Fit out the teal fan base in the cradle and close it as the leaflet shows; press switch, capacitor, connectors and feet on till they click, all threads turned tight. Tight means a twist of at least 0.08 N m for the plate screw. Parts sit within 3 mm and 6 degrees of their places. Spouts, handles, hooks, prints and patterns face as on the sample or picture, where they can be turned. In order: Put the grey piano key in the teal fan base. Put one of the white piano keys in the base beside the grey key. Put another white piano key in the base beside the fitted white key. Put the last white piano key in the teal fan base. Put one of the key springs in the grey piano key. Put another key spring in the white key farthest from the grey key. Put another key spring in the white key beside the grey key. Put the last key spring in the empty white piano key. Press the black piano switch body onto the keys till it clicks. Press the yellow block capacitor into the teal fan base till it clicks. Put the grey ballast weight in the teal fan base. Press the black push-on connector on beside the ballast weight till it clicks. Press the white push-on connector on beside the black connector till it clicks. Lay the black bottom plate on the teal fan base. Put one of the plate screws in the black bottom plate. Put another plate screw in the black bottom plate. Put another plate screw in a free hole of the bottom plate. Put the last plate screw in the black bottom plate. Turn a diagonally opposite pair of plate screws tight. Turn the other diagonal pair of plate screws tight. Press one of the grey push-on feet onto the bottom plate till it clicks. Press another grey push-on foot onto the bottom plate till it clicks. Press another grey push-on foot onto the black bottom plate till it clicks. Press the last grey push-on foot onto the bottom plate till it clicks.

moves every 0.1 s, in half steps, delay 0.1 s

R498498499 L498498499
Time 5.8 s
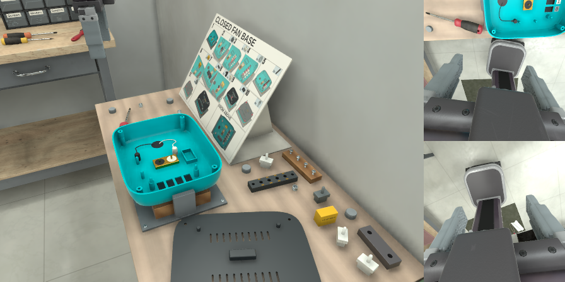C537 R418558321501600500516500401094e391437312 L441562413500600501515501401094e397450403

B503500501
B510499504
B520499508
B530498512
B539498516
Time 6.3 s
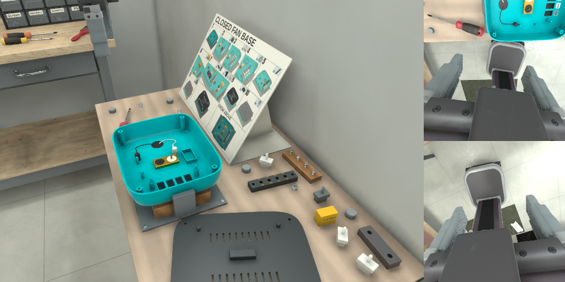C537 R426558324501600500519500402094e399437314 L447561417500600501518501402094e403450406

B547498519
B553498522
B558497524
B562497525
B564497526
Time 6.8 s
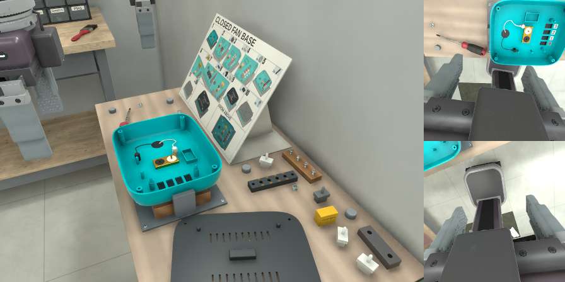C537 R457558336501600500527500404094e429437323 L471562430500600501526501403094e426450415

B563497526
B562497525
B559497524
B553498522
B547498519
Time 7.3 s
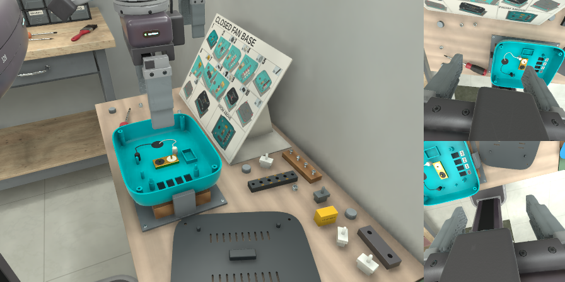C537 R488558352500600500535500406094e460437336 L493562446500600501534501406094e450450427

B539498516
B531498513
B520499509
B510499504
hold
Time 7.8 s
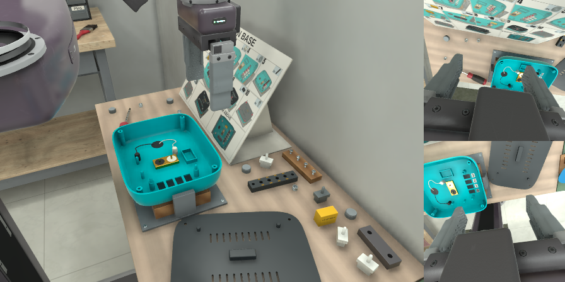C537 R499558358500600500538500408094e474437343 L501562453500600500538501407094e460449433

hold
hold
hold
hold
R502502501 L502502501
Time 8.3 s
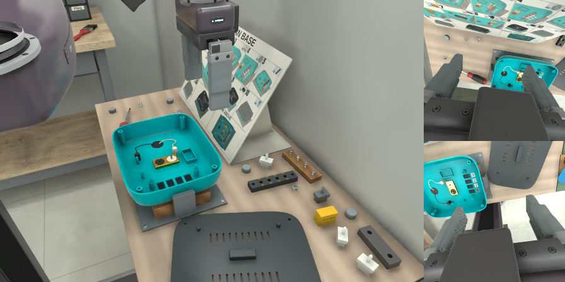C537 R499558358500600500538500408094e475437343 L500562452500600501537501407094e460450433

R496512499e500512500 L496512499e500512500
R494528498e500530500 L494526498e500530500
R495542496e502544501 L495542496e502544501
R499546497e504546501 L499546497e502548501
R500540500e500544500 L500542500e500544500
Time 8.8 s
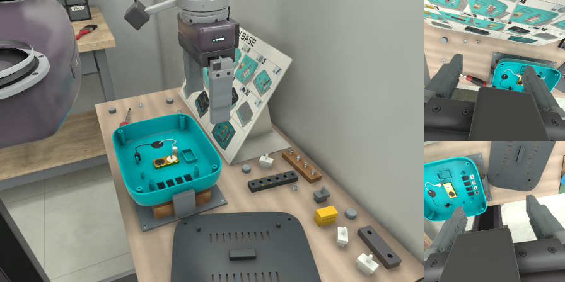C537 R498568358500600500538500408094e475445343 L500571452500600501537501407094e461458433

R500526500e495532496 L500526500e496532499
R498510499
hold
hold
hold
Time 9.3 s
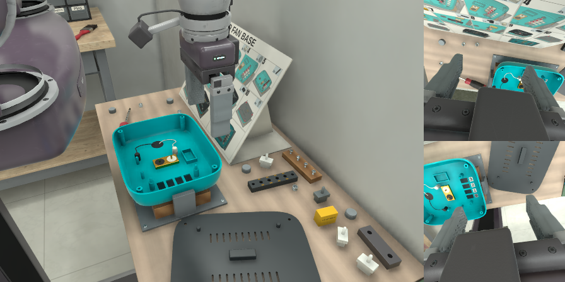C537 R498570358501600500538500408094e475449343 L500574452500600501537501407094e460461433

hold
R522516504500484500460
R543536509500468500460
R565552515500454500460
R576562519500444500487
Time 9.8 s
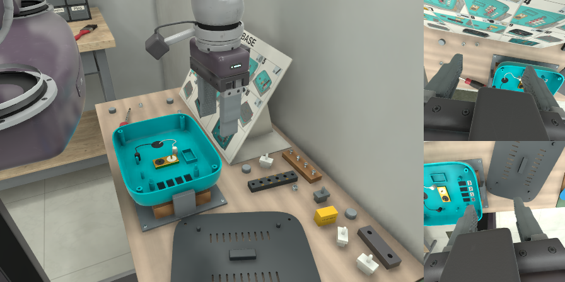C537 R509578360500600500559500420045e483455346 L501574452500600501537501407094e460462433

R583566519500440500500
R584568519501440498500
R584566519503440499500
R583566519503440499500
R583566519501438496500
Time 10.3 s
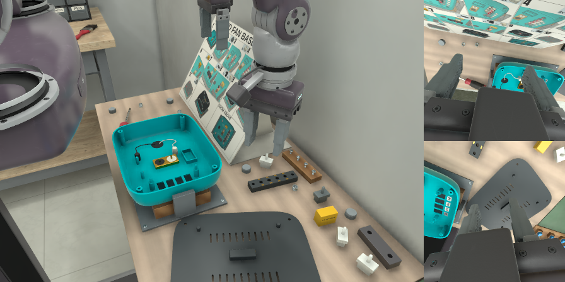C537 R530596365499600500592501461045e500474351 L501574452500600501537501407094e460461433

R584566521501438496500
R584568521501438498500
R584568519501440498500
R584568519503440497500
R583564519503442497500
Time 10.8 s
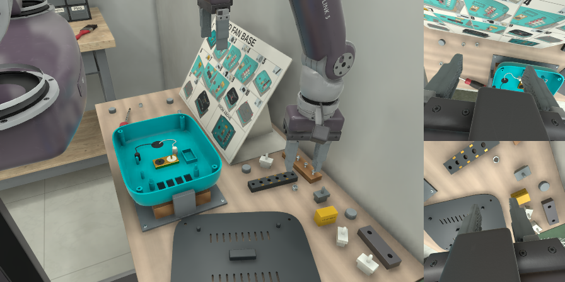C537 R552613370499600500599501514045e511499353 L501574452500600501537501407094e460461433

R572556517501448498500
R557544514501458498500
R531524509501476496500
hold
L496498499
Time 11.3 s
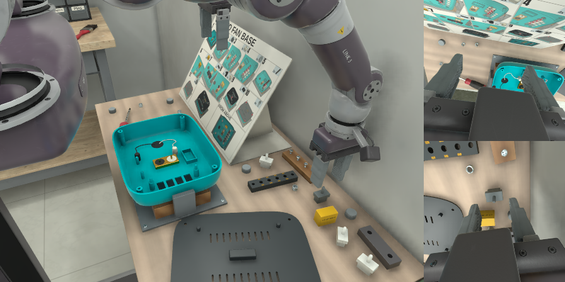C537 R562621373499600500593501538045e514517352 L501574452500600501537501407094e460461433

R498498499
R498502499
R498514499500502500500
R496528499500504500500
R494538498500506500500
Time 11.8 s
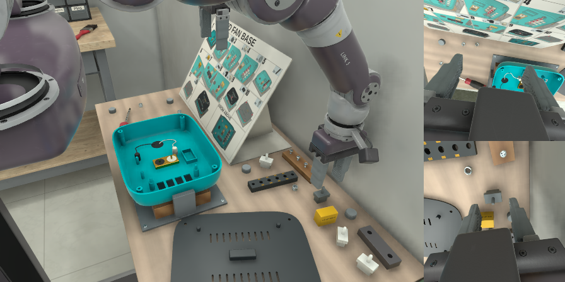C537 R562624373500600500593500536045e514520352 L501574452500600501537501407094e460461433

R496540499500506500500
R496534499
R498524499
R498512499
R498506499
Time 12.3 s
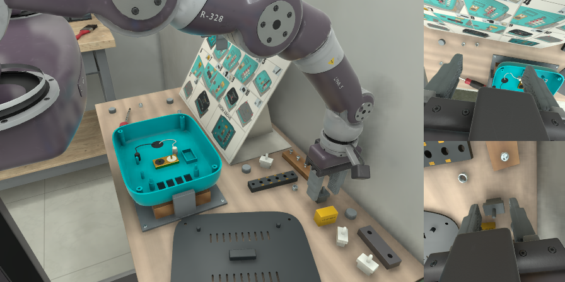C537 R562632373499600499594501534045e513529352 L501574452500600501537501407094e460461433

hold
hold
hold
R497498497501500498460
R497498497501500498460
R498496499500500500460
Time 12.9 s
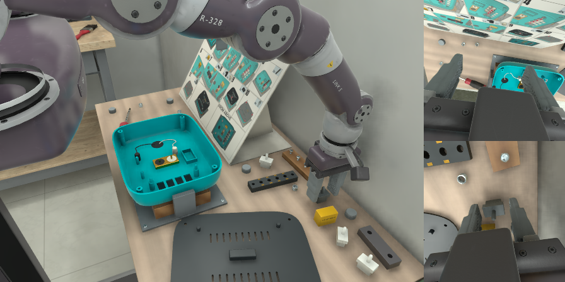C537 R562633373500600500594500534031e513529352 L501574452500600501537501407094e460461433

R498498499500500500490
R498498499500500500490
R496498499500500500490
hold
hold
hold
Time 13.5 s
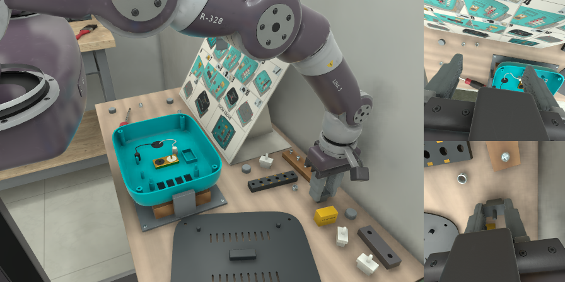C537 R562633373500600500594500534031e513529352 L501574452500600501537501407094e460461433

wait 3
R497496497
hold
R496496499
hold
hold
R492468497
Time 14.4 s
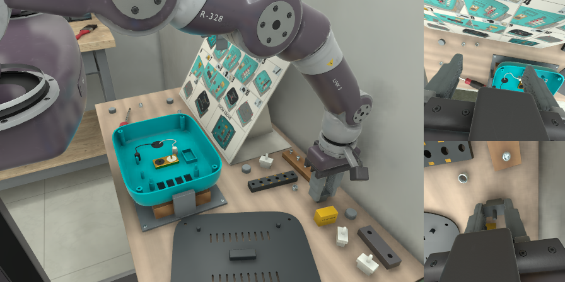C537 R561632372500600500594500534031e513528352 L501574452500600501537501407094e460461433

R482440498500504500500
R453428500500520500500
R419438501499540502500
R396448501499550502500
R387458500499554502500
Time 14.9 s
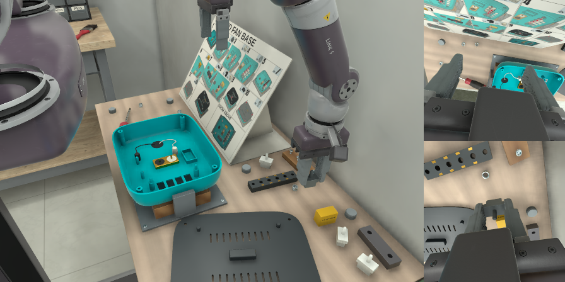C537 R544617373501600500600499507031e511503355 L500574452500600501537501407094e460461433

R387462502499554502500
R387464502499554502500
R389466501499552504500
R389466501499552504500
R387464500499554502500
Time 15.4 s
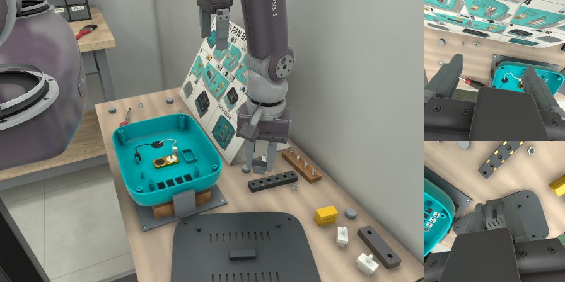C537 R516608374501600500592499461031e499486361 L501574452500600501537501407094e460461433

R387466500499554502500
R387466502499552502500
R389466501499552502500
R389466501500552500500e441460534 Le500502500
R391468502500554500500e440464544 Le498502499
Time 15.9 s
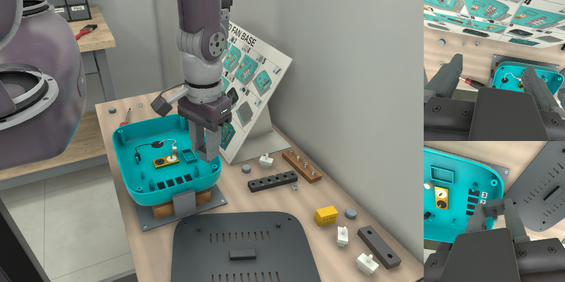C537 R491601375501600501568500426031e484474368 L500574452500600501537501407094e460462433

R395482503497554501500e434482542
R403506504499552502500e437506541
R432550499499534502500e469552551
R466584499502514501500
R490592499
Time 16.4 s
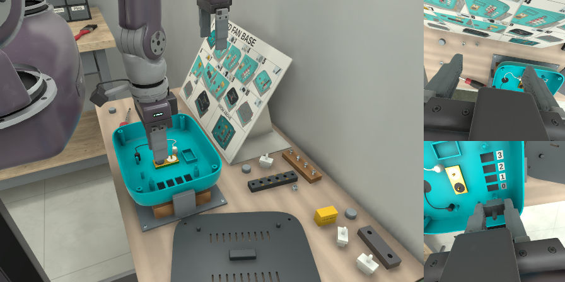C537 R471608376500600499539499408031e473481381 L500574452500600501537501407094e460462433

R497576497
R497542497
R497514497
hold
hold
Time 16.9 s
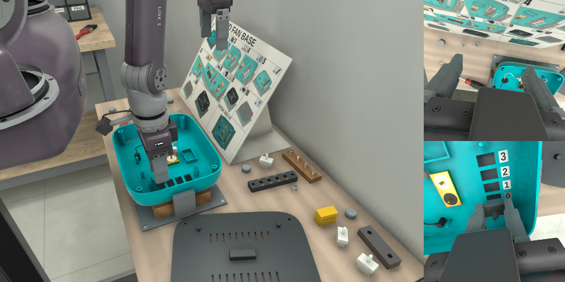C537 R470619376500600500539500408031e474492384 L500574452500600501537501407094e460462433

hold
hold
R501500498
R501500498
hold
R500498500
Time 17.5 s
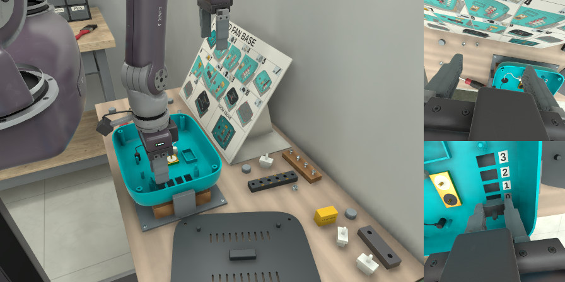C537 R471619376500600500539500408031e475492384 L500574452500600501537501407094e460462433

hold
hold
R499510497
R496520499
R496518499
R498512499
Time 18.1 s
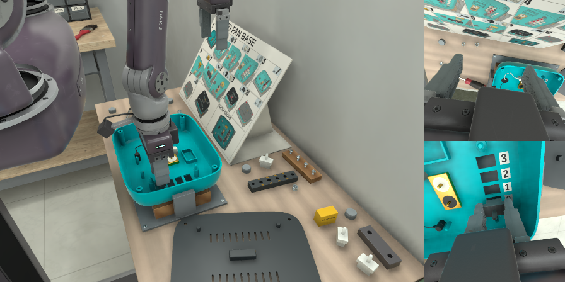C537 R471621377500600500539500408031e475495385 L500574452500600501537501407094e460462433

R499512497
R499514497
R499516497
R498516499
R500510500
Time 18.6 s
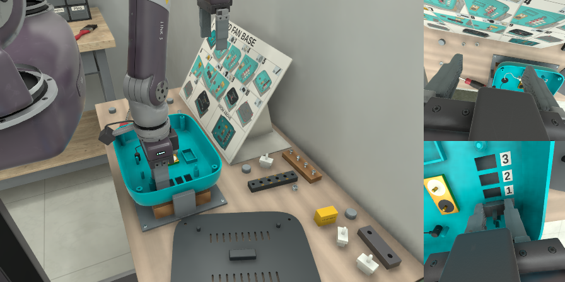C537 R471626377500600500539500408031e475499386 L500574452500600501537501407094e460462433

hold
hold
hold
hold
R498500499500500500510
R498500499500500500507
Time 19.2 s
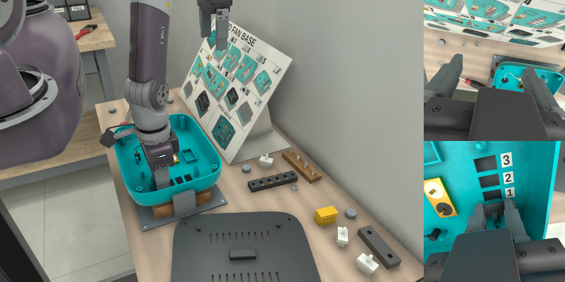C537 R471626377500600500539500408036e475500386 L500574452500600501537501407094e460462433

hold
hold
R499482497
R499454497
R501424496
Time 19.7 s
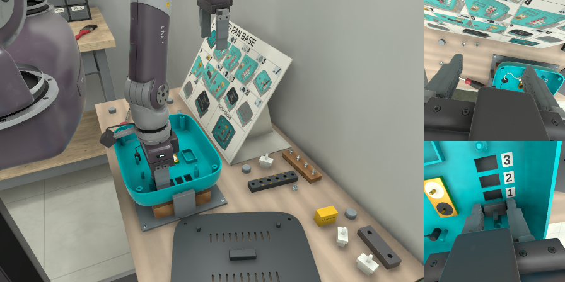C537 R470624377500600500539500408038e475496385 L500574452500600501537501407094e460462433

R508404494
R530412487500506500507
R564444476500514500500
R590478468500520500500
R602502464499522502500
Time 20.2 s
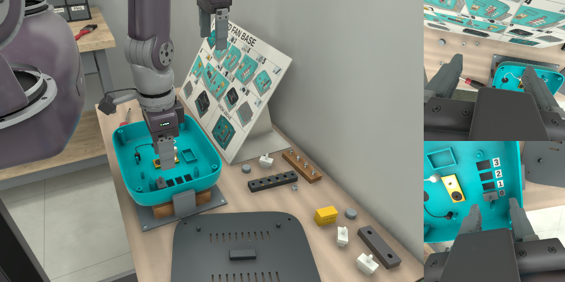C537 R482605373500600501531501405045e483478373 L500574452500600500537500407094e460462433

R604516463498522499500
R604520465498522499500
R601520466500522500500
R602520464501524498500e553528440 Le504502501
R604520465501524498500
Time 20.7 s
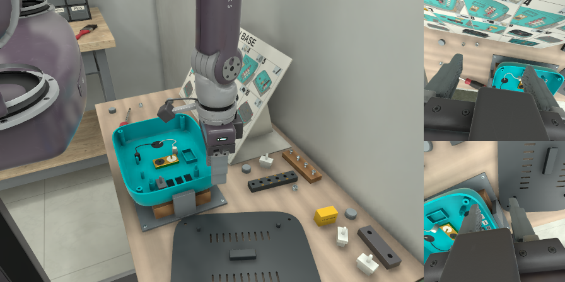C537 R507610364499600500515500401045e500484358 L500574452500600501537501407094e460462433

R606520463501522498500
R606520463501522498500
R606520463501522498500
R606518463500522500500
R606518463498522499500
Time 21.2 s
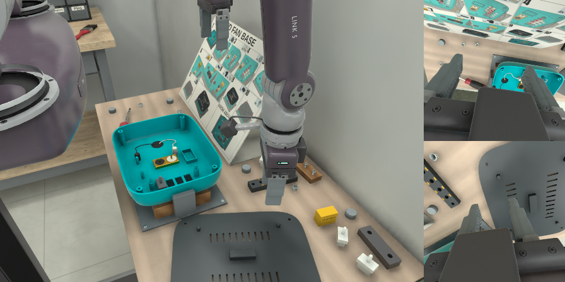C537 R534615355499600500495500400045e512493345 L501574452500600501537501407094e460462433

R604520465499522497500
R606520465499522497500
R597518466501520498500
R582516472501518498500
R555510481499512497500
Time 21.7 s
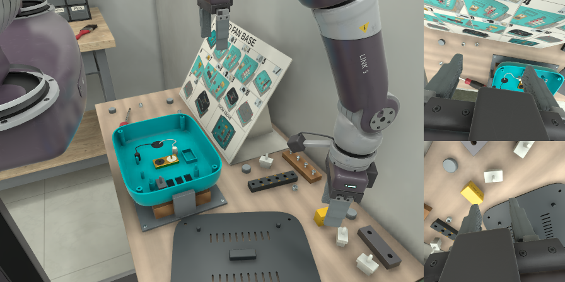C537 R560620346499600500476500403045e519509337 L501574452500600501537501407094e460462433

R525504490499506497500
hold
hold
hold
hold
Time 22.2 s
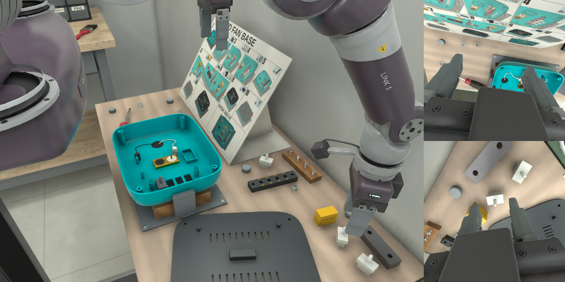C537 R565621344500600500472500404045e519512336 L500574452500600501537501407094e460462433

hold
R497498501
hold
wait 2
R496514499
R494530500500502500500
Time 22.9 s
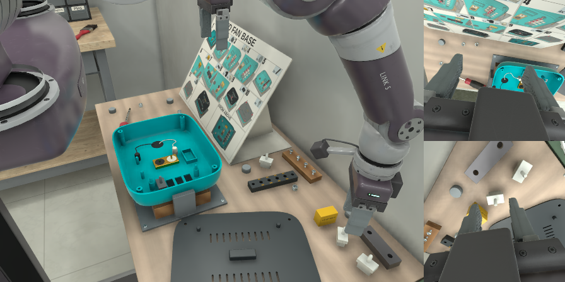C537 R566621345500600500472500404045e519513336 L500574452500600501537501407094e460462433

R494540500500504500500
R496540501501504498500
R498532499
R498524499
R498512499
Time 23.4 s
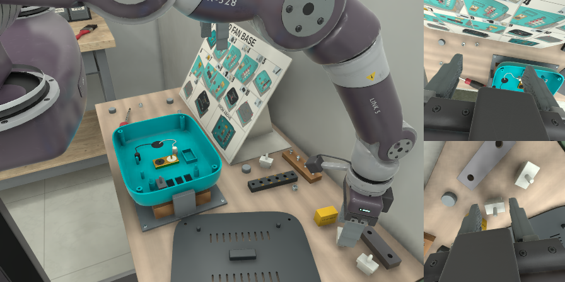C537 R565631345500600500470500405045e519522336 L501574452500600501537501407094e460462433

R498506499
hold
hold
hold
R496498501500500500460
R496498501500500500460
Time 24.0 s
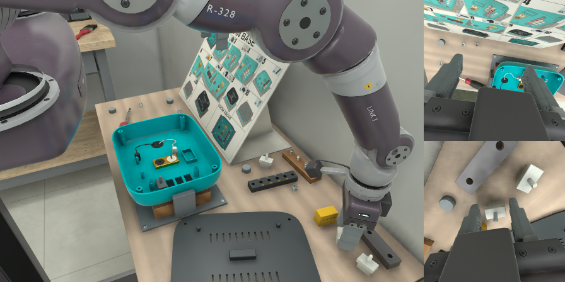C537 R565633345500600500470500405043e519523336 L501574452500600501537501407094e460462433

R498498499500500500460
R498498499500500500490
R498498499500500500490
R498498499500500500490
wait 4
R493470502
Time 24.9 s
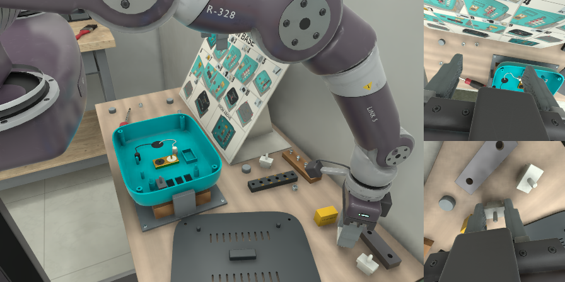C537 R565633345500600500470500405031e519523336 L501574452500600501537501407094e460462433

R484444503
R461432514500492500500
R430440524499484502500
R412450533499480502500
R403462535499478502500
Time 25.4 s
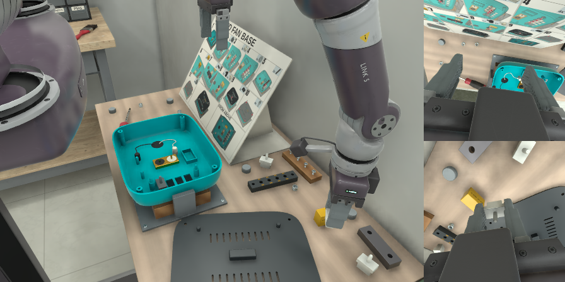C537 R553619349500600500479500402031e516502340 L500574452500600501537501407094e460462433

R401468535499478502500
R401470535500478500500
R401470535501478503500
R400470537501476503500
R400470537499476502500
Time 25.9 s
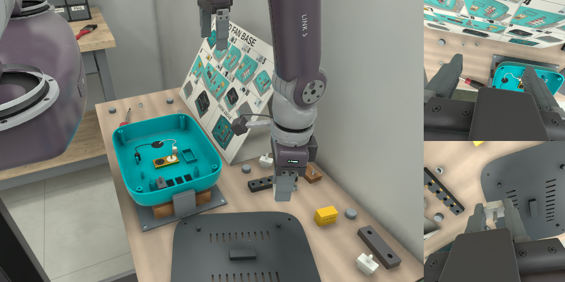C537 R528612359500600500498500400031e507488350 L501574452500600501537501407094e460462433

R401470535500478500500
R403470535500478500500
R403470535499478502500
R401470535499476502500
R401470535499476502500e444466550 Le500502500
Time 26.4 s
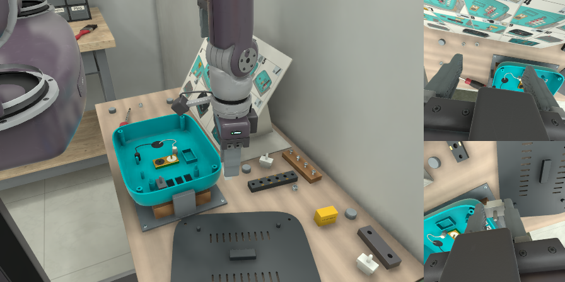C537 R501603370500600500521500402031e493478361 L500574452500600501537501407094e460462433

R403470535500478500500e443466554 Le498502499
R403474534500478500500
R408496533500478500500
R417522530500480500500
R447558519500486500500
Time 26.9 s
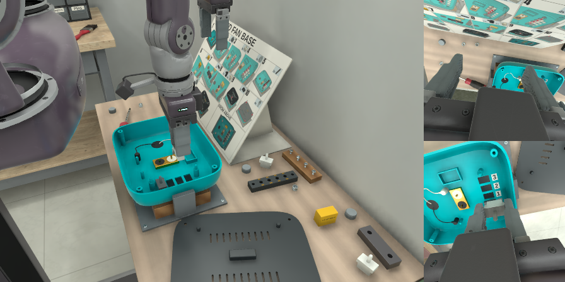C537 R478603379501600500538499408031e477475375 L500574452500600501537501407094e460462433

R476584508
R494586500
R499568497502500501500
R499538497
hold
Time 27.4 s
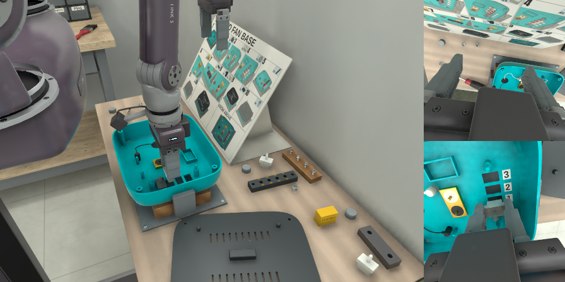C537 R477620379500600500539500408031e478493382 L501574452500600501537501407094e460462433

R498500499
hold
hold
R499502497
R499506496
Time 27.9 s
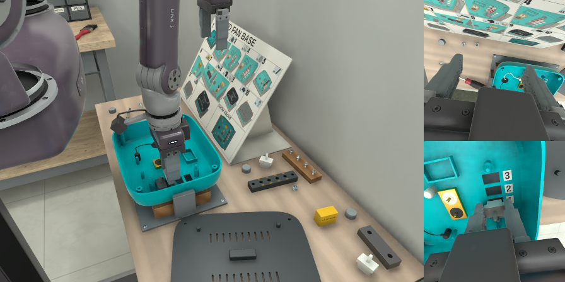C537 R476620379500600500539500408031e478493382 L500574452500600501537501407094e460462433

R499508496
R499508497
R498510499
R498514499
R499516497
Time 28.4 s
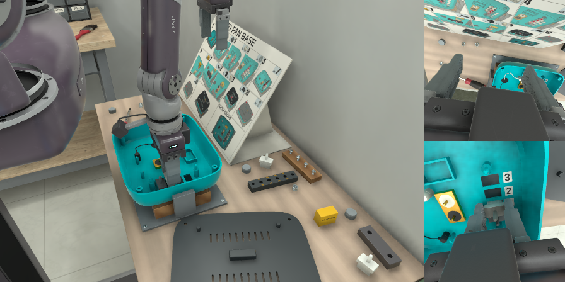C537 R476623379500600500539500408031e478496383 L500574452500600501537501407094e460462433

R499514497
R498508499
R500504500
hold
hold
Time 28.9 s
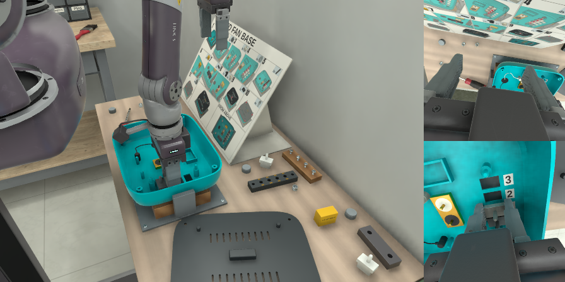C537 R476625379500600500539500408031e479498383 L500574452500600501537501407094e460462433

R501502498500500500510
R500502500500500500507
R499500497
hold
R499482497
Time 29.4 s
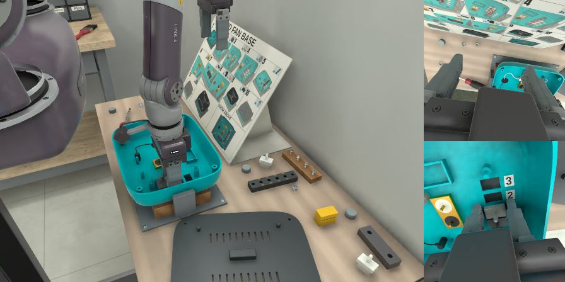C537 R477626379500600500539500408038e479499383 L500574452500600501537501407094e460462433

R498458499
R511436493500500500507
R530426481500498500500
R556438469
R577464457500496500500
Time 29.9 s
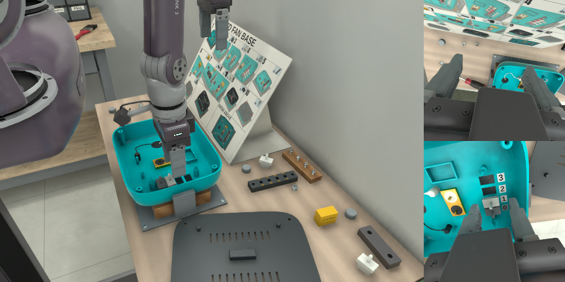C537 R482611376500600500540500408045e482484376 L500574453500600500537500407094e460462433

R591488452500494500500
R594500451500492500500
R592502450498492499500
R592502450498494499500
R595502453500494500500e545510433 Le502500501
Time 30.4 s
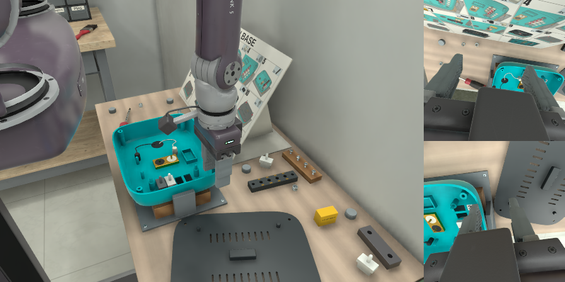C537 R506610363499600500546500411045e500484359 L501574452500600501537501407094e460462433

R597502454500494500500
R598500452501494498500
R596502449501494498500
R596502449501494498500
R596502451500494500500
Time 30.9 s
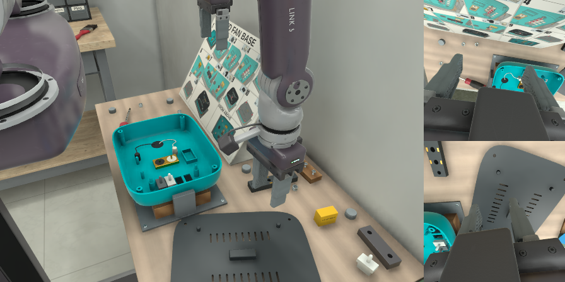C537 R531611351499600501550501414045e509488343 L501574452500600501537501407094e460462433

R596502449498492499500
R594502451499492497500
R596502451499494497500
R596502451501494498500
R596506449501494498500
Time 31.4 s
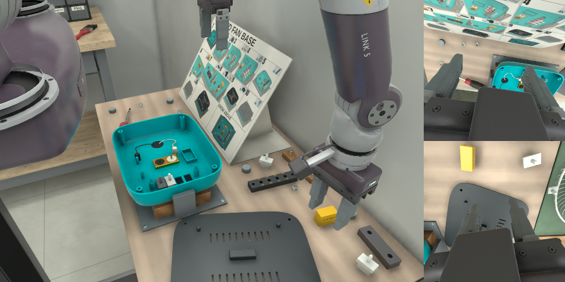C537 R556612338499600500555501417045e517497332 L500574452500600501537501407094e460462433

R592516450499492497500
R573532462499494497500
R542548477
R517544489
R503522497
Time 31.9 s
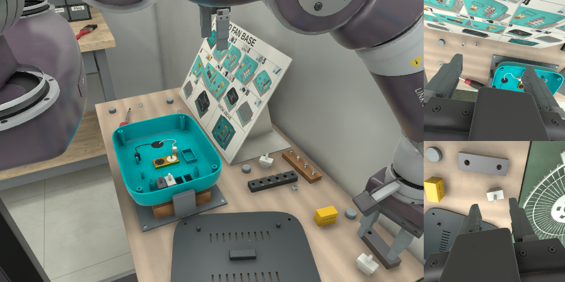C537 R571621330499600500558501419045e521515326 L501574452500600501537501407094e460462433

hold
hold
hold
R497514501500498500500
R495530502
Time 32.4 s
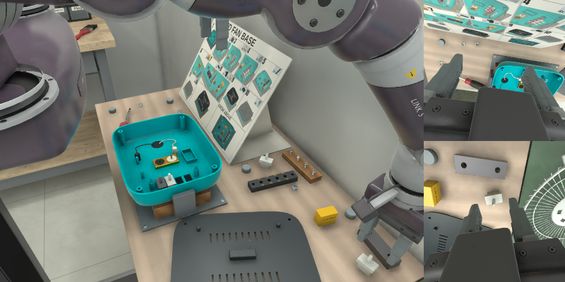C537 R572622330500600500559500419045e521517326 L500574452500600501537501407094e460462433

R495542502500496500500
R495540502
R496532501
R496524501
R498514499
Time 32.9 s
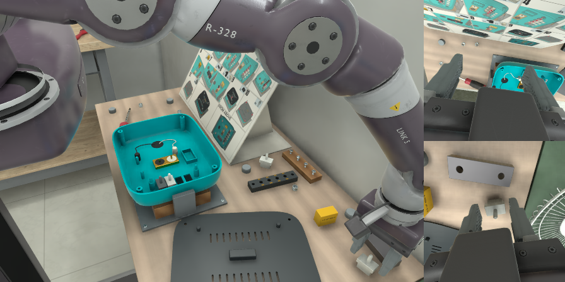C537 R571632330499600500560500420045e520527327 L501574452500600501537501407094e460462433

hold
R500498500
R497498501
hold
hold
hold
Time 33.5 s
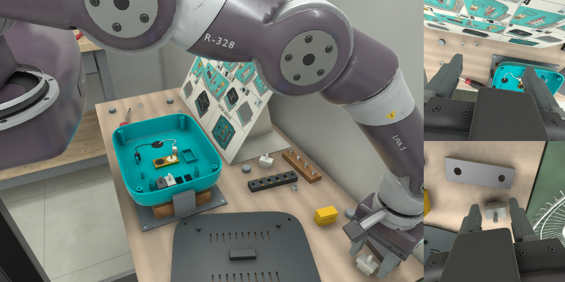C537 R571633330500600500560500420045e520528327 L501574452500600501537501407094e460462433

R498498499500500500460
R498498499500500500460
R498496499500500500466
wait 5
R496498501
hold
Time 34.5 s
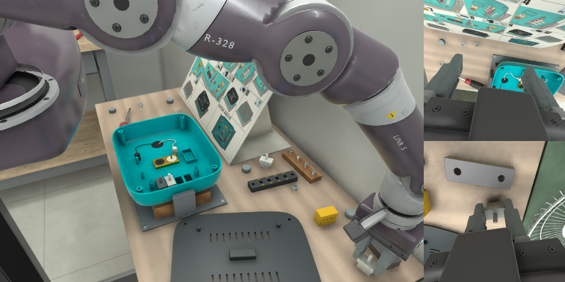C537 R571633330499600500560500420031e520528327 L501574452500600501537501407094e460462433

hold
hold
R485474507
R467454516
R440448532500504500500
R417456543500508500500
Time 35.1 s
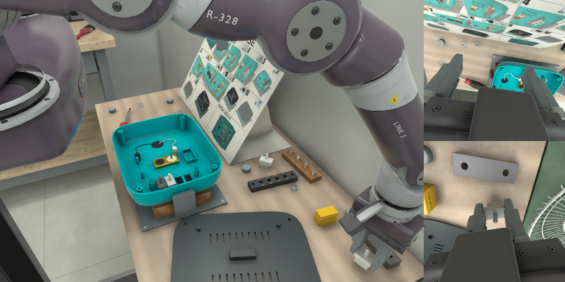C537 R565626334500600500559500420031e520515329 L501574452500600501537501407094e460462433

R406460549499508502500
R404464551499508502500
R403466553499508502500
R404468551499508502500
R402468550501506503500
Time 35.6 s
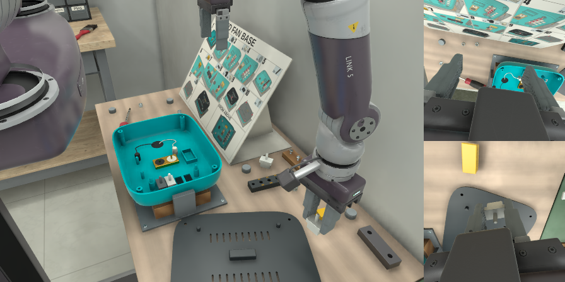C537 R542617347501600499553499415031e513496340 L501574452500600501537501407094e460462433

R402466550501506503500
R404466551499508502500
R404466551499508502500e462456554 Le500502500
R404468551501508503500
R406468549501508503500
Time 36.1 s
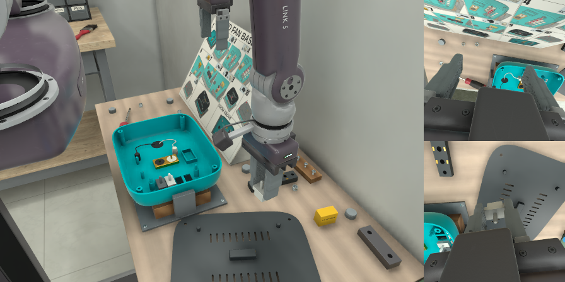C537 R520610359501600500549499413031e503483353 L500574452500600501537501407094e460462433

R406468549500508500500
R405468551500506500500
R405466551500506500500e439466559 Le500502500
R408470550499508502500e436470560 Le498502499
R412488550499508502500 Le506496502
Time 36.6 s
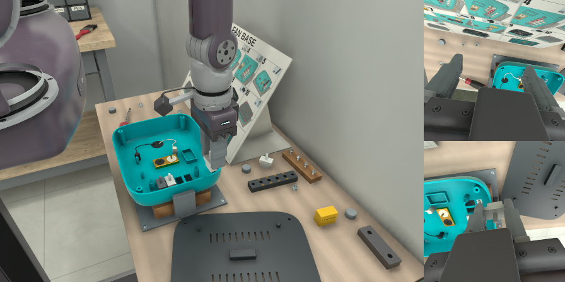C537 R495602373501600500543500410031e487474369 L500574452500600501537501407094e459462433

R419512548499506502500
R446550532500504500500
R475582517
R494586506
R500570500
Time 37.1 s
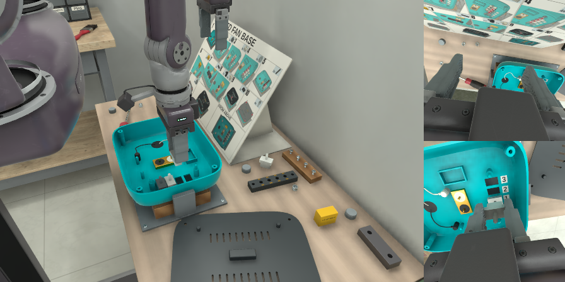C537 R481613381500600499539499408031e478488377 L500574452500600501537501407094e460462433

R501540498
hold
hold
hold
hold
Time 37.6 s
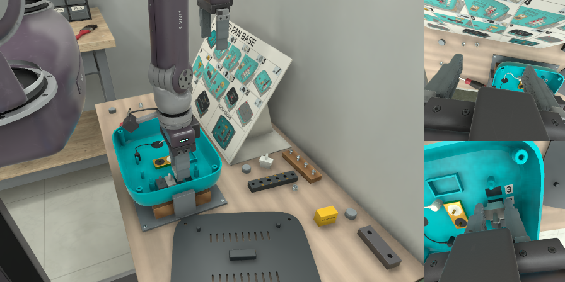C537 R481620381500600500539500408031e479493378 L500574452500600501537501407094e460461433

hold
R501500498
hold
R501500498
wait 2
R499498497
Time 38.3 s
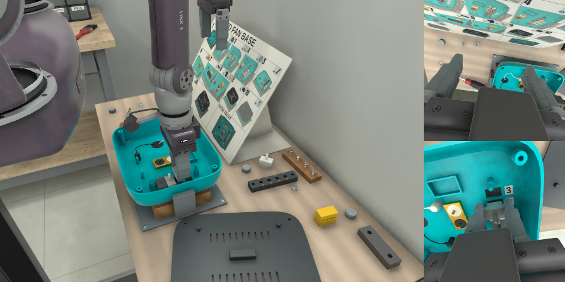C537 R482621381500600500539500408031e479494378 L500574452500600501537501407094e460462433

R499500497
R497504497
R497506497
R499508497
R501510498
R499512497
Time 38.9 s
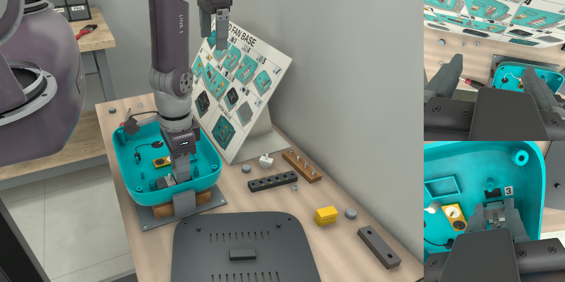C537 R482623381500600500539500408031e480496379 L500574452500600501537501407094e460462433

R499514497
R499514497
R499512497
R498508499
hold
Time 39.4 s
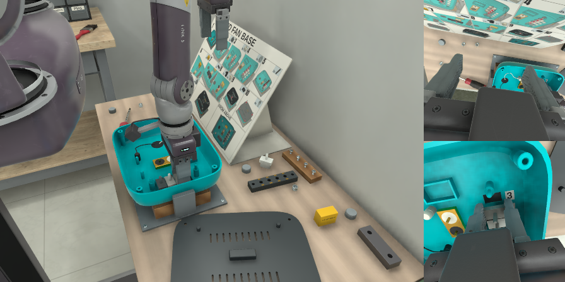C537 R482626381500600500539500408031e480499379 L500574452500600501537501407094e460461433

hold
R499500497500502500510
R499500497500502500507
R499500497500500500500
hold
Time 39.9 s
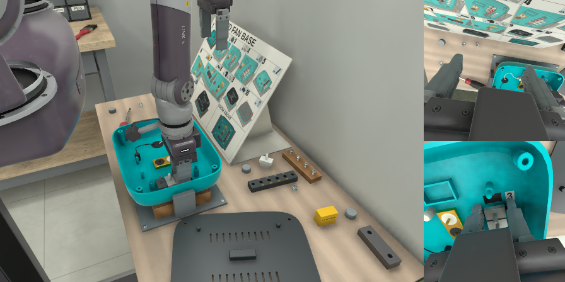C537 R482626381500600500539500408038e480499379 L500574452500600501537501407094e460462433

R499496497
R498482499
R498462499
R498444499
R499436497
R499442497
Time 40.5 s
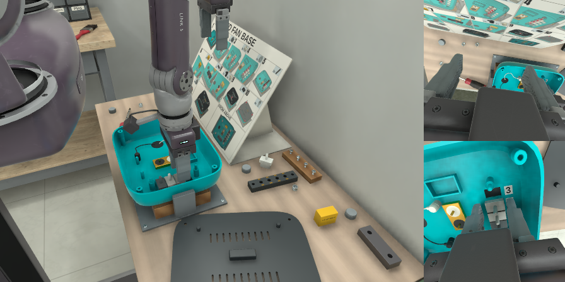C537 R482618381500600500539500408038e479489377 L500574452500600500537501407094e460462433

R501454498e500456494 Le500502500
R500474500e503476499
Re502492501
hold
R499498497
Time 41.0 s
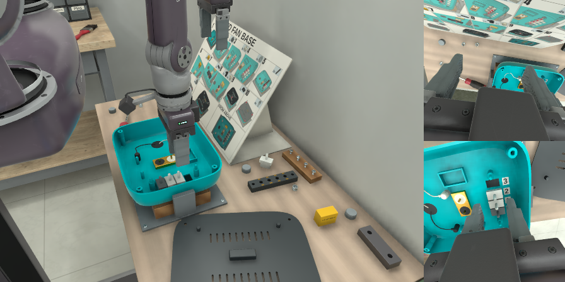C537 R482610381500600500539500408038e478483376 L500574452500600501537501407094e460462433

hold
hold
B500499500
B500490501
B499475501
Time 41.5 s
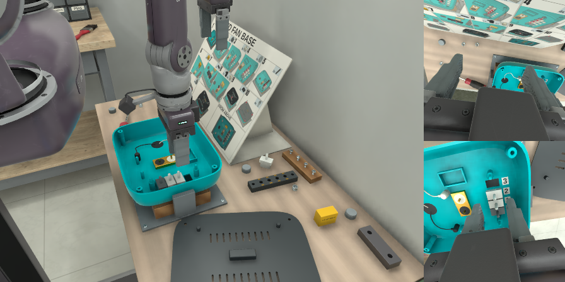C537 R482610380500600499539499408038e479483375 L501574452500600500538500407094e461462432

B499460502
B499453502
B499456502
B499469502
B500487501
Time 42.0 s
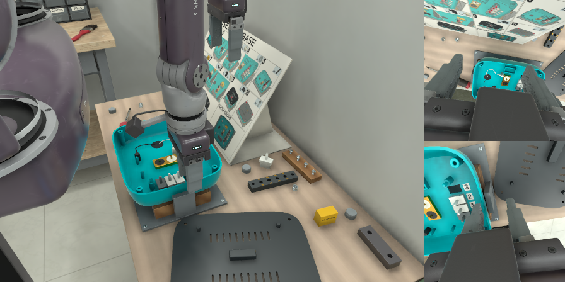C537 R490610359500600501539501408038e486483356 L508573430500600502538502408094e467462413

hold
hold
hold
hold
hold
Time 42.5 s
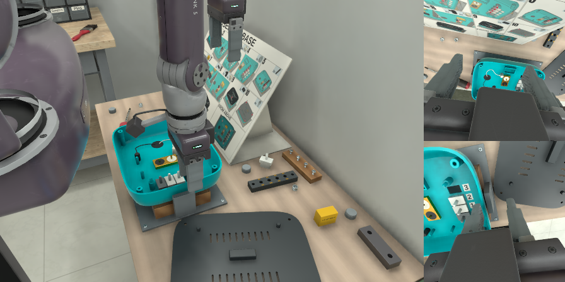C537 R489610362500600499539499408038e486483356 L507574434500600500538500408094e467462413

hold
hold
hold
hold
R500496500500500500507 L497498501
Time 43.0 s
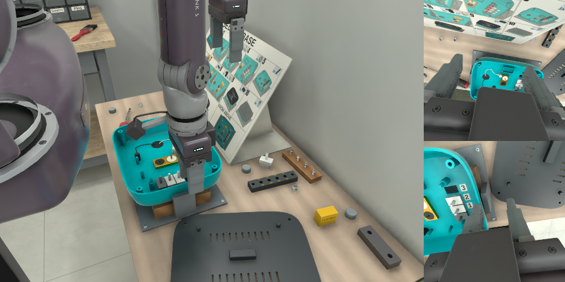C537 R489610361500600500539500408042e486483356 L507574433500600500538500408094e467462413

R510484508502496501500 L486498516
R524472521503490499500e498480480 L475498536e496500511
R548480545506476496500e507492486 L469498546
R567496562509462493500e520510498 L469498544498500499500
R576508572507456492500e528526506 L480498527e492502516
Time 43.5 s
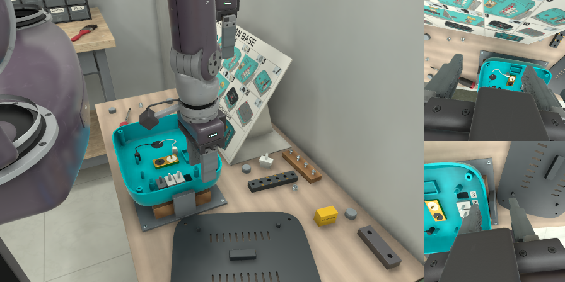C537 R499607370503600503554502416045e488482354 L502574441500600500538500408094e464461418

R580512573508458490500
R581512571508458490500
R579512570508458490500
R578512572507458487500
R578514572507460486500
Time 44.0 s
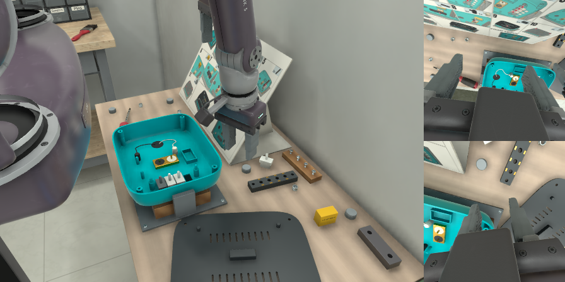C537 R522611391509599511583499445045e494491357 L501574443500600500538500408094e464461419

R577522570507460487500 L498498499
R569532563508462490500
R544544543510474497500
R520548522511488504500
R504534506
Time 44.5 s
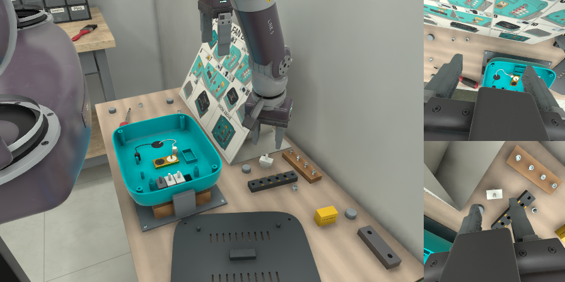C537 R534620402508598520594500465045e500508358 L501574443500600500538500408094e464461419

hold
hold
hold
hold
hold
L499496496
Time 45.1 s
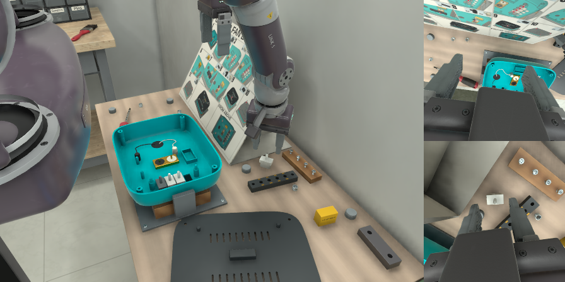C537 R534621403508598521594500465045e501510358 L501574443500600500538500408094e464461419

R498498495 L500496494
hold
hold
hold
R501514498502508501500
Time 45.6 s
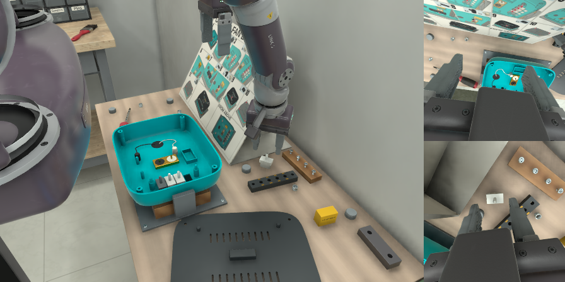C537 R534621402508598521593500465045e501510358 L501574442500600500538500408094e464461419

R499528497501514503500
R497538497501516503500
R499538497501512503500
R499532497501508503500
R499522497
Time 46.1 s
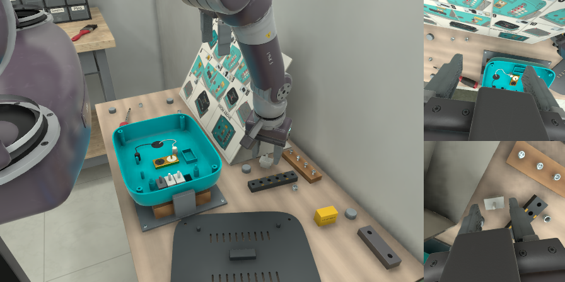C537 R534631402508598520589502455045e501519358 L501574443500600500538500408094e464461419

R499512497
R499506497
hold
hold
R499498497501500498460
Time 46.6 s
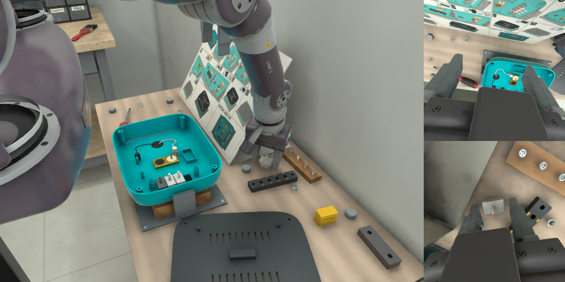C537 R534632402508598521589502455045e501521358 L501574443500600500538500408094e464461419

R499498497501500498460
R499498497500500500460
R499498497500500500490
R499498497500500500490
R499498497500500500490
hold
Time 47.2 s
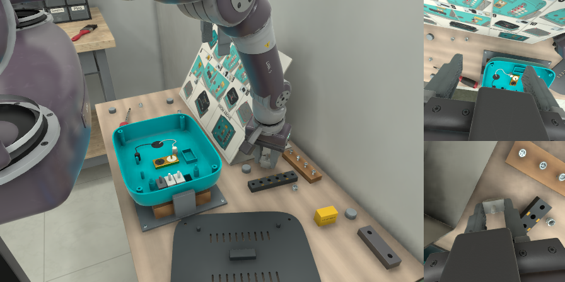C537 R534632402508598520589502454031e501521358 L501574443500600500538500408094e464461419

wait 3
R499468497
R497438497499498497500
R488418492494494494500
R476418485489486490500
R469438485486464491500
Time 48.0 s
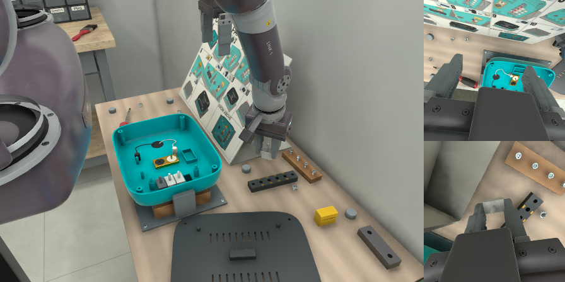C537 R533620401511598519590498457031e498505359 L501574443500600500538500408094e464461419

R467462486483444494500
R464478483484434498500
R460480482485432501500
R456478480487432502500
R452478479487432500500
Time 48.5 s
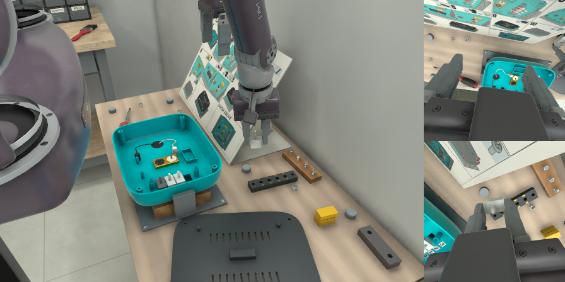C537 R524612398507599510599492508031e494496360 L501574443500600500538500408094e464461419

R450480478489432502500
R452480479489432502500
R454480480490432505500
R454480480490432505500 L499498497
R454480480490432505500
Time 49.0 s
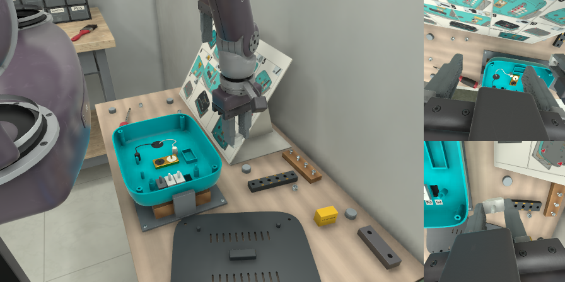C537 R510606392501600502572498569031e489489361 L501574443500600500538500408094e464461419

R452478479492430506500
R452478479493432508500
R455480478493432508500
R455480478492432510500
R457480478492432510500
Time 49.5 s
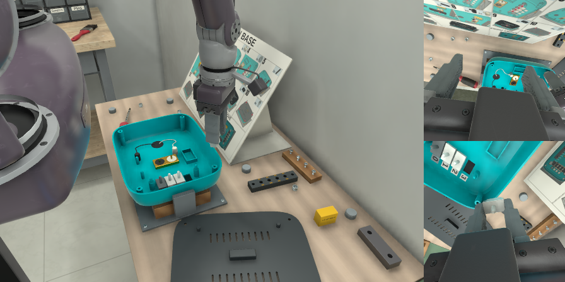C537 R499601388496600494518507598031e483483361 L501574443500600500538500408094e464461419

R460484482494432511500
R462490482495434513500
R462502482498444516500
R463518485502456518500
R472556490506476519500
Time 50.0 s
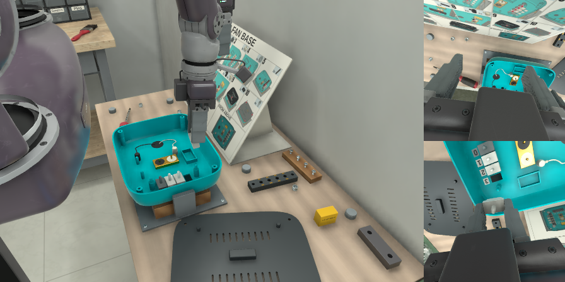C537 R489600384491599487468509594031e480482362 L501574443500600500538500408094e464461419

R486588497509492518500
R496592499506500513500
R501574498
R499542497
R499516497
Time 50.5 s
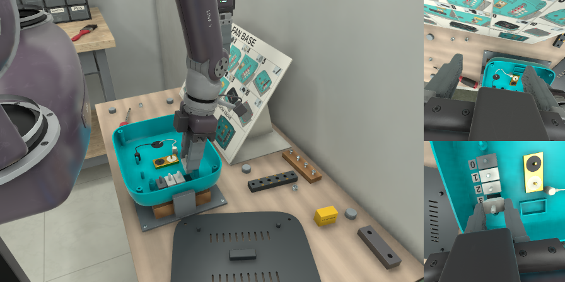C537 R487619383480597489461502592031e485500365 L501574443500600500538500408094e464461419

hold
hold
R501500496
R500504494502500501500
R499508496
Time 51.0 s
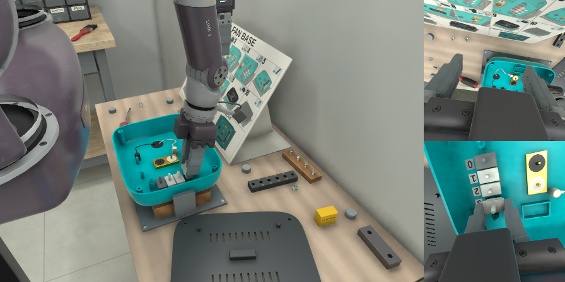C537 R487621383481598490461501592031e485500365 L501574443500600500538500408094e464461419

R499508497
R499510497
R499514497
R499518497
R499524497
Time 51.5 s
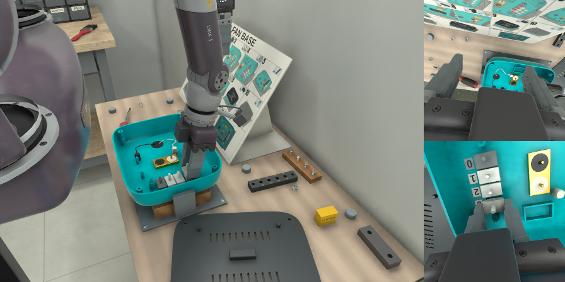C537 R487622383480598491461501592031e485502365 L501573442500600500538500408094e464461419

R499526497
R499528497
hold
hold
R499514497
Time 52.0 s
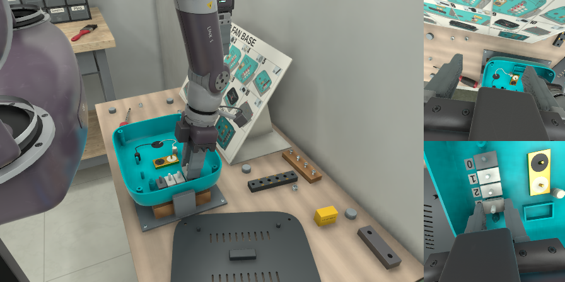C537 R487622383480597490461501592031e486502365 L501573442500600500538500408094e464461419

R499504497
R500496500
hold
hold
R500494500
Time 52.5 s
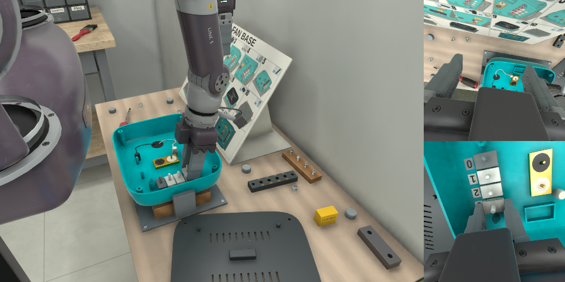C537 R487623383480598490461501592031e485502365 L501573443500600500538500408094e464461419

hold
R498498499
hold
R499498497
hold
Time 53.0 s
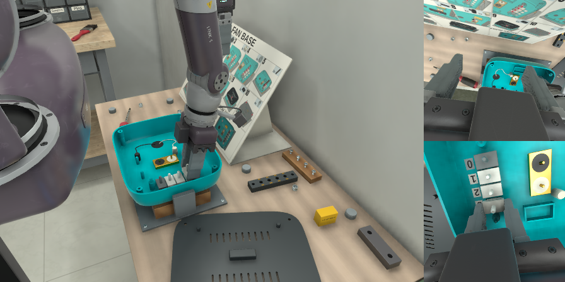C537 R487622383481598490461501592031e485502365 L501574443500600500538500408094e464461419

hold
R501498498
hold
R501500498
R499502497
hold
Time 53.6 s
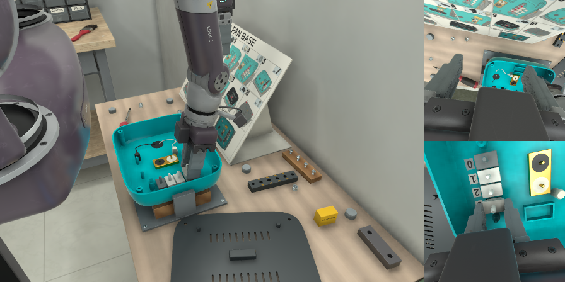C537 R487622383480598491461501592031e485502365 L501573443500600500538500408094e464461419

hold
hold
R501504498
R501510498
R501514498
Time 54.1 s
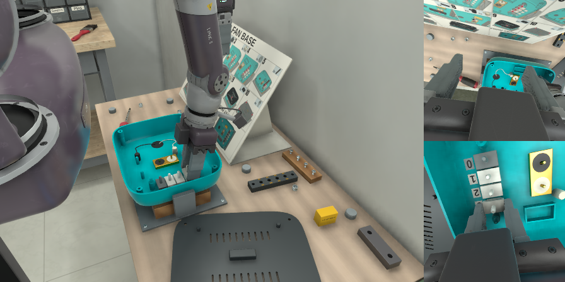C537 R487624383481598491461501592031e485503365 L501573443500600500538500408094e464461419

R501512498
R501508498
hold
hold
R500500500501500498510
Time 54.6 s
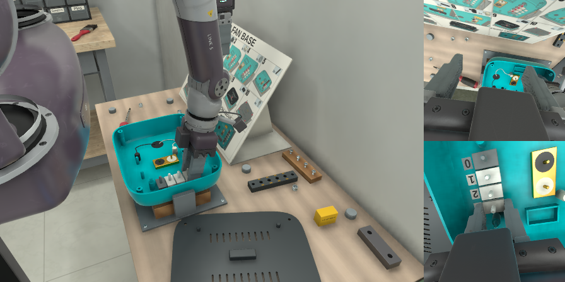C537 R487626383480598490461501592032e485505365 L501574443500600500538500408094e464461419

R500500500501500498507
R499500497
hold
R499488497
R499466497
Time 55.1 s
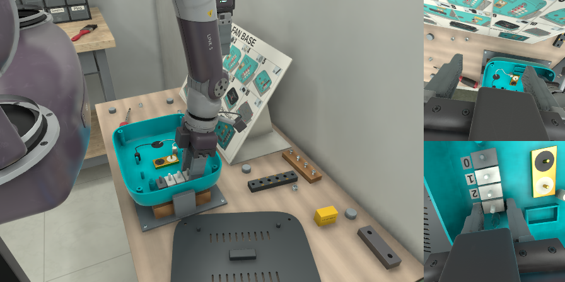C537 R487624383481598491461501592038e485504365 L501574443500600500538500408094e464461419

R499452496496500492500
R502452494491498482500
R504458495495498477500
R504460499509498480500
R503464503518500485500
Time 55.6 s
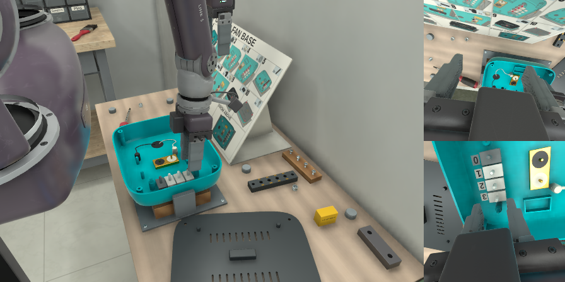C537 R488614383494599490461507592038e480492365 L501574443500600500538500408094e464461419

R504470501519500490500
R502480501513500492500
R500490500
hold
hold
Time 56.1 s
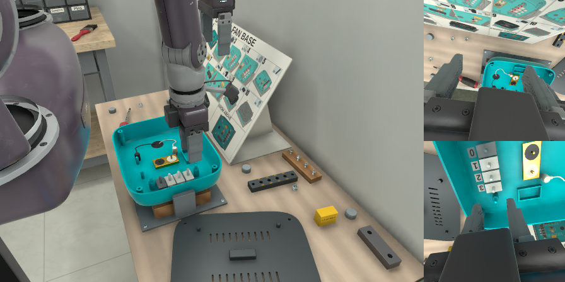C537 R488610383500600500461500592038e478486362 L501574442500600500538500408094e464461419

hold
B500501500
B504508500
R499498497 B512522500
B519535501
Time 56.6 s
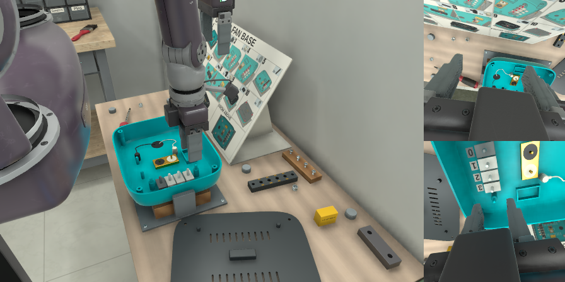C537 R489609388500600501461499592038e479486367 L502573447500600501538501408094e464461423

B523543501
B523543501
B518535500
B511520500
hold
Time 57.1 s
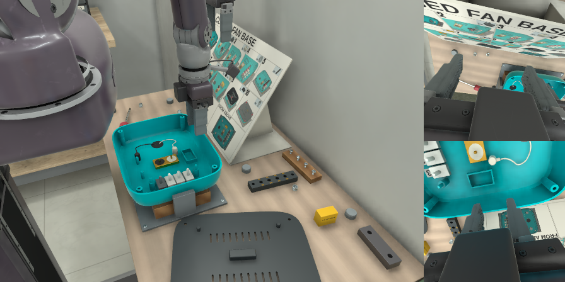C537 R490610411500600499461501592038e480486388 L503575470500600499538499408094e466461444

hold
hold
hold
hold
hold
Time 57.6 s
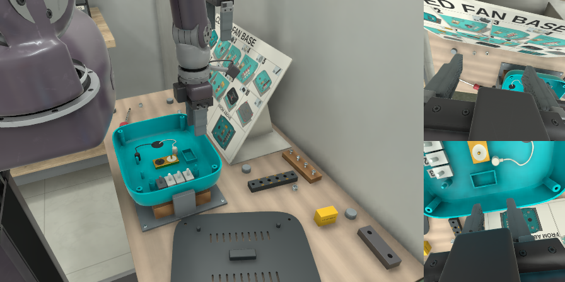C537 R491610408500600500461500592038e481486387 L503573467500600500539500408094e466461444

hold
hold
hold
hold
R505498480500520500500 L489524496500500500460
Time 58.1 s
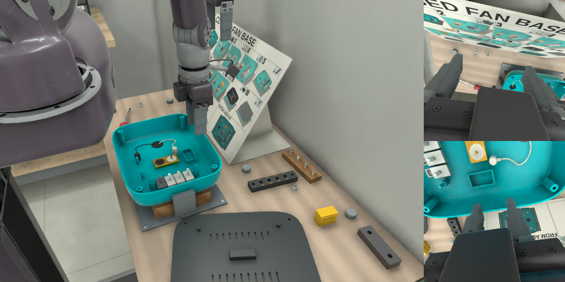C537 R491610408500600500462500592038e480486387 L503574467500600500538500408092e466461444

R511496462500540500500 L475550491500500500460
R518492443500556500500 L463572485500502500460
R521492433500566500500 L457584483502502501472
R523492430500572500500 L454592481502502501500
R523492430498572499500 L455592482
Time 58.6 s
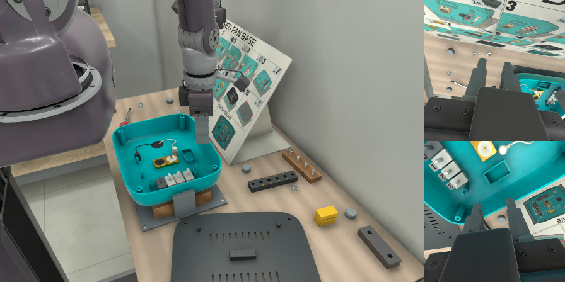C537 R496608393500600501517499599038e487483381 L493595464500600500537500407026e470471448

R523492430498572499500 L455592482
R521492429498570499500 L455592484501502498500
R521494429498572499500 L455592484
R523494430498572499500 L455590482502502501500
R521494429500570500500 L461576484
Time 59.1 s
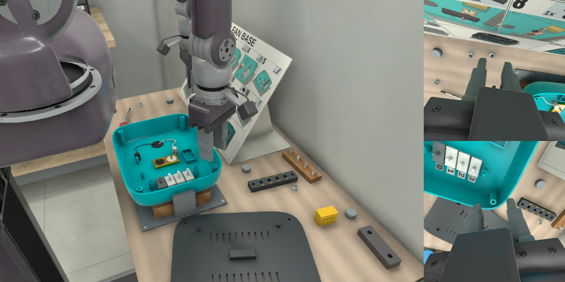C537 R502607377500600500568500573038e495480371 L483617460500600499536500407026e475490454

R519494428500570500500 L470558489
R519494428500572500500 L482530491
R519494428500572500500 L493508495
R521494429500572500500 L501498498501502498500
R521494429498572499500
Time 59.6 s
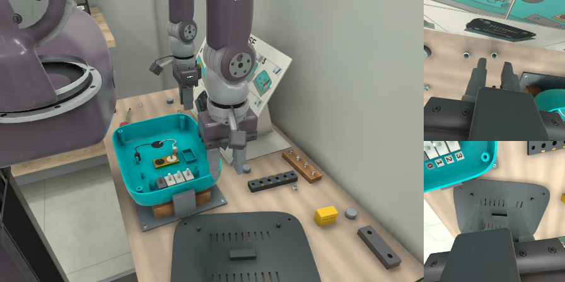C537 R509605357500600500599500511038e499478353 L479625459500600500535500406026e476497456

R520494431498572499500
R520496433498570499500
R515496440498562499500 L498498499
R511496451498548499500
R506498472500526500500
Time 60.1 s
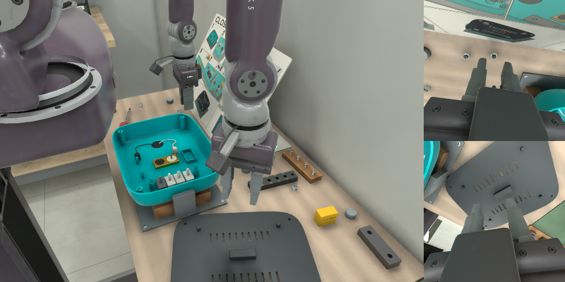C537 R513604342499600500591501459038e504477341 L479625458500600500535500406026e476497456

hold
hold
R498498499499500497500
R498498499
R498498499500500500500
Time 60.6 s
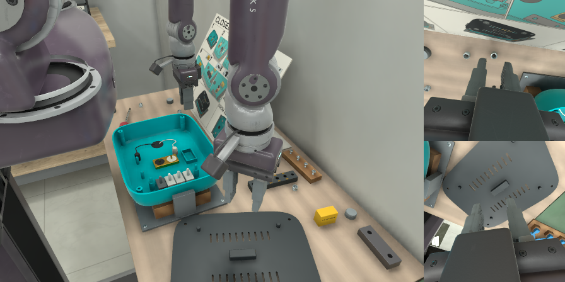C537 R513603342500600500591500458038e504477340 L479625459500600500535500406026e476497456

hold
R498500499
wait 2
R497498501
L497500501
hold
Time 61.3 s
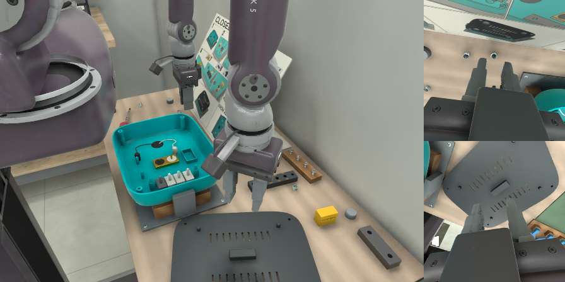C537 R513604342500600500591500458038e505477340 L479625459500600500535500406026e475497456

R498500499
L498498499
hold
L498506499
L501524498
L501538498
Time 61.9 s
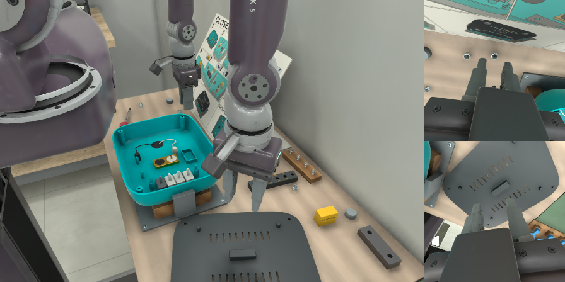C537 R513604342500600500591500458038e504477340 L479626459500600500535500406026e476500456

L503544499
L500538500
L498530499
L498518499
L499510497
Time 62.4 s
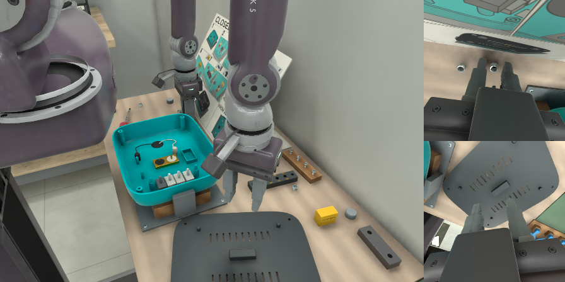C537 R513604343500600500591500458038e504477340 L479636459500600500535500406026e477509457

hold
L498500499
L498500499500500500474
hold
L500498500
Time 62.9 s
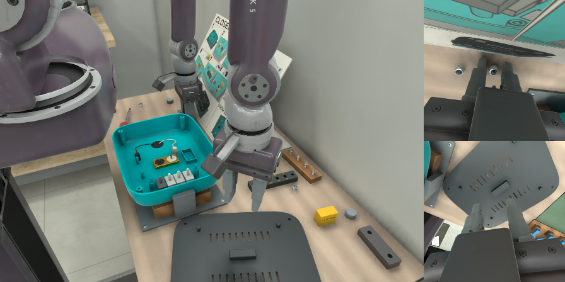C537 R513604343500600500591500458038e504477340 L479637459500600500535500406012e477510457

hold
hold
R498498499
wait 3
L498468499
L499434497
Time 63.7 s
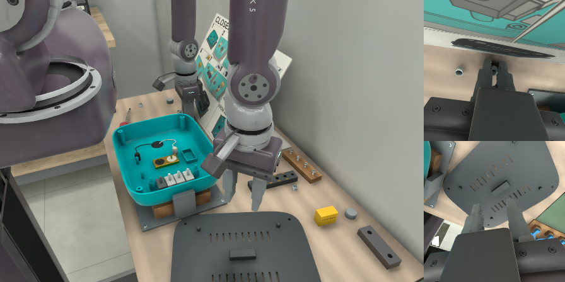C537 R513604343500600500591500458038e504477340 L480635459500600500535500406012e477507457

L497404497
L496392494
L494390481
L495402460
L492440427499498502500
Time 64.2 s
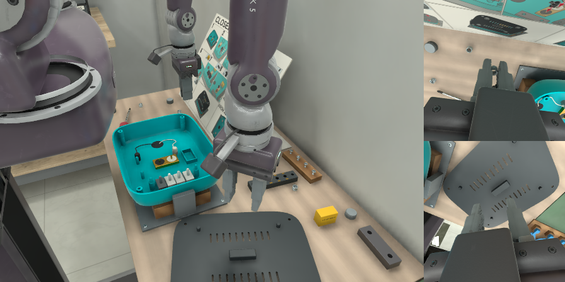C537 R513604343500600500591500458038e505477340 L479612457501600500535500406012e473482451

L489480400
L485506386
L486514385
L486516385
L484516384498498499500
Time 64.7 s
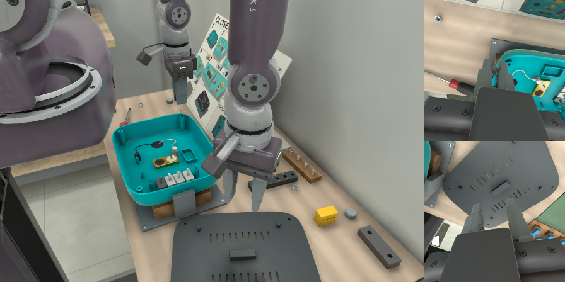C537 R513604342500600500591500458038e505477340 L476610428499600501536501407012e481482428

L486516385
L486518383
L486518383
L484518384498498499500
L484516384
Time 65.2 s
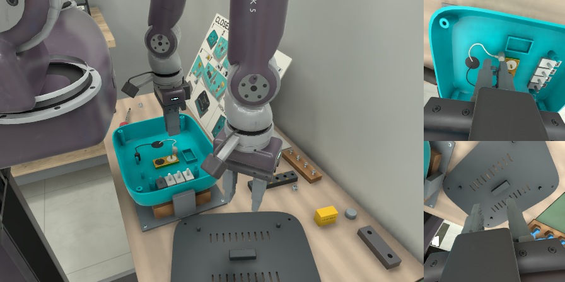C537 R513604342500600500591500458038e505477340 L474614401500600501537501407012e482487395

L487516387
L486514402
L489510422
L492504457
L497502484
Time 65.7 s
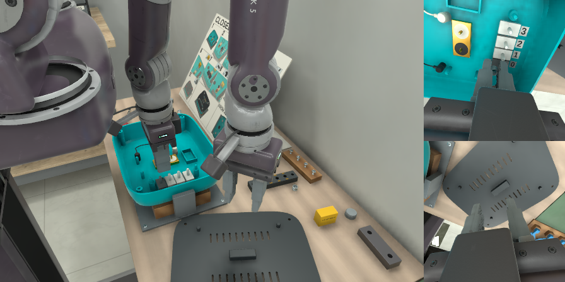C537 R513604342500600500591500458038e505477340 L471617376500600501538501407012e474490374

L498500499
hold
hold
hold
L497502501
L497506501
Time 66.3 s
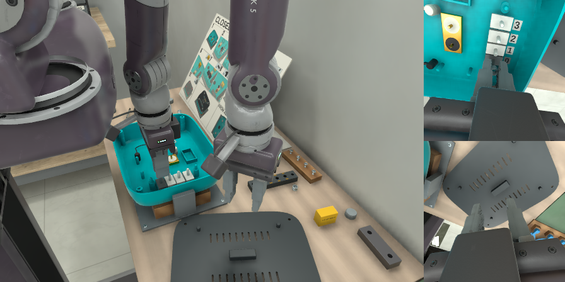C537 R513604342500600500591500458038e505477340 L471618376500600500538500407012e474490374

L497510501
L497510501
L497512501
L497516501
L497520501
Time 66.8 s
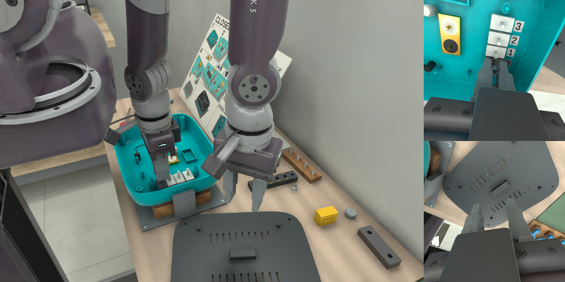C537 R513604342500600500591500458038e505477340 L471621376499600500538500407012e475494374

L497520501
L498512499
L497506501
hold
hold
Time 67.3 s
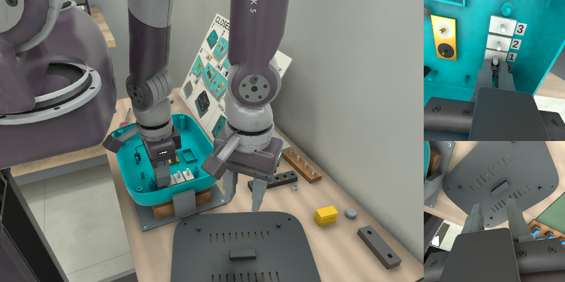C537 R513604342500600500591500458038e505477340 L471624376500600500538500407012e475497373

L497500501500498500510
L497500501500498500507
hold
hold
R505504510500496500488 L498484506
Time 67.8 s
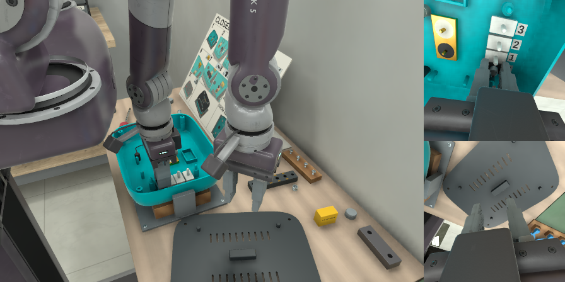C537 R513604342500600500591500458038e505477340 L471624376499600500539500408019e475497373

R522512527500490500500 L498456512
R541522546500484500500e519510517 L498444535500500500507e514446526
R555530562500480500500e505518517 L497454573500498500500e531458558
R557530561499480497500 L496470590500496500500e536476578
R545526552499484497500 L495486581
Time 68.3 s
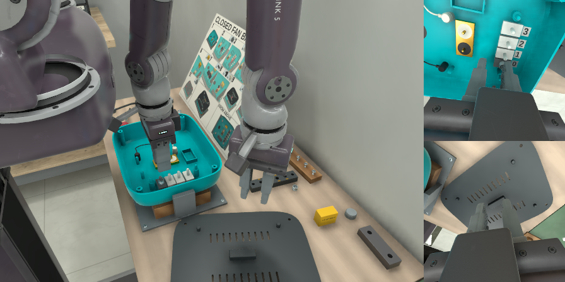C537 R523609352499600500595501469026e509485348 L471615386500600500540500408026e480487385

R538518543501486498500 L497494569501498498500
R533518539502486501500 L495496562503496499500
R539522546502484501500 L497494575502496501500
R551530559501480498500 L497494599502496501500
R561536568501478498500 L498496614500496500500
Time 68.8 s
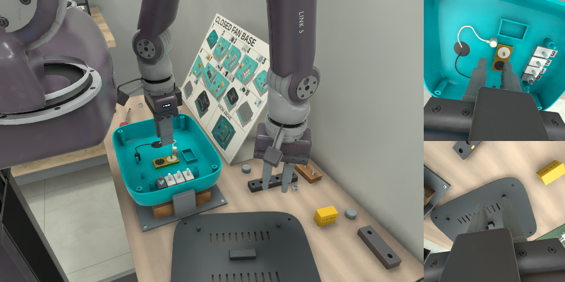C537 R535616365499600500599501485026e512494355 L470613408500600499543500410026e485486407

R564536571501476498500 L497496618500494500500
R556532562503478499500 L495494617502494501500
R544524550503482499500 L493492614503494499500
R525514530 L496492613503496499500
R511504512501496498500 L496494613502496501500
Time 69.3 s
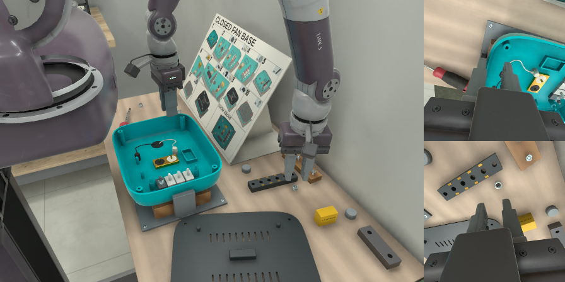C537 R548624380499600500600501501026e516508362 L470611437500600499547499412026e478484442

L497494616502494501500
L498494614502494501500
L499514604502496501500
R499498497 L498544589502496501500
L500564559
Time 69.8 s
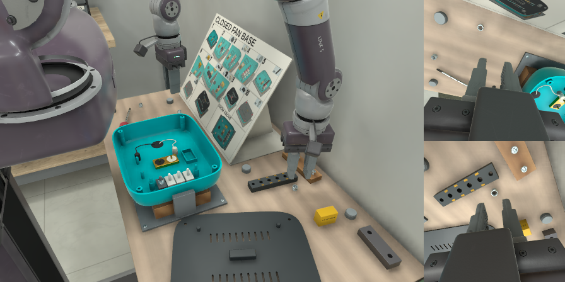C537 R549624380500600500600500502026e516508362 L470613463500600499550499413026e467487462

L501568528
L500548506
L499520497
hold
hold
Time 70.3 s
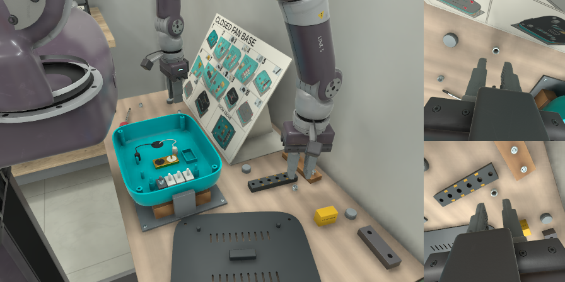C537 R549624380500600500600500502026e516508362 L470625469500600499551500414026e467497466

hold
hold
R500516500
R500532500
R499544497
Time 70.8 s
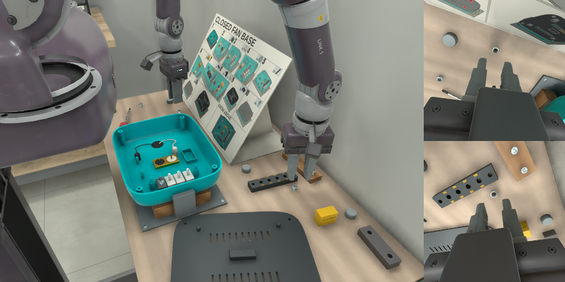C537 R549627380500600500600500502026e516511362 L470625469500600500551500414026e467497466

R499542497
R499536497
R498526499
R498514499
R500506500
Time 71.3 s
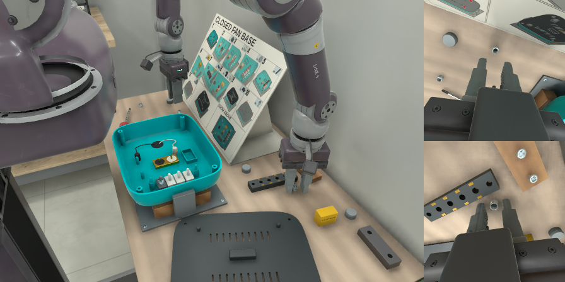C537 R549636380500600500600500502026e516520362 L470625468500600500551500414026e467497466

hold
hold
R499498497500500500474
hold
hold
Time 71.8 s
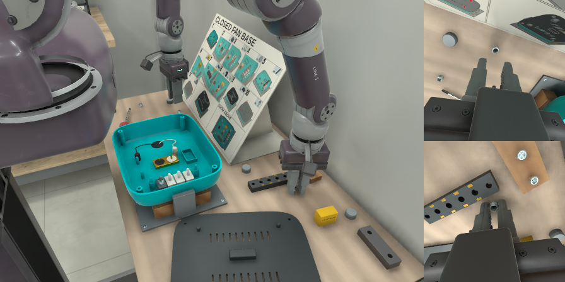C537 R549636380500600500600500502011e516520362 L470625468500600500551500414026e467497466

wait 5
R499496497
hold
hold
hold
R499472497
R499440497
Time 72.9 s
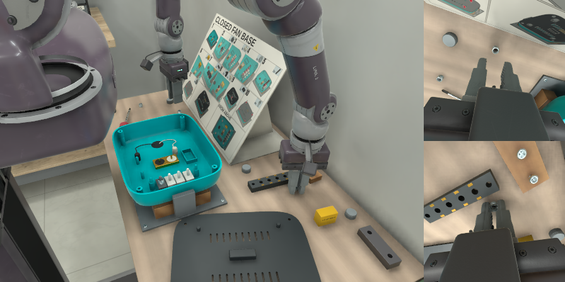C537 R549636380500600499600500502011e516518362 L470625468500600500551500414026e467497466

R494414498
R486404497500504500500
R460410499499518502500
R432430499499536502500
R409458500499548502500
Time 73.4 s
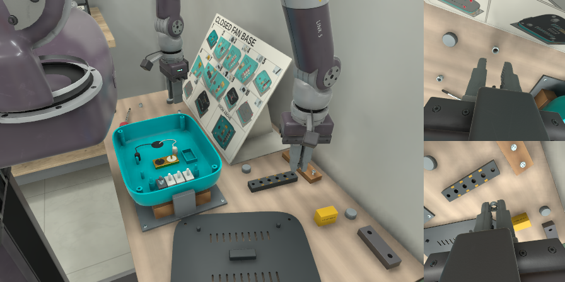C537 R544615380501600500600499493011e511495362 L470625468500600500551500414026e467497466

R396480499499554502500
R393490498499558502500
R391492497499558502500
R388492499499558502500
R390492499499556502500
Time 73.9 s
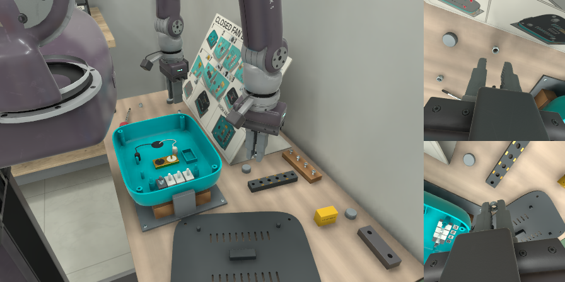C537 R515610381501600500582499443011e499486367 L470625469500600500551500414026e467497466

R390492499499556502500
R391494497500558500500e433486521 Le502500501
R397500497500558500500e435494522
R407512499500554500500e438510520 Le504500501
R439532499498534499500
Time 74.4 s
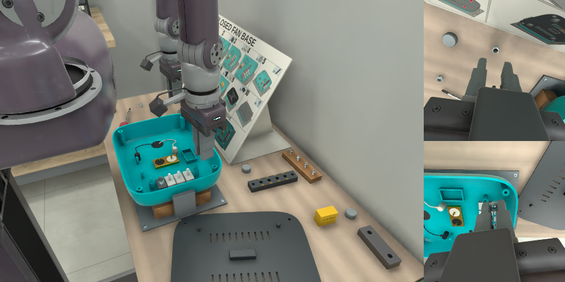C537 R490610381500600500548500412011e484483375 L470625468500600500551500414026e468497466

R470546500499514502500
R491532501
hold
L499498497
R497498497
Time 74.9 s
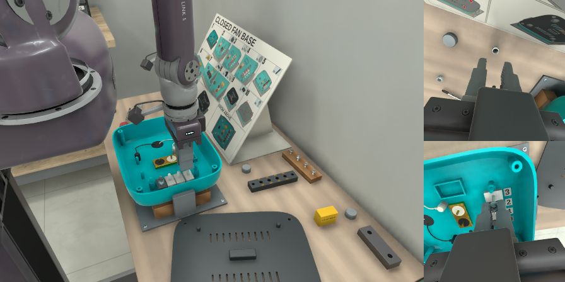C537 R484617382500600500539500408011e480490374 L470625468500600500551500414026e468497466

hold
hold
R499504497
R499508497
R499510497
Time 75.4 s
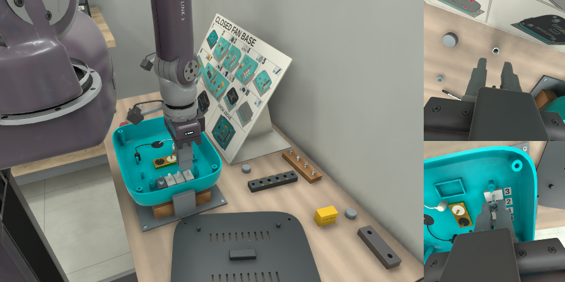C537 R484617382499600500539500408011e479491374 L470625469500600500551500414026e468497466

R500510500501500498500
R500512500
R499516497
R499520497
R499520497
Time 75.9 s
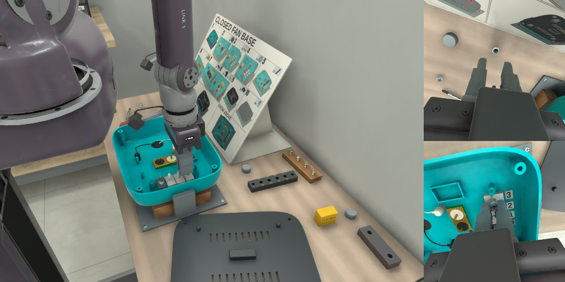C537 R484621382500600499539499408011e480495376 L470625469500600500551500414026e468497466

R499512497
R501504498
R501500498
R499500497
hold
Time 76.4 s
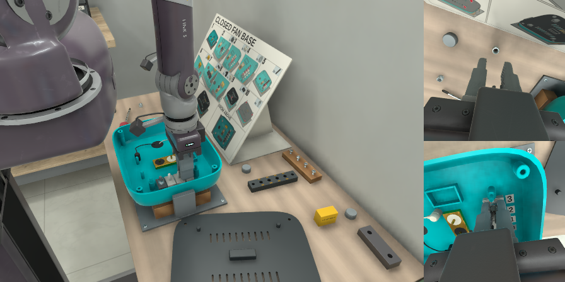C537 R484624382500600500539500408011e480497375 L470625469500600500551500414026e468497466

hold
R499500497500500500510
R499500497500500500507
hold
hold
R499482497 L501506498
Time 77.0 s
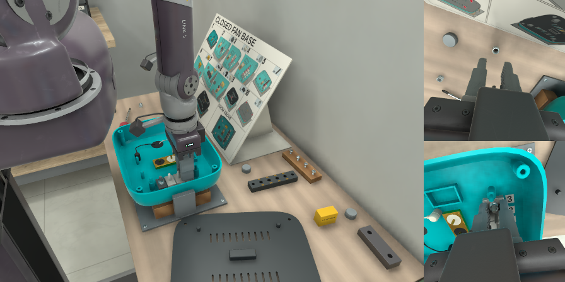C537 R484624382500600500539500408018e480497376 L470625469500600500551500414026e468497466

R499456497 L506524500
R505432485 L508538503
R515420463 L508544503
R526432437 L504538499
R535458413 L503530499
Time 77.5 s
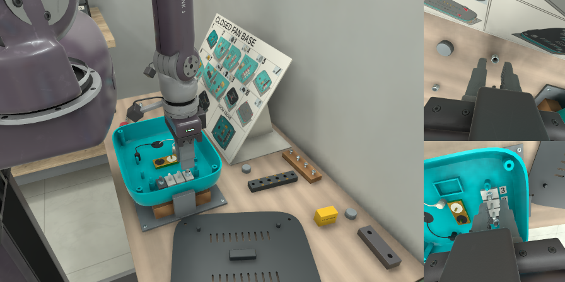C537 R487608376501600500539500408018e482481369 L471634469499600499551500414026e469506467

R540482400 L501518498
R541490396 L499510497
R541492398500500500500
R542490398
R538492405 L499498497501502498474
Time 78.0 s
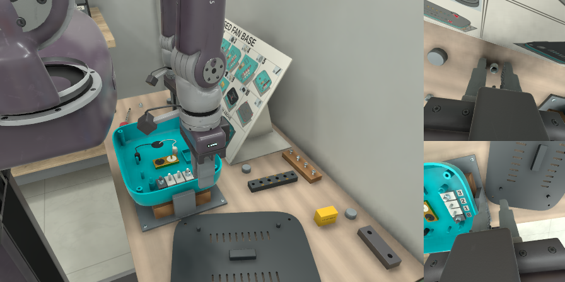C537 R499605350500600501539501408018e497477348 L471637469500600500551500414026e469509467

R532494422
R521496446 L498498499500500500500
R509496475
R500498494
hold
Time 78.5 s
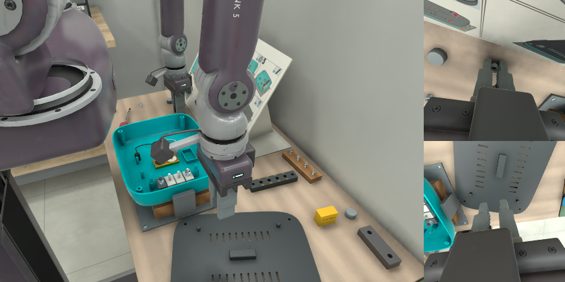C537 R504604338500600500539500408018e501476337 L472637469500600500550500414011e469509467

hold
hold
hold
hold
L499470497
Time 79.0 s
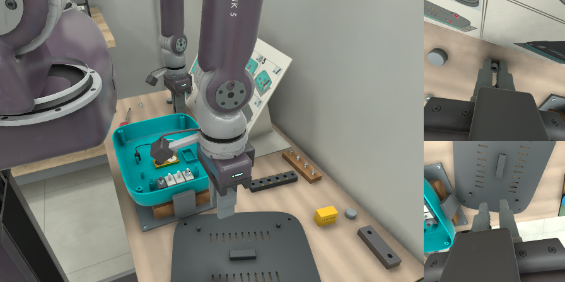C537 R504604338500600500539500408018e501477338 L471637469500600500550500414011e469509467

L499436497
L499408497
L498394495
L499390485
L501400466
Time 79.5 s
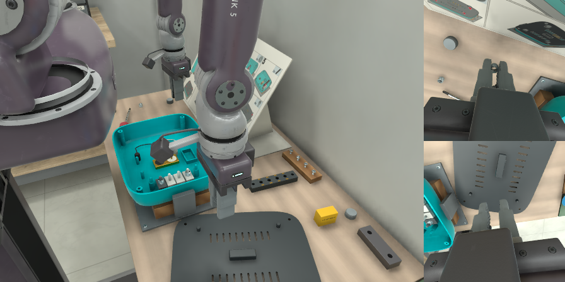C537 R504604338500600500539500408018e501477338 L472618469500600500550500414011e467487464

L500436434499504502500
L502474405
L503500391500506500500
L502512386500506500500
L502514386498506499500
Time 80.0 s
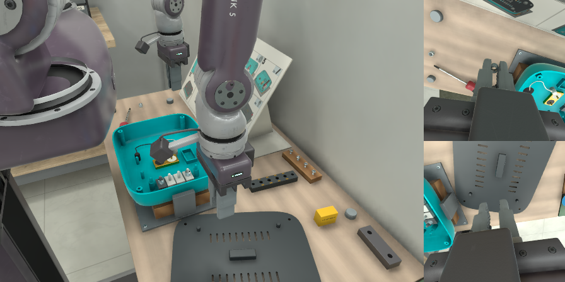C537 R504604338500600500539500408018e501477338 L472608449500600501548501412011e474480446

L503514384498504499500
L503514384499504497500
L503516384498506499500
L502516386498506499500
L502516386498506499500
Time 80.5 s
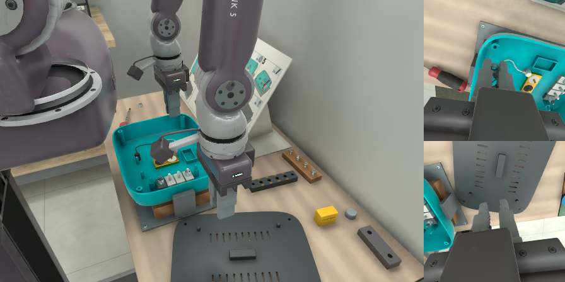C537 R504604338500600500539500408018e501477338 L473612420499600501544501410011e484485417

L502514386
L505514385496504499500
L503514384496506499500
L503514389498506499500
L502512405498504499500
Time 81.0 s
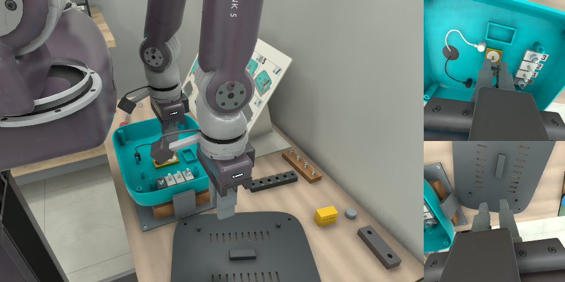C537 R504604338500600500539500408018e501477338 L474616391500600501540501408011e480489385

L501510426
L501506456
L500502483498502499500
hold
L497498501
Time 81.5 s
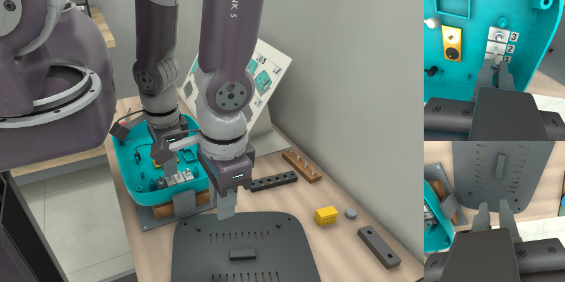C537 R504604338500600500539500408018e501477338 L475618378500600500538500408011e477490376

hold
hold
L496502501
L495506502499500502500
L497508503
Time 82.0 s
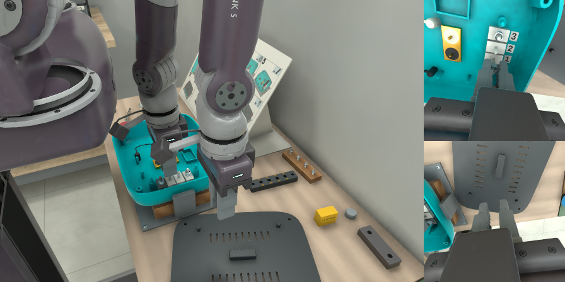C537 R504604338500600500539500408018e501477338 L474619378500600500538500408011e477491376

L497508501
L497512501
L497518501
L497520501
L497518501
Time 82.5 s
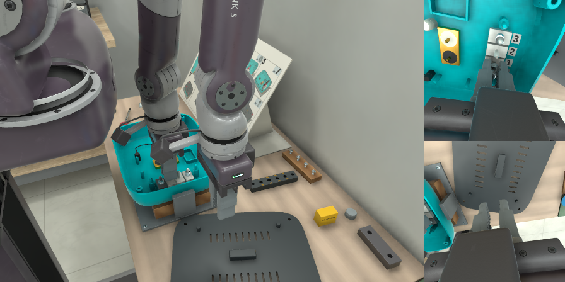C537 R504604338500600500539500408018e501477338 L474623378499600500538500408011e478495376

L498512499
L500506500
hold
hold
L497502501501500498510
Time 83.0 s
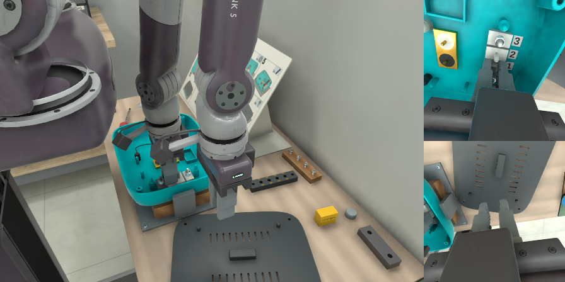C537 R504604338500600500539500408018e501477338 L474624378499600500538500408011e478497376

L497502501501500498507
L497502501500500500500
L497498501
L497482501
L497452501
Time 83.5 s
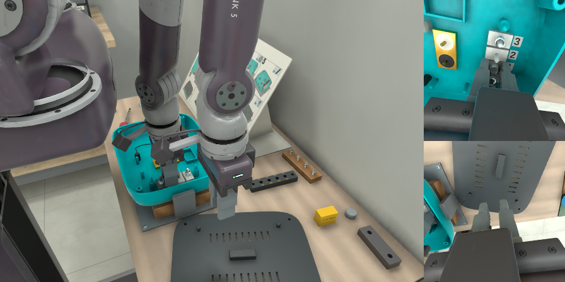C537 R504604338500600500539500408018e501477338 L474624378500600500538500408018e478496376

L496424505
L494404511
L486412533500500500507
L474442567500498500500
L464478595
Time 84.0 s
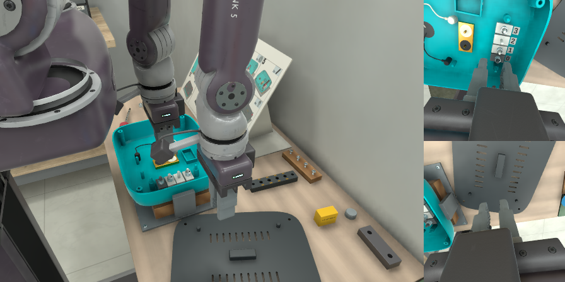C537 R504604338500600500539500408018e501477338 L472604384500600500539500408025e474476384

L462504607502498501500
L459518609502498501500
L459520609502496501500
L457520608
L457520610
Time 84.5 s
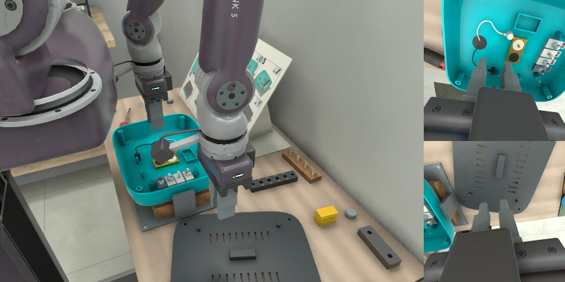C537 R504604338500600500539500408018e501477338 L463607411500600499541499409025e481482412

L457520610502498501500
L457520608
L457520608502496501500
L458520606
L458520606
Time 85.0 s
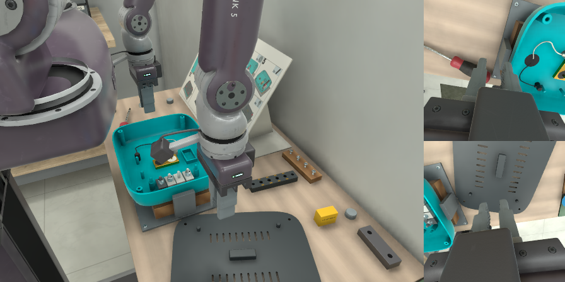C537 R504604338500600500539500408018e501477337 L453613439500600498543499409025e470488452

L460520607504498501500
L458520606502496501500
L460518607
L460518607502498501500
L460520607
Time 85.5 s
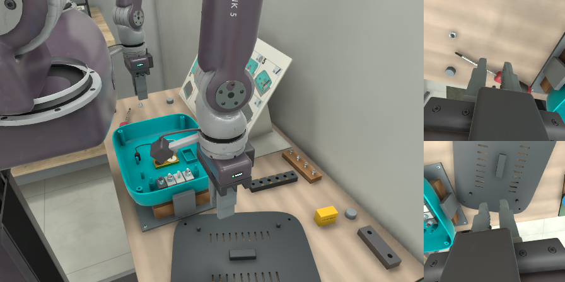C537 R504604338500600500539500408018e501477338 L443618466500600499544499410025e447491475

L465524592502498501500
L473532569
L483530541502498501500
L494516517
hold
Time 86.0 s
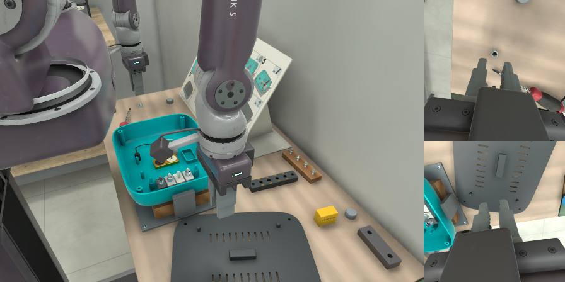C537 R504604338500600500539500408018e501477338 L438625482500600499545499411025e438497482

hold
hold
hold
L499516497
L498532495
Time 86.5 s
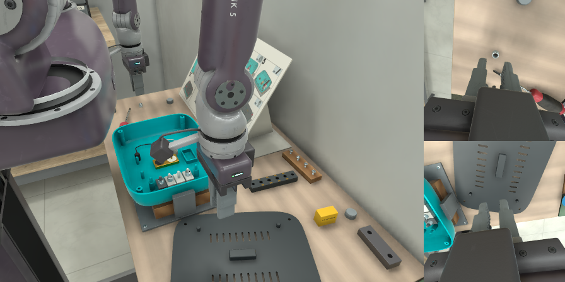C537 R504604338500600500539500408018e501477338 L438626482500600500545500411025e438498482

L498542495
L499542496
L499536496
L499526496
L499514497
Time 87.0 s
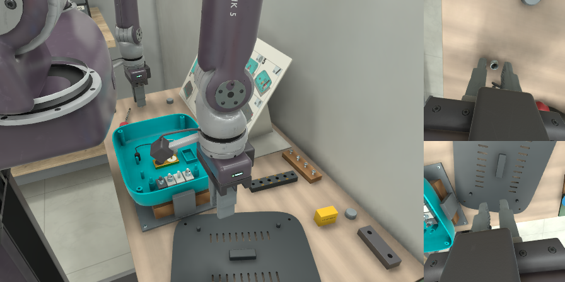C537 R504604338500600500539500408018e501477338 L438637481500600499545500411025e439508483

L498506499
L498500499
hold
L501498498500500500475
L499498497
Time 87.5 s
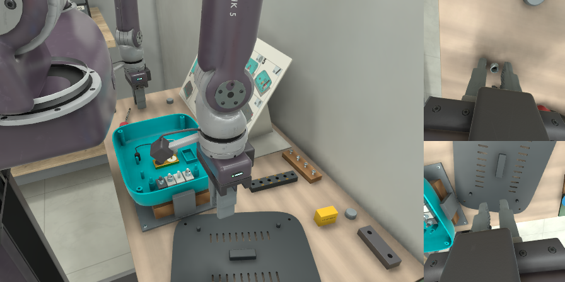C537 R504604338500600500539500408018e501477338 L438637481500600500545500411011e439509483

hold
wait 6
L499498496
hold
hold
hold
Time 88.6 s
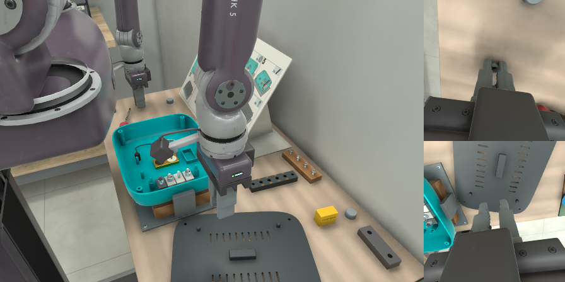C537 R504604338500600500539500408018e501477338 L438637481500600500545500411011e439509483

L498466499
L499434497
L503406492
L507398479
Re498500499 L517412451500500500500e525416471
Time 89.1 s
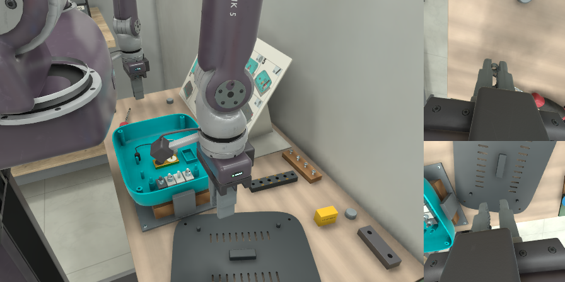C537 R504604338500600500539500408018e501477338 L439621480500600500545500411011e439493480

L528440421500502500500
L539468401
L543488392498502499500
L543494390498502499500
L543494390498504499500
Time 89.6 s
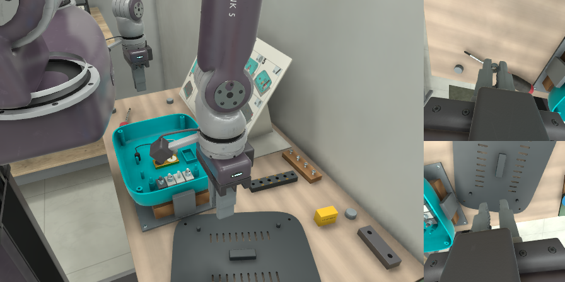C537 R504604338500600500539500408018e501477338 L448612456499600501544501410011e457486467

L544494388
L544494388499502497500
L541494389499502497500
L543494390499504497500
L543494390
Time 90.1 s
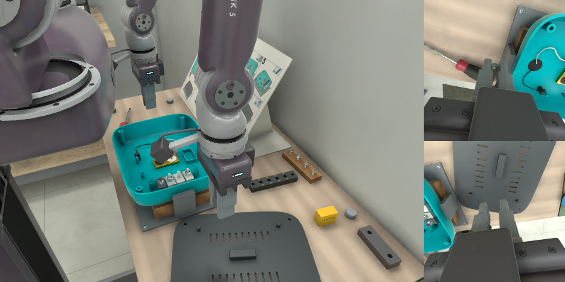C537 R504604338500600500539500408018e501477338 L459611428499600501542501409011e479486434

L543494390
L541494389496502499500
L543494390
L543494390498504499500
L543494390
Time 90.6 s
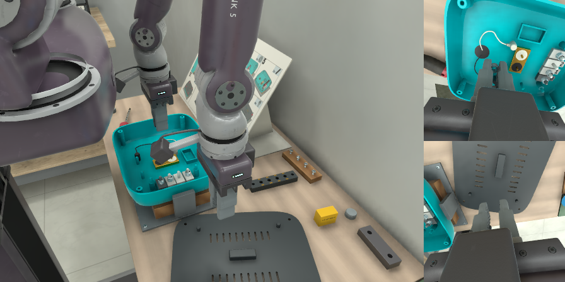C537 R504604338500600500539500408018e501477338 L471610401500600501540501408011e481483398

L541500391
L538510399496502501500
L527532429
L517548464498502499500
L507538487
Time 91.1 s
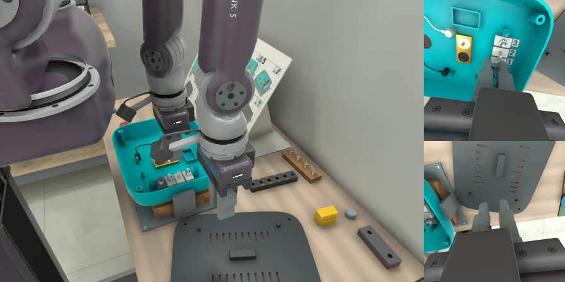C537 R504604338500600500539500408018e501477338 L479616380499600500538501408011e478488380

hold
hold
L496498501
hold
hold
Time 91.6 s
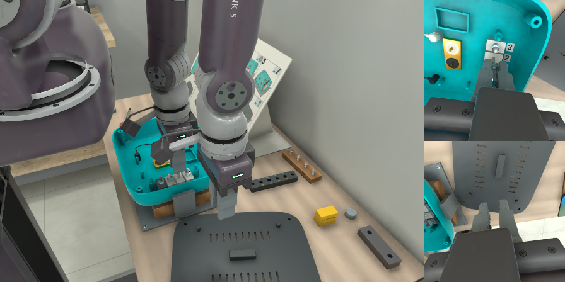C537 R504604338500600500539500408018e501477338 L479618379500600500538500407011e478490380

L497500503
hold
hold
hold
L497502503
L499506504
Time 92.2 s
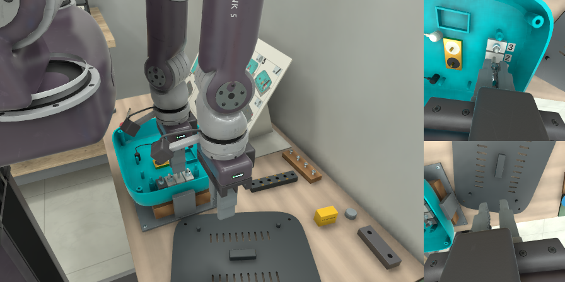C537 R504604338500600500539500408018e501477338 L479618380500600500538500407011e478490380

L499508504
L497508501
L497512501
L497516501
L497520501
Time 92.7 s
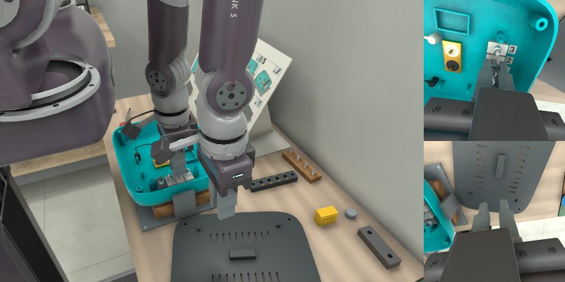C537 R504604338500600500539500408018e501477338 L479621380500600500538500407011e479493380

L497520501
L498512499
L498506499
hold
L497500501
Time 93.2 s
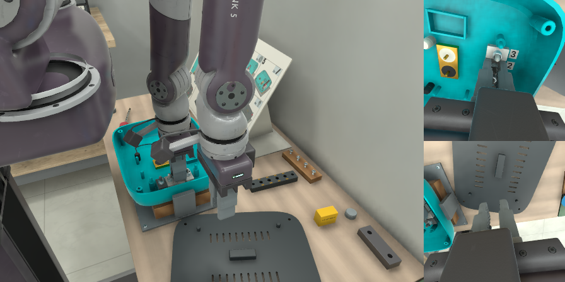C537 R504604338500600500539500408018e501477338 L479624380500600500538500407011e480496380

hold
hold
L497500501500500500510
L497500501500500500507
hold
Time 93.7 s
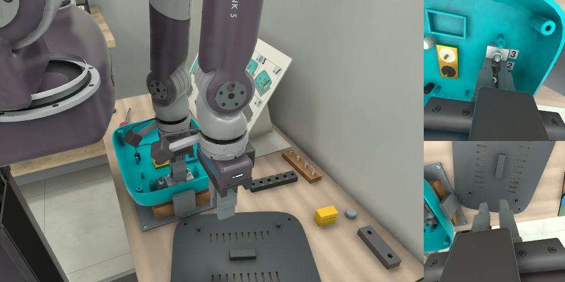C537 R504604338500600500539500408018e501477338 L479624380500600500538500407018e480497380

hold
R506504513500500500521 L497486503
R521512535500502500500 L498462506
R538522560 L498444525
R548530579500504500500 L496442554
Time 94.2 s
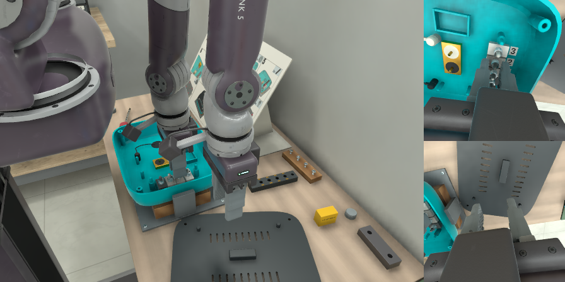C537 R510607346500600500538500407039e502480343 L479616383500600500538500407018e479490382

R554534587500506500500 L495452579
R556536592 L496464594
R558534593501504498500 L497472599
R557534590501506498500 L494474600
R557534590 L492474599
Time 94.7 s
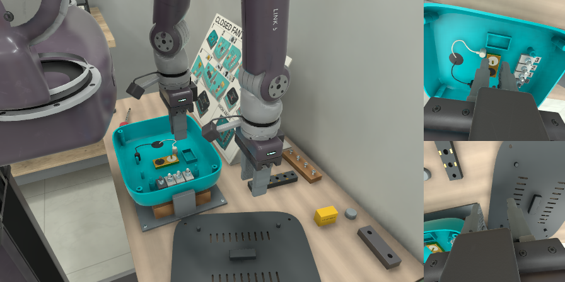C537 R523616367500600499534499406039e507491358 L479608404500600499538499407018e481481404

R557536590503504499500 L494476600
R551532584503504499500 L496480590
R543526570503504499500 L497482573
R530518547 L495486549
R514508520
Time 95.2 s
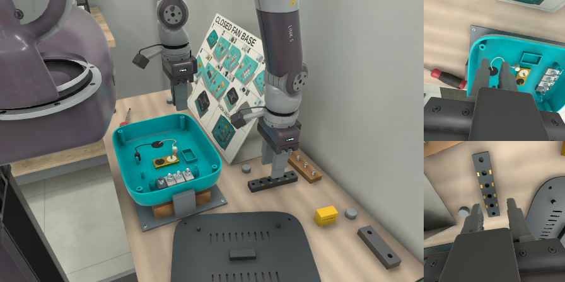C537 R536624386500600500531500405039e509504367 L478604425500600499538499407018e478476425

L497498503
hold
R499498497500502500500
Re509496505 Le498500499
hold
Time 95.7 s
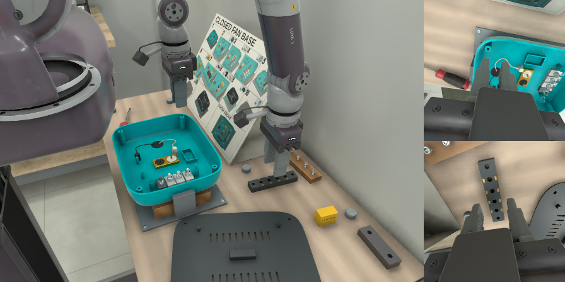C537 R536624387500600500530500405039e510505368 L478603425500600500538500407018e478476425

hold
hold
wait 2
L501498498
hold
hold
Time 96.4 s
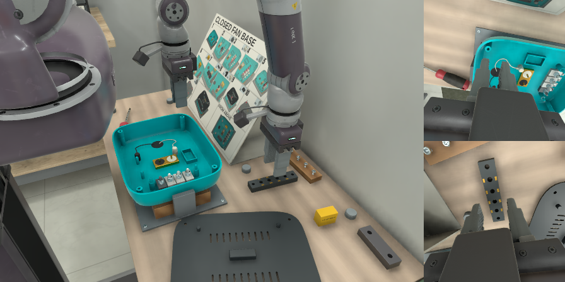C537 R536624387500600500530500405039e510504368 L478603425500600500538500407018e478476425

hold
R500514500
R499532502500498500500
R497544501
R500544500
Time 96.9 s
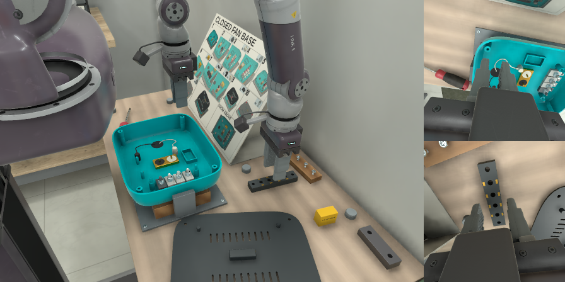C537 R536631387499600500531500405039e511510369 L478603425500600500538500407018e478476425

R500536500
R498524499
R498514499
R498506499
hold
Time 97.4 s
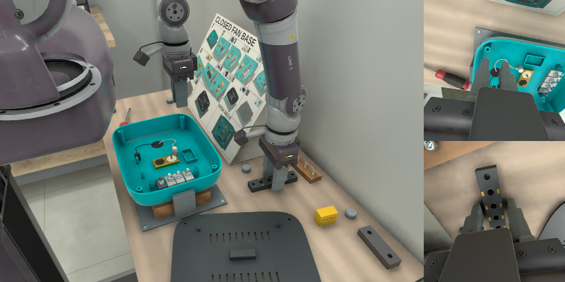C537 R536636387500600500531500405039e511516369 L478603425500600500538500407018e478476425

hold
R498498499500500500461
hold
hold
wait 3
R499472497
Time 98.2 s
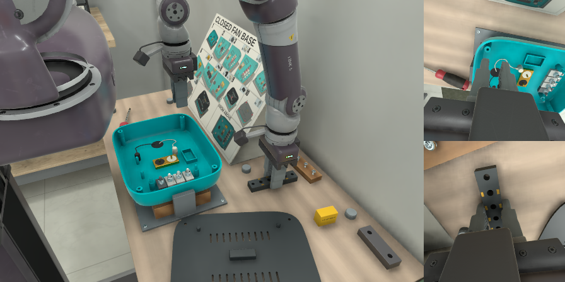C537 R536636387500600500531500405025e511516369 L478603425500600500538500407018e478476425

R499442497
R496414499
R488402498
R464408494500498500500
R438424491
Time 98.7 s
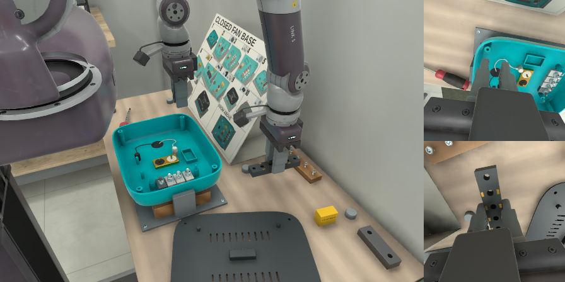C537 R533616387501600501531500405025e508496368 L478603425500600500538500407018e478476425

R414448486499496502500
R401466486497496501500
R395476484497494501500
R395478484
R393480483499496502500
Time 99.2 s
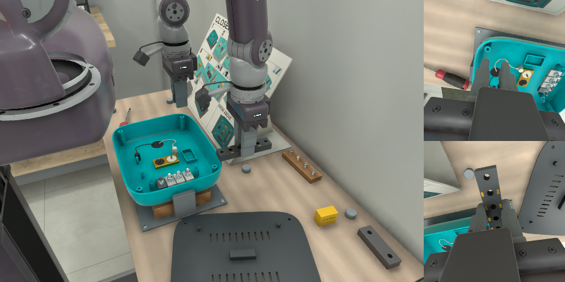C537 R512608384501600500534500406025e495483370 L478603425500600500538500407018e478476425

R393480483499496502500
R393480483499494502500e429476502
R396488482e422486492 Le508500501
R406516484500496500500e437512510
R427542489e461538533 L499498497
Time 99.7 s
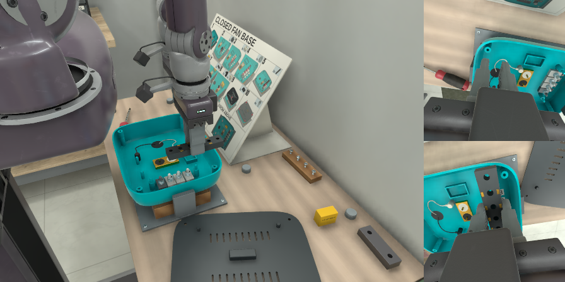C537 R483605380500600500538500408025e479479373 L478603425500600500538500407018e479475425

R458560494500498500500e485558537
R484558498
R497538497
hold
hold
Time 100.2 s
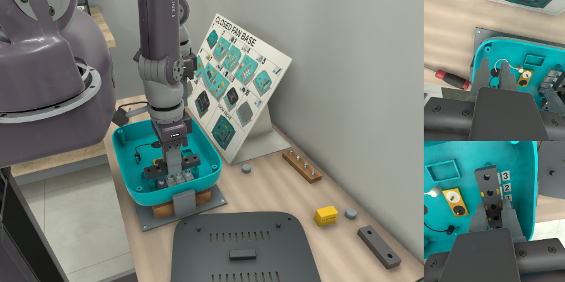C537 R478617380500600500539500408025e477489379 L478603426500600500538500407018e479476425

hold
R498502499
R498506499
R498508499
R499508497
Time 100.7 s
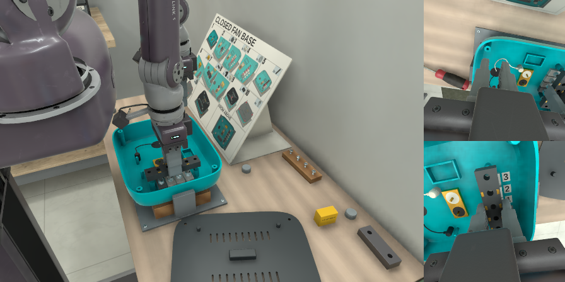C537 R478618379500600500539500408025e477491379 L478603425500600500538500407018e479476425

R499512497
R499514497
R498510499
R498504499
hold
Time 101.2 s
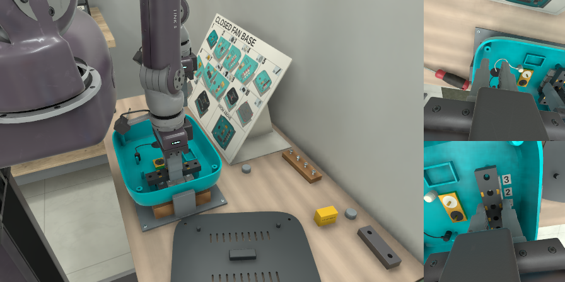C537 R478620379500600500539500408025e478493380 L478603425500600500538500407018e479476425

hold
R498506499
R498510499
R496514499
R496518499
R497524497
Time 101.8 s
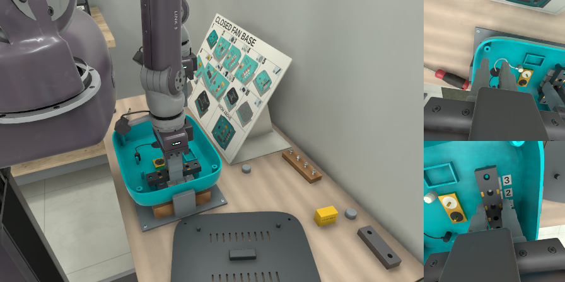C537 R478621379500600500539500408025e478494380 L478603425500600500538500407018e479476425

R497526497
R497528497
hold
hold
R497518497
R497508497
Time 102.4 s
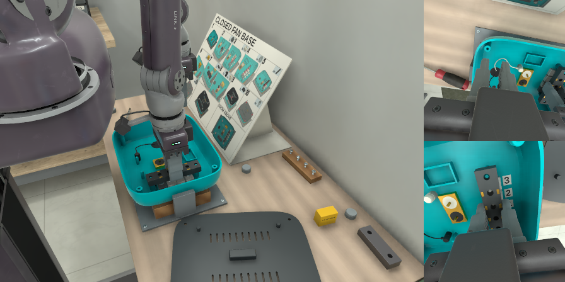C537 R478621379500600500539500408025e478494380 L478604425500600500538500407018e479476425

R497502497
R496496499
hold
hold
hold
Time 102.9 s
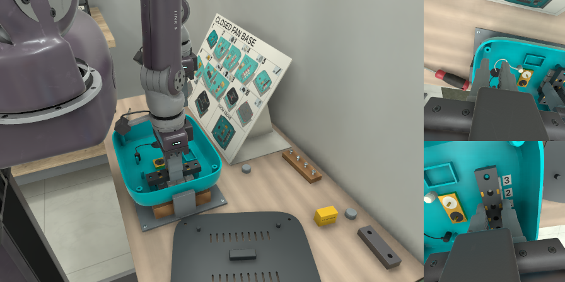C537 R478621379500600500539500408025e478493380 L478603425500600500538500407018e479476425

hold
R496496499500500500510
R496496499500500500507
hold
hold
R501482498 L495500509
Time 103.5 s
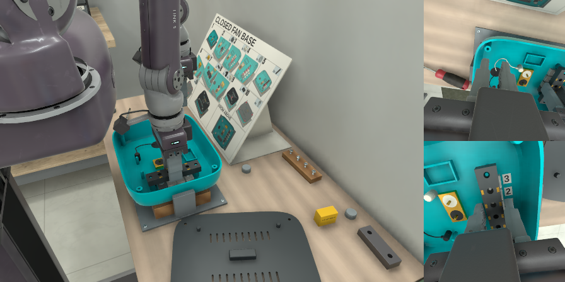C537 R477620379500600500539500408032e478493380 L478603425500600500538500407018e479476425

R501454498 L487500529
R517434495500500500503 L476498551
R545432486498502499500 L468498567
R575452480498504499500 L467498569
R594488474499506502500 L474500556
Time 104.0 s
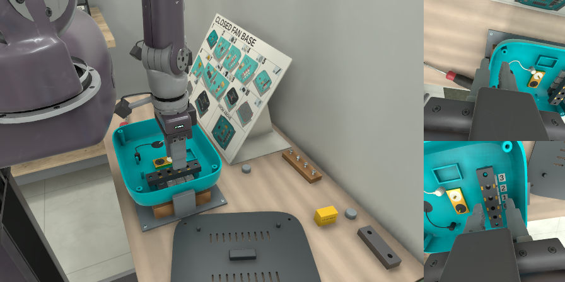C537 R486607377500600500538500407035e483480372 L472603439500600500538500407018e474476439

R604514471500506500500 L483500536
R608522466500506500500 L492498516
R607522468500506500500
R608522470500508500500e580528465 L499498497e499500497
R608520470 Le503500503
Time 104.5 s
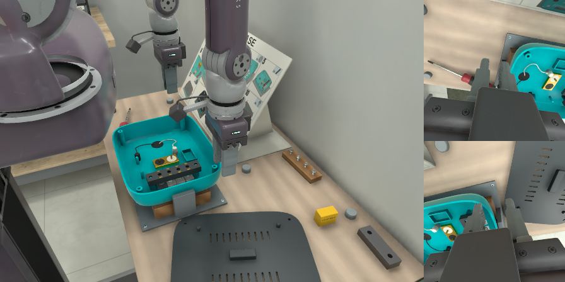C537 R511611370499600500533500406035e504485362 L470603444500600500538500407018e471476444

R611522469501506498500
R611522469501506498500
R611522469501506498500
R609522469499506497500
R608522470499506497500
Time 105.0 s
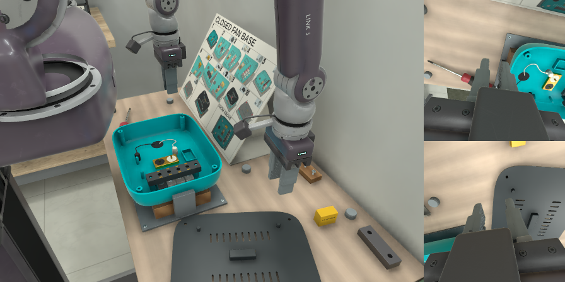C537 R540616363499600500528501404035e518495352 L471603444500600500538500407018e472476444

R596526475501506498500
R573534479501504498500
R543532486
R519518494
hold
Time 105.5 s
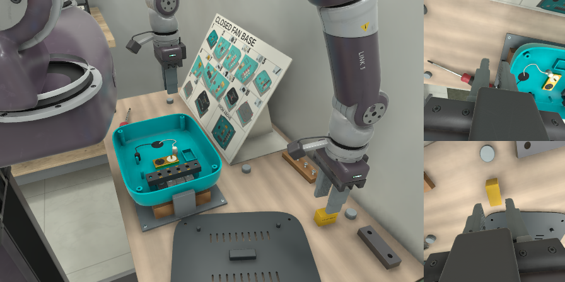C537 R559624357499600500524500403035e524507347 L471603443500600500538500407018e472476444

hold
hold
hold
hold
hold
R497498501
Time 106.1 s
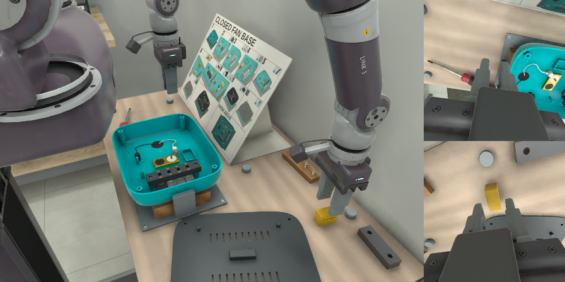C537 R559624357500600500524500403035e524507347 L471603443500600500538500407018e472476444

hold
hold
hold
R500512500
R500526500
R499532502
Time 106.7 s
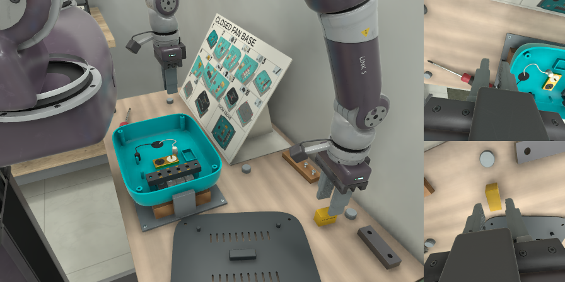C537 R559626358500600500524500403035e524510347 L470603443500600500538500407018e472476444

R499532502
R497526501
R498518499
R498510499
hold
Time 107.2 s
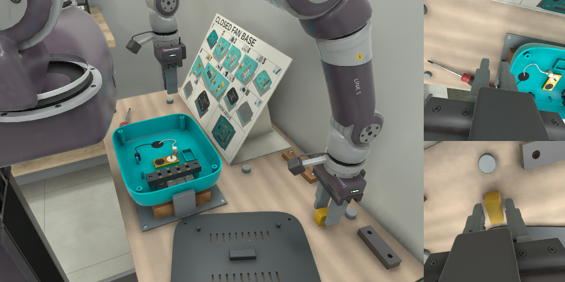C537 R559633358500600500524500403035e524516347 L471603444500600500538500407018e472476444

R500500500
R500498500500498500466
R498498499
hold
hold
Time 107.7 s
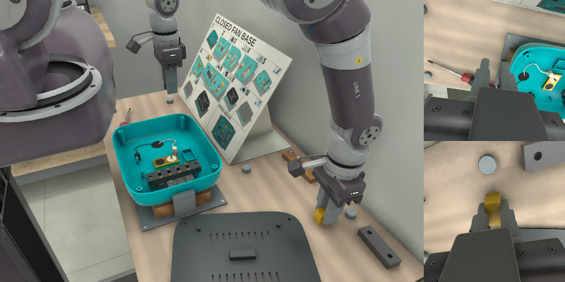C537 R559633358500600500525500403020e524517347 L471603443500600500538500407018e472476444

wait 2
R487476506500498500500
R472456513500492500500
R448448526500470500500
R427452538500448500500
R416456546500440500500
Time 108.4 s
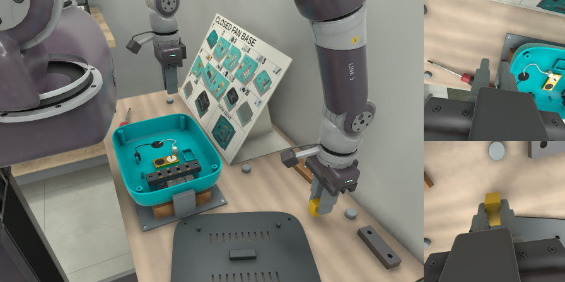C537 R552626362500600500539500408020e520504352 L471603443500600500538500407018e472476444

R411458549499440502500
R409458548499440502500
R409458548499440502500
R409460548501442503500
R409460548501442503500
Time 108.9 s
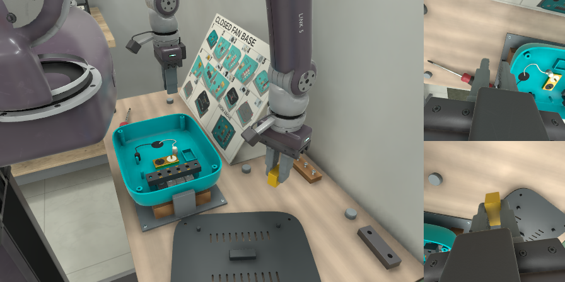C537 R530615375501600499580499440020e508490364 L470603444500600500538500407018e472476444

R409460548501440503500
R411460549499440502500
R411460549499440502500
R410458551501440503500
R408458550501440503500
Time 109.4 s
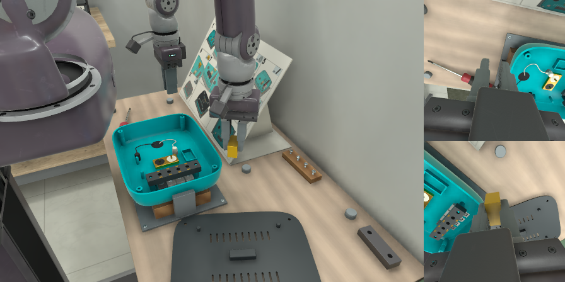C537 R505604390500600500600500495020e491479374 L470603444500600500538500407018e472476444

R411464547501442503500
R416484545499444502500
R427510540499448502500
R453552526502468501500
R476584513502488501500
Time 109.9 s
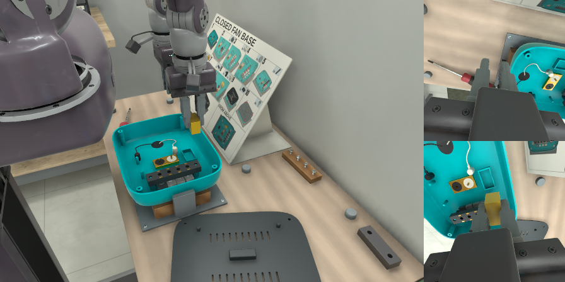C537 R486604401500600499592500538020e477479382 L470603444500600500538500407018e472476444

R493588502502498501500
R498572499
R499540497
hold
R499500497
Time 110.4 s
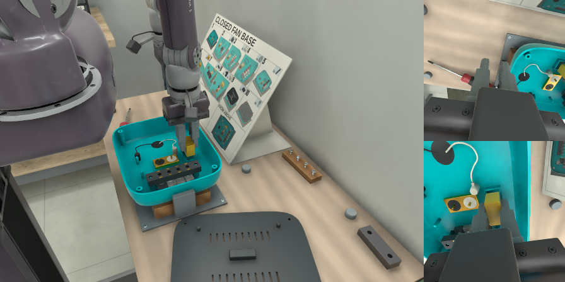C537 R485619401500600500592500539020e479493387 L470603444500600500538500407018e472476444

hold
hold
R499502496
R499506496
R499508496
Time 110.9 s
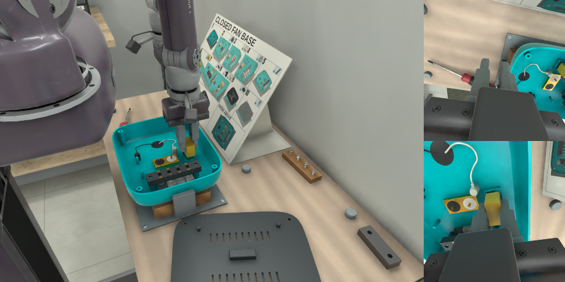C537 R485619401500600500592500539020e479494387 L470603444500600500538500407018e472476444

R499510497
R501514498
R499518496
R499518497
hold
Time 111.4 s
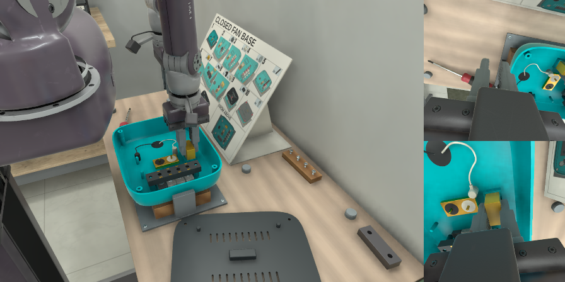C537 R485622401500600500592500539020e479496388 L470603444500600500538500407018e472476444

hold
hold
R499516497
R499520497
R499524497
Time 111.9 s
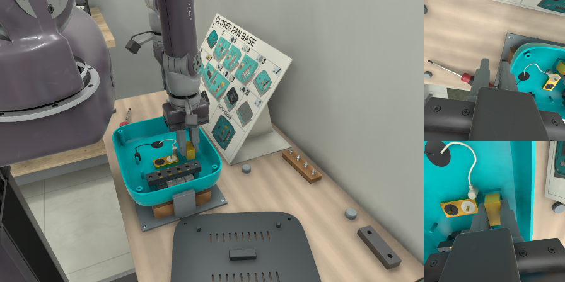C537 R485622401500600500592500539020e479496388 L470603444500600500538500407018e472476444

R499528497
R499528497
R499524497
hold
hold
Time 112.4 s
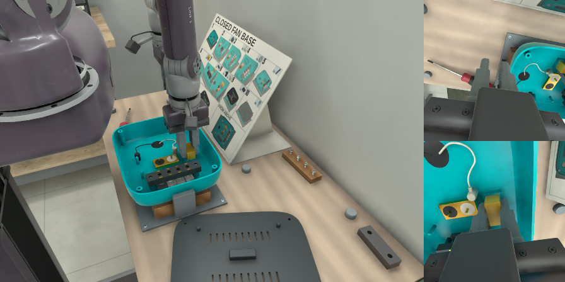C537 R485623401500600500592500539020e479497388 L470603443500600500538500407018e472476444

hold
R499516496
R499508496
R499502496
R499498497
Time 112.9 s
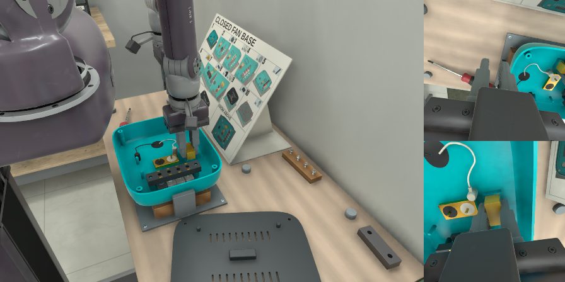C537 R485623401500600500592500539020e479497388 L470604444500600500538500407018e472476444

hold
hold
hold
hold
R499498497500500500510
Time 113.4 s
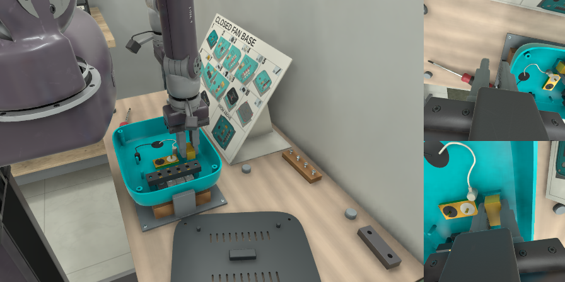C537 R485623401500600500592500539020e479497388 L470603444500600500538500407018e472476444

R499498497500500500507
hold
R499498497
R499494497
R501470498
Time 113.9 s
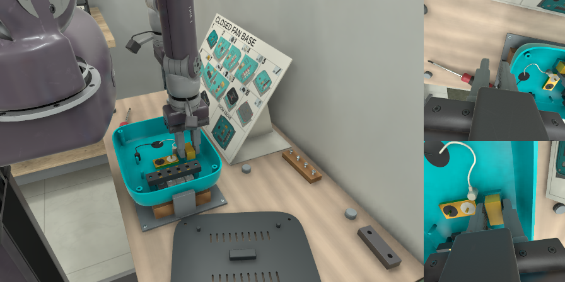C537 R485623401500600500592500539027e479497388 L470603444500600500538500407018e472476444

R504444495500500500513
R521430482
R544432467
R568460452500502500500
R583490445
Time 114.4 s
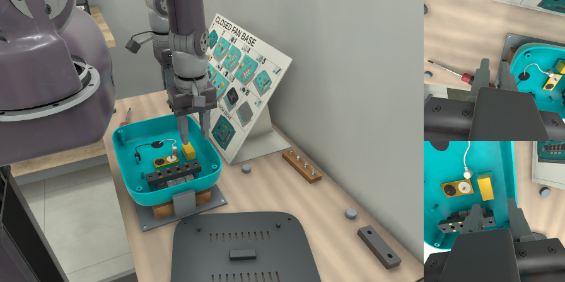C537 R493608395500600500592500538040e484483380 L470603444500600500538500407018e472476444

R592508439500502500500
R592512439500504500500
R590512438
R590512438498502499500
R590512438499502497500
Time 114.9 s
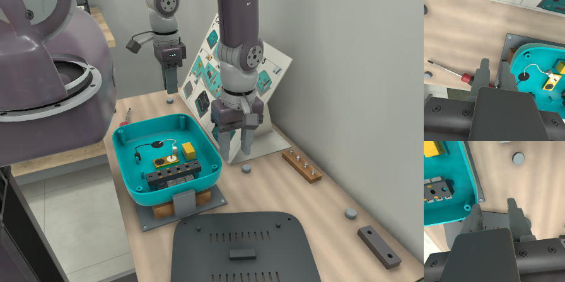C537 R519611379499600500593501536040e502487368 L470603444500600500538500407018e472476444

R590512438
R592512439499502497500
R592514439498504499500
R592514439
R592512439501502498500
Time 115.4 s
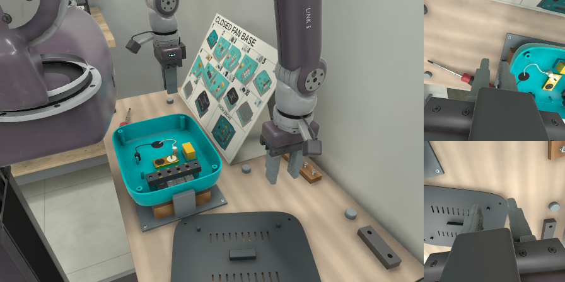C537 R540615365499600500594501534040e516493354 L471603444500600500538500407018e472476444

R592512439501502498500
R592512439
R591512441499502497500
R591512441499504497500
R589514440
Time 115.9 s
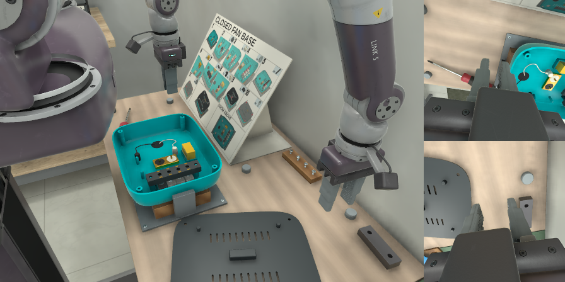C537 R564618350499600500595500532040e525503341 L471603443500600500538500407018e472476444

R586518442
R570526453501502498500
R547530468
R522522485
hold
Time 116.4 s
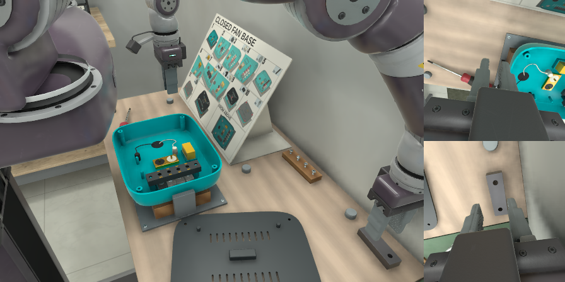C537 R580624339499600501595500530040e529518334 L471603443500600500538500407018e472476444

hold
hold
R498498499
hold
R500508500
R501524503
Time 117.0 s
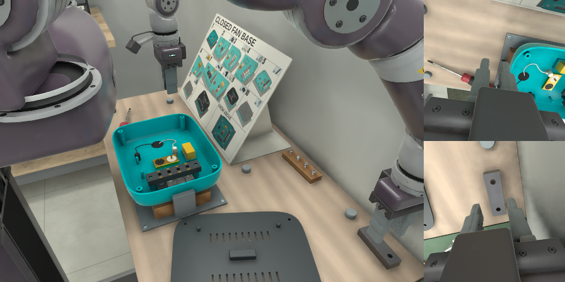C537 R580624339500600500595500530040e529519334 L471603443500600500538500407018e472476444

R501536503
R501542503498502499500
R499538502
R499530502
R499518502
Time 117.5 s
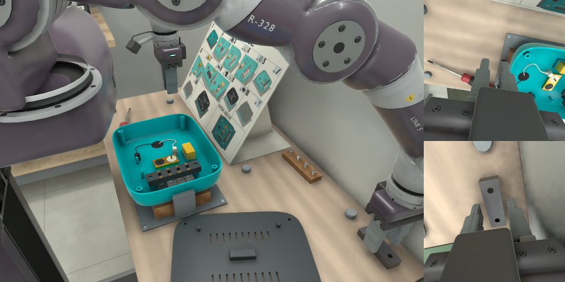C537 R581634340500600499596501529040e528531334 L471603443500600500538500407018e472476444

R497510501
R498502499
hold
R498498499
R498498499500500500460
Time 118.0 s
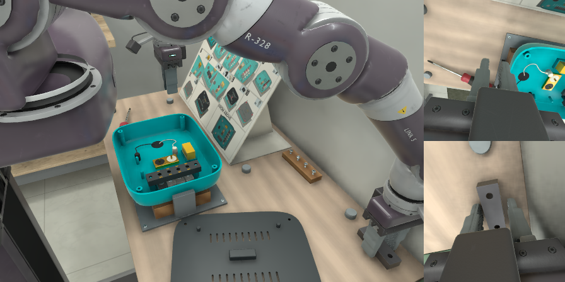C537 R581636340500600499596500529040e528534334 L471603443500600500538500407018e472476444

hold
hold
hold
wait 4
R496496501
hold
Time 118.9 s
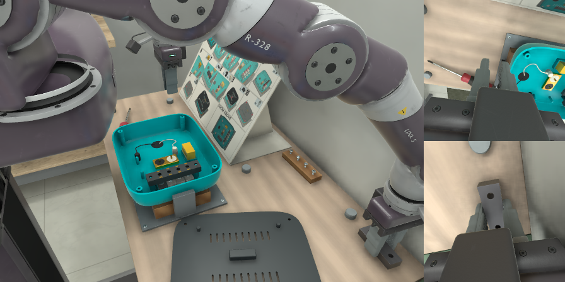C537 R581636340500600499596500529027e528534334 L471603443500600500538500407018e472476444

hold
R498494499
hold
R498490499
R497466501
R497436501
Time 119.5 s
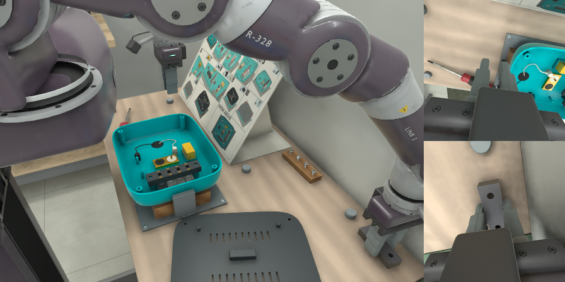C537 R581632340500600499596500529027e528530334 L471603443500600500538500407018e472476444

R492404504
R480394508
R453408519
R423436532499498502500
R402464542
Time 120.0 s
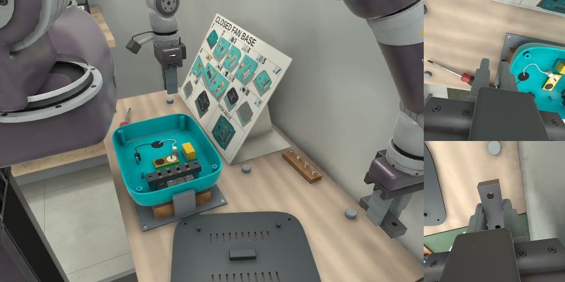C537 R570612345501600499595499530027e526503337 L471603443500600500538500407018e472476444

R397482546499496502500
R392494547
R392494547
R392494547501498503500
R392494547501496503500
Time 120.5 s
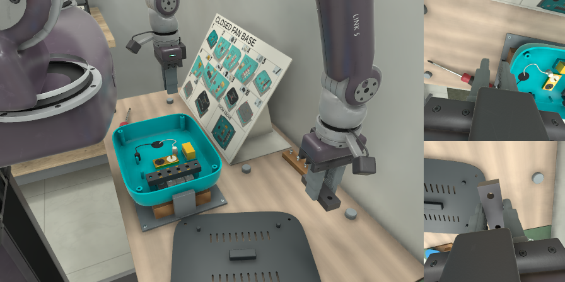C537 R546611356500600499595500532027e517490347 L471603443500600500538500407018e472476444

R393494545
R395494545500498500500
R395494545500498500500
R394494547499496502500
R394494547
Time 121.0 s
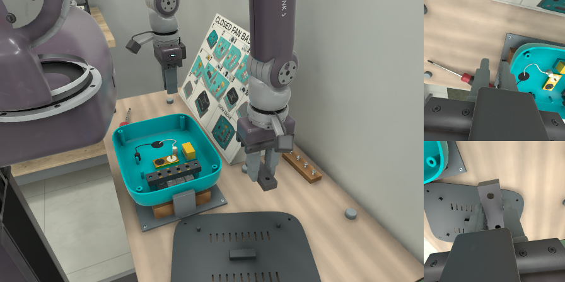C537 R516610370500600499594500535027e505485361 L470603444500600500538500407018e472476444

R395494545500496500500e433494553
R393496545
R393496545
R395494545500498500500
R395496544
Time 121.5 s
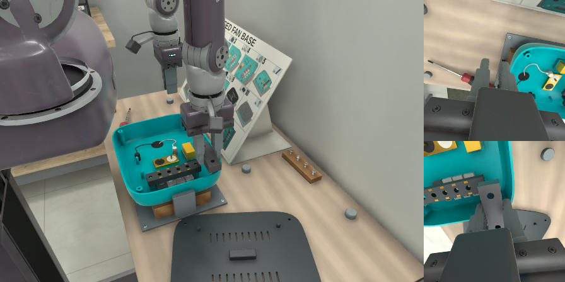C537 R489610383500600500593500537027e487483375 L470603444500600500538500407018e471476444

R397496544500496500500
R399494545
R413492541499498502500
R431494533499498502500
R461496520
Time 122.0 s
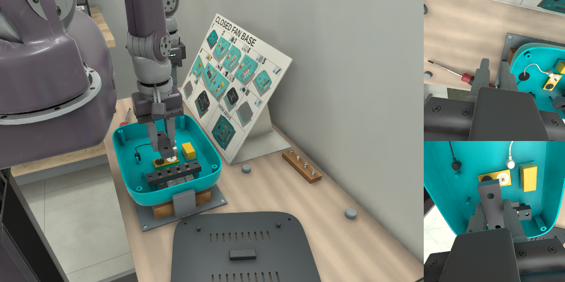C537 R468609392500600499592500539027e466483384 L470603444500600500538500407018e471476444

R487496508
hold
hold
hold
hold
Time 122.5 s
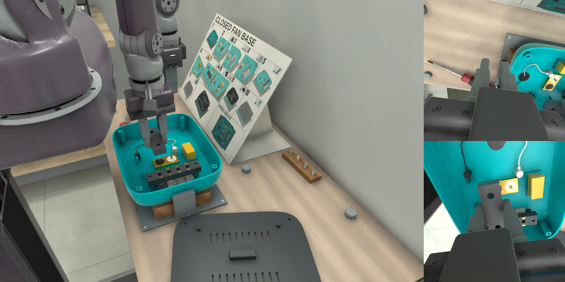C537 R467609393500600500592501539027e465483384 L470603444500600500538500407018e471476444

hold
R499498497
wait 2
R499498497 B499500500
B491501500
B478501500
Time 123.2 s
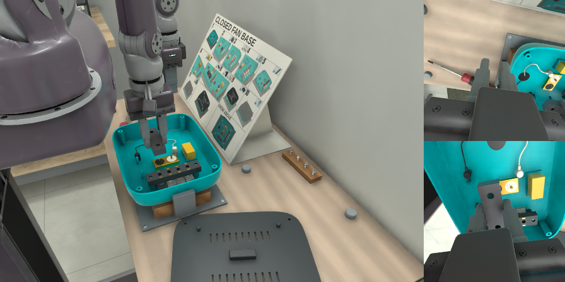C537 R466609393499600499592501539027e464483383 L470604444500600500538500407018e470476443

B470501499
B472501499
B485501500
hold
hold
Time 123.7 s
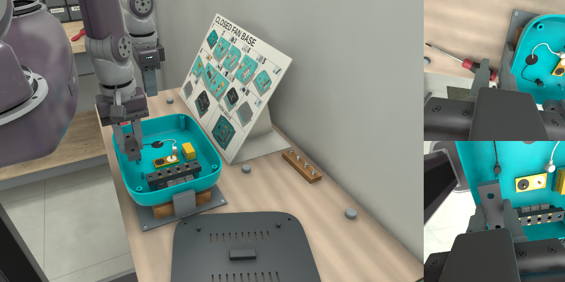C537 R454609388501600500592500539027e454483380 L458603439501600501538500407018e461476440

hold
hold
hold
hold
hold
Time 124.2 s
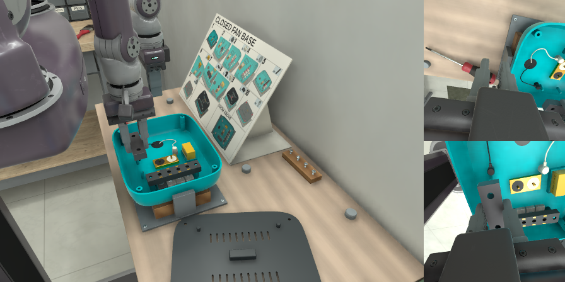C537 R456609389500600500592500539027e454483380 L459603440500600500538500407018e461476440

hold
hold
hold
R511496476 L494504481500518500508
R524496451 L490510462500540500500
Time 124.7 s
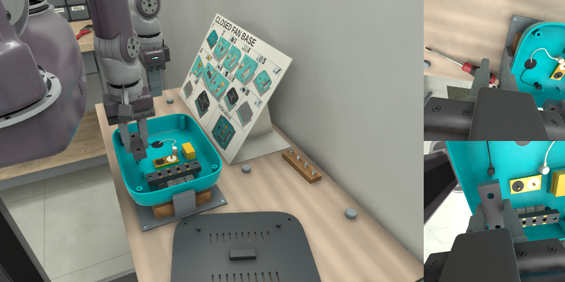C537 R457609388500600499592501539027e455483379 L460604439500600500534500406018e462476439

R538496429 L490514445500558500500
R545498414 L491518435500566500500
R547498409 L492520433500570500500
R544498412 L489520435500570500500
R539498425 L489518437498572499500
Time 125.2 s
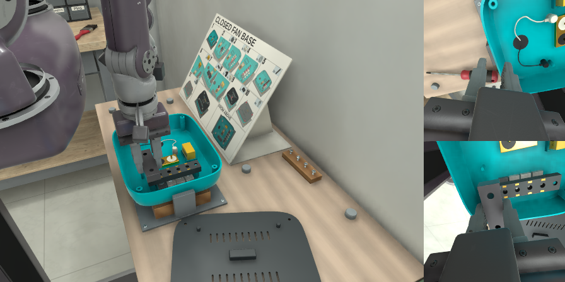C537 R469609368499600500592501539027e468482366 L458609424500600501477501403026e469482426

R529496442 L487518436498572499500
R514496467 L489518437498570499500
Re456502431 L487520436500570500500
Re450504438 L489520437500572500500
Re450502438 L488520438498570499500
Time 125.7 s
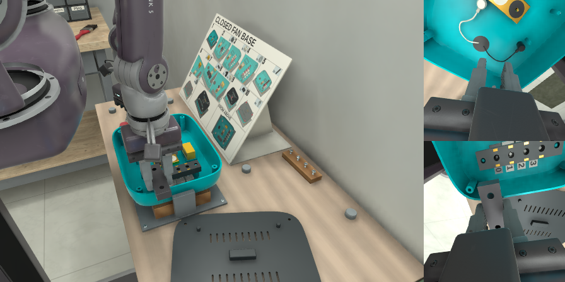C537 R473609360500600500592500539027e474482361 L454615406500600501419500442026e473489406

Re451502436 L490516445498560499500
Re451502436 L492512457498546499500
Re451502436 L496506475498526499500
Re451502436
Re451502436
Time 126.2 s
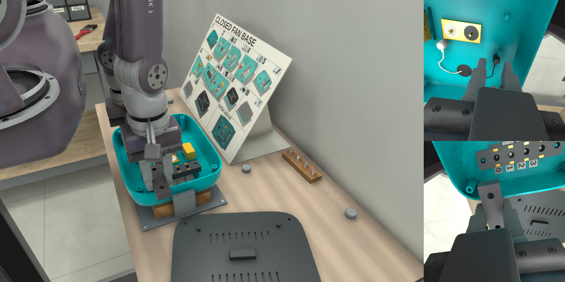C537 R473609360500600500592500539027e474482361 L453617398500600500406500467026e472492394

Re451502436
Re451502436 L498498499500500500500
Re451502436
hold
hold
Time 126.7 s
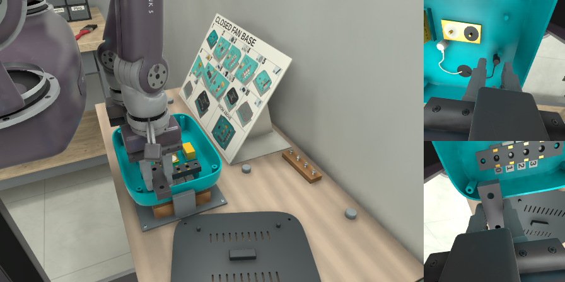C537 R473609360500600500592500539027e474482361 L453617398500600500406500467026e472492394

L495510502500502500500
L492522506500504500500
L489528507500504500500
L492528506500504500500
L494522504
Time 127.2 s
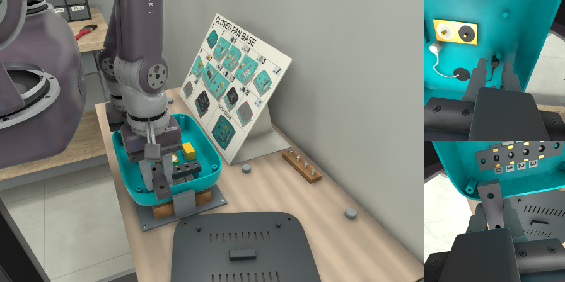C537 R473609360500600500592500539027e474482361 L452622399500600500405500470026e473498395

L497516501
L498508499
L498504499
hold
hold
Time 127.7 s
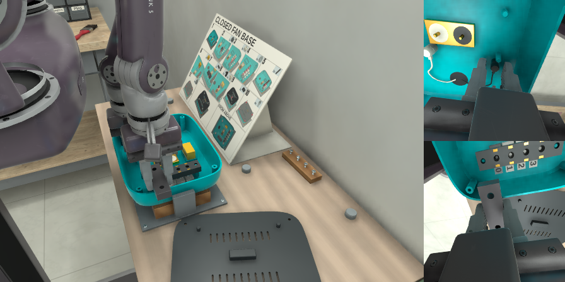C537 R473609360500600500592500539027e474482361 L452625400500600500405500470026e474501395

L498498499500500500474
hold
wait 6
L497500501
hold
hold
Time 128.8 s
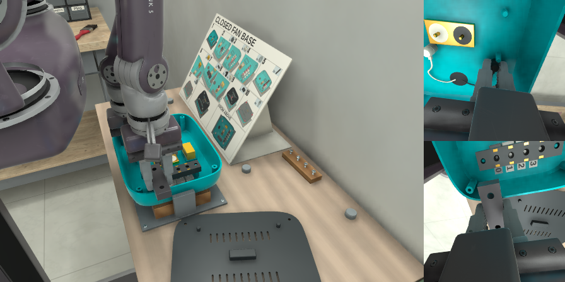C537 R473609360500600500592500539027e474482361 L452625400500600500405500470012e474501395

hold
L496496501500502500500
L494494504500508500500
L490494509500518500500
L486498514500526500500
L486500514500528500500
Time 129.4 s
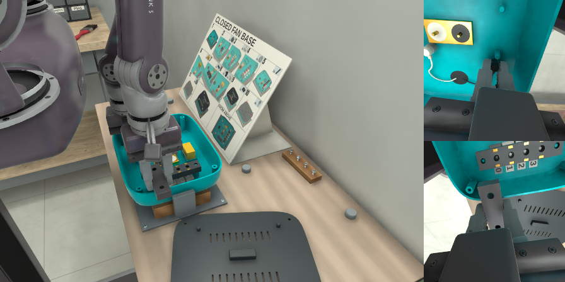C537 R473609360500600500592500539027e474482361 L451624401500600500402500478012e474501398

L487502512500524500500
L493502508500516500500
L496502505500508500512
hold
hold
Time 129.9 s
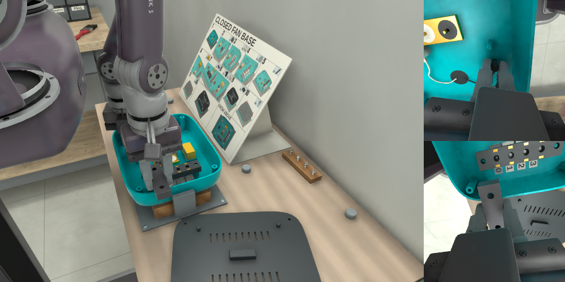C537 R473609360500600500592500539027e474482361 L449625403499600500400499494024e474502401

hold
hold
hold
hold
L498472499
L497444501
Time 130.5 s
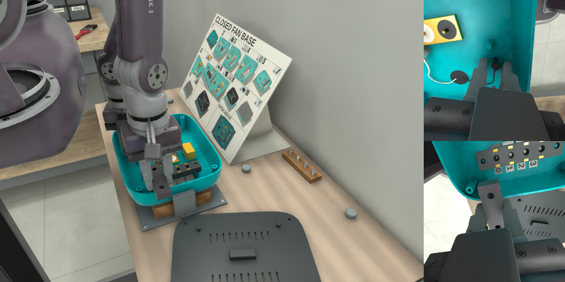C537 R474609360500600500592500539027e474482361 L449623403499600500400499494024e474500401

L497428514501492498500
L498428529500480500500
L500444542500462500500
R496498505 L500464549500444500500
R484498526 L500478553502436501500
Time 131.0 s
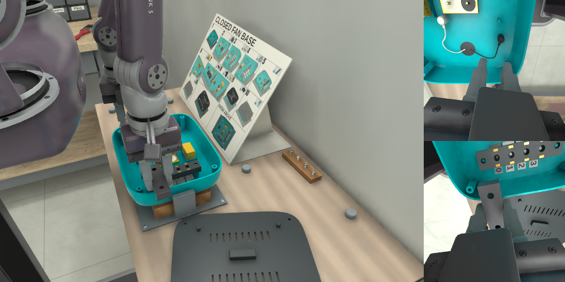C537 R473609361500600500592500539027e474482361 L449608411500600499405500469024e470484413

R469500553 L500484559502432501500
R454500577 L499488563502432501500
R446502591503500499500e441506564 L501490564500434500500e485492543
R443508596 L503490565500434500500e474484574
R446520591 L501488562500436500500
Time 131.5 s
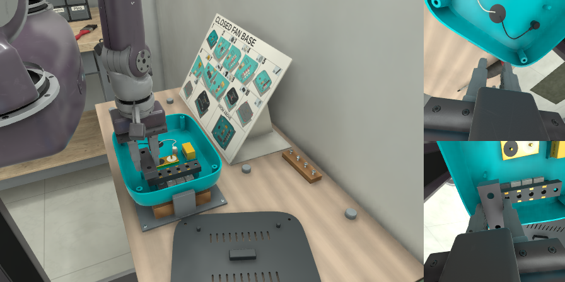C537 R462611380501600500592500539027e460484375 L450605427500600500439500421024e464479433

R462538565 L500490553500444500500
R481548536 L501492539502456501500
R494532511 L502494520502476501500
R497510501
R499498497
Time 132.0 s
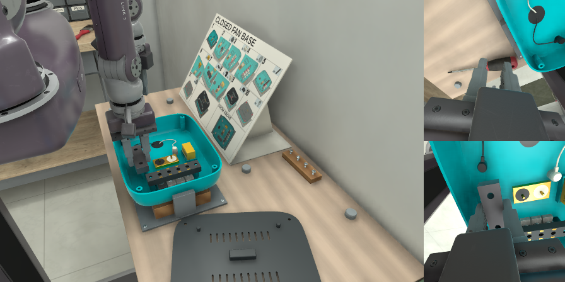C537 R457619389500600500592500539027e455492382 L451604436500600500467499406024e460477441

hold
hold
hold
hold
L499498496
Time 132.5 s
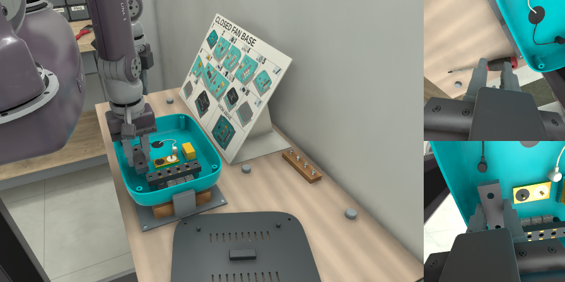C537 R457619390500600500592500539027e455492382 L451604436500600500467500406024e460477441

hold
hold
hold
R499500497
R499504497
R499508497
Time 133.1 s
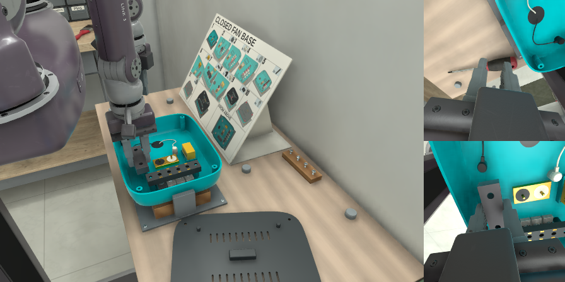C537 R457620389500600500592500539027e455493382 L451604436500600500467500406024e460477441

R499508497
R497512497
R499516497
R501520498e504522512
R501518498e505520515
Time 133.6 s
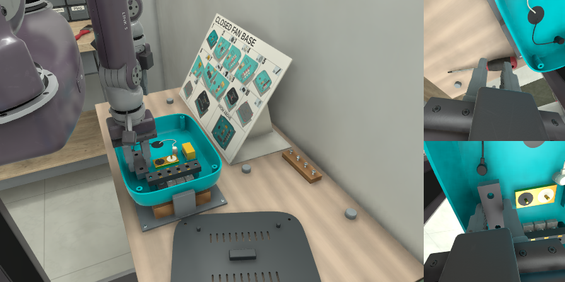C537 R457624389500600500592500539027e455497383 L451604436500600500467500406024e460477441

R500512500e504514512
R500504500e502506505
Re501502503
hold
hold
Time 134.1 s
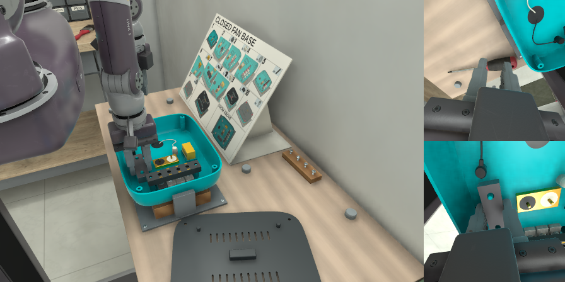C537 R457626389500600500592500539027e455499384 L450604436500600500467500406024e460477441

R501502498500500500510
R501502498500500500506
hold
hold
R497482497
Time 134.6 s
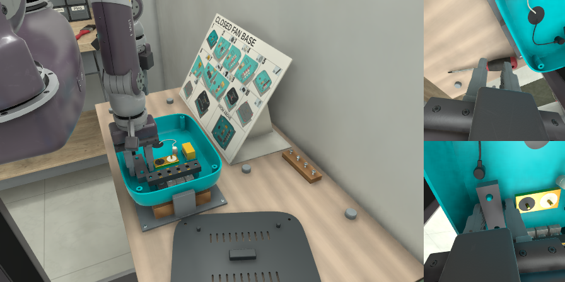C537 R457626389500600500592500539033e456499385 L451604436499600500467500406024e460477441

R497456497
R506434489500506500497
R521426478500516500500
R537438462500532500500 L499502485500508500497
R552462450498550499500 L497508465500522500500
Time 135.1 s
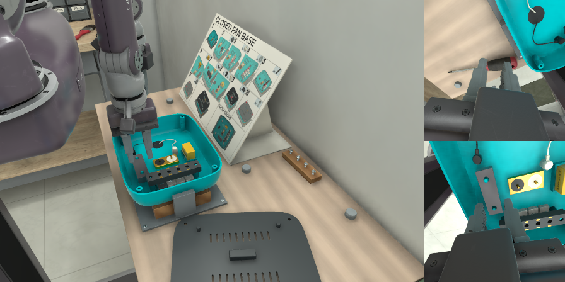C537 R461612386500600501596500528030e459485379 L451604435500600500465499406021e460477440

R561484441498564499500e570482482 L495514441500536500500e512510477
R567494437500568500500e579494479 L495520424501550498500
R568498433500570500500 L495524413503558499500
R569498431498570499500 L492524408502560501500
R569498431498570499500e541498468 L493522413500560500500e533534389
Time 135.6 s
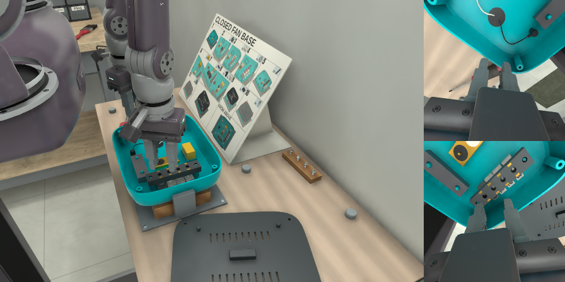C537 R480610368499600500593501464030e478482370 L449610414500600501425500434021e469485419

R568498433499570497500e568500433 L493522423498560499500e521532399
R568500435501568498500e569500431 L494526440498548499500e510532419
R570500436500570500500 L496532456498526499500e509536438
R569498437498570499500 L499526474498510499500e509530463
R569498437498570499500 L498512489498502499500e502516488
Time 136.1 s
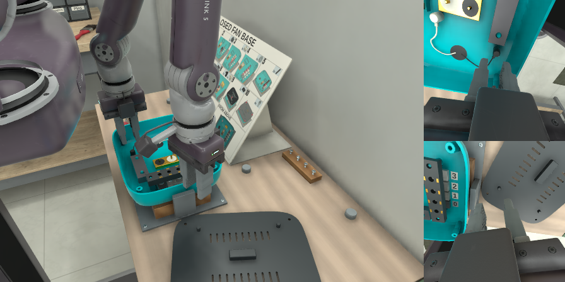C537 R498610351499600500555501417030e495482352 L448617402500600500410500457021e472494399

R566500439499568497500
R564504440499568497500e551506440 Le497498501
R559518449498562499500e552522450
R547546457500548500500e549548462
R532564471501530498500
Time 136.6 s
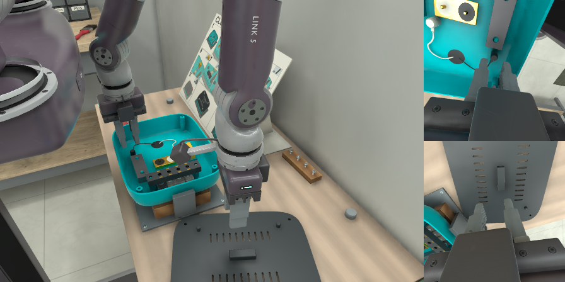C537 R512614338499600500510500400030e506487337 L448617402500600500410500457021e472494399

R514566486
R501548496 L497500501
R497524501
hold
hold
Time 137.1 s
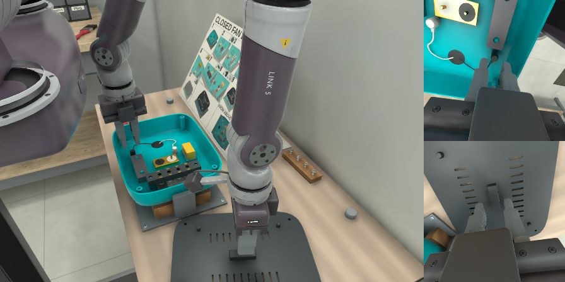C537 R514624336500600500505500400030e510497335 L448617402500600500410500457021e472494399

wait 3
R497498501
R497498503 L497498501
hold
hold
L497500501
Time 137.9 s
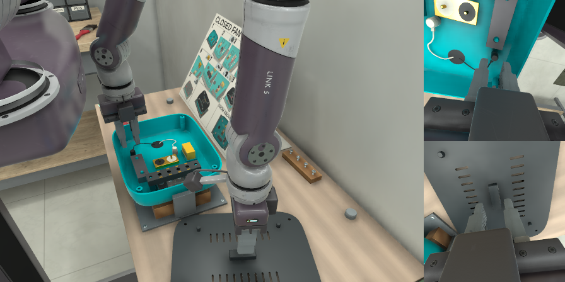C537 R514624337500600500505500400030e510497336 L448617403500600500410500457021e472494399

L497502501
L497510501500498500500
L497520501500494500500
L497526501500494500500
L498528499501494498500
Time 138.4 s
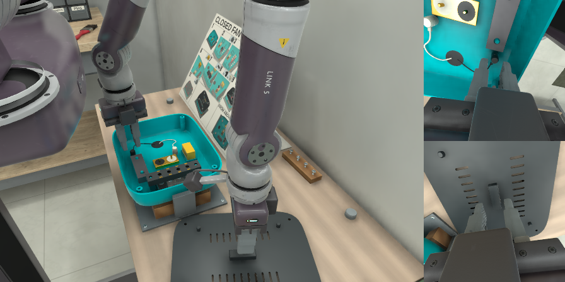C537 R514624337500600500505500400030e510497336 L448621403500600500411500454021e473498399

L498522499
L498516499
L497510501
hold
hold
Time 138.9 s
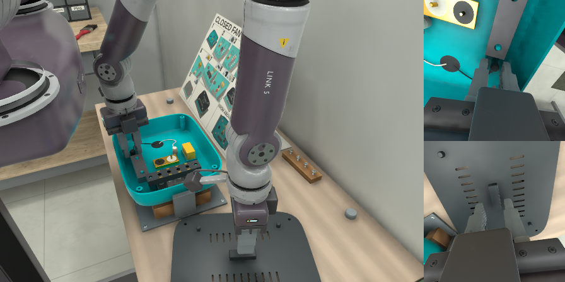C537 R514624337500600500505500400030e510497336 L448625403500600500412500453021e473502399

L498498499500500500479
hold
hold
hold
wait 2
L500480500
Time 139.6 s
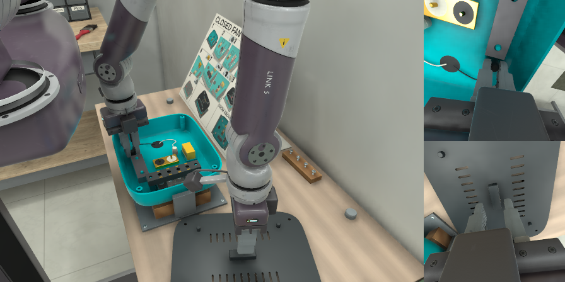C537 R514624337500600500505500400030e510497336 L448625403500600500412500453012e473502398

L503458497500498500500
L523450489500490500500
L546456478500478500500
L566472470500468500500
L571492468498466499500
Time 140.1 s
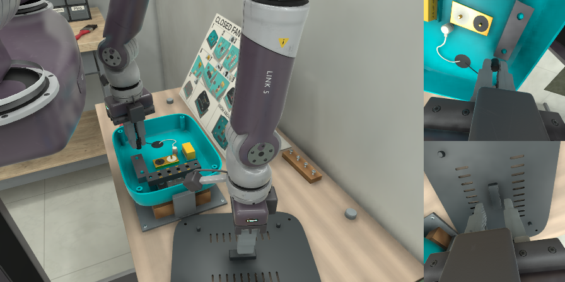C537 R514624337500600500505500400030e510497336 L457615399500600501419501441012e471489395

L556512473498476499500
L535522485498488499500
L515516495
hold
hold
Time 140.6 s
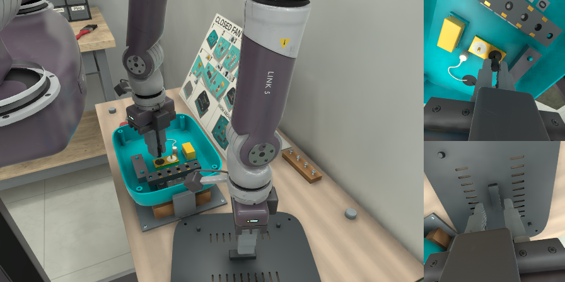C537 R514624337500600500505500400030e510497336 L466619395500600500426500432012e473491393

hold
hold
L498504499
L498508499
L498508499
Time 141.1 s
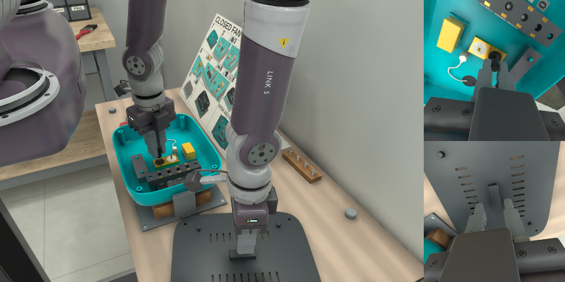C537 R514624337500600500505500400030e510497336 L466620395500600500426500433012e473492393

L497508501
L496512501
L497516501
L498512499
L498506499
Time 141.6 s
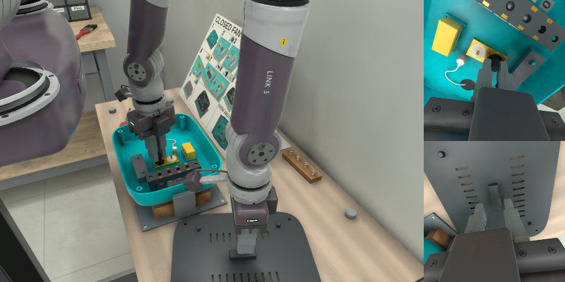C537 R514624337500600500505500400030e510497336 L465623395500600500426500432012e474495393

hold
hold
L498508499
L498512499
L498514499
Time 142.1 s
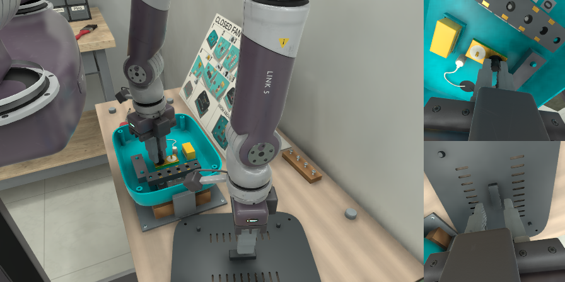C537 R514624337500600500505500400030e510497336 L465623395500600500426500432012e474496393

L498518499
L498520499
L498522499
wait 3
L498514499
L498508499
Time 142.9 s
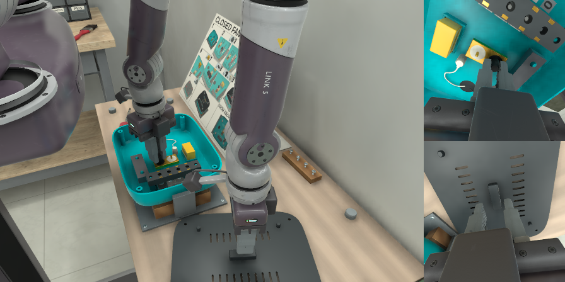C537 R514624337500600500505500400030e510497336 L465623395501600500426500432012e474496393

L498502499
L498498499
L498496499
R498498499
hold
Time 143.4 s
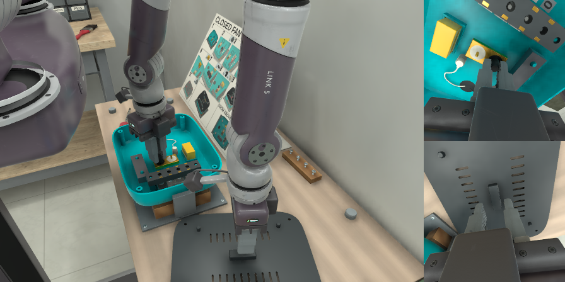C537 R514624337500600500505500400030e510497336 L465623395500600500426500432012e474496393

hold
L498496499500500500510
L498496499500500500506
L498498499
hold
L499496502500500500508
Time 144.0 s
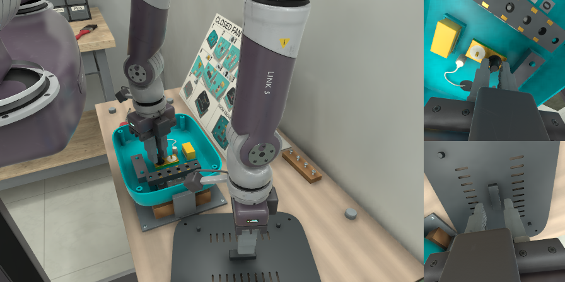C537 R514624337500600500505500400030e510497336 L466623395500600500426500433018e474496393

L502480507
L507464515500502500500
L521460535500504500500
L533468552500506500500
L532492547500506500500
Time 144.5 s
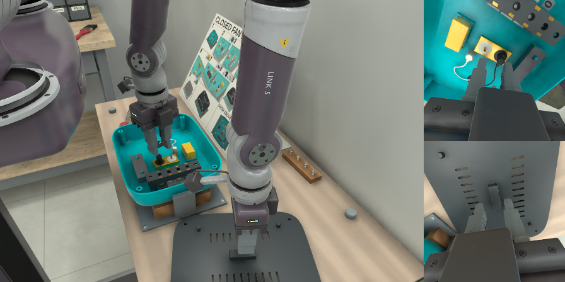C537 R514624336500600500505500400030e510497336 L470616401500600500425500434026e473488401

L522510533
L509512516
hold
L498500499
hold
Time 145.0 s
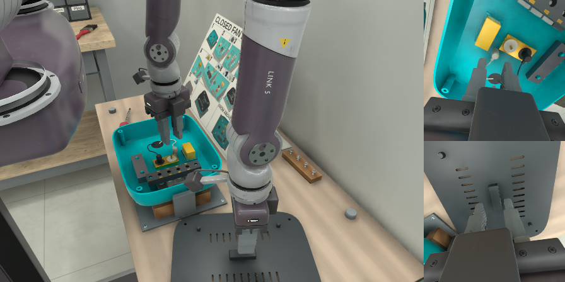C537 R514624337500600500505500400030e510497336 L473617405500600500424500436026e475489405

L497502501
L497510501
L497520501
L498526499
L498526499
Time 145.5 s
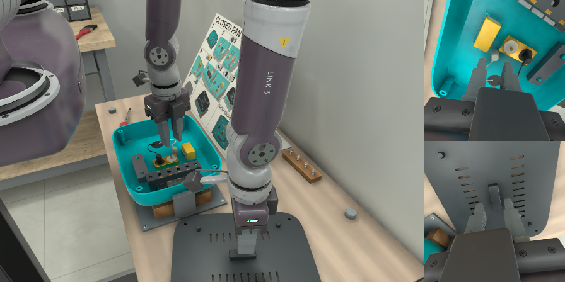C537 R514624337500600500505500400030e510497336 L473620405500600500424500435026e476493405

L496520501
L497514501
L497508501
L498504499
hold
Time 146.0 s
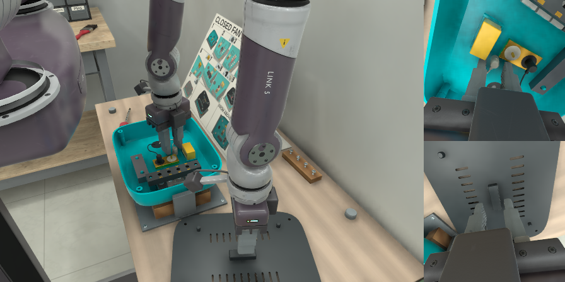C537 R514624337500600500505500400030e510497336 L473625405500600500424500435026e476497405

hold
L499498502500500500474
hold
hold
L498500499
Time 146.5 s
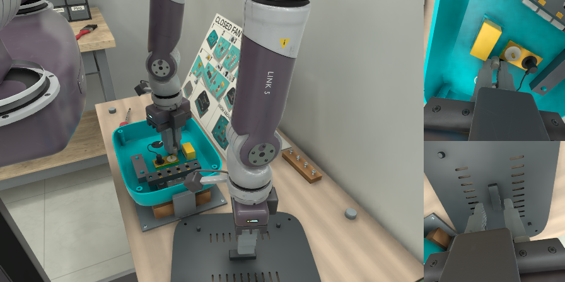C537 R514624337500600500505500400030e510497336 L473625405500600500424500435012e477497405

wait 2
L495472490500498500500
L493450478
L490460467500496500500
L487486464500496500500
L492500476
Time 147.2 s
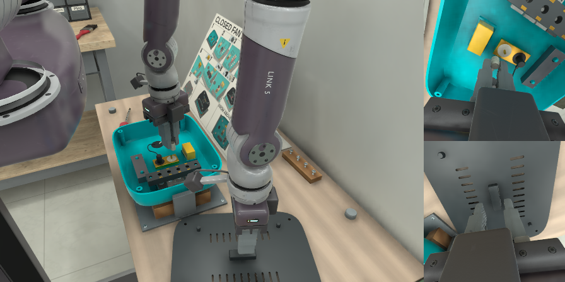C537 R514624337500600500505500400030e510497336 L472618401500600501425500434012e474490399

L497500490
hold
hold
L497502501
L497506501
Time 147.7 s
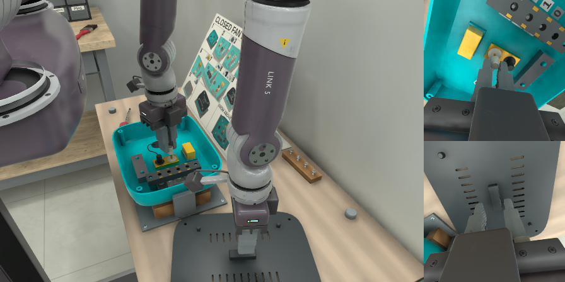C537 R514625337500600500505500400030e510497336 L472618398500600500425500434012e474491398

L500508500
L500510500
L497512501
L497514501
L497512501
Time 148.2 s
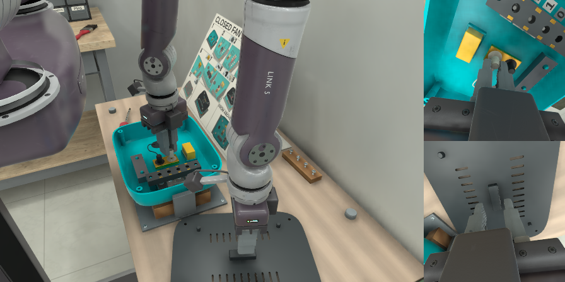C537 R514624337500600500505500400030e510497336 L472622398500600500425500434012e475494398

hold
L497504501
hold
hold
hold
L498506499
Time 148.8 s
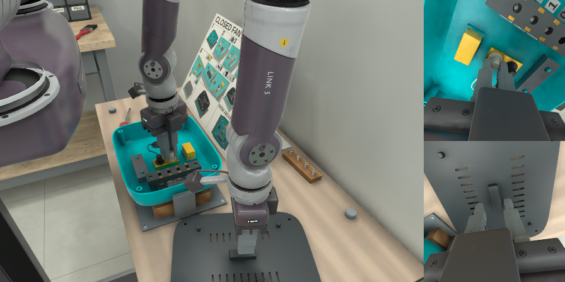C537 R514625337500600500505500400030e510497336 L472622398500600500425500434012e475495398

L498512499
L498514499
L497518501
L497522501
L498524499
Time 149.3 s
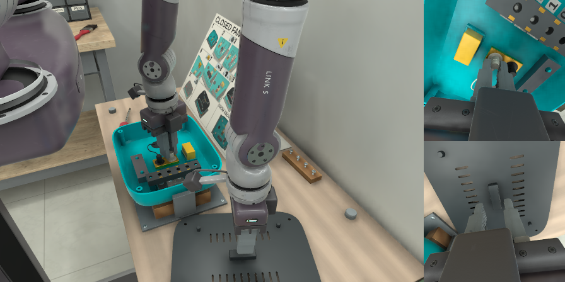C537 R514624337500600500505500400030e510497336 L472623398501600500425501433012e475495398

hold
hold
hold
L497510501
L497502501499500502510
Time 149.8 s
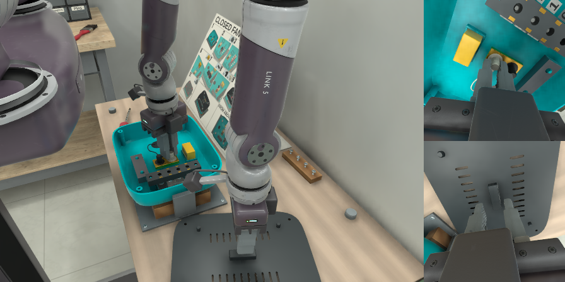C537 R514625337500600500505500400030e510498336 L472623398501600500425500433012e475496398

L497500501499500502506
hold
hold
L496496501
L496490501
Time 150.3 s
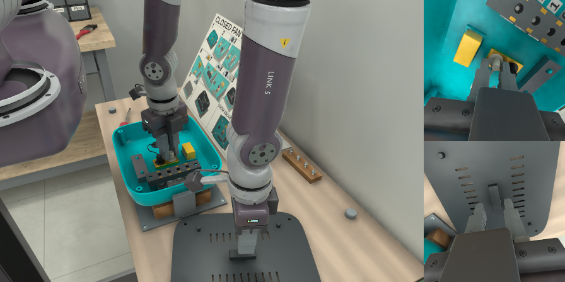C537 R514624337500600500505500400030e510497336 L472623398500600500425500433018e475496398

L498486499
L501482498
L501480496
L505486493
L505494491500502500500
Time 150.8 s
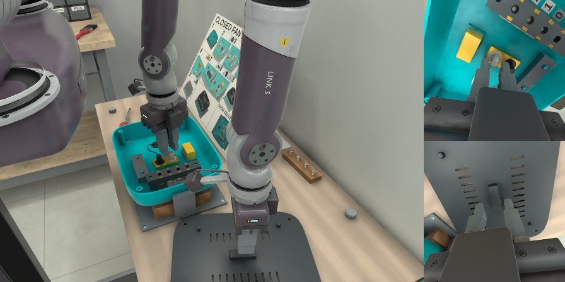C537 R514624337500600500505500400030e510497336 L473619397500600500425500434018e474492397

L504498495
hold
hold
hold
L497500501500500500482
hold
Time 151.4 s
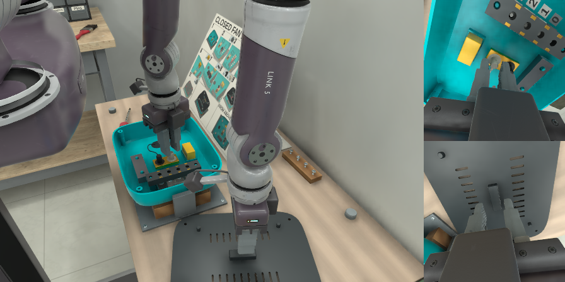C537 R514624337500600500505500400030e510497336 L473619397500600500425500434018e474491397

hold
hold
L498502499
L497506501
L497508501
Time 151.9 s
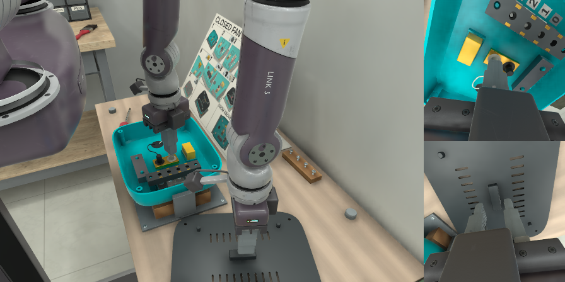C537 R514624337500600500505500400030e510497336 L473620397499600500425500434000e474492397

hold
hold
L498510499
L498516499
L498524499
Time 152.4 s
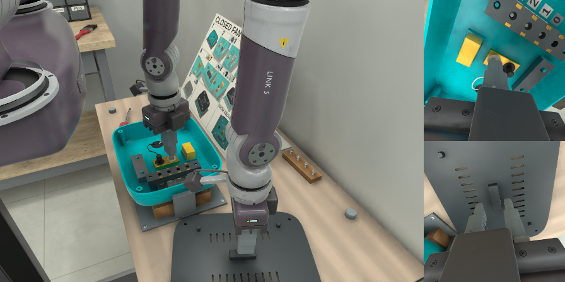C537 R514624337500600500505500400030e510497336 L473620397500600500425500434000e474493397

L498528499
L498530499
hold
hold
L498514499
R502500501 L499498504
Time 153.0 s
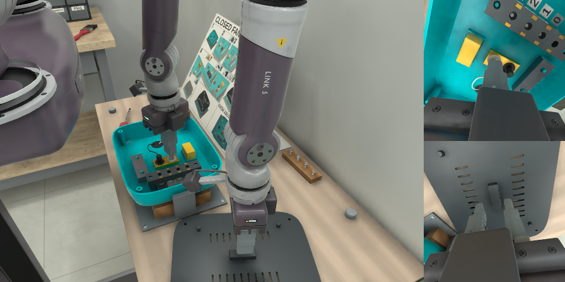C537 R514624337500600500505500400030e510498336 L473620397500600500425500434000e474493397

R500512500 L501478515500498500500
R496526499 L503460533501494498500
R494536500 L506460561501486498500
R496536501 L509470588500476500500
R497530501 L513478602500472500500
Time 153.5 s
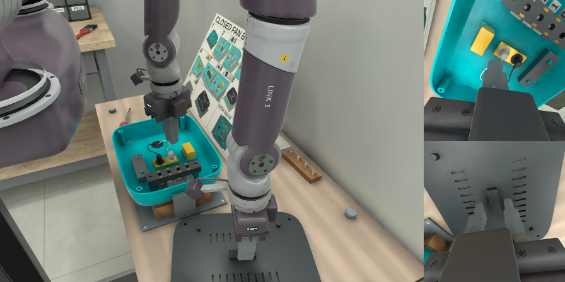C537 R514632336500600500505500400030e511504336 L475613409500600500432500427000e473485409

R497522501 L516480605500472500500
R497514501 L516480605500474500500
L513480602500474500500
R498500499 L513480602500474500500
R498498499500500500470 L515482603501474498500
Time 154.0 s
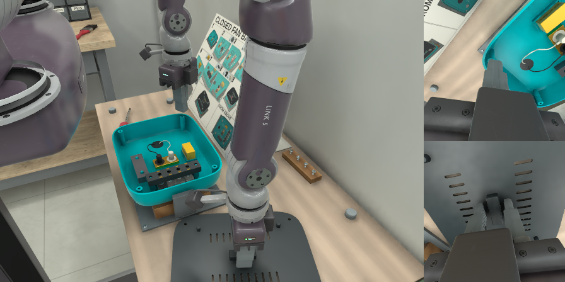C537 R514635337500600500505500400030e511508336 L480608435500600500451500413000e469481432

L513482607501474498500
L515480603500474500500
L514482588502478501500
R498500499 L508486567502482501500
L504492537
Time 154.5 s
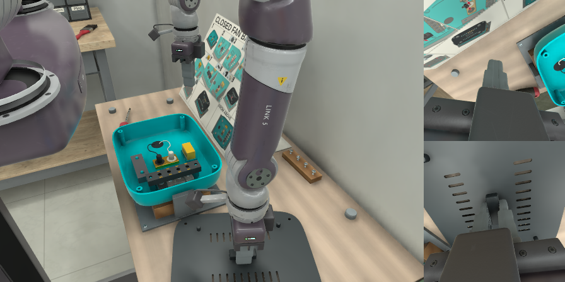C537 R514635337500600500505500400016e511508336 L483604459500600499470499405000e463480446

L502496513
hold
hold
hold
hold
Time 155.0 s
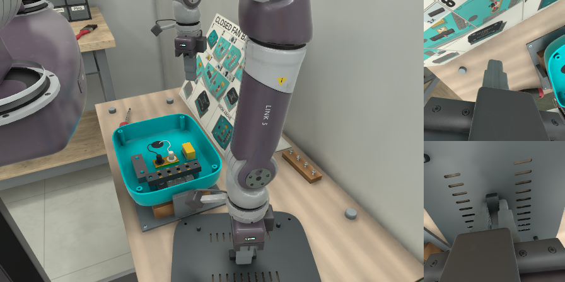C537 R514635337500600500505500400016e511508336 L484604461500600500471500404000e463480447

R498468499
R498436499
R498406499
R496392501
R490390511499496502500
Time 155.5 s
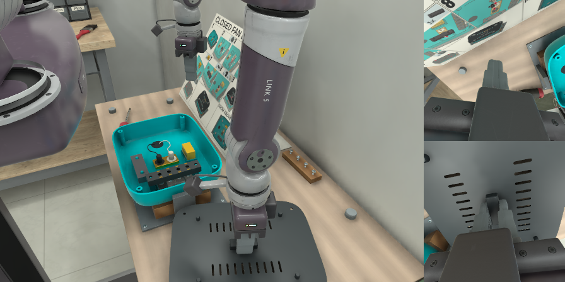C537 R514618337501600500505500400016e508491335 L484604461500600500471500404000e463480447

R481402523499488502500
R471432541500466500500
R460466554500442500500
R449490567499428502500
R442500573500426500500
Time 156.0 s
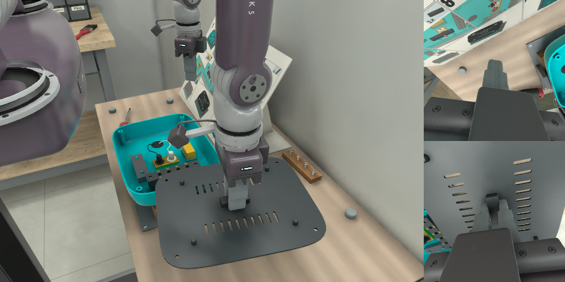C537 R507603346500600500534500406016e497477345 L484604461500600500471500404000e463480447

R440504574500428500500
R438506573500426500500
R438506573502426501500
R439506576502426501500
R439508576502426501500
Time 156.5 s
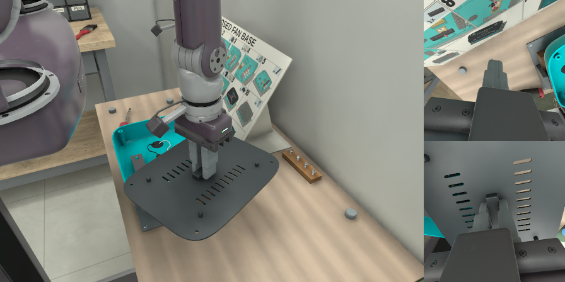C537 R493604367500600499584500446016e484478362 L483604461500600500471500404000e463480447

R442508575502426501500
R440506574502426501500
R442506575502426501500e453510568
R443508571502426501500e450512550 Le504500501
R448510562501430503500e453518536 Le506500502
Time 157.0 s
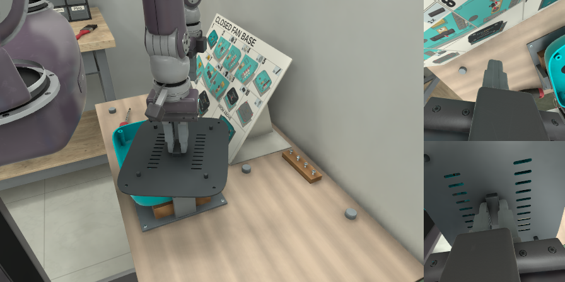C537 R479606387501600499600500508016e471480378 L484604461500600500471500404000e463480447

R458520547501448503500 L499498497
R471526534502470501500
R486518521
hold
hold
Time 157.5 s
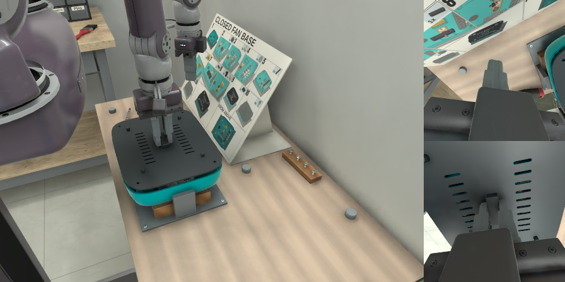C537 R471611397500600500592500539016e465485383 L484604461500600500471500404000e463480447

hold
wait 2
R499498497
R499498496
hold
hold
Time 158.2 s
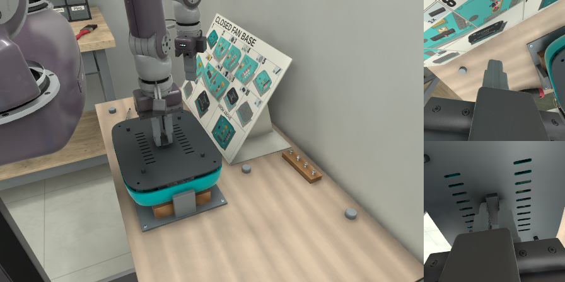C537 R471611397500600500592500539016e465485383 L484604461500600500471500404000e463480447

hold
R499502497
R497508497
R497510497
R498508499
R499504497
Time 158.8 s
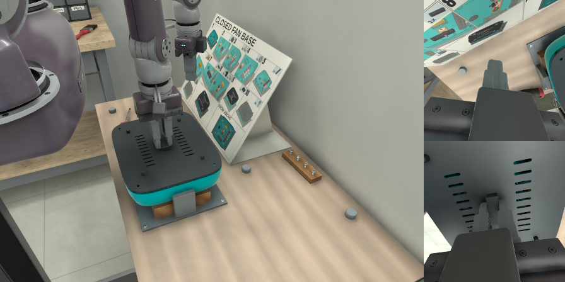C537 R471613397500600500592500539016e465487384 L484604461500600500471500404000e463480447

R499504497
hold
R499502497
hold
hold
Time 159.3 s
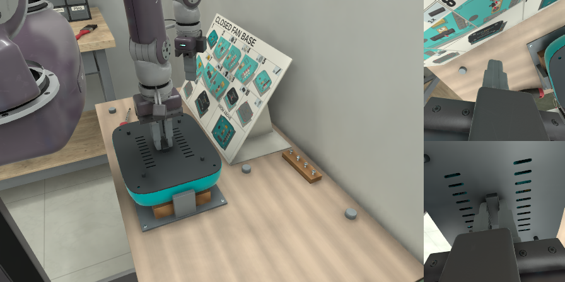C537 R471614397500600500592500539016e466488384 L484604461500600500471500404000e463480447

R499502497500498500510
R499502497500498500506
R499500497500500500500
hold
R501484496
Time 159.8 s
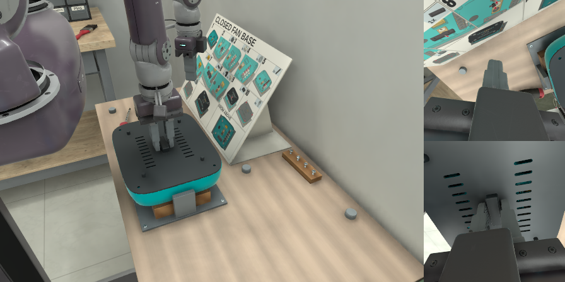C537 R471614397500600500592500539022e466488384 L484604461500600500471500404000e463480447

R508458496
R529450495500510500500
R563464495502532501500
R590486492502546501500
R603500492501550498500
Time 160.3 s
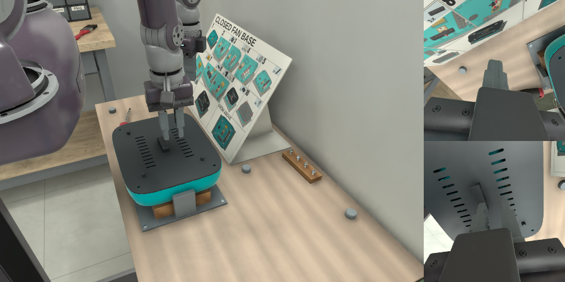C537 R485606395500600501599500517022e473481378 L484604461500600500471500404000e463480447

R607510491501550498500
R607514491501550498500
R607512491501550498500
R605512491501550496500
R608512489501550496500
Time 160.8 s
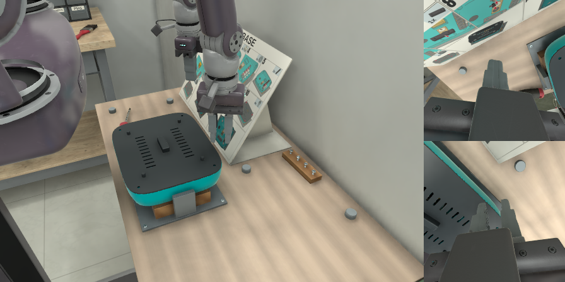C537 R510609394501600501597500477022e490488372 L484604461500600500471500404000e463480447

R610514490501552496500
R609514492503552499500
R607514491503550499500
R607512491501550496500
R607512491501550496500
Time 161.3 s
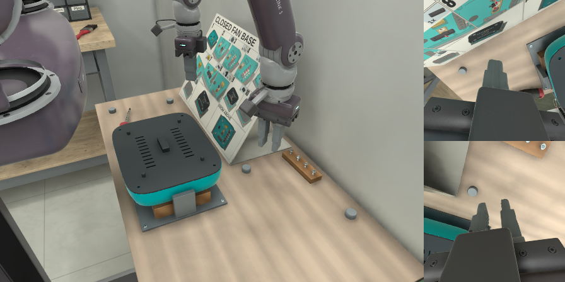C537 R538612391502600502577500437022e503499366 L484604461500600500471500404000e463480447

R605518492503550497500
R603528492503550497500
R581540493501540498500
R546552495501522498500
R518546498
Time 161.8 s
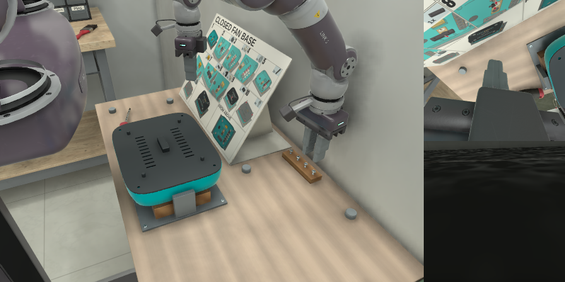C537 R561622390503600502550501413022e510521361 L484604461500600500471500404000e463480447

R504524499
hold
hold
hold
hold
R496510499
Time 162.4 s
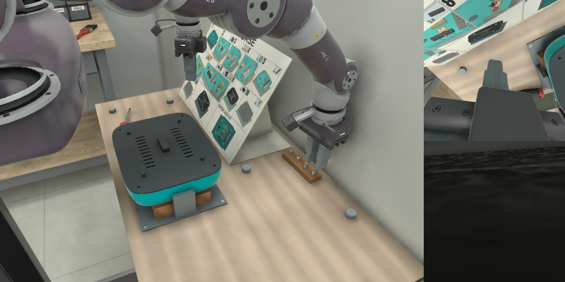C537 R561624390504600502550500413022e510525361 L484604461500600500471500404000e463480447

R494520500
R494528500
R496528501
R496524499
R498516499
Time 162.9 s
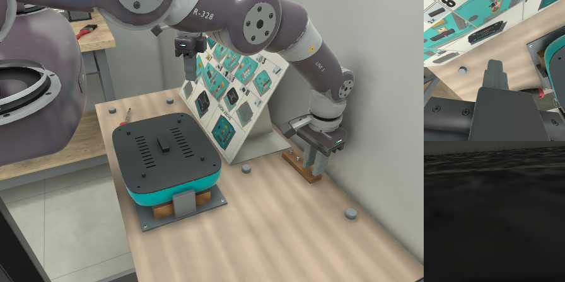C537 R560631390504600502550500413022e508534360 L484604461500600500471500404000e463480447

R499508497
hold
hold
R498498499
R498498499501500498478
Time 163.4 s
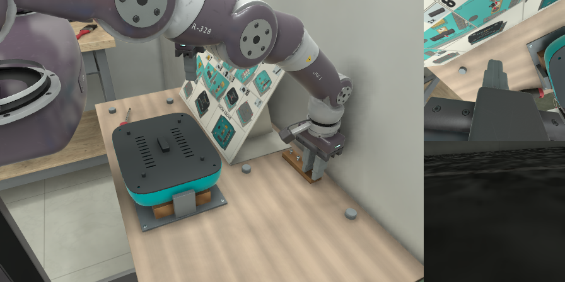C537 R561632390504600502550500413022e508536360 L484604461500600500471500404000e463480447

hold
R497496497500500500500
hold
hold
hold
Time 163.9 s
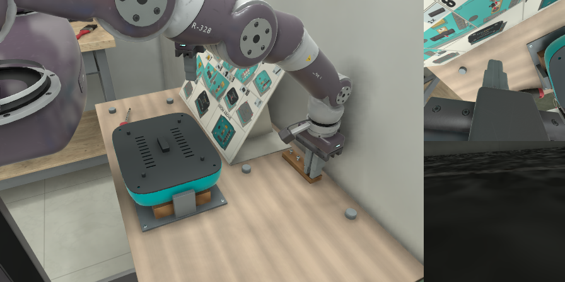C537 R560632390504600502550500413008e508536360 L484604461500600500471500404000e463480447

hold
R496498499
hold
R494498498
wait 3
R497468497
R497438497
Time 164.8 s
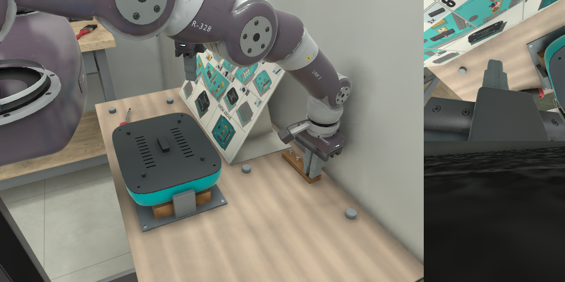C537 R560632390504600502550500413008e508532360 L484604461500600500471500404000e463480447

R494408498
R485400495500496500500
R470412489497480501500
R454436486497462501500
R439464481497446501500
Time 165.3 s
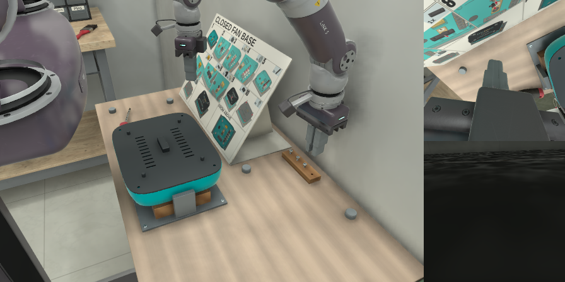C537 R555610389505600503561499421008e508505361 L484604461500600500471500404000e463480447

R430480477496436501500
R424490475496432501500
R419492476497430501500
R418494475497432501500
R419496476497432501500
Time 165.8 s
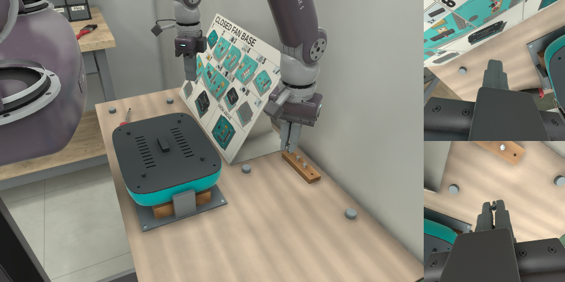C537 R538607384504600502593498463008e502491361 L484604461500600500471500404000e463480447

R419496476498430499500
R419496476498432499500
R419496476497432501500
R419496476497432501500
R421496476497432501500
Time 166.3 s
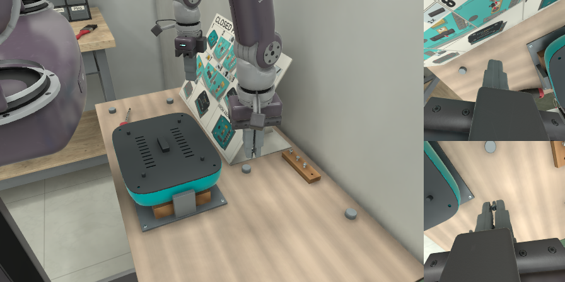C537 R517607378502600502597497524008e494484362 L484604461500600500471500404000e463480447

R421496476497432501500
R422496474497432501500
R422494474497432501500
R419496476497432501500
R419496476499432502500e471490517 Le498502499
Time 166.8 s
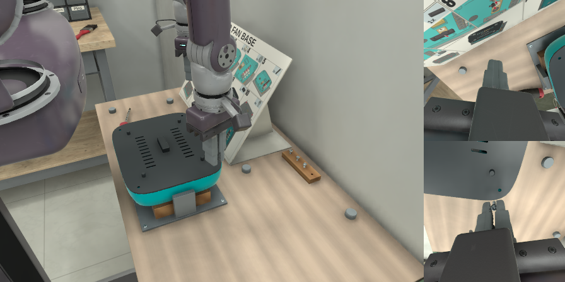C537 R495606372501600501561499580008e486480364 L484604461500600500471500404000e463480447

R419496476500434500500e474492525 Le496502499
R420496474498432499500
R422498474497430501500
R424498475499432502500
R430498477499432502500
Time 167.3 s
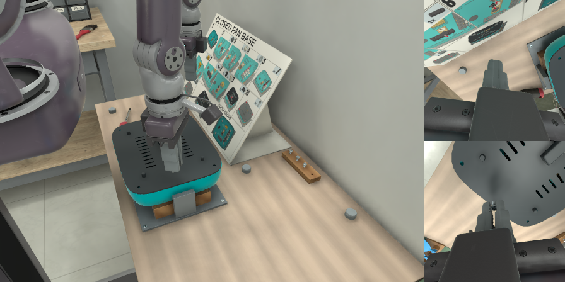C537 R476606367501600500510500599008e476479370 L484604461500600500471500404000e463480447

R438502478499436502500
R451512483499454502500
R464520489501476503500
R479516493
R493506495500498500500
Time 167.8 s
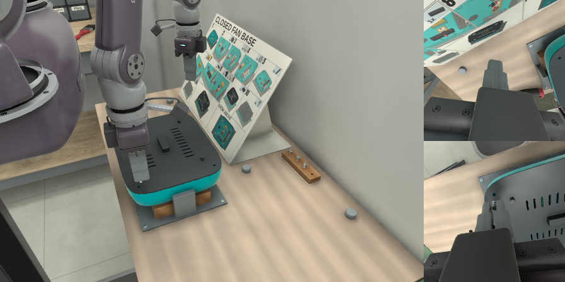C537 R463609363500600500470500595008e469483375 L484604461500600500471500404000e463480447

hold
hold
hold
R498498499
R498500499
R500504500
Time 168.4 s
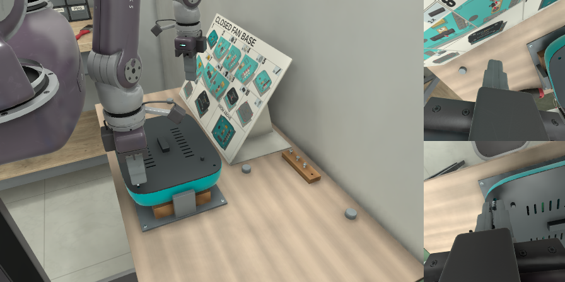C537 R463609363500600500470500595008e468483375 L484604461500600500471500404000e463480447

R500508500
R499510497
R499510497
R499510497502500501500
R498506499
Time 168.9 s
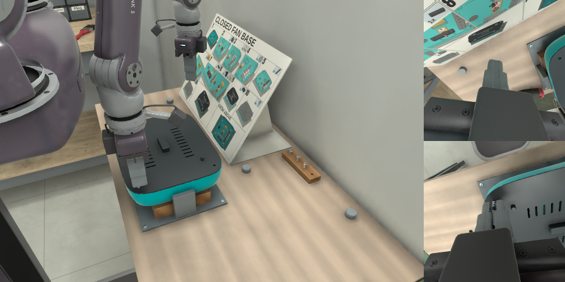C537 R463611363500600499470500595008e469486376 L484604461500600500471500404000e463480447

hold
hold
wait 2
R501500498
hold
R500500500
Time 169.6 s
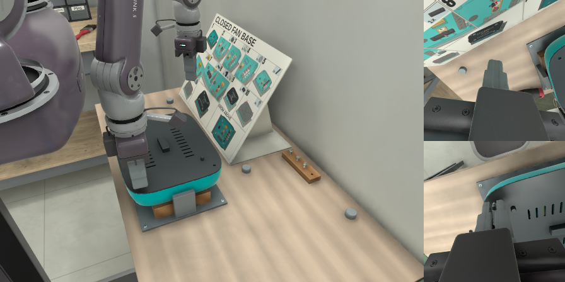C537 R463612363499600500470500595008e470486376 L484604461500600500471500404000e463480447

hold
hold
R500504500
R501508498 L497494497
R501508498 L489478494
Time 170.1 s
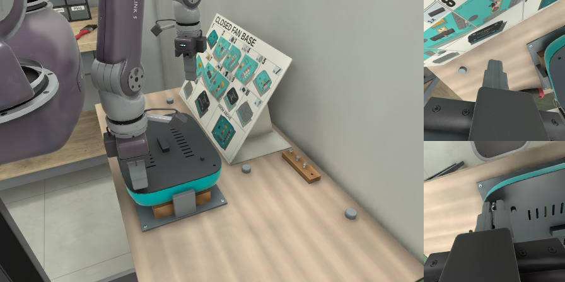C537 R463613363499600500470500595008e470488376 L483604461500600500471500404000e463480447

R500506500501500498510 L482460491
R500502500501500498507 L477452488
R499496497 L477454488
R498476495 L486470493
R499456497500500500522
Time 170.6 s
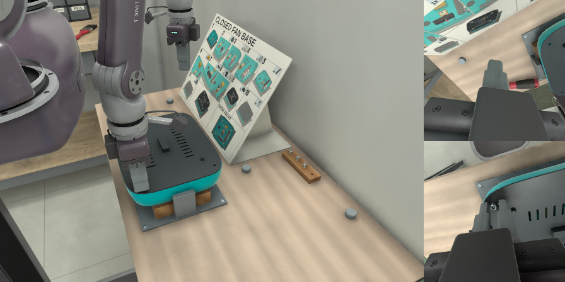C537 R463612364500600500470500595015e469487376 L479594459500600500471500404000e458471444

R498446499 L499498497
R499450497
R499470497
R499488497
hold
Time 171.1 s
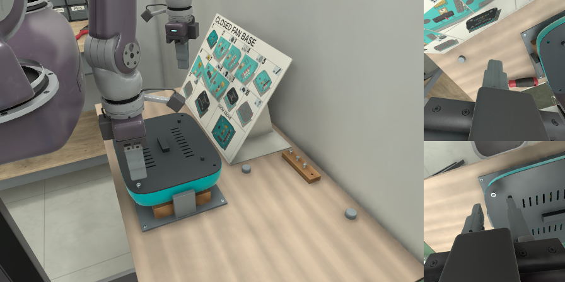C537 R463603364500600500470500595037e468476372 L479594459500600500471500404000e458471444

hold
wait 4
L499498496
hold
hold
hold
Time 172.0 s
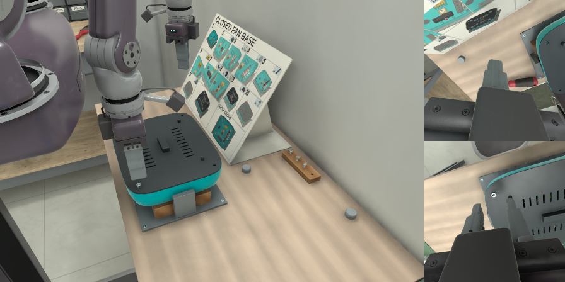C537 R463603364500600500470500595037e468476372 L479594459500600500471500404000e458471444

B503497500
B513490500
B526481500
L508498496 B535475500
B535475500
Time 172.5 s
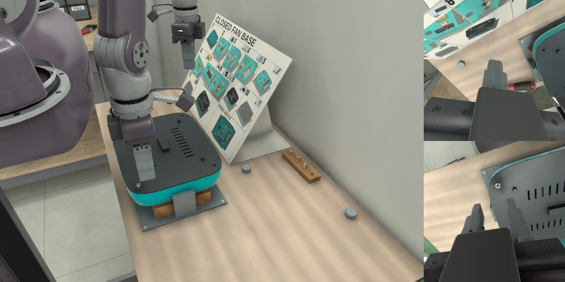C537 R473602361500600500470500595037e479476369 L489593456501600500471500404000e469471441

B527481500
B513491500
hold
hold
hold
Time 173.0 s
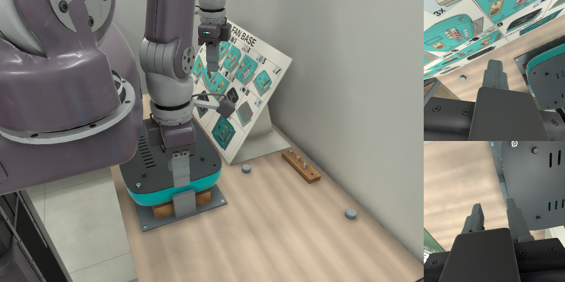C537 R481602359500600500470500595037e486476368 L496593454501600500471500404000e476470440

hold
hold
hold
hold
hold
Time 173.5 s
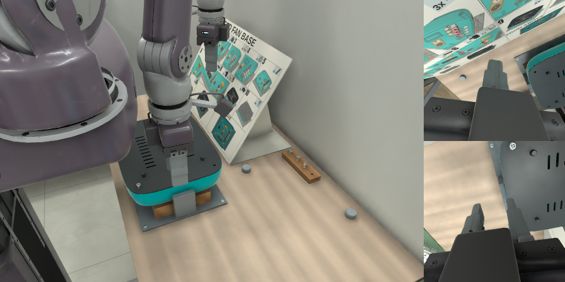C537 R483603359500600500470500595037e487476368 L499594454500600500471500404000e477470440

hold
hold
R524506511500512500485
R547512523500526500500
R568518537500538500500
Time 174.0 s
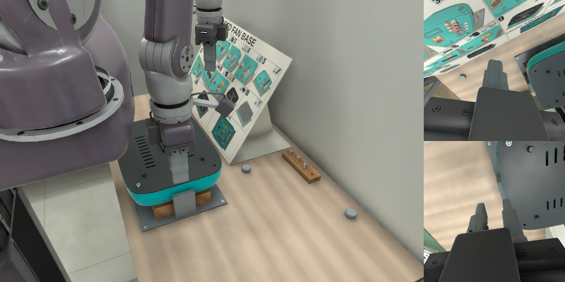C537 R489604362500600500481500598022e490477367 L498594454500600500471500404000e477471440

R578522544500544500500
R583524548501548498500
R585524547501548498500
R585524547501548498500e550528507 Le498500499
R585524547500548500500e549532511
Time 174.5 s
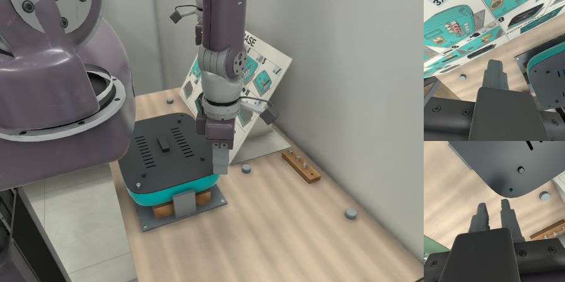C537 R511611375500600500524500597022e503484367 L498594454500600500471500404000e477470440

R584524549500550500500e542536506 Le500502500
R585522547501550498500e538540505
R585522547501548498500e535542504 Le504500501
R585524547501548498500
R587524548501548498500
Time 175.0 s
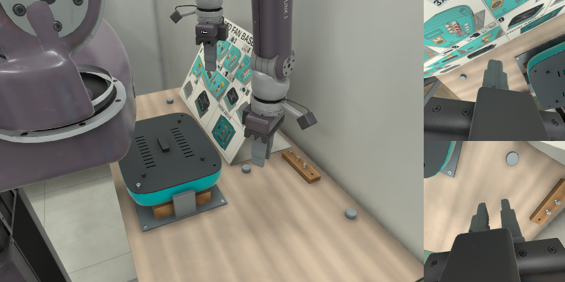C537 R531617386499600499560501580022e513494368 L498594454500600500471500404000e477470440

R587522548501548498500
R585522547501548498500
R581522546501546498500
R571520540501540498500
R554516532501530498500
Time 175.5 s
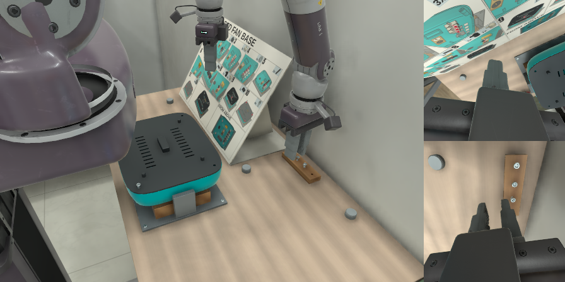C537 R555623398499600499588501547022e520512369 L498594454500600500471500404000e477470440

R530508517503518497500
hold
R502500501499500502500
hold
hold
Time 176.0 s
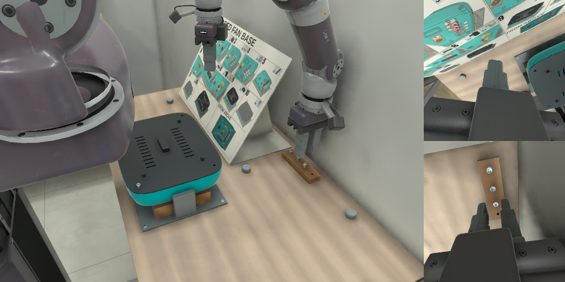C537 R557624400501600500591499542022e520516369 L498594454500600500471500404000e477470440

R502510501
R503522499
R503532499501496504500
R503534499
R503528499
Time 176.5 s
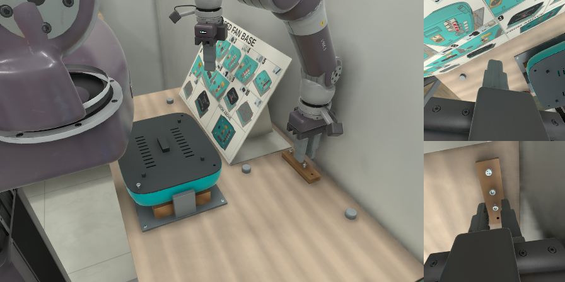C537 R557630400502600500591498542022e520521369 L498594454500600500471500404000e477471440

R503520499
R502512501
R502508501
hold
R502504501499498508478
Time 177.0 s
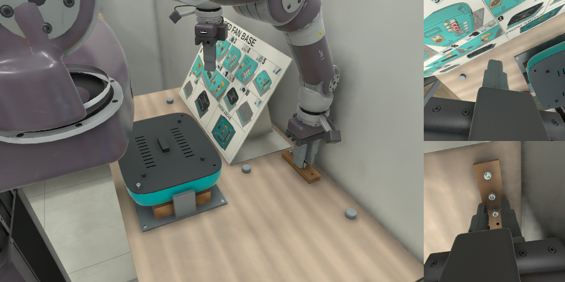C537 R557632400503600501591497542020e520524368 L498594454500600500471500404000e477471440

hold
hold
R503500499
hold
hold
hold
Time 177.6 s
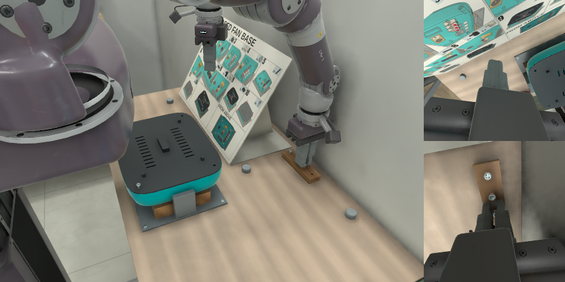C537 R557632400502600501591498542008e520524368 L498594454500600500471500404000e477471440

R503474499
R503442499
R502410501499498502500
R492390497499500502500
R464400487497514503500
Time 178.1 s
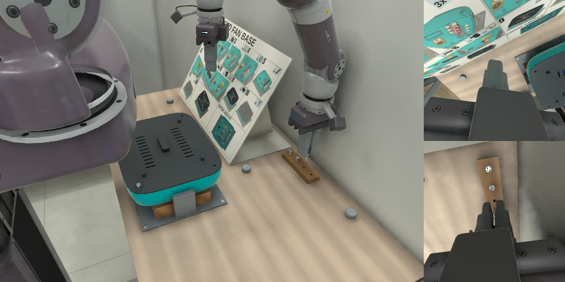C537 R556615399501600501591499540008e520509368 L498594454500600500471500404000e477470440

R433426474497532503500
R410456468497546501500
R399478462499552502500
R391488459499554502500
R391490459499552502500
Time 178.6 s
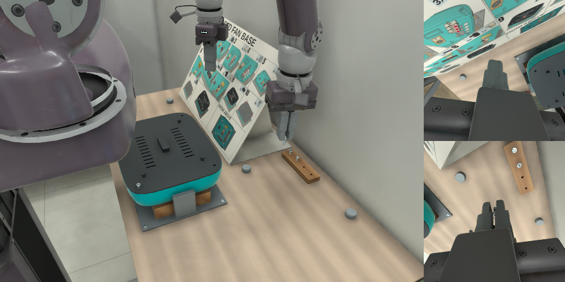C537 R536607392500600501600500503008e511488368 L498594454500600500471500404000e477470440

R393492460497552501500
R393492460497554501500
R393492460499556502500
R401496463499554502500
R421508470499540502500
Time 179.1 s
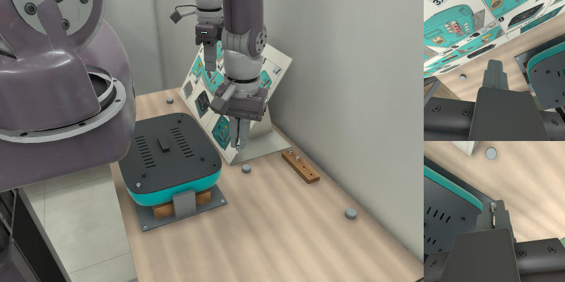C537 R507606383500600500588500453008e500480370 L498594454500600500471500404000e477470440

R446518479499522502500
R473514486500508500500
hold
R497500497500500500500
hold
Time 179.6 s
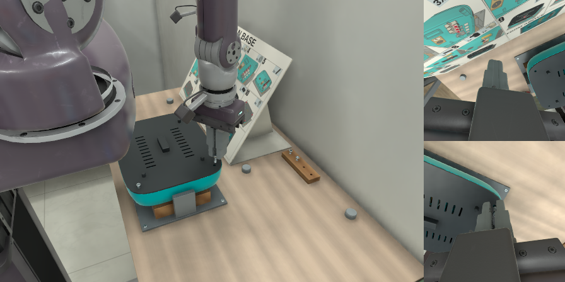C537 R503608381500600500585500447008e496482372 L498594454500600500471500404000e477470440

hold
R496502499
R494504498
R495504496
hold
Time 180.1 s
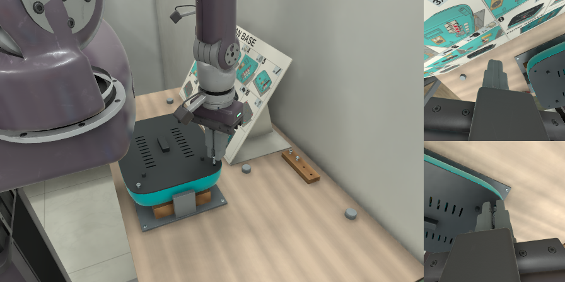C537 R502609381500600500585500447008e496483372 L498594454500600500471500404000e477470440

R499502497
R499506497
R499510497
R501510498
hold
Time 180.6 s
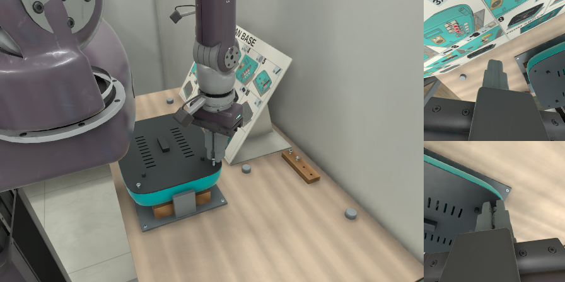C537 R502610381499600500585500447008e496484372 L498594454500600500471500404000e477470440

hold
hold
R499504497
R499500497
hold
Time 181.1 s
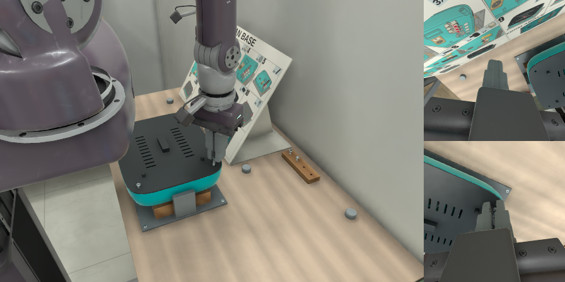C537 R502610381500600500585500447008e496484372 L498594454500600500471500404000e477471440

hold
hold
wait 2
R497498497
hold
R498498495
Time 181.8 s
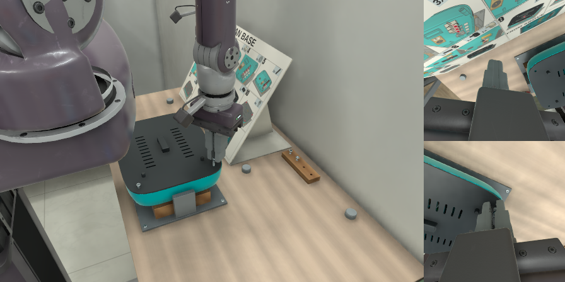C537 R502610381500600500585500447008e496484372 L498594454500600500471500404000e477470440

hold
R499500496
R501500498
R500500500500502500500
R500502500
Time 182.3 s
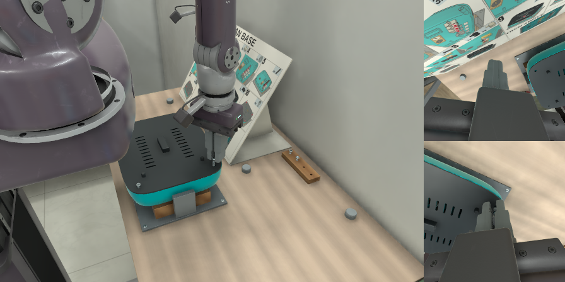C537 R502610381499600500585500447008e496484372 L498594454500600500471500404000e477470440

hold
hold
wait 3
R503500499
R502500501
R499500502
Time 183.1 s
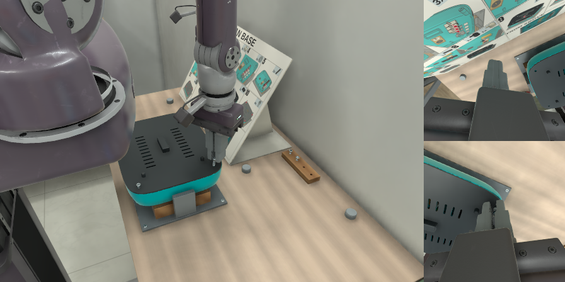C537 R502610381499600500585500447008e497484372 L498594454500600500471500404000e477470440

R496500501
R494500498
R495498496
hold
R496498494
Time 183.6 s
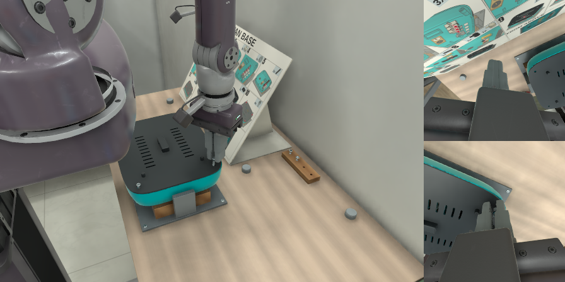C537 R502611381500600500585500447008e496484372 L498594454500600500471500404000e477470440

R496498492
R498498493
R500498494
R501498496
hold
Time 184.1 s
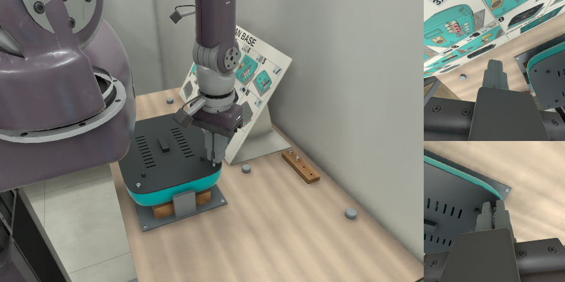C537 R502610380500600500585500447008e496484372 L498594454500600500471500404000e477470440

R502498501
R500500500
hold
R496502499
hold
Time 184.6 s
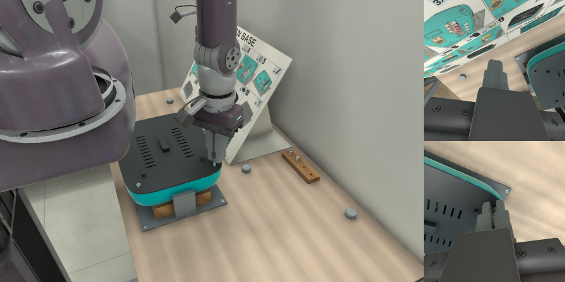C537 R502611381499600500585500447008e496484372 L498594454500600500471500404000e477470440

hold
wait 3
R501498498
hold
hold
hold
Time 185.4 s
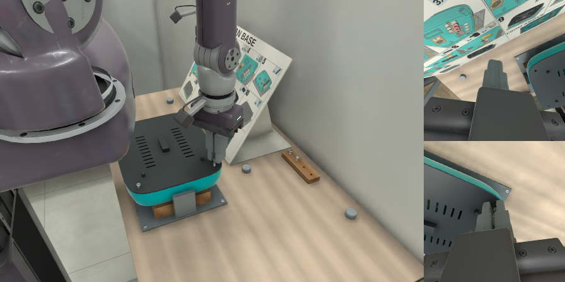C537 R502611381500600500585500447008e496484372 L498594454500600500471500404000e477470440

R499502497
hold
R501502498
hold
hold
hold
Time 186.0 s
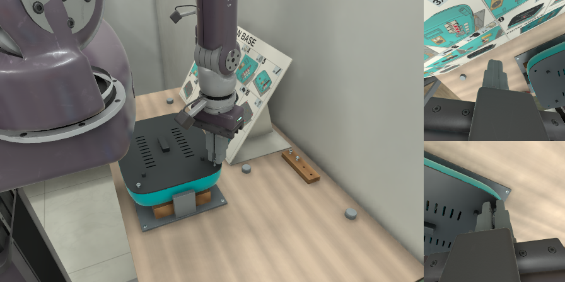C537 R502611381499600500585500447008e497485372 L498594454500600500471500404000e477470440

R499504497
R499508497
R499508497
R499504497500500500510
R499502497500500500507
hold
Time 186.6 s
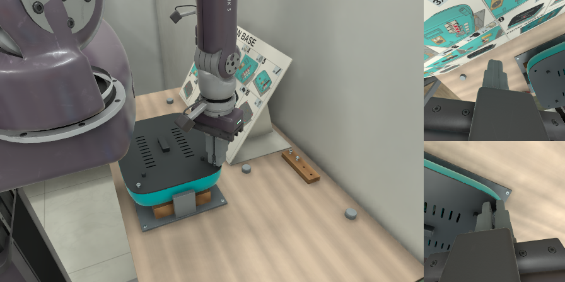C537 R502613381499600500585500447018e497487372 L498594454500600500471500404000e477470440

hold
R500494500500498500507
R509474503500494500500
R525458509503488499500
R556472522503472497500e529482491
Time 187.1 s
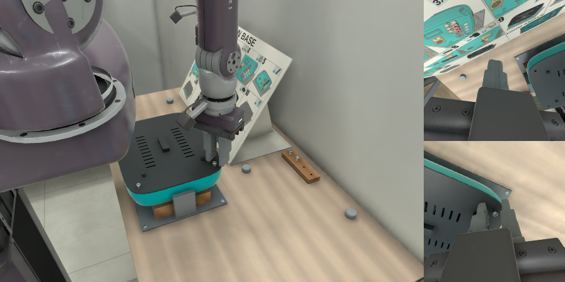C537 R505609382500600500587500450022e498483371 L498594454500600500471500404000e477470440

R585500534503456497500
R602516541503448497500
R608520543503448497500
R605522544504448495500
R600526546506446496500
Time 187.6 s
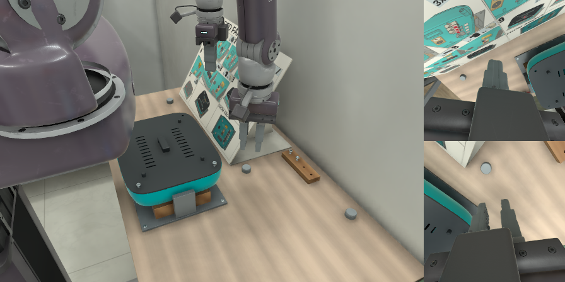C537 R527611391501600503599499487022e510490370 L498594454500600500471500404000e477470440

R595534550511450500500
R589540555518456504500
R572542561518466504500
R551536567516476503500
R525528560510486501500
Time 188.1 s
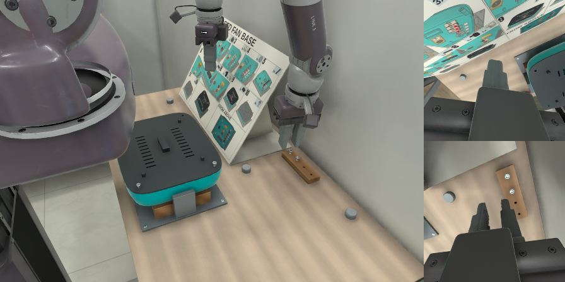C537 R549620405496599512597501525022e519511369 L498594454500600500471500404000e477470440

R507516547
R497508527
hold
R503500503
hold
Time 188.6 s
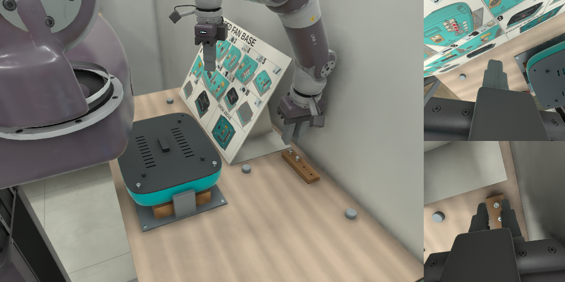C537 R551624413496599515596500529022e518518371 L498594454500600500471500404000e477470440

R502500501
R502510501
R502520501
R502530501
R502530501
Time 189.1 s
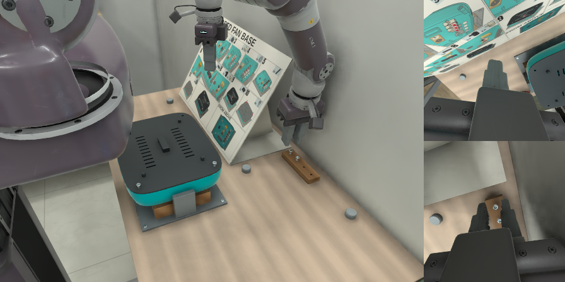C537 R551626413497599516596498529022e517521371 L498593454500600500471500404000e477470440

R502528501
R503522499
R503514499
hold
hold
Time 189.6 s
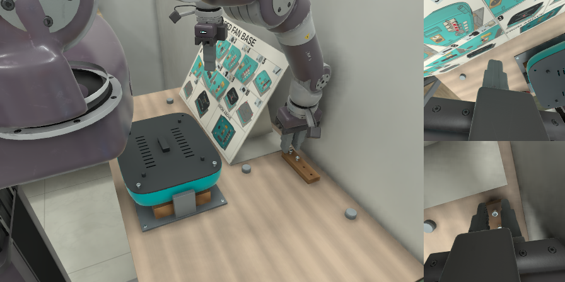C537 R551631414498599516596497529022e517526371 L498593454500600500471500404000e477470440

R501504498497502508478
hold
hold
hold
hold
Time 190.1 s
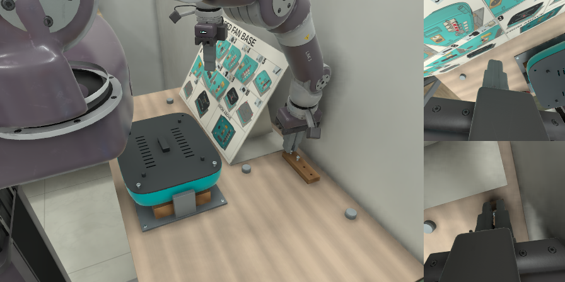C537 R551631414498599516596497529008e517526370 L498593454500600500471500404000e477470440

hold
R503488499 L479500516500490500500
R501472496 L454500533500480500500
R503450492499502504500 L431498550500472500500
R500434483500502500500 L418496558502466501500
R484432454499504497500 L409498559502464501500
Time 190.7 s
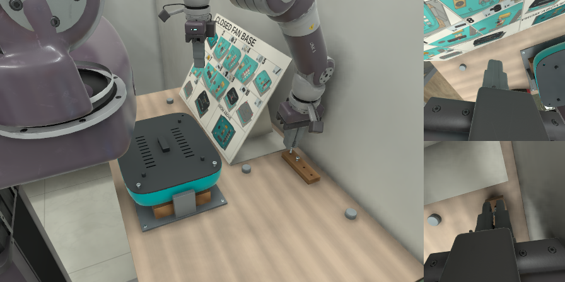C537 R551622411497599515596499528008e518516370 L483594465500600500492500400000e469469448

R462444427494506498500 L409498559502464501500
R439450427493510495500 L411498560500464500500
R419452442491516495500 L411498560500462500500
R407452457492518493500 L422498553501468503500
R403456470494518494500 L439498540501476503500
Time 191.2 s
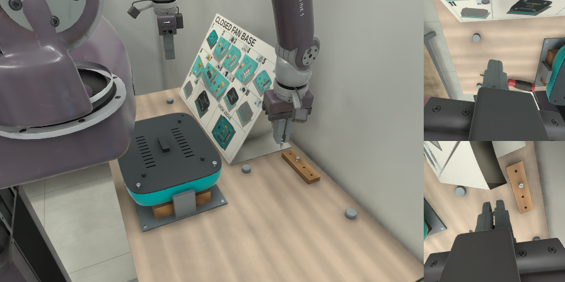C537 R536610398503599511598495518008e511491369 L464594479501600499520499402000e453469460

R401464491497518497500 L467498522502486501500
R402470512499518497500
R406478537502514501500
R410486557506512502500
R411490566507512505500 L498498499
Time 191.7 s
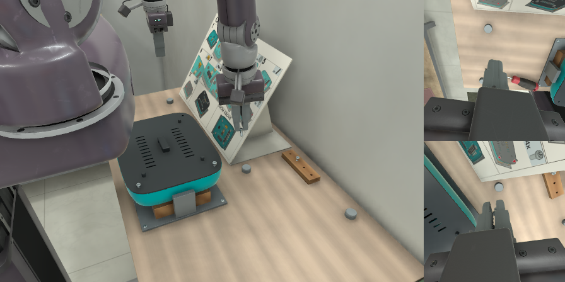C537 R512604404507599511600493505008e495481376 L460594482500600500526500403000e450469462

R411492570507512505500
R411494570507512505500
R413498571507510505500
R415506572506508506500
R420514569
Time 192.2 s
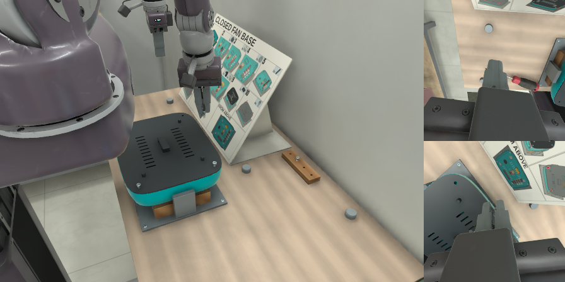C537 R489603425504599515600497495008e480483384 L459594482500600500526500403000e450469462

R432520561502502505500
R445522546
R469514523
R487504506
hold
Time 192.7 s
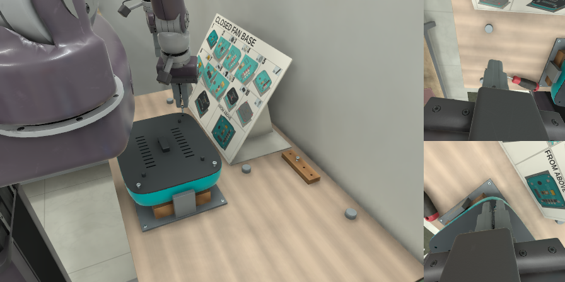C537 R480607433502599516600498494008e473490389 L460594482500600500526500403000e450469461

hold
hold
hold
R499504497
R499508496
R499506496
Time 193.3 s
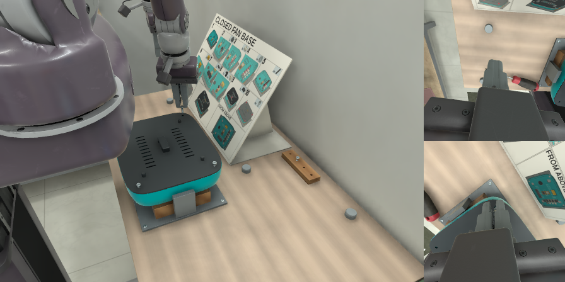C537 R480608433502599516600499494008e473491389 L459594482500600500526500403000e450469462

hold
R499502497
R499506497
R499508497
R499508497
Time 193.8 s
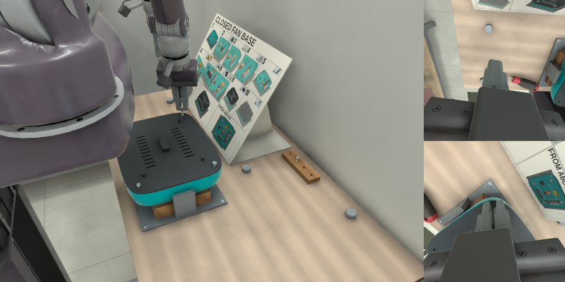C537 R480609433502599516600499494008e473492390 L459594482500600500526500403000e450469462

R499506497
hold
hold
R499502497
hold
hold
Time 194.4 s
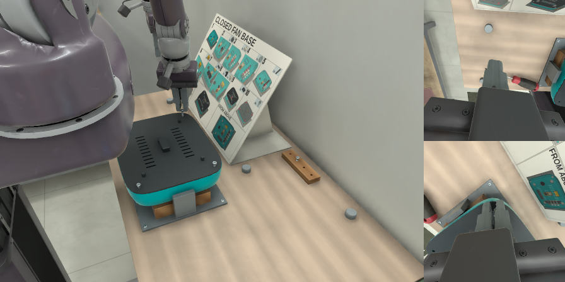C537 R480610433503599516600498494008e473492390 L459594482500600500526500403000e450469462

hold
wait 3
R497502497
hold
R498502495
hold
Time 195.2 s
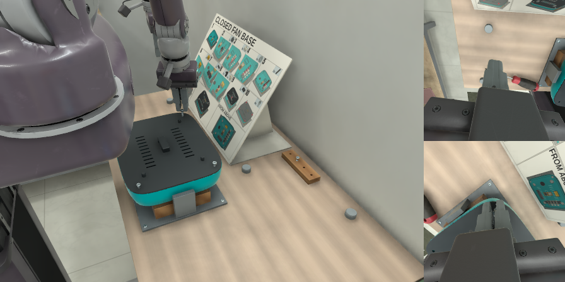C537 R480610433503599516600498494008e472492390 L460594482500600500526500403000e450469462

R499502496
hold
hold
hold
R499504497
hold
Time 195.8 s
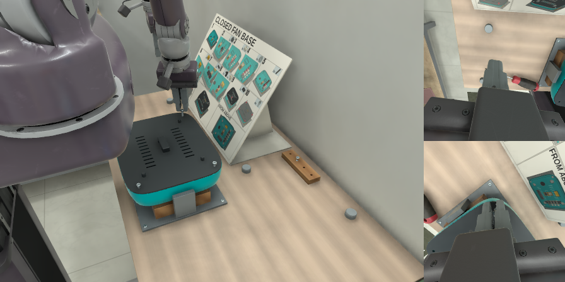C537 R480610433502599516600499494008e473492390 L459594482500600500526500403000e450469462

hold
R499502496
hold
R501502496
hold
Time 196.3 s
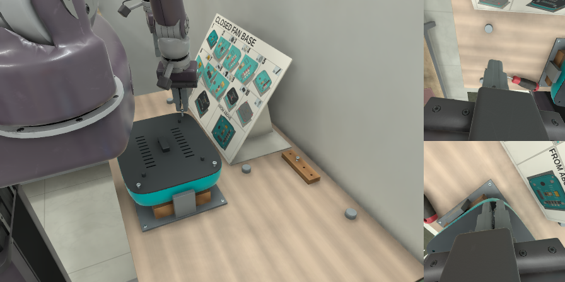C537 R480610433502599516600499494008e473492390 L459594482500600500526500403000e450469462

R501502498
hold
R498502499 L501498498
hold
R496502499
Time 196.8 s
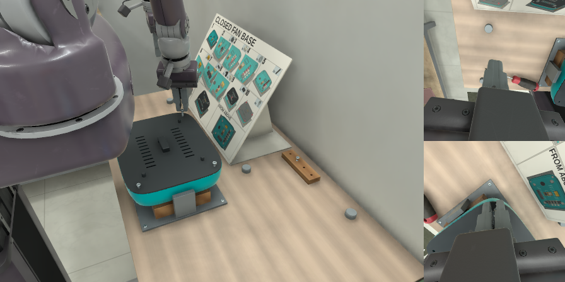C537 R480610433503599516600498494008e473492390 L460594482500600500526500403000e450469462

R497502497
R496502494
hold
R498502493
R500502494
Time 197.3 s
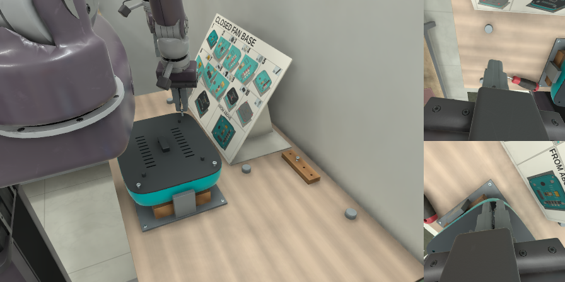C537 R480610433503599517600498494008e472492390 L460594482500600500526500403000e450469462

R502502494
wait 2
R501502496
hold
R499504497
hold
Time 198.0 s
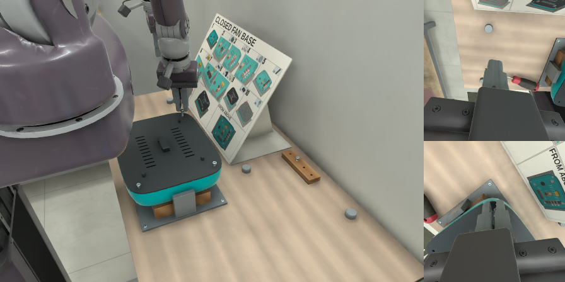C537 R480610433503599516600498494008e473492390 L460594482500600500526500403000e450469462

hold
hold
R499502497
R501502496
R503502497
R503502499
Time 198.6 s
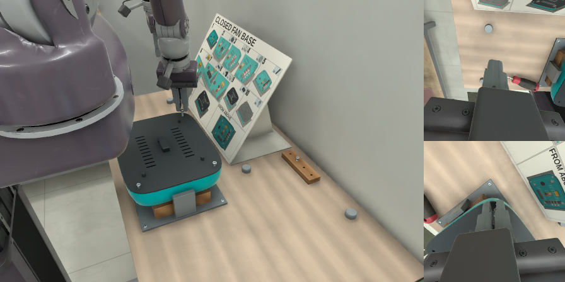C537 R480610433502599516600499494008e473492390 L459594482500600500526500403000e450469462

R502502501
R500502500
R497502501
hold
R496502499
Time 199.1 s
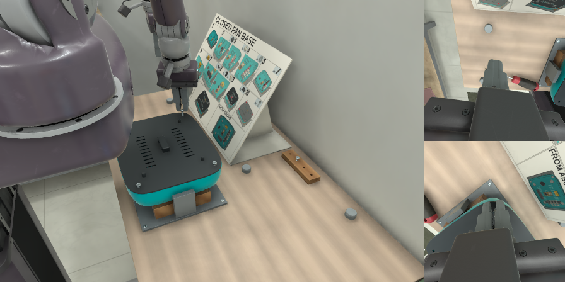C537 R480610433503599516600498494008e473492390 L460594482500600500526500403000e450469462

R494502498
R495502496
R496502494
R497502490
R499502491
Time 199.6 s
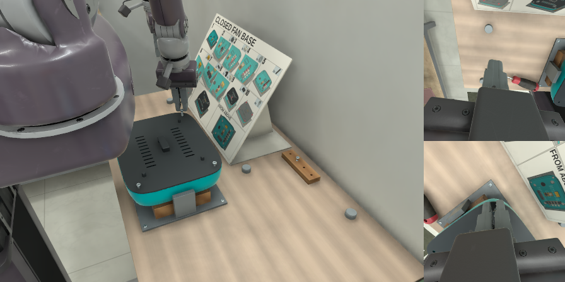C537 R479610433503599516600498494008e472492390 L460594482500600500526500403000e450469462

R501502490
hold
R504498495
hold
R505498498
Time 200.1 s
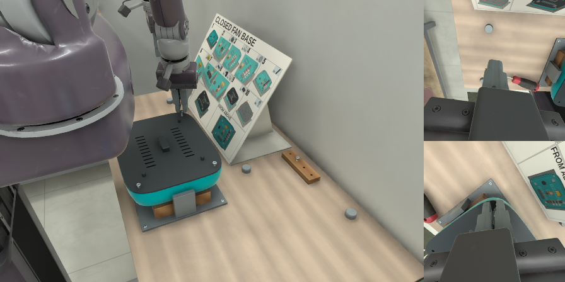C537 R479610432502599516600499494008e473492389 L459594482500600500526500403000e450469461

R504498499
hold
R502500501
hold
R501500498
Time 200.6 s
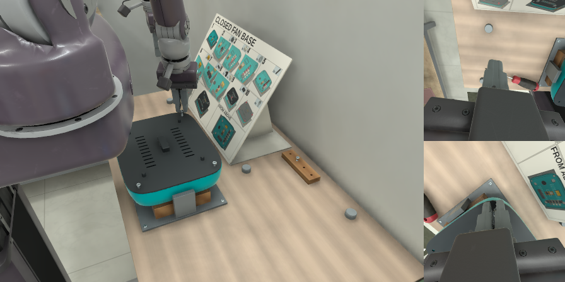C537 R479610433502599516600499494008e473493390 L459594482500600500526500403000e450469461

hold
hold
R500504500
R500508500
R500508500
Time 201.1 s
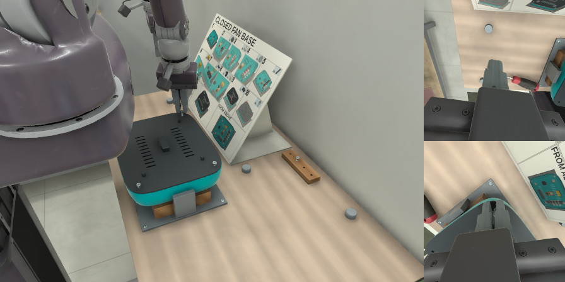C537 R479611433502599516600499494008e473494390 L460594482500600500526500403000e450469461

R500504500502500501510
R501502498502500501507
hold
hold
R499494496
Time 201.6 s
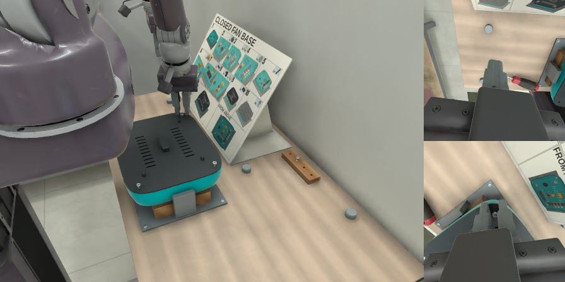C537 R480612433502599516600499494015e473494390 L460594482500600500526500403000e450469462

R506480483499500497500
R518466468
R533468442496500499500
R546480419494500500500
R554490407492500499500
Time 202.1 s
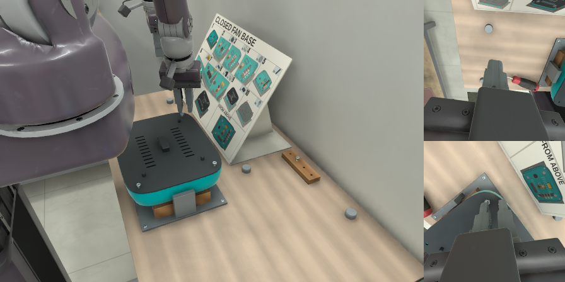C537 R485607424503599515600498494015e477486386 L460594482500600500526500403000e450469462

R555494405492500499500
R555494405492500499500
R556494403492500499500
R556494403492500499500
R555494405491500501500
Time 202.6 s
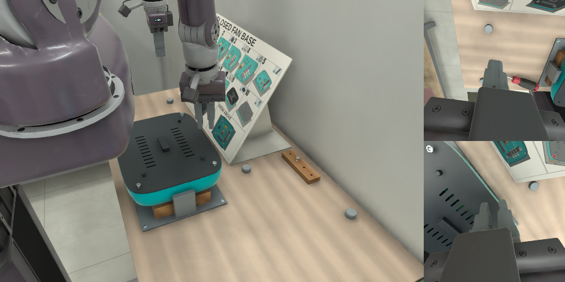C537 R500605398503600508600497494015e490481377 L460594482500600500526500403000e450469462

R553494404493500502500
R555494405493502502500
R556494403492500504500
R552494408494500504500
R544496422496500505500
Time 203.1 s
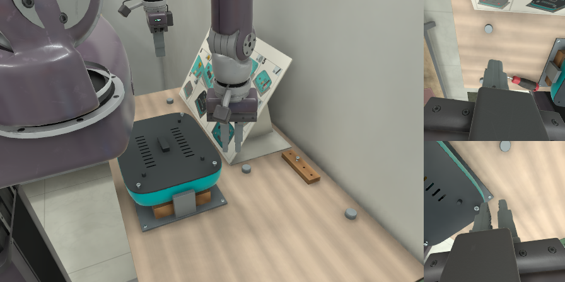C537 R514604374501600501600499494015e505478365 L460594482500600500526500403000e450469462

R537496439497500503500e535498455 L502498494500500500523
R521496465e517500470 L515500476
R507496486e505500487 L530502451
R501498496e501500498 L546504429
Re500502500 L553506423
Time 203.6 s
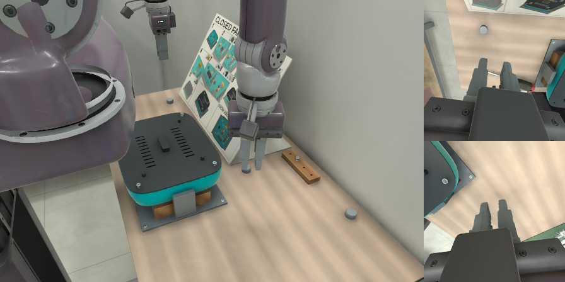C537 R519604366500600500600500494015e510478359 L465594474500600500526500403023e456469457

L536502445
hold
hold
L498498499
hold
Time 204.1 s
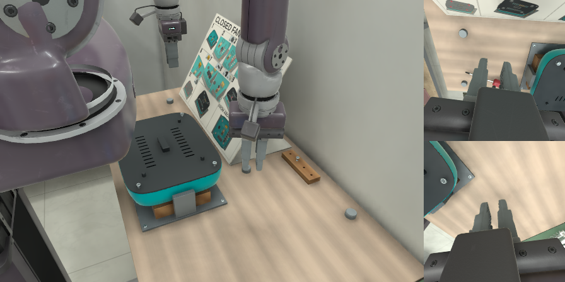C537 R519604366500600500600500494015e510478359 L470595467500600500526500403023e460469454

hold
L501498496502500501500
L501500496
L501500496
L501498498
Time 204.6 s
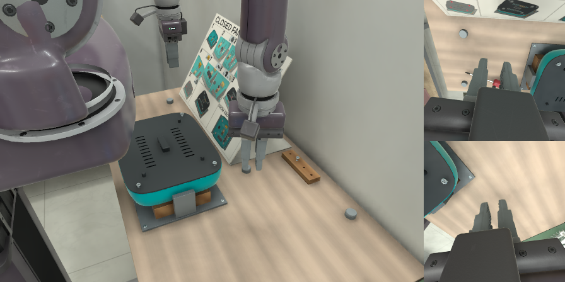C537 R519604366500600500600500494015e510478359 L471595467500600500526500403023e461469454

hold
hold
L524502462
L549504426
L562506409
L562506408
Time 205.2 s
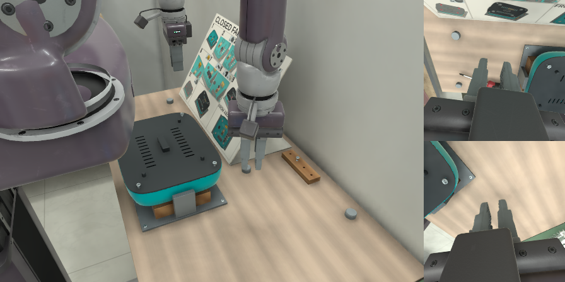C537 R519604366500600500600500494015e510478359 L479596456500600501526500403023e469469446

L562506408
L562506408499500497500
L562506409
L562504409
L566504409
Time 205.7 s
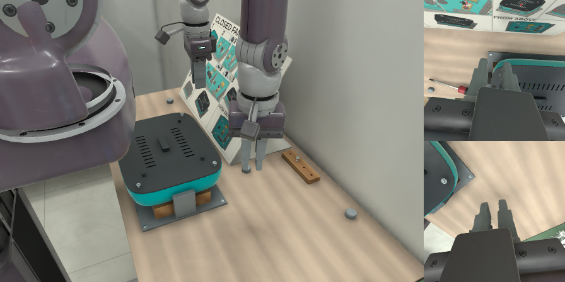C537 R519604366500600500600500494015e510478359 L493598435501600500526500403023e483471428

L566504409
L564504408
L564504408499500497500
L566508411
L569510414
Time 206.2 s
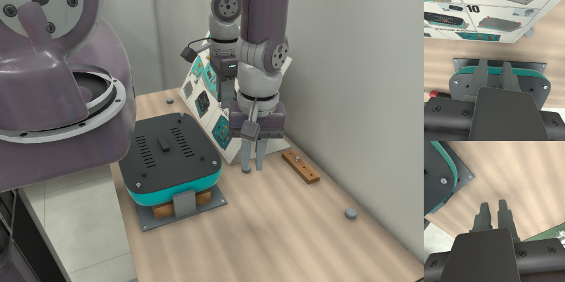C537 R519604366500600500600500494015e510478359 L510600413501600501526500403023e491475409

L574516422
L580524429497502497500
L585534445
L589540464
L589548489499500496500
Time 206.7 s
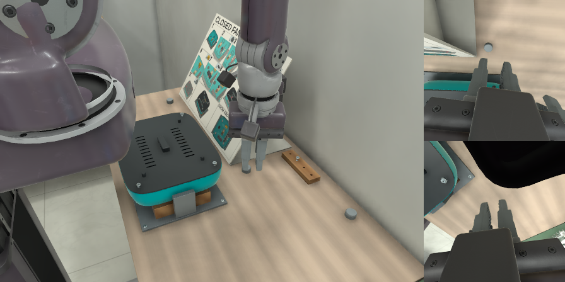C537 R519604366500600500600500494015e510478359 L533608395502600500525500403023e498489398

L587556512
L580560532499500496500
L571558546499500496500
L558550546
L544538539499500496500
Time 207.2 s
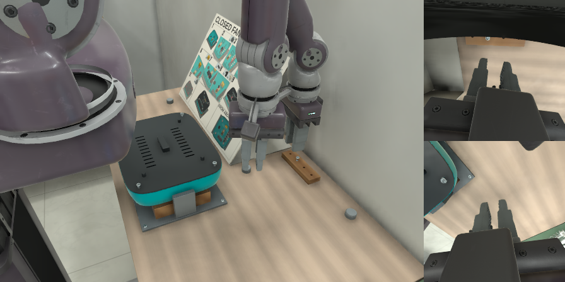C537 R519604366500600500600500494015e510478359 L552623402503600500525499403023e503513403

L524522523499500496500
hold
hold
hold
hold
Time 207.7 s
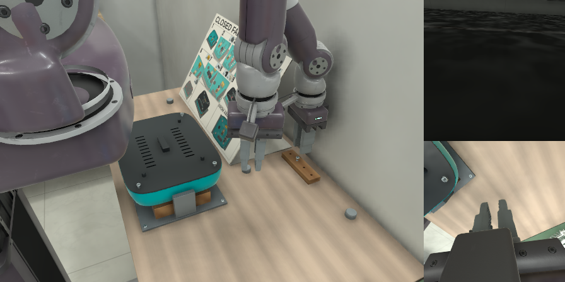C537 R519604366500600500600500494015e510478359 L555625405506600501525499403023e503517404

L502500505
R499498504
R501498504
hold
hold
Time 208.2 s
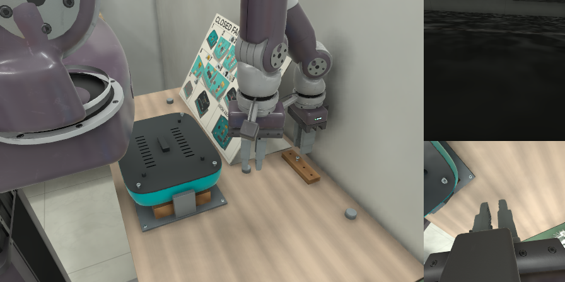C537 R519604366500600500600500494015e510478359 L555625405507600501525499403023e503517404

R499500502
hold
L502506505
L502516505
L502528505
L502534505495500507500
L502532505
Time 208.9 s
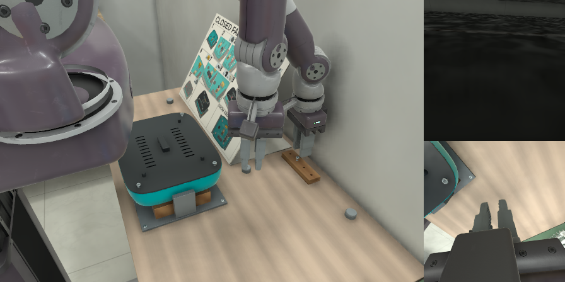C537 R519604366500600500600500494015e510478359 L555630405507600501525499403023e503522404

L502524505
L504516506
L502512505
hold
hold
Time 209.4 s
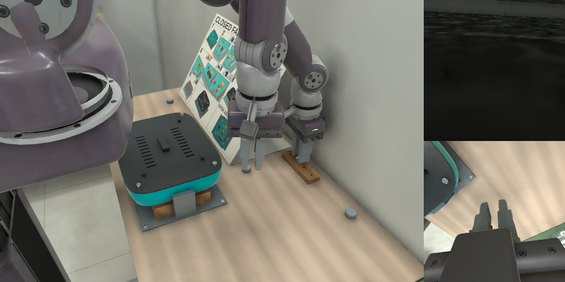C537 R519604366500600500600500494015e510478359 L555633405508600501525499403023e503526405

L502504505495500507477
hold
hold
hold
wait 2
L489494496
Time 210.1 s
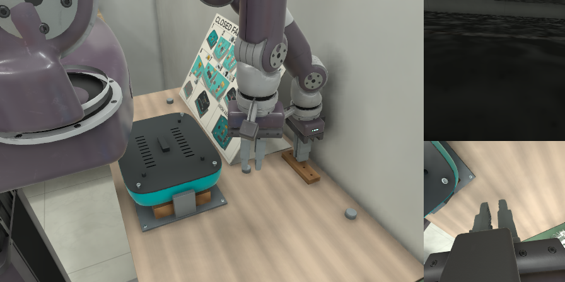C537 R519604366500600500600500494015e510478359 L555633405508600501526499403008e503526405

L474482484497498509500
L458472475498496506500
L448464467499496502500
R492496497500500500500 L442460465499496502500
L442460467501496503500
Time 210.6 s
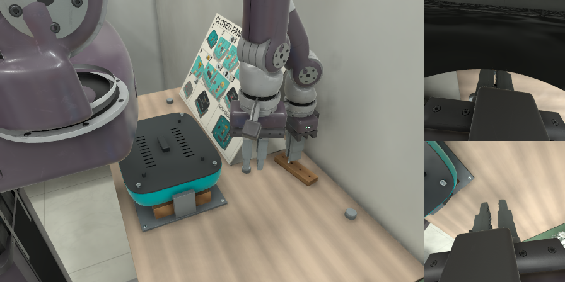C537 R519604366500600500600500494015e510478359 L544626398504600499529498404008e503512401

L442462473501494503500
L440464477499494502500
L436466482499494502500
L434468487499494502500
L432470495501494504500
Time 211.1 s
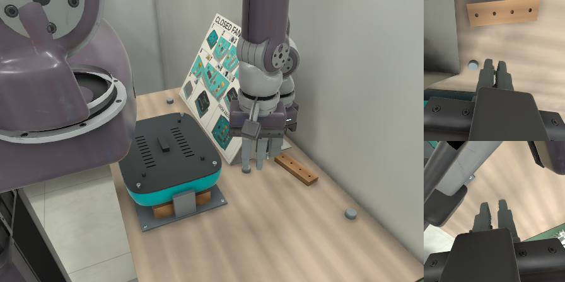C537 R519604366500600500600500494015e510478359 L531618393503600499533498406008e499496396

L430470501
L432474508499496502500
L432476512499496502500
L432480518
L431482522502496501500
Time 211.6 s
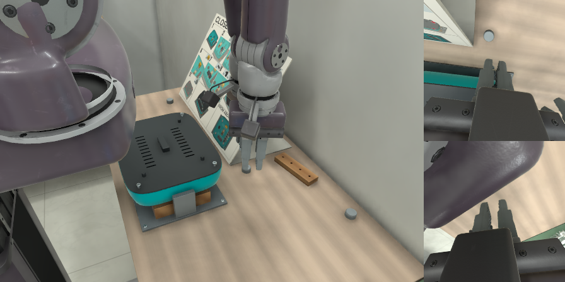C537 R519604366500600500600500494015e510478359 L514611395502600499536499407008e494486397

L433484527
L434486530499496502500
L437488533
L437490535499498502500
L438492537
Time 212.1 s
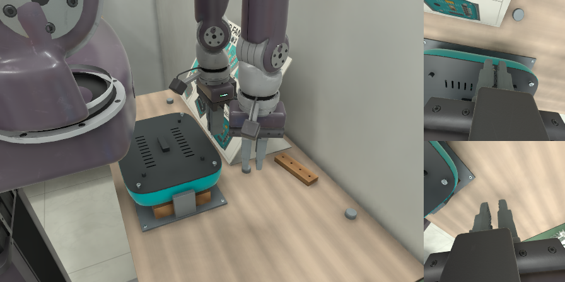C537 R519604366500600500600500494015e510478359 L497608403501600500539500408008e488480403

L437494539497498501500
L439494540499496502500
L441492541
L443492541502498501500
L441492541502498501500
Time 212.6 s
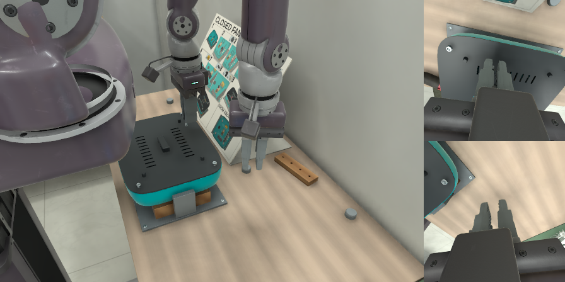C537 R519604367500600500600500494015e510478359 L480606414501600499541498409008e484478414

L441492541502496501500
L441492541
L441492541502498501500
L439494540501498503500
L441494541501498503500
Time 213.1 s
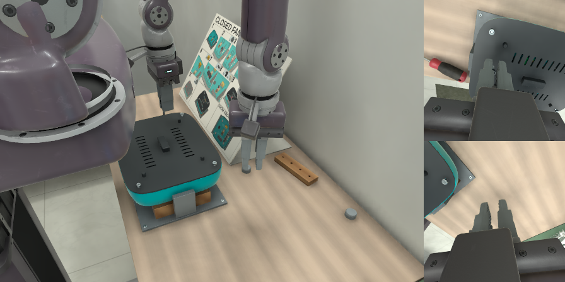C537 R519604367500600500600500494015e510478359 L465604425500600498543499410008e477478430

L441492541501496503500
L449492535
L460496528
L476498515
hold
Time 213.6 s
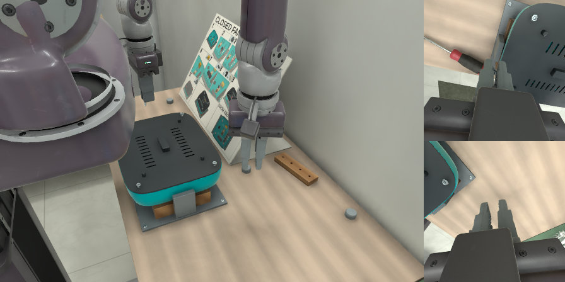C537 R519604367500600500600500494015e510478359 L456603432500600499545499411008e467477443

hold
L501498498
hold
hold
hold
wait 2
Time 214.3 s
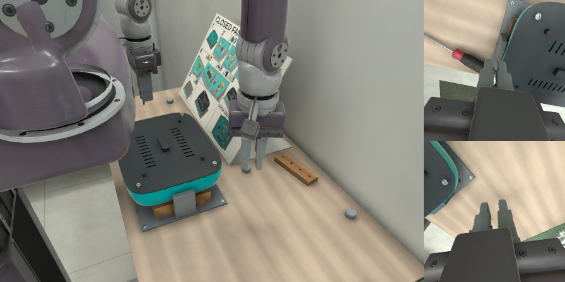C537 R519604367500600500600500494015e510478359 L456603432499600499545500410008e467477442

L498500499
L496500501
hold
hold
hold
B496500500
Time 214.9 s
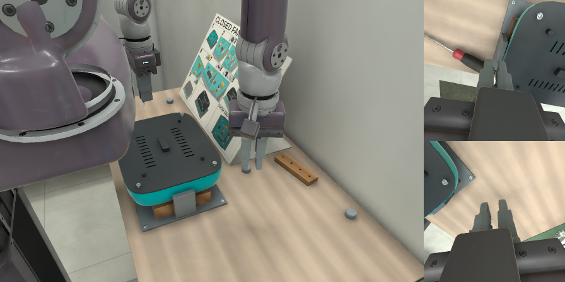C537 R519604367500600500600500494015e510478359 L455603432499600499545500410008e467477443

B484499500
B468498501
L491496495 B459497502
B460497502
B473498501
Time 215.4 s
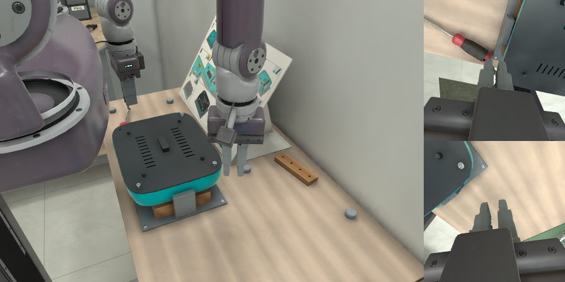C537 R505603360500600500600500495015e496477352 L441603425500600499545500411008e453477436

hold
hold
hold
hold
hold
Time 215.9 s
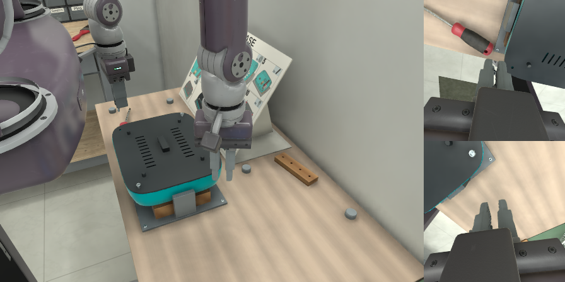C537 R505604360499600499600501495015e494478351 L441604425499600499545500411008e451477435

hold
hold
hold
hold
hold
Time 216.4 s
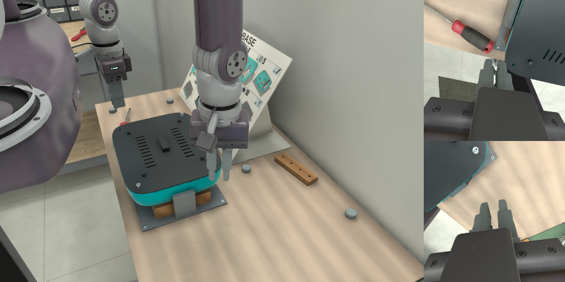C537 R504604359500600500600500495015e494478351 L439603425499600499545500411008e451477435

L504510478
L509520457
L514524448503500499500
L515522450
L509514467
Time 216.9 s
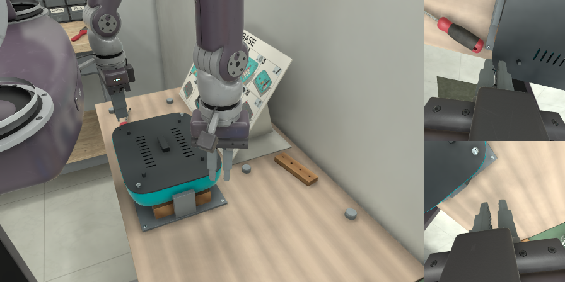C537 R504604359500600500600500495015e494478351 L442608415499600501545501411008e460483425

L501504485499500497500
hold
L497498501
hold
L499502497
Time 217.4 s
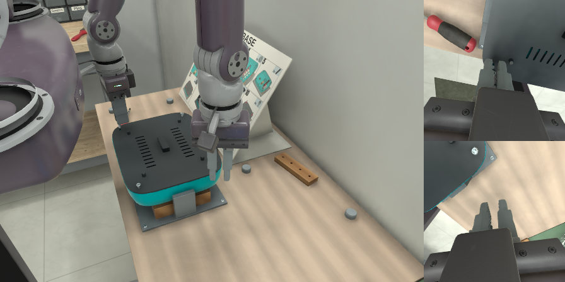C537 R503604359500600500600500495015e494478351 L442609414500600500545500411008e461484424

L499506497
L498508499
L496508499
L496510499
L499510497
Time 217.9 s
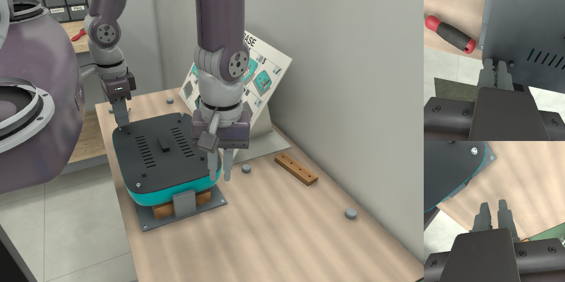C537 R504604359500600500600500495015e494478351 L442611414500600500545500411008e462487424

hold
hold
hold
hold
L500504500
R498498499500498500503 L500508500
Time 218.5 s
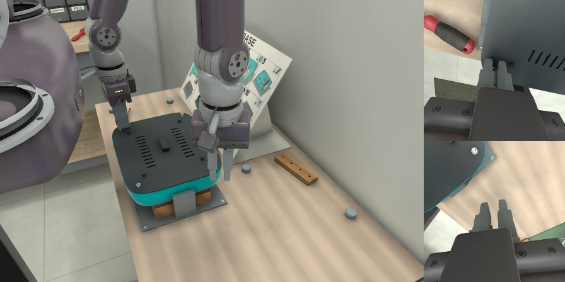C537 R504604359500600500600500495015e494478351 L442612414500600500545500411008e462488424

R497502508500484500500 L500508500
R498504518500466500500 L500506500500502500510
R496506528500450500500 L500502500500502500507
R495506532502440501500 L498498499500498500500
R494506534502436501500 L496482499500492500500
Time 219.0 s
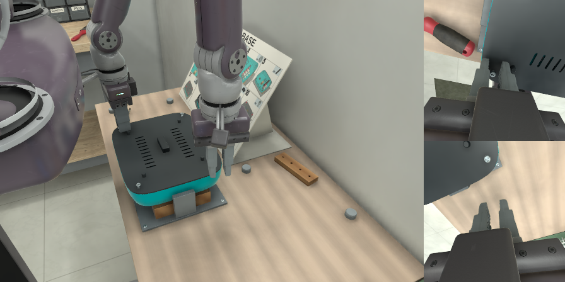C537 R503605365500600499596501527018e493479355 L443614414500600500545500411015e463490425

R494506534502436501500 L493470495500482500500
R492506535500436500500 L495474496503460499500
R494508536503436499500 L495488496502442501500
R494508534503436499500 L495496496500434500500
R496508535502438501482 L496498499500432500500
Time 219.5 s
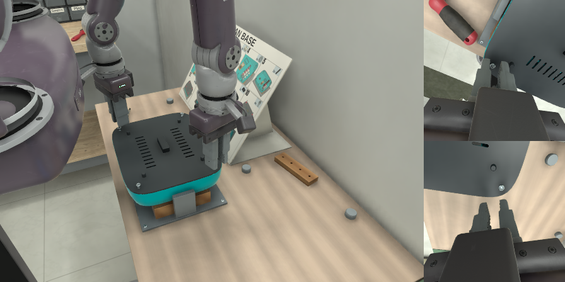C537 R502607374500600500565500576018e490483361 L442609414500600500575500434015e461485423

R496506528500446500500 L494498498500430500500
R496504522500458500500 L495498496500430500500
R496502511500476500500 L495498496501430498500
L495498496501434498485
L495498496500442500500
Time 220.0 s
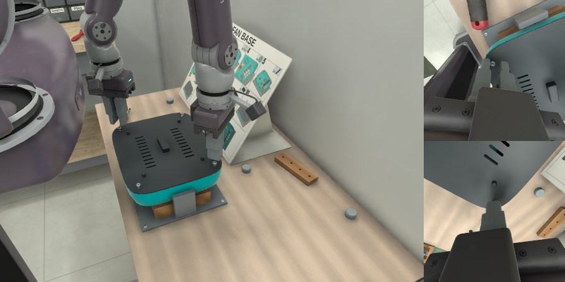C537 R501609379500600499539501592000e488485363 L441609413500600500599500490001e461485424

L495500496500454500500
R499498497 L499500497500474500500
hold
L498498499
hold
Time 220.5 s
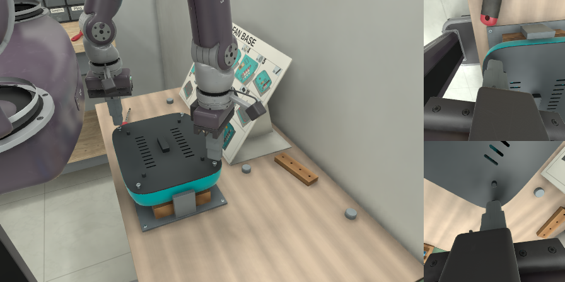C537 R501609379500600499539501592000e488484363 L440609413500600499599500511000e461485424

hold
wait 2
R498498495 L499498497
L499498496
R498498495
L499498497
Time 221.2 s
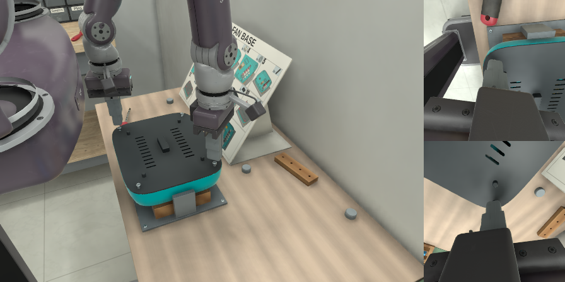C537 R501609379500600499539501592000e488484363 L440609413500600499599500511000e461485424

hold
hold
R500506500 L499506497
R500514500 L497514497502502501500
R500516500 L497516497
R498512499 L497512497
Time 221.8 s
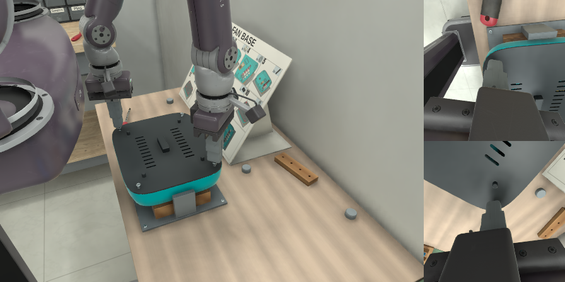C537 R501611379500600499539501592000e489487364 L440612413499600500599501510000e462488423

R498508499 L501508498
R498506499503500499500 L499506497
hold
R499502497
hold
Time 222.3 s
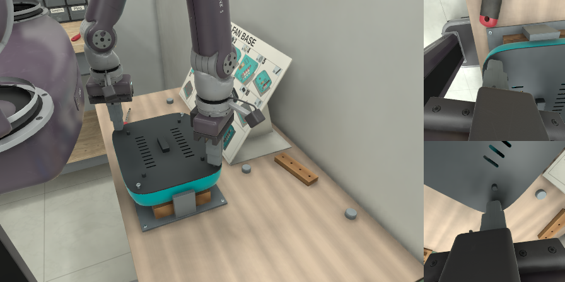C537 R501612379500600500539500592000e489488364 L440613413500600500599500510000e462490423

hold
R499500497500500500517 L498500499500500500517
R499498497500496500500 L498498499500494500500
R500498500500476500500 L501498498501462498500
R500500500500454500500 L499500497501428498500
R498502499500444500500 L499502497500410500500
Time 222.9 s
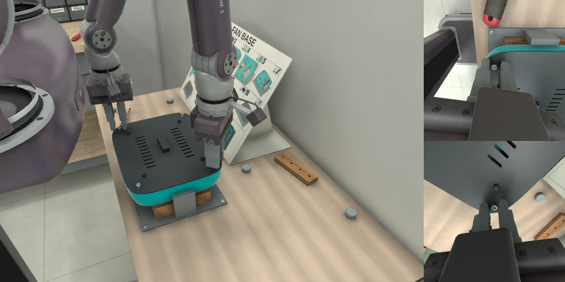C537 R501612379500600500519500598017e489488364 L440613413500600500590500543017e462490424

R499502497500442500500 L498502499500406500500
R499502497500442500500 L498502499501406498500
R499502497502442501500 L499502497501406498500
R499502497502442501500 L499502497502406501500
R499502497500442500500 L499502497502406501500
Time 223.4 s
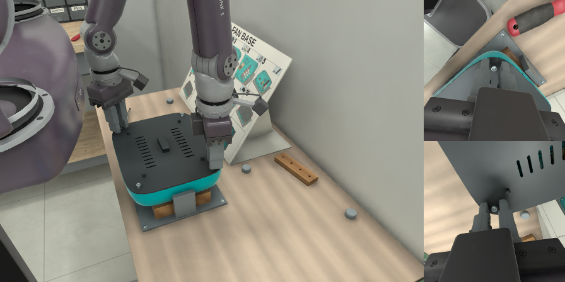C537 R501613379500600500472500596017e489489364 L440614413500600500536500593017e462491424

R499502497500442500500 L499502497501406498500
R498502499500444500500 L499502497501412498500
R498502499500464500500 L498502499500444500500
R499504497 L500502500500478500500
R499502497 L501502498
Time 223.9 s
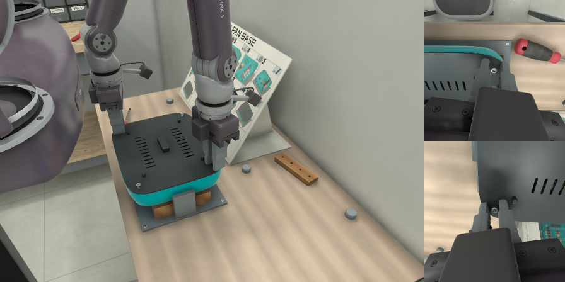C537 R501614379500600500439500579017e489489364 L440614413500600500477500597017e462492424

hold
hold
hold
R499498497500500500483 L498498499500500500483
R499496497500508500500 L498496499500508500500
R499496497500548500500 L499496497500548500500
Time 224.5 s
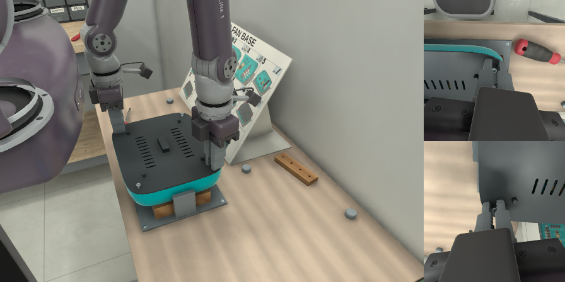C537 R501614379500600500443500582008e489489364 L440614413500600500483500598008e462492424

R499496497500590500500 L499496497500590500500
R499496497500612500500 L499496497500610500500
R499496497500616500500 L499496497500616500500
R499496497498614499500 L499496497500616500500
R498496499498616499500 L499496497499618502500
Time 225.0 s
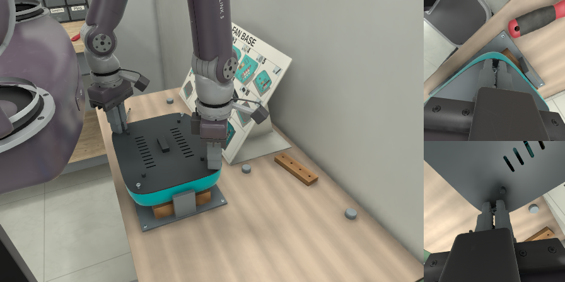C537 R501614379500600500538500593008e490489364 L440615413500600500573500569008e462492424

R500496500498616499500 L499496497499616502500
R500496500500616500500 L499496497499616502500
R500496500500616500500 L499496497499618502500
R500496500500618500500 L499496497499618502500
R500496500499616497500 L499496497499616502500
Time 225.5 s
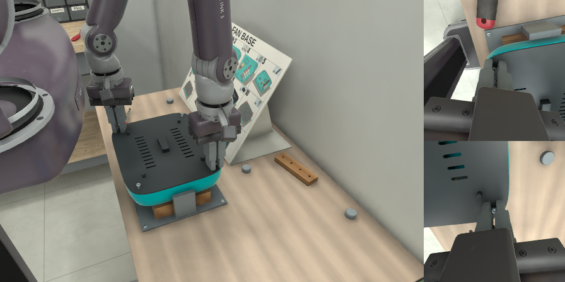C537 R501614379499600500597500524008e490489365 L440614413500600500598500482008e462492424

R500496500498616499500 L497496497499616502500
R500496500500616500500 L497496497499616502500
R500496500501618498500 L497496497499616502500
R500498500500616500500 L497496497499616502500
R500498500500616500500 L497496497499616502500
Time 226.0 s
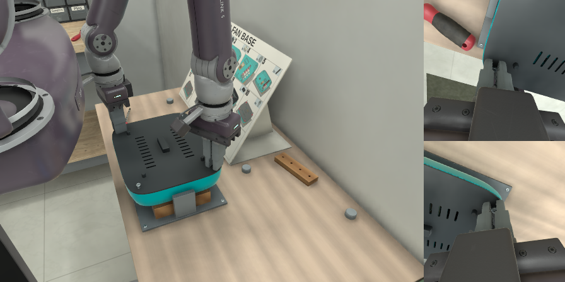C537 R501614379500600500562500422008e490489365 L440615413500600500524500403008e463492424

R501498498500616500500 L497496497499616502500
R501498498498616499500 L496496499499616502500
R501498498498618499500 L496496499499616502500
R501498498500616500500 L496496499499614502500
R501498498500618500500 L496496499499616502500
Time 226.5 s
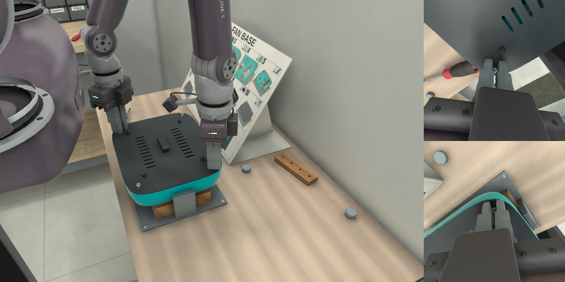C537 R501614379499600500473500404009e491489366 L440615413500600500436500423008e463492424

R501498498498616499500 L496496499499616502500
R501498498498616499500 L498496499500616500500
R501498498498616499500 L498496499500616500500
R501498498498616499500 L498496499502616501500
R501498498498616499500 L498496499500616500500
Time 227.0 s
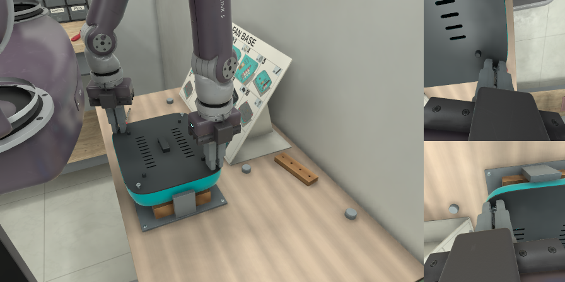C537 R501614379499600500403499474009e491489367 L440615413500600500401500516008e463492424

R501498498501616498500 L498496499499616502500
R501498498501610498500 L498496499500608500500
R501498498498570499500 L498498499500570500500
R501498498498528499500
hold
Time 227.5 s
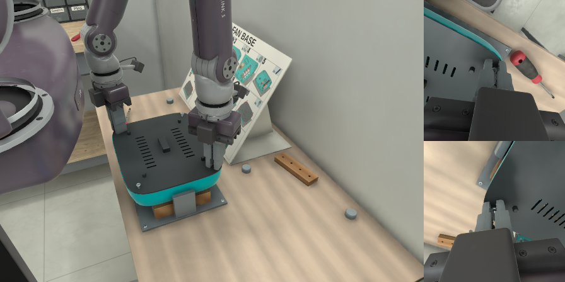C537 R501614379500600500411500545009e491489367 L440615413500600500437500578008e463492424

hold
R499498497500500500510 L498496499500500500510
R499498497500500500509 L498496499502500501509
hold
hold
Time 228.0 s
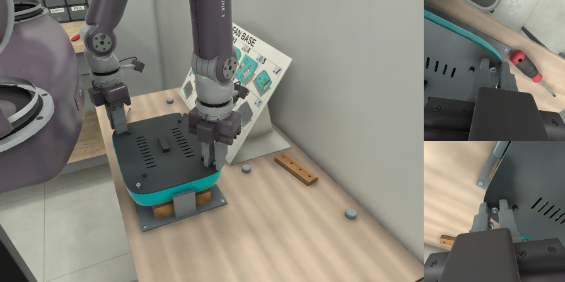C537 R501614379500600500411500546018e491489367 L440614413500600501437500578017e463492424

R499498497500492500500 L499500497500492500500
R499498497500452500500 L499500497500454500500
R499498497500410500500 L499498497500412500500
R499498497502388501500 L501498498501388498500
R499498497502384501500 L499498497501382498500
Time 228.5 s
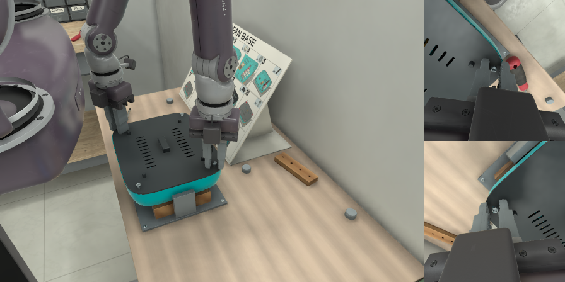C537 R501614379500600500400500494018e491488367 L440614413500600500407500536017e463492424

R499498497502386501500 L499498497500384500500
R498498499500384500500 L498498499500384500500
R498498499500384500500 L498498499502384501500
R498498499502384501500 L499498497502384501500
R499498497502384501500 L499498497501384498500
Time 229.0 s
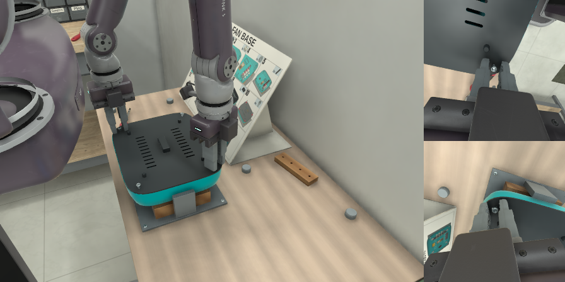C537 R501614379500600500463500407018e491488367 L440614413500600500429500430017e463491424

R501500498502384501500 L499498497501384498500
R501500498500384500500 L499498497500384500500
R499498497500384500500 L501500498500384500500
R498498499500382500500 L500500500500384500500
R498498499502382501500 L498498499503384499500
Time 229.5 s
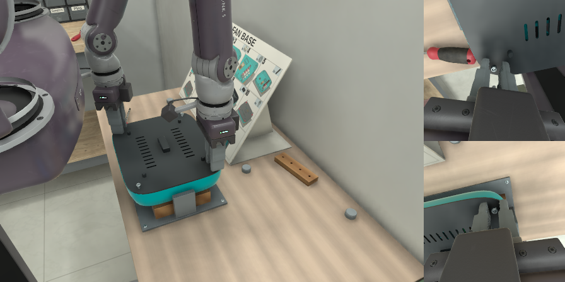C537 R501614379500600500562500422018e491489366 L440614413500600500525500403017e462491424

R499498497502384501500 L499498497503384499500
R499498497500386500500 L499498497501384498500
R499498497500384500500 L499498497500384500500
R499498497500384500500 L498498499500384500500
R499498497502384501500 L501498498501384498500
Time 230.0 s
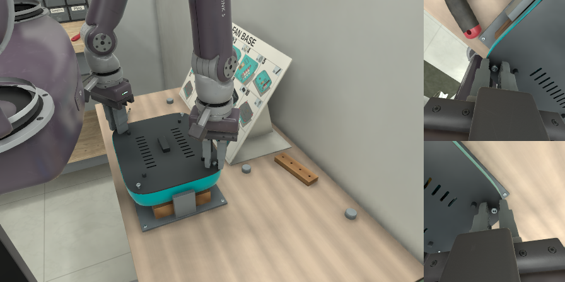C537 R501614379500600500599500514018e491488366 L440614413499600500596501473017e462491424

R499500497502384501500 L501498498501384498500
R499500497500384500500 L499498497501384498500
R498498499500384500500 L498498499500384500500
R498496499502384501500 L498498499500384500500
R498498499502384501500 L501500498503384499500
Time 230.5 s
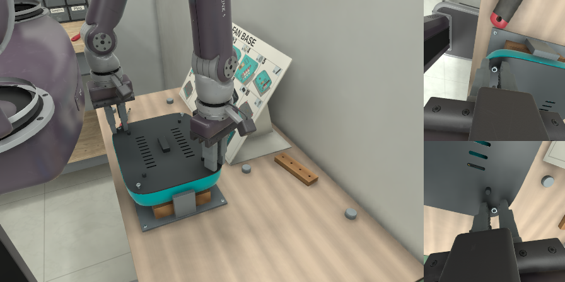C537 R501614379499600500548500588018e491489366 L440614413500600500579500561017e461491424

R501498498503384499500 L499500497503384499500e507504498
R501498498503384499500 L499498497500384500500
R499498497500384500500 L499498497500382500500
R499500497500392500500 L499498497502392501500
R498498499500430500500 L498498499503430499500
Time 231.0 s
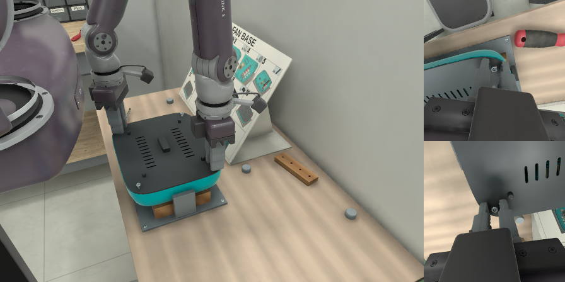C537 R501614379500600500444500583018e491489366 L440614413499600500482500598017e462491424

R499498497500472500500 L499498497501472498500
hold
hold
R498498499502500501483 L498498499500502500483
hold
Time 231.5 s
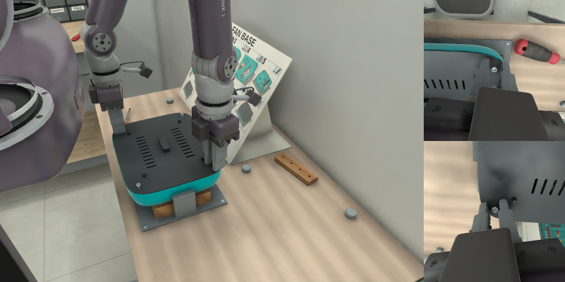C537 R501614379500600500439500579018e491489366 L440614413500600500477500597009e462491424

hold
hold
hold
hold
hold
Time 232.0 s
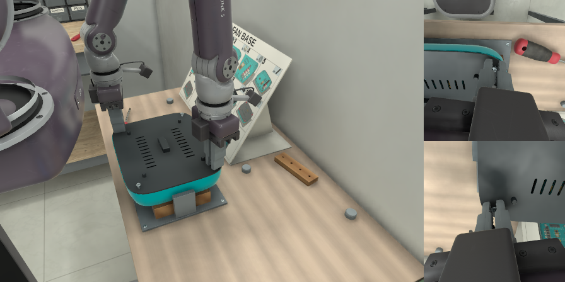C537 R501614379499600500439499579008e491488366 L440614413500600500477500597008e462491424

hold
R499498497500508500500 L499498497500506500500
R499500497498548499500 L499498497500546500500
R499500497498588499500 L499498497500588500500
R499500497500610500500 L499498497500612500500
R499500497500616500500 L499498497499616502500
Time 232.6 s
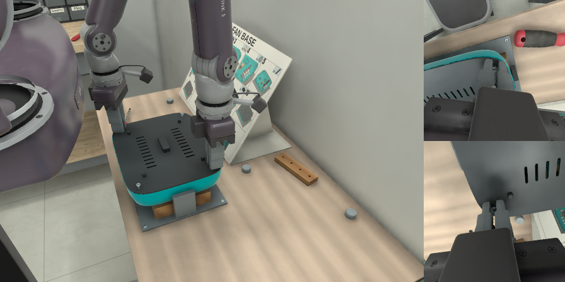C537 R501614379499600500487500599008e491488366 L440614413500600500528500596008e462491424

R499500497498616499500 L499498497499616502500
R498500499498616499500 L499498497500616500500
R498498499498616499500 L499498497498616499500
R498498499500616500500 L499498497497616501500
R500498500500616500500 L499498497499616502500
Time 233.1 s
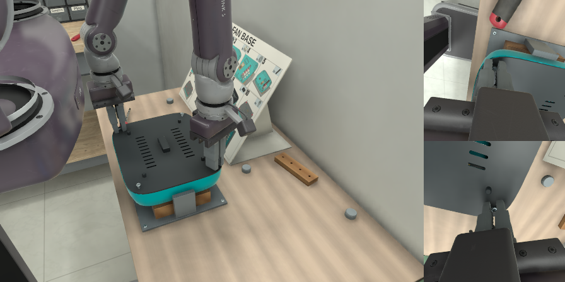C537 R501614379500600500579500561008e491488367 L440614413500600500597500524008e462491424

R500498500500616500500 L499498497499616502500
R500498500500616500500 L499498497499616502500
R500498500498616499500e498500499 L497498497499616502500
R500498500498616499500 L497498497499616502500
R500498500500616500500 L497498497499616502500
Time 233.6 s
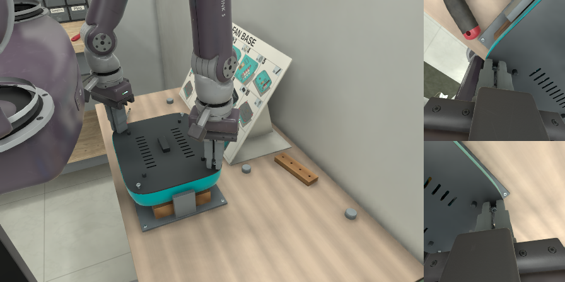C537 R501614379499600500589500454008e491488367 L440614413500600501562500422008e462491424

R500500500501616498500 L497500497499616502500
R500500500501616498500 L497500497499618502500
R500498500501616498500 L497498497499616502500
R501498498500616500500 L496498499499616502500
R503498499500616500500 L496500499499616502500
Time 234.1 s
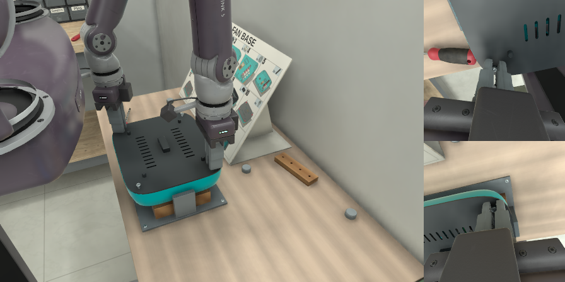C537 R501614379499600500504500400008e491488367 L440614413501600500463500407008e462491424

R501498498499616497500 L496500499499616502500
R501498498499616497500 L496498499499616502500
R501498498498616499500 L496498499499616502500
R501498498500618500500 L498498499501616503500
R501498498501616498500 L498500499502616501500
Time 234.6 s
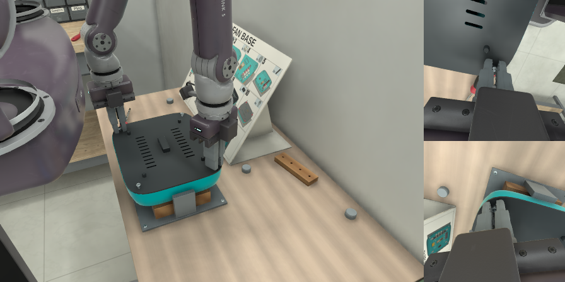C537 R501614379499600500416500446008e492488368 L440614413500600500401500485008e463491424

R501498498499616497500 L498498499500616500500
R501498498498616499500 L498498499499616502500
R501498498498616499500 L498498499500616500500
R501498498501608498500 L498500499500608500500
R501498498501570498500 L498500499500570500500
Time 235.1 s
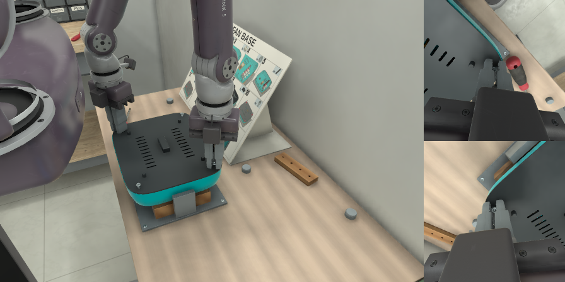C537 R501614379500600501408499540008e492488368 L440614413500600500433500575008e463492424

R499498497500528500500 L498498499500528500500
R499498497500506500500e493504491 Le499500504
hold
hold
hold
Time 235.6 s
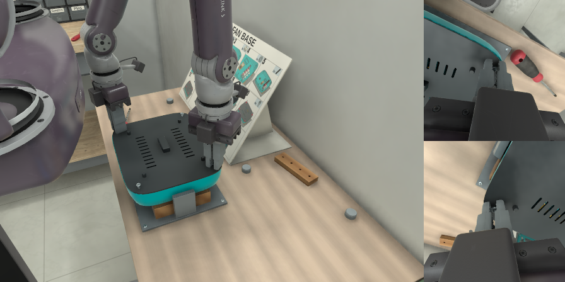C537 R501614379500600501411499545008e491488367 L440614413500600500438500578008e463492424

R499498497500500500510 L498498499500498500510
R499498497500500500509 L498498499500498500509
hold
hold
R501500498500492500500 L499500497500494500500
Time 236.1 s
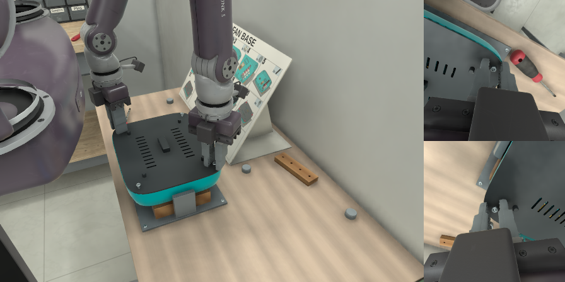C537 R501614379500600500411499545017e492488367 L440614413500600500437500578017e463492425

R501500498500456500500 L499500497500458500500
R499498497500418500500 L499498497502418501500
R498498499500396500500 L501498498502394501500
R498498499500392500500 L499498497501392498500
R499498497502392501500 L499498497501392498500
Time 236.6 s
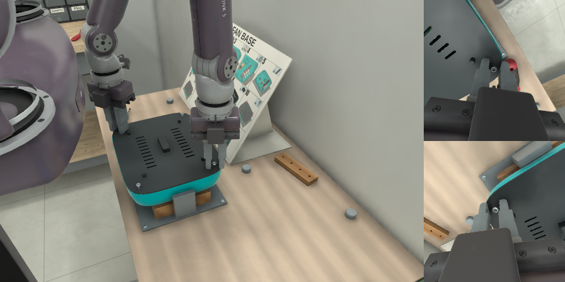C537 R501614379500600500405500469017e491489367 L440614413500600500401500511017e463492424

R499498497502392501500 L498498499500392500500
R499498497502392501500 L500498500500390500500
R498498499502392501500 L501498498502390501500
R498498499500392500500 L499498497502392501500
R499500497500390500500 L499498497501392498500
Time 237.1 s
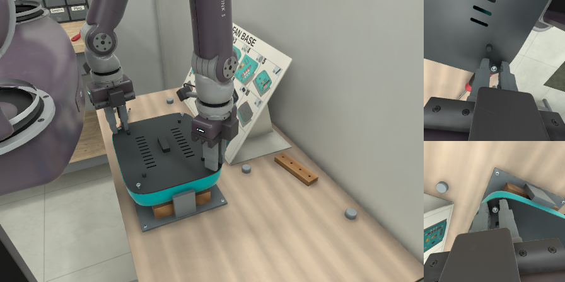C537 R501614379500600500462500407017e491488367 L440614413500600500428500431017e463491424

R499498497502392501500 L499500497501392498500
R499498497502392501500 L499500497500392500500
R501498498500392500500 L499498497500392500500
R499498497500392500500 L498498499500392500500
R498498499502392501500 L498498499500392500500
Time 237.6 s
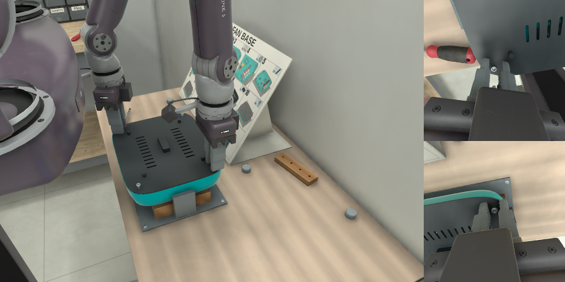C537 R501614379500600500555500417017e491488366 L440614413500600500516500401017e462491424

R498498499502392501500 L499498497502390501500
R501500498500392500500 L499498497503392499500
R499500497500390500500 L499498497501392498500
R497498497500390500500 L498498499501392498500
R498498499502392501500 L498498499500390500500
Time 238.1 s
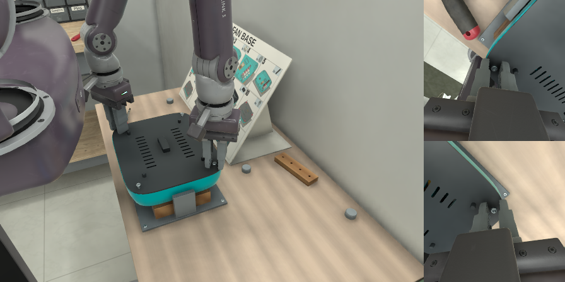C537 R501614379500600500600500509017e491489366 L440614413500600500594500467017e462491424

R499498497502392501500 L499500497500392500500
R499498497503392499500 L501498498501392498500
R501498498501392498500 L499498497503392499500
R498498499500392500500 L499498497500392500500
R499498497500392500500 L499500497500392500500
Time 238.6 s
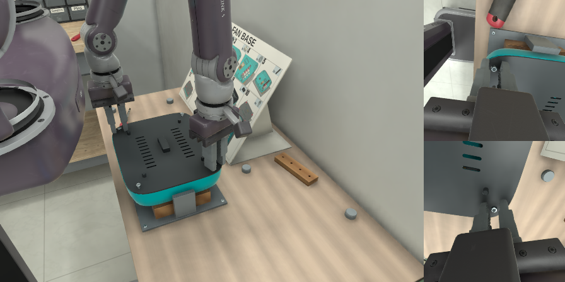C537 R501614379500600500557500582017e490489366 L440614413500600500586500552017e462491424

R499498497502392501500 L498498499501392498500
R499498497502392501500 L499498497503392499500
R498498499500392500500 L499498497502390501500
R499500497500392500500 L499498497500392500500e506502502
R499500497502400501500 L500498500501400498500
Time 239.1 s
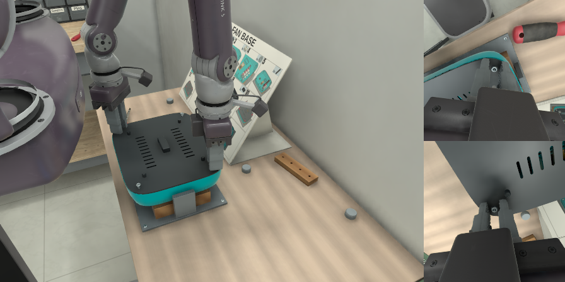C537 R501614379500600500456500590017e490489366 L440614413500600500496500600017e462491424

R500498500502436501500 L498500499501436498500
R500498500501474498500 L499500497500474500500
hold
hold
hold
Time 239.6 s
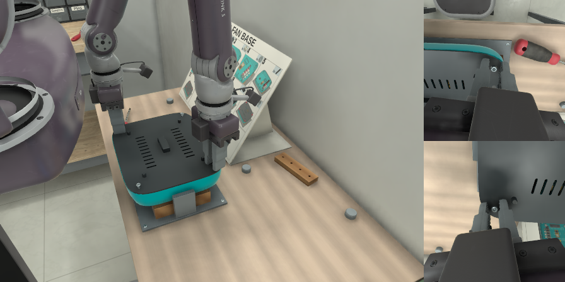C537 R501614379500600500439500579017e490489366 L440614413500600500476500597017e462491424

R499498497500502500483 L498498499500500500483
hold
hold
hold
R499498497500506500500 L499498497502508501500
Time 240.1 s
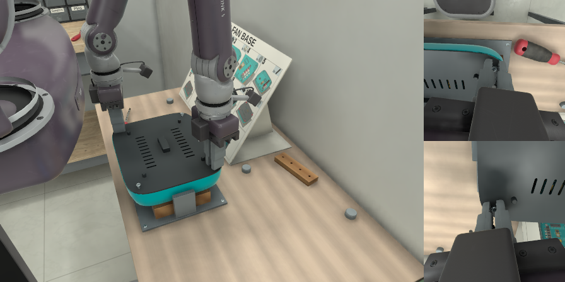C537 R501614379500600500439500580009e490489366 L440614413500600500476500597008e462491424

R499498497500546500500 L499498497502548501500
R499498497500588500500 L499498497500590500500
R499498497500612500500 L499498497498610499500
R499498497500616500500 L499498497498616499500
R498498499500614500500 L499498497498616499500
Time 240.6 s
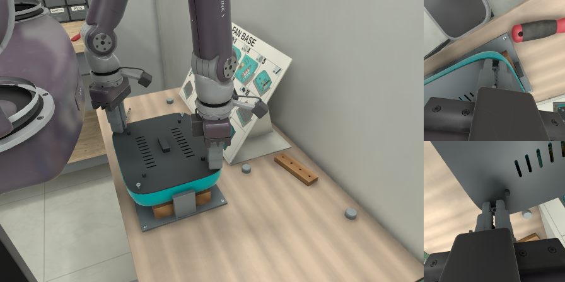C537 R501614379500600500518500598009e490489366 L440614413500600500556500583008e462491424

R498498499500616500500 L499498497499616502500
R498498499500616500500 L499498497499616502500
R498498499500616500500 L499498497497616501500
R498498499500616500500 L499498497497616501500
R500498500500616500500 L499498497497616501500
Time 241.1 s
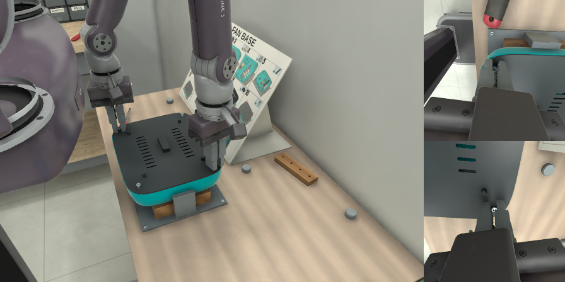C537 R501614379500600500590500544009e491488366 L440614413500600500600500504008e463491424

R500498500500616500500 L499498497499616502500
R500498500500616500500 L497498497499616502500
R500498500500616500500 L497498497499616502500
R500498500500616500500 L497498497499616502500
R500498500500616500500 L497498497499616502500
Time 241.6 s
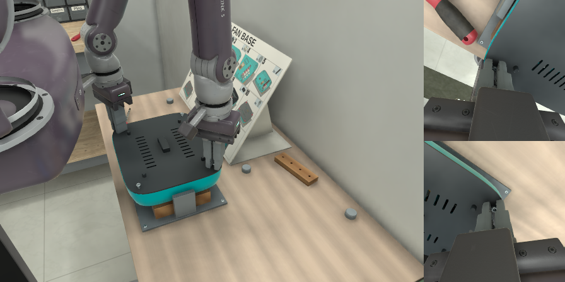C537 R501614379500600500583500445009e491488367 L440614413500600500554500416008e463492424

R502498501500616500500 L497498497499616502500
R502498501500616500500 L497498497499616502500
R502498501500616500500 L496498499499616502500
R503498499499616497500 L496498499499616502500
R503498499499616497500 L496498499499616502500
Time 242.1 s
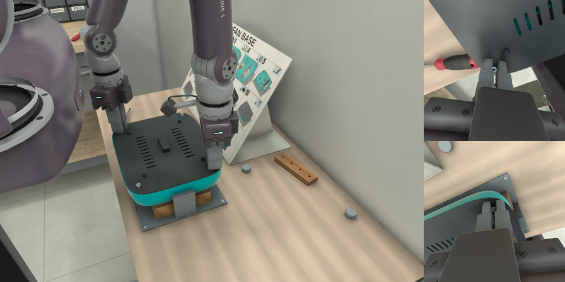C537 R501614379499600500494500400009e491488367 L440614413500600500454500411008e463492424

R503498499499616497500 L496498499499616502500
R503498499500616500500 L496498499499616502500
R503498499500616500500 L498498499499616502500
R501498496499616497500 L498498499500616500500
R501498496499616497500 L498498499500616500500
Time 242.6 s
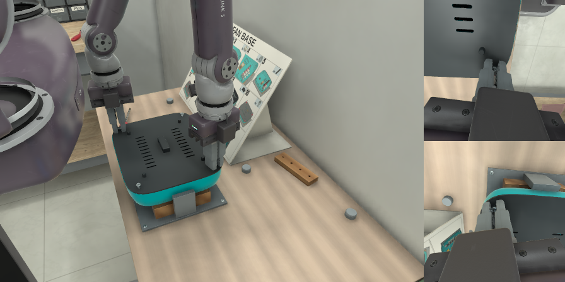C537 R501614379499600500411500454009e492488368 L440614413500600500400500495008e463492425

R501498496499618497500 L498498499500616500500
R501498496498616499500 L498498499502616501500
R501498496498610499500 L498498499502610501500
R499498497500570500500 L498498499500570500500
R499498497501526498500 L498498499500526500500
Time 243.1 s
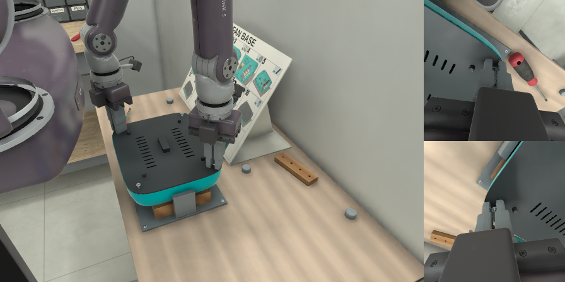C537 R501614379499600500411499545009e492488368 L440614413500600500437500577008e463492424

hold
hold
R499498497500500500500
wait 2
R499498497500500500510 L498498499500500500510
R499498497500500500509 L498498499500500500509
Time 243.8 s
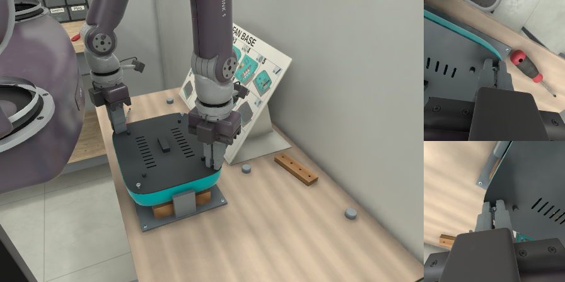C537 R501614379500600500411500545019e492488368 L440614413500600500437500578018e463492425

hold
hold
R501498498500492500500 L501500498500492500500
R501498498500454500500 L501498498502454501500
R499498497500412500500 L499498497502410501500
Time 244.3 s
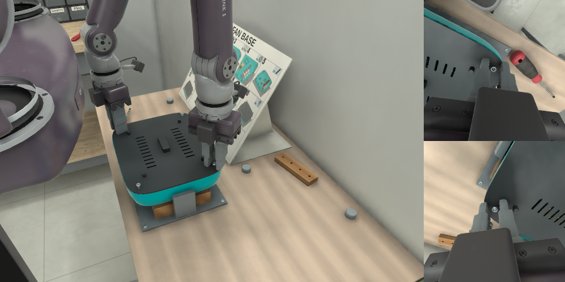C537 R501614379500600500403500525018e492488368 L440614413500600500422499562017e463492424

R499500497500388500500 L499498497501388498500
R499500497502384501500 L499498497501384498500
R498498499502386501500 L498498499500384500500
R499498497502384501500 L499498497500384500500
R499498497500384500500 L499500497502384501500
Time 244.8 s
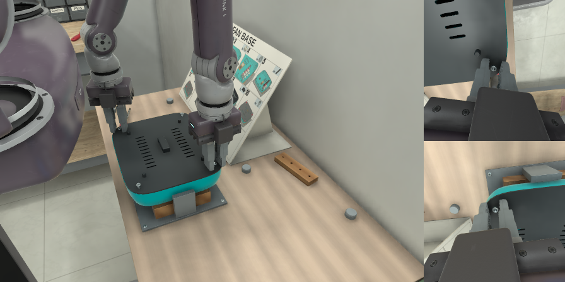C537 R501614379500600500429500429018e492488368 L440614413500600500407500465017e463492425

R499498497500384500500 L499498497502384501500
R498498499502384501500 L499498497501384498500
R498498499502384501500 L498498499501384498500
R499498497500384500500 L498500499500384500500
R499498497500384500500 L499498497500384500500
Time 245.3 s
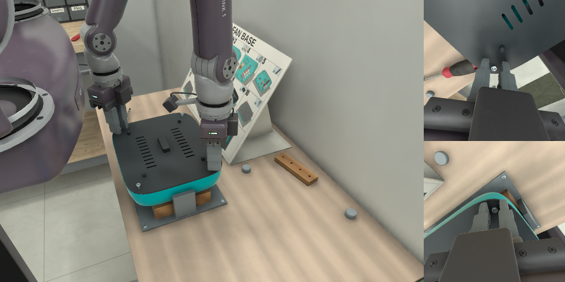C537 R501614379500600500525500403018e492488368 L440614413500600500483500401017e462492424

R499498497500384500500 L499498497500384500500
R498498499502384501500 L499498497502384501500
R498498499502384501500 L499498497502384501500
R499498497500384500500 L499498497501384498500
R499498497500384500500 L499498497501384498500
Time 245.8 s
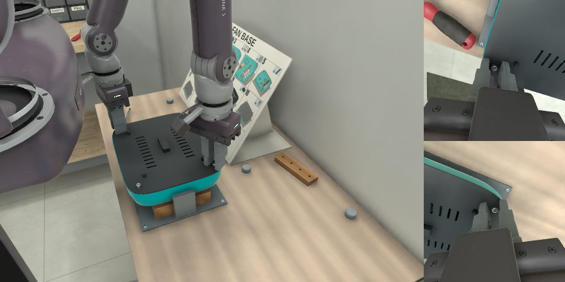C537 R501614379500600500593500463018e492488368 L440614413500600500570500428017e462491424

R499498497500384500500 L498498499501384498500
R499500497500384500500 L500498500501384498500
R501500498502384501500 L501500498501384498500
R500498500501384503500 L499500497500386500500
R499498497499384502500 L499498497500384500500
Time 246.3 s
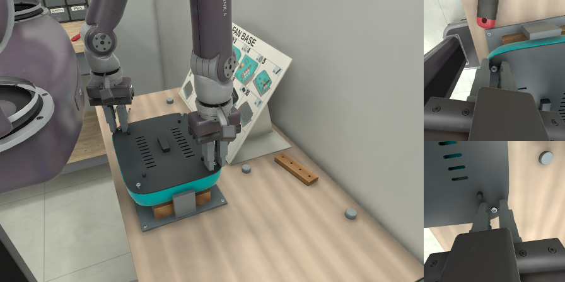C537 R501614379500600500579500562018e492488368 L440614413500600500597500524017e462491424

R499498497502384501500 L501498498502384501500
R499498497502384501500 L499498497503384499500e506502500
R499498497502384501500 L499498497501384498500
R498500499502384501500 L498498499501384498500
R498500499502384501500 L498500499500384500500
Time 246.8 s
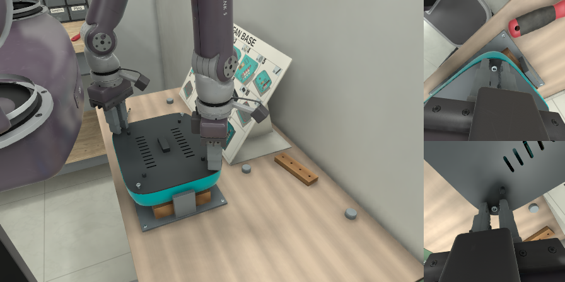C537 R501614379500600500487500599018e493488369 L440614413500600500528500596017e463492424

R499498497502392501500 L499498497502392501500
R499498497500430500500 L499498497502428501500
R499498497500472500500e491502488 Le502500494
hold
hold
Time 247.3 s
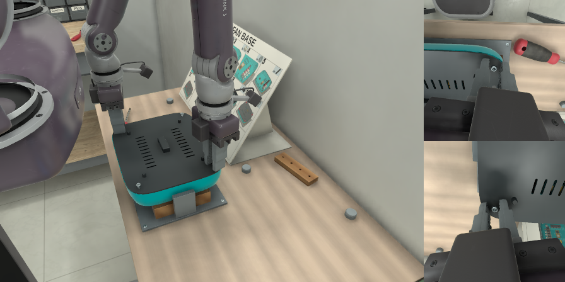C537 R501614379500600500439500579018e491488367 L440614413499600500477500597017e463491424

hold
R500498500500502500483 L499498497500500500483
hold
hold
R499498497
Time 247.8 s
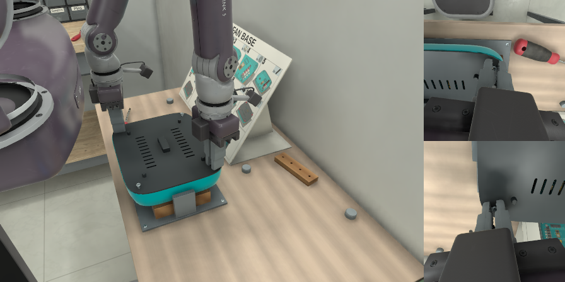C537 R501614379500600500439500580009e491488367 L440614413499600500477500597008e463491424

R499498497501508498500 L499498497501508498500
R499498497501546498500 L499498497500546500500
R499498497500588500500 L499498497498588499500
R499498497500610500500 L499498497497610501500
R499498497500614500500 L499498497498616499500
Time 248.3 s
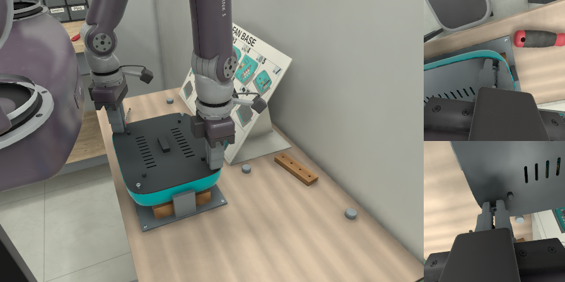C537 R501614379500600500497500600009e491488367 L440614413500600500538500592008e463491424

R498498499500616500500 L499498497500618500500
R498498499498616499500 L499498497500616500500
R498498499498616499500 L499498497499616502500
R498498499500616500500 L499498497497616501500
R498498499500616500500 L499498497497616501500
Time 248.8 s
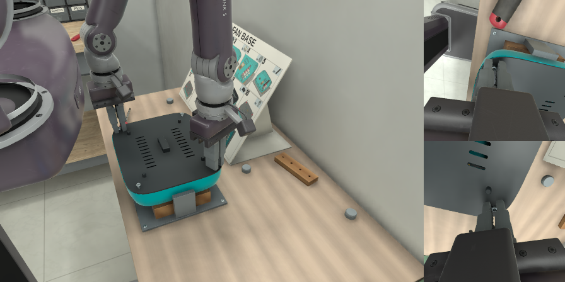C537 R501614379500600500585500553009e492488367 L440614413500600500599500514008e463492424

R500498500500616500500 L499498497499616502500
R500498500500616500500 L499498497499616502500
R500498500500616500500 L499498497499616502500
R500498500500616500500 L497498497499616502500
R500498500498616499500 L497498497499616502500
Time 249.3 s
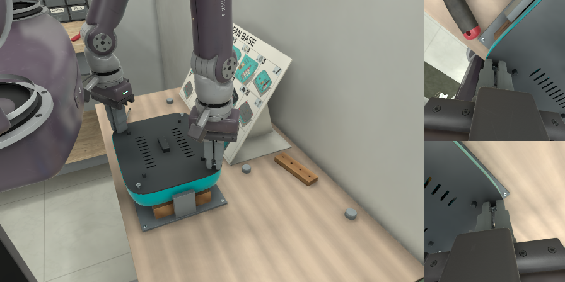C537 R501614379499600500588501453009e492488368 L440614413500600501562500422008e463492424

R500498500498616499500 L497498497499616502500
R500498500501616498500 L497498497499618502500
R502498501501616498500 L497498497499616502500
R503498499499616497500 L496498499499616502500
R503498499499616497500 L496498499499616502500
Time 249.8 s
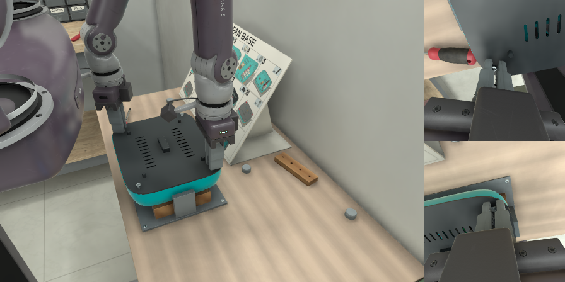C537 R501614379499600500504500400009e493488369 L440614413501600500463500407008e463492424

R503498499499616497500 L496498499499618502500
R503498499499616497500 L496500499499616502500
R501498498499616497500 L496500499499616502500
R501498498499616497500 L498500499500616500500
R501498498499616497500 L498500499500614500500
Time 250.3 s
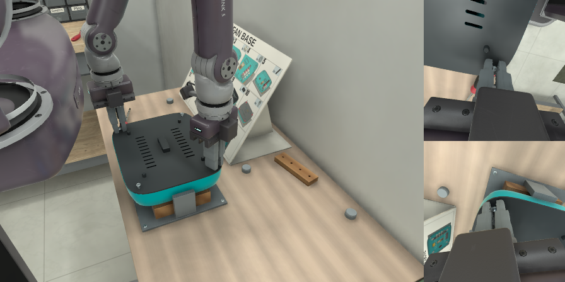C537 R501614379499600500416500446009e493488369 L440614413500600500401500486008e463492425

R501498498499616497500 L498500499500616500500
R501498498499614497500 L498500499500616500500
R501498498498616499500 L498500499500616500500
R501498498498610499500 L498500499500608500500
R501498498499570497500 L498500499500570500500
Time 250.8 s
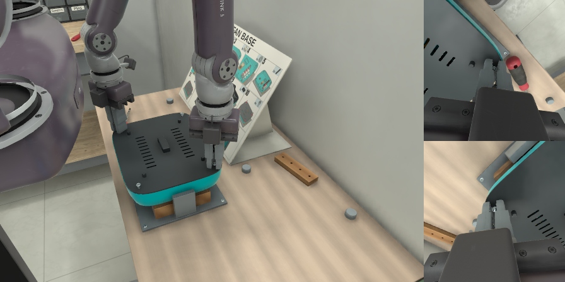C537 R501614379499600501409499541009e494488369 L440614413500600500433500574008e463492425

R499498497499528497500
hold
L498500499500500500500
Re494500492
Re496500492
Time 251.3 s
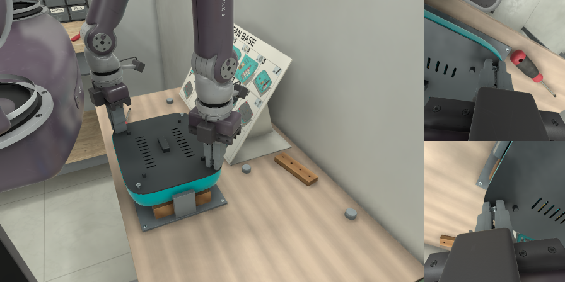C537 R501614379500600500411499546009e493488369 L440614413500600500437500578008e463492425

hold
hold
R499498497500500500510 L498500499502500501510
R499498497500500500509 L498500499502500501509
hold
hold
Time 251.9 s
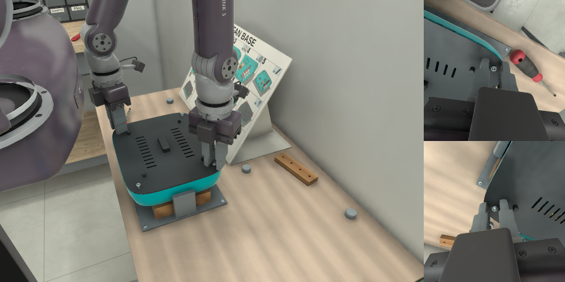C537 R501614379499600500411499545017e493488369 L440614413500600500437500578017e463492424

R499498497500492500500 L499498497500492500500
R499498497500458500500 L499498497500456500500
R499498497500418500500 L501498498500418500500
R499500497500396500500 L501498498501396498500
R498498499502392501500 L499498497501392498500
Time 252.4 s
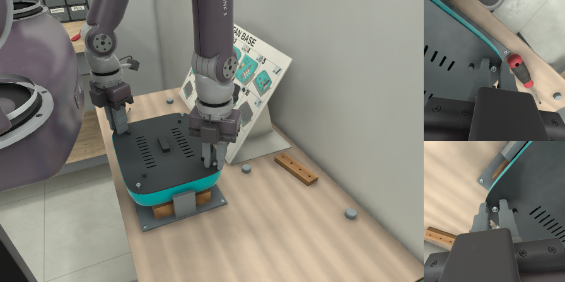C537 R501614379500600500400500508018e493488370 L440614413500600500412500548017e463492424

R498498499502392501500 L499498497500392500500
R499498497502392501500 L498498499502390501500
R499500497502392501500 L498498499502390501500
R499498497502392501500 L499498497501392498500
R499498497501392503500 L501498498501392498500
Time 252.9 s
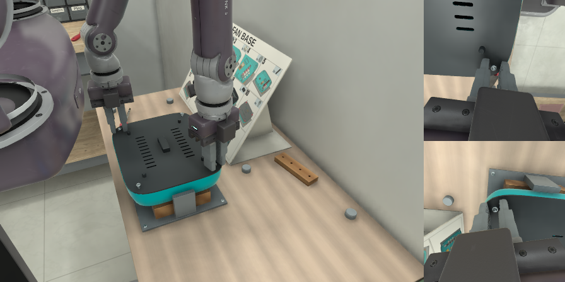C537 R501614379501600500445501416018e493488370 L440614413500600500416500446017e463492424

R499498497499392502500 L499498497500392500500
R499500497499392502500 L499498497500392500500
R500498500502392501500 L499500497500392500500
R498498499502392501500 L499500497500392500500
R499498497501390503500 L498498499502390501500
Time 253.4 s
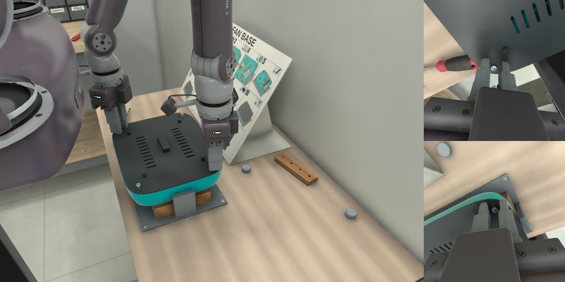C537 R501614379501600500529500404018e493488370 L440614413500600500487500401017e463492424

R499498497499392502500 L498498499502390501500
R499498497501394503500 L499498497501392498500
R499498497501392503500 L499498497501392498500
R501498498501392503500 L499498497501392498500
R500498500501392503500 L499498497500392500500
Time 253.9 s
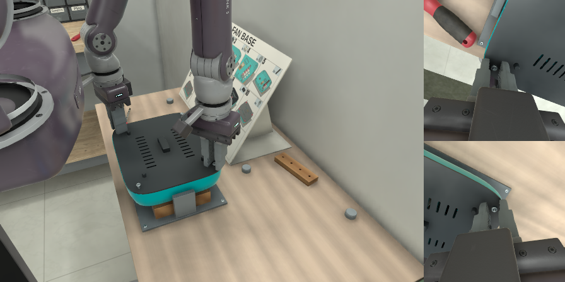C537 R501614379501600500598499479018e493488370 L440614413500600500581500442017e462491424

R498500499501392503500 L499498497500392500500
R499500497499392502500 L501500498500392500500
R499498497499392502500 L499500497503392499500
R500498500501392503500 L498498499503392499500
R500498500501392503500 L498498499501392498500
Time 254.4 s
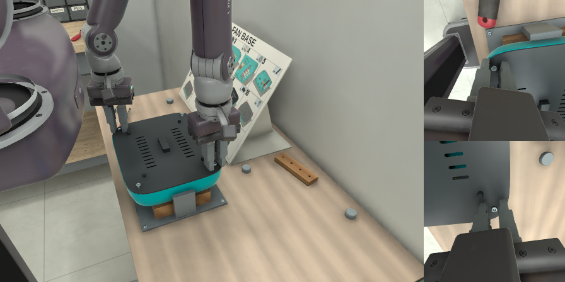C537 R501614379501600500572499569018e493488370 L440614413500600500594500534017e462491424

R499498497501392503500 L499498497501390498500
R498496499499392504500 L499498497500392500500
R500498500499392504500 L499498497500392500500
R502498501501392503500e502502494 L499498497501392498500
R501500498501394503500e498504489 L499500497503392499500
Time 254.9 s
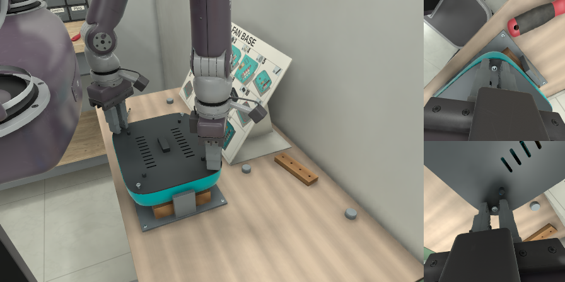C537 R501614379501600500493500600018e494487371 L440614413500600500534500594017e463492425

R499498497499400502500e494502487 L499498497502398501500
R498496499499436502500e495502490 L501496498500434500500
R500498500499474502500e494504494
Re494502492 L498500499500496500500
hold
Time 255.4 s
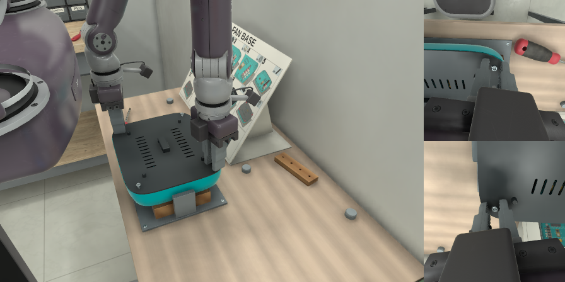C537 R501614379501600500439501579017e493488370 L440614413500600500476500597017e462491424

hold
hold
R497500497500500500483 L499498497500500500483
hold
hold
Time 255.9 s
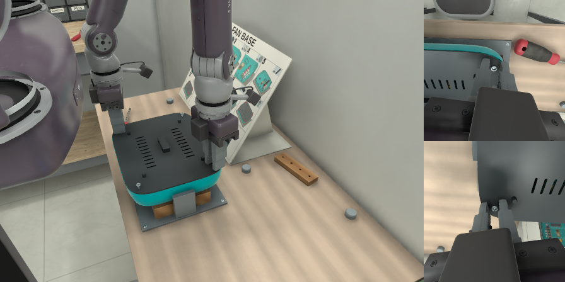C537 R501614379501600500439501580008e493487370 L440614413500600500476500597008e462491424

hold
R499498497500502500500 L499498497501502498500
R499498497499512497500 L499498497501512498500
R499498496499524497500 L499498497500524500500
R499498497499530496500 L499498497500530500500
R499498497501530496500 L499498497500530500500
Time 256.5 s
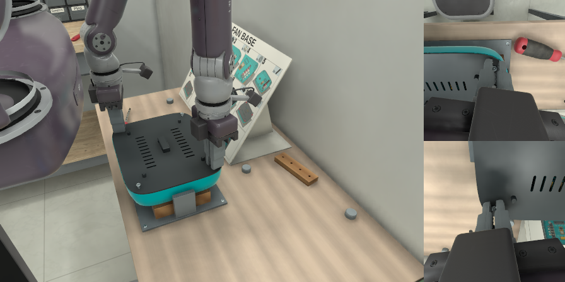C537 R501614379501600500449501586008e493487370 L440614413500600500487500599008e462491424

R499498497501530498500 L499498497500530500500
R499498497501530498500 L499498497500530500500
R499498497501530498500 L499498497500530500500
R499498497501542498500 L499498497500542500500
R499500497501574496500 L499498497500574500500
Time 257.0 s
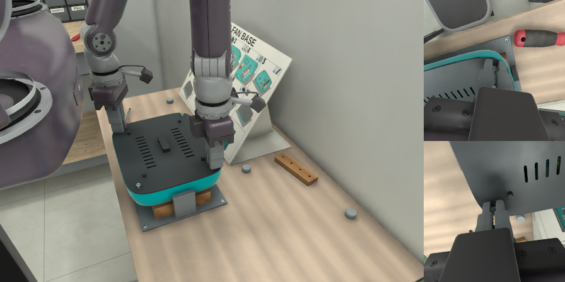C537 R501614379502600500479501598008e493487370 L440614413500600500520500598008e462491424

R499500497503602497500 L499498497499602502500
R499500497503612497500 L499498497499612502500
R499500497503616499500 L499498497499614502500
R499500497503616499500 L499498497498616499500
R499500497503614499500 L499498497497616501500
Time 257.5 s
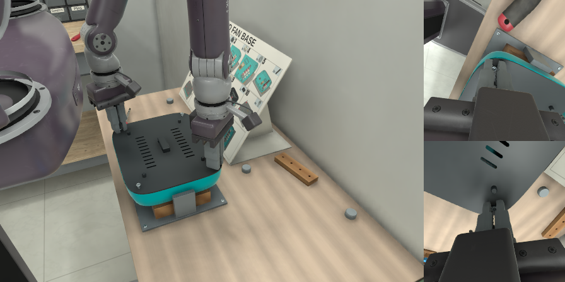C537 R501614379502600499562499579008e491488368 L440614413500600501588500548008e462491424

R500500500503616499500 L499498497499618502500
R500500500503616497500 L499498497499618502500
R500500500503616497500 L499498497499616502500
R500500500505616498500 L497498497499616502500
R500500500505616498500 L497498497499616502500
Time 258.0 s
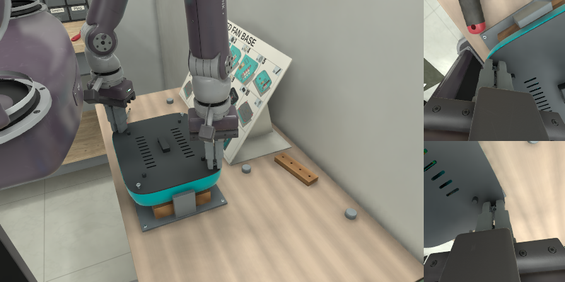C537 R501614379503600499599497487008e489489366 L440614413500600500586500448008e463491424

R502500501503616499500 L497498497499616502500
R503500499503616499500 L497498497499616502500
R503500499503614497500 L497498497499616502500
R503500499503616497500 L497498497499618502500
R503500499503616497500 L496498499499618502500
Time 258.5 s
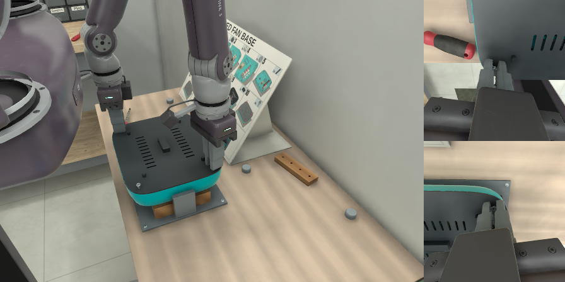C537 R501614379502600499539498408008e487490364 L440614413500600500498500400008e463492424

R503500499505616498500 L496498499499616502500
R503500499505616498500 L496498499499616502500
R503500497503616499500 L496498499499616502500
R503500497503616499500 L496498499499614502500
R503500497503616499500 L498498499500616500500
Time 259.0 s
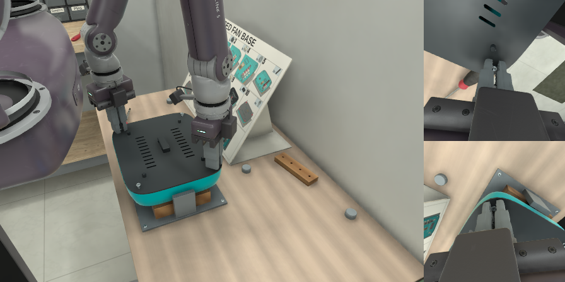C537 R501614379502600500440501420008e486490362 L440614413500600500413500451008e463492424

R501500496501616496500 L498498499500616500500
R501500496501616496500 L498498499502616501500
R501500496503604499500 L498498499502606501500
R501500498503576499500 L499498497500576500500
R501500498501552498500 L497498497500550500500
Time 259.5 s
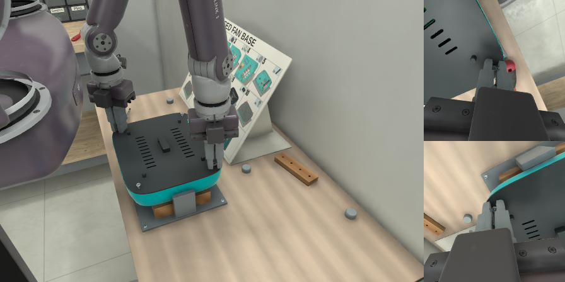C537 R501614379502600500400502504008e485491360 L440614413500600500411500545008e463492424

R501500498501540498500 L499498497500540500500
R500500500503538499500 L499498497500538500500
R502500501501536498500 L499500497499538502500
R502500501500534500500 L498500499500534500500
R500500500502522501500 L498500499500522500500
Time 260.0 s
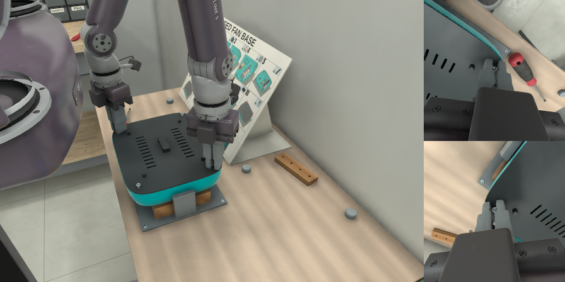C537 R501614379503600499408503538008e485491360 L440614413500600500432499573008e463492424

Re469522457 Le499502504
R501500498501502498500
L499498497500500500500
hold
hold
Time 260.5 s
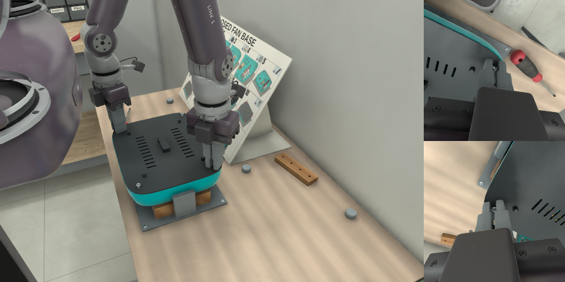C537 R501614379502600500411502545008e481494355 L440614413500600500437500578008e463492424

R501500498500498500510 L498498499500500500510
R501500498500498500509 L498498499500500500509
hold
hold
R500498500501494498500 L499500497500492500500
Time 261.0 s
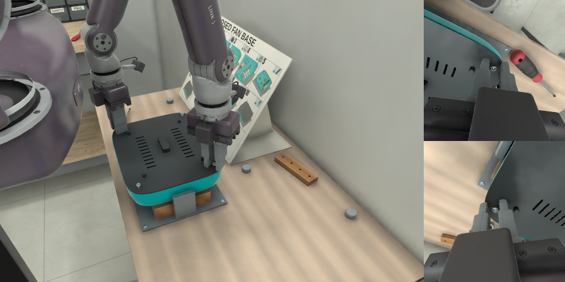C537 R501614379502600500411502545017e481494355 L440614413500600500437500578017e463492424

R500498500500458500500 L499500497500456500500
R498500499498418499500 L499498497501418498500
R498500499497394501500 L499498497503396499500
R497500497497390501500 L498498499502392501500
R498500495497392501500 L498500499500392500500
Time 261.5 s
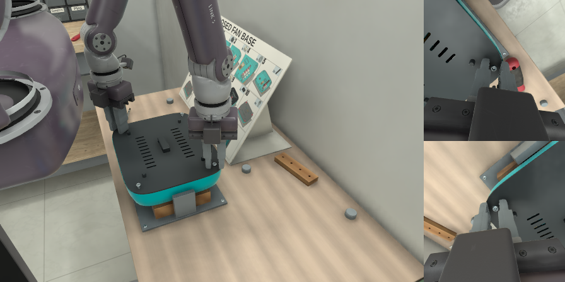C537 R501614379503600500402502478017e481493356 L440614413500600500402500520017e463492424

R499500496498392499500 L501498498501392498500
R499500497497390501500 L499498497501392498500
R499500497497392501500 L499498497500394500500
R501498498497392501500 L501500498500392500500
R499498496498390499500 L501498498502390501500
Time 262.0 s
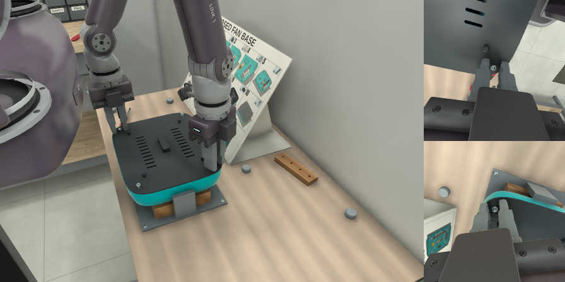C537 R501614379502600499463500407017e482493357 L440614413500600500427500431017e463492424

R499498497498392499500 L499498497502392501500
R498498499497392501500 L499498497500394500500
R498500499497392501500 L498498499501392498500
R500498500497390501500 L498498499501392498500
R499498497497390501500 L499500497501392498500
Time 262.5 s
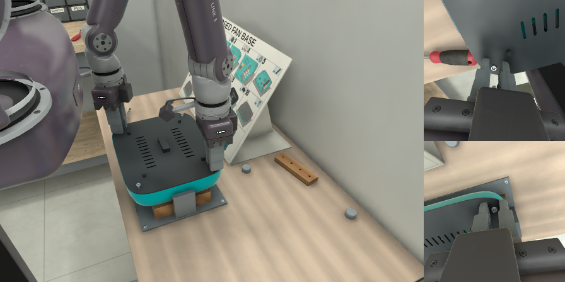C537 R501614379503600499556498417017e483492358 L440614413500600500516500401017e462491424

R499500497497392501500 L499500497500392500500
R499500497498392499500 L499498497500392500500
R499498497498392499500 L501498498500392500500
R499498497497390501500e502500501 L499498497501392498500
R501498498497390501500 L499498497503392499500
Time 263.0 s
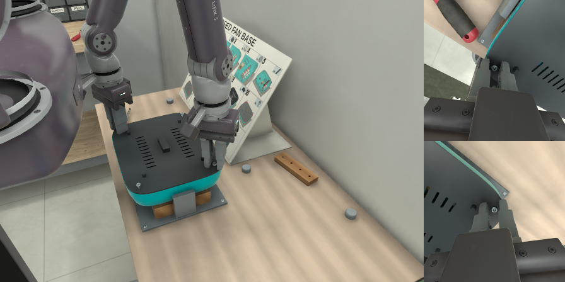C537 R501614379503600499600497500017e484492359 L440614413500600500590500456017e462491424

R499498497497392501500 L498498499502392501500
R499498497498392499500 L499500497500392500500
R498500499498392499500 L499500497501392498500
R498500499497398501500 L498498499501400498500
R499498497499436502500 L498498499501436498500
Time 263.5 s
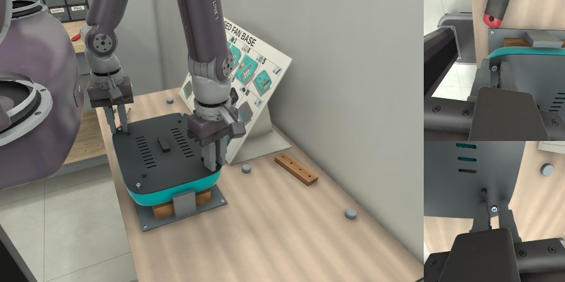C537 R501614379503600499564498577017e484491360 L440614413500600500591500541017e462491424

R501498498500476500500 L499498497500476500500
L501498498500496500500
L501498498
hold
R499498497500500500483 L499500497500500500483
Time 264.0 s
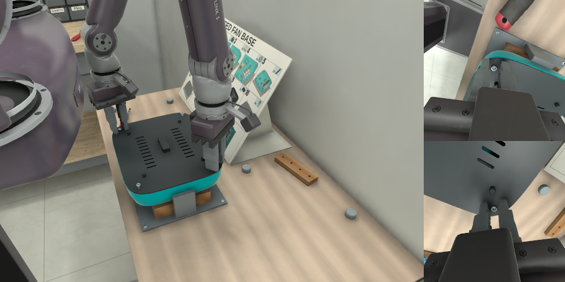C537 R501614379503600499548499588017e485491360 L440614413500600500582500558017e462491424

hold
hold
hold
R498500499500506500500 L498498499500508500500
R498500499503542499500 L498498499500544500500
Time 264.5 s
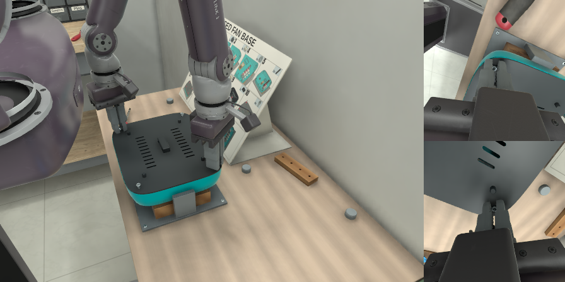C537 R501614379503600499549499587008e485491360 L440614413500600500582500558008e462491424

R498500499503582499500 L499498497500582500500
R498500499503606499500 L499498497500604500500
R500500500503610499500 L499498497500610500500
R500500500503612499500 L498498499499610502500
R500500500504610499500 L498498499499608502500
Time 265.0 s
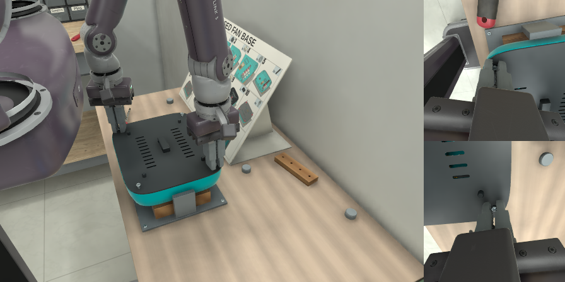C537 R501614379503600499598498520008e484491359 L440614413500600500597500475008e462491424

R500500500504610499500 L498498499499608502500
R500500500503612499500 L499498497500610500500
R500500500503610499500 L499498497500608500500
R502500501503610497500 L498500499500608500500
R503500499503610499500 L498500499499608502500
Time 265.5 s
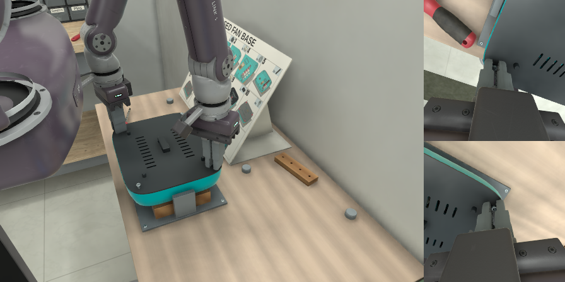C537 R501614379502600500578498438008e483492358 L440614413500600500543500410008e462491424

R503500499503610499500 L499498497499608502500
R501500498503610499500 L499498497500608500500
R499500497503608499500 L501498498500610500500
R499500497503608499500 L499498497500610500500
R499500497503610499500 L499498497500608500500
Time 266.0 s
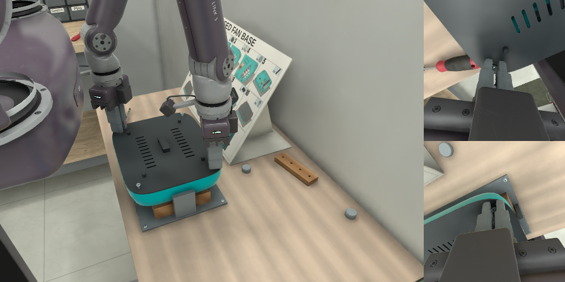C537 R501614379502600500483500401008e483492358 L440614413500600500442500418009e462491424

R498500499503610499500 L499498497500608500500
R498500499503610499500 L499498497500610500500
R498500499503610499500 L499498497500610500500
R500500500503610499500 L498498499500608500500
R500500500503608499500 L498498499499608502500
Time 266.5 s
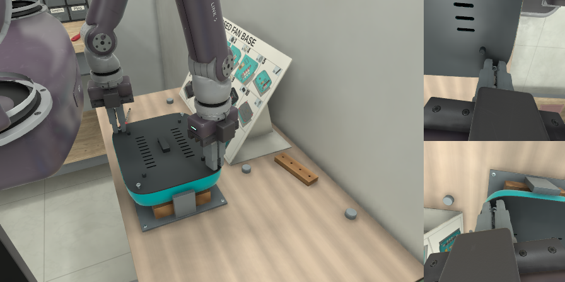C537 R501614379502600499413502450008e483492357 L440614413500600500400500492008e462492424

R500500500503608497500 L498500499499608502500
R500500500503610497500 L499500497500610500500
R500500500503602499500 L499500497500602500500
R500500500503566499500 L498500499500566500500
hold
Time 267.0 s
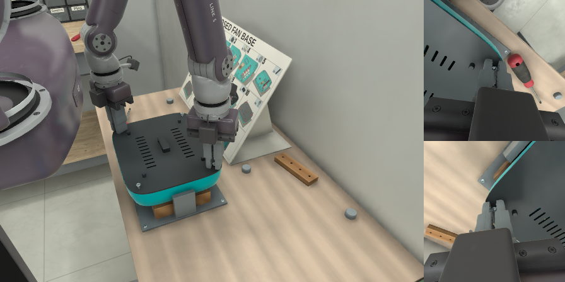C537 R501614379502600499408502539009e482493357 L440614413500600500433499574008e463492424

hold
R500500500500500500500
hold
hold
R500500500500500500510 L498498499500500500510
R501500498500500500509 L498498499500500500509
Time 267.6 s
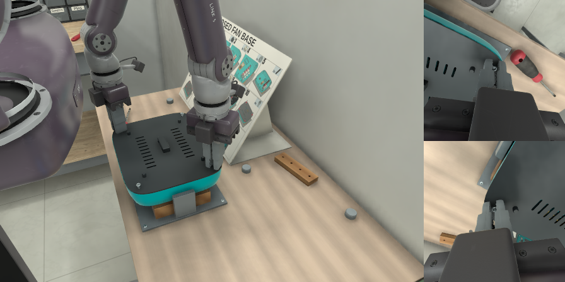C537 R501614379502600500410502544019e482493357 L440614413500600500437500578012e463492424

R501500498
L499500497
R499500497501492498500 L499500497500492500500
R499500497500454500500 L499498497500454500500
R497500497497412501500 L499498497500412500500
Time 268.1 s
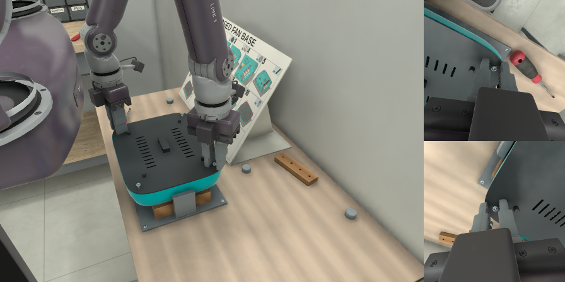C537 R501614379502600500403502524017e482493357 L440614413500600500422500562017e462492424

R499500497497390501500 L499498497502390501500
R497500497498384499500 L501498498502384501500
R498500495498384499500 L501498498501384498500
R498500495497384501500 L499500497501384498500
R499500496497384501500 L498500499502384501500
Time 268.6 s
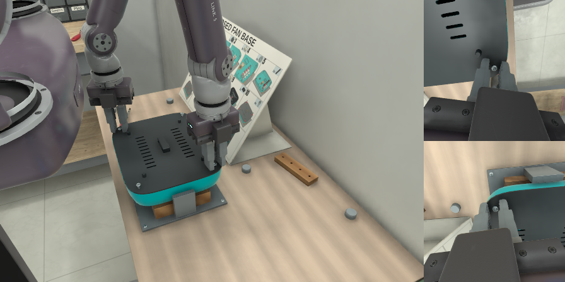C537 R501614379503600500423502437017e483492358 L440614413500600500403500475017e462492424

R501500498497382501500 L499498497502384501500
R499500497497384501500 L501498498501384498500
R501498498498392499500 L499498497501392498500
R499498497498430499500 L499498497500430500500
hold
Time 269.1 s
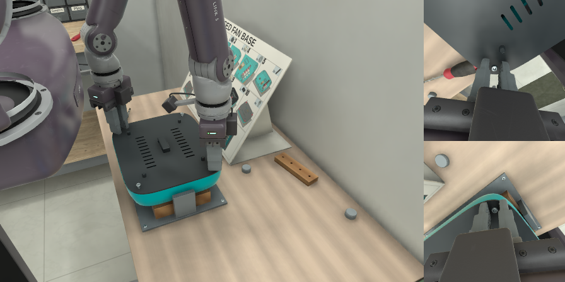C537 R501614379503600500503499400017e484492359 L440614413500600500461500408017e462491424

R498500499500496500500 L498498499500496500500
L498500499
hold
R499498497500500500483 L499498497500500500483
hold
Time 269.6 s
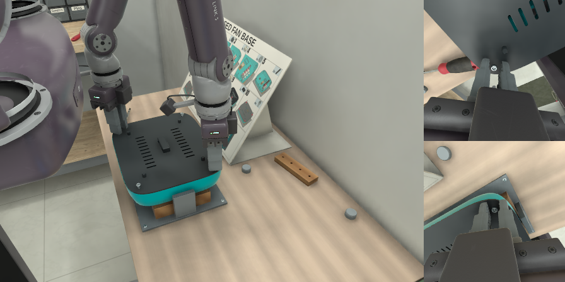C537 R501614379503600500506499400013e484492359 L440614413500600500463500407009e462492424

L499498497
R499500497
R499500497500508500500 L499498497500508500500
R499500497502546501500 L499498497500546500500
R499500497503588499500 L499498497500590500500
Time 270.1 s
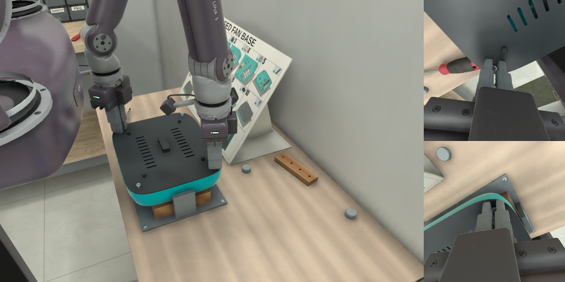C537 R501614379502600500494500400008e484492359 L440614413500600500452500412008e462491424

R499500497503612499500 L499498497500612500500
R498500499503618499500 L499498497499616502500
R498500499503618499500 L499500497499616502500
R500500500503618499500 L499498497500618500500
R500500500503618499500 L499500497498618499500
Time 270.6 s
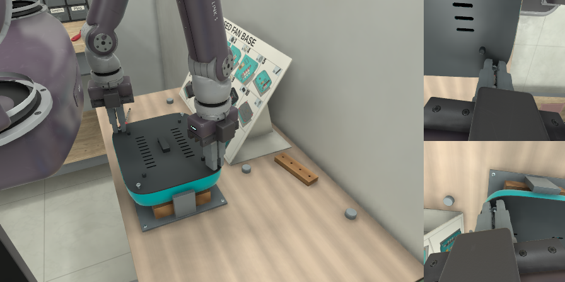C537 R501614379502600499407502462008e483492358 L440614413500600501400500506008e463492424

R500500500503618497500 L498500499499616502500
R500500500503618497500 L498500499499616502500
R500500500503610499500 L498500499500610500500
R502500501503570499500 L499500497498570499500
R502500501501530498500 L499500497500528500500
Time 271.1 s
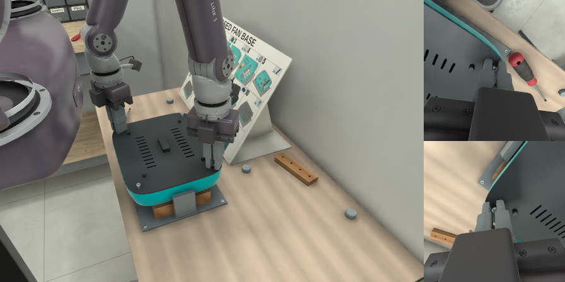C537 R501614379502600499410502543008e483492357 L440614413500600500436500577008e463492424

R502500501501506498500
hold
hold
R502500501503500499510 L498500499500500500510
R502500501503500499509 L498500499500500500509
hold
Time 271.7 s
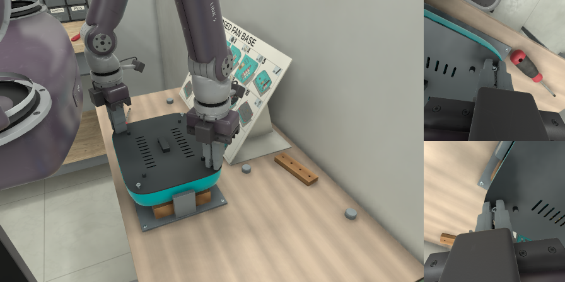C537 R501614379503600500410502544018e483492357 L440614413500600500437500578018e463492424

R498500499500498500500 L499498497
R499496497
R495474496e489482490
R487454493500496500500e478466479 L501494498
R471454487500480500500 L503474499
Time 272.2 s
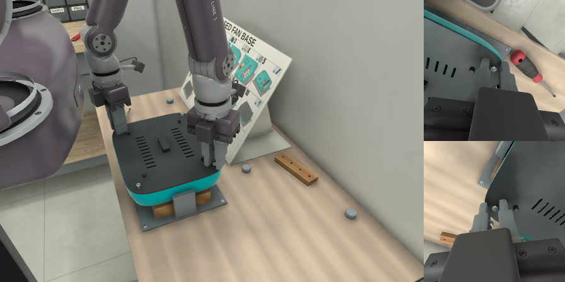C537 R501611379503600500410502543017e480489355 L440614413500600500437500577017e463491424

R456470480498462499500 L506454502500496500500
R445488476498448499500 L523454508500480500500
R437498474497440501500 L541466517500462500500
R434506470497438501500 L554486521500448500500
R430508469497436501500 L561498526500440500500
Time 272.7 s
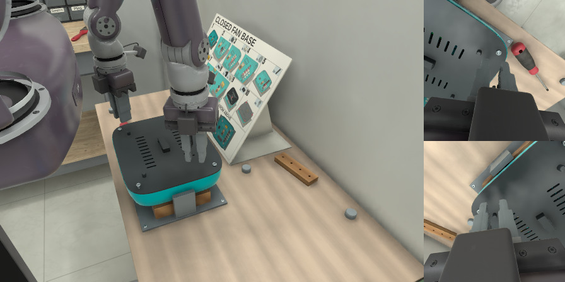C537 R488606374503600499400503505017e472483354 L446606415500600500424500565017e461480422

R430510469499436502500 L567504528500436500500
R430510469499436502500 L567506528500436500500
R430510469499438502500 L567506526501436498500
R430508469497440501483 L567506526501436498500
R440508472497448501500 L567506528501438498500
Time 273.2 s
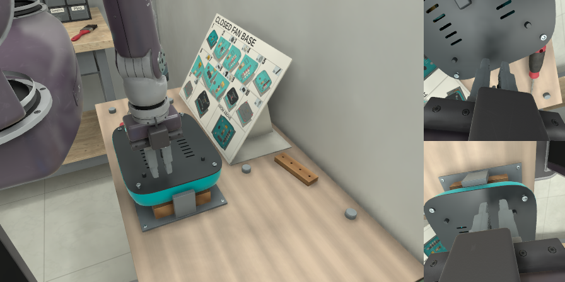C537 R470608367503600500414503450017e461483352 L463607423500600500401500513017e465480423

R455506478499460502500 L567506528500440500483
R475504487499478502500 L556504522500448500500
L543504517500460500500e511508504
R497500497 L524502511501478498500e504504501
Le501500498
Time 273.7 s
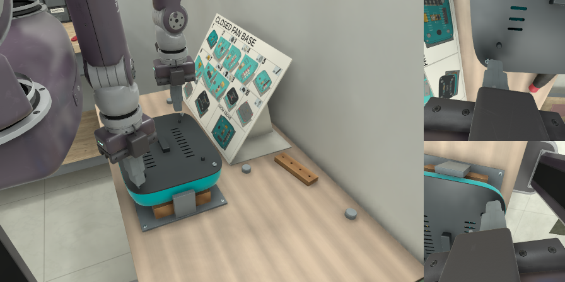C537 R463610363503600499428501430000e457484350 L478610429500600500405500468000e468483424

hold
L497498497502500501500
hold
hold
L501498498500500500500
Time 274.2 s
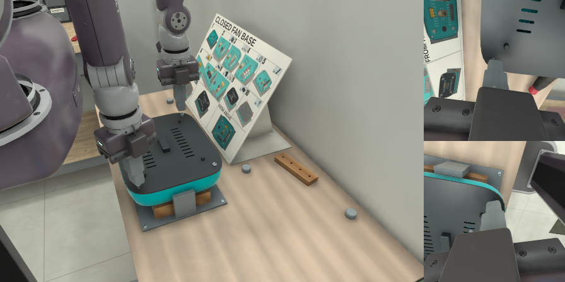C537 R462610363503600499428501431000e457484351 L478609429500600500406500467000e468482424

hold
hold
R500504500502498501500 L496506499
R500508500 L496514499500502500500
R500510500501500503500 L498516499
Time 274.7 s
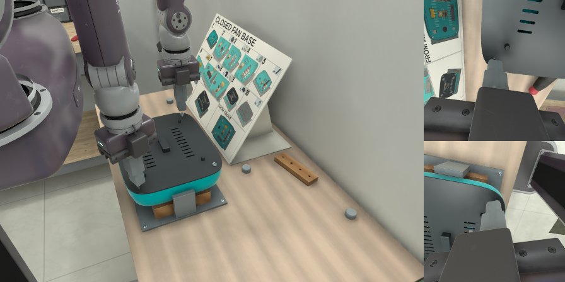C537 R463610363502600500429502430000e457485351 L478610429500600500406500467000e469484425

R501510498 L500512500
R499508497500500500500 L498510499
R499506497 L499506497
hold
hold
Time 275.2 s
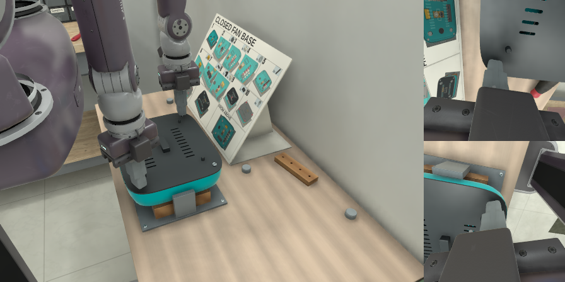C537 R463612363502600500428501430000e458486352 L478613430500600500405500468000e469486425

R497502497500500500517 L497500497500500500517e493502495
R497500497500492500500 L497498497500494500500e491500495
R497500497500454500500 L506498500503458499500e494500494
R498500499499412502500 L501498498500418500500
R498500499497390501500 L499500497500398500500
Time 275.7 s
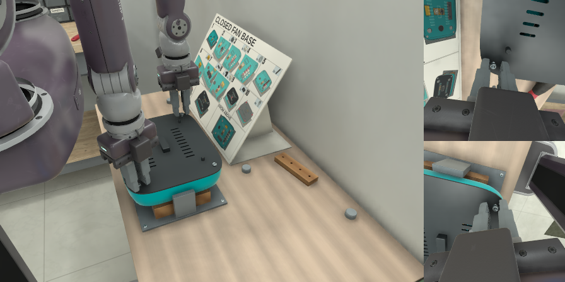C537 R463612363502600500445501417017e458486352 L478613429500600500413500450017e468486424

R498500499497384501500 L499500497500394500500
R499500497497386501500 L499500497502394501500
R499500497499386502500 L499500497502394501500
R499500497500386500500 L498500499500396500500
R499500497500386500500 L498498499500394500500
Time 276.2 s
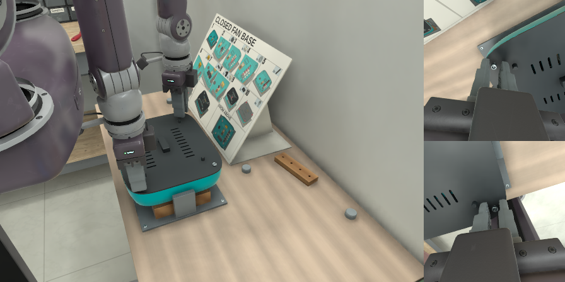C537 R463613363501600500552499415017e459486354 L478614430500600501500501400017e471486426

R497500497498386499500 L499498497500394500500
R499500497497386501500 L499500497500396500500e504500499
R498500499497384501500 L501500498500394500500
R499502497499386502500 L500500500500394500500
R499502497500386500500 L498500499500396500500
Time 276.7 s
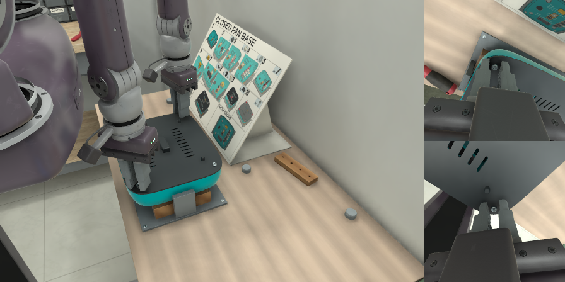C537 R463613363501600500600499502017e459487354 L478614430499600501582501443017e471486426

R499500497500386500500 L499500497500396500500
R499500497498384499500 L499500497500394500500
R499500497497386501500 L499500497500394500500
R499500497497386501500 L498500499502394501500
R498500499499386502500 L499500497502396501500
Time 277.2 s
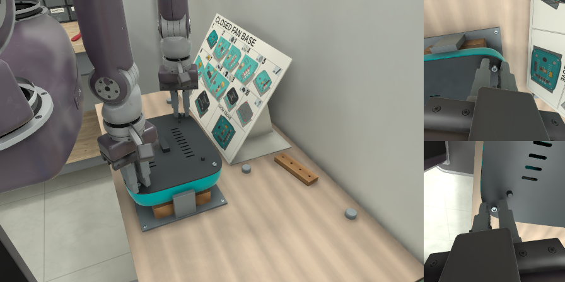C537 R463613363501600500549500587017e459487355 L477614430498600501594502534017e471487426

R499500497500386500500 L499498497500396500500
R499500497500386500500 L499498497501396498500
R498500499500386500500 L498500499501396498500
R498500499497386501500 L498500499502396501500e501502498
R501500498497388501500 L501500498500396500500e504502499
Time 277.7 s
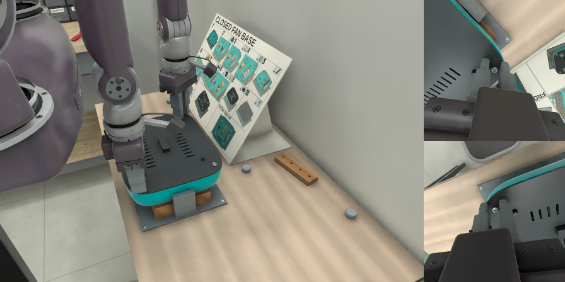C537 R462614363502600500459501591017e459487356 L477615430498600501536500593017e471487426

R501502498499394502500 L501500498500402500500e502502501
R500502500502432501500 L499502497500438500500e500502500
R497502497500474500500 L499500497502476501500e447514475
R497502497 Le447514475
L498500499e447512475
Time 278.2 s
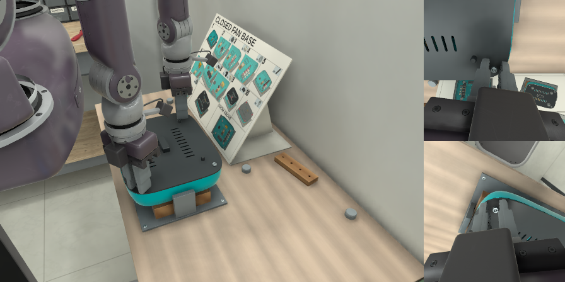C537 R463614364502600500414501550017e459487357 L477615429497600500480499598017e471488426

Le447512475
Le447512475
Le447514475
Le447512475
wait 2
R497500497500502500483 L498498499500498500483
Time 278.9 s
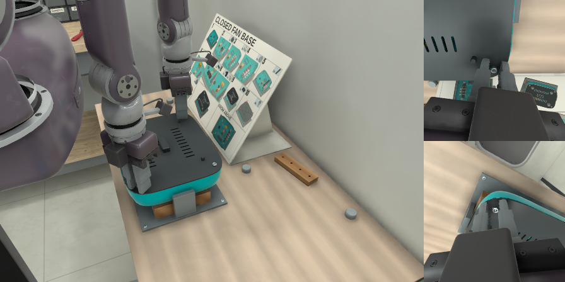C537 R463614364502600500414501550017e459487357 L477615429497600501480499598017e471488425

R497498497500510500500 L498496499500508500500
R497498497500548500500 L499496497500546500500
R499498496500590500500 L497496497500588500500
R499498496501614498500 L497496497498612499500
R499498497501618498500 L497496497498616499500
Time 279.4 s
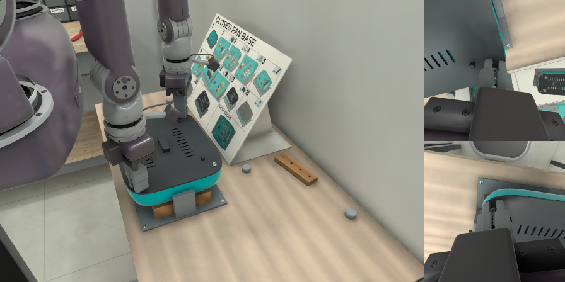C537 R463614364501600500460501592009e459487356 L477615430498600500542501591008e471487426

R499498497503618499500 L495496496500616500500
R499498497503616499500 L495496496500614500500
R498498499501614498500 L493496495497614501500
R498498499501614498500 L493496495497614501500
R498498499503614499500 L491496495497614501500
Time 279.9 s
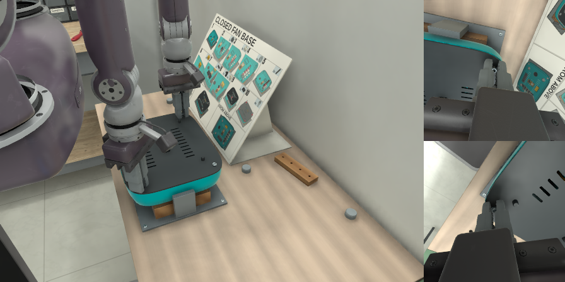C537 R463614363501600500559500581008e459487355 L477615430498600501599502510008e471487426

R498498499503614497500 L491496495497614501500
R500498500501616498500 L489496494497616501500
R499498502501616498500 L489496494497616501500
R499498502503614499500 L489496496497614503500
R501498503503616497500 L487496495499616504500
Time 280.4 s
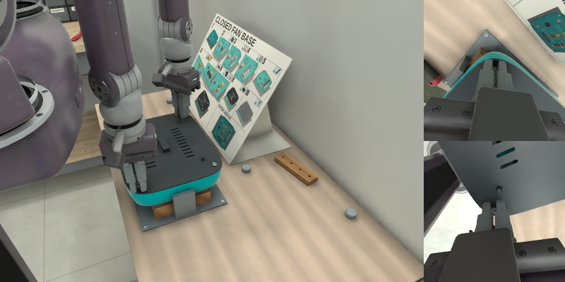C537 R462614363501600500600499500009e459488354 L478615430499600501567501426008e472487426

R501498503501616496500 L487496495499616504500
R501498503501616498500 L486496497497616503500
R502498501501614498500 L484496497497614503500
R504498501501614496500 L484496498499614502500
R504498501501614496500 L484498498499614502500
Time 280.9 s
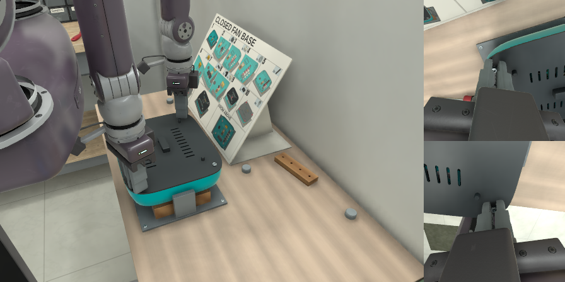C537 R462614363500600500550500414009e459488354 L478615429499600500470500405008e474487427

R504498501501616496500 L484498498499614504500
R504498499501616496500 L484498498499614504500
R504498499501616498500e495504483 L485498499497614501500
R504498499499616497500e499502491 L485498499497616501500e502498505
R504498499499616497500e494504481 L485498501499614502500e504500501
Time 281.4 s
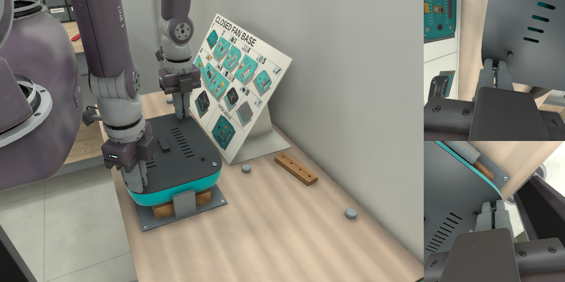C537 R462614363500600500442501419008e459488354 L478615429499600500401499489008e476487428

R504498499499614497500e494504481 L485498501499612502500e500498500
R503498499499610497500 L485498501499608502500
R503498499499582497500e493504476 L485498499499582502500e499498502
R503498499499552497500e496504486 L485498499499552502500
R503498499499536497500e495502485 L485498499499536502500
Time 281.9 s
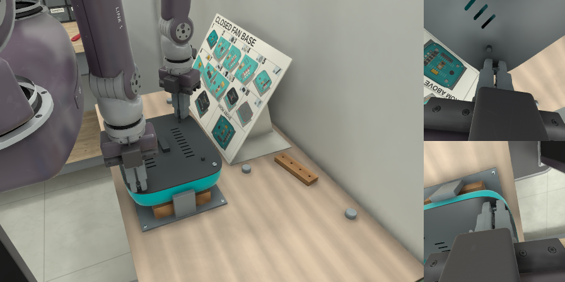C537 R462614363500600501403501477009e458488352 L478615429499600500417499556008e476487428

R503498499499532497500 L485498499499530502500
R503498499499532497500 L485498499499530502500
R503498499498532499500 L487498500499530502500
R503498499500530500500 L485498499499528502500
R503498499500518500500 L485498499499518504500
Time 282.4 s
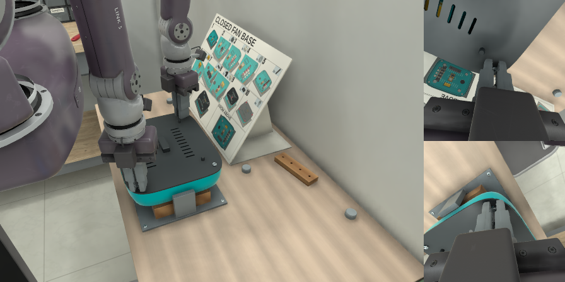C537 R462614363500600500400500506008e458488351 L478615429499600500437500578008e476487428

hold
R503498499499500497500
Le509500505
hold
hold
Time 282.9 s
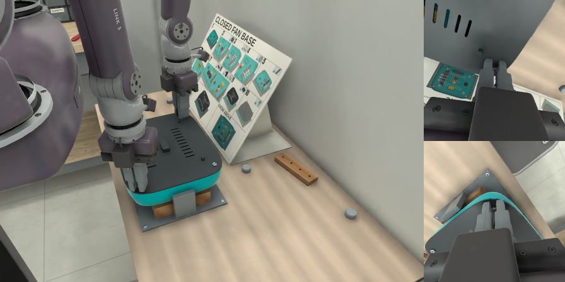C537 R462614363500600500400500510008e458488350 L478615429499600499440500580008e477487429

hold
R503498499500498500510 L485498499501496503510
R503498499500498500509 L485498499501496503509
hold
hold
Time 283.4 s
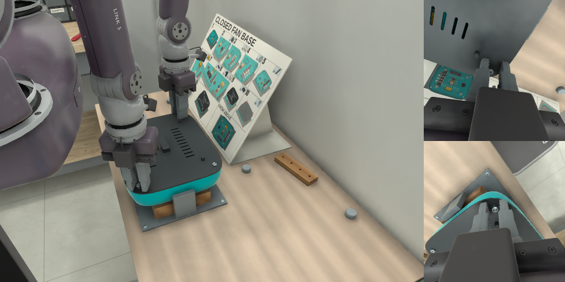C537 R463614364500600500400500510017e458488350 L477615429498600500439499579018e477487429

R499500497499490497500 L496498499502492501500
R497500497499456497500 L496498499502456501500
R497498497499416497500 L496498499502416501500
R497500497498396499500 L498498499504396501500
R497500501500392500500 L497498501504390501500
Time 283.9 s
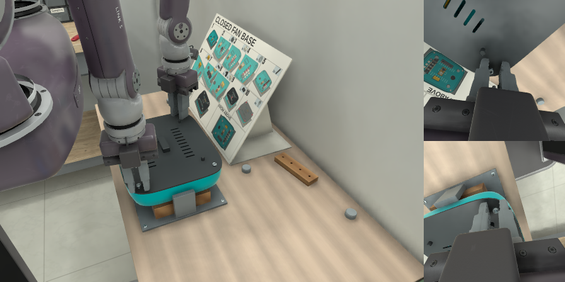C537 R463614363502600500412502452017e457488350 L477615429497600500406497534018e477487428

R498500499497392501500 L496498501504390499500
R499500497497392501500 L494500500503388499500
R499498497498392499500 L494500498503388499500
R498498499500392500500 L492498497502388501500
R496498499499392502500 L494498498504390501500
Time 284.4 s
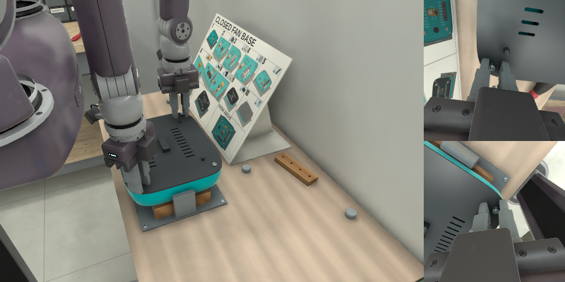C537 R463614363502600500481500402017e458488353 L477615430498600500414498449018e474487427

R498500499497392501500 L494498498504390501500
R499500497498392499500 L496500499502390501500
R499498497500392500500 L499498497503392499500
R497498497499392502500 L499498497503392499500
R499500497497394501500 L499498497504392499500
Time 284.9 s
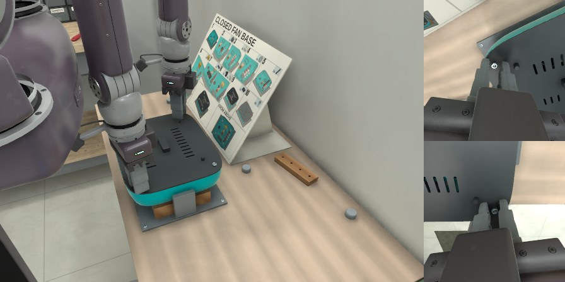C537 R463614363501600500571499430017e459488354 L476615430497600501496501400017e472487427

R500500500498394499500 L500498500502394501500e505500504
R500498500500392500500 L500498500502394501500e504500501
R499498497499392502500 L499498497503394499500e500500500
R497498497497392501500 L499498497504392499500
R496498499498394499500 L500498500504392499500e502500501
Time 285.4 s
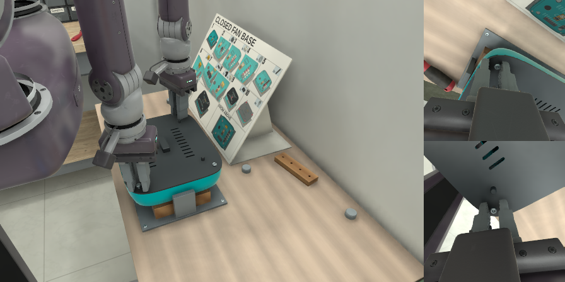C537 R463614363501600500596499528017e459487355 L476615429496600501585504448018e473487426

R498500499500394500500 L499498504504392499500e501500503
R498500499500394500500 L497498503503392499500e501498503
R498498499498392499500 L496498501503392499500e499500504
R498498499498392499500 L494498500504392499500e504500501
R498498499497394501500 L494498500504392501500
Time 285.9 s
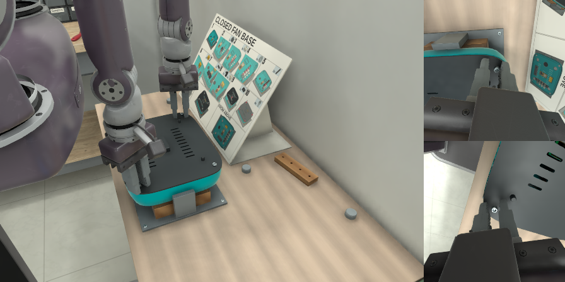C537 R463614363502600500539499592017e459487355 L477615430497600501595502532018e473487427

R499500497499394502500 L494498498502394501500e504502501
R499498497499392502500 L496498499503392499500e502502501
R499498497500392500500 L497498497504394499500
R498498499500394500500 L499498497504392499500
R500500500499392502500 L499500497502390501500e499502497
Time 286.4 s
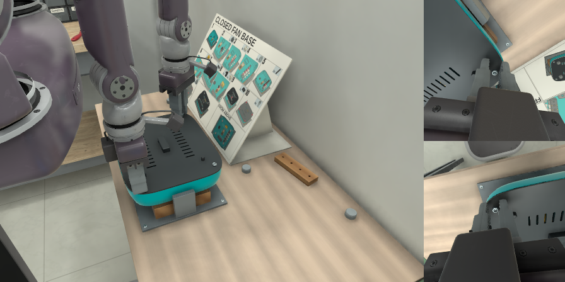C537 R462614363502600500447501585017e459487356 L476615430497600501527500596017e473487427

R500498500499400502500 L501498498503398499500e496502499
R499498497500436500500 L501498498503436499500
R499498497 L499498497
L497498497500496500500
hold
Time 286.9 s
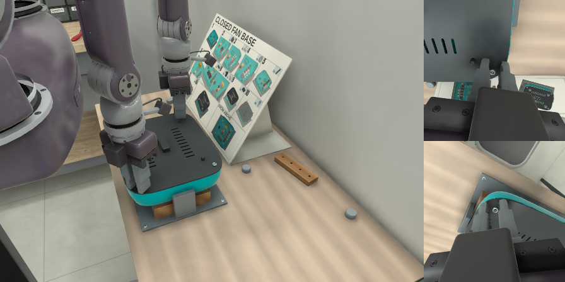C537 R463614363501600500413501550017e459487356 L476615430497600501479498598017e472487426

R499500497500502500483 L498498499500502500483
L498498499500502500500
L499498497
hold
R501500498500506500500 L500498500500508500500
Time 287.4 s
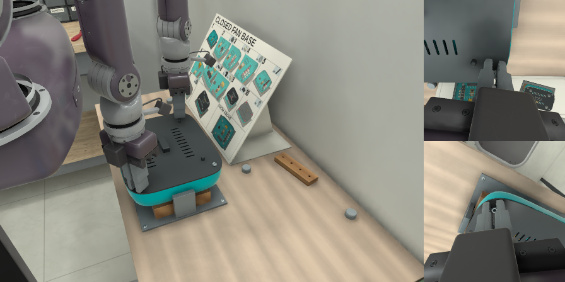C537 R462614364501600500414501551009e459487356 L476615429497600500479499598008e472487426

R501500498501542498500 L499498502500544500500
R501500498501584498500 L499498502500582500500
R501500498501606498500 L498498499498604499500
R501500498501608498500 L498498499497608501500
R501500498503610499500 L497498497497608501500
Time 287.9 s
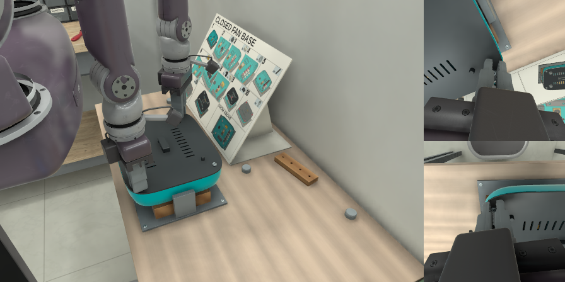C537 R462614363501600500464501593009e459487356 L476615430498600501545500589008e474487427

R501500498503610499500 L496498494495608502500
R501500498501610496500 L494498492495610502500
R500500500501610496500 L493498491494610504500
R500500500503608497500 L489498488494610504500
R500500500503608499500 L488498487494610504500
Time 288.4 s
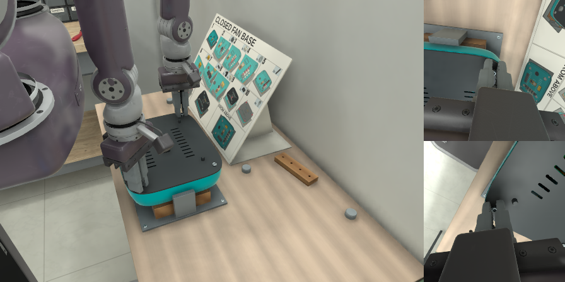C537 R462614363501600500565500576009e459487355 L478615431499600502600501503008e476487428

R500500500503610499500 L486498486496608505500
R500500500503610497500 L481498487495608507500
R500500500501610496500 L479498486495610509500
R500500500501610496500 L477498488493610508500
R500500500501610498500 L474498489494610506500
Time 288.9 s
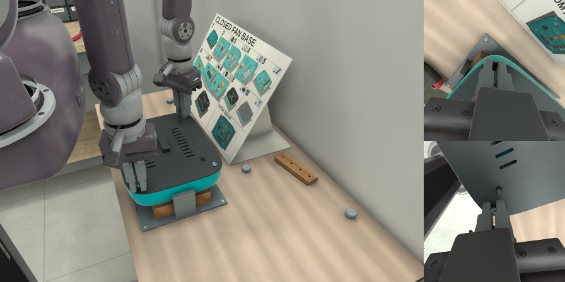C537 R462614363501600500600499499009e458487354 L480615430500600502566502425008e477487428

R500500500501610496500 L474498491495610507500
R502500501501610496500 L471498492497610508500
R502500501501610496500 L472498494497608508500
R502500501501610498500 L471498498497608508500
R502500501499610497500 L470498500498610506500
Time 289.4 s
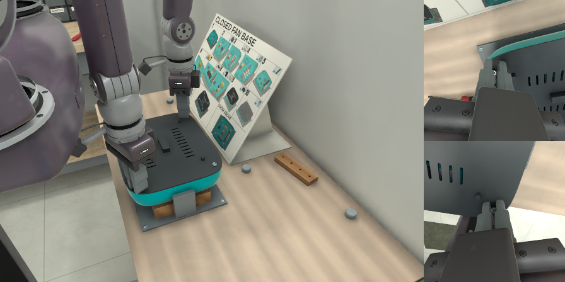C537 R462614363501600501555500417009e458487354 L479615429499600500475500403009e477487428

R503500499499610497500 L476500502499610504500
R502500501499610497500 L478500501499610504500
R502500501499610497500 L480502502499610504500
R502500501499610497500e496504488 L480502502499608502500e502502501
R502500501501610498500e498504489 L480502502499608502500e502502501
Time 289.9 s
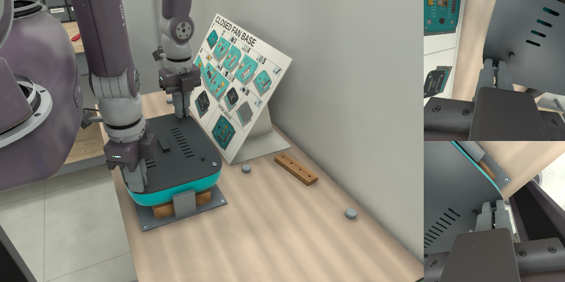C537 R462614363500600500454501411009e458488353 L478614429499600500403499476008e477487429

R502500501501610498500e497504484 L483502500499608504500e503502499
R502500501499610497500e495504479 L483502500499608504500
R502500501499608497500e494504481 L483502500497606503500e500504500
R502500501501604498500e494504481 L483502500497602503500e499502502
R502500501501596498500 L483502500497594501500e499502504
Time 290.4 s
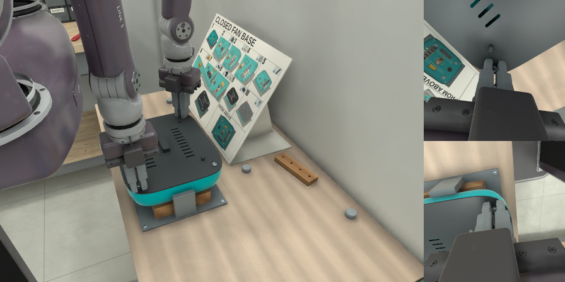C537 R462614363500600501403501477009e458488352 L478614429498600500419498558008e477487429

R502500501498570499500 L481502500497568501500e501502503
L481502500499532502500e501502503
R502500501500508500500 Le502502501
hold
hold
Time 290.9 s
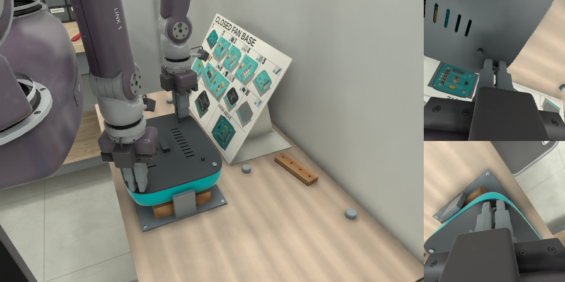C537 R462614363500600500400500508009e458488351 L478614429500600500441500580008e477487429

R502500501501500498510 L483502500501498504510
R502500501499500497509 L483502500501498504509
hold
R499498497499474497500 L494498498503472503500
R499500497501432498500 L494498500503430503500
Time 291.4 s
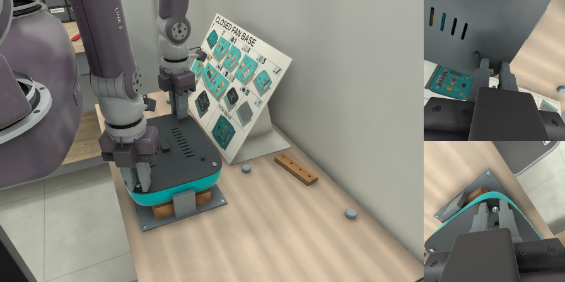C537 R463614363501600500400501502018e457488350 L477615429498600500435499576019e478487429

R498500499500402500500 L496498501504400501500
R496500499498394499500 L496498501504392501500
R496500501498392499500 L493498502504390501500
R496498499498390499500 L492500499504388499500
R497500497497392501500 L491500497504388499500
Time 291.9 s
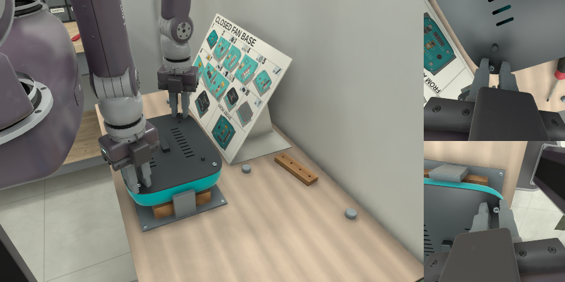C537 R463614364502600500447501415018e458488352 L477615430498600501401498485018e477487429

R499500497497392501500 L491498497504388501500
R499498497498394499500 L492498497502388501500
R498498499500394500500 L492500497502390501500
R496498499500394500500 L495498496504392501500
R499500497497392501500 L497498497504392501500
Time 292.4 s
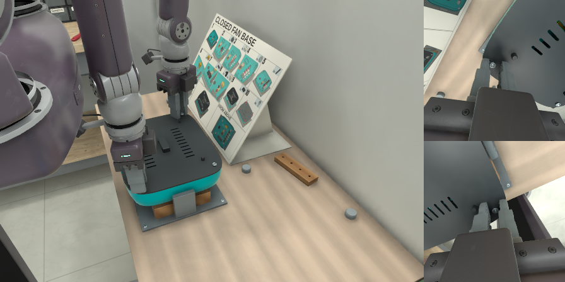C537 R462614363502600500531500405018e458488353 L476615430497600501450499414017e476487428

R501500498497394501500 L501498498504392499500
R499500497499392502500 L501500498504392499500
R497498497500394500500 L499498497503392499500
R497498497500394500500 L499498497503392499500
R498498499500392500500 L498498499504392499500
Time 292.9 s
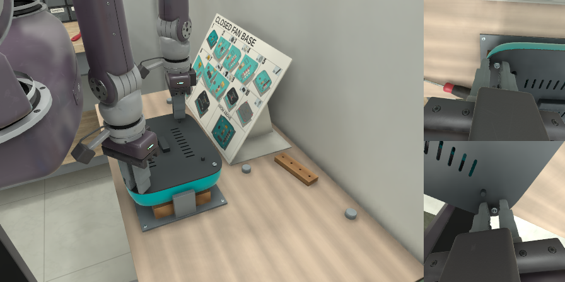C537 R462614363501600500596499471018e459488354 L476615430496600501544502410018e473487427

R500500500497392501500 L500498500504394499500e504500499
R500498500498394499500 L501498503504394499500
R500498500498394499500 L497500503504392499500
R497498501500394500500 L495500502504392499500e497502501
R496500499499392502500 L493500502504392499500e499502502
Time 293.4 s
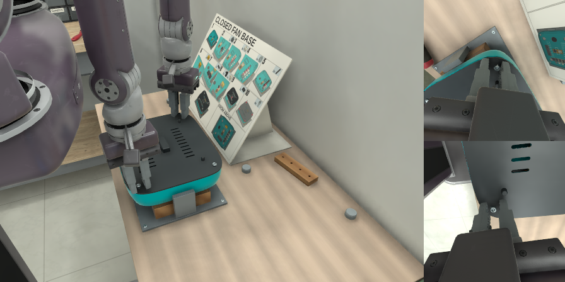C537 R463614363501600500571499570018e459487355 L477615430496600501600504495018e473487426

R496498499500394500500 L491498501504392499500e501502503
R499498497498392499500 L491498501504392499500
R498498499498392499500 L492498499504392501500
R498500499497394501500 L492500497502394501500e503502503
R498498499499394502500 L494500498503394499500e504502501
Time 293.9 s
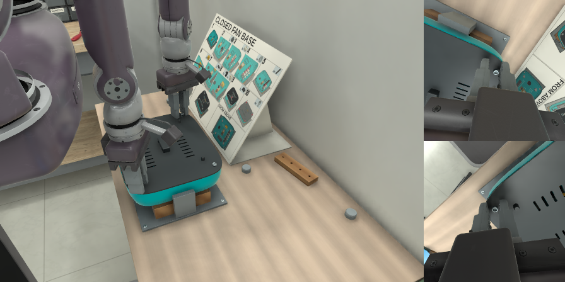C537 R463614364502600500491500600018e459487356 L476615430496600501568502574018e473487427

R499498497499394502500 L497498497504394499500
R501498498500394500500 L499498497504388499500
R501500498500394500500 L499498497504390499500
R498500499500420500500 L500498500503418499500e502502501
R498498499500462500500 L499498497502460501500
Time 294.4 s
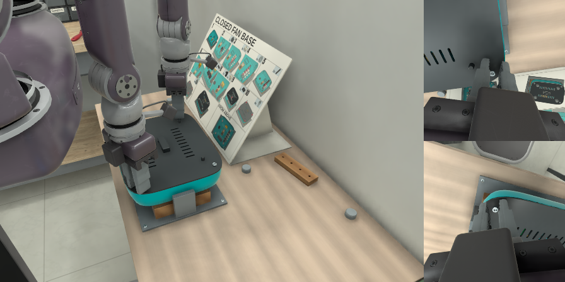C537 R463614363502600500416501555018e459487357 L476614430497600501484498599017e473487427

Le531500513
R499500497500500500500 Le528500512
Le525500513
Le525500513
Le525500513
Le525500513
L501498498
Le526500511
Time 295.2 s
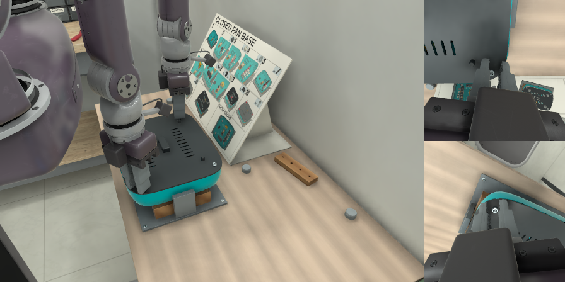C537 R462614363502600500414501551018e459487357 L476615430496600501480498598017e474487427

Le526500511
Le524500511
Le524500511
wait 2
R499498497500500500482 L499498497500500500483
hold
R501498498
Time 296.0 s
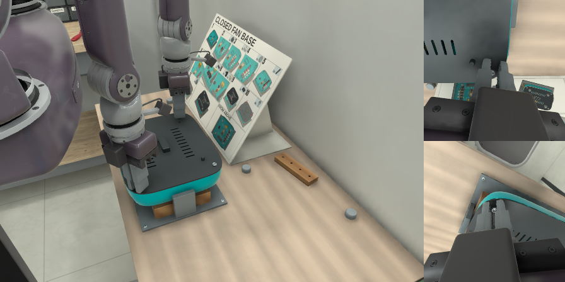C537 R462614363502600500414501551009e459487357 L476614429496600501480498598008e474487427

hold
R501498498500510500500 L499500502501510498500
R501498498500548500500 L499500502500546500500
R501498498503586499500 L497500501498586499500
R501498498503604499500 L497500501497606501500
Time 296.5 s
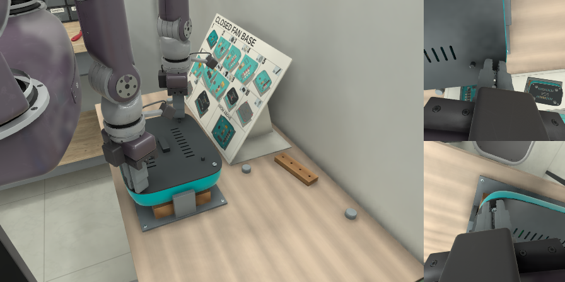C537 R462614363501600500434501575009e459487356 L476615430497600501511499599008e474487427

R501498498501608498500 L496500499497608501500
R501498498501608498500 L497500497497608503500
R500498500501608498500 L494500494495608502500
R500498500501608496500 L493500491495610502500
R500498500503608497500 L491500490494610504500
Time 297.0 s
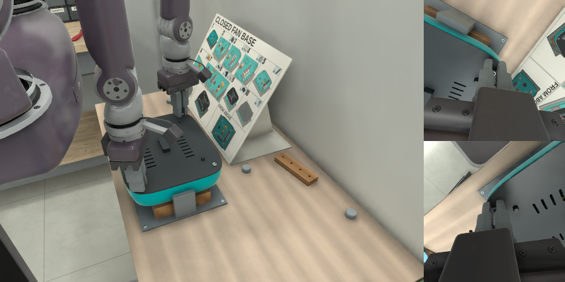C537 R462614363501600499525500597009e459487355 L477615431498600503588500547008e476487428

R500498500503608497500 L489500488494610506500
R500498500503610499500 L486500486494610506500
R500498500503608499500 L484500486494610506500
R500498500503608497500 L481500487493610508500
R500498500501608496500 L477500486493610508500
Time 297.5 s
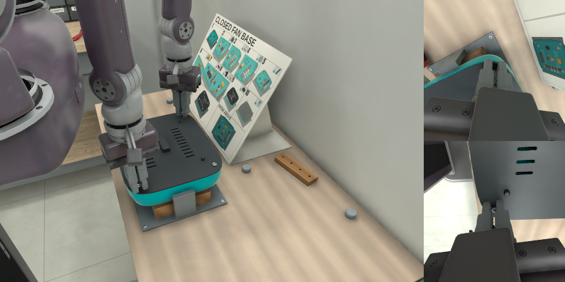C537 R462614363501600500594499535009e458487354 L479615431499600503589502454008e478486428

R500498500501608498500 L475500487494610506500
R500498500501608498500 L474500489495610507500
R500498500501610496500 L472498490495608509500
R500498500501608496500 L470498494495608509500
R500498500501608498500 L468498495495610507500
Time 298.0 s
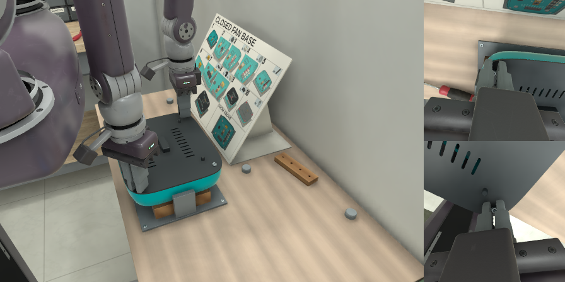C537 R462614363501600501581500442009e458488354 L480615430499600501512501401009e478487428

R502498501499608497500 L469498498498610506500
R502498501499608497500 L472500501499610504500
R502498501499608497500 L474500501498608506500
R502498501499610497500 L476500502499610504500
R502498501499608497500 L480502502499608504500
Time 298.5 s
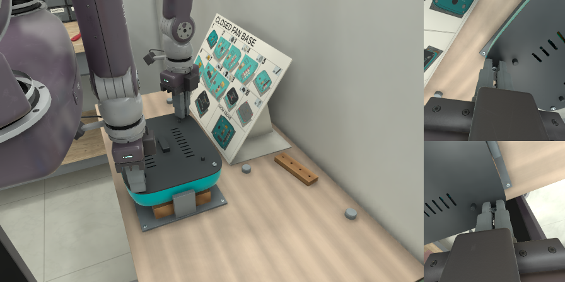C537 R462614363500600501498501400008e458488354 L478614429497600500424498435009e478487429

R502498501499608497500e495504483 L480502502499608502500
R502498501499608497500e497502490 L481502500499606504500e503504499
R502498501501608498500e496502488 L481502500499608504500
R502498501501608498500e496502486 L481502500497608503500e501502498
R502498501501608498500e495504483 L481502500497610503500e500504500
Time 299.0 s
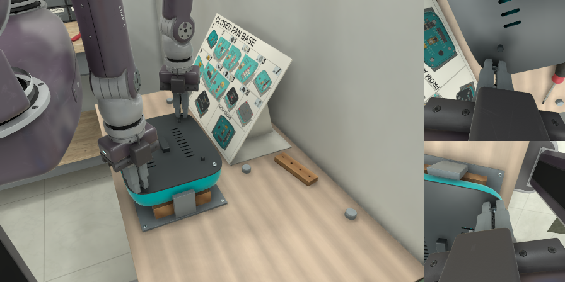C537 R462614363500600501412501453009e458488353 L478614429498600501407498535008e478487429

R502500501499608497500 L481502500497606503500
R502498501498598499500 L481502500497580503500
R502498501500562500500 L481502500499538504500
hold
hold
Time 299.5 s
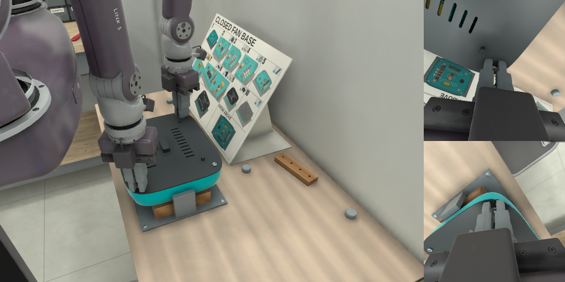C537 R462614363500600501400500508008e458488351 L478614429498600500432499574008e478487429

R502498501499500497510 L481502500501498503510
R502498501499500497509 L479502499502500501509
R504498501498490499500 L481500500501494498500
R501498503499452497500 L492500499501454498500
R500498500499412497500 L492498499502412501500
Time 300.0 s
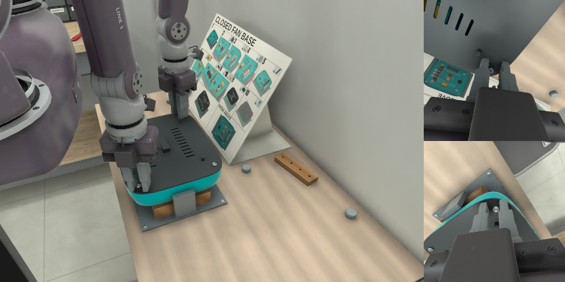C537 R463614363501600500401501486018e458488350 L477615429500600500419500559019e478487430

R496498499498390499500 L492498499503390503500
R496498499497384501500 L493500502501384503500
R497498501497384501500 L490500503502382501500
R497498503499384502500 L489500500502382501500
R496500501499384502500 L488500498501384503500
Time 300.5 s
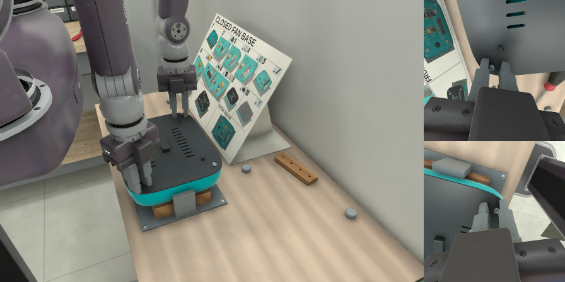C537 R463614364501600500462500407017e459488354 L477615430500600500408500462018e477487430

R497500497499386502500 L491500497501384503500
R497498497497386501500 L493500495501384503500
R497498497498386499500 L495498496501384503500
R499500497499386502500 L497498497502384501500
R499500497499386502500 L499498497502384501500
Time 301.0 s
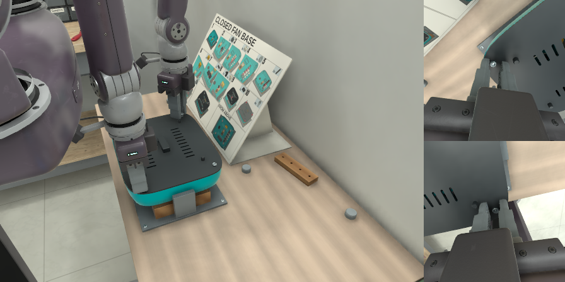C537 R463614363502600499552499415017e459488355 L476615429499600501475500403017e477487429

R501498498499386502500 L501498498503388499500
R498498499499384502500 L500498500503388499500
R499498497499384502500 L498498499501386498500
R499498497498386499500 L498498499501386498500
R498498499498386499500 L499498502503386499500
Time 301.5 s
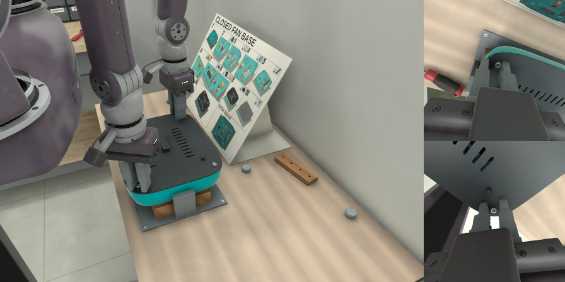C537 R463614363501600500600499501017e459487355 L476615429499600500569501428019e477487429

R497500501497386501500 L499498504502386501500
R497500501499386502500 L496498505502386501500
R497498501499386502500 L492500504502386501500
R496498501499386502500 L490500499502386501500
R496498499497386501500 L489500496502386501500
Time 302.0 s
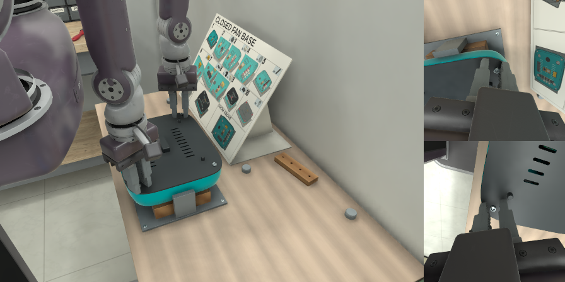C537 R463614364501600499540500592017e459487356 L477615430499600501595501532018e475487428

R499500497498386499500 L491500497502388501500
R499498497500386500500 L491500497502388501500
R499498497499384502500 L492498497502386501500
R498498499499386502500 L494498498503386499500
R500500500499386502500 L498500499503386499500
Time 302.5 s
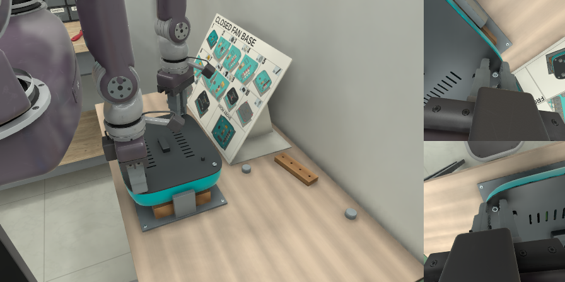C537 R463614363502600499450501587017e459487357 L476615430499600501533499595017e472487427

R500500500499394502500 L499500497502394501500
R501500498499432502500 L499500497500432500500
R501502498500472500500 L499502497500474500500
hold
Le516504503
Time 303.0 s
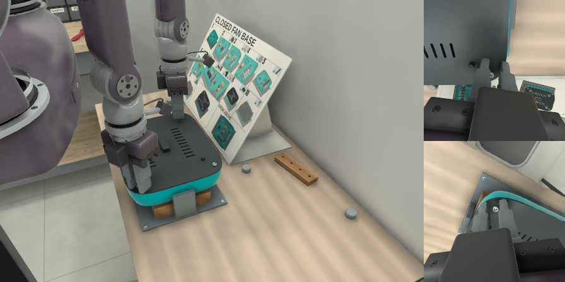C537 R463614364502600500413502550017e460487357 L475615430498600501481499598017e471487426

Le514502503
Le514502503
Le514502503
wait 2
R497500497 L504500499
R497498497 L507498498501502498500
R497498497499502502500 L511498498501504496500
L511498498
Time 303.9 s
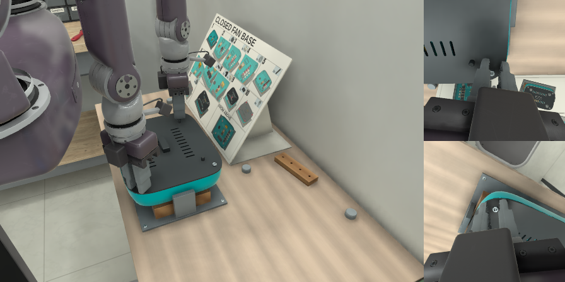C537 R463614363501600499414501550017e460487357 L477615430499600501482499598017e471487426

R497498497 L507498498
R497498497 L505498498
L501498498
hold
hold
hold
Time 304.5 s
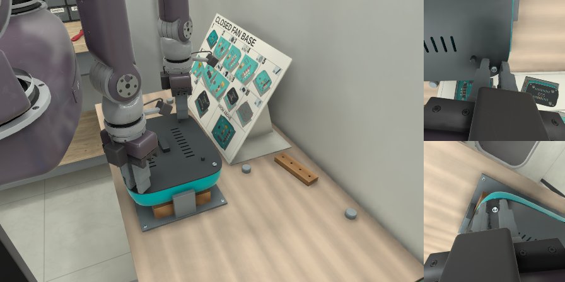C537 R462614363501600499414501551017e460487357 L478615430499600501483499599017e471487426

hold
L498498499
L496498501
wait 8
L501498496
R499498497500500500483 L501496496499502497483
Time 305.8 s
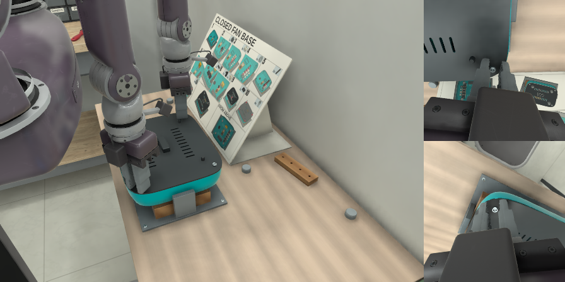C537 R462614363501600499414501551017e460487357 L478615430499600501483499599017e471487426

hold
hold
hold
R499500497500508500500 L498496499500508500500
R499500497500546500500 L498496499502546501500
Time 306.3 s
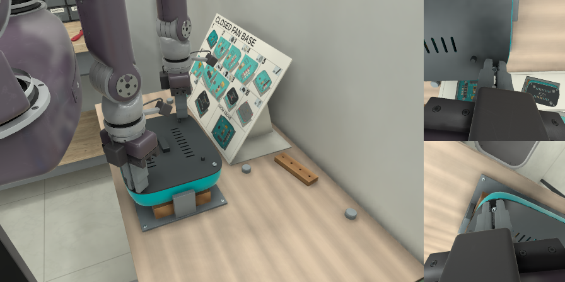C537 R462614363501600499414501551009e459487356 L478615430500600500484500599008e469488425

R499500497501588498500 L498496499502586501500
R499500497501610498500 L497496501502608501500
R501500498501616498500 L497496501500612500500
R501500498499616497500 L497496501500612500500
R501500498499616497500 L497496501502614501500
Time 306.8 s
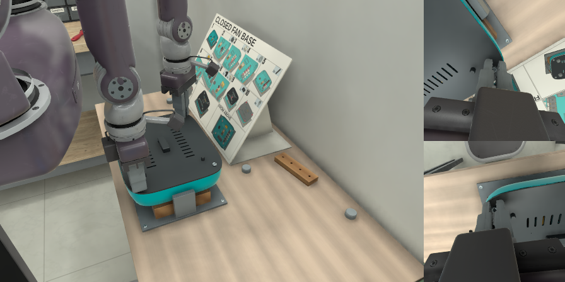C537 R462614363500600500479500598009e460487355 L478615429500600500560500580008e470488425

R501500498499616497500 L497496501502614501500
R501500498499616497500 L497496501500614500500
R501500498499616496500 L497496501500614500500
R501500498499616496500 L497496501502614501500
R501500498499616497500 L497496503502614501500
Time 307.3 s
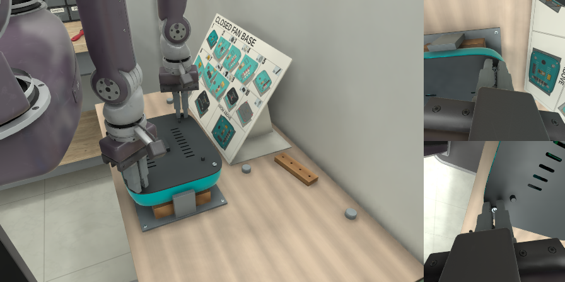C537 R462614363500600500580500559009e459487355 L478615429501600500598499481008e470487425

R500500500499618497500 L497496503500614500500
R500500500499616497500 L497496503499612502500e501498504
R500500500501616498500 L497496503501612503500e499498502
R500500500501616496500 L497496503502614501500
R500500500499616497500 L497498501502614501500e495500496
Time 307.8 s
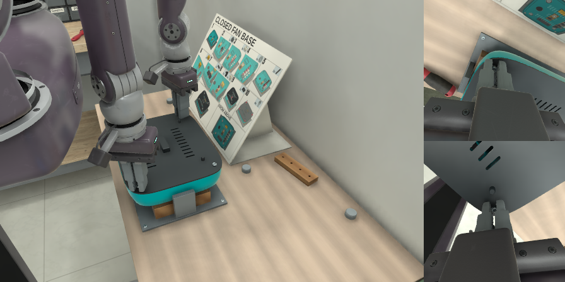C537 R462614363500600500595500470009e459487355 L478615429501600499545499411008e470487426

R500500500499616497500 L497498503502614501500e496498499
R500500500501616498500 L495498502501612503500e500498500
R500500500501614498500 L495498502501612503500e499498497
R500500500501616498500 L495498502502614501500e498498499
R500500500499616497500 L495498502502614501500e498498499
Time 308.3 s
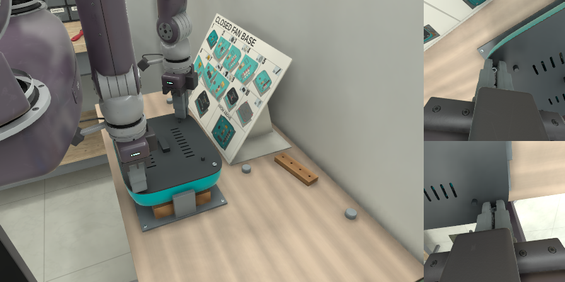C537 R462614363500600500511500401009e460487355 L478615428501600498439499421008e470488426

R500500500499614497500 L495498502502612501500e500498500
R500500500499614496500 L495498502502614501500
R500500500501616496500e492504480 L495498502502614501500e499500497
R500500500501616498500 L495498502502612501500e499500497
R500500500501616498500 L495498502502612501500e499500497
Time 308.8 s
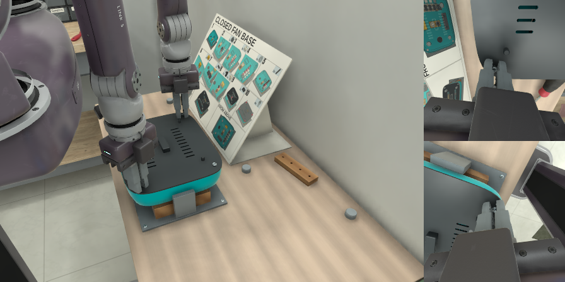C537 R462614363500600500427500432009e459488354 L478615428500600498400500500008e470488426

R500500500499614497500e496502486 L495498502502614501500e501498498
R500500500499606497500e495504485 L495498502502606501500e502500501
R500500500501568498500 L495498502502568501500e502500501
R500500500501528498500 Le546494520
Le546494520
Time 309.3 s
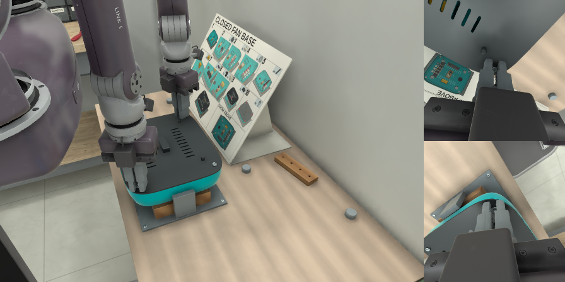C537 R462614363500600499400500508009e458488351 L477615428499600498431501572008e470488426

Le546494520
Le546494520
hold
hold
L495498496
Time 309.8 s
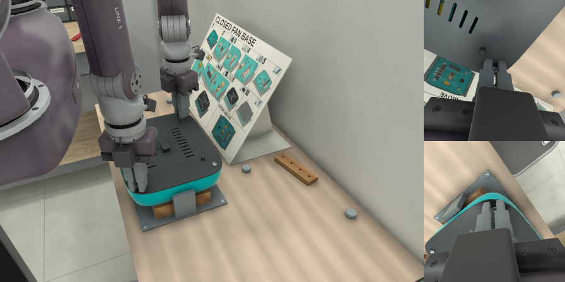C537 R462614363500600499400500509009e458488351 L477615428499600498431501572008e470488426

R500500500501496498510 L493496491502500501513
R500500500501496498509
R499500497500498500500 L496498492
hold
R501498498500492500500 L499498497500492500500
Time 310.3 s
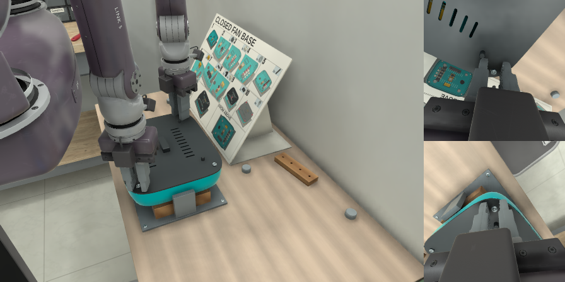C537 R462614363500600500400500508018e458488351 L477615427499600499431500572021e470488424

R501498498500452500500 L498498499500454500500
R498498499500410500500 L498498499500412500500
R498500499500388500500 L498498499500392500500
R498498499499386502500 L499498497500388500500
R499498497499386502500 L497498497502386501500
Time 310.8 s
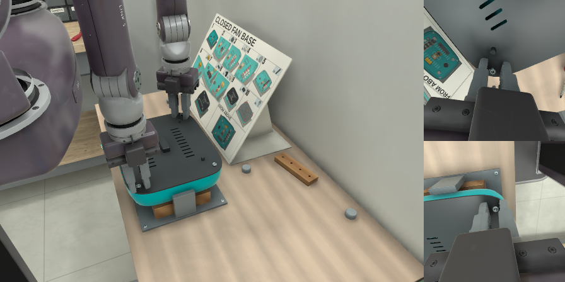C537 R462614363500600499427500431018e459488354 L477615427499600498400499499021e470487425

R499498497499386502500 L497498497502388501500
R499500497499384502500 L499498497500388500500
R497500497499384502500 L499498497500388500500
R498498499501386503500 L498500499499388502500
R499498497501386503500 L498498499500388500500
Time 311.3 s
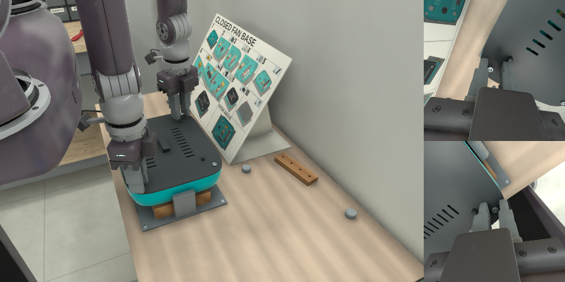C537 R462614364500600499523499403018e459487355 L477615427498600498449498414022e471487425

R499500497500386500500 L501498498500388500500
R499500497500386500500 L502498494502388501500
R499498497499386502500 L499498496501388503500
R499498497499386502500 L499498497502388501500
R499498497499386502500 L496500499502388501500
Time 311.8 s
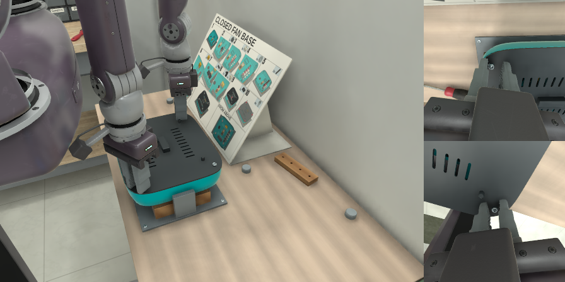C537 R463614363500600499592499460018e459487356 L478615428498600499537499407021e472487425

R499498497500384500500 L499498497500388500500
R499500497501386503500 L507498498501388498500
R501500498501386503500 L515498501503388499500
R505500498499386502500 L509500499502384501500
R503500497500386500500 L501500498502386501500
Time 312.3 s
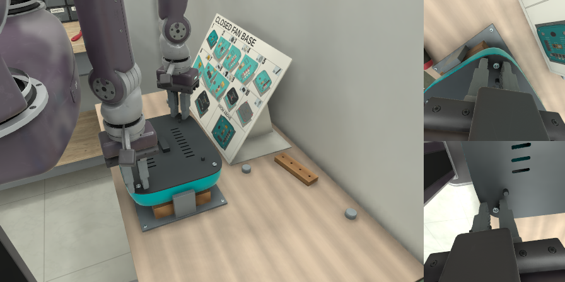C537 R463614363500600499580500560018e459487355 L478615428498600499598502482021e474487426

R497498497500386500500 L496498501502386501500
R494498498499384502500 L494498500502386501500
R496498499499384502500 L496498501500386500500
R499500497499384502500 L500498500500388500500
R501498498501386503500 L500498500502388501500
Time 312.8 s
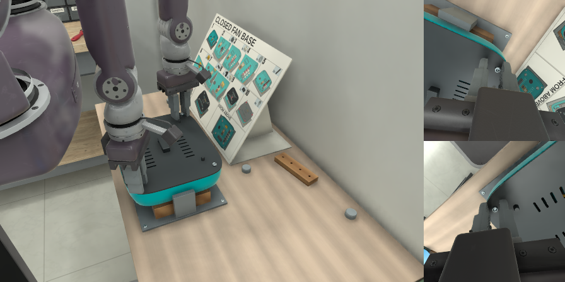C537 R462614363501600499489501599018e460487356 L477615429498600499567502575021e471487426

R501498498501384503500 L498498499502388501500e513498505
R500498500501384503500 L498498499502386501500e501498503
R498500499500392500500 L498498499502394501500e496500499
R496498499500432500500 L497498497502432501500e499500497
Le544496520
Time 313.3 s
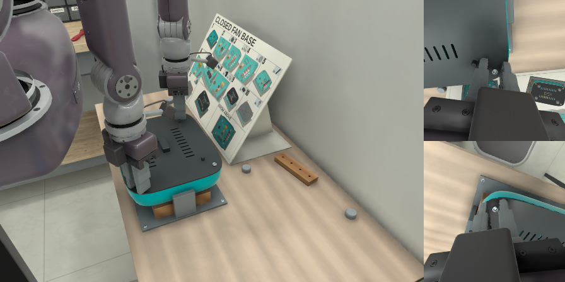C537 R462614363501600499414501551018e459487357 L476615429498600499483500599021e471487426

Le542498519
R501500498 Le541496521
Le541496521
L498498499500500500500e541496521
hold
hold
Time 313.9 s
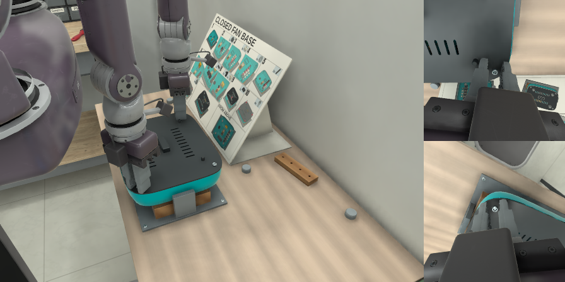C537 R463614363500600499414501551018e460487356 L476615429498600499482500598021e471487426

L504496501501500498500
L507494505502502494500
R499498497
R499498497500500500483 L500498500501500498479
hold
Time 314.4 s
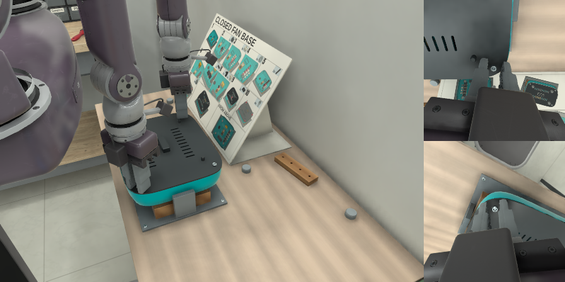C537 R462614363500600499414501551013e460487356 L477614430500600500482500598017e469487426

hold
hold
R499500497500506500500 L500498500502508501500
R499500497501546498500 L500500500502546501500
R499500497501588498500 L500500500502586501500
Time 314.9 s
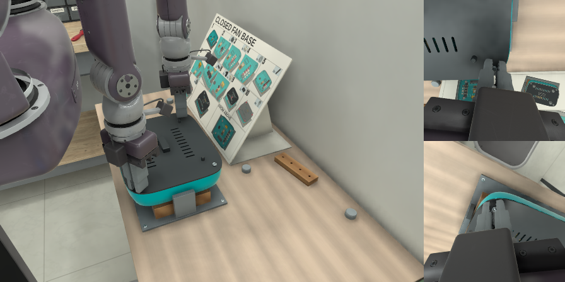C537 R462614363500600500427501568008e460487356 L477614430499600500503500600008e470487426

R499500497501610498500 L500500500501608498500
R499500497501616498500 L500500500501614498500
R501500498499616497500 L500500500500614500500
R501500498499616497500 L500500500502614501500
R500500500499614497500 L498500499502616501500
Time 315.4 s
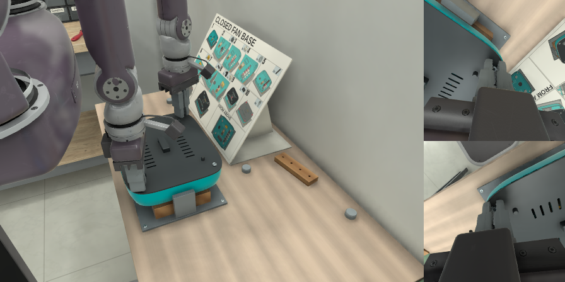C537 R462614363500600500511500599008e460487355 L478614430500600500580500560008e471487426

R500500500501612498500 L498500499500614500500
R500500500501602498500 L498500499500602500500
R500500500501594498500 L498500499500592500500
R500500500501592498500 L498500499502590501500
R500500500501600498500 L498500499502598501500
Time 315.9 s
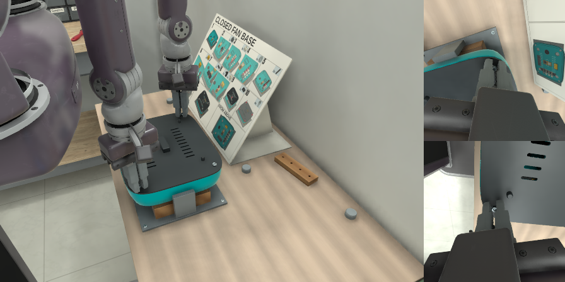C537 R462614363500600500586500551008e459487355 L478614429500600500596500473008e471487426

R500500500499608497500 L498500499502608501500
R500500500499612497500 L498500499502612501500
R500500500501614498500 L498500499501612503500
R500500500501616498500 L497500501501612503500
R500500500501614498500 L497500501501610503500
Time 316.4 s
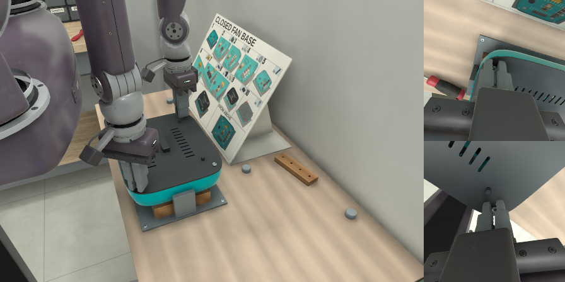C537 R462614363500600500583500445008e460487355 L478614429500600500520500402008e470487425

R500500500499614497500 L497500501501612503500
R500500500499614497500 L497500501501612503500
R500500500499616497500 L497500501501612503500
R500500500499614496500 L497500501502612501500
R500500500499614496500 L497500501502612501500
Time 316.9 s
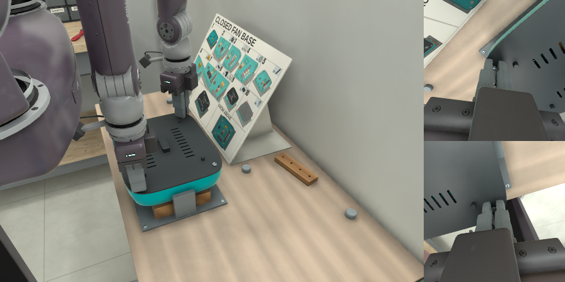C537 R462614363500600499505499400008e459487355 L478614428501600500434500425008e470487424

R500500500501614498500 L497500501501612503500
R500500500503616499500e501500503 L499500502503610503500
R500500500501616498500 L499500502501612503500
R500500500499614497500e499502497 L499500502502612501500
R500500500499614497500 L499500502502612501500
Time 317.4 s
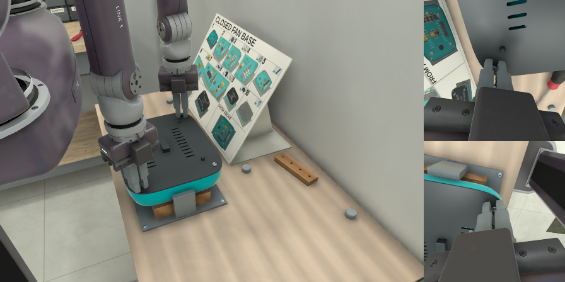C537 R462614363500600499417499445008e459488354 L478614428500600500401500516008e470487424

R500500500501616496500 L499500502502612501500
R500500500501598498500 L499500502502594501500
R500500500500556500500 L499500502502554501500
R500500500500518500500
Re489506471
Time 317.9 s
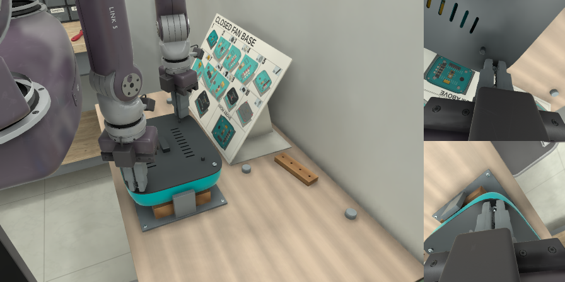C537 R462614363500600500400500508008e460487355 L478614428500600500431500572008e469487424

Re489506471
hold
hold
R500500500501500498510 L501500503502498501513
R500500500501500498509
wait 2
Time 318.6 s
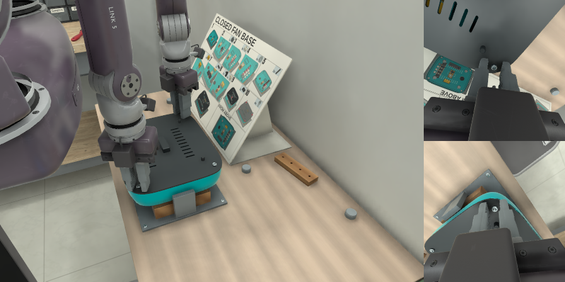C537 R462614364500600500400500508017e459487356 L478615428500600500431500572021e470487424

R499500497500482500500 L499498497500482500500
R497500497500442500500 L497498497499442497500
R499498497499406502500 L499498497499406497500
R499498497499390502500e508498520 L499498497499390497500
R501498498500386500500 L499498497500386500500
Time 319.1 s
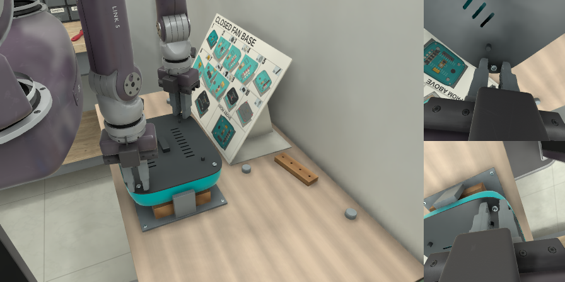C537 R462614363500600500412500453017e460487358 L478614428500600500403500523021e469487424

R499500497500386500500 L498498499500386500500
R499500497499386502500 L498500499499388497500
R498498499499386502500 L499498497499388497500
R497498497499386502500 L497498497501388498500
R498498499500386500500 L497498497500388500500
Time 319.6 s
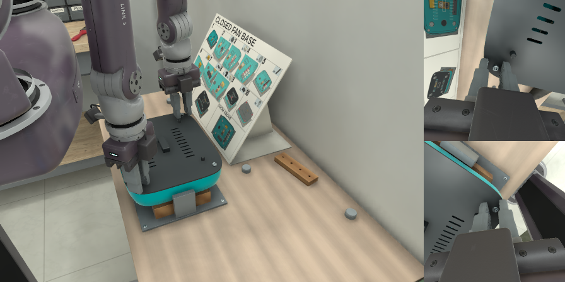C537 R462614364500600499494499400017e461487362 L478615429500600500429500429021e469487424

R499500497500386500500 L499498497499388497500
R501500498499386502500 L501498498499388497500
R501500498499386502500 L498498499500388500500
R499498497499388502500 L499498497500388500500
R498498499500386500500 L497500497498388499500
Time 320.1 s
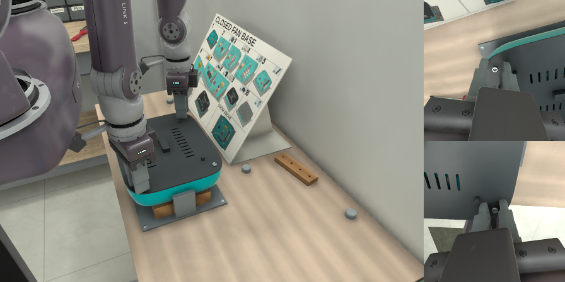C537 R462614363500600499576499435017e462487364 L479614429500600501514501401021e469487424

R499498497500386500500 L499498497499390497500
R499500497499388502500 L498498499501390498500e494500500
R498500499499388502500 L499498497500388500500
R499498497500386500500 L497498497500388500500
R499500497500386500500 L498498499500388500500
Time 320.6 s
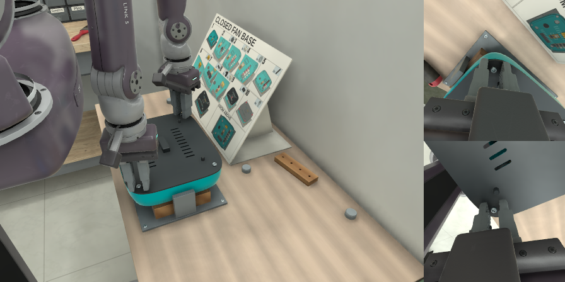C537 R462614363500600499595500530017e462487365 L478614429500600500591500459021e469487425

R499500497499386502500 L498500499500388500500
R498500499499386502500 L498500499500388500500
R499498497499386502500 L498498499502388501500
R499498497500386500500 L496498499502388501500
R499498497500386500500 L498498499500388500500
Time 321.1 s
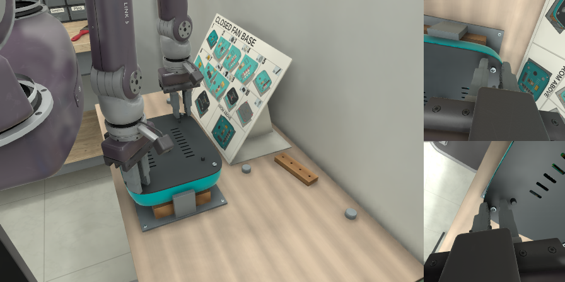C537 R462614363500600499524501597017e463487366 L478615430499600501583500556021e471487426

R499500497500386500500 L498498499501388498500e494500498
R498500499499386502500 L498498499501388498500e496500499
R500498500499386502500 L497498497500388500500e501500498
R501498498501402503500 L499498497500406500500e500498500
R499500497502444501500 L499498497500446500500e501500498
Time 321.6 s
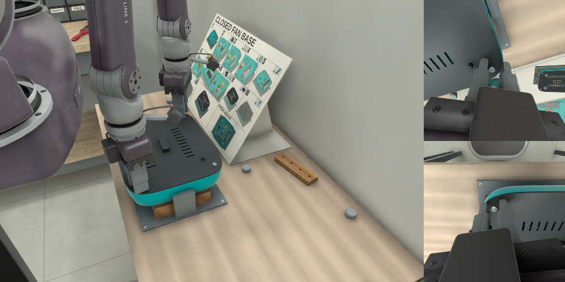C537 R462614363500600499425501566017e463487368 L477614430499600501490499600021e470487426

R499500497 Le500500500
Le499498497
Le500500500
R498498499500500500500
hold
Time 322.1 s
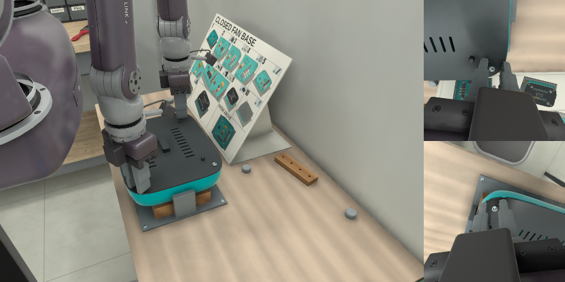C537 R462614363500600500420501560017e463487368 L477614430499600501483499598021e470487426

hold
R499500497 L501498496
R499500497500500500483 L502498494501502498479
hold
L499496496
hold
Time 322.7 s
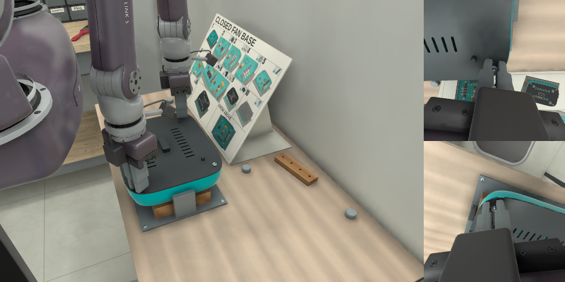C537 R462614363500600500420500560008e463487368 L478614430500600501484499599008e470487425

R499498497500518500500 L498498499500516500500
R499498497501560498500 L498498499500558500500
R499498497501596498500 L498498499500594500500
R499500497501612498500 L498498499500610500500
R500500500500614500500 L498498499500612500500
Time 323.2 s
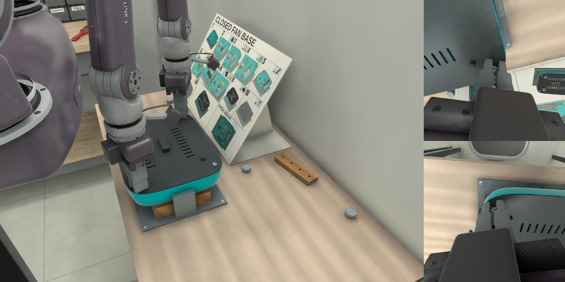C537 R462614363500600500456500590009e463487367 L478615430500600501529500596008e470487426

R498500499500614500500 L498498499502614501500
R500500500501614498500 L498498499502614501500
R500500500501616498500 L498498499500612500500
R498500499501616498500 L498498499499610502500
R499500502501616498500 L498498499499612502500
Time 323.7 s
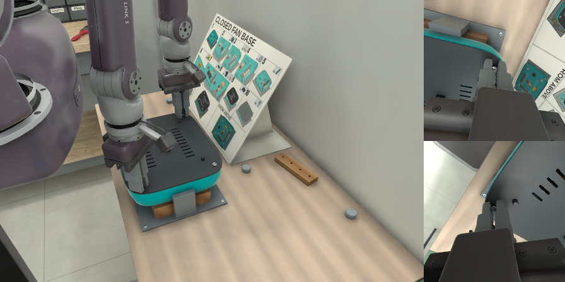C537 R462614363500600500562500579008e463487366 L478615429500600500599500515008e471487426

R499500502501614498500 L499498497500612500500
R499500502501616498500 L499498497500612500500
R500500500501614498500 L499498497500612500500
R500500500503614499500 L499498497502612501500
R500500500503614499500e504500501 L499500496502612501500
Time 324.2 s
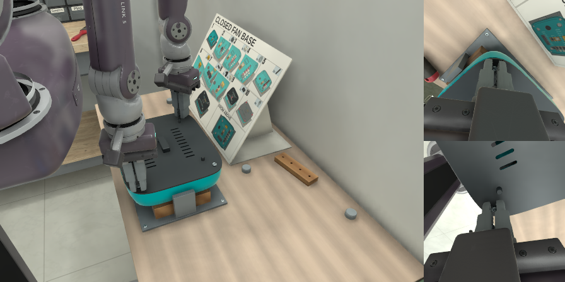C537 R462614363500600499599499489008e462487365 L478615429500600500565500424008e471487425

R500500500501616498500 L498498495500612500500
R501500498500614500500 L498498495499612502500e511500504
R499500497501614498500 L498498495499612502500e506498500
R499500497501614498500 L498500493500610500500
R497500497503614499500 L498500493498610499500e501502498
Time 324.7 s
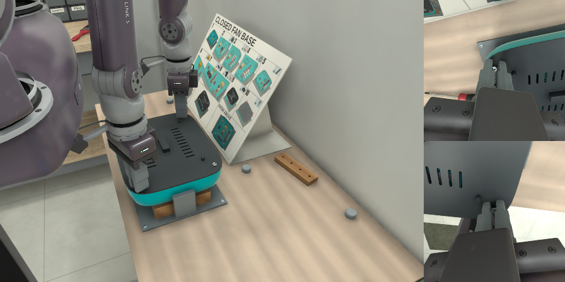C537 R463614363500600499542499409009e462487365 L478615428499600500470500405008e470487425

R498500499503614499500 L496500492498612499500e502500501
R498500499501616498500e499502502 L496500492497612501500e501502498
R500500500501614498500 L496500492497612501500e503500499
R500500500503614499500 L495500490497612501500e502500501
R500500500503616499500 L495500490497612501500
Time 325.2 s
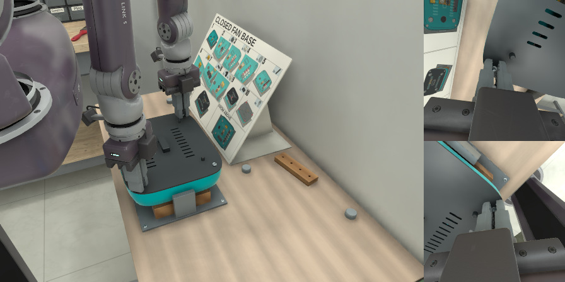C537 R462614363500600499445499417008e462487363 L478615428500600500403500475008e470487424

R500500500501616498500 L495500490497612501500
R500500500501614496500 L493500489497612501500
R500500500501614496500e498500499 L493500489497612501500e501500503
R500500500503598499500 L493500489497596503500e503500503
R501500498503556499500 L493500489497552503500e503500503
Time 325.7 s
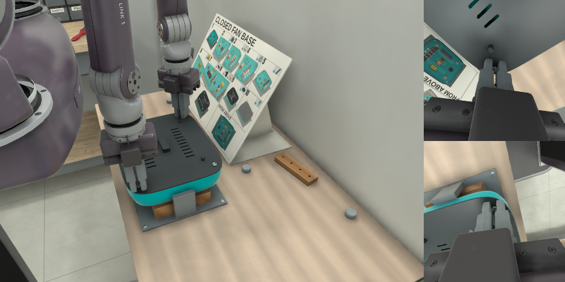C537 R462614363500600499400500493008e461487361 L478615428500600500421500561008e470487424

L493500489497516501500e555498524
Le553498523
R501500498500500500500 Le553498523
Le553498523
Le553498523
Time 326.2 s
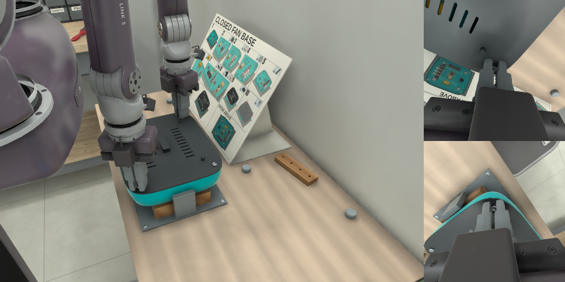C537 R462614364500600499400500508008e461487361 L478615428499600499431500572008e470487424

hold
hold
R501500498501500498510 L493498489497498501513
R501496498501500498509 L495498490497492501500
R506472496500498500500 L494498492499454502500
R516450497501494503519 L497498497500412500500
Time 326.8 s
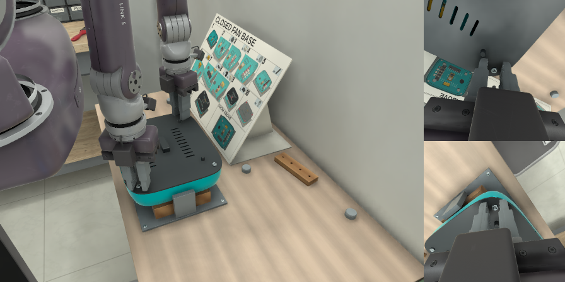C537 R463612363500600499400500508017e461485360 L478615427499600499422500563021e471487424

R546458497502476501500 L496500499500390500500
R575480497503454499500 L498498499500386500500
R599502497503442497500 L499500497502386501500
R609514498503440497500 L501498498502388501500
R611518497502440494500 L501498498500390500500
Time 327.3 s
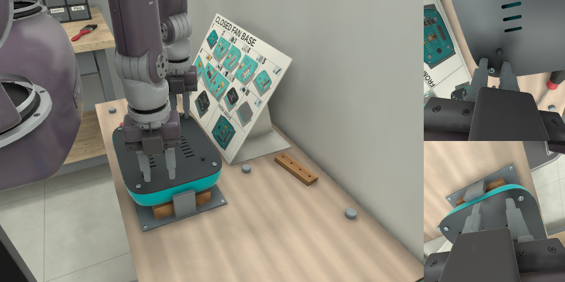C537 R479608363501600502403501477036e477482354 L478615427499600499402499478021e471487424

R613518498502440494500 L498498499500388500500
R613516498501440492500e579522488 L496498499502388501500
R611518499501440492500 L496498499502388501500
R613518500499440491500 L497500497500388500500
R609518498499444491500 L497500497500394500500
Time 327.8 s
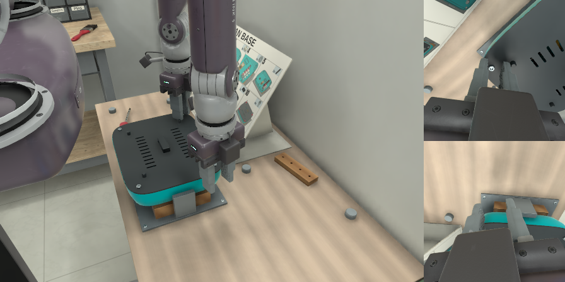C537 R508613362504600504428505431036e499487352 L478614428499600499468499405021e471487425

R585512498498456493500 L498500499499420502500
R558508499500470494500 L496498499499444502500
R542504500499478496500 L496498499500458500500
R540504499499480496500 L494498498502462501500
R537506496498480495500 L496500499502464501500
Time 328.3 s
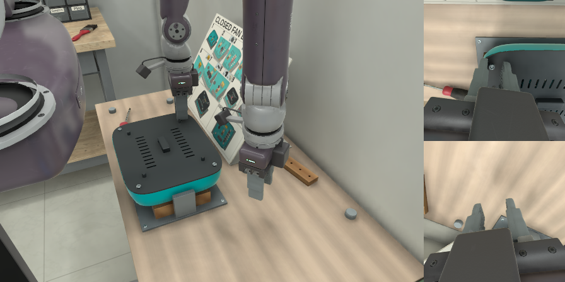C537 R526616362507600505454507412036e510491351 L478614428499600498528499404021e473487426

R547508498497476497500 L499500497500454500500
R573512498498462495500 L499498497500428500500
R600516499498448495500 L500498500502402501500
R613522498497442497500 L499500497502390501500
R616520501498442499500 L498500499502388501500
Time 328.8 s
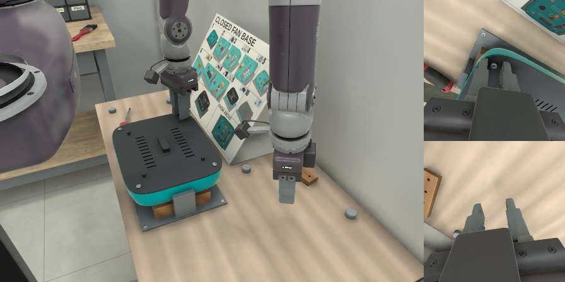C537 R546620360512599503489505401036e516498347 L478615428498600499585501448021e475487427

R618520502499436497500 L496498499502388501500e502500505
R610516501496440492500 L496498501500386500500
R589514500494452492500e509574480 L496498501500388500500e504500508
R566510498496466492500e507562486 L497498501502388501500
R535504497498482495500e506534494 L496498501502386501500e505502504
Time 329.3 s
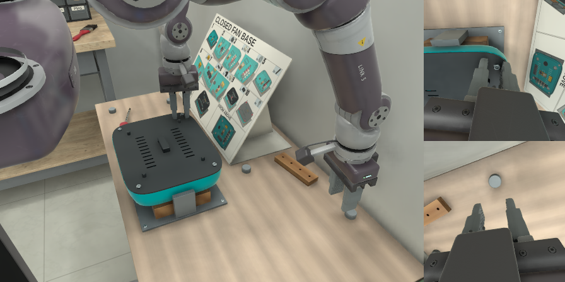C537 R570624360513599505532501405036e520517340 L477615428499600499594502535021e475487428

Re503508499 L496496501502386501500
Re503500503 L496498501502388501500e506500506
R496500501500500500500 L496500499502388501500
L496498499502386501500
L496500499502400501500
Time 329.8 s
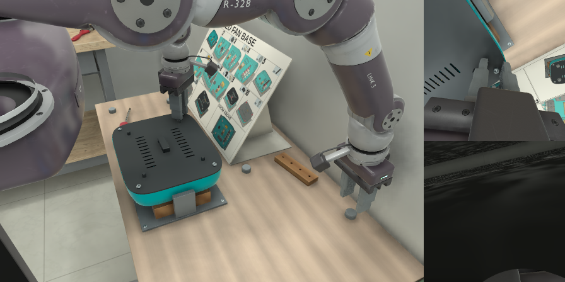C537 R573625360514599505537500407036e520518339 L477615429499600499509501600021e476487428

L498498499500440500500
hold
hold
hold
hold
L504498501
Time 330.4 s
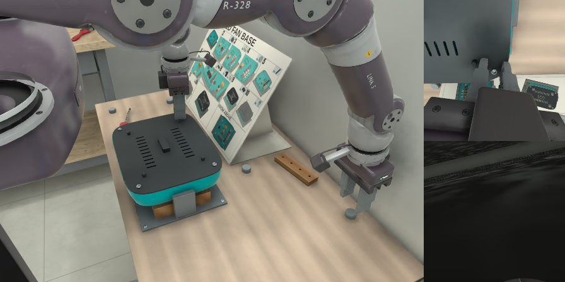C537 R573625360514599505537500407036e520518339 L477614429499600499483501599021e476487428

L508496503503502499500
L506496502
L502498501501500498479
hold
hold
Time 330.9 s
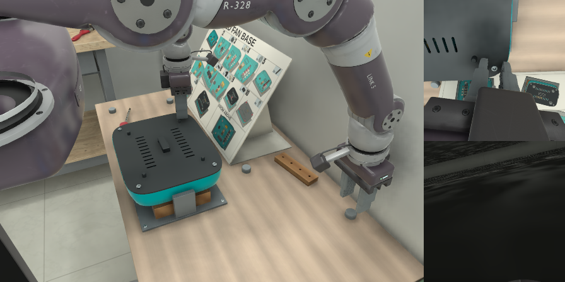C537 R573625360514599506537500407036e520518339 L478614429500600499484500599009e476486428

hold
L498498499500508500500
L498500499500546500500
L499500497500586500500
Re502504501 L499500497500608500500e506502500
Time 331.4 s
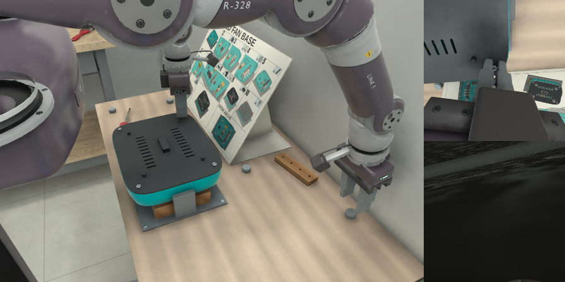C537 R573625360514599506537500407036e520518339 L478614429500600500505500600008e475486428

L499500497498614499500
L499500496498614499500
L498500495498614499500
L498500495499614497500
L498500495498614499500
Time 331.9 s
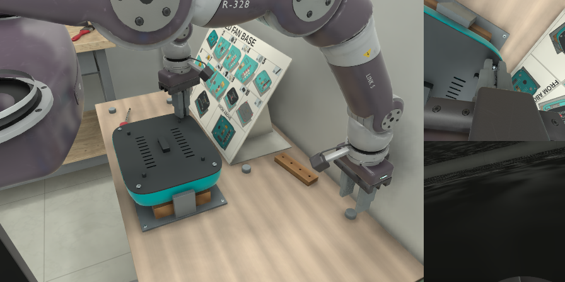C537 R573625361514599505537500407036e520518339 L478614429500600500587501550008e475486428

L498500495500614500500
L496500492500614500500
L496500492500614500500
L496500492498616499500
Re500502500 L494500492500616500500e521502507
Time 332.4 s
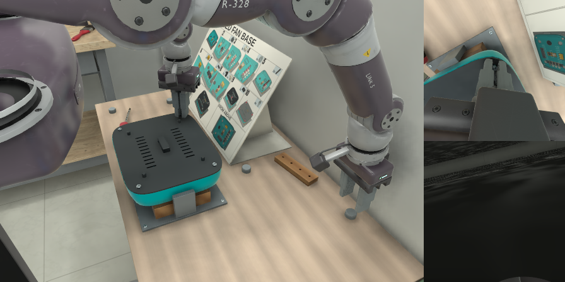C537 R573625361514599505537500407036e520518339 L478614429500600499588500453008e473487426

Re502504501 L494500492501614498500e525502509
L494500492500612500500
L494500492497614501500
L493500491497614501500
L493500491497614501500
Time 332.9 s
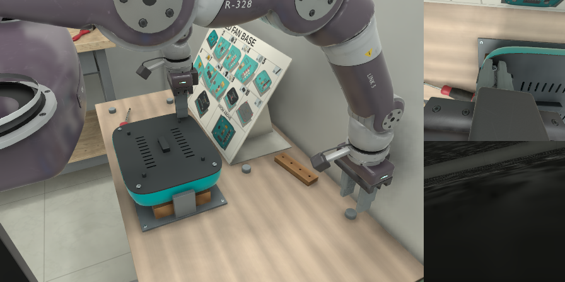C537 R573625361514599505537500407036e520517339 L478614429500600500507500400008e476486427

L493500491497614501500
L491500490497614501500
L491500490499614502500
Re502506501 L490500492499616502500e504504501
L490500492497614501500e505504504
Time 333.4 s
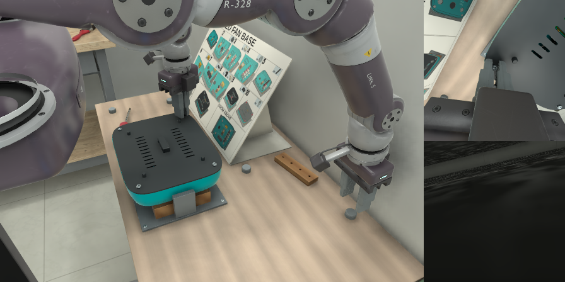C537 R573625360514599505537500407036e520517339 L478614429501600501413501450008e475486427

L488500492497614501500e503504503
L488500492497614501500
L488500492499614502500
L487500493499614502500
L487500493499606504500
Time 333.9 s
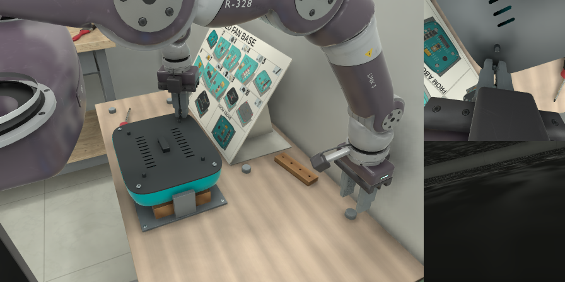C537 R573625360514599505537500407036e520517339 L478614429501600501408501538008e475486427

L487500493499568504500
L487500493499528504500
hold
hold
L492500497497500503513
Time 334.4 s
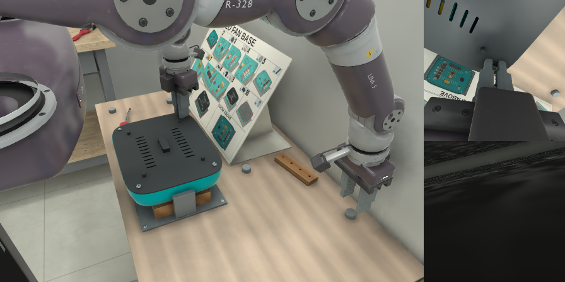C537 R573625360514599505537500407036e520517339 L478614429501600501431500572008e474486427

L496500499497492503500
L501500503499454502500
L501498503500412500500
L500498500500390500500
Re500502500 L498498499499388502500e507500505
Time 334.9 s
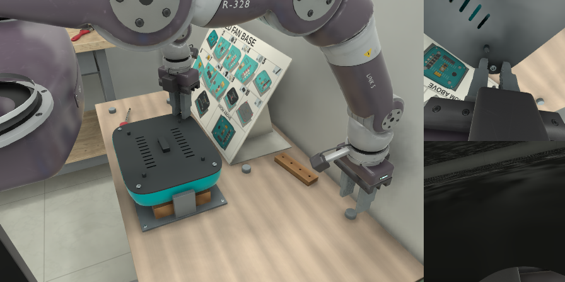C537 R573625360514599506537500407036e520518339 L478615429500600500408500538021e474487428

L497498501499388502500
L496500501500386500500
L496500501502386501500
L496498499500386500500
L498498499500388500500
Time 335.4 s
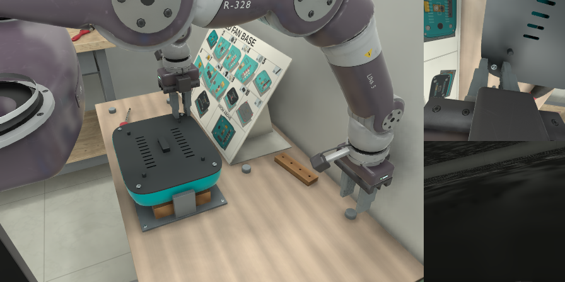C537 R573625360514599505537500407036e520517339 L478615430500600500425500433021e475487428

Re502504501 L498498499500388500500e505500504
L496498501500386500500
L496498501500386500500
L496500499500386500500
L496498499500388500500
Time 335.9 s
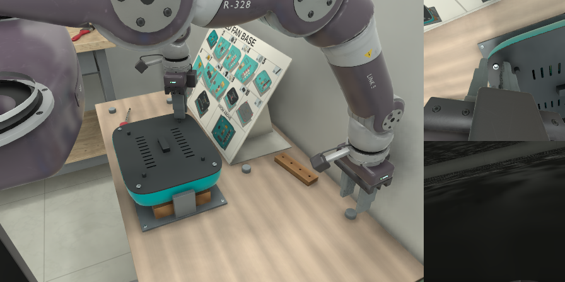C537 R573625360514599505537500407036e520518339 L478615430500600499517499401021e475487429

L496498499502386501500
L496498499502386501500
L496498499500388500500
L498498499500386500500
Re499504502 L496498499500388500500e507502505
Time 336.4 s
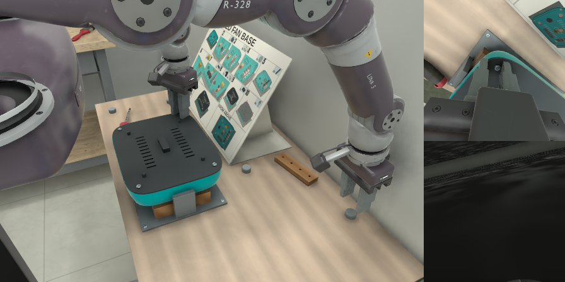C537 R573625360514599506537500407036e520518339 L477615430500600500593500462021e475487429

L499498497500386500500
L497500497500388500500
L498500499500388500500
L496498499500388500500
L497498497502386501500
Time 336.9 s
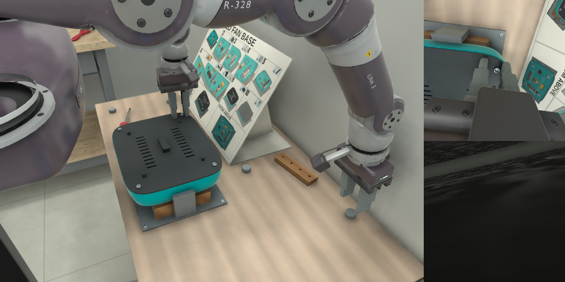C537 R573625360514599506537500407036e520517339 L477615429500600499581501559021e475487429

L497498497502386501500
L499498497500386500500
L499498497500386500500
L497498497502394501500
L497500497502432501500
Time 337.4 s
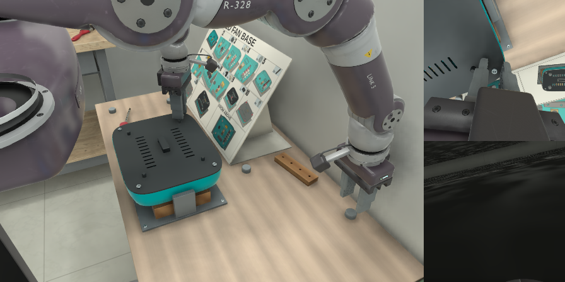C537 R573625360514599505537500407036e520518339 L477614429500600500494500600021e476486428

L498498499500474500500
L498498499
hold
hold
L506498500
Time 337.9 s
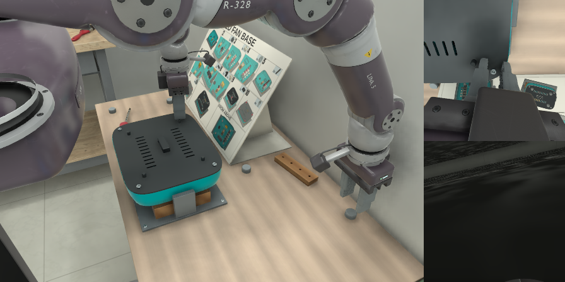C537 R573625360514599505537500407036e520518339 L477614429499600499482500598021e475486428

L512498502501502498500
hold
L502498501501500498479
L498498499500500500500
L498498499
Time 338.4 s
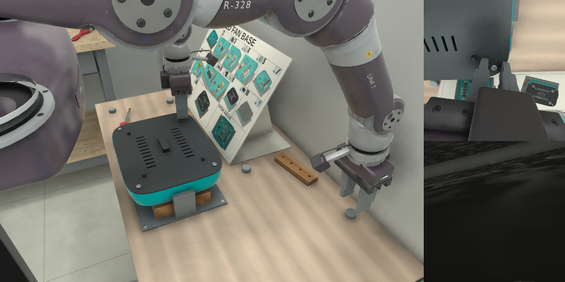C537 R573625360514599506537500407036e520517339 L479614429500600500483500599008e476486428

hold
L498498499500508500500
L498498499500544500500
L498500499500586500500
L498500499500608500500
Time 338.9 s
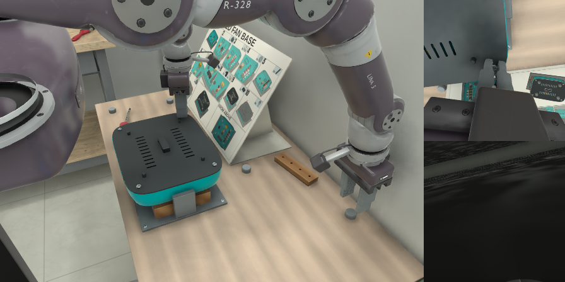C537 R573625360514599506537500407036e520517339 L478614429500600500523500597008e476486428

L497500501500614500500
L497500501500614500500
L497500501498614499500
Re502504501 L497500501498612499500e507502505
L499500502500612500500
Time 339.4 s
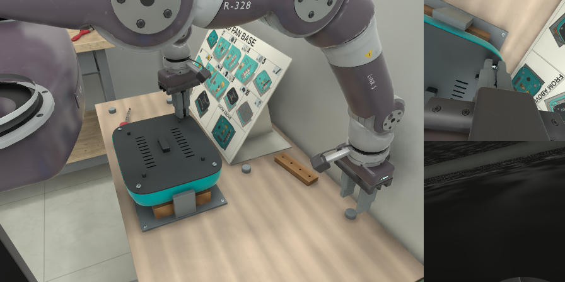C537 R573625360514599506537500407036e520518339 L478614429500600499595500531008e476487428

L499500502502614501500
L499500502500612500500
L499500502500612500500
L499500502500614500500
L499500502501614498500
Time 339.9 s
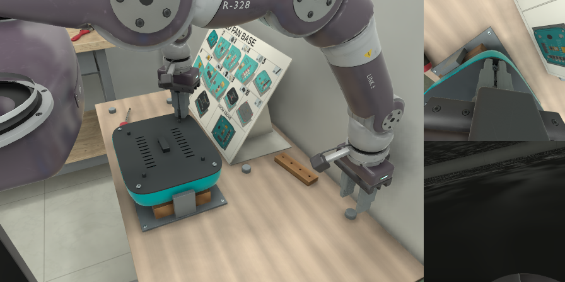C537 R573625360514599506537500407036e520518339 L478614429500600500577500436008e476487428

L499500502500614500500
L499500502500612500500
L500500500500614500500
L500500500501614498500
L500500500501612498500
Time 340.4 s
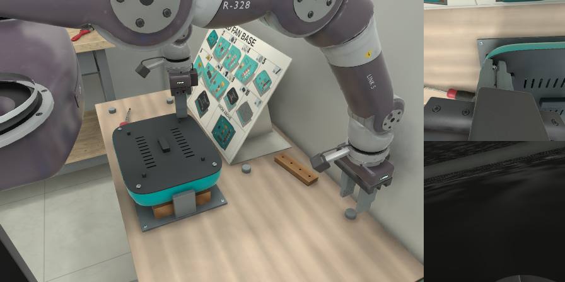C537 R573625360514599505537500407036e520518339 L478615429500600500486500401008e475487428

L500500500500612500500
L500500500500612500500
L500500500500614500500
L500500500498614499500
Re502504501 L500500500500614500500e507502505
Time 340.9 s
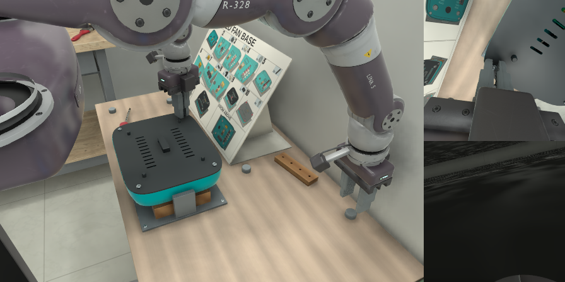C537 R573625360514599506537500407036e520518339 L478615429500600500413500450008e475487428

L500500500501614498500
L500500500501614498500
L500500500500616500500
L500500500500616500500
L498500499500606500500
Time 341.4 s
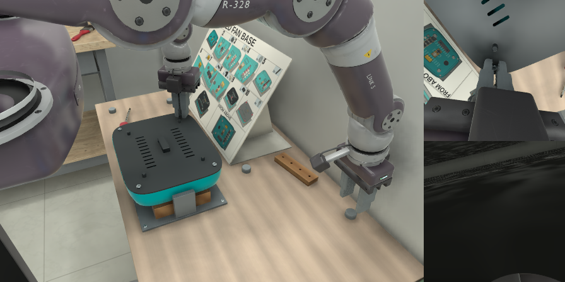C537 R573625360514599505537500407036e520518339 L478615429500600500412500548008e476487428

L498500499501568498500
hold
L498498499500506500500
hold
hold
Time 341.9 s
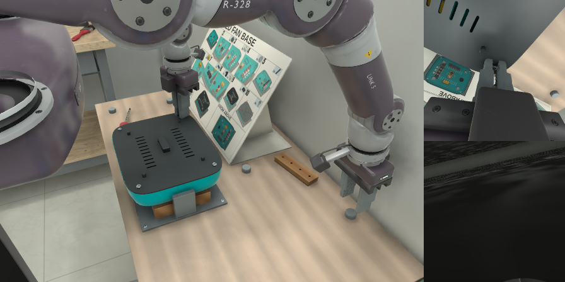C537 R573625360514599506537500407036e520518339 L478615429500600500430500571008e476487428

L498498499500500500513
hold
hold
hold
L498498499500494500500
L498498499500456500500
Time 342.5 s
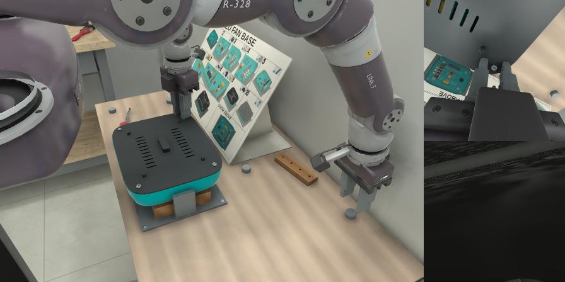C537 R573625360514599506537500407036e520518339 L478615429500600500427500568021e476487428

L498500499500416500500
L496500499500394500500
Re502504501 L498498499501388498500e505500504
L498498499501388498500
L498498499500388500500
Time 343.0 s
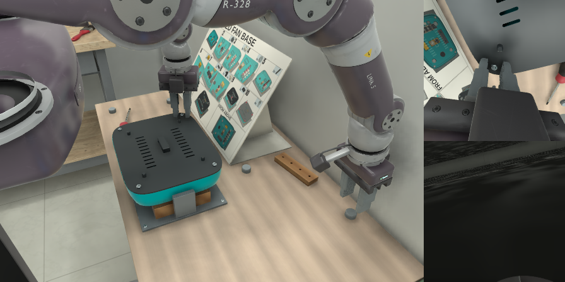C537 R573625360514599506537500407036e520518339 L478615429500600500402500480021e476487428

L498498499500388500500
L499498497500388500500
L499498497500388500500
L498498499500388500500
Re502504501 L498500499500388500500e505502504
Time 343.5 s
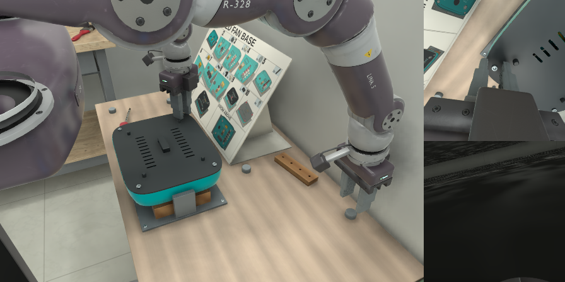C537 R573625360514599506537500407036e520518339 L478615429500600500456500410021e475487428

L498498499500390500500
L498500499500390500500
L498498499500388500500
L498498499500388500500
Re502504501 L498498499500388500500e505500504
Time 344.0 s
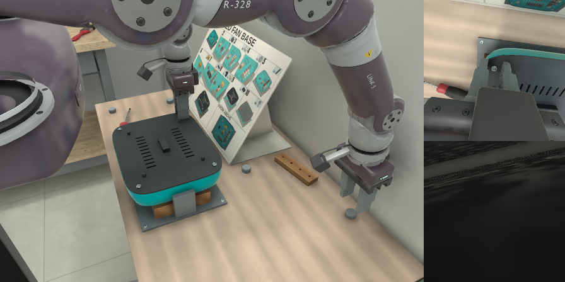C537 R573625360514599506537500407036e520518339 L479615429500600500560500420021e475487428

L498500499500388500500
L498498499501388498500
L498498499501388498500
L498498499500388500500
L498498499500388500500
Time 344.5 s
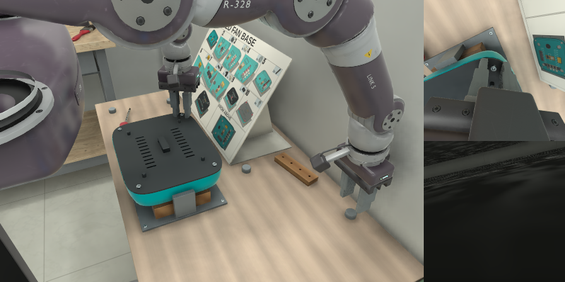C537 R573625360514599506537500407036e520518339 L478615429500600500600500507021e476487428

L498498499500388500500
Re502504501 L498498499500388500500e506500502
L498500499500388500500
L498500499500388500500
L498498499501388498500
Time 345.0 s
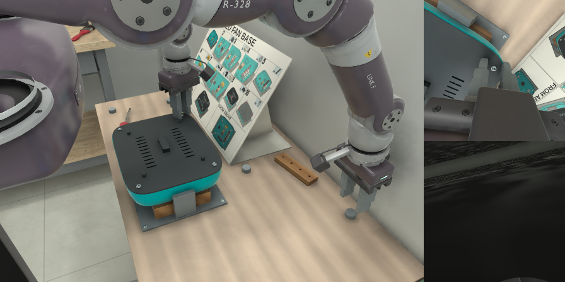C537 R573625360514599505537500407036e520518339 L478615429500600500548500588021e476487428

L498498499500388500500
L498498499500396500500
L498498499500432500500
hold
L499498497500496500500
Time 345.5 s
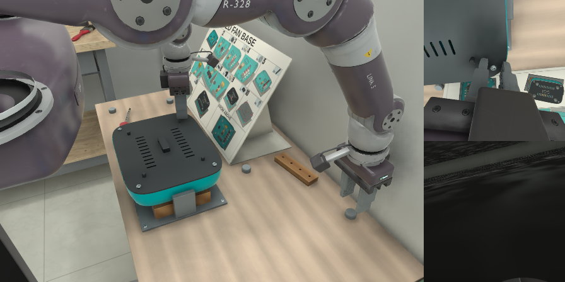C537 R573625360514599505537500407036e520518339 L478615429500600500490500599021e476487428

hold
L498498499
hold
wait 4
L497500501500500500479
hold
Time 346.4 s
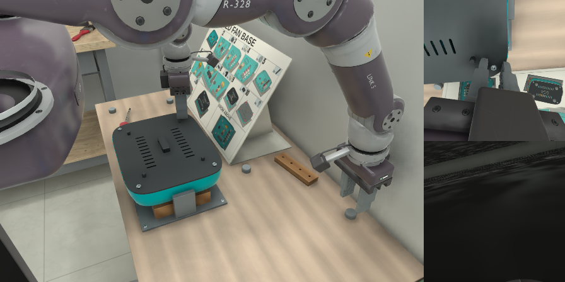C537 R573625360514599506537500407036e520518339 L478615429500600500490500599016e476487428

hold
hold
L497500501500524500500
L497500501500568500500
L497500501500602500500
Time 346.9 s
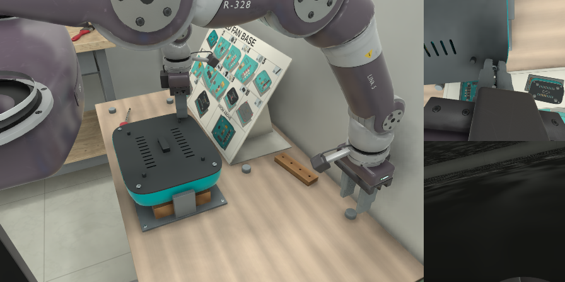C537 R573625360514599506537500407036e520518339 L478615429500600499501501600008e475487428

Re502504501 L499500502501614498500e506502502
L499500502501618498500
L499500502500616500500
L499500502500616500500
L499500502501616498500
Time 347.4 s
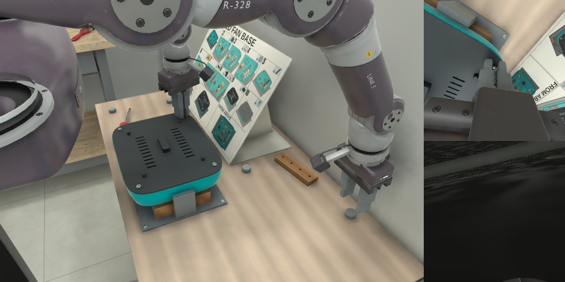C537 R573625360514599506537500407036e520518339 L478615429500600500585500553008e476487428

L499500502501616498500
L500500500500614500500
L498500499500616500500
Re502504501 L498500499500614500500e506502502
L498500499500616500500
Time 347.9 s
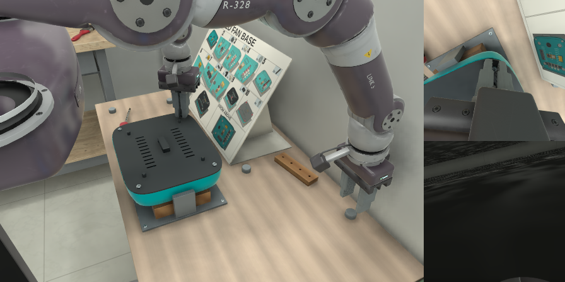C537 R573625360514599506537500407036e520518339 L479615430501600500589499454008e476487428

L496500499500614500500
L496500499500616500500
L496500501500616500500
L496500501500614500500
Re502504501 L497500501500614500500e504502499
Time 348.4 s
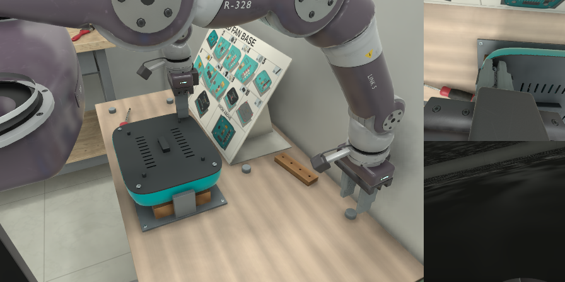C537 R573625360514599506537500407036e520518339 L479615429501600499507499400008e475487428

L497500501502616501500
L499500502502616501500
L499500502500592500500
L499500502500548500500
hold
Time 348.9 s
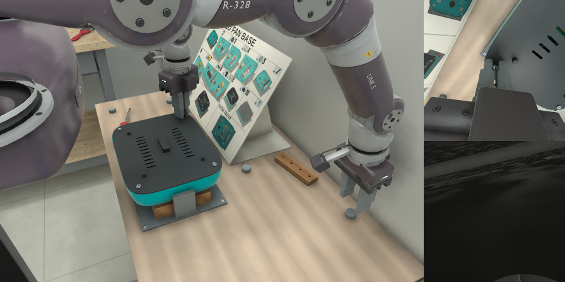C537 R573625360514599506537500407036e520518339 L478615429500600500425499434008e475487428

L499500502501502498500
hold
hold
hold
L500500500500500500510
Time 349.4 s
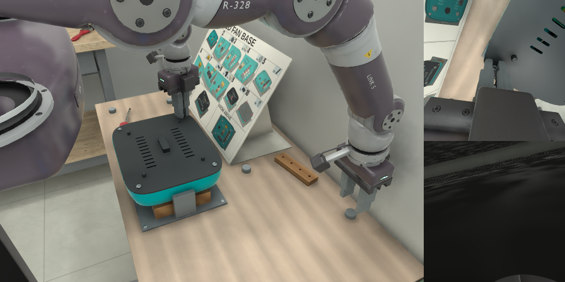C537 R573625360514599506537500407036e520518339 L478615429500600500424500435008e475487428

hold
hold
hold
R498506499 L497484503
R498522499 L495458507
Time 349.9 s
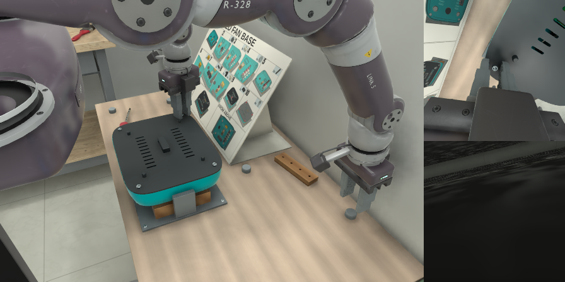C537 R573625360514599505537500407036e520518339 L478614430500600500424500435018e475486428

R497534501500498500500 L489456530502490501519
R497540501 L480478563502472501500
R497536501501498498500 L471506587500460500500
R497530501e492526497 L469522599500456500500e468526584
R498518499e496526499 L474526586500462500500e474530574
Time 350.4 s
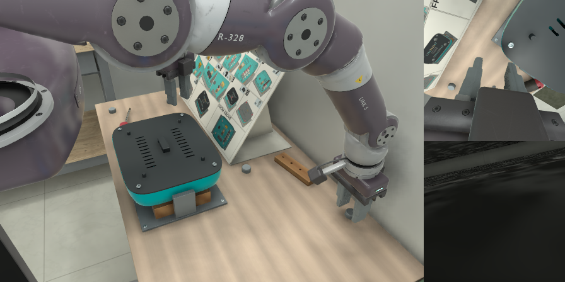C537 R573635361514599506538500407036e518529339 L474610446500600500442500419037e467483441

R498508499e498516499 L477522560500472500500e483524555
L485514537501482498500e485520535
R497500497 L490510518501490496500e491510520
R499500497 Le499506510
R499500497
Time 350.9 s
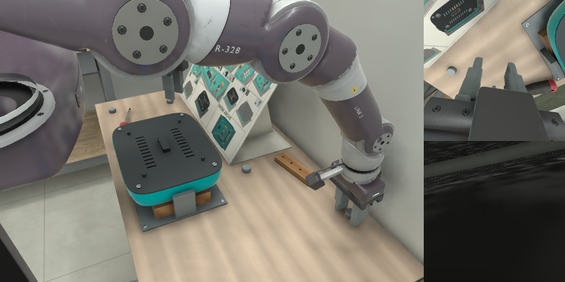C537 R573636361514599506538500408036e518531339 L471614456500600500455501411037e463487449

hold
hold
hold
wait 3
R496496499
hold
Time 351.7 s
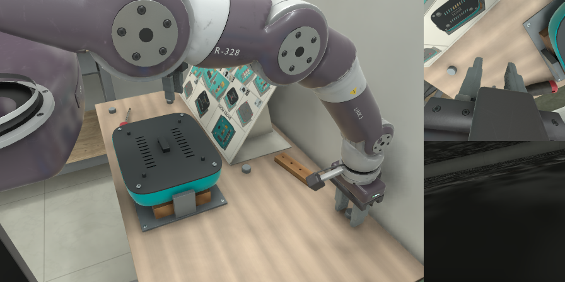C537 R573636361514599506538500408036e518531339 L471614456501600501455501411037e463487449

hold
hold
R499500497500500500464 L499498497500500500500
hold
hold
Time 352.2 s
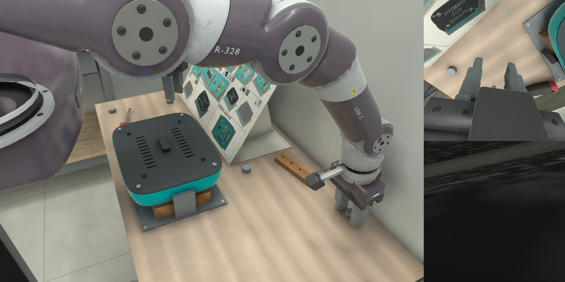C537 R573636361514599506538500408023e518532339 L471614456500600501455501411037e463487449

hold
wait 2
R484474503500498500500
R466452507500496500500
R435444515500488500500
R410450521497480501500
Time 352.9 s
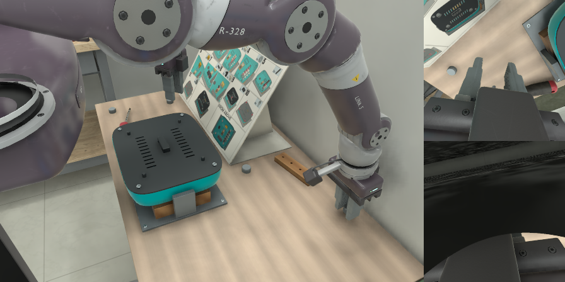C537 R567629363515599507542500409022e519517342 L471614456500600501455501411037e463487449

R396454525497476501500
R394458524497476501500
R394460524499478502500
R396460525499478502500
R395460526499478502500
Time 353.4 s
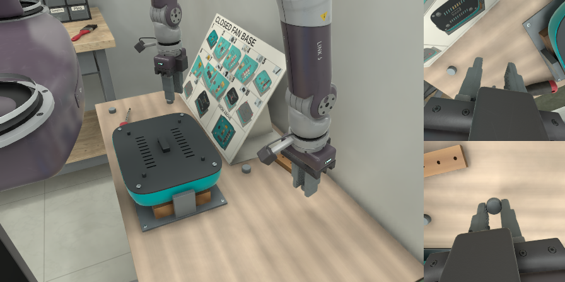C537 R544620369514599508557499418022e512496352 L471614456500600501455501411037e463487449

R395460526499476502500
R395460526499476502500
R393460528499478502500
R393460528499478502500
R393462528499476502500
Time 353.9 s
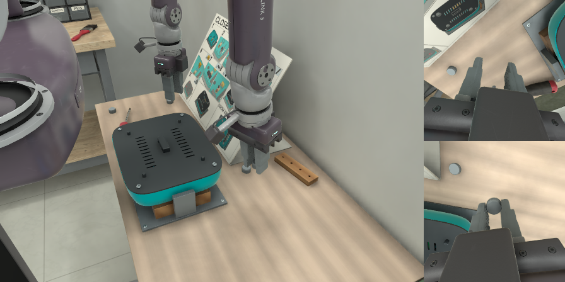C537 R515609377511599510574499433022e498483362 L471614456500600500455501411037e463487449

R395468526501474503500
R398478523501476503500
R426508516501484503500 L499498497
R457536508
R482534502
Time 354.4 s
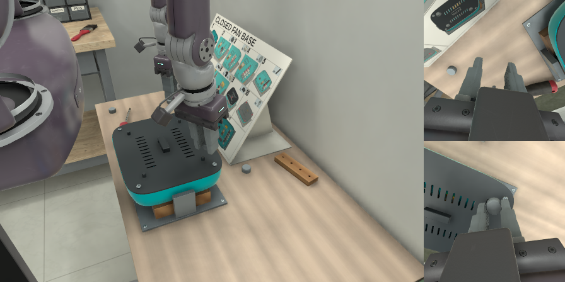C537 R495607382509599512584499445022e486482371 L470614456501600500455501411037e463487449

hold
hold
hold
R497502497
R499506497
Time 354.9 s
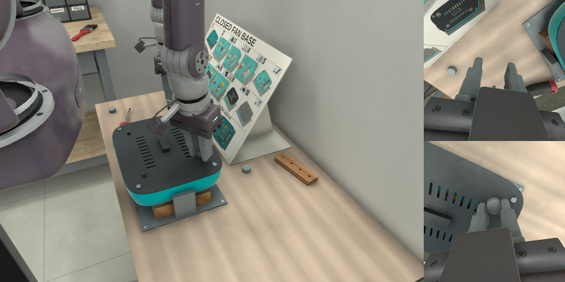C537 R493610383508599512584500445022e486483371 L471614456501600501455501411037e463487449

R499510497
R499510496
R499510496
R499510497
R499508497
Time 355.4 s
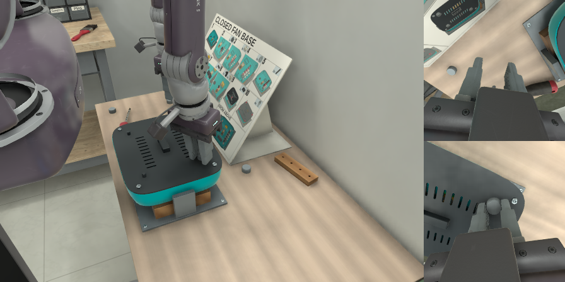C537 R494612383508599512584500445022e486486372 L471614456501600501455501411037e463487449

R499504497
hold
hold
R499506497
R499510497
R499516497
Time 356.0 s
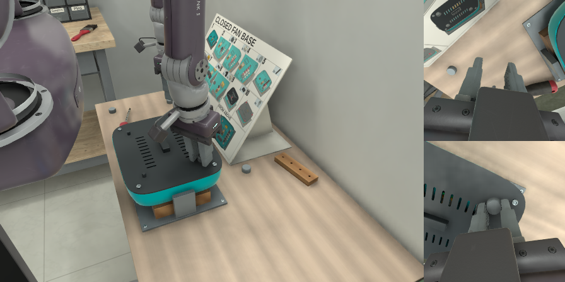C537 R494613383509599513584500445022e487487372 L471614456501600501455501411037e463487449

R499520497
R499524497
R499528497
hold
hold
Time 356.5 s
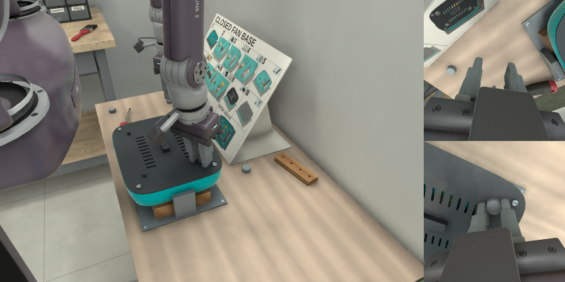C537 R494614383509599514584500445022e487488372 L470614456501600501455501411037e463487449

hold
R499516497
R499508497
R499502497
R499496497
hold
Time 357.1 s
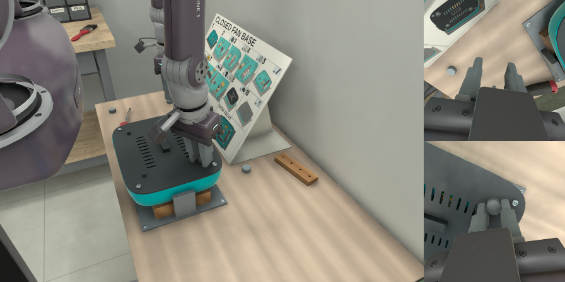C537 R494614383508599513584500445022e487487372 L471615456501600500455501411037e463487449

hold
hold
hold
R498496499500498500510
R498496499500498500507
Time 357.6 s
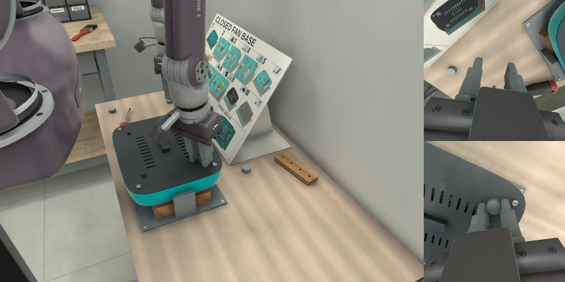C537 R494613383508599513584500446032e487487372 L471614456501600501455501411037e463487449

R499496497500500500500
hold
R499496497
R503476499
R508456503500496500507
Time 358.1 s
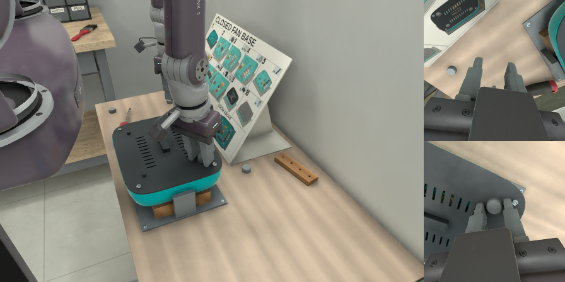C537 R494610383508599512584500446029e486485372 L471614456501600500455501411037e463487449

R528456512496482499500
R551472524492464497500
R572494536491450497500
R581510541490442499500
R581522541490440499500
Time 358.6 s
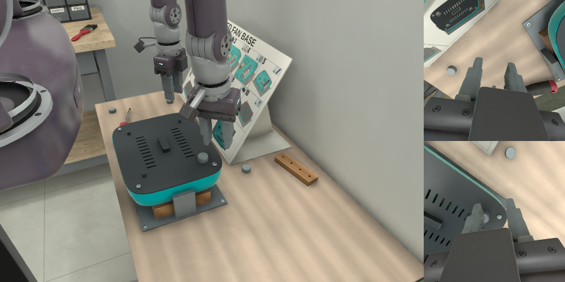C537 R508606390507599508597496476036e491483368 L471614456501600501455501411037e463487449

R576530537494444500500
R560548530499458502500
R541566521504474506500
R519570511506488506500
R505558504507496505500
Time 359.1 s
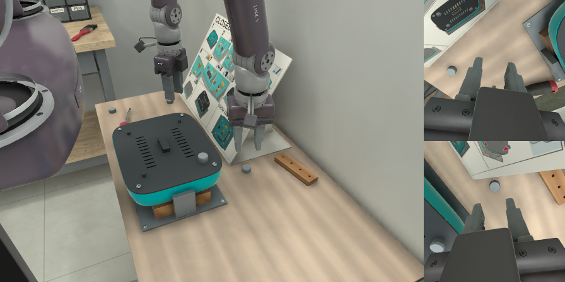C537 R522621397499600508600500509036e499501368 L471614456501600501455501411037e463487449

R498534499506500502500
hold
hold
hold
R499500497
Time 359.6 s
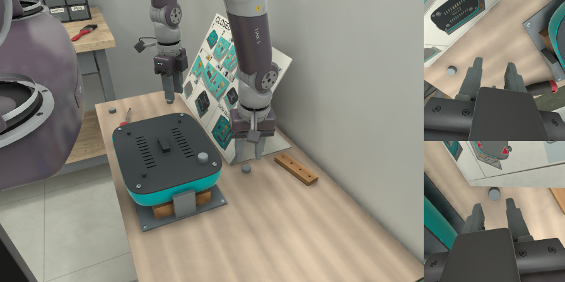C537 R521624397499599510600500509036e500505368 L471614456501600501455501411037e463487449

hold
R499500497
R499500497
hold
hold
hold
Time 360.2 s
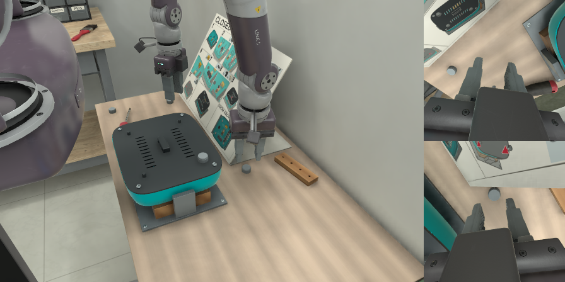C537 R521625397499599510600500509036e500505368 L471614456501600501455501411037e463487449

R501516496
R499532496
R499542496
R499542497
R499536497
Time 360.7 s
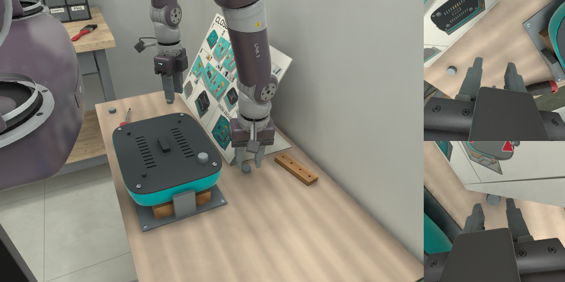C537 R522633397499599510600500509036e500513368 L471614456501600501455501411037e463487449

R497524497
R499512497
R499506497
hold
hold
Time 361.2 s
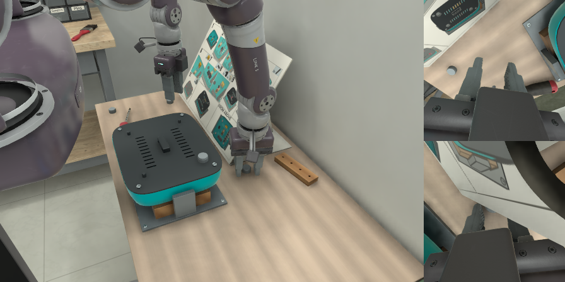C537 R522637397499599510600500509036e500517368 L471614456501600501455501411037e463487449

hold
R499498497500500500464
hold
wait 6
R499496497
hold
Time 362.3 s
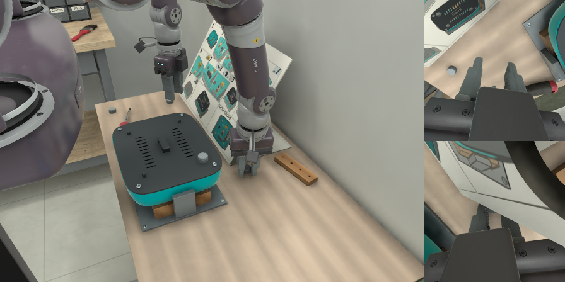C537 R522637397499599510600500509022e500517368 L471614456501600501455501411037e463487449

hold
hold
R499470497
R499438497
R501408498
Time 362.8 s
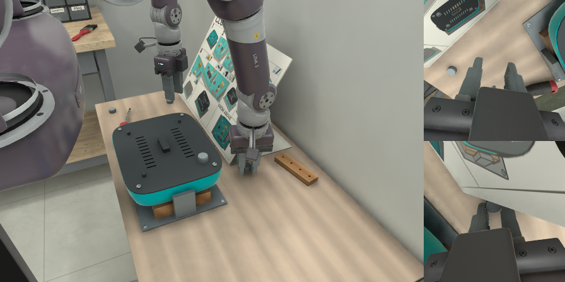C537 R522629397499599510600500509022e500511368 L471614456500600500455501411037e463487449

R497394497498500499500
R494388494495500496500
R485396488491500490500
R454426473
R422460457495498496500
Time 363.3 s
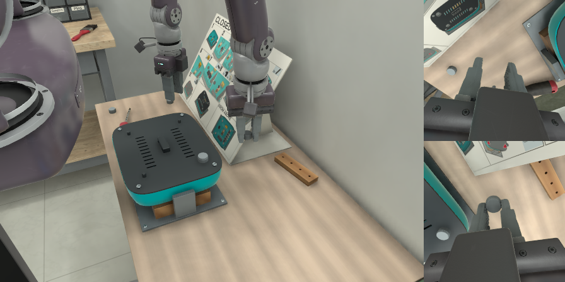C537 R518606395504600507599495509022e494486367 L471614456500600500455501411037e463487449

R406484448498496499500
R400496446
R398500447500498500500
R398502447500496500500
R398500447
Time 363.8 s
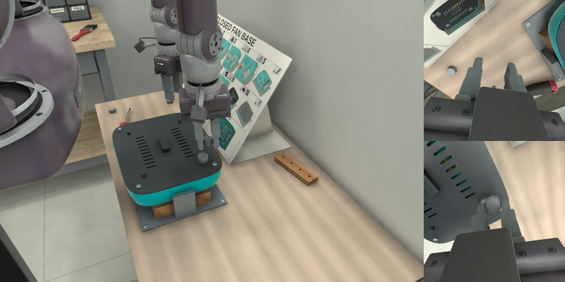C537 R492605382505600507599494512022e484478370 L471614456500600500455501411037e463487449

R400500448501498503500
R400502448503496503500
R403506451
R421516459504498508500
R442524471504498512500
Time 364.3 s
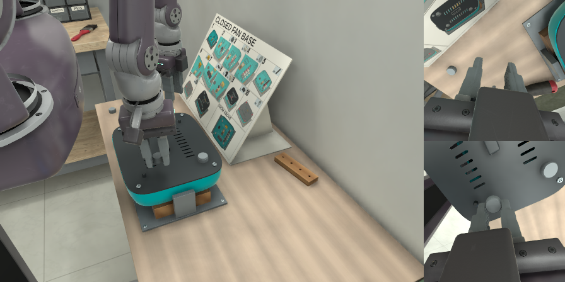C537 R467607370502600509599497514022e470481375 L470614456501600500455501411037e463487449

R469518485
R489508494
hold
hold
R497504497
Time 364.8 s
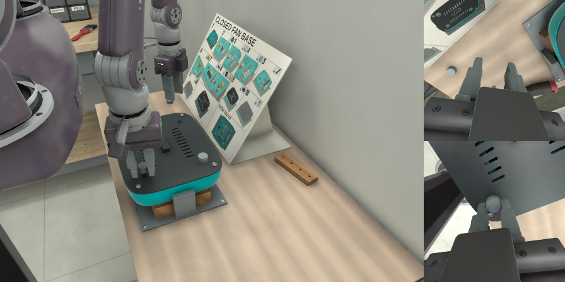C537 R464609369499600510599500514022e470484377 L471614456501600501455501411037e463487449

R495510496
R495508496
hold
R499502497
R499506497
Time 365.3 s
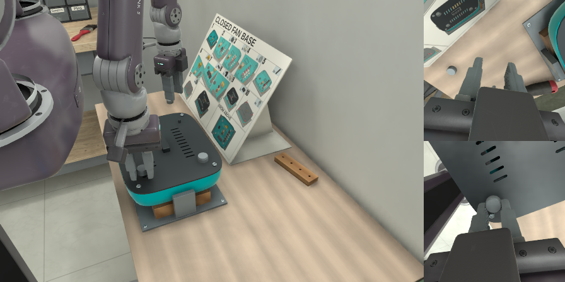C537 R464611368499600510599500514022e469486377 L471614456501600500455501411037e463487449

R501510498
R501512498
R499510497
R498506495499500502500
hold
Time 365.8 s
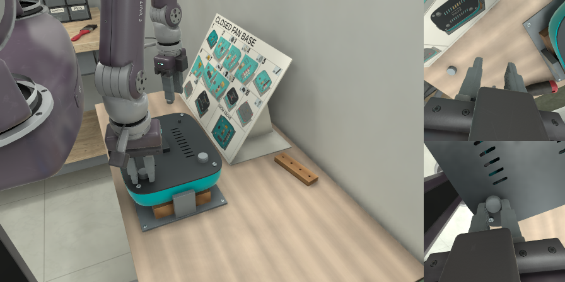C537 R464613369498599510599500514022e470489378 L471615456501600500455501411037e463487449

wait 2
R498504495
R498508495
R498512495
R498518495
R498522495
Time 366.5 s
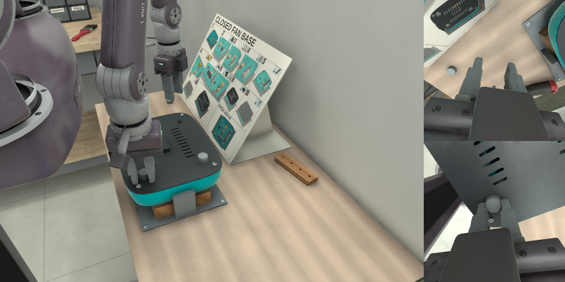C537 R464614369498599511599500514022e470489378 L471614456501600501455501411037e463487449

R498524495
hold
R498524495
hold
hold
R498514495
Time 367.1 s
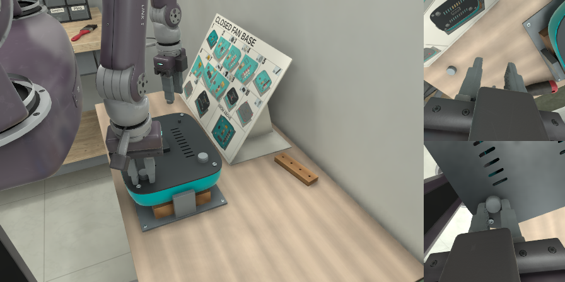C537 R464614369498599511599500514022e471490378 L471615456501600501455501411037e463487449

R498506495
R498500495
R498496495498500499500
hold
hold
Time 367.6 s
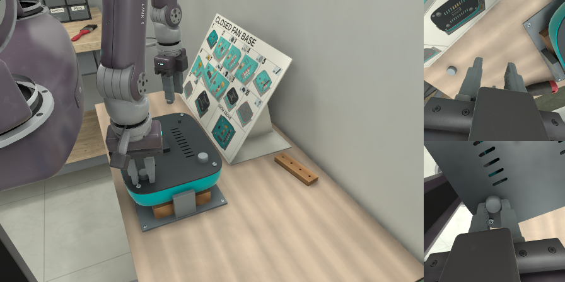C537 R464614369498599510599500514022e470489378 L471614456501600500455501411037e463487449

hold
R498496495500500500510
R498496495500500500507
hold
hold
R501494498 L499500502
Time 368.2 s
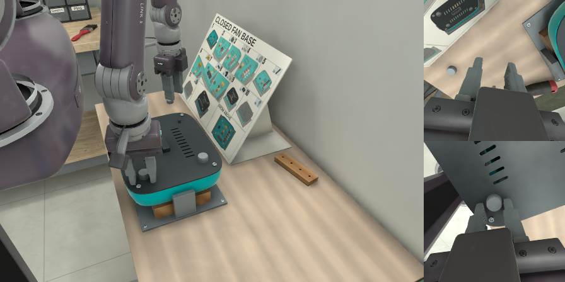C537 R463614368498599510599500514029e470489378 L471614456501600501455501411037e463487449

R501474498498500499500 L496508522501496498500
R505454498499500497500 L488516547501492498500
R530450498496500494500 L477522570500488500500
R563462497492502493500 L472526584500484500500
R586480497491502495500 L470530591500482500500
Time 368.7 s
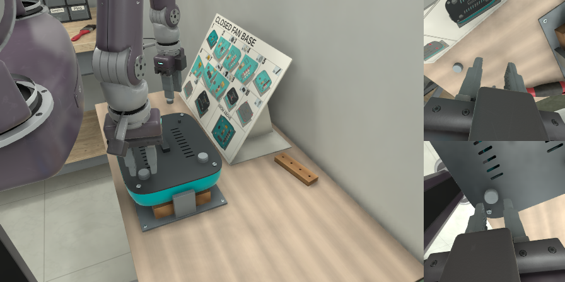C537 R470604368502600507599497514029e473478373 L467619470501600500462501407037e457493457

R597492496492502499500 L472530590500484500500
R599498495493502502500 L477524577500486500500
R597500496493502502500 L481518559500488500500
R580500496495502502500 L488508534
R561500496497502503500 L492502510502498501500
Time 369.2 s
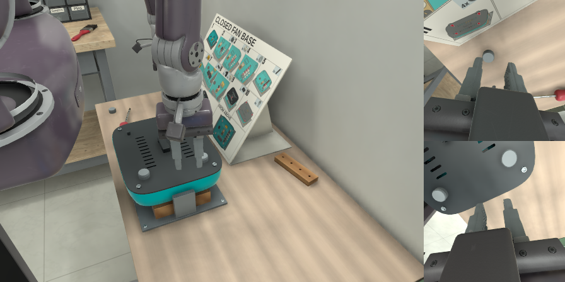C537 R494603367500600501599500512029e490476362 L462625488501600499473499404037e448502465

R536500496
R513498498500500500500
hold
R500498500
hold
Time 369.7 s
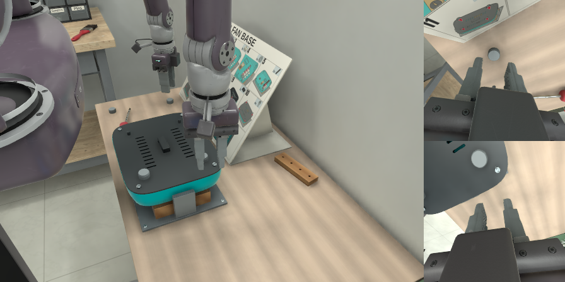C537 R499603367500600500599500512029e493477361 L462625488501600500473500404037e448502465

hold
L501498496
R501500498 L502496494
hold
R499500497
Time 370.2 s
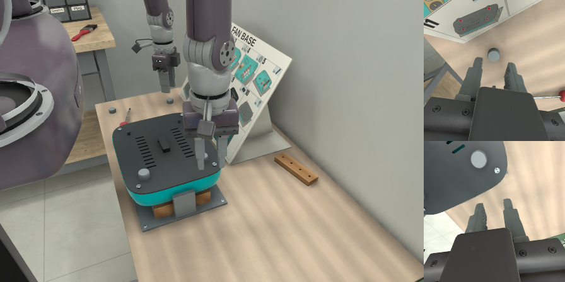C537 R499604367500600500599500512029e493477361 L462625487501600500473500404037e449502465

hold
hold
L498516499
L498532499
L498542499
L498542499
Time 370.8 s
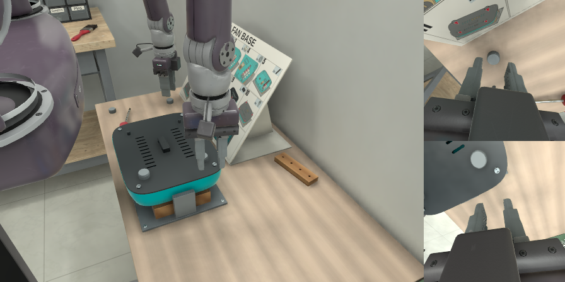C537 R499604367500600500599500512029e493477361 L462632488500600500473500404037e449508466

L498536499
L499524497
L501512498
L499506497
hold
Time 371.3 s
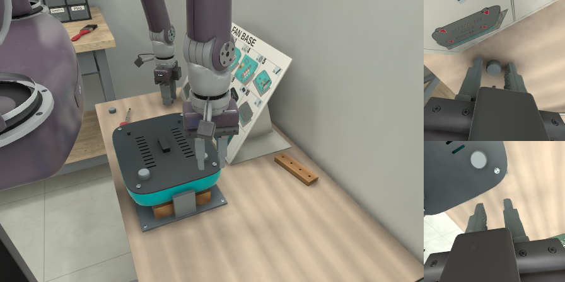C537 R499604367500600500599500512029e493477361 L462638488500600500473500404037e449514466

hold
L499498497500500500463
hold
hold
hold
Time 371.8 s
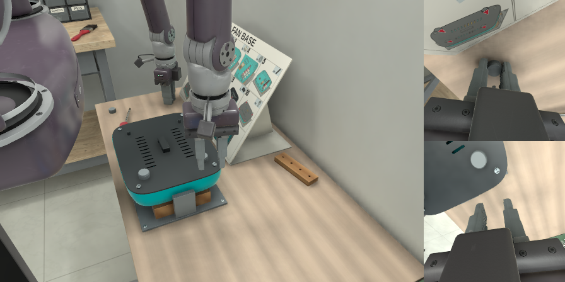C537 R499604367500600500599500512029e493477361 L462638488500600500473500404022e449514466

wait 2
L505484474502494501500
L510470446502486501500
L517456423500480500500
L519452411498478499500
L521448404498478499500
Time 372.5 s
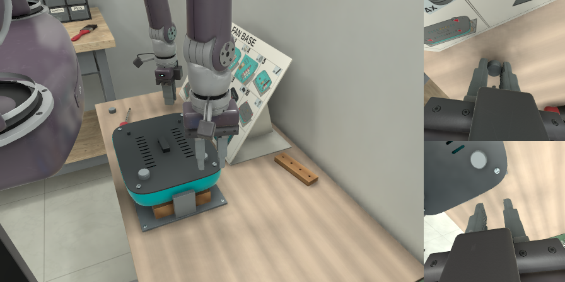C537 R499604367500600500599500512029e493477361 L466629472501600501487501401022e455504461

L520450403499476502500
L519450405499476502500
L521448406499476502500
L523448404497476501500
Re498500499 L522448402498476499500e539450431
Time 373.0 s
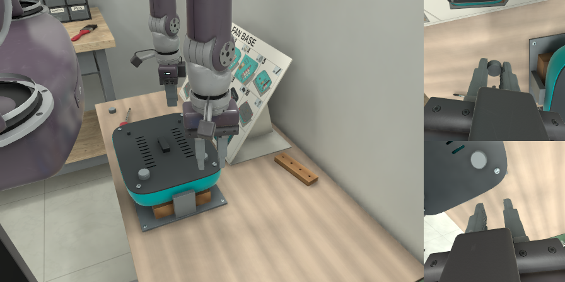C537 R499604367500600500599500512029e493477361 L471616447500600501509501400022e466489445

Re498500499 L521448404498476499500e536450428
Re498500499 L523448404498476499500e531452424
L524456402498472499500
L521468406498472499500
L516500431498482499500
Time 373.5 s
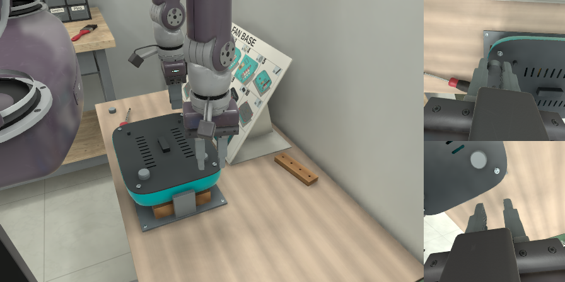C537 R499604367500600500599500512029e493477361 L476606425500600501529501404022e475478424

L509530463
L503530486
L499512497
hold
hold
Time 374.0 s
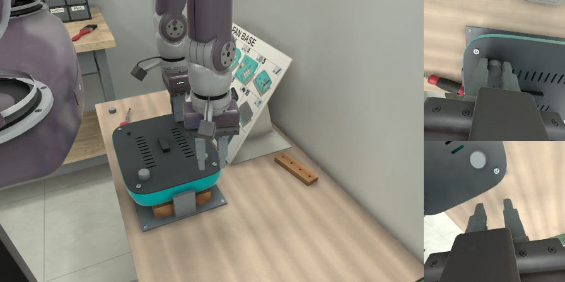C537 R499604367500600500599500512029e493477361 L477610421500600500532500405022e478483421

L499498497
hold
L501502498
L500504500
L500506500
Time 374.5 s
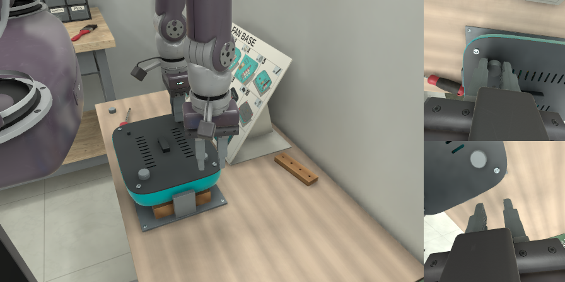C537 R499604367500600500599500512029e493477361 L477611421500600500532500405022e478483421

L498508499
L498510499
L498510499
L501510498
L501508498
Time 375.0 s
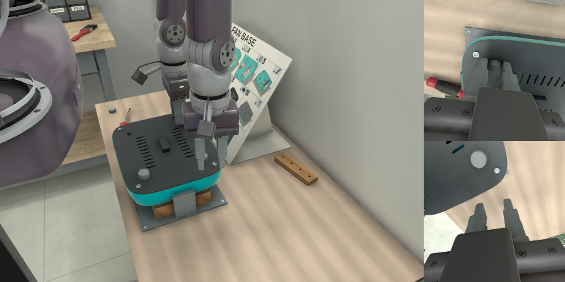C537 R499604367500600500599500512029e493477361 L477614421500600500532500405022e479486421

hold
hold
L501506498
L501512498
L501516498
L501520498
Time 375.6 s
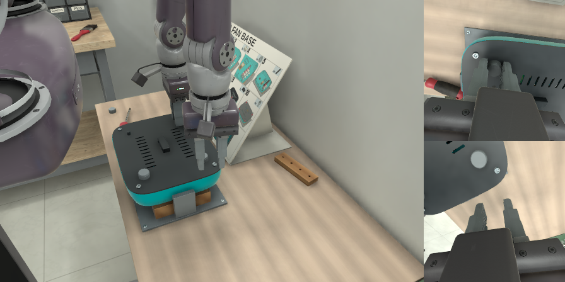C537 R499604367500600500599500512029e493477361 L477614421500600500532500405022e479486421

L501524498
L501528498
L501528498
hold
hold
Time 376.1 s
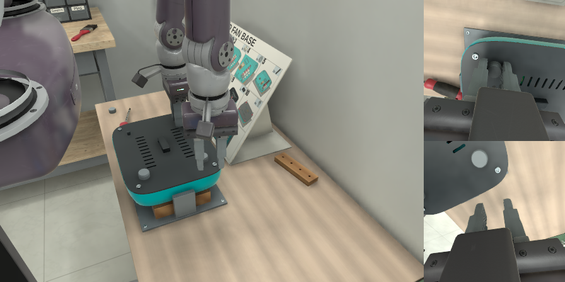C537 R499604367500600500599500512029e493477361 L477615421501600500532500405022e479487421

L501516498
L501508498
L501502498
L501498498
L501496498
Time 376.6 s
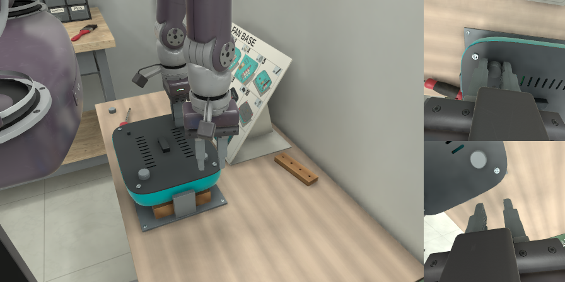C537 R499604367500600500599500512029e493477361 L477615421500600500532500405022e479487421

hold
hold
L501496498500500500510
L501496498500500500507
hold
hold
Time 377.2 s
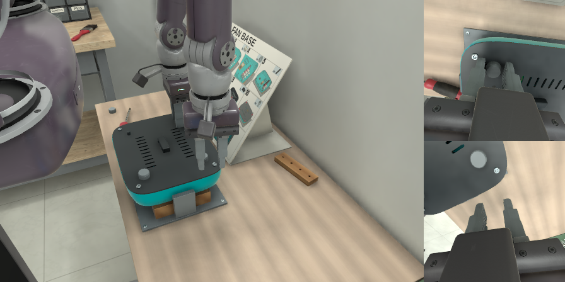C537 R499604367500600500599500512029e493477361 L478615421500600500532500405029e479487421

L496494499
L494474500
L487454508500500500507
L462462529500498500500
L438484550
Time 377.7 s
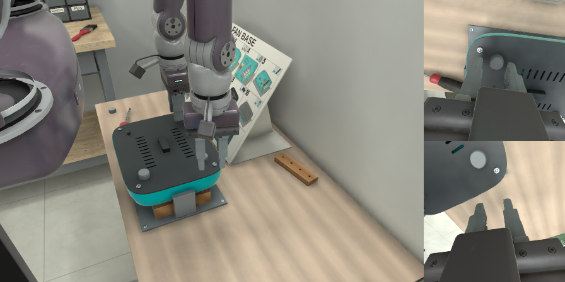C537 R499604367500600500599500512029e493477361 L474608424501600500532500405036e475480424

L423506562500496500500
L420520565
L418526564501496503500
L420526565502496501500
Re500498500 L418524562502496501500e431532592
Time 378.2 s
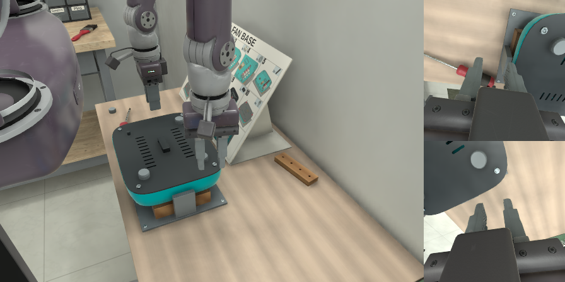C537 R499604367500600500599500512029e493477361 L455612440501600499535499406036e461485447

Re501500498 L418526562502496501500e422530587
L418526562501496503500e414528576
L420526565502496501500e407526565
L420524563502496501500e404524555
L420524563502496501500e403524546
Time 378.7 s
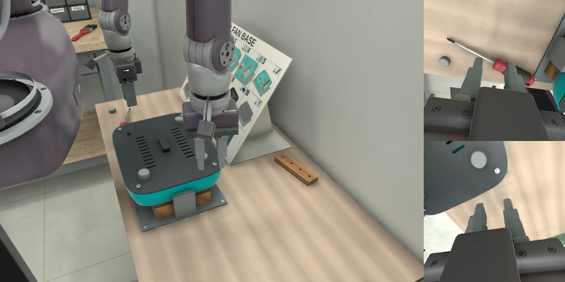C537 R499604367500600500599500512029e493477361 L432620458501600499539499408036e438492467

L420524563501496503500e406524537
L424524560501496503500e412524528
L434520553e425520520
L450516540502498501500e447516513
L470508523e468510506
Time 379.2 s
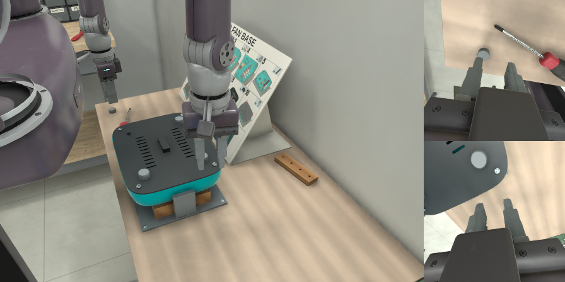C537 R499604367500600500599500512029e493477361 L417625471501600500541499409036e417497474

Le489506502
L498498499
hold
hold
L500514500
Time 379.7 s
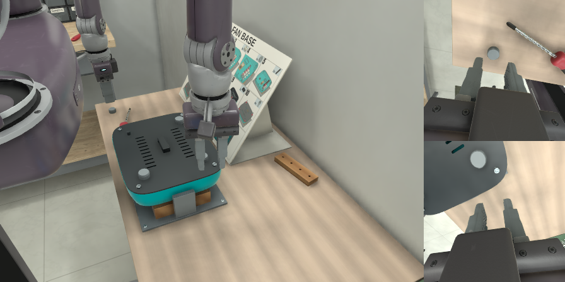C537 R499604367500600500599500512029e494477361 L416625472500600500541500409036e416497474

L500532500
L500542500
L502542501
L501534498
L499524497
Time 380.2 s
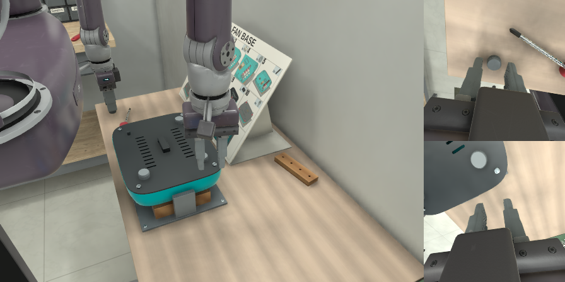C537 R499604367500600500599500512029e494477361 L416636473500600500541500409036e416507475

L499512497
L499506497
hold
hold
L501498498500498500464
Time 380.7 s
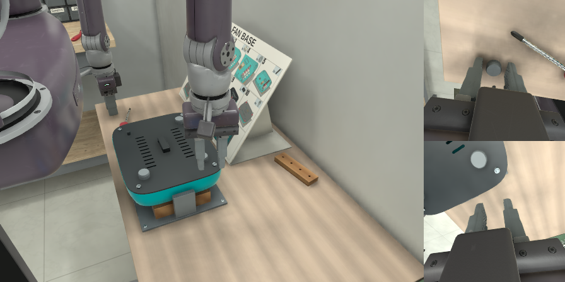C537 R499604367500600500599500512029e494477361 L416637473500600500541500409036e416509475

hold
L499498497500500500500
hold
hold
hold
L499472497
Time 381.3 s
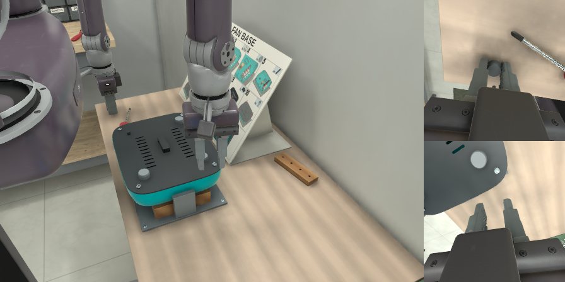C537 R499604367500600500599500512029e494477361 L416637473500600500542500409022e416509475

L502444494
L507424481
L516418461
L528434438
L537454420498502499500
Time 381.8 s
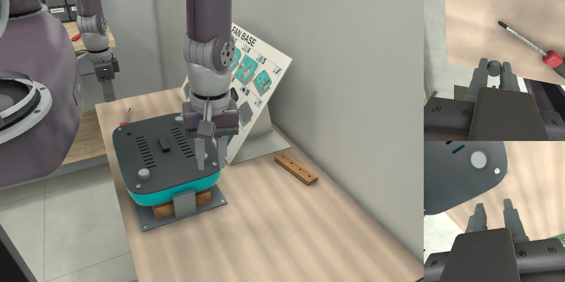C537 R499604367500600500599500512029e494477361 L420620464500600500542500409022e420493472

L540470410
L542476405500502500500
L542480405
L544478405500502500500
Re498500499 L544478405e604504452
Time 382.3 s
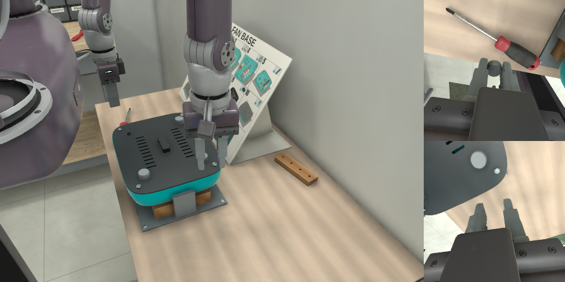C537 R499604367500600500599500512029e494477361 L430614443499600501540501409022e441490463

L544478405
L544480405499502497500
L544480405e602492379
Re499502497 L543480403e592484354
L542482407498502499500
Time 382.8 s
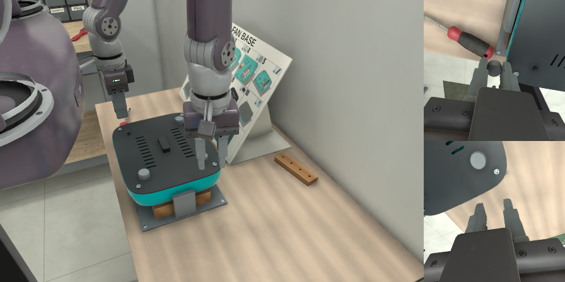C537 R499604367500600500599500512029e493477361 L442609419500600501540501408022e469489437

L533496425
L523512447
L512514472
hold
hold
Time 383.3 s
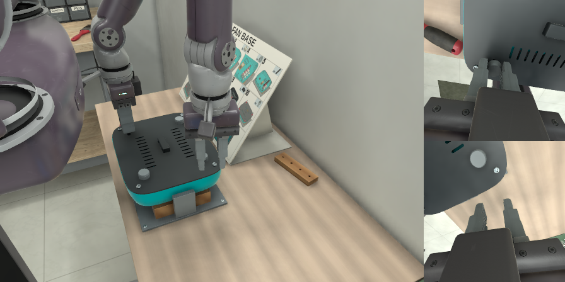C537 R499604367500600500599500512029e493477361 L447610408500600499539500408022e478490417

hold
hold
hold
L498502499
L498506499
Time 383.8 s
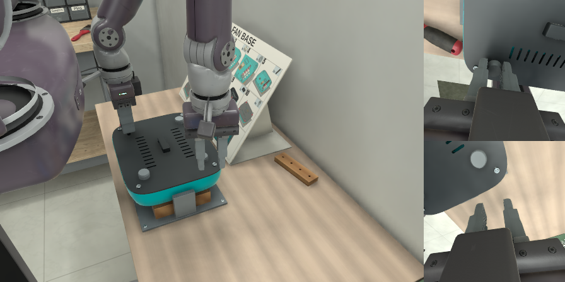C537 R499604367500600500599500512029e493477361 L447610408500600499539500408022e478491417

L498508499
L499508497
L499510497
L500512500
L500508500
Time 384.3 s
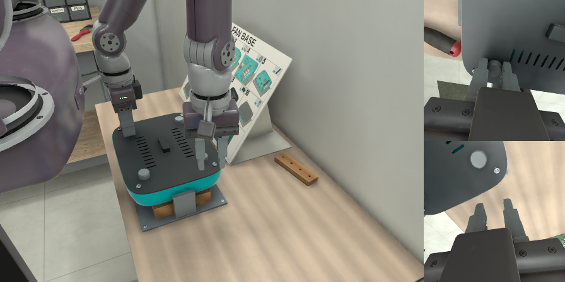C537 R499604367500600500599500512029e493477361 L447613408500600500539500408022e478494417

L501504498
hold
hold
L501506498
L500510500
L500516500
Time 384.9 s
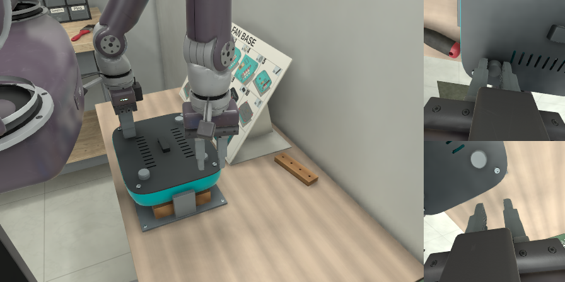C537 R499604367500600500599500512029e493477361 L447614408500600500539500408022e478495418

L501520498503500499500
L501524498
L501528498
hold
hold
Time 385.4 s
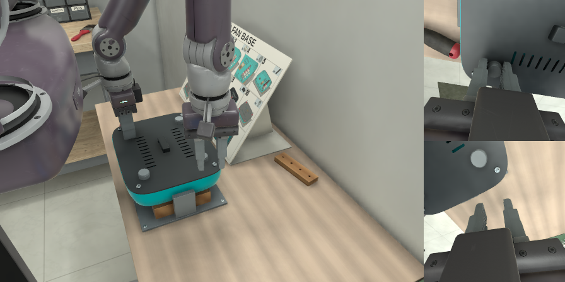C537 R499604367500600500599500512029e493477361 L447614408500600500539500408023e479496417

hold
L501514498
L501506498
L501500498
L501496498
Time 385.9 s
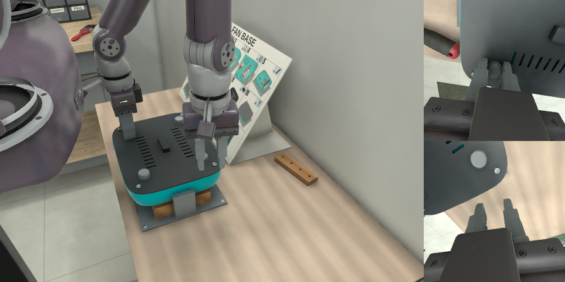C537 R499604367500600500599500512029e493477361 L447614408500600500539500408022e479495417

hold
hold
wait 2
L501496498500500500510
L501496498500500500507
hold
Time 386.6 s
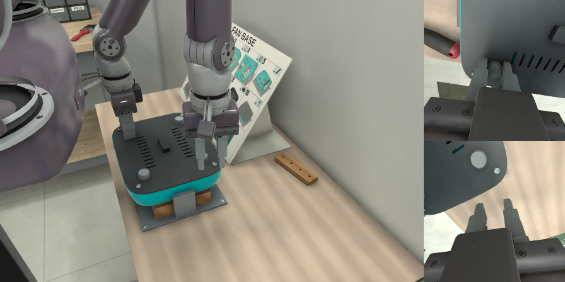C537 R499604367500600500599500512029e493477361 L447614408500600500539500408029e479495417

hold
R501490492500500500537
R505472480
R511450468 L499488508500500500537
R517434459 L505470523
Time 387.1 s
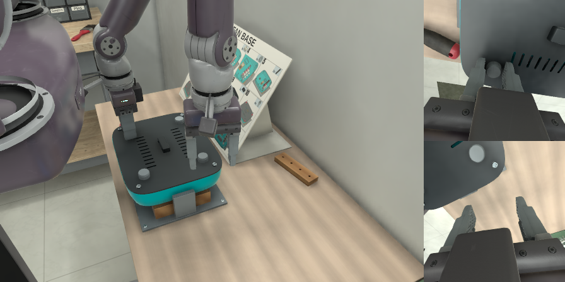C537 R501597363500600500599500512066e493472357 L447613409500600500539500408050e478494418

R519426454 L511450540
R519424452 L515434554
R518432455 L517426561
R513444462e492454457 L518424564
R507462475e495470473 L517430559500500500500e428410519
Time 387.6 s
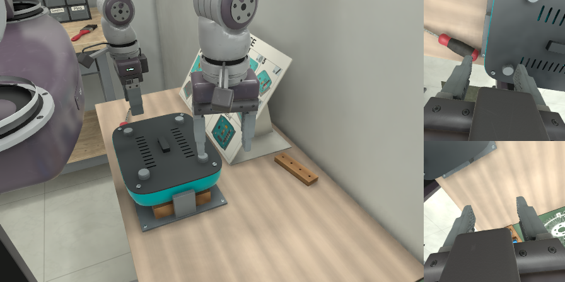C537 R506580352500600500599500512066e491456342 L452595424500600500539500408066e465471430

R504482489e498488489 L514442550e435430504
Re499502497 L510462531e455458495
L505480515
hold
hold
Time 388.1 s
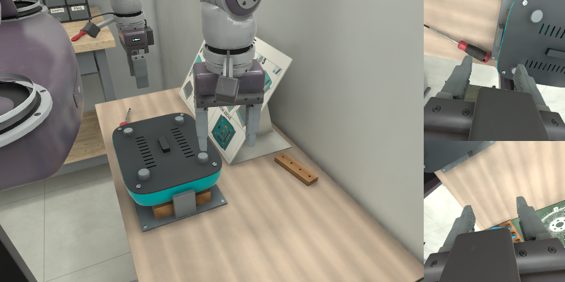C537 R506579351500600500599500512066e491454341 L454589430500600500539500408066e455461431

hold
hold
hold
R496498499 L496500499
hold
hold
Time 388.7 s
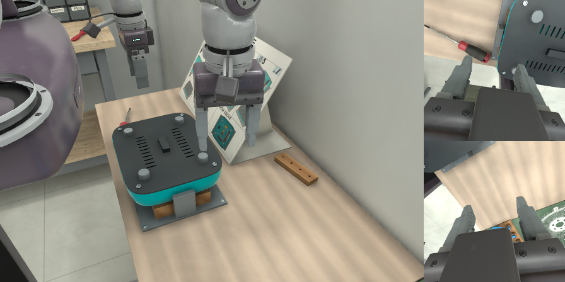C537 R506579351500600500599500512066e491454341 L454589430500600500539500408066e455461431

hold
hold
hold
hold
hold
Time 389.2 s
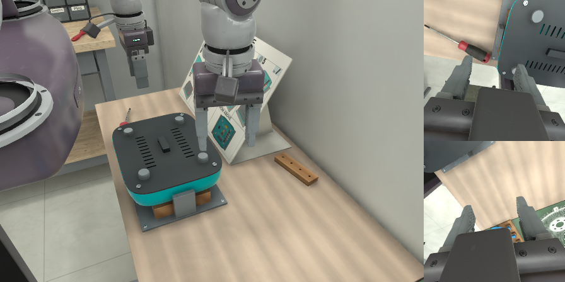C537 R506579351500600500599500512066e491454341 L454589430500600500539500408066e455461431

hold
hold
hold
hold
hold
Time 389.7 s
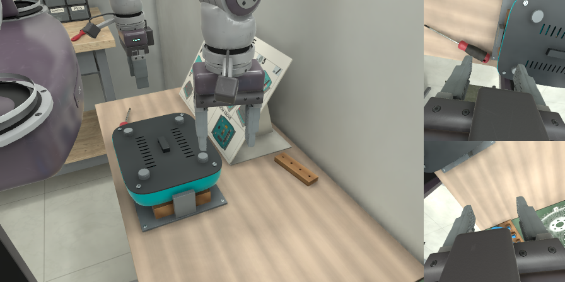C537 R506579351500600500599500512066e491454341 L454589430500600500539500408066e455461431

done
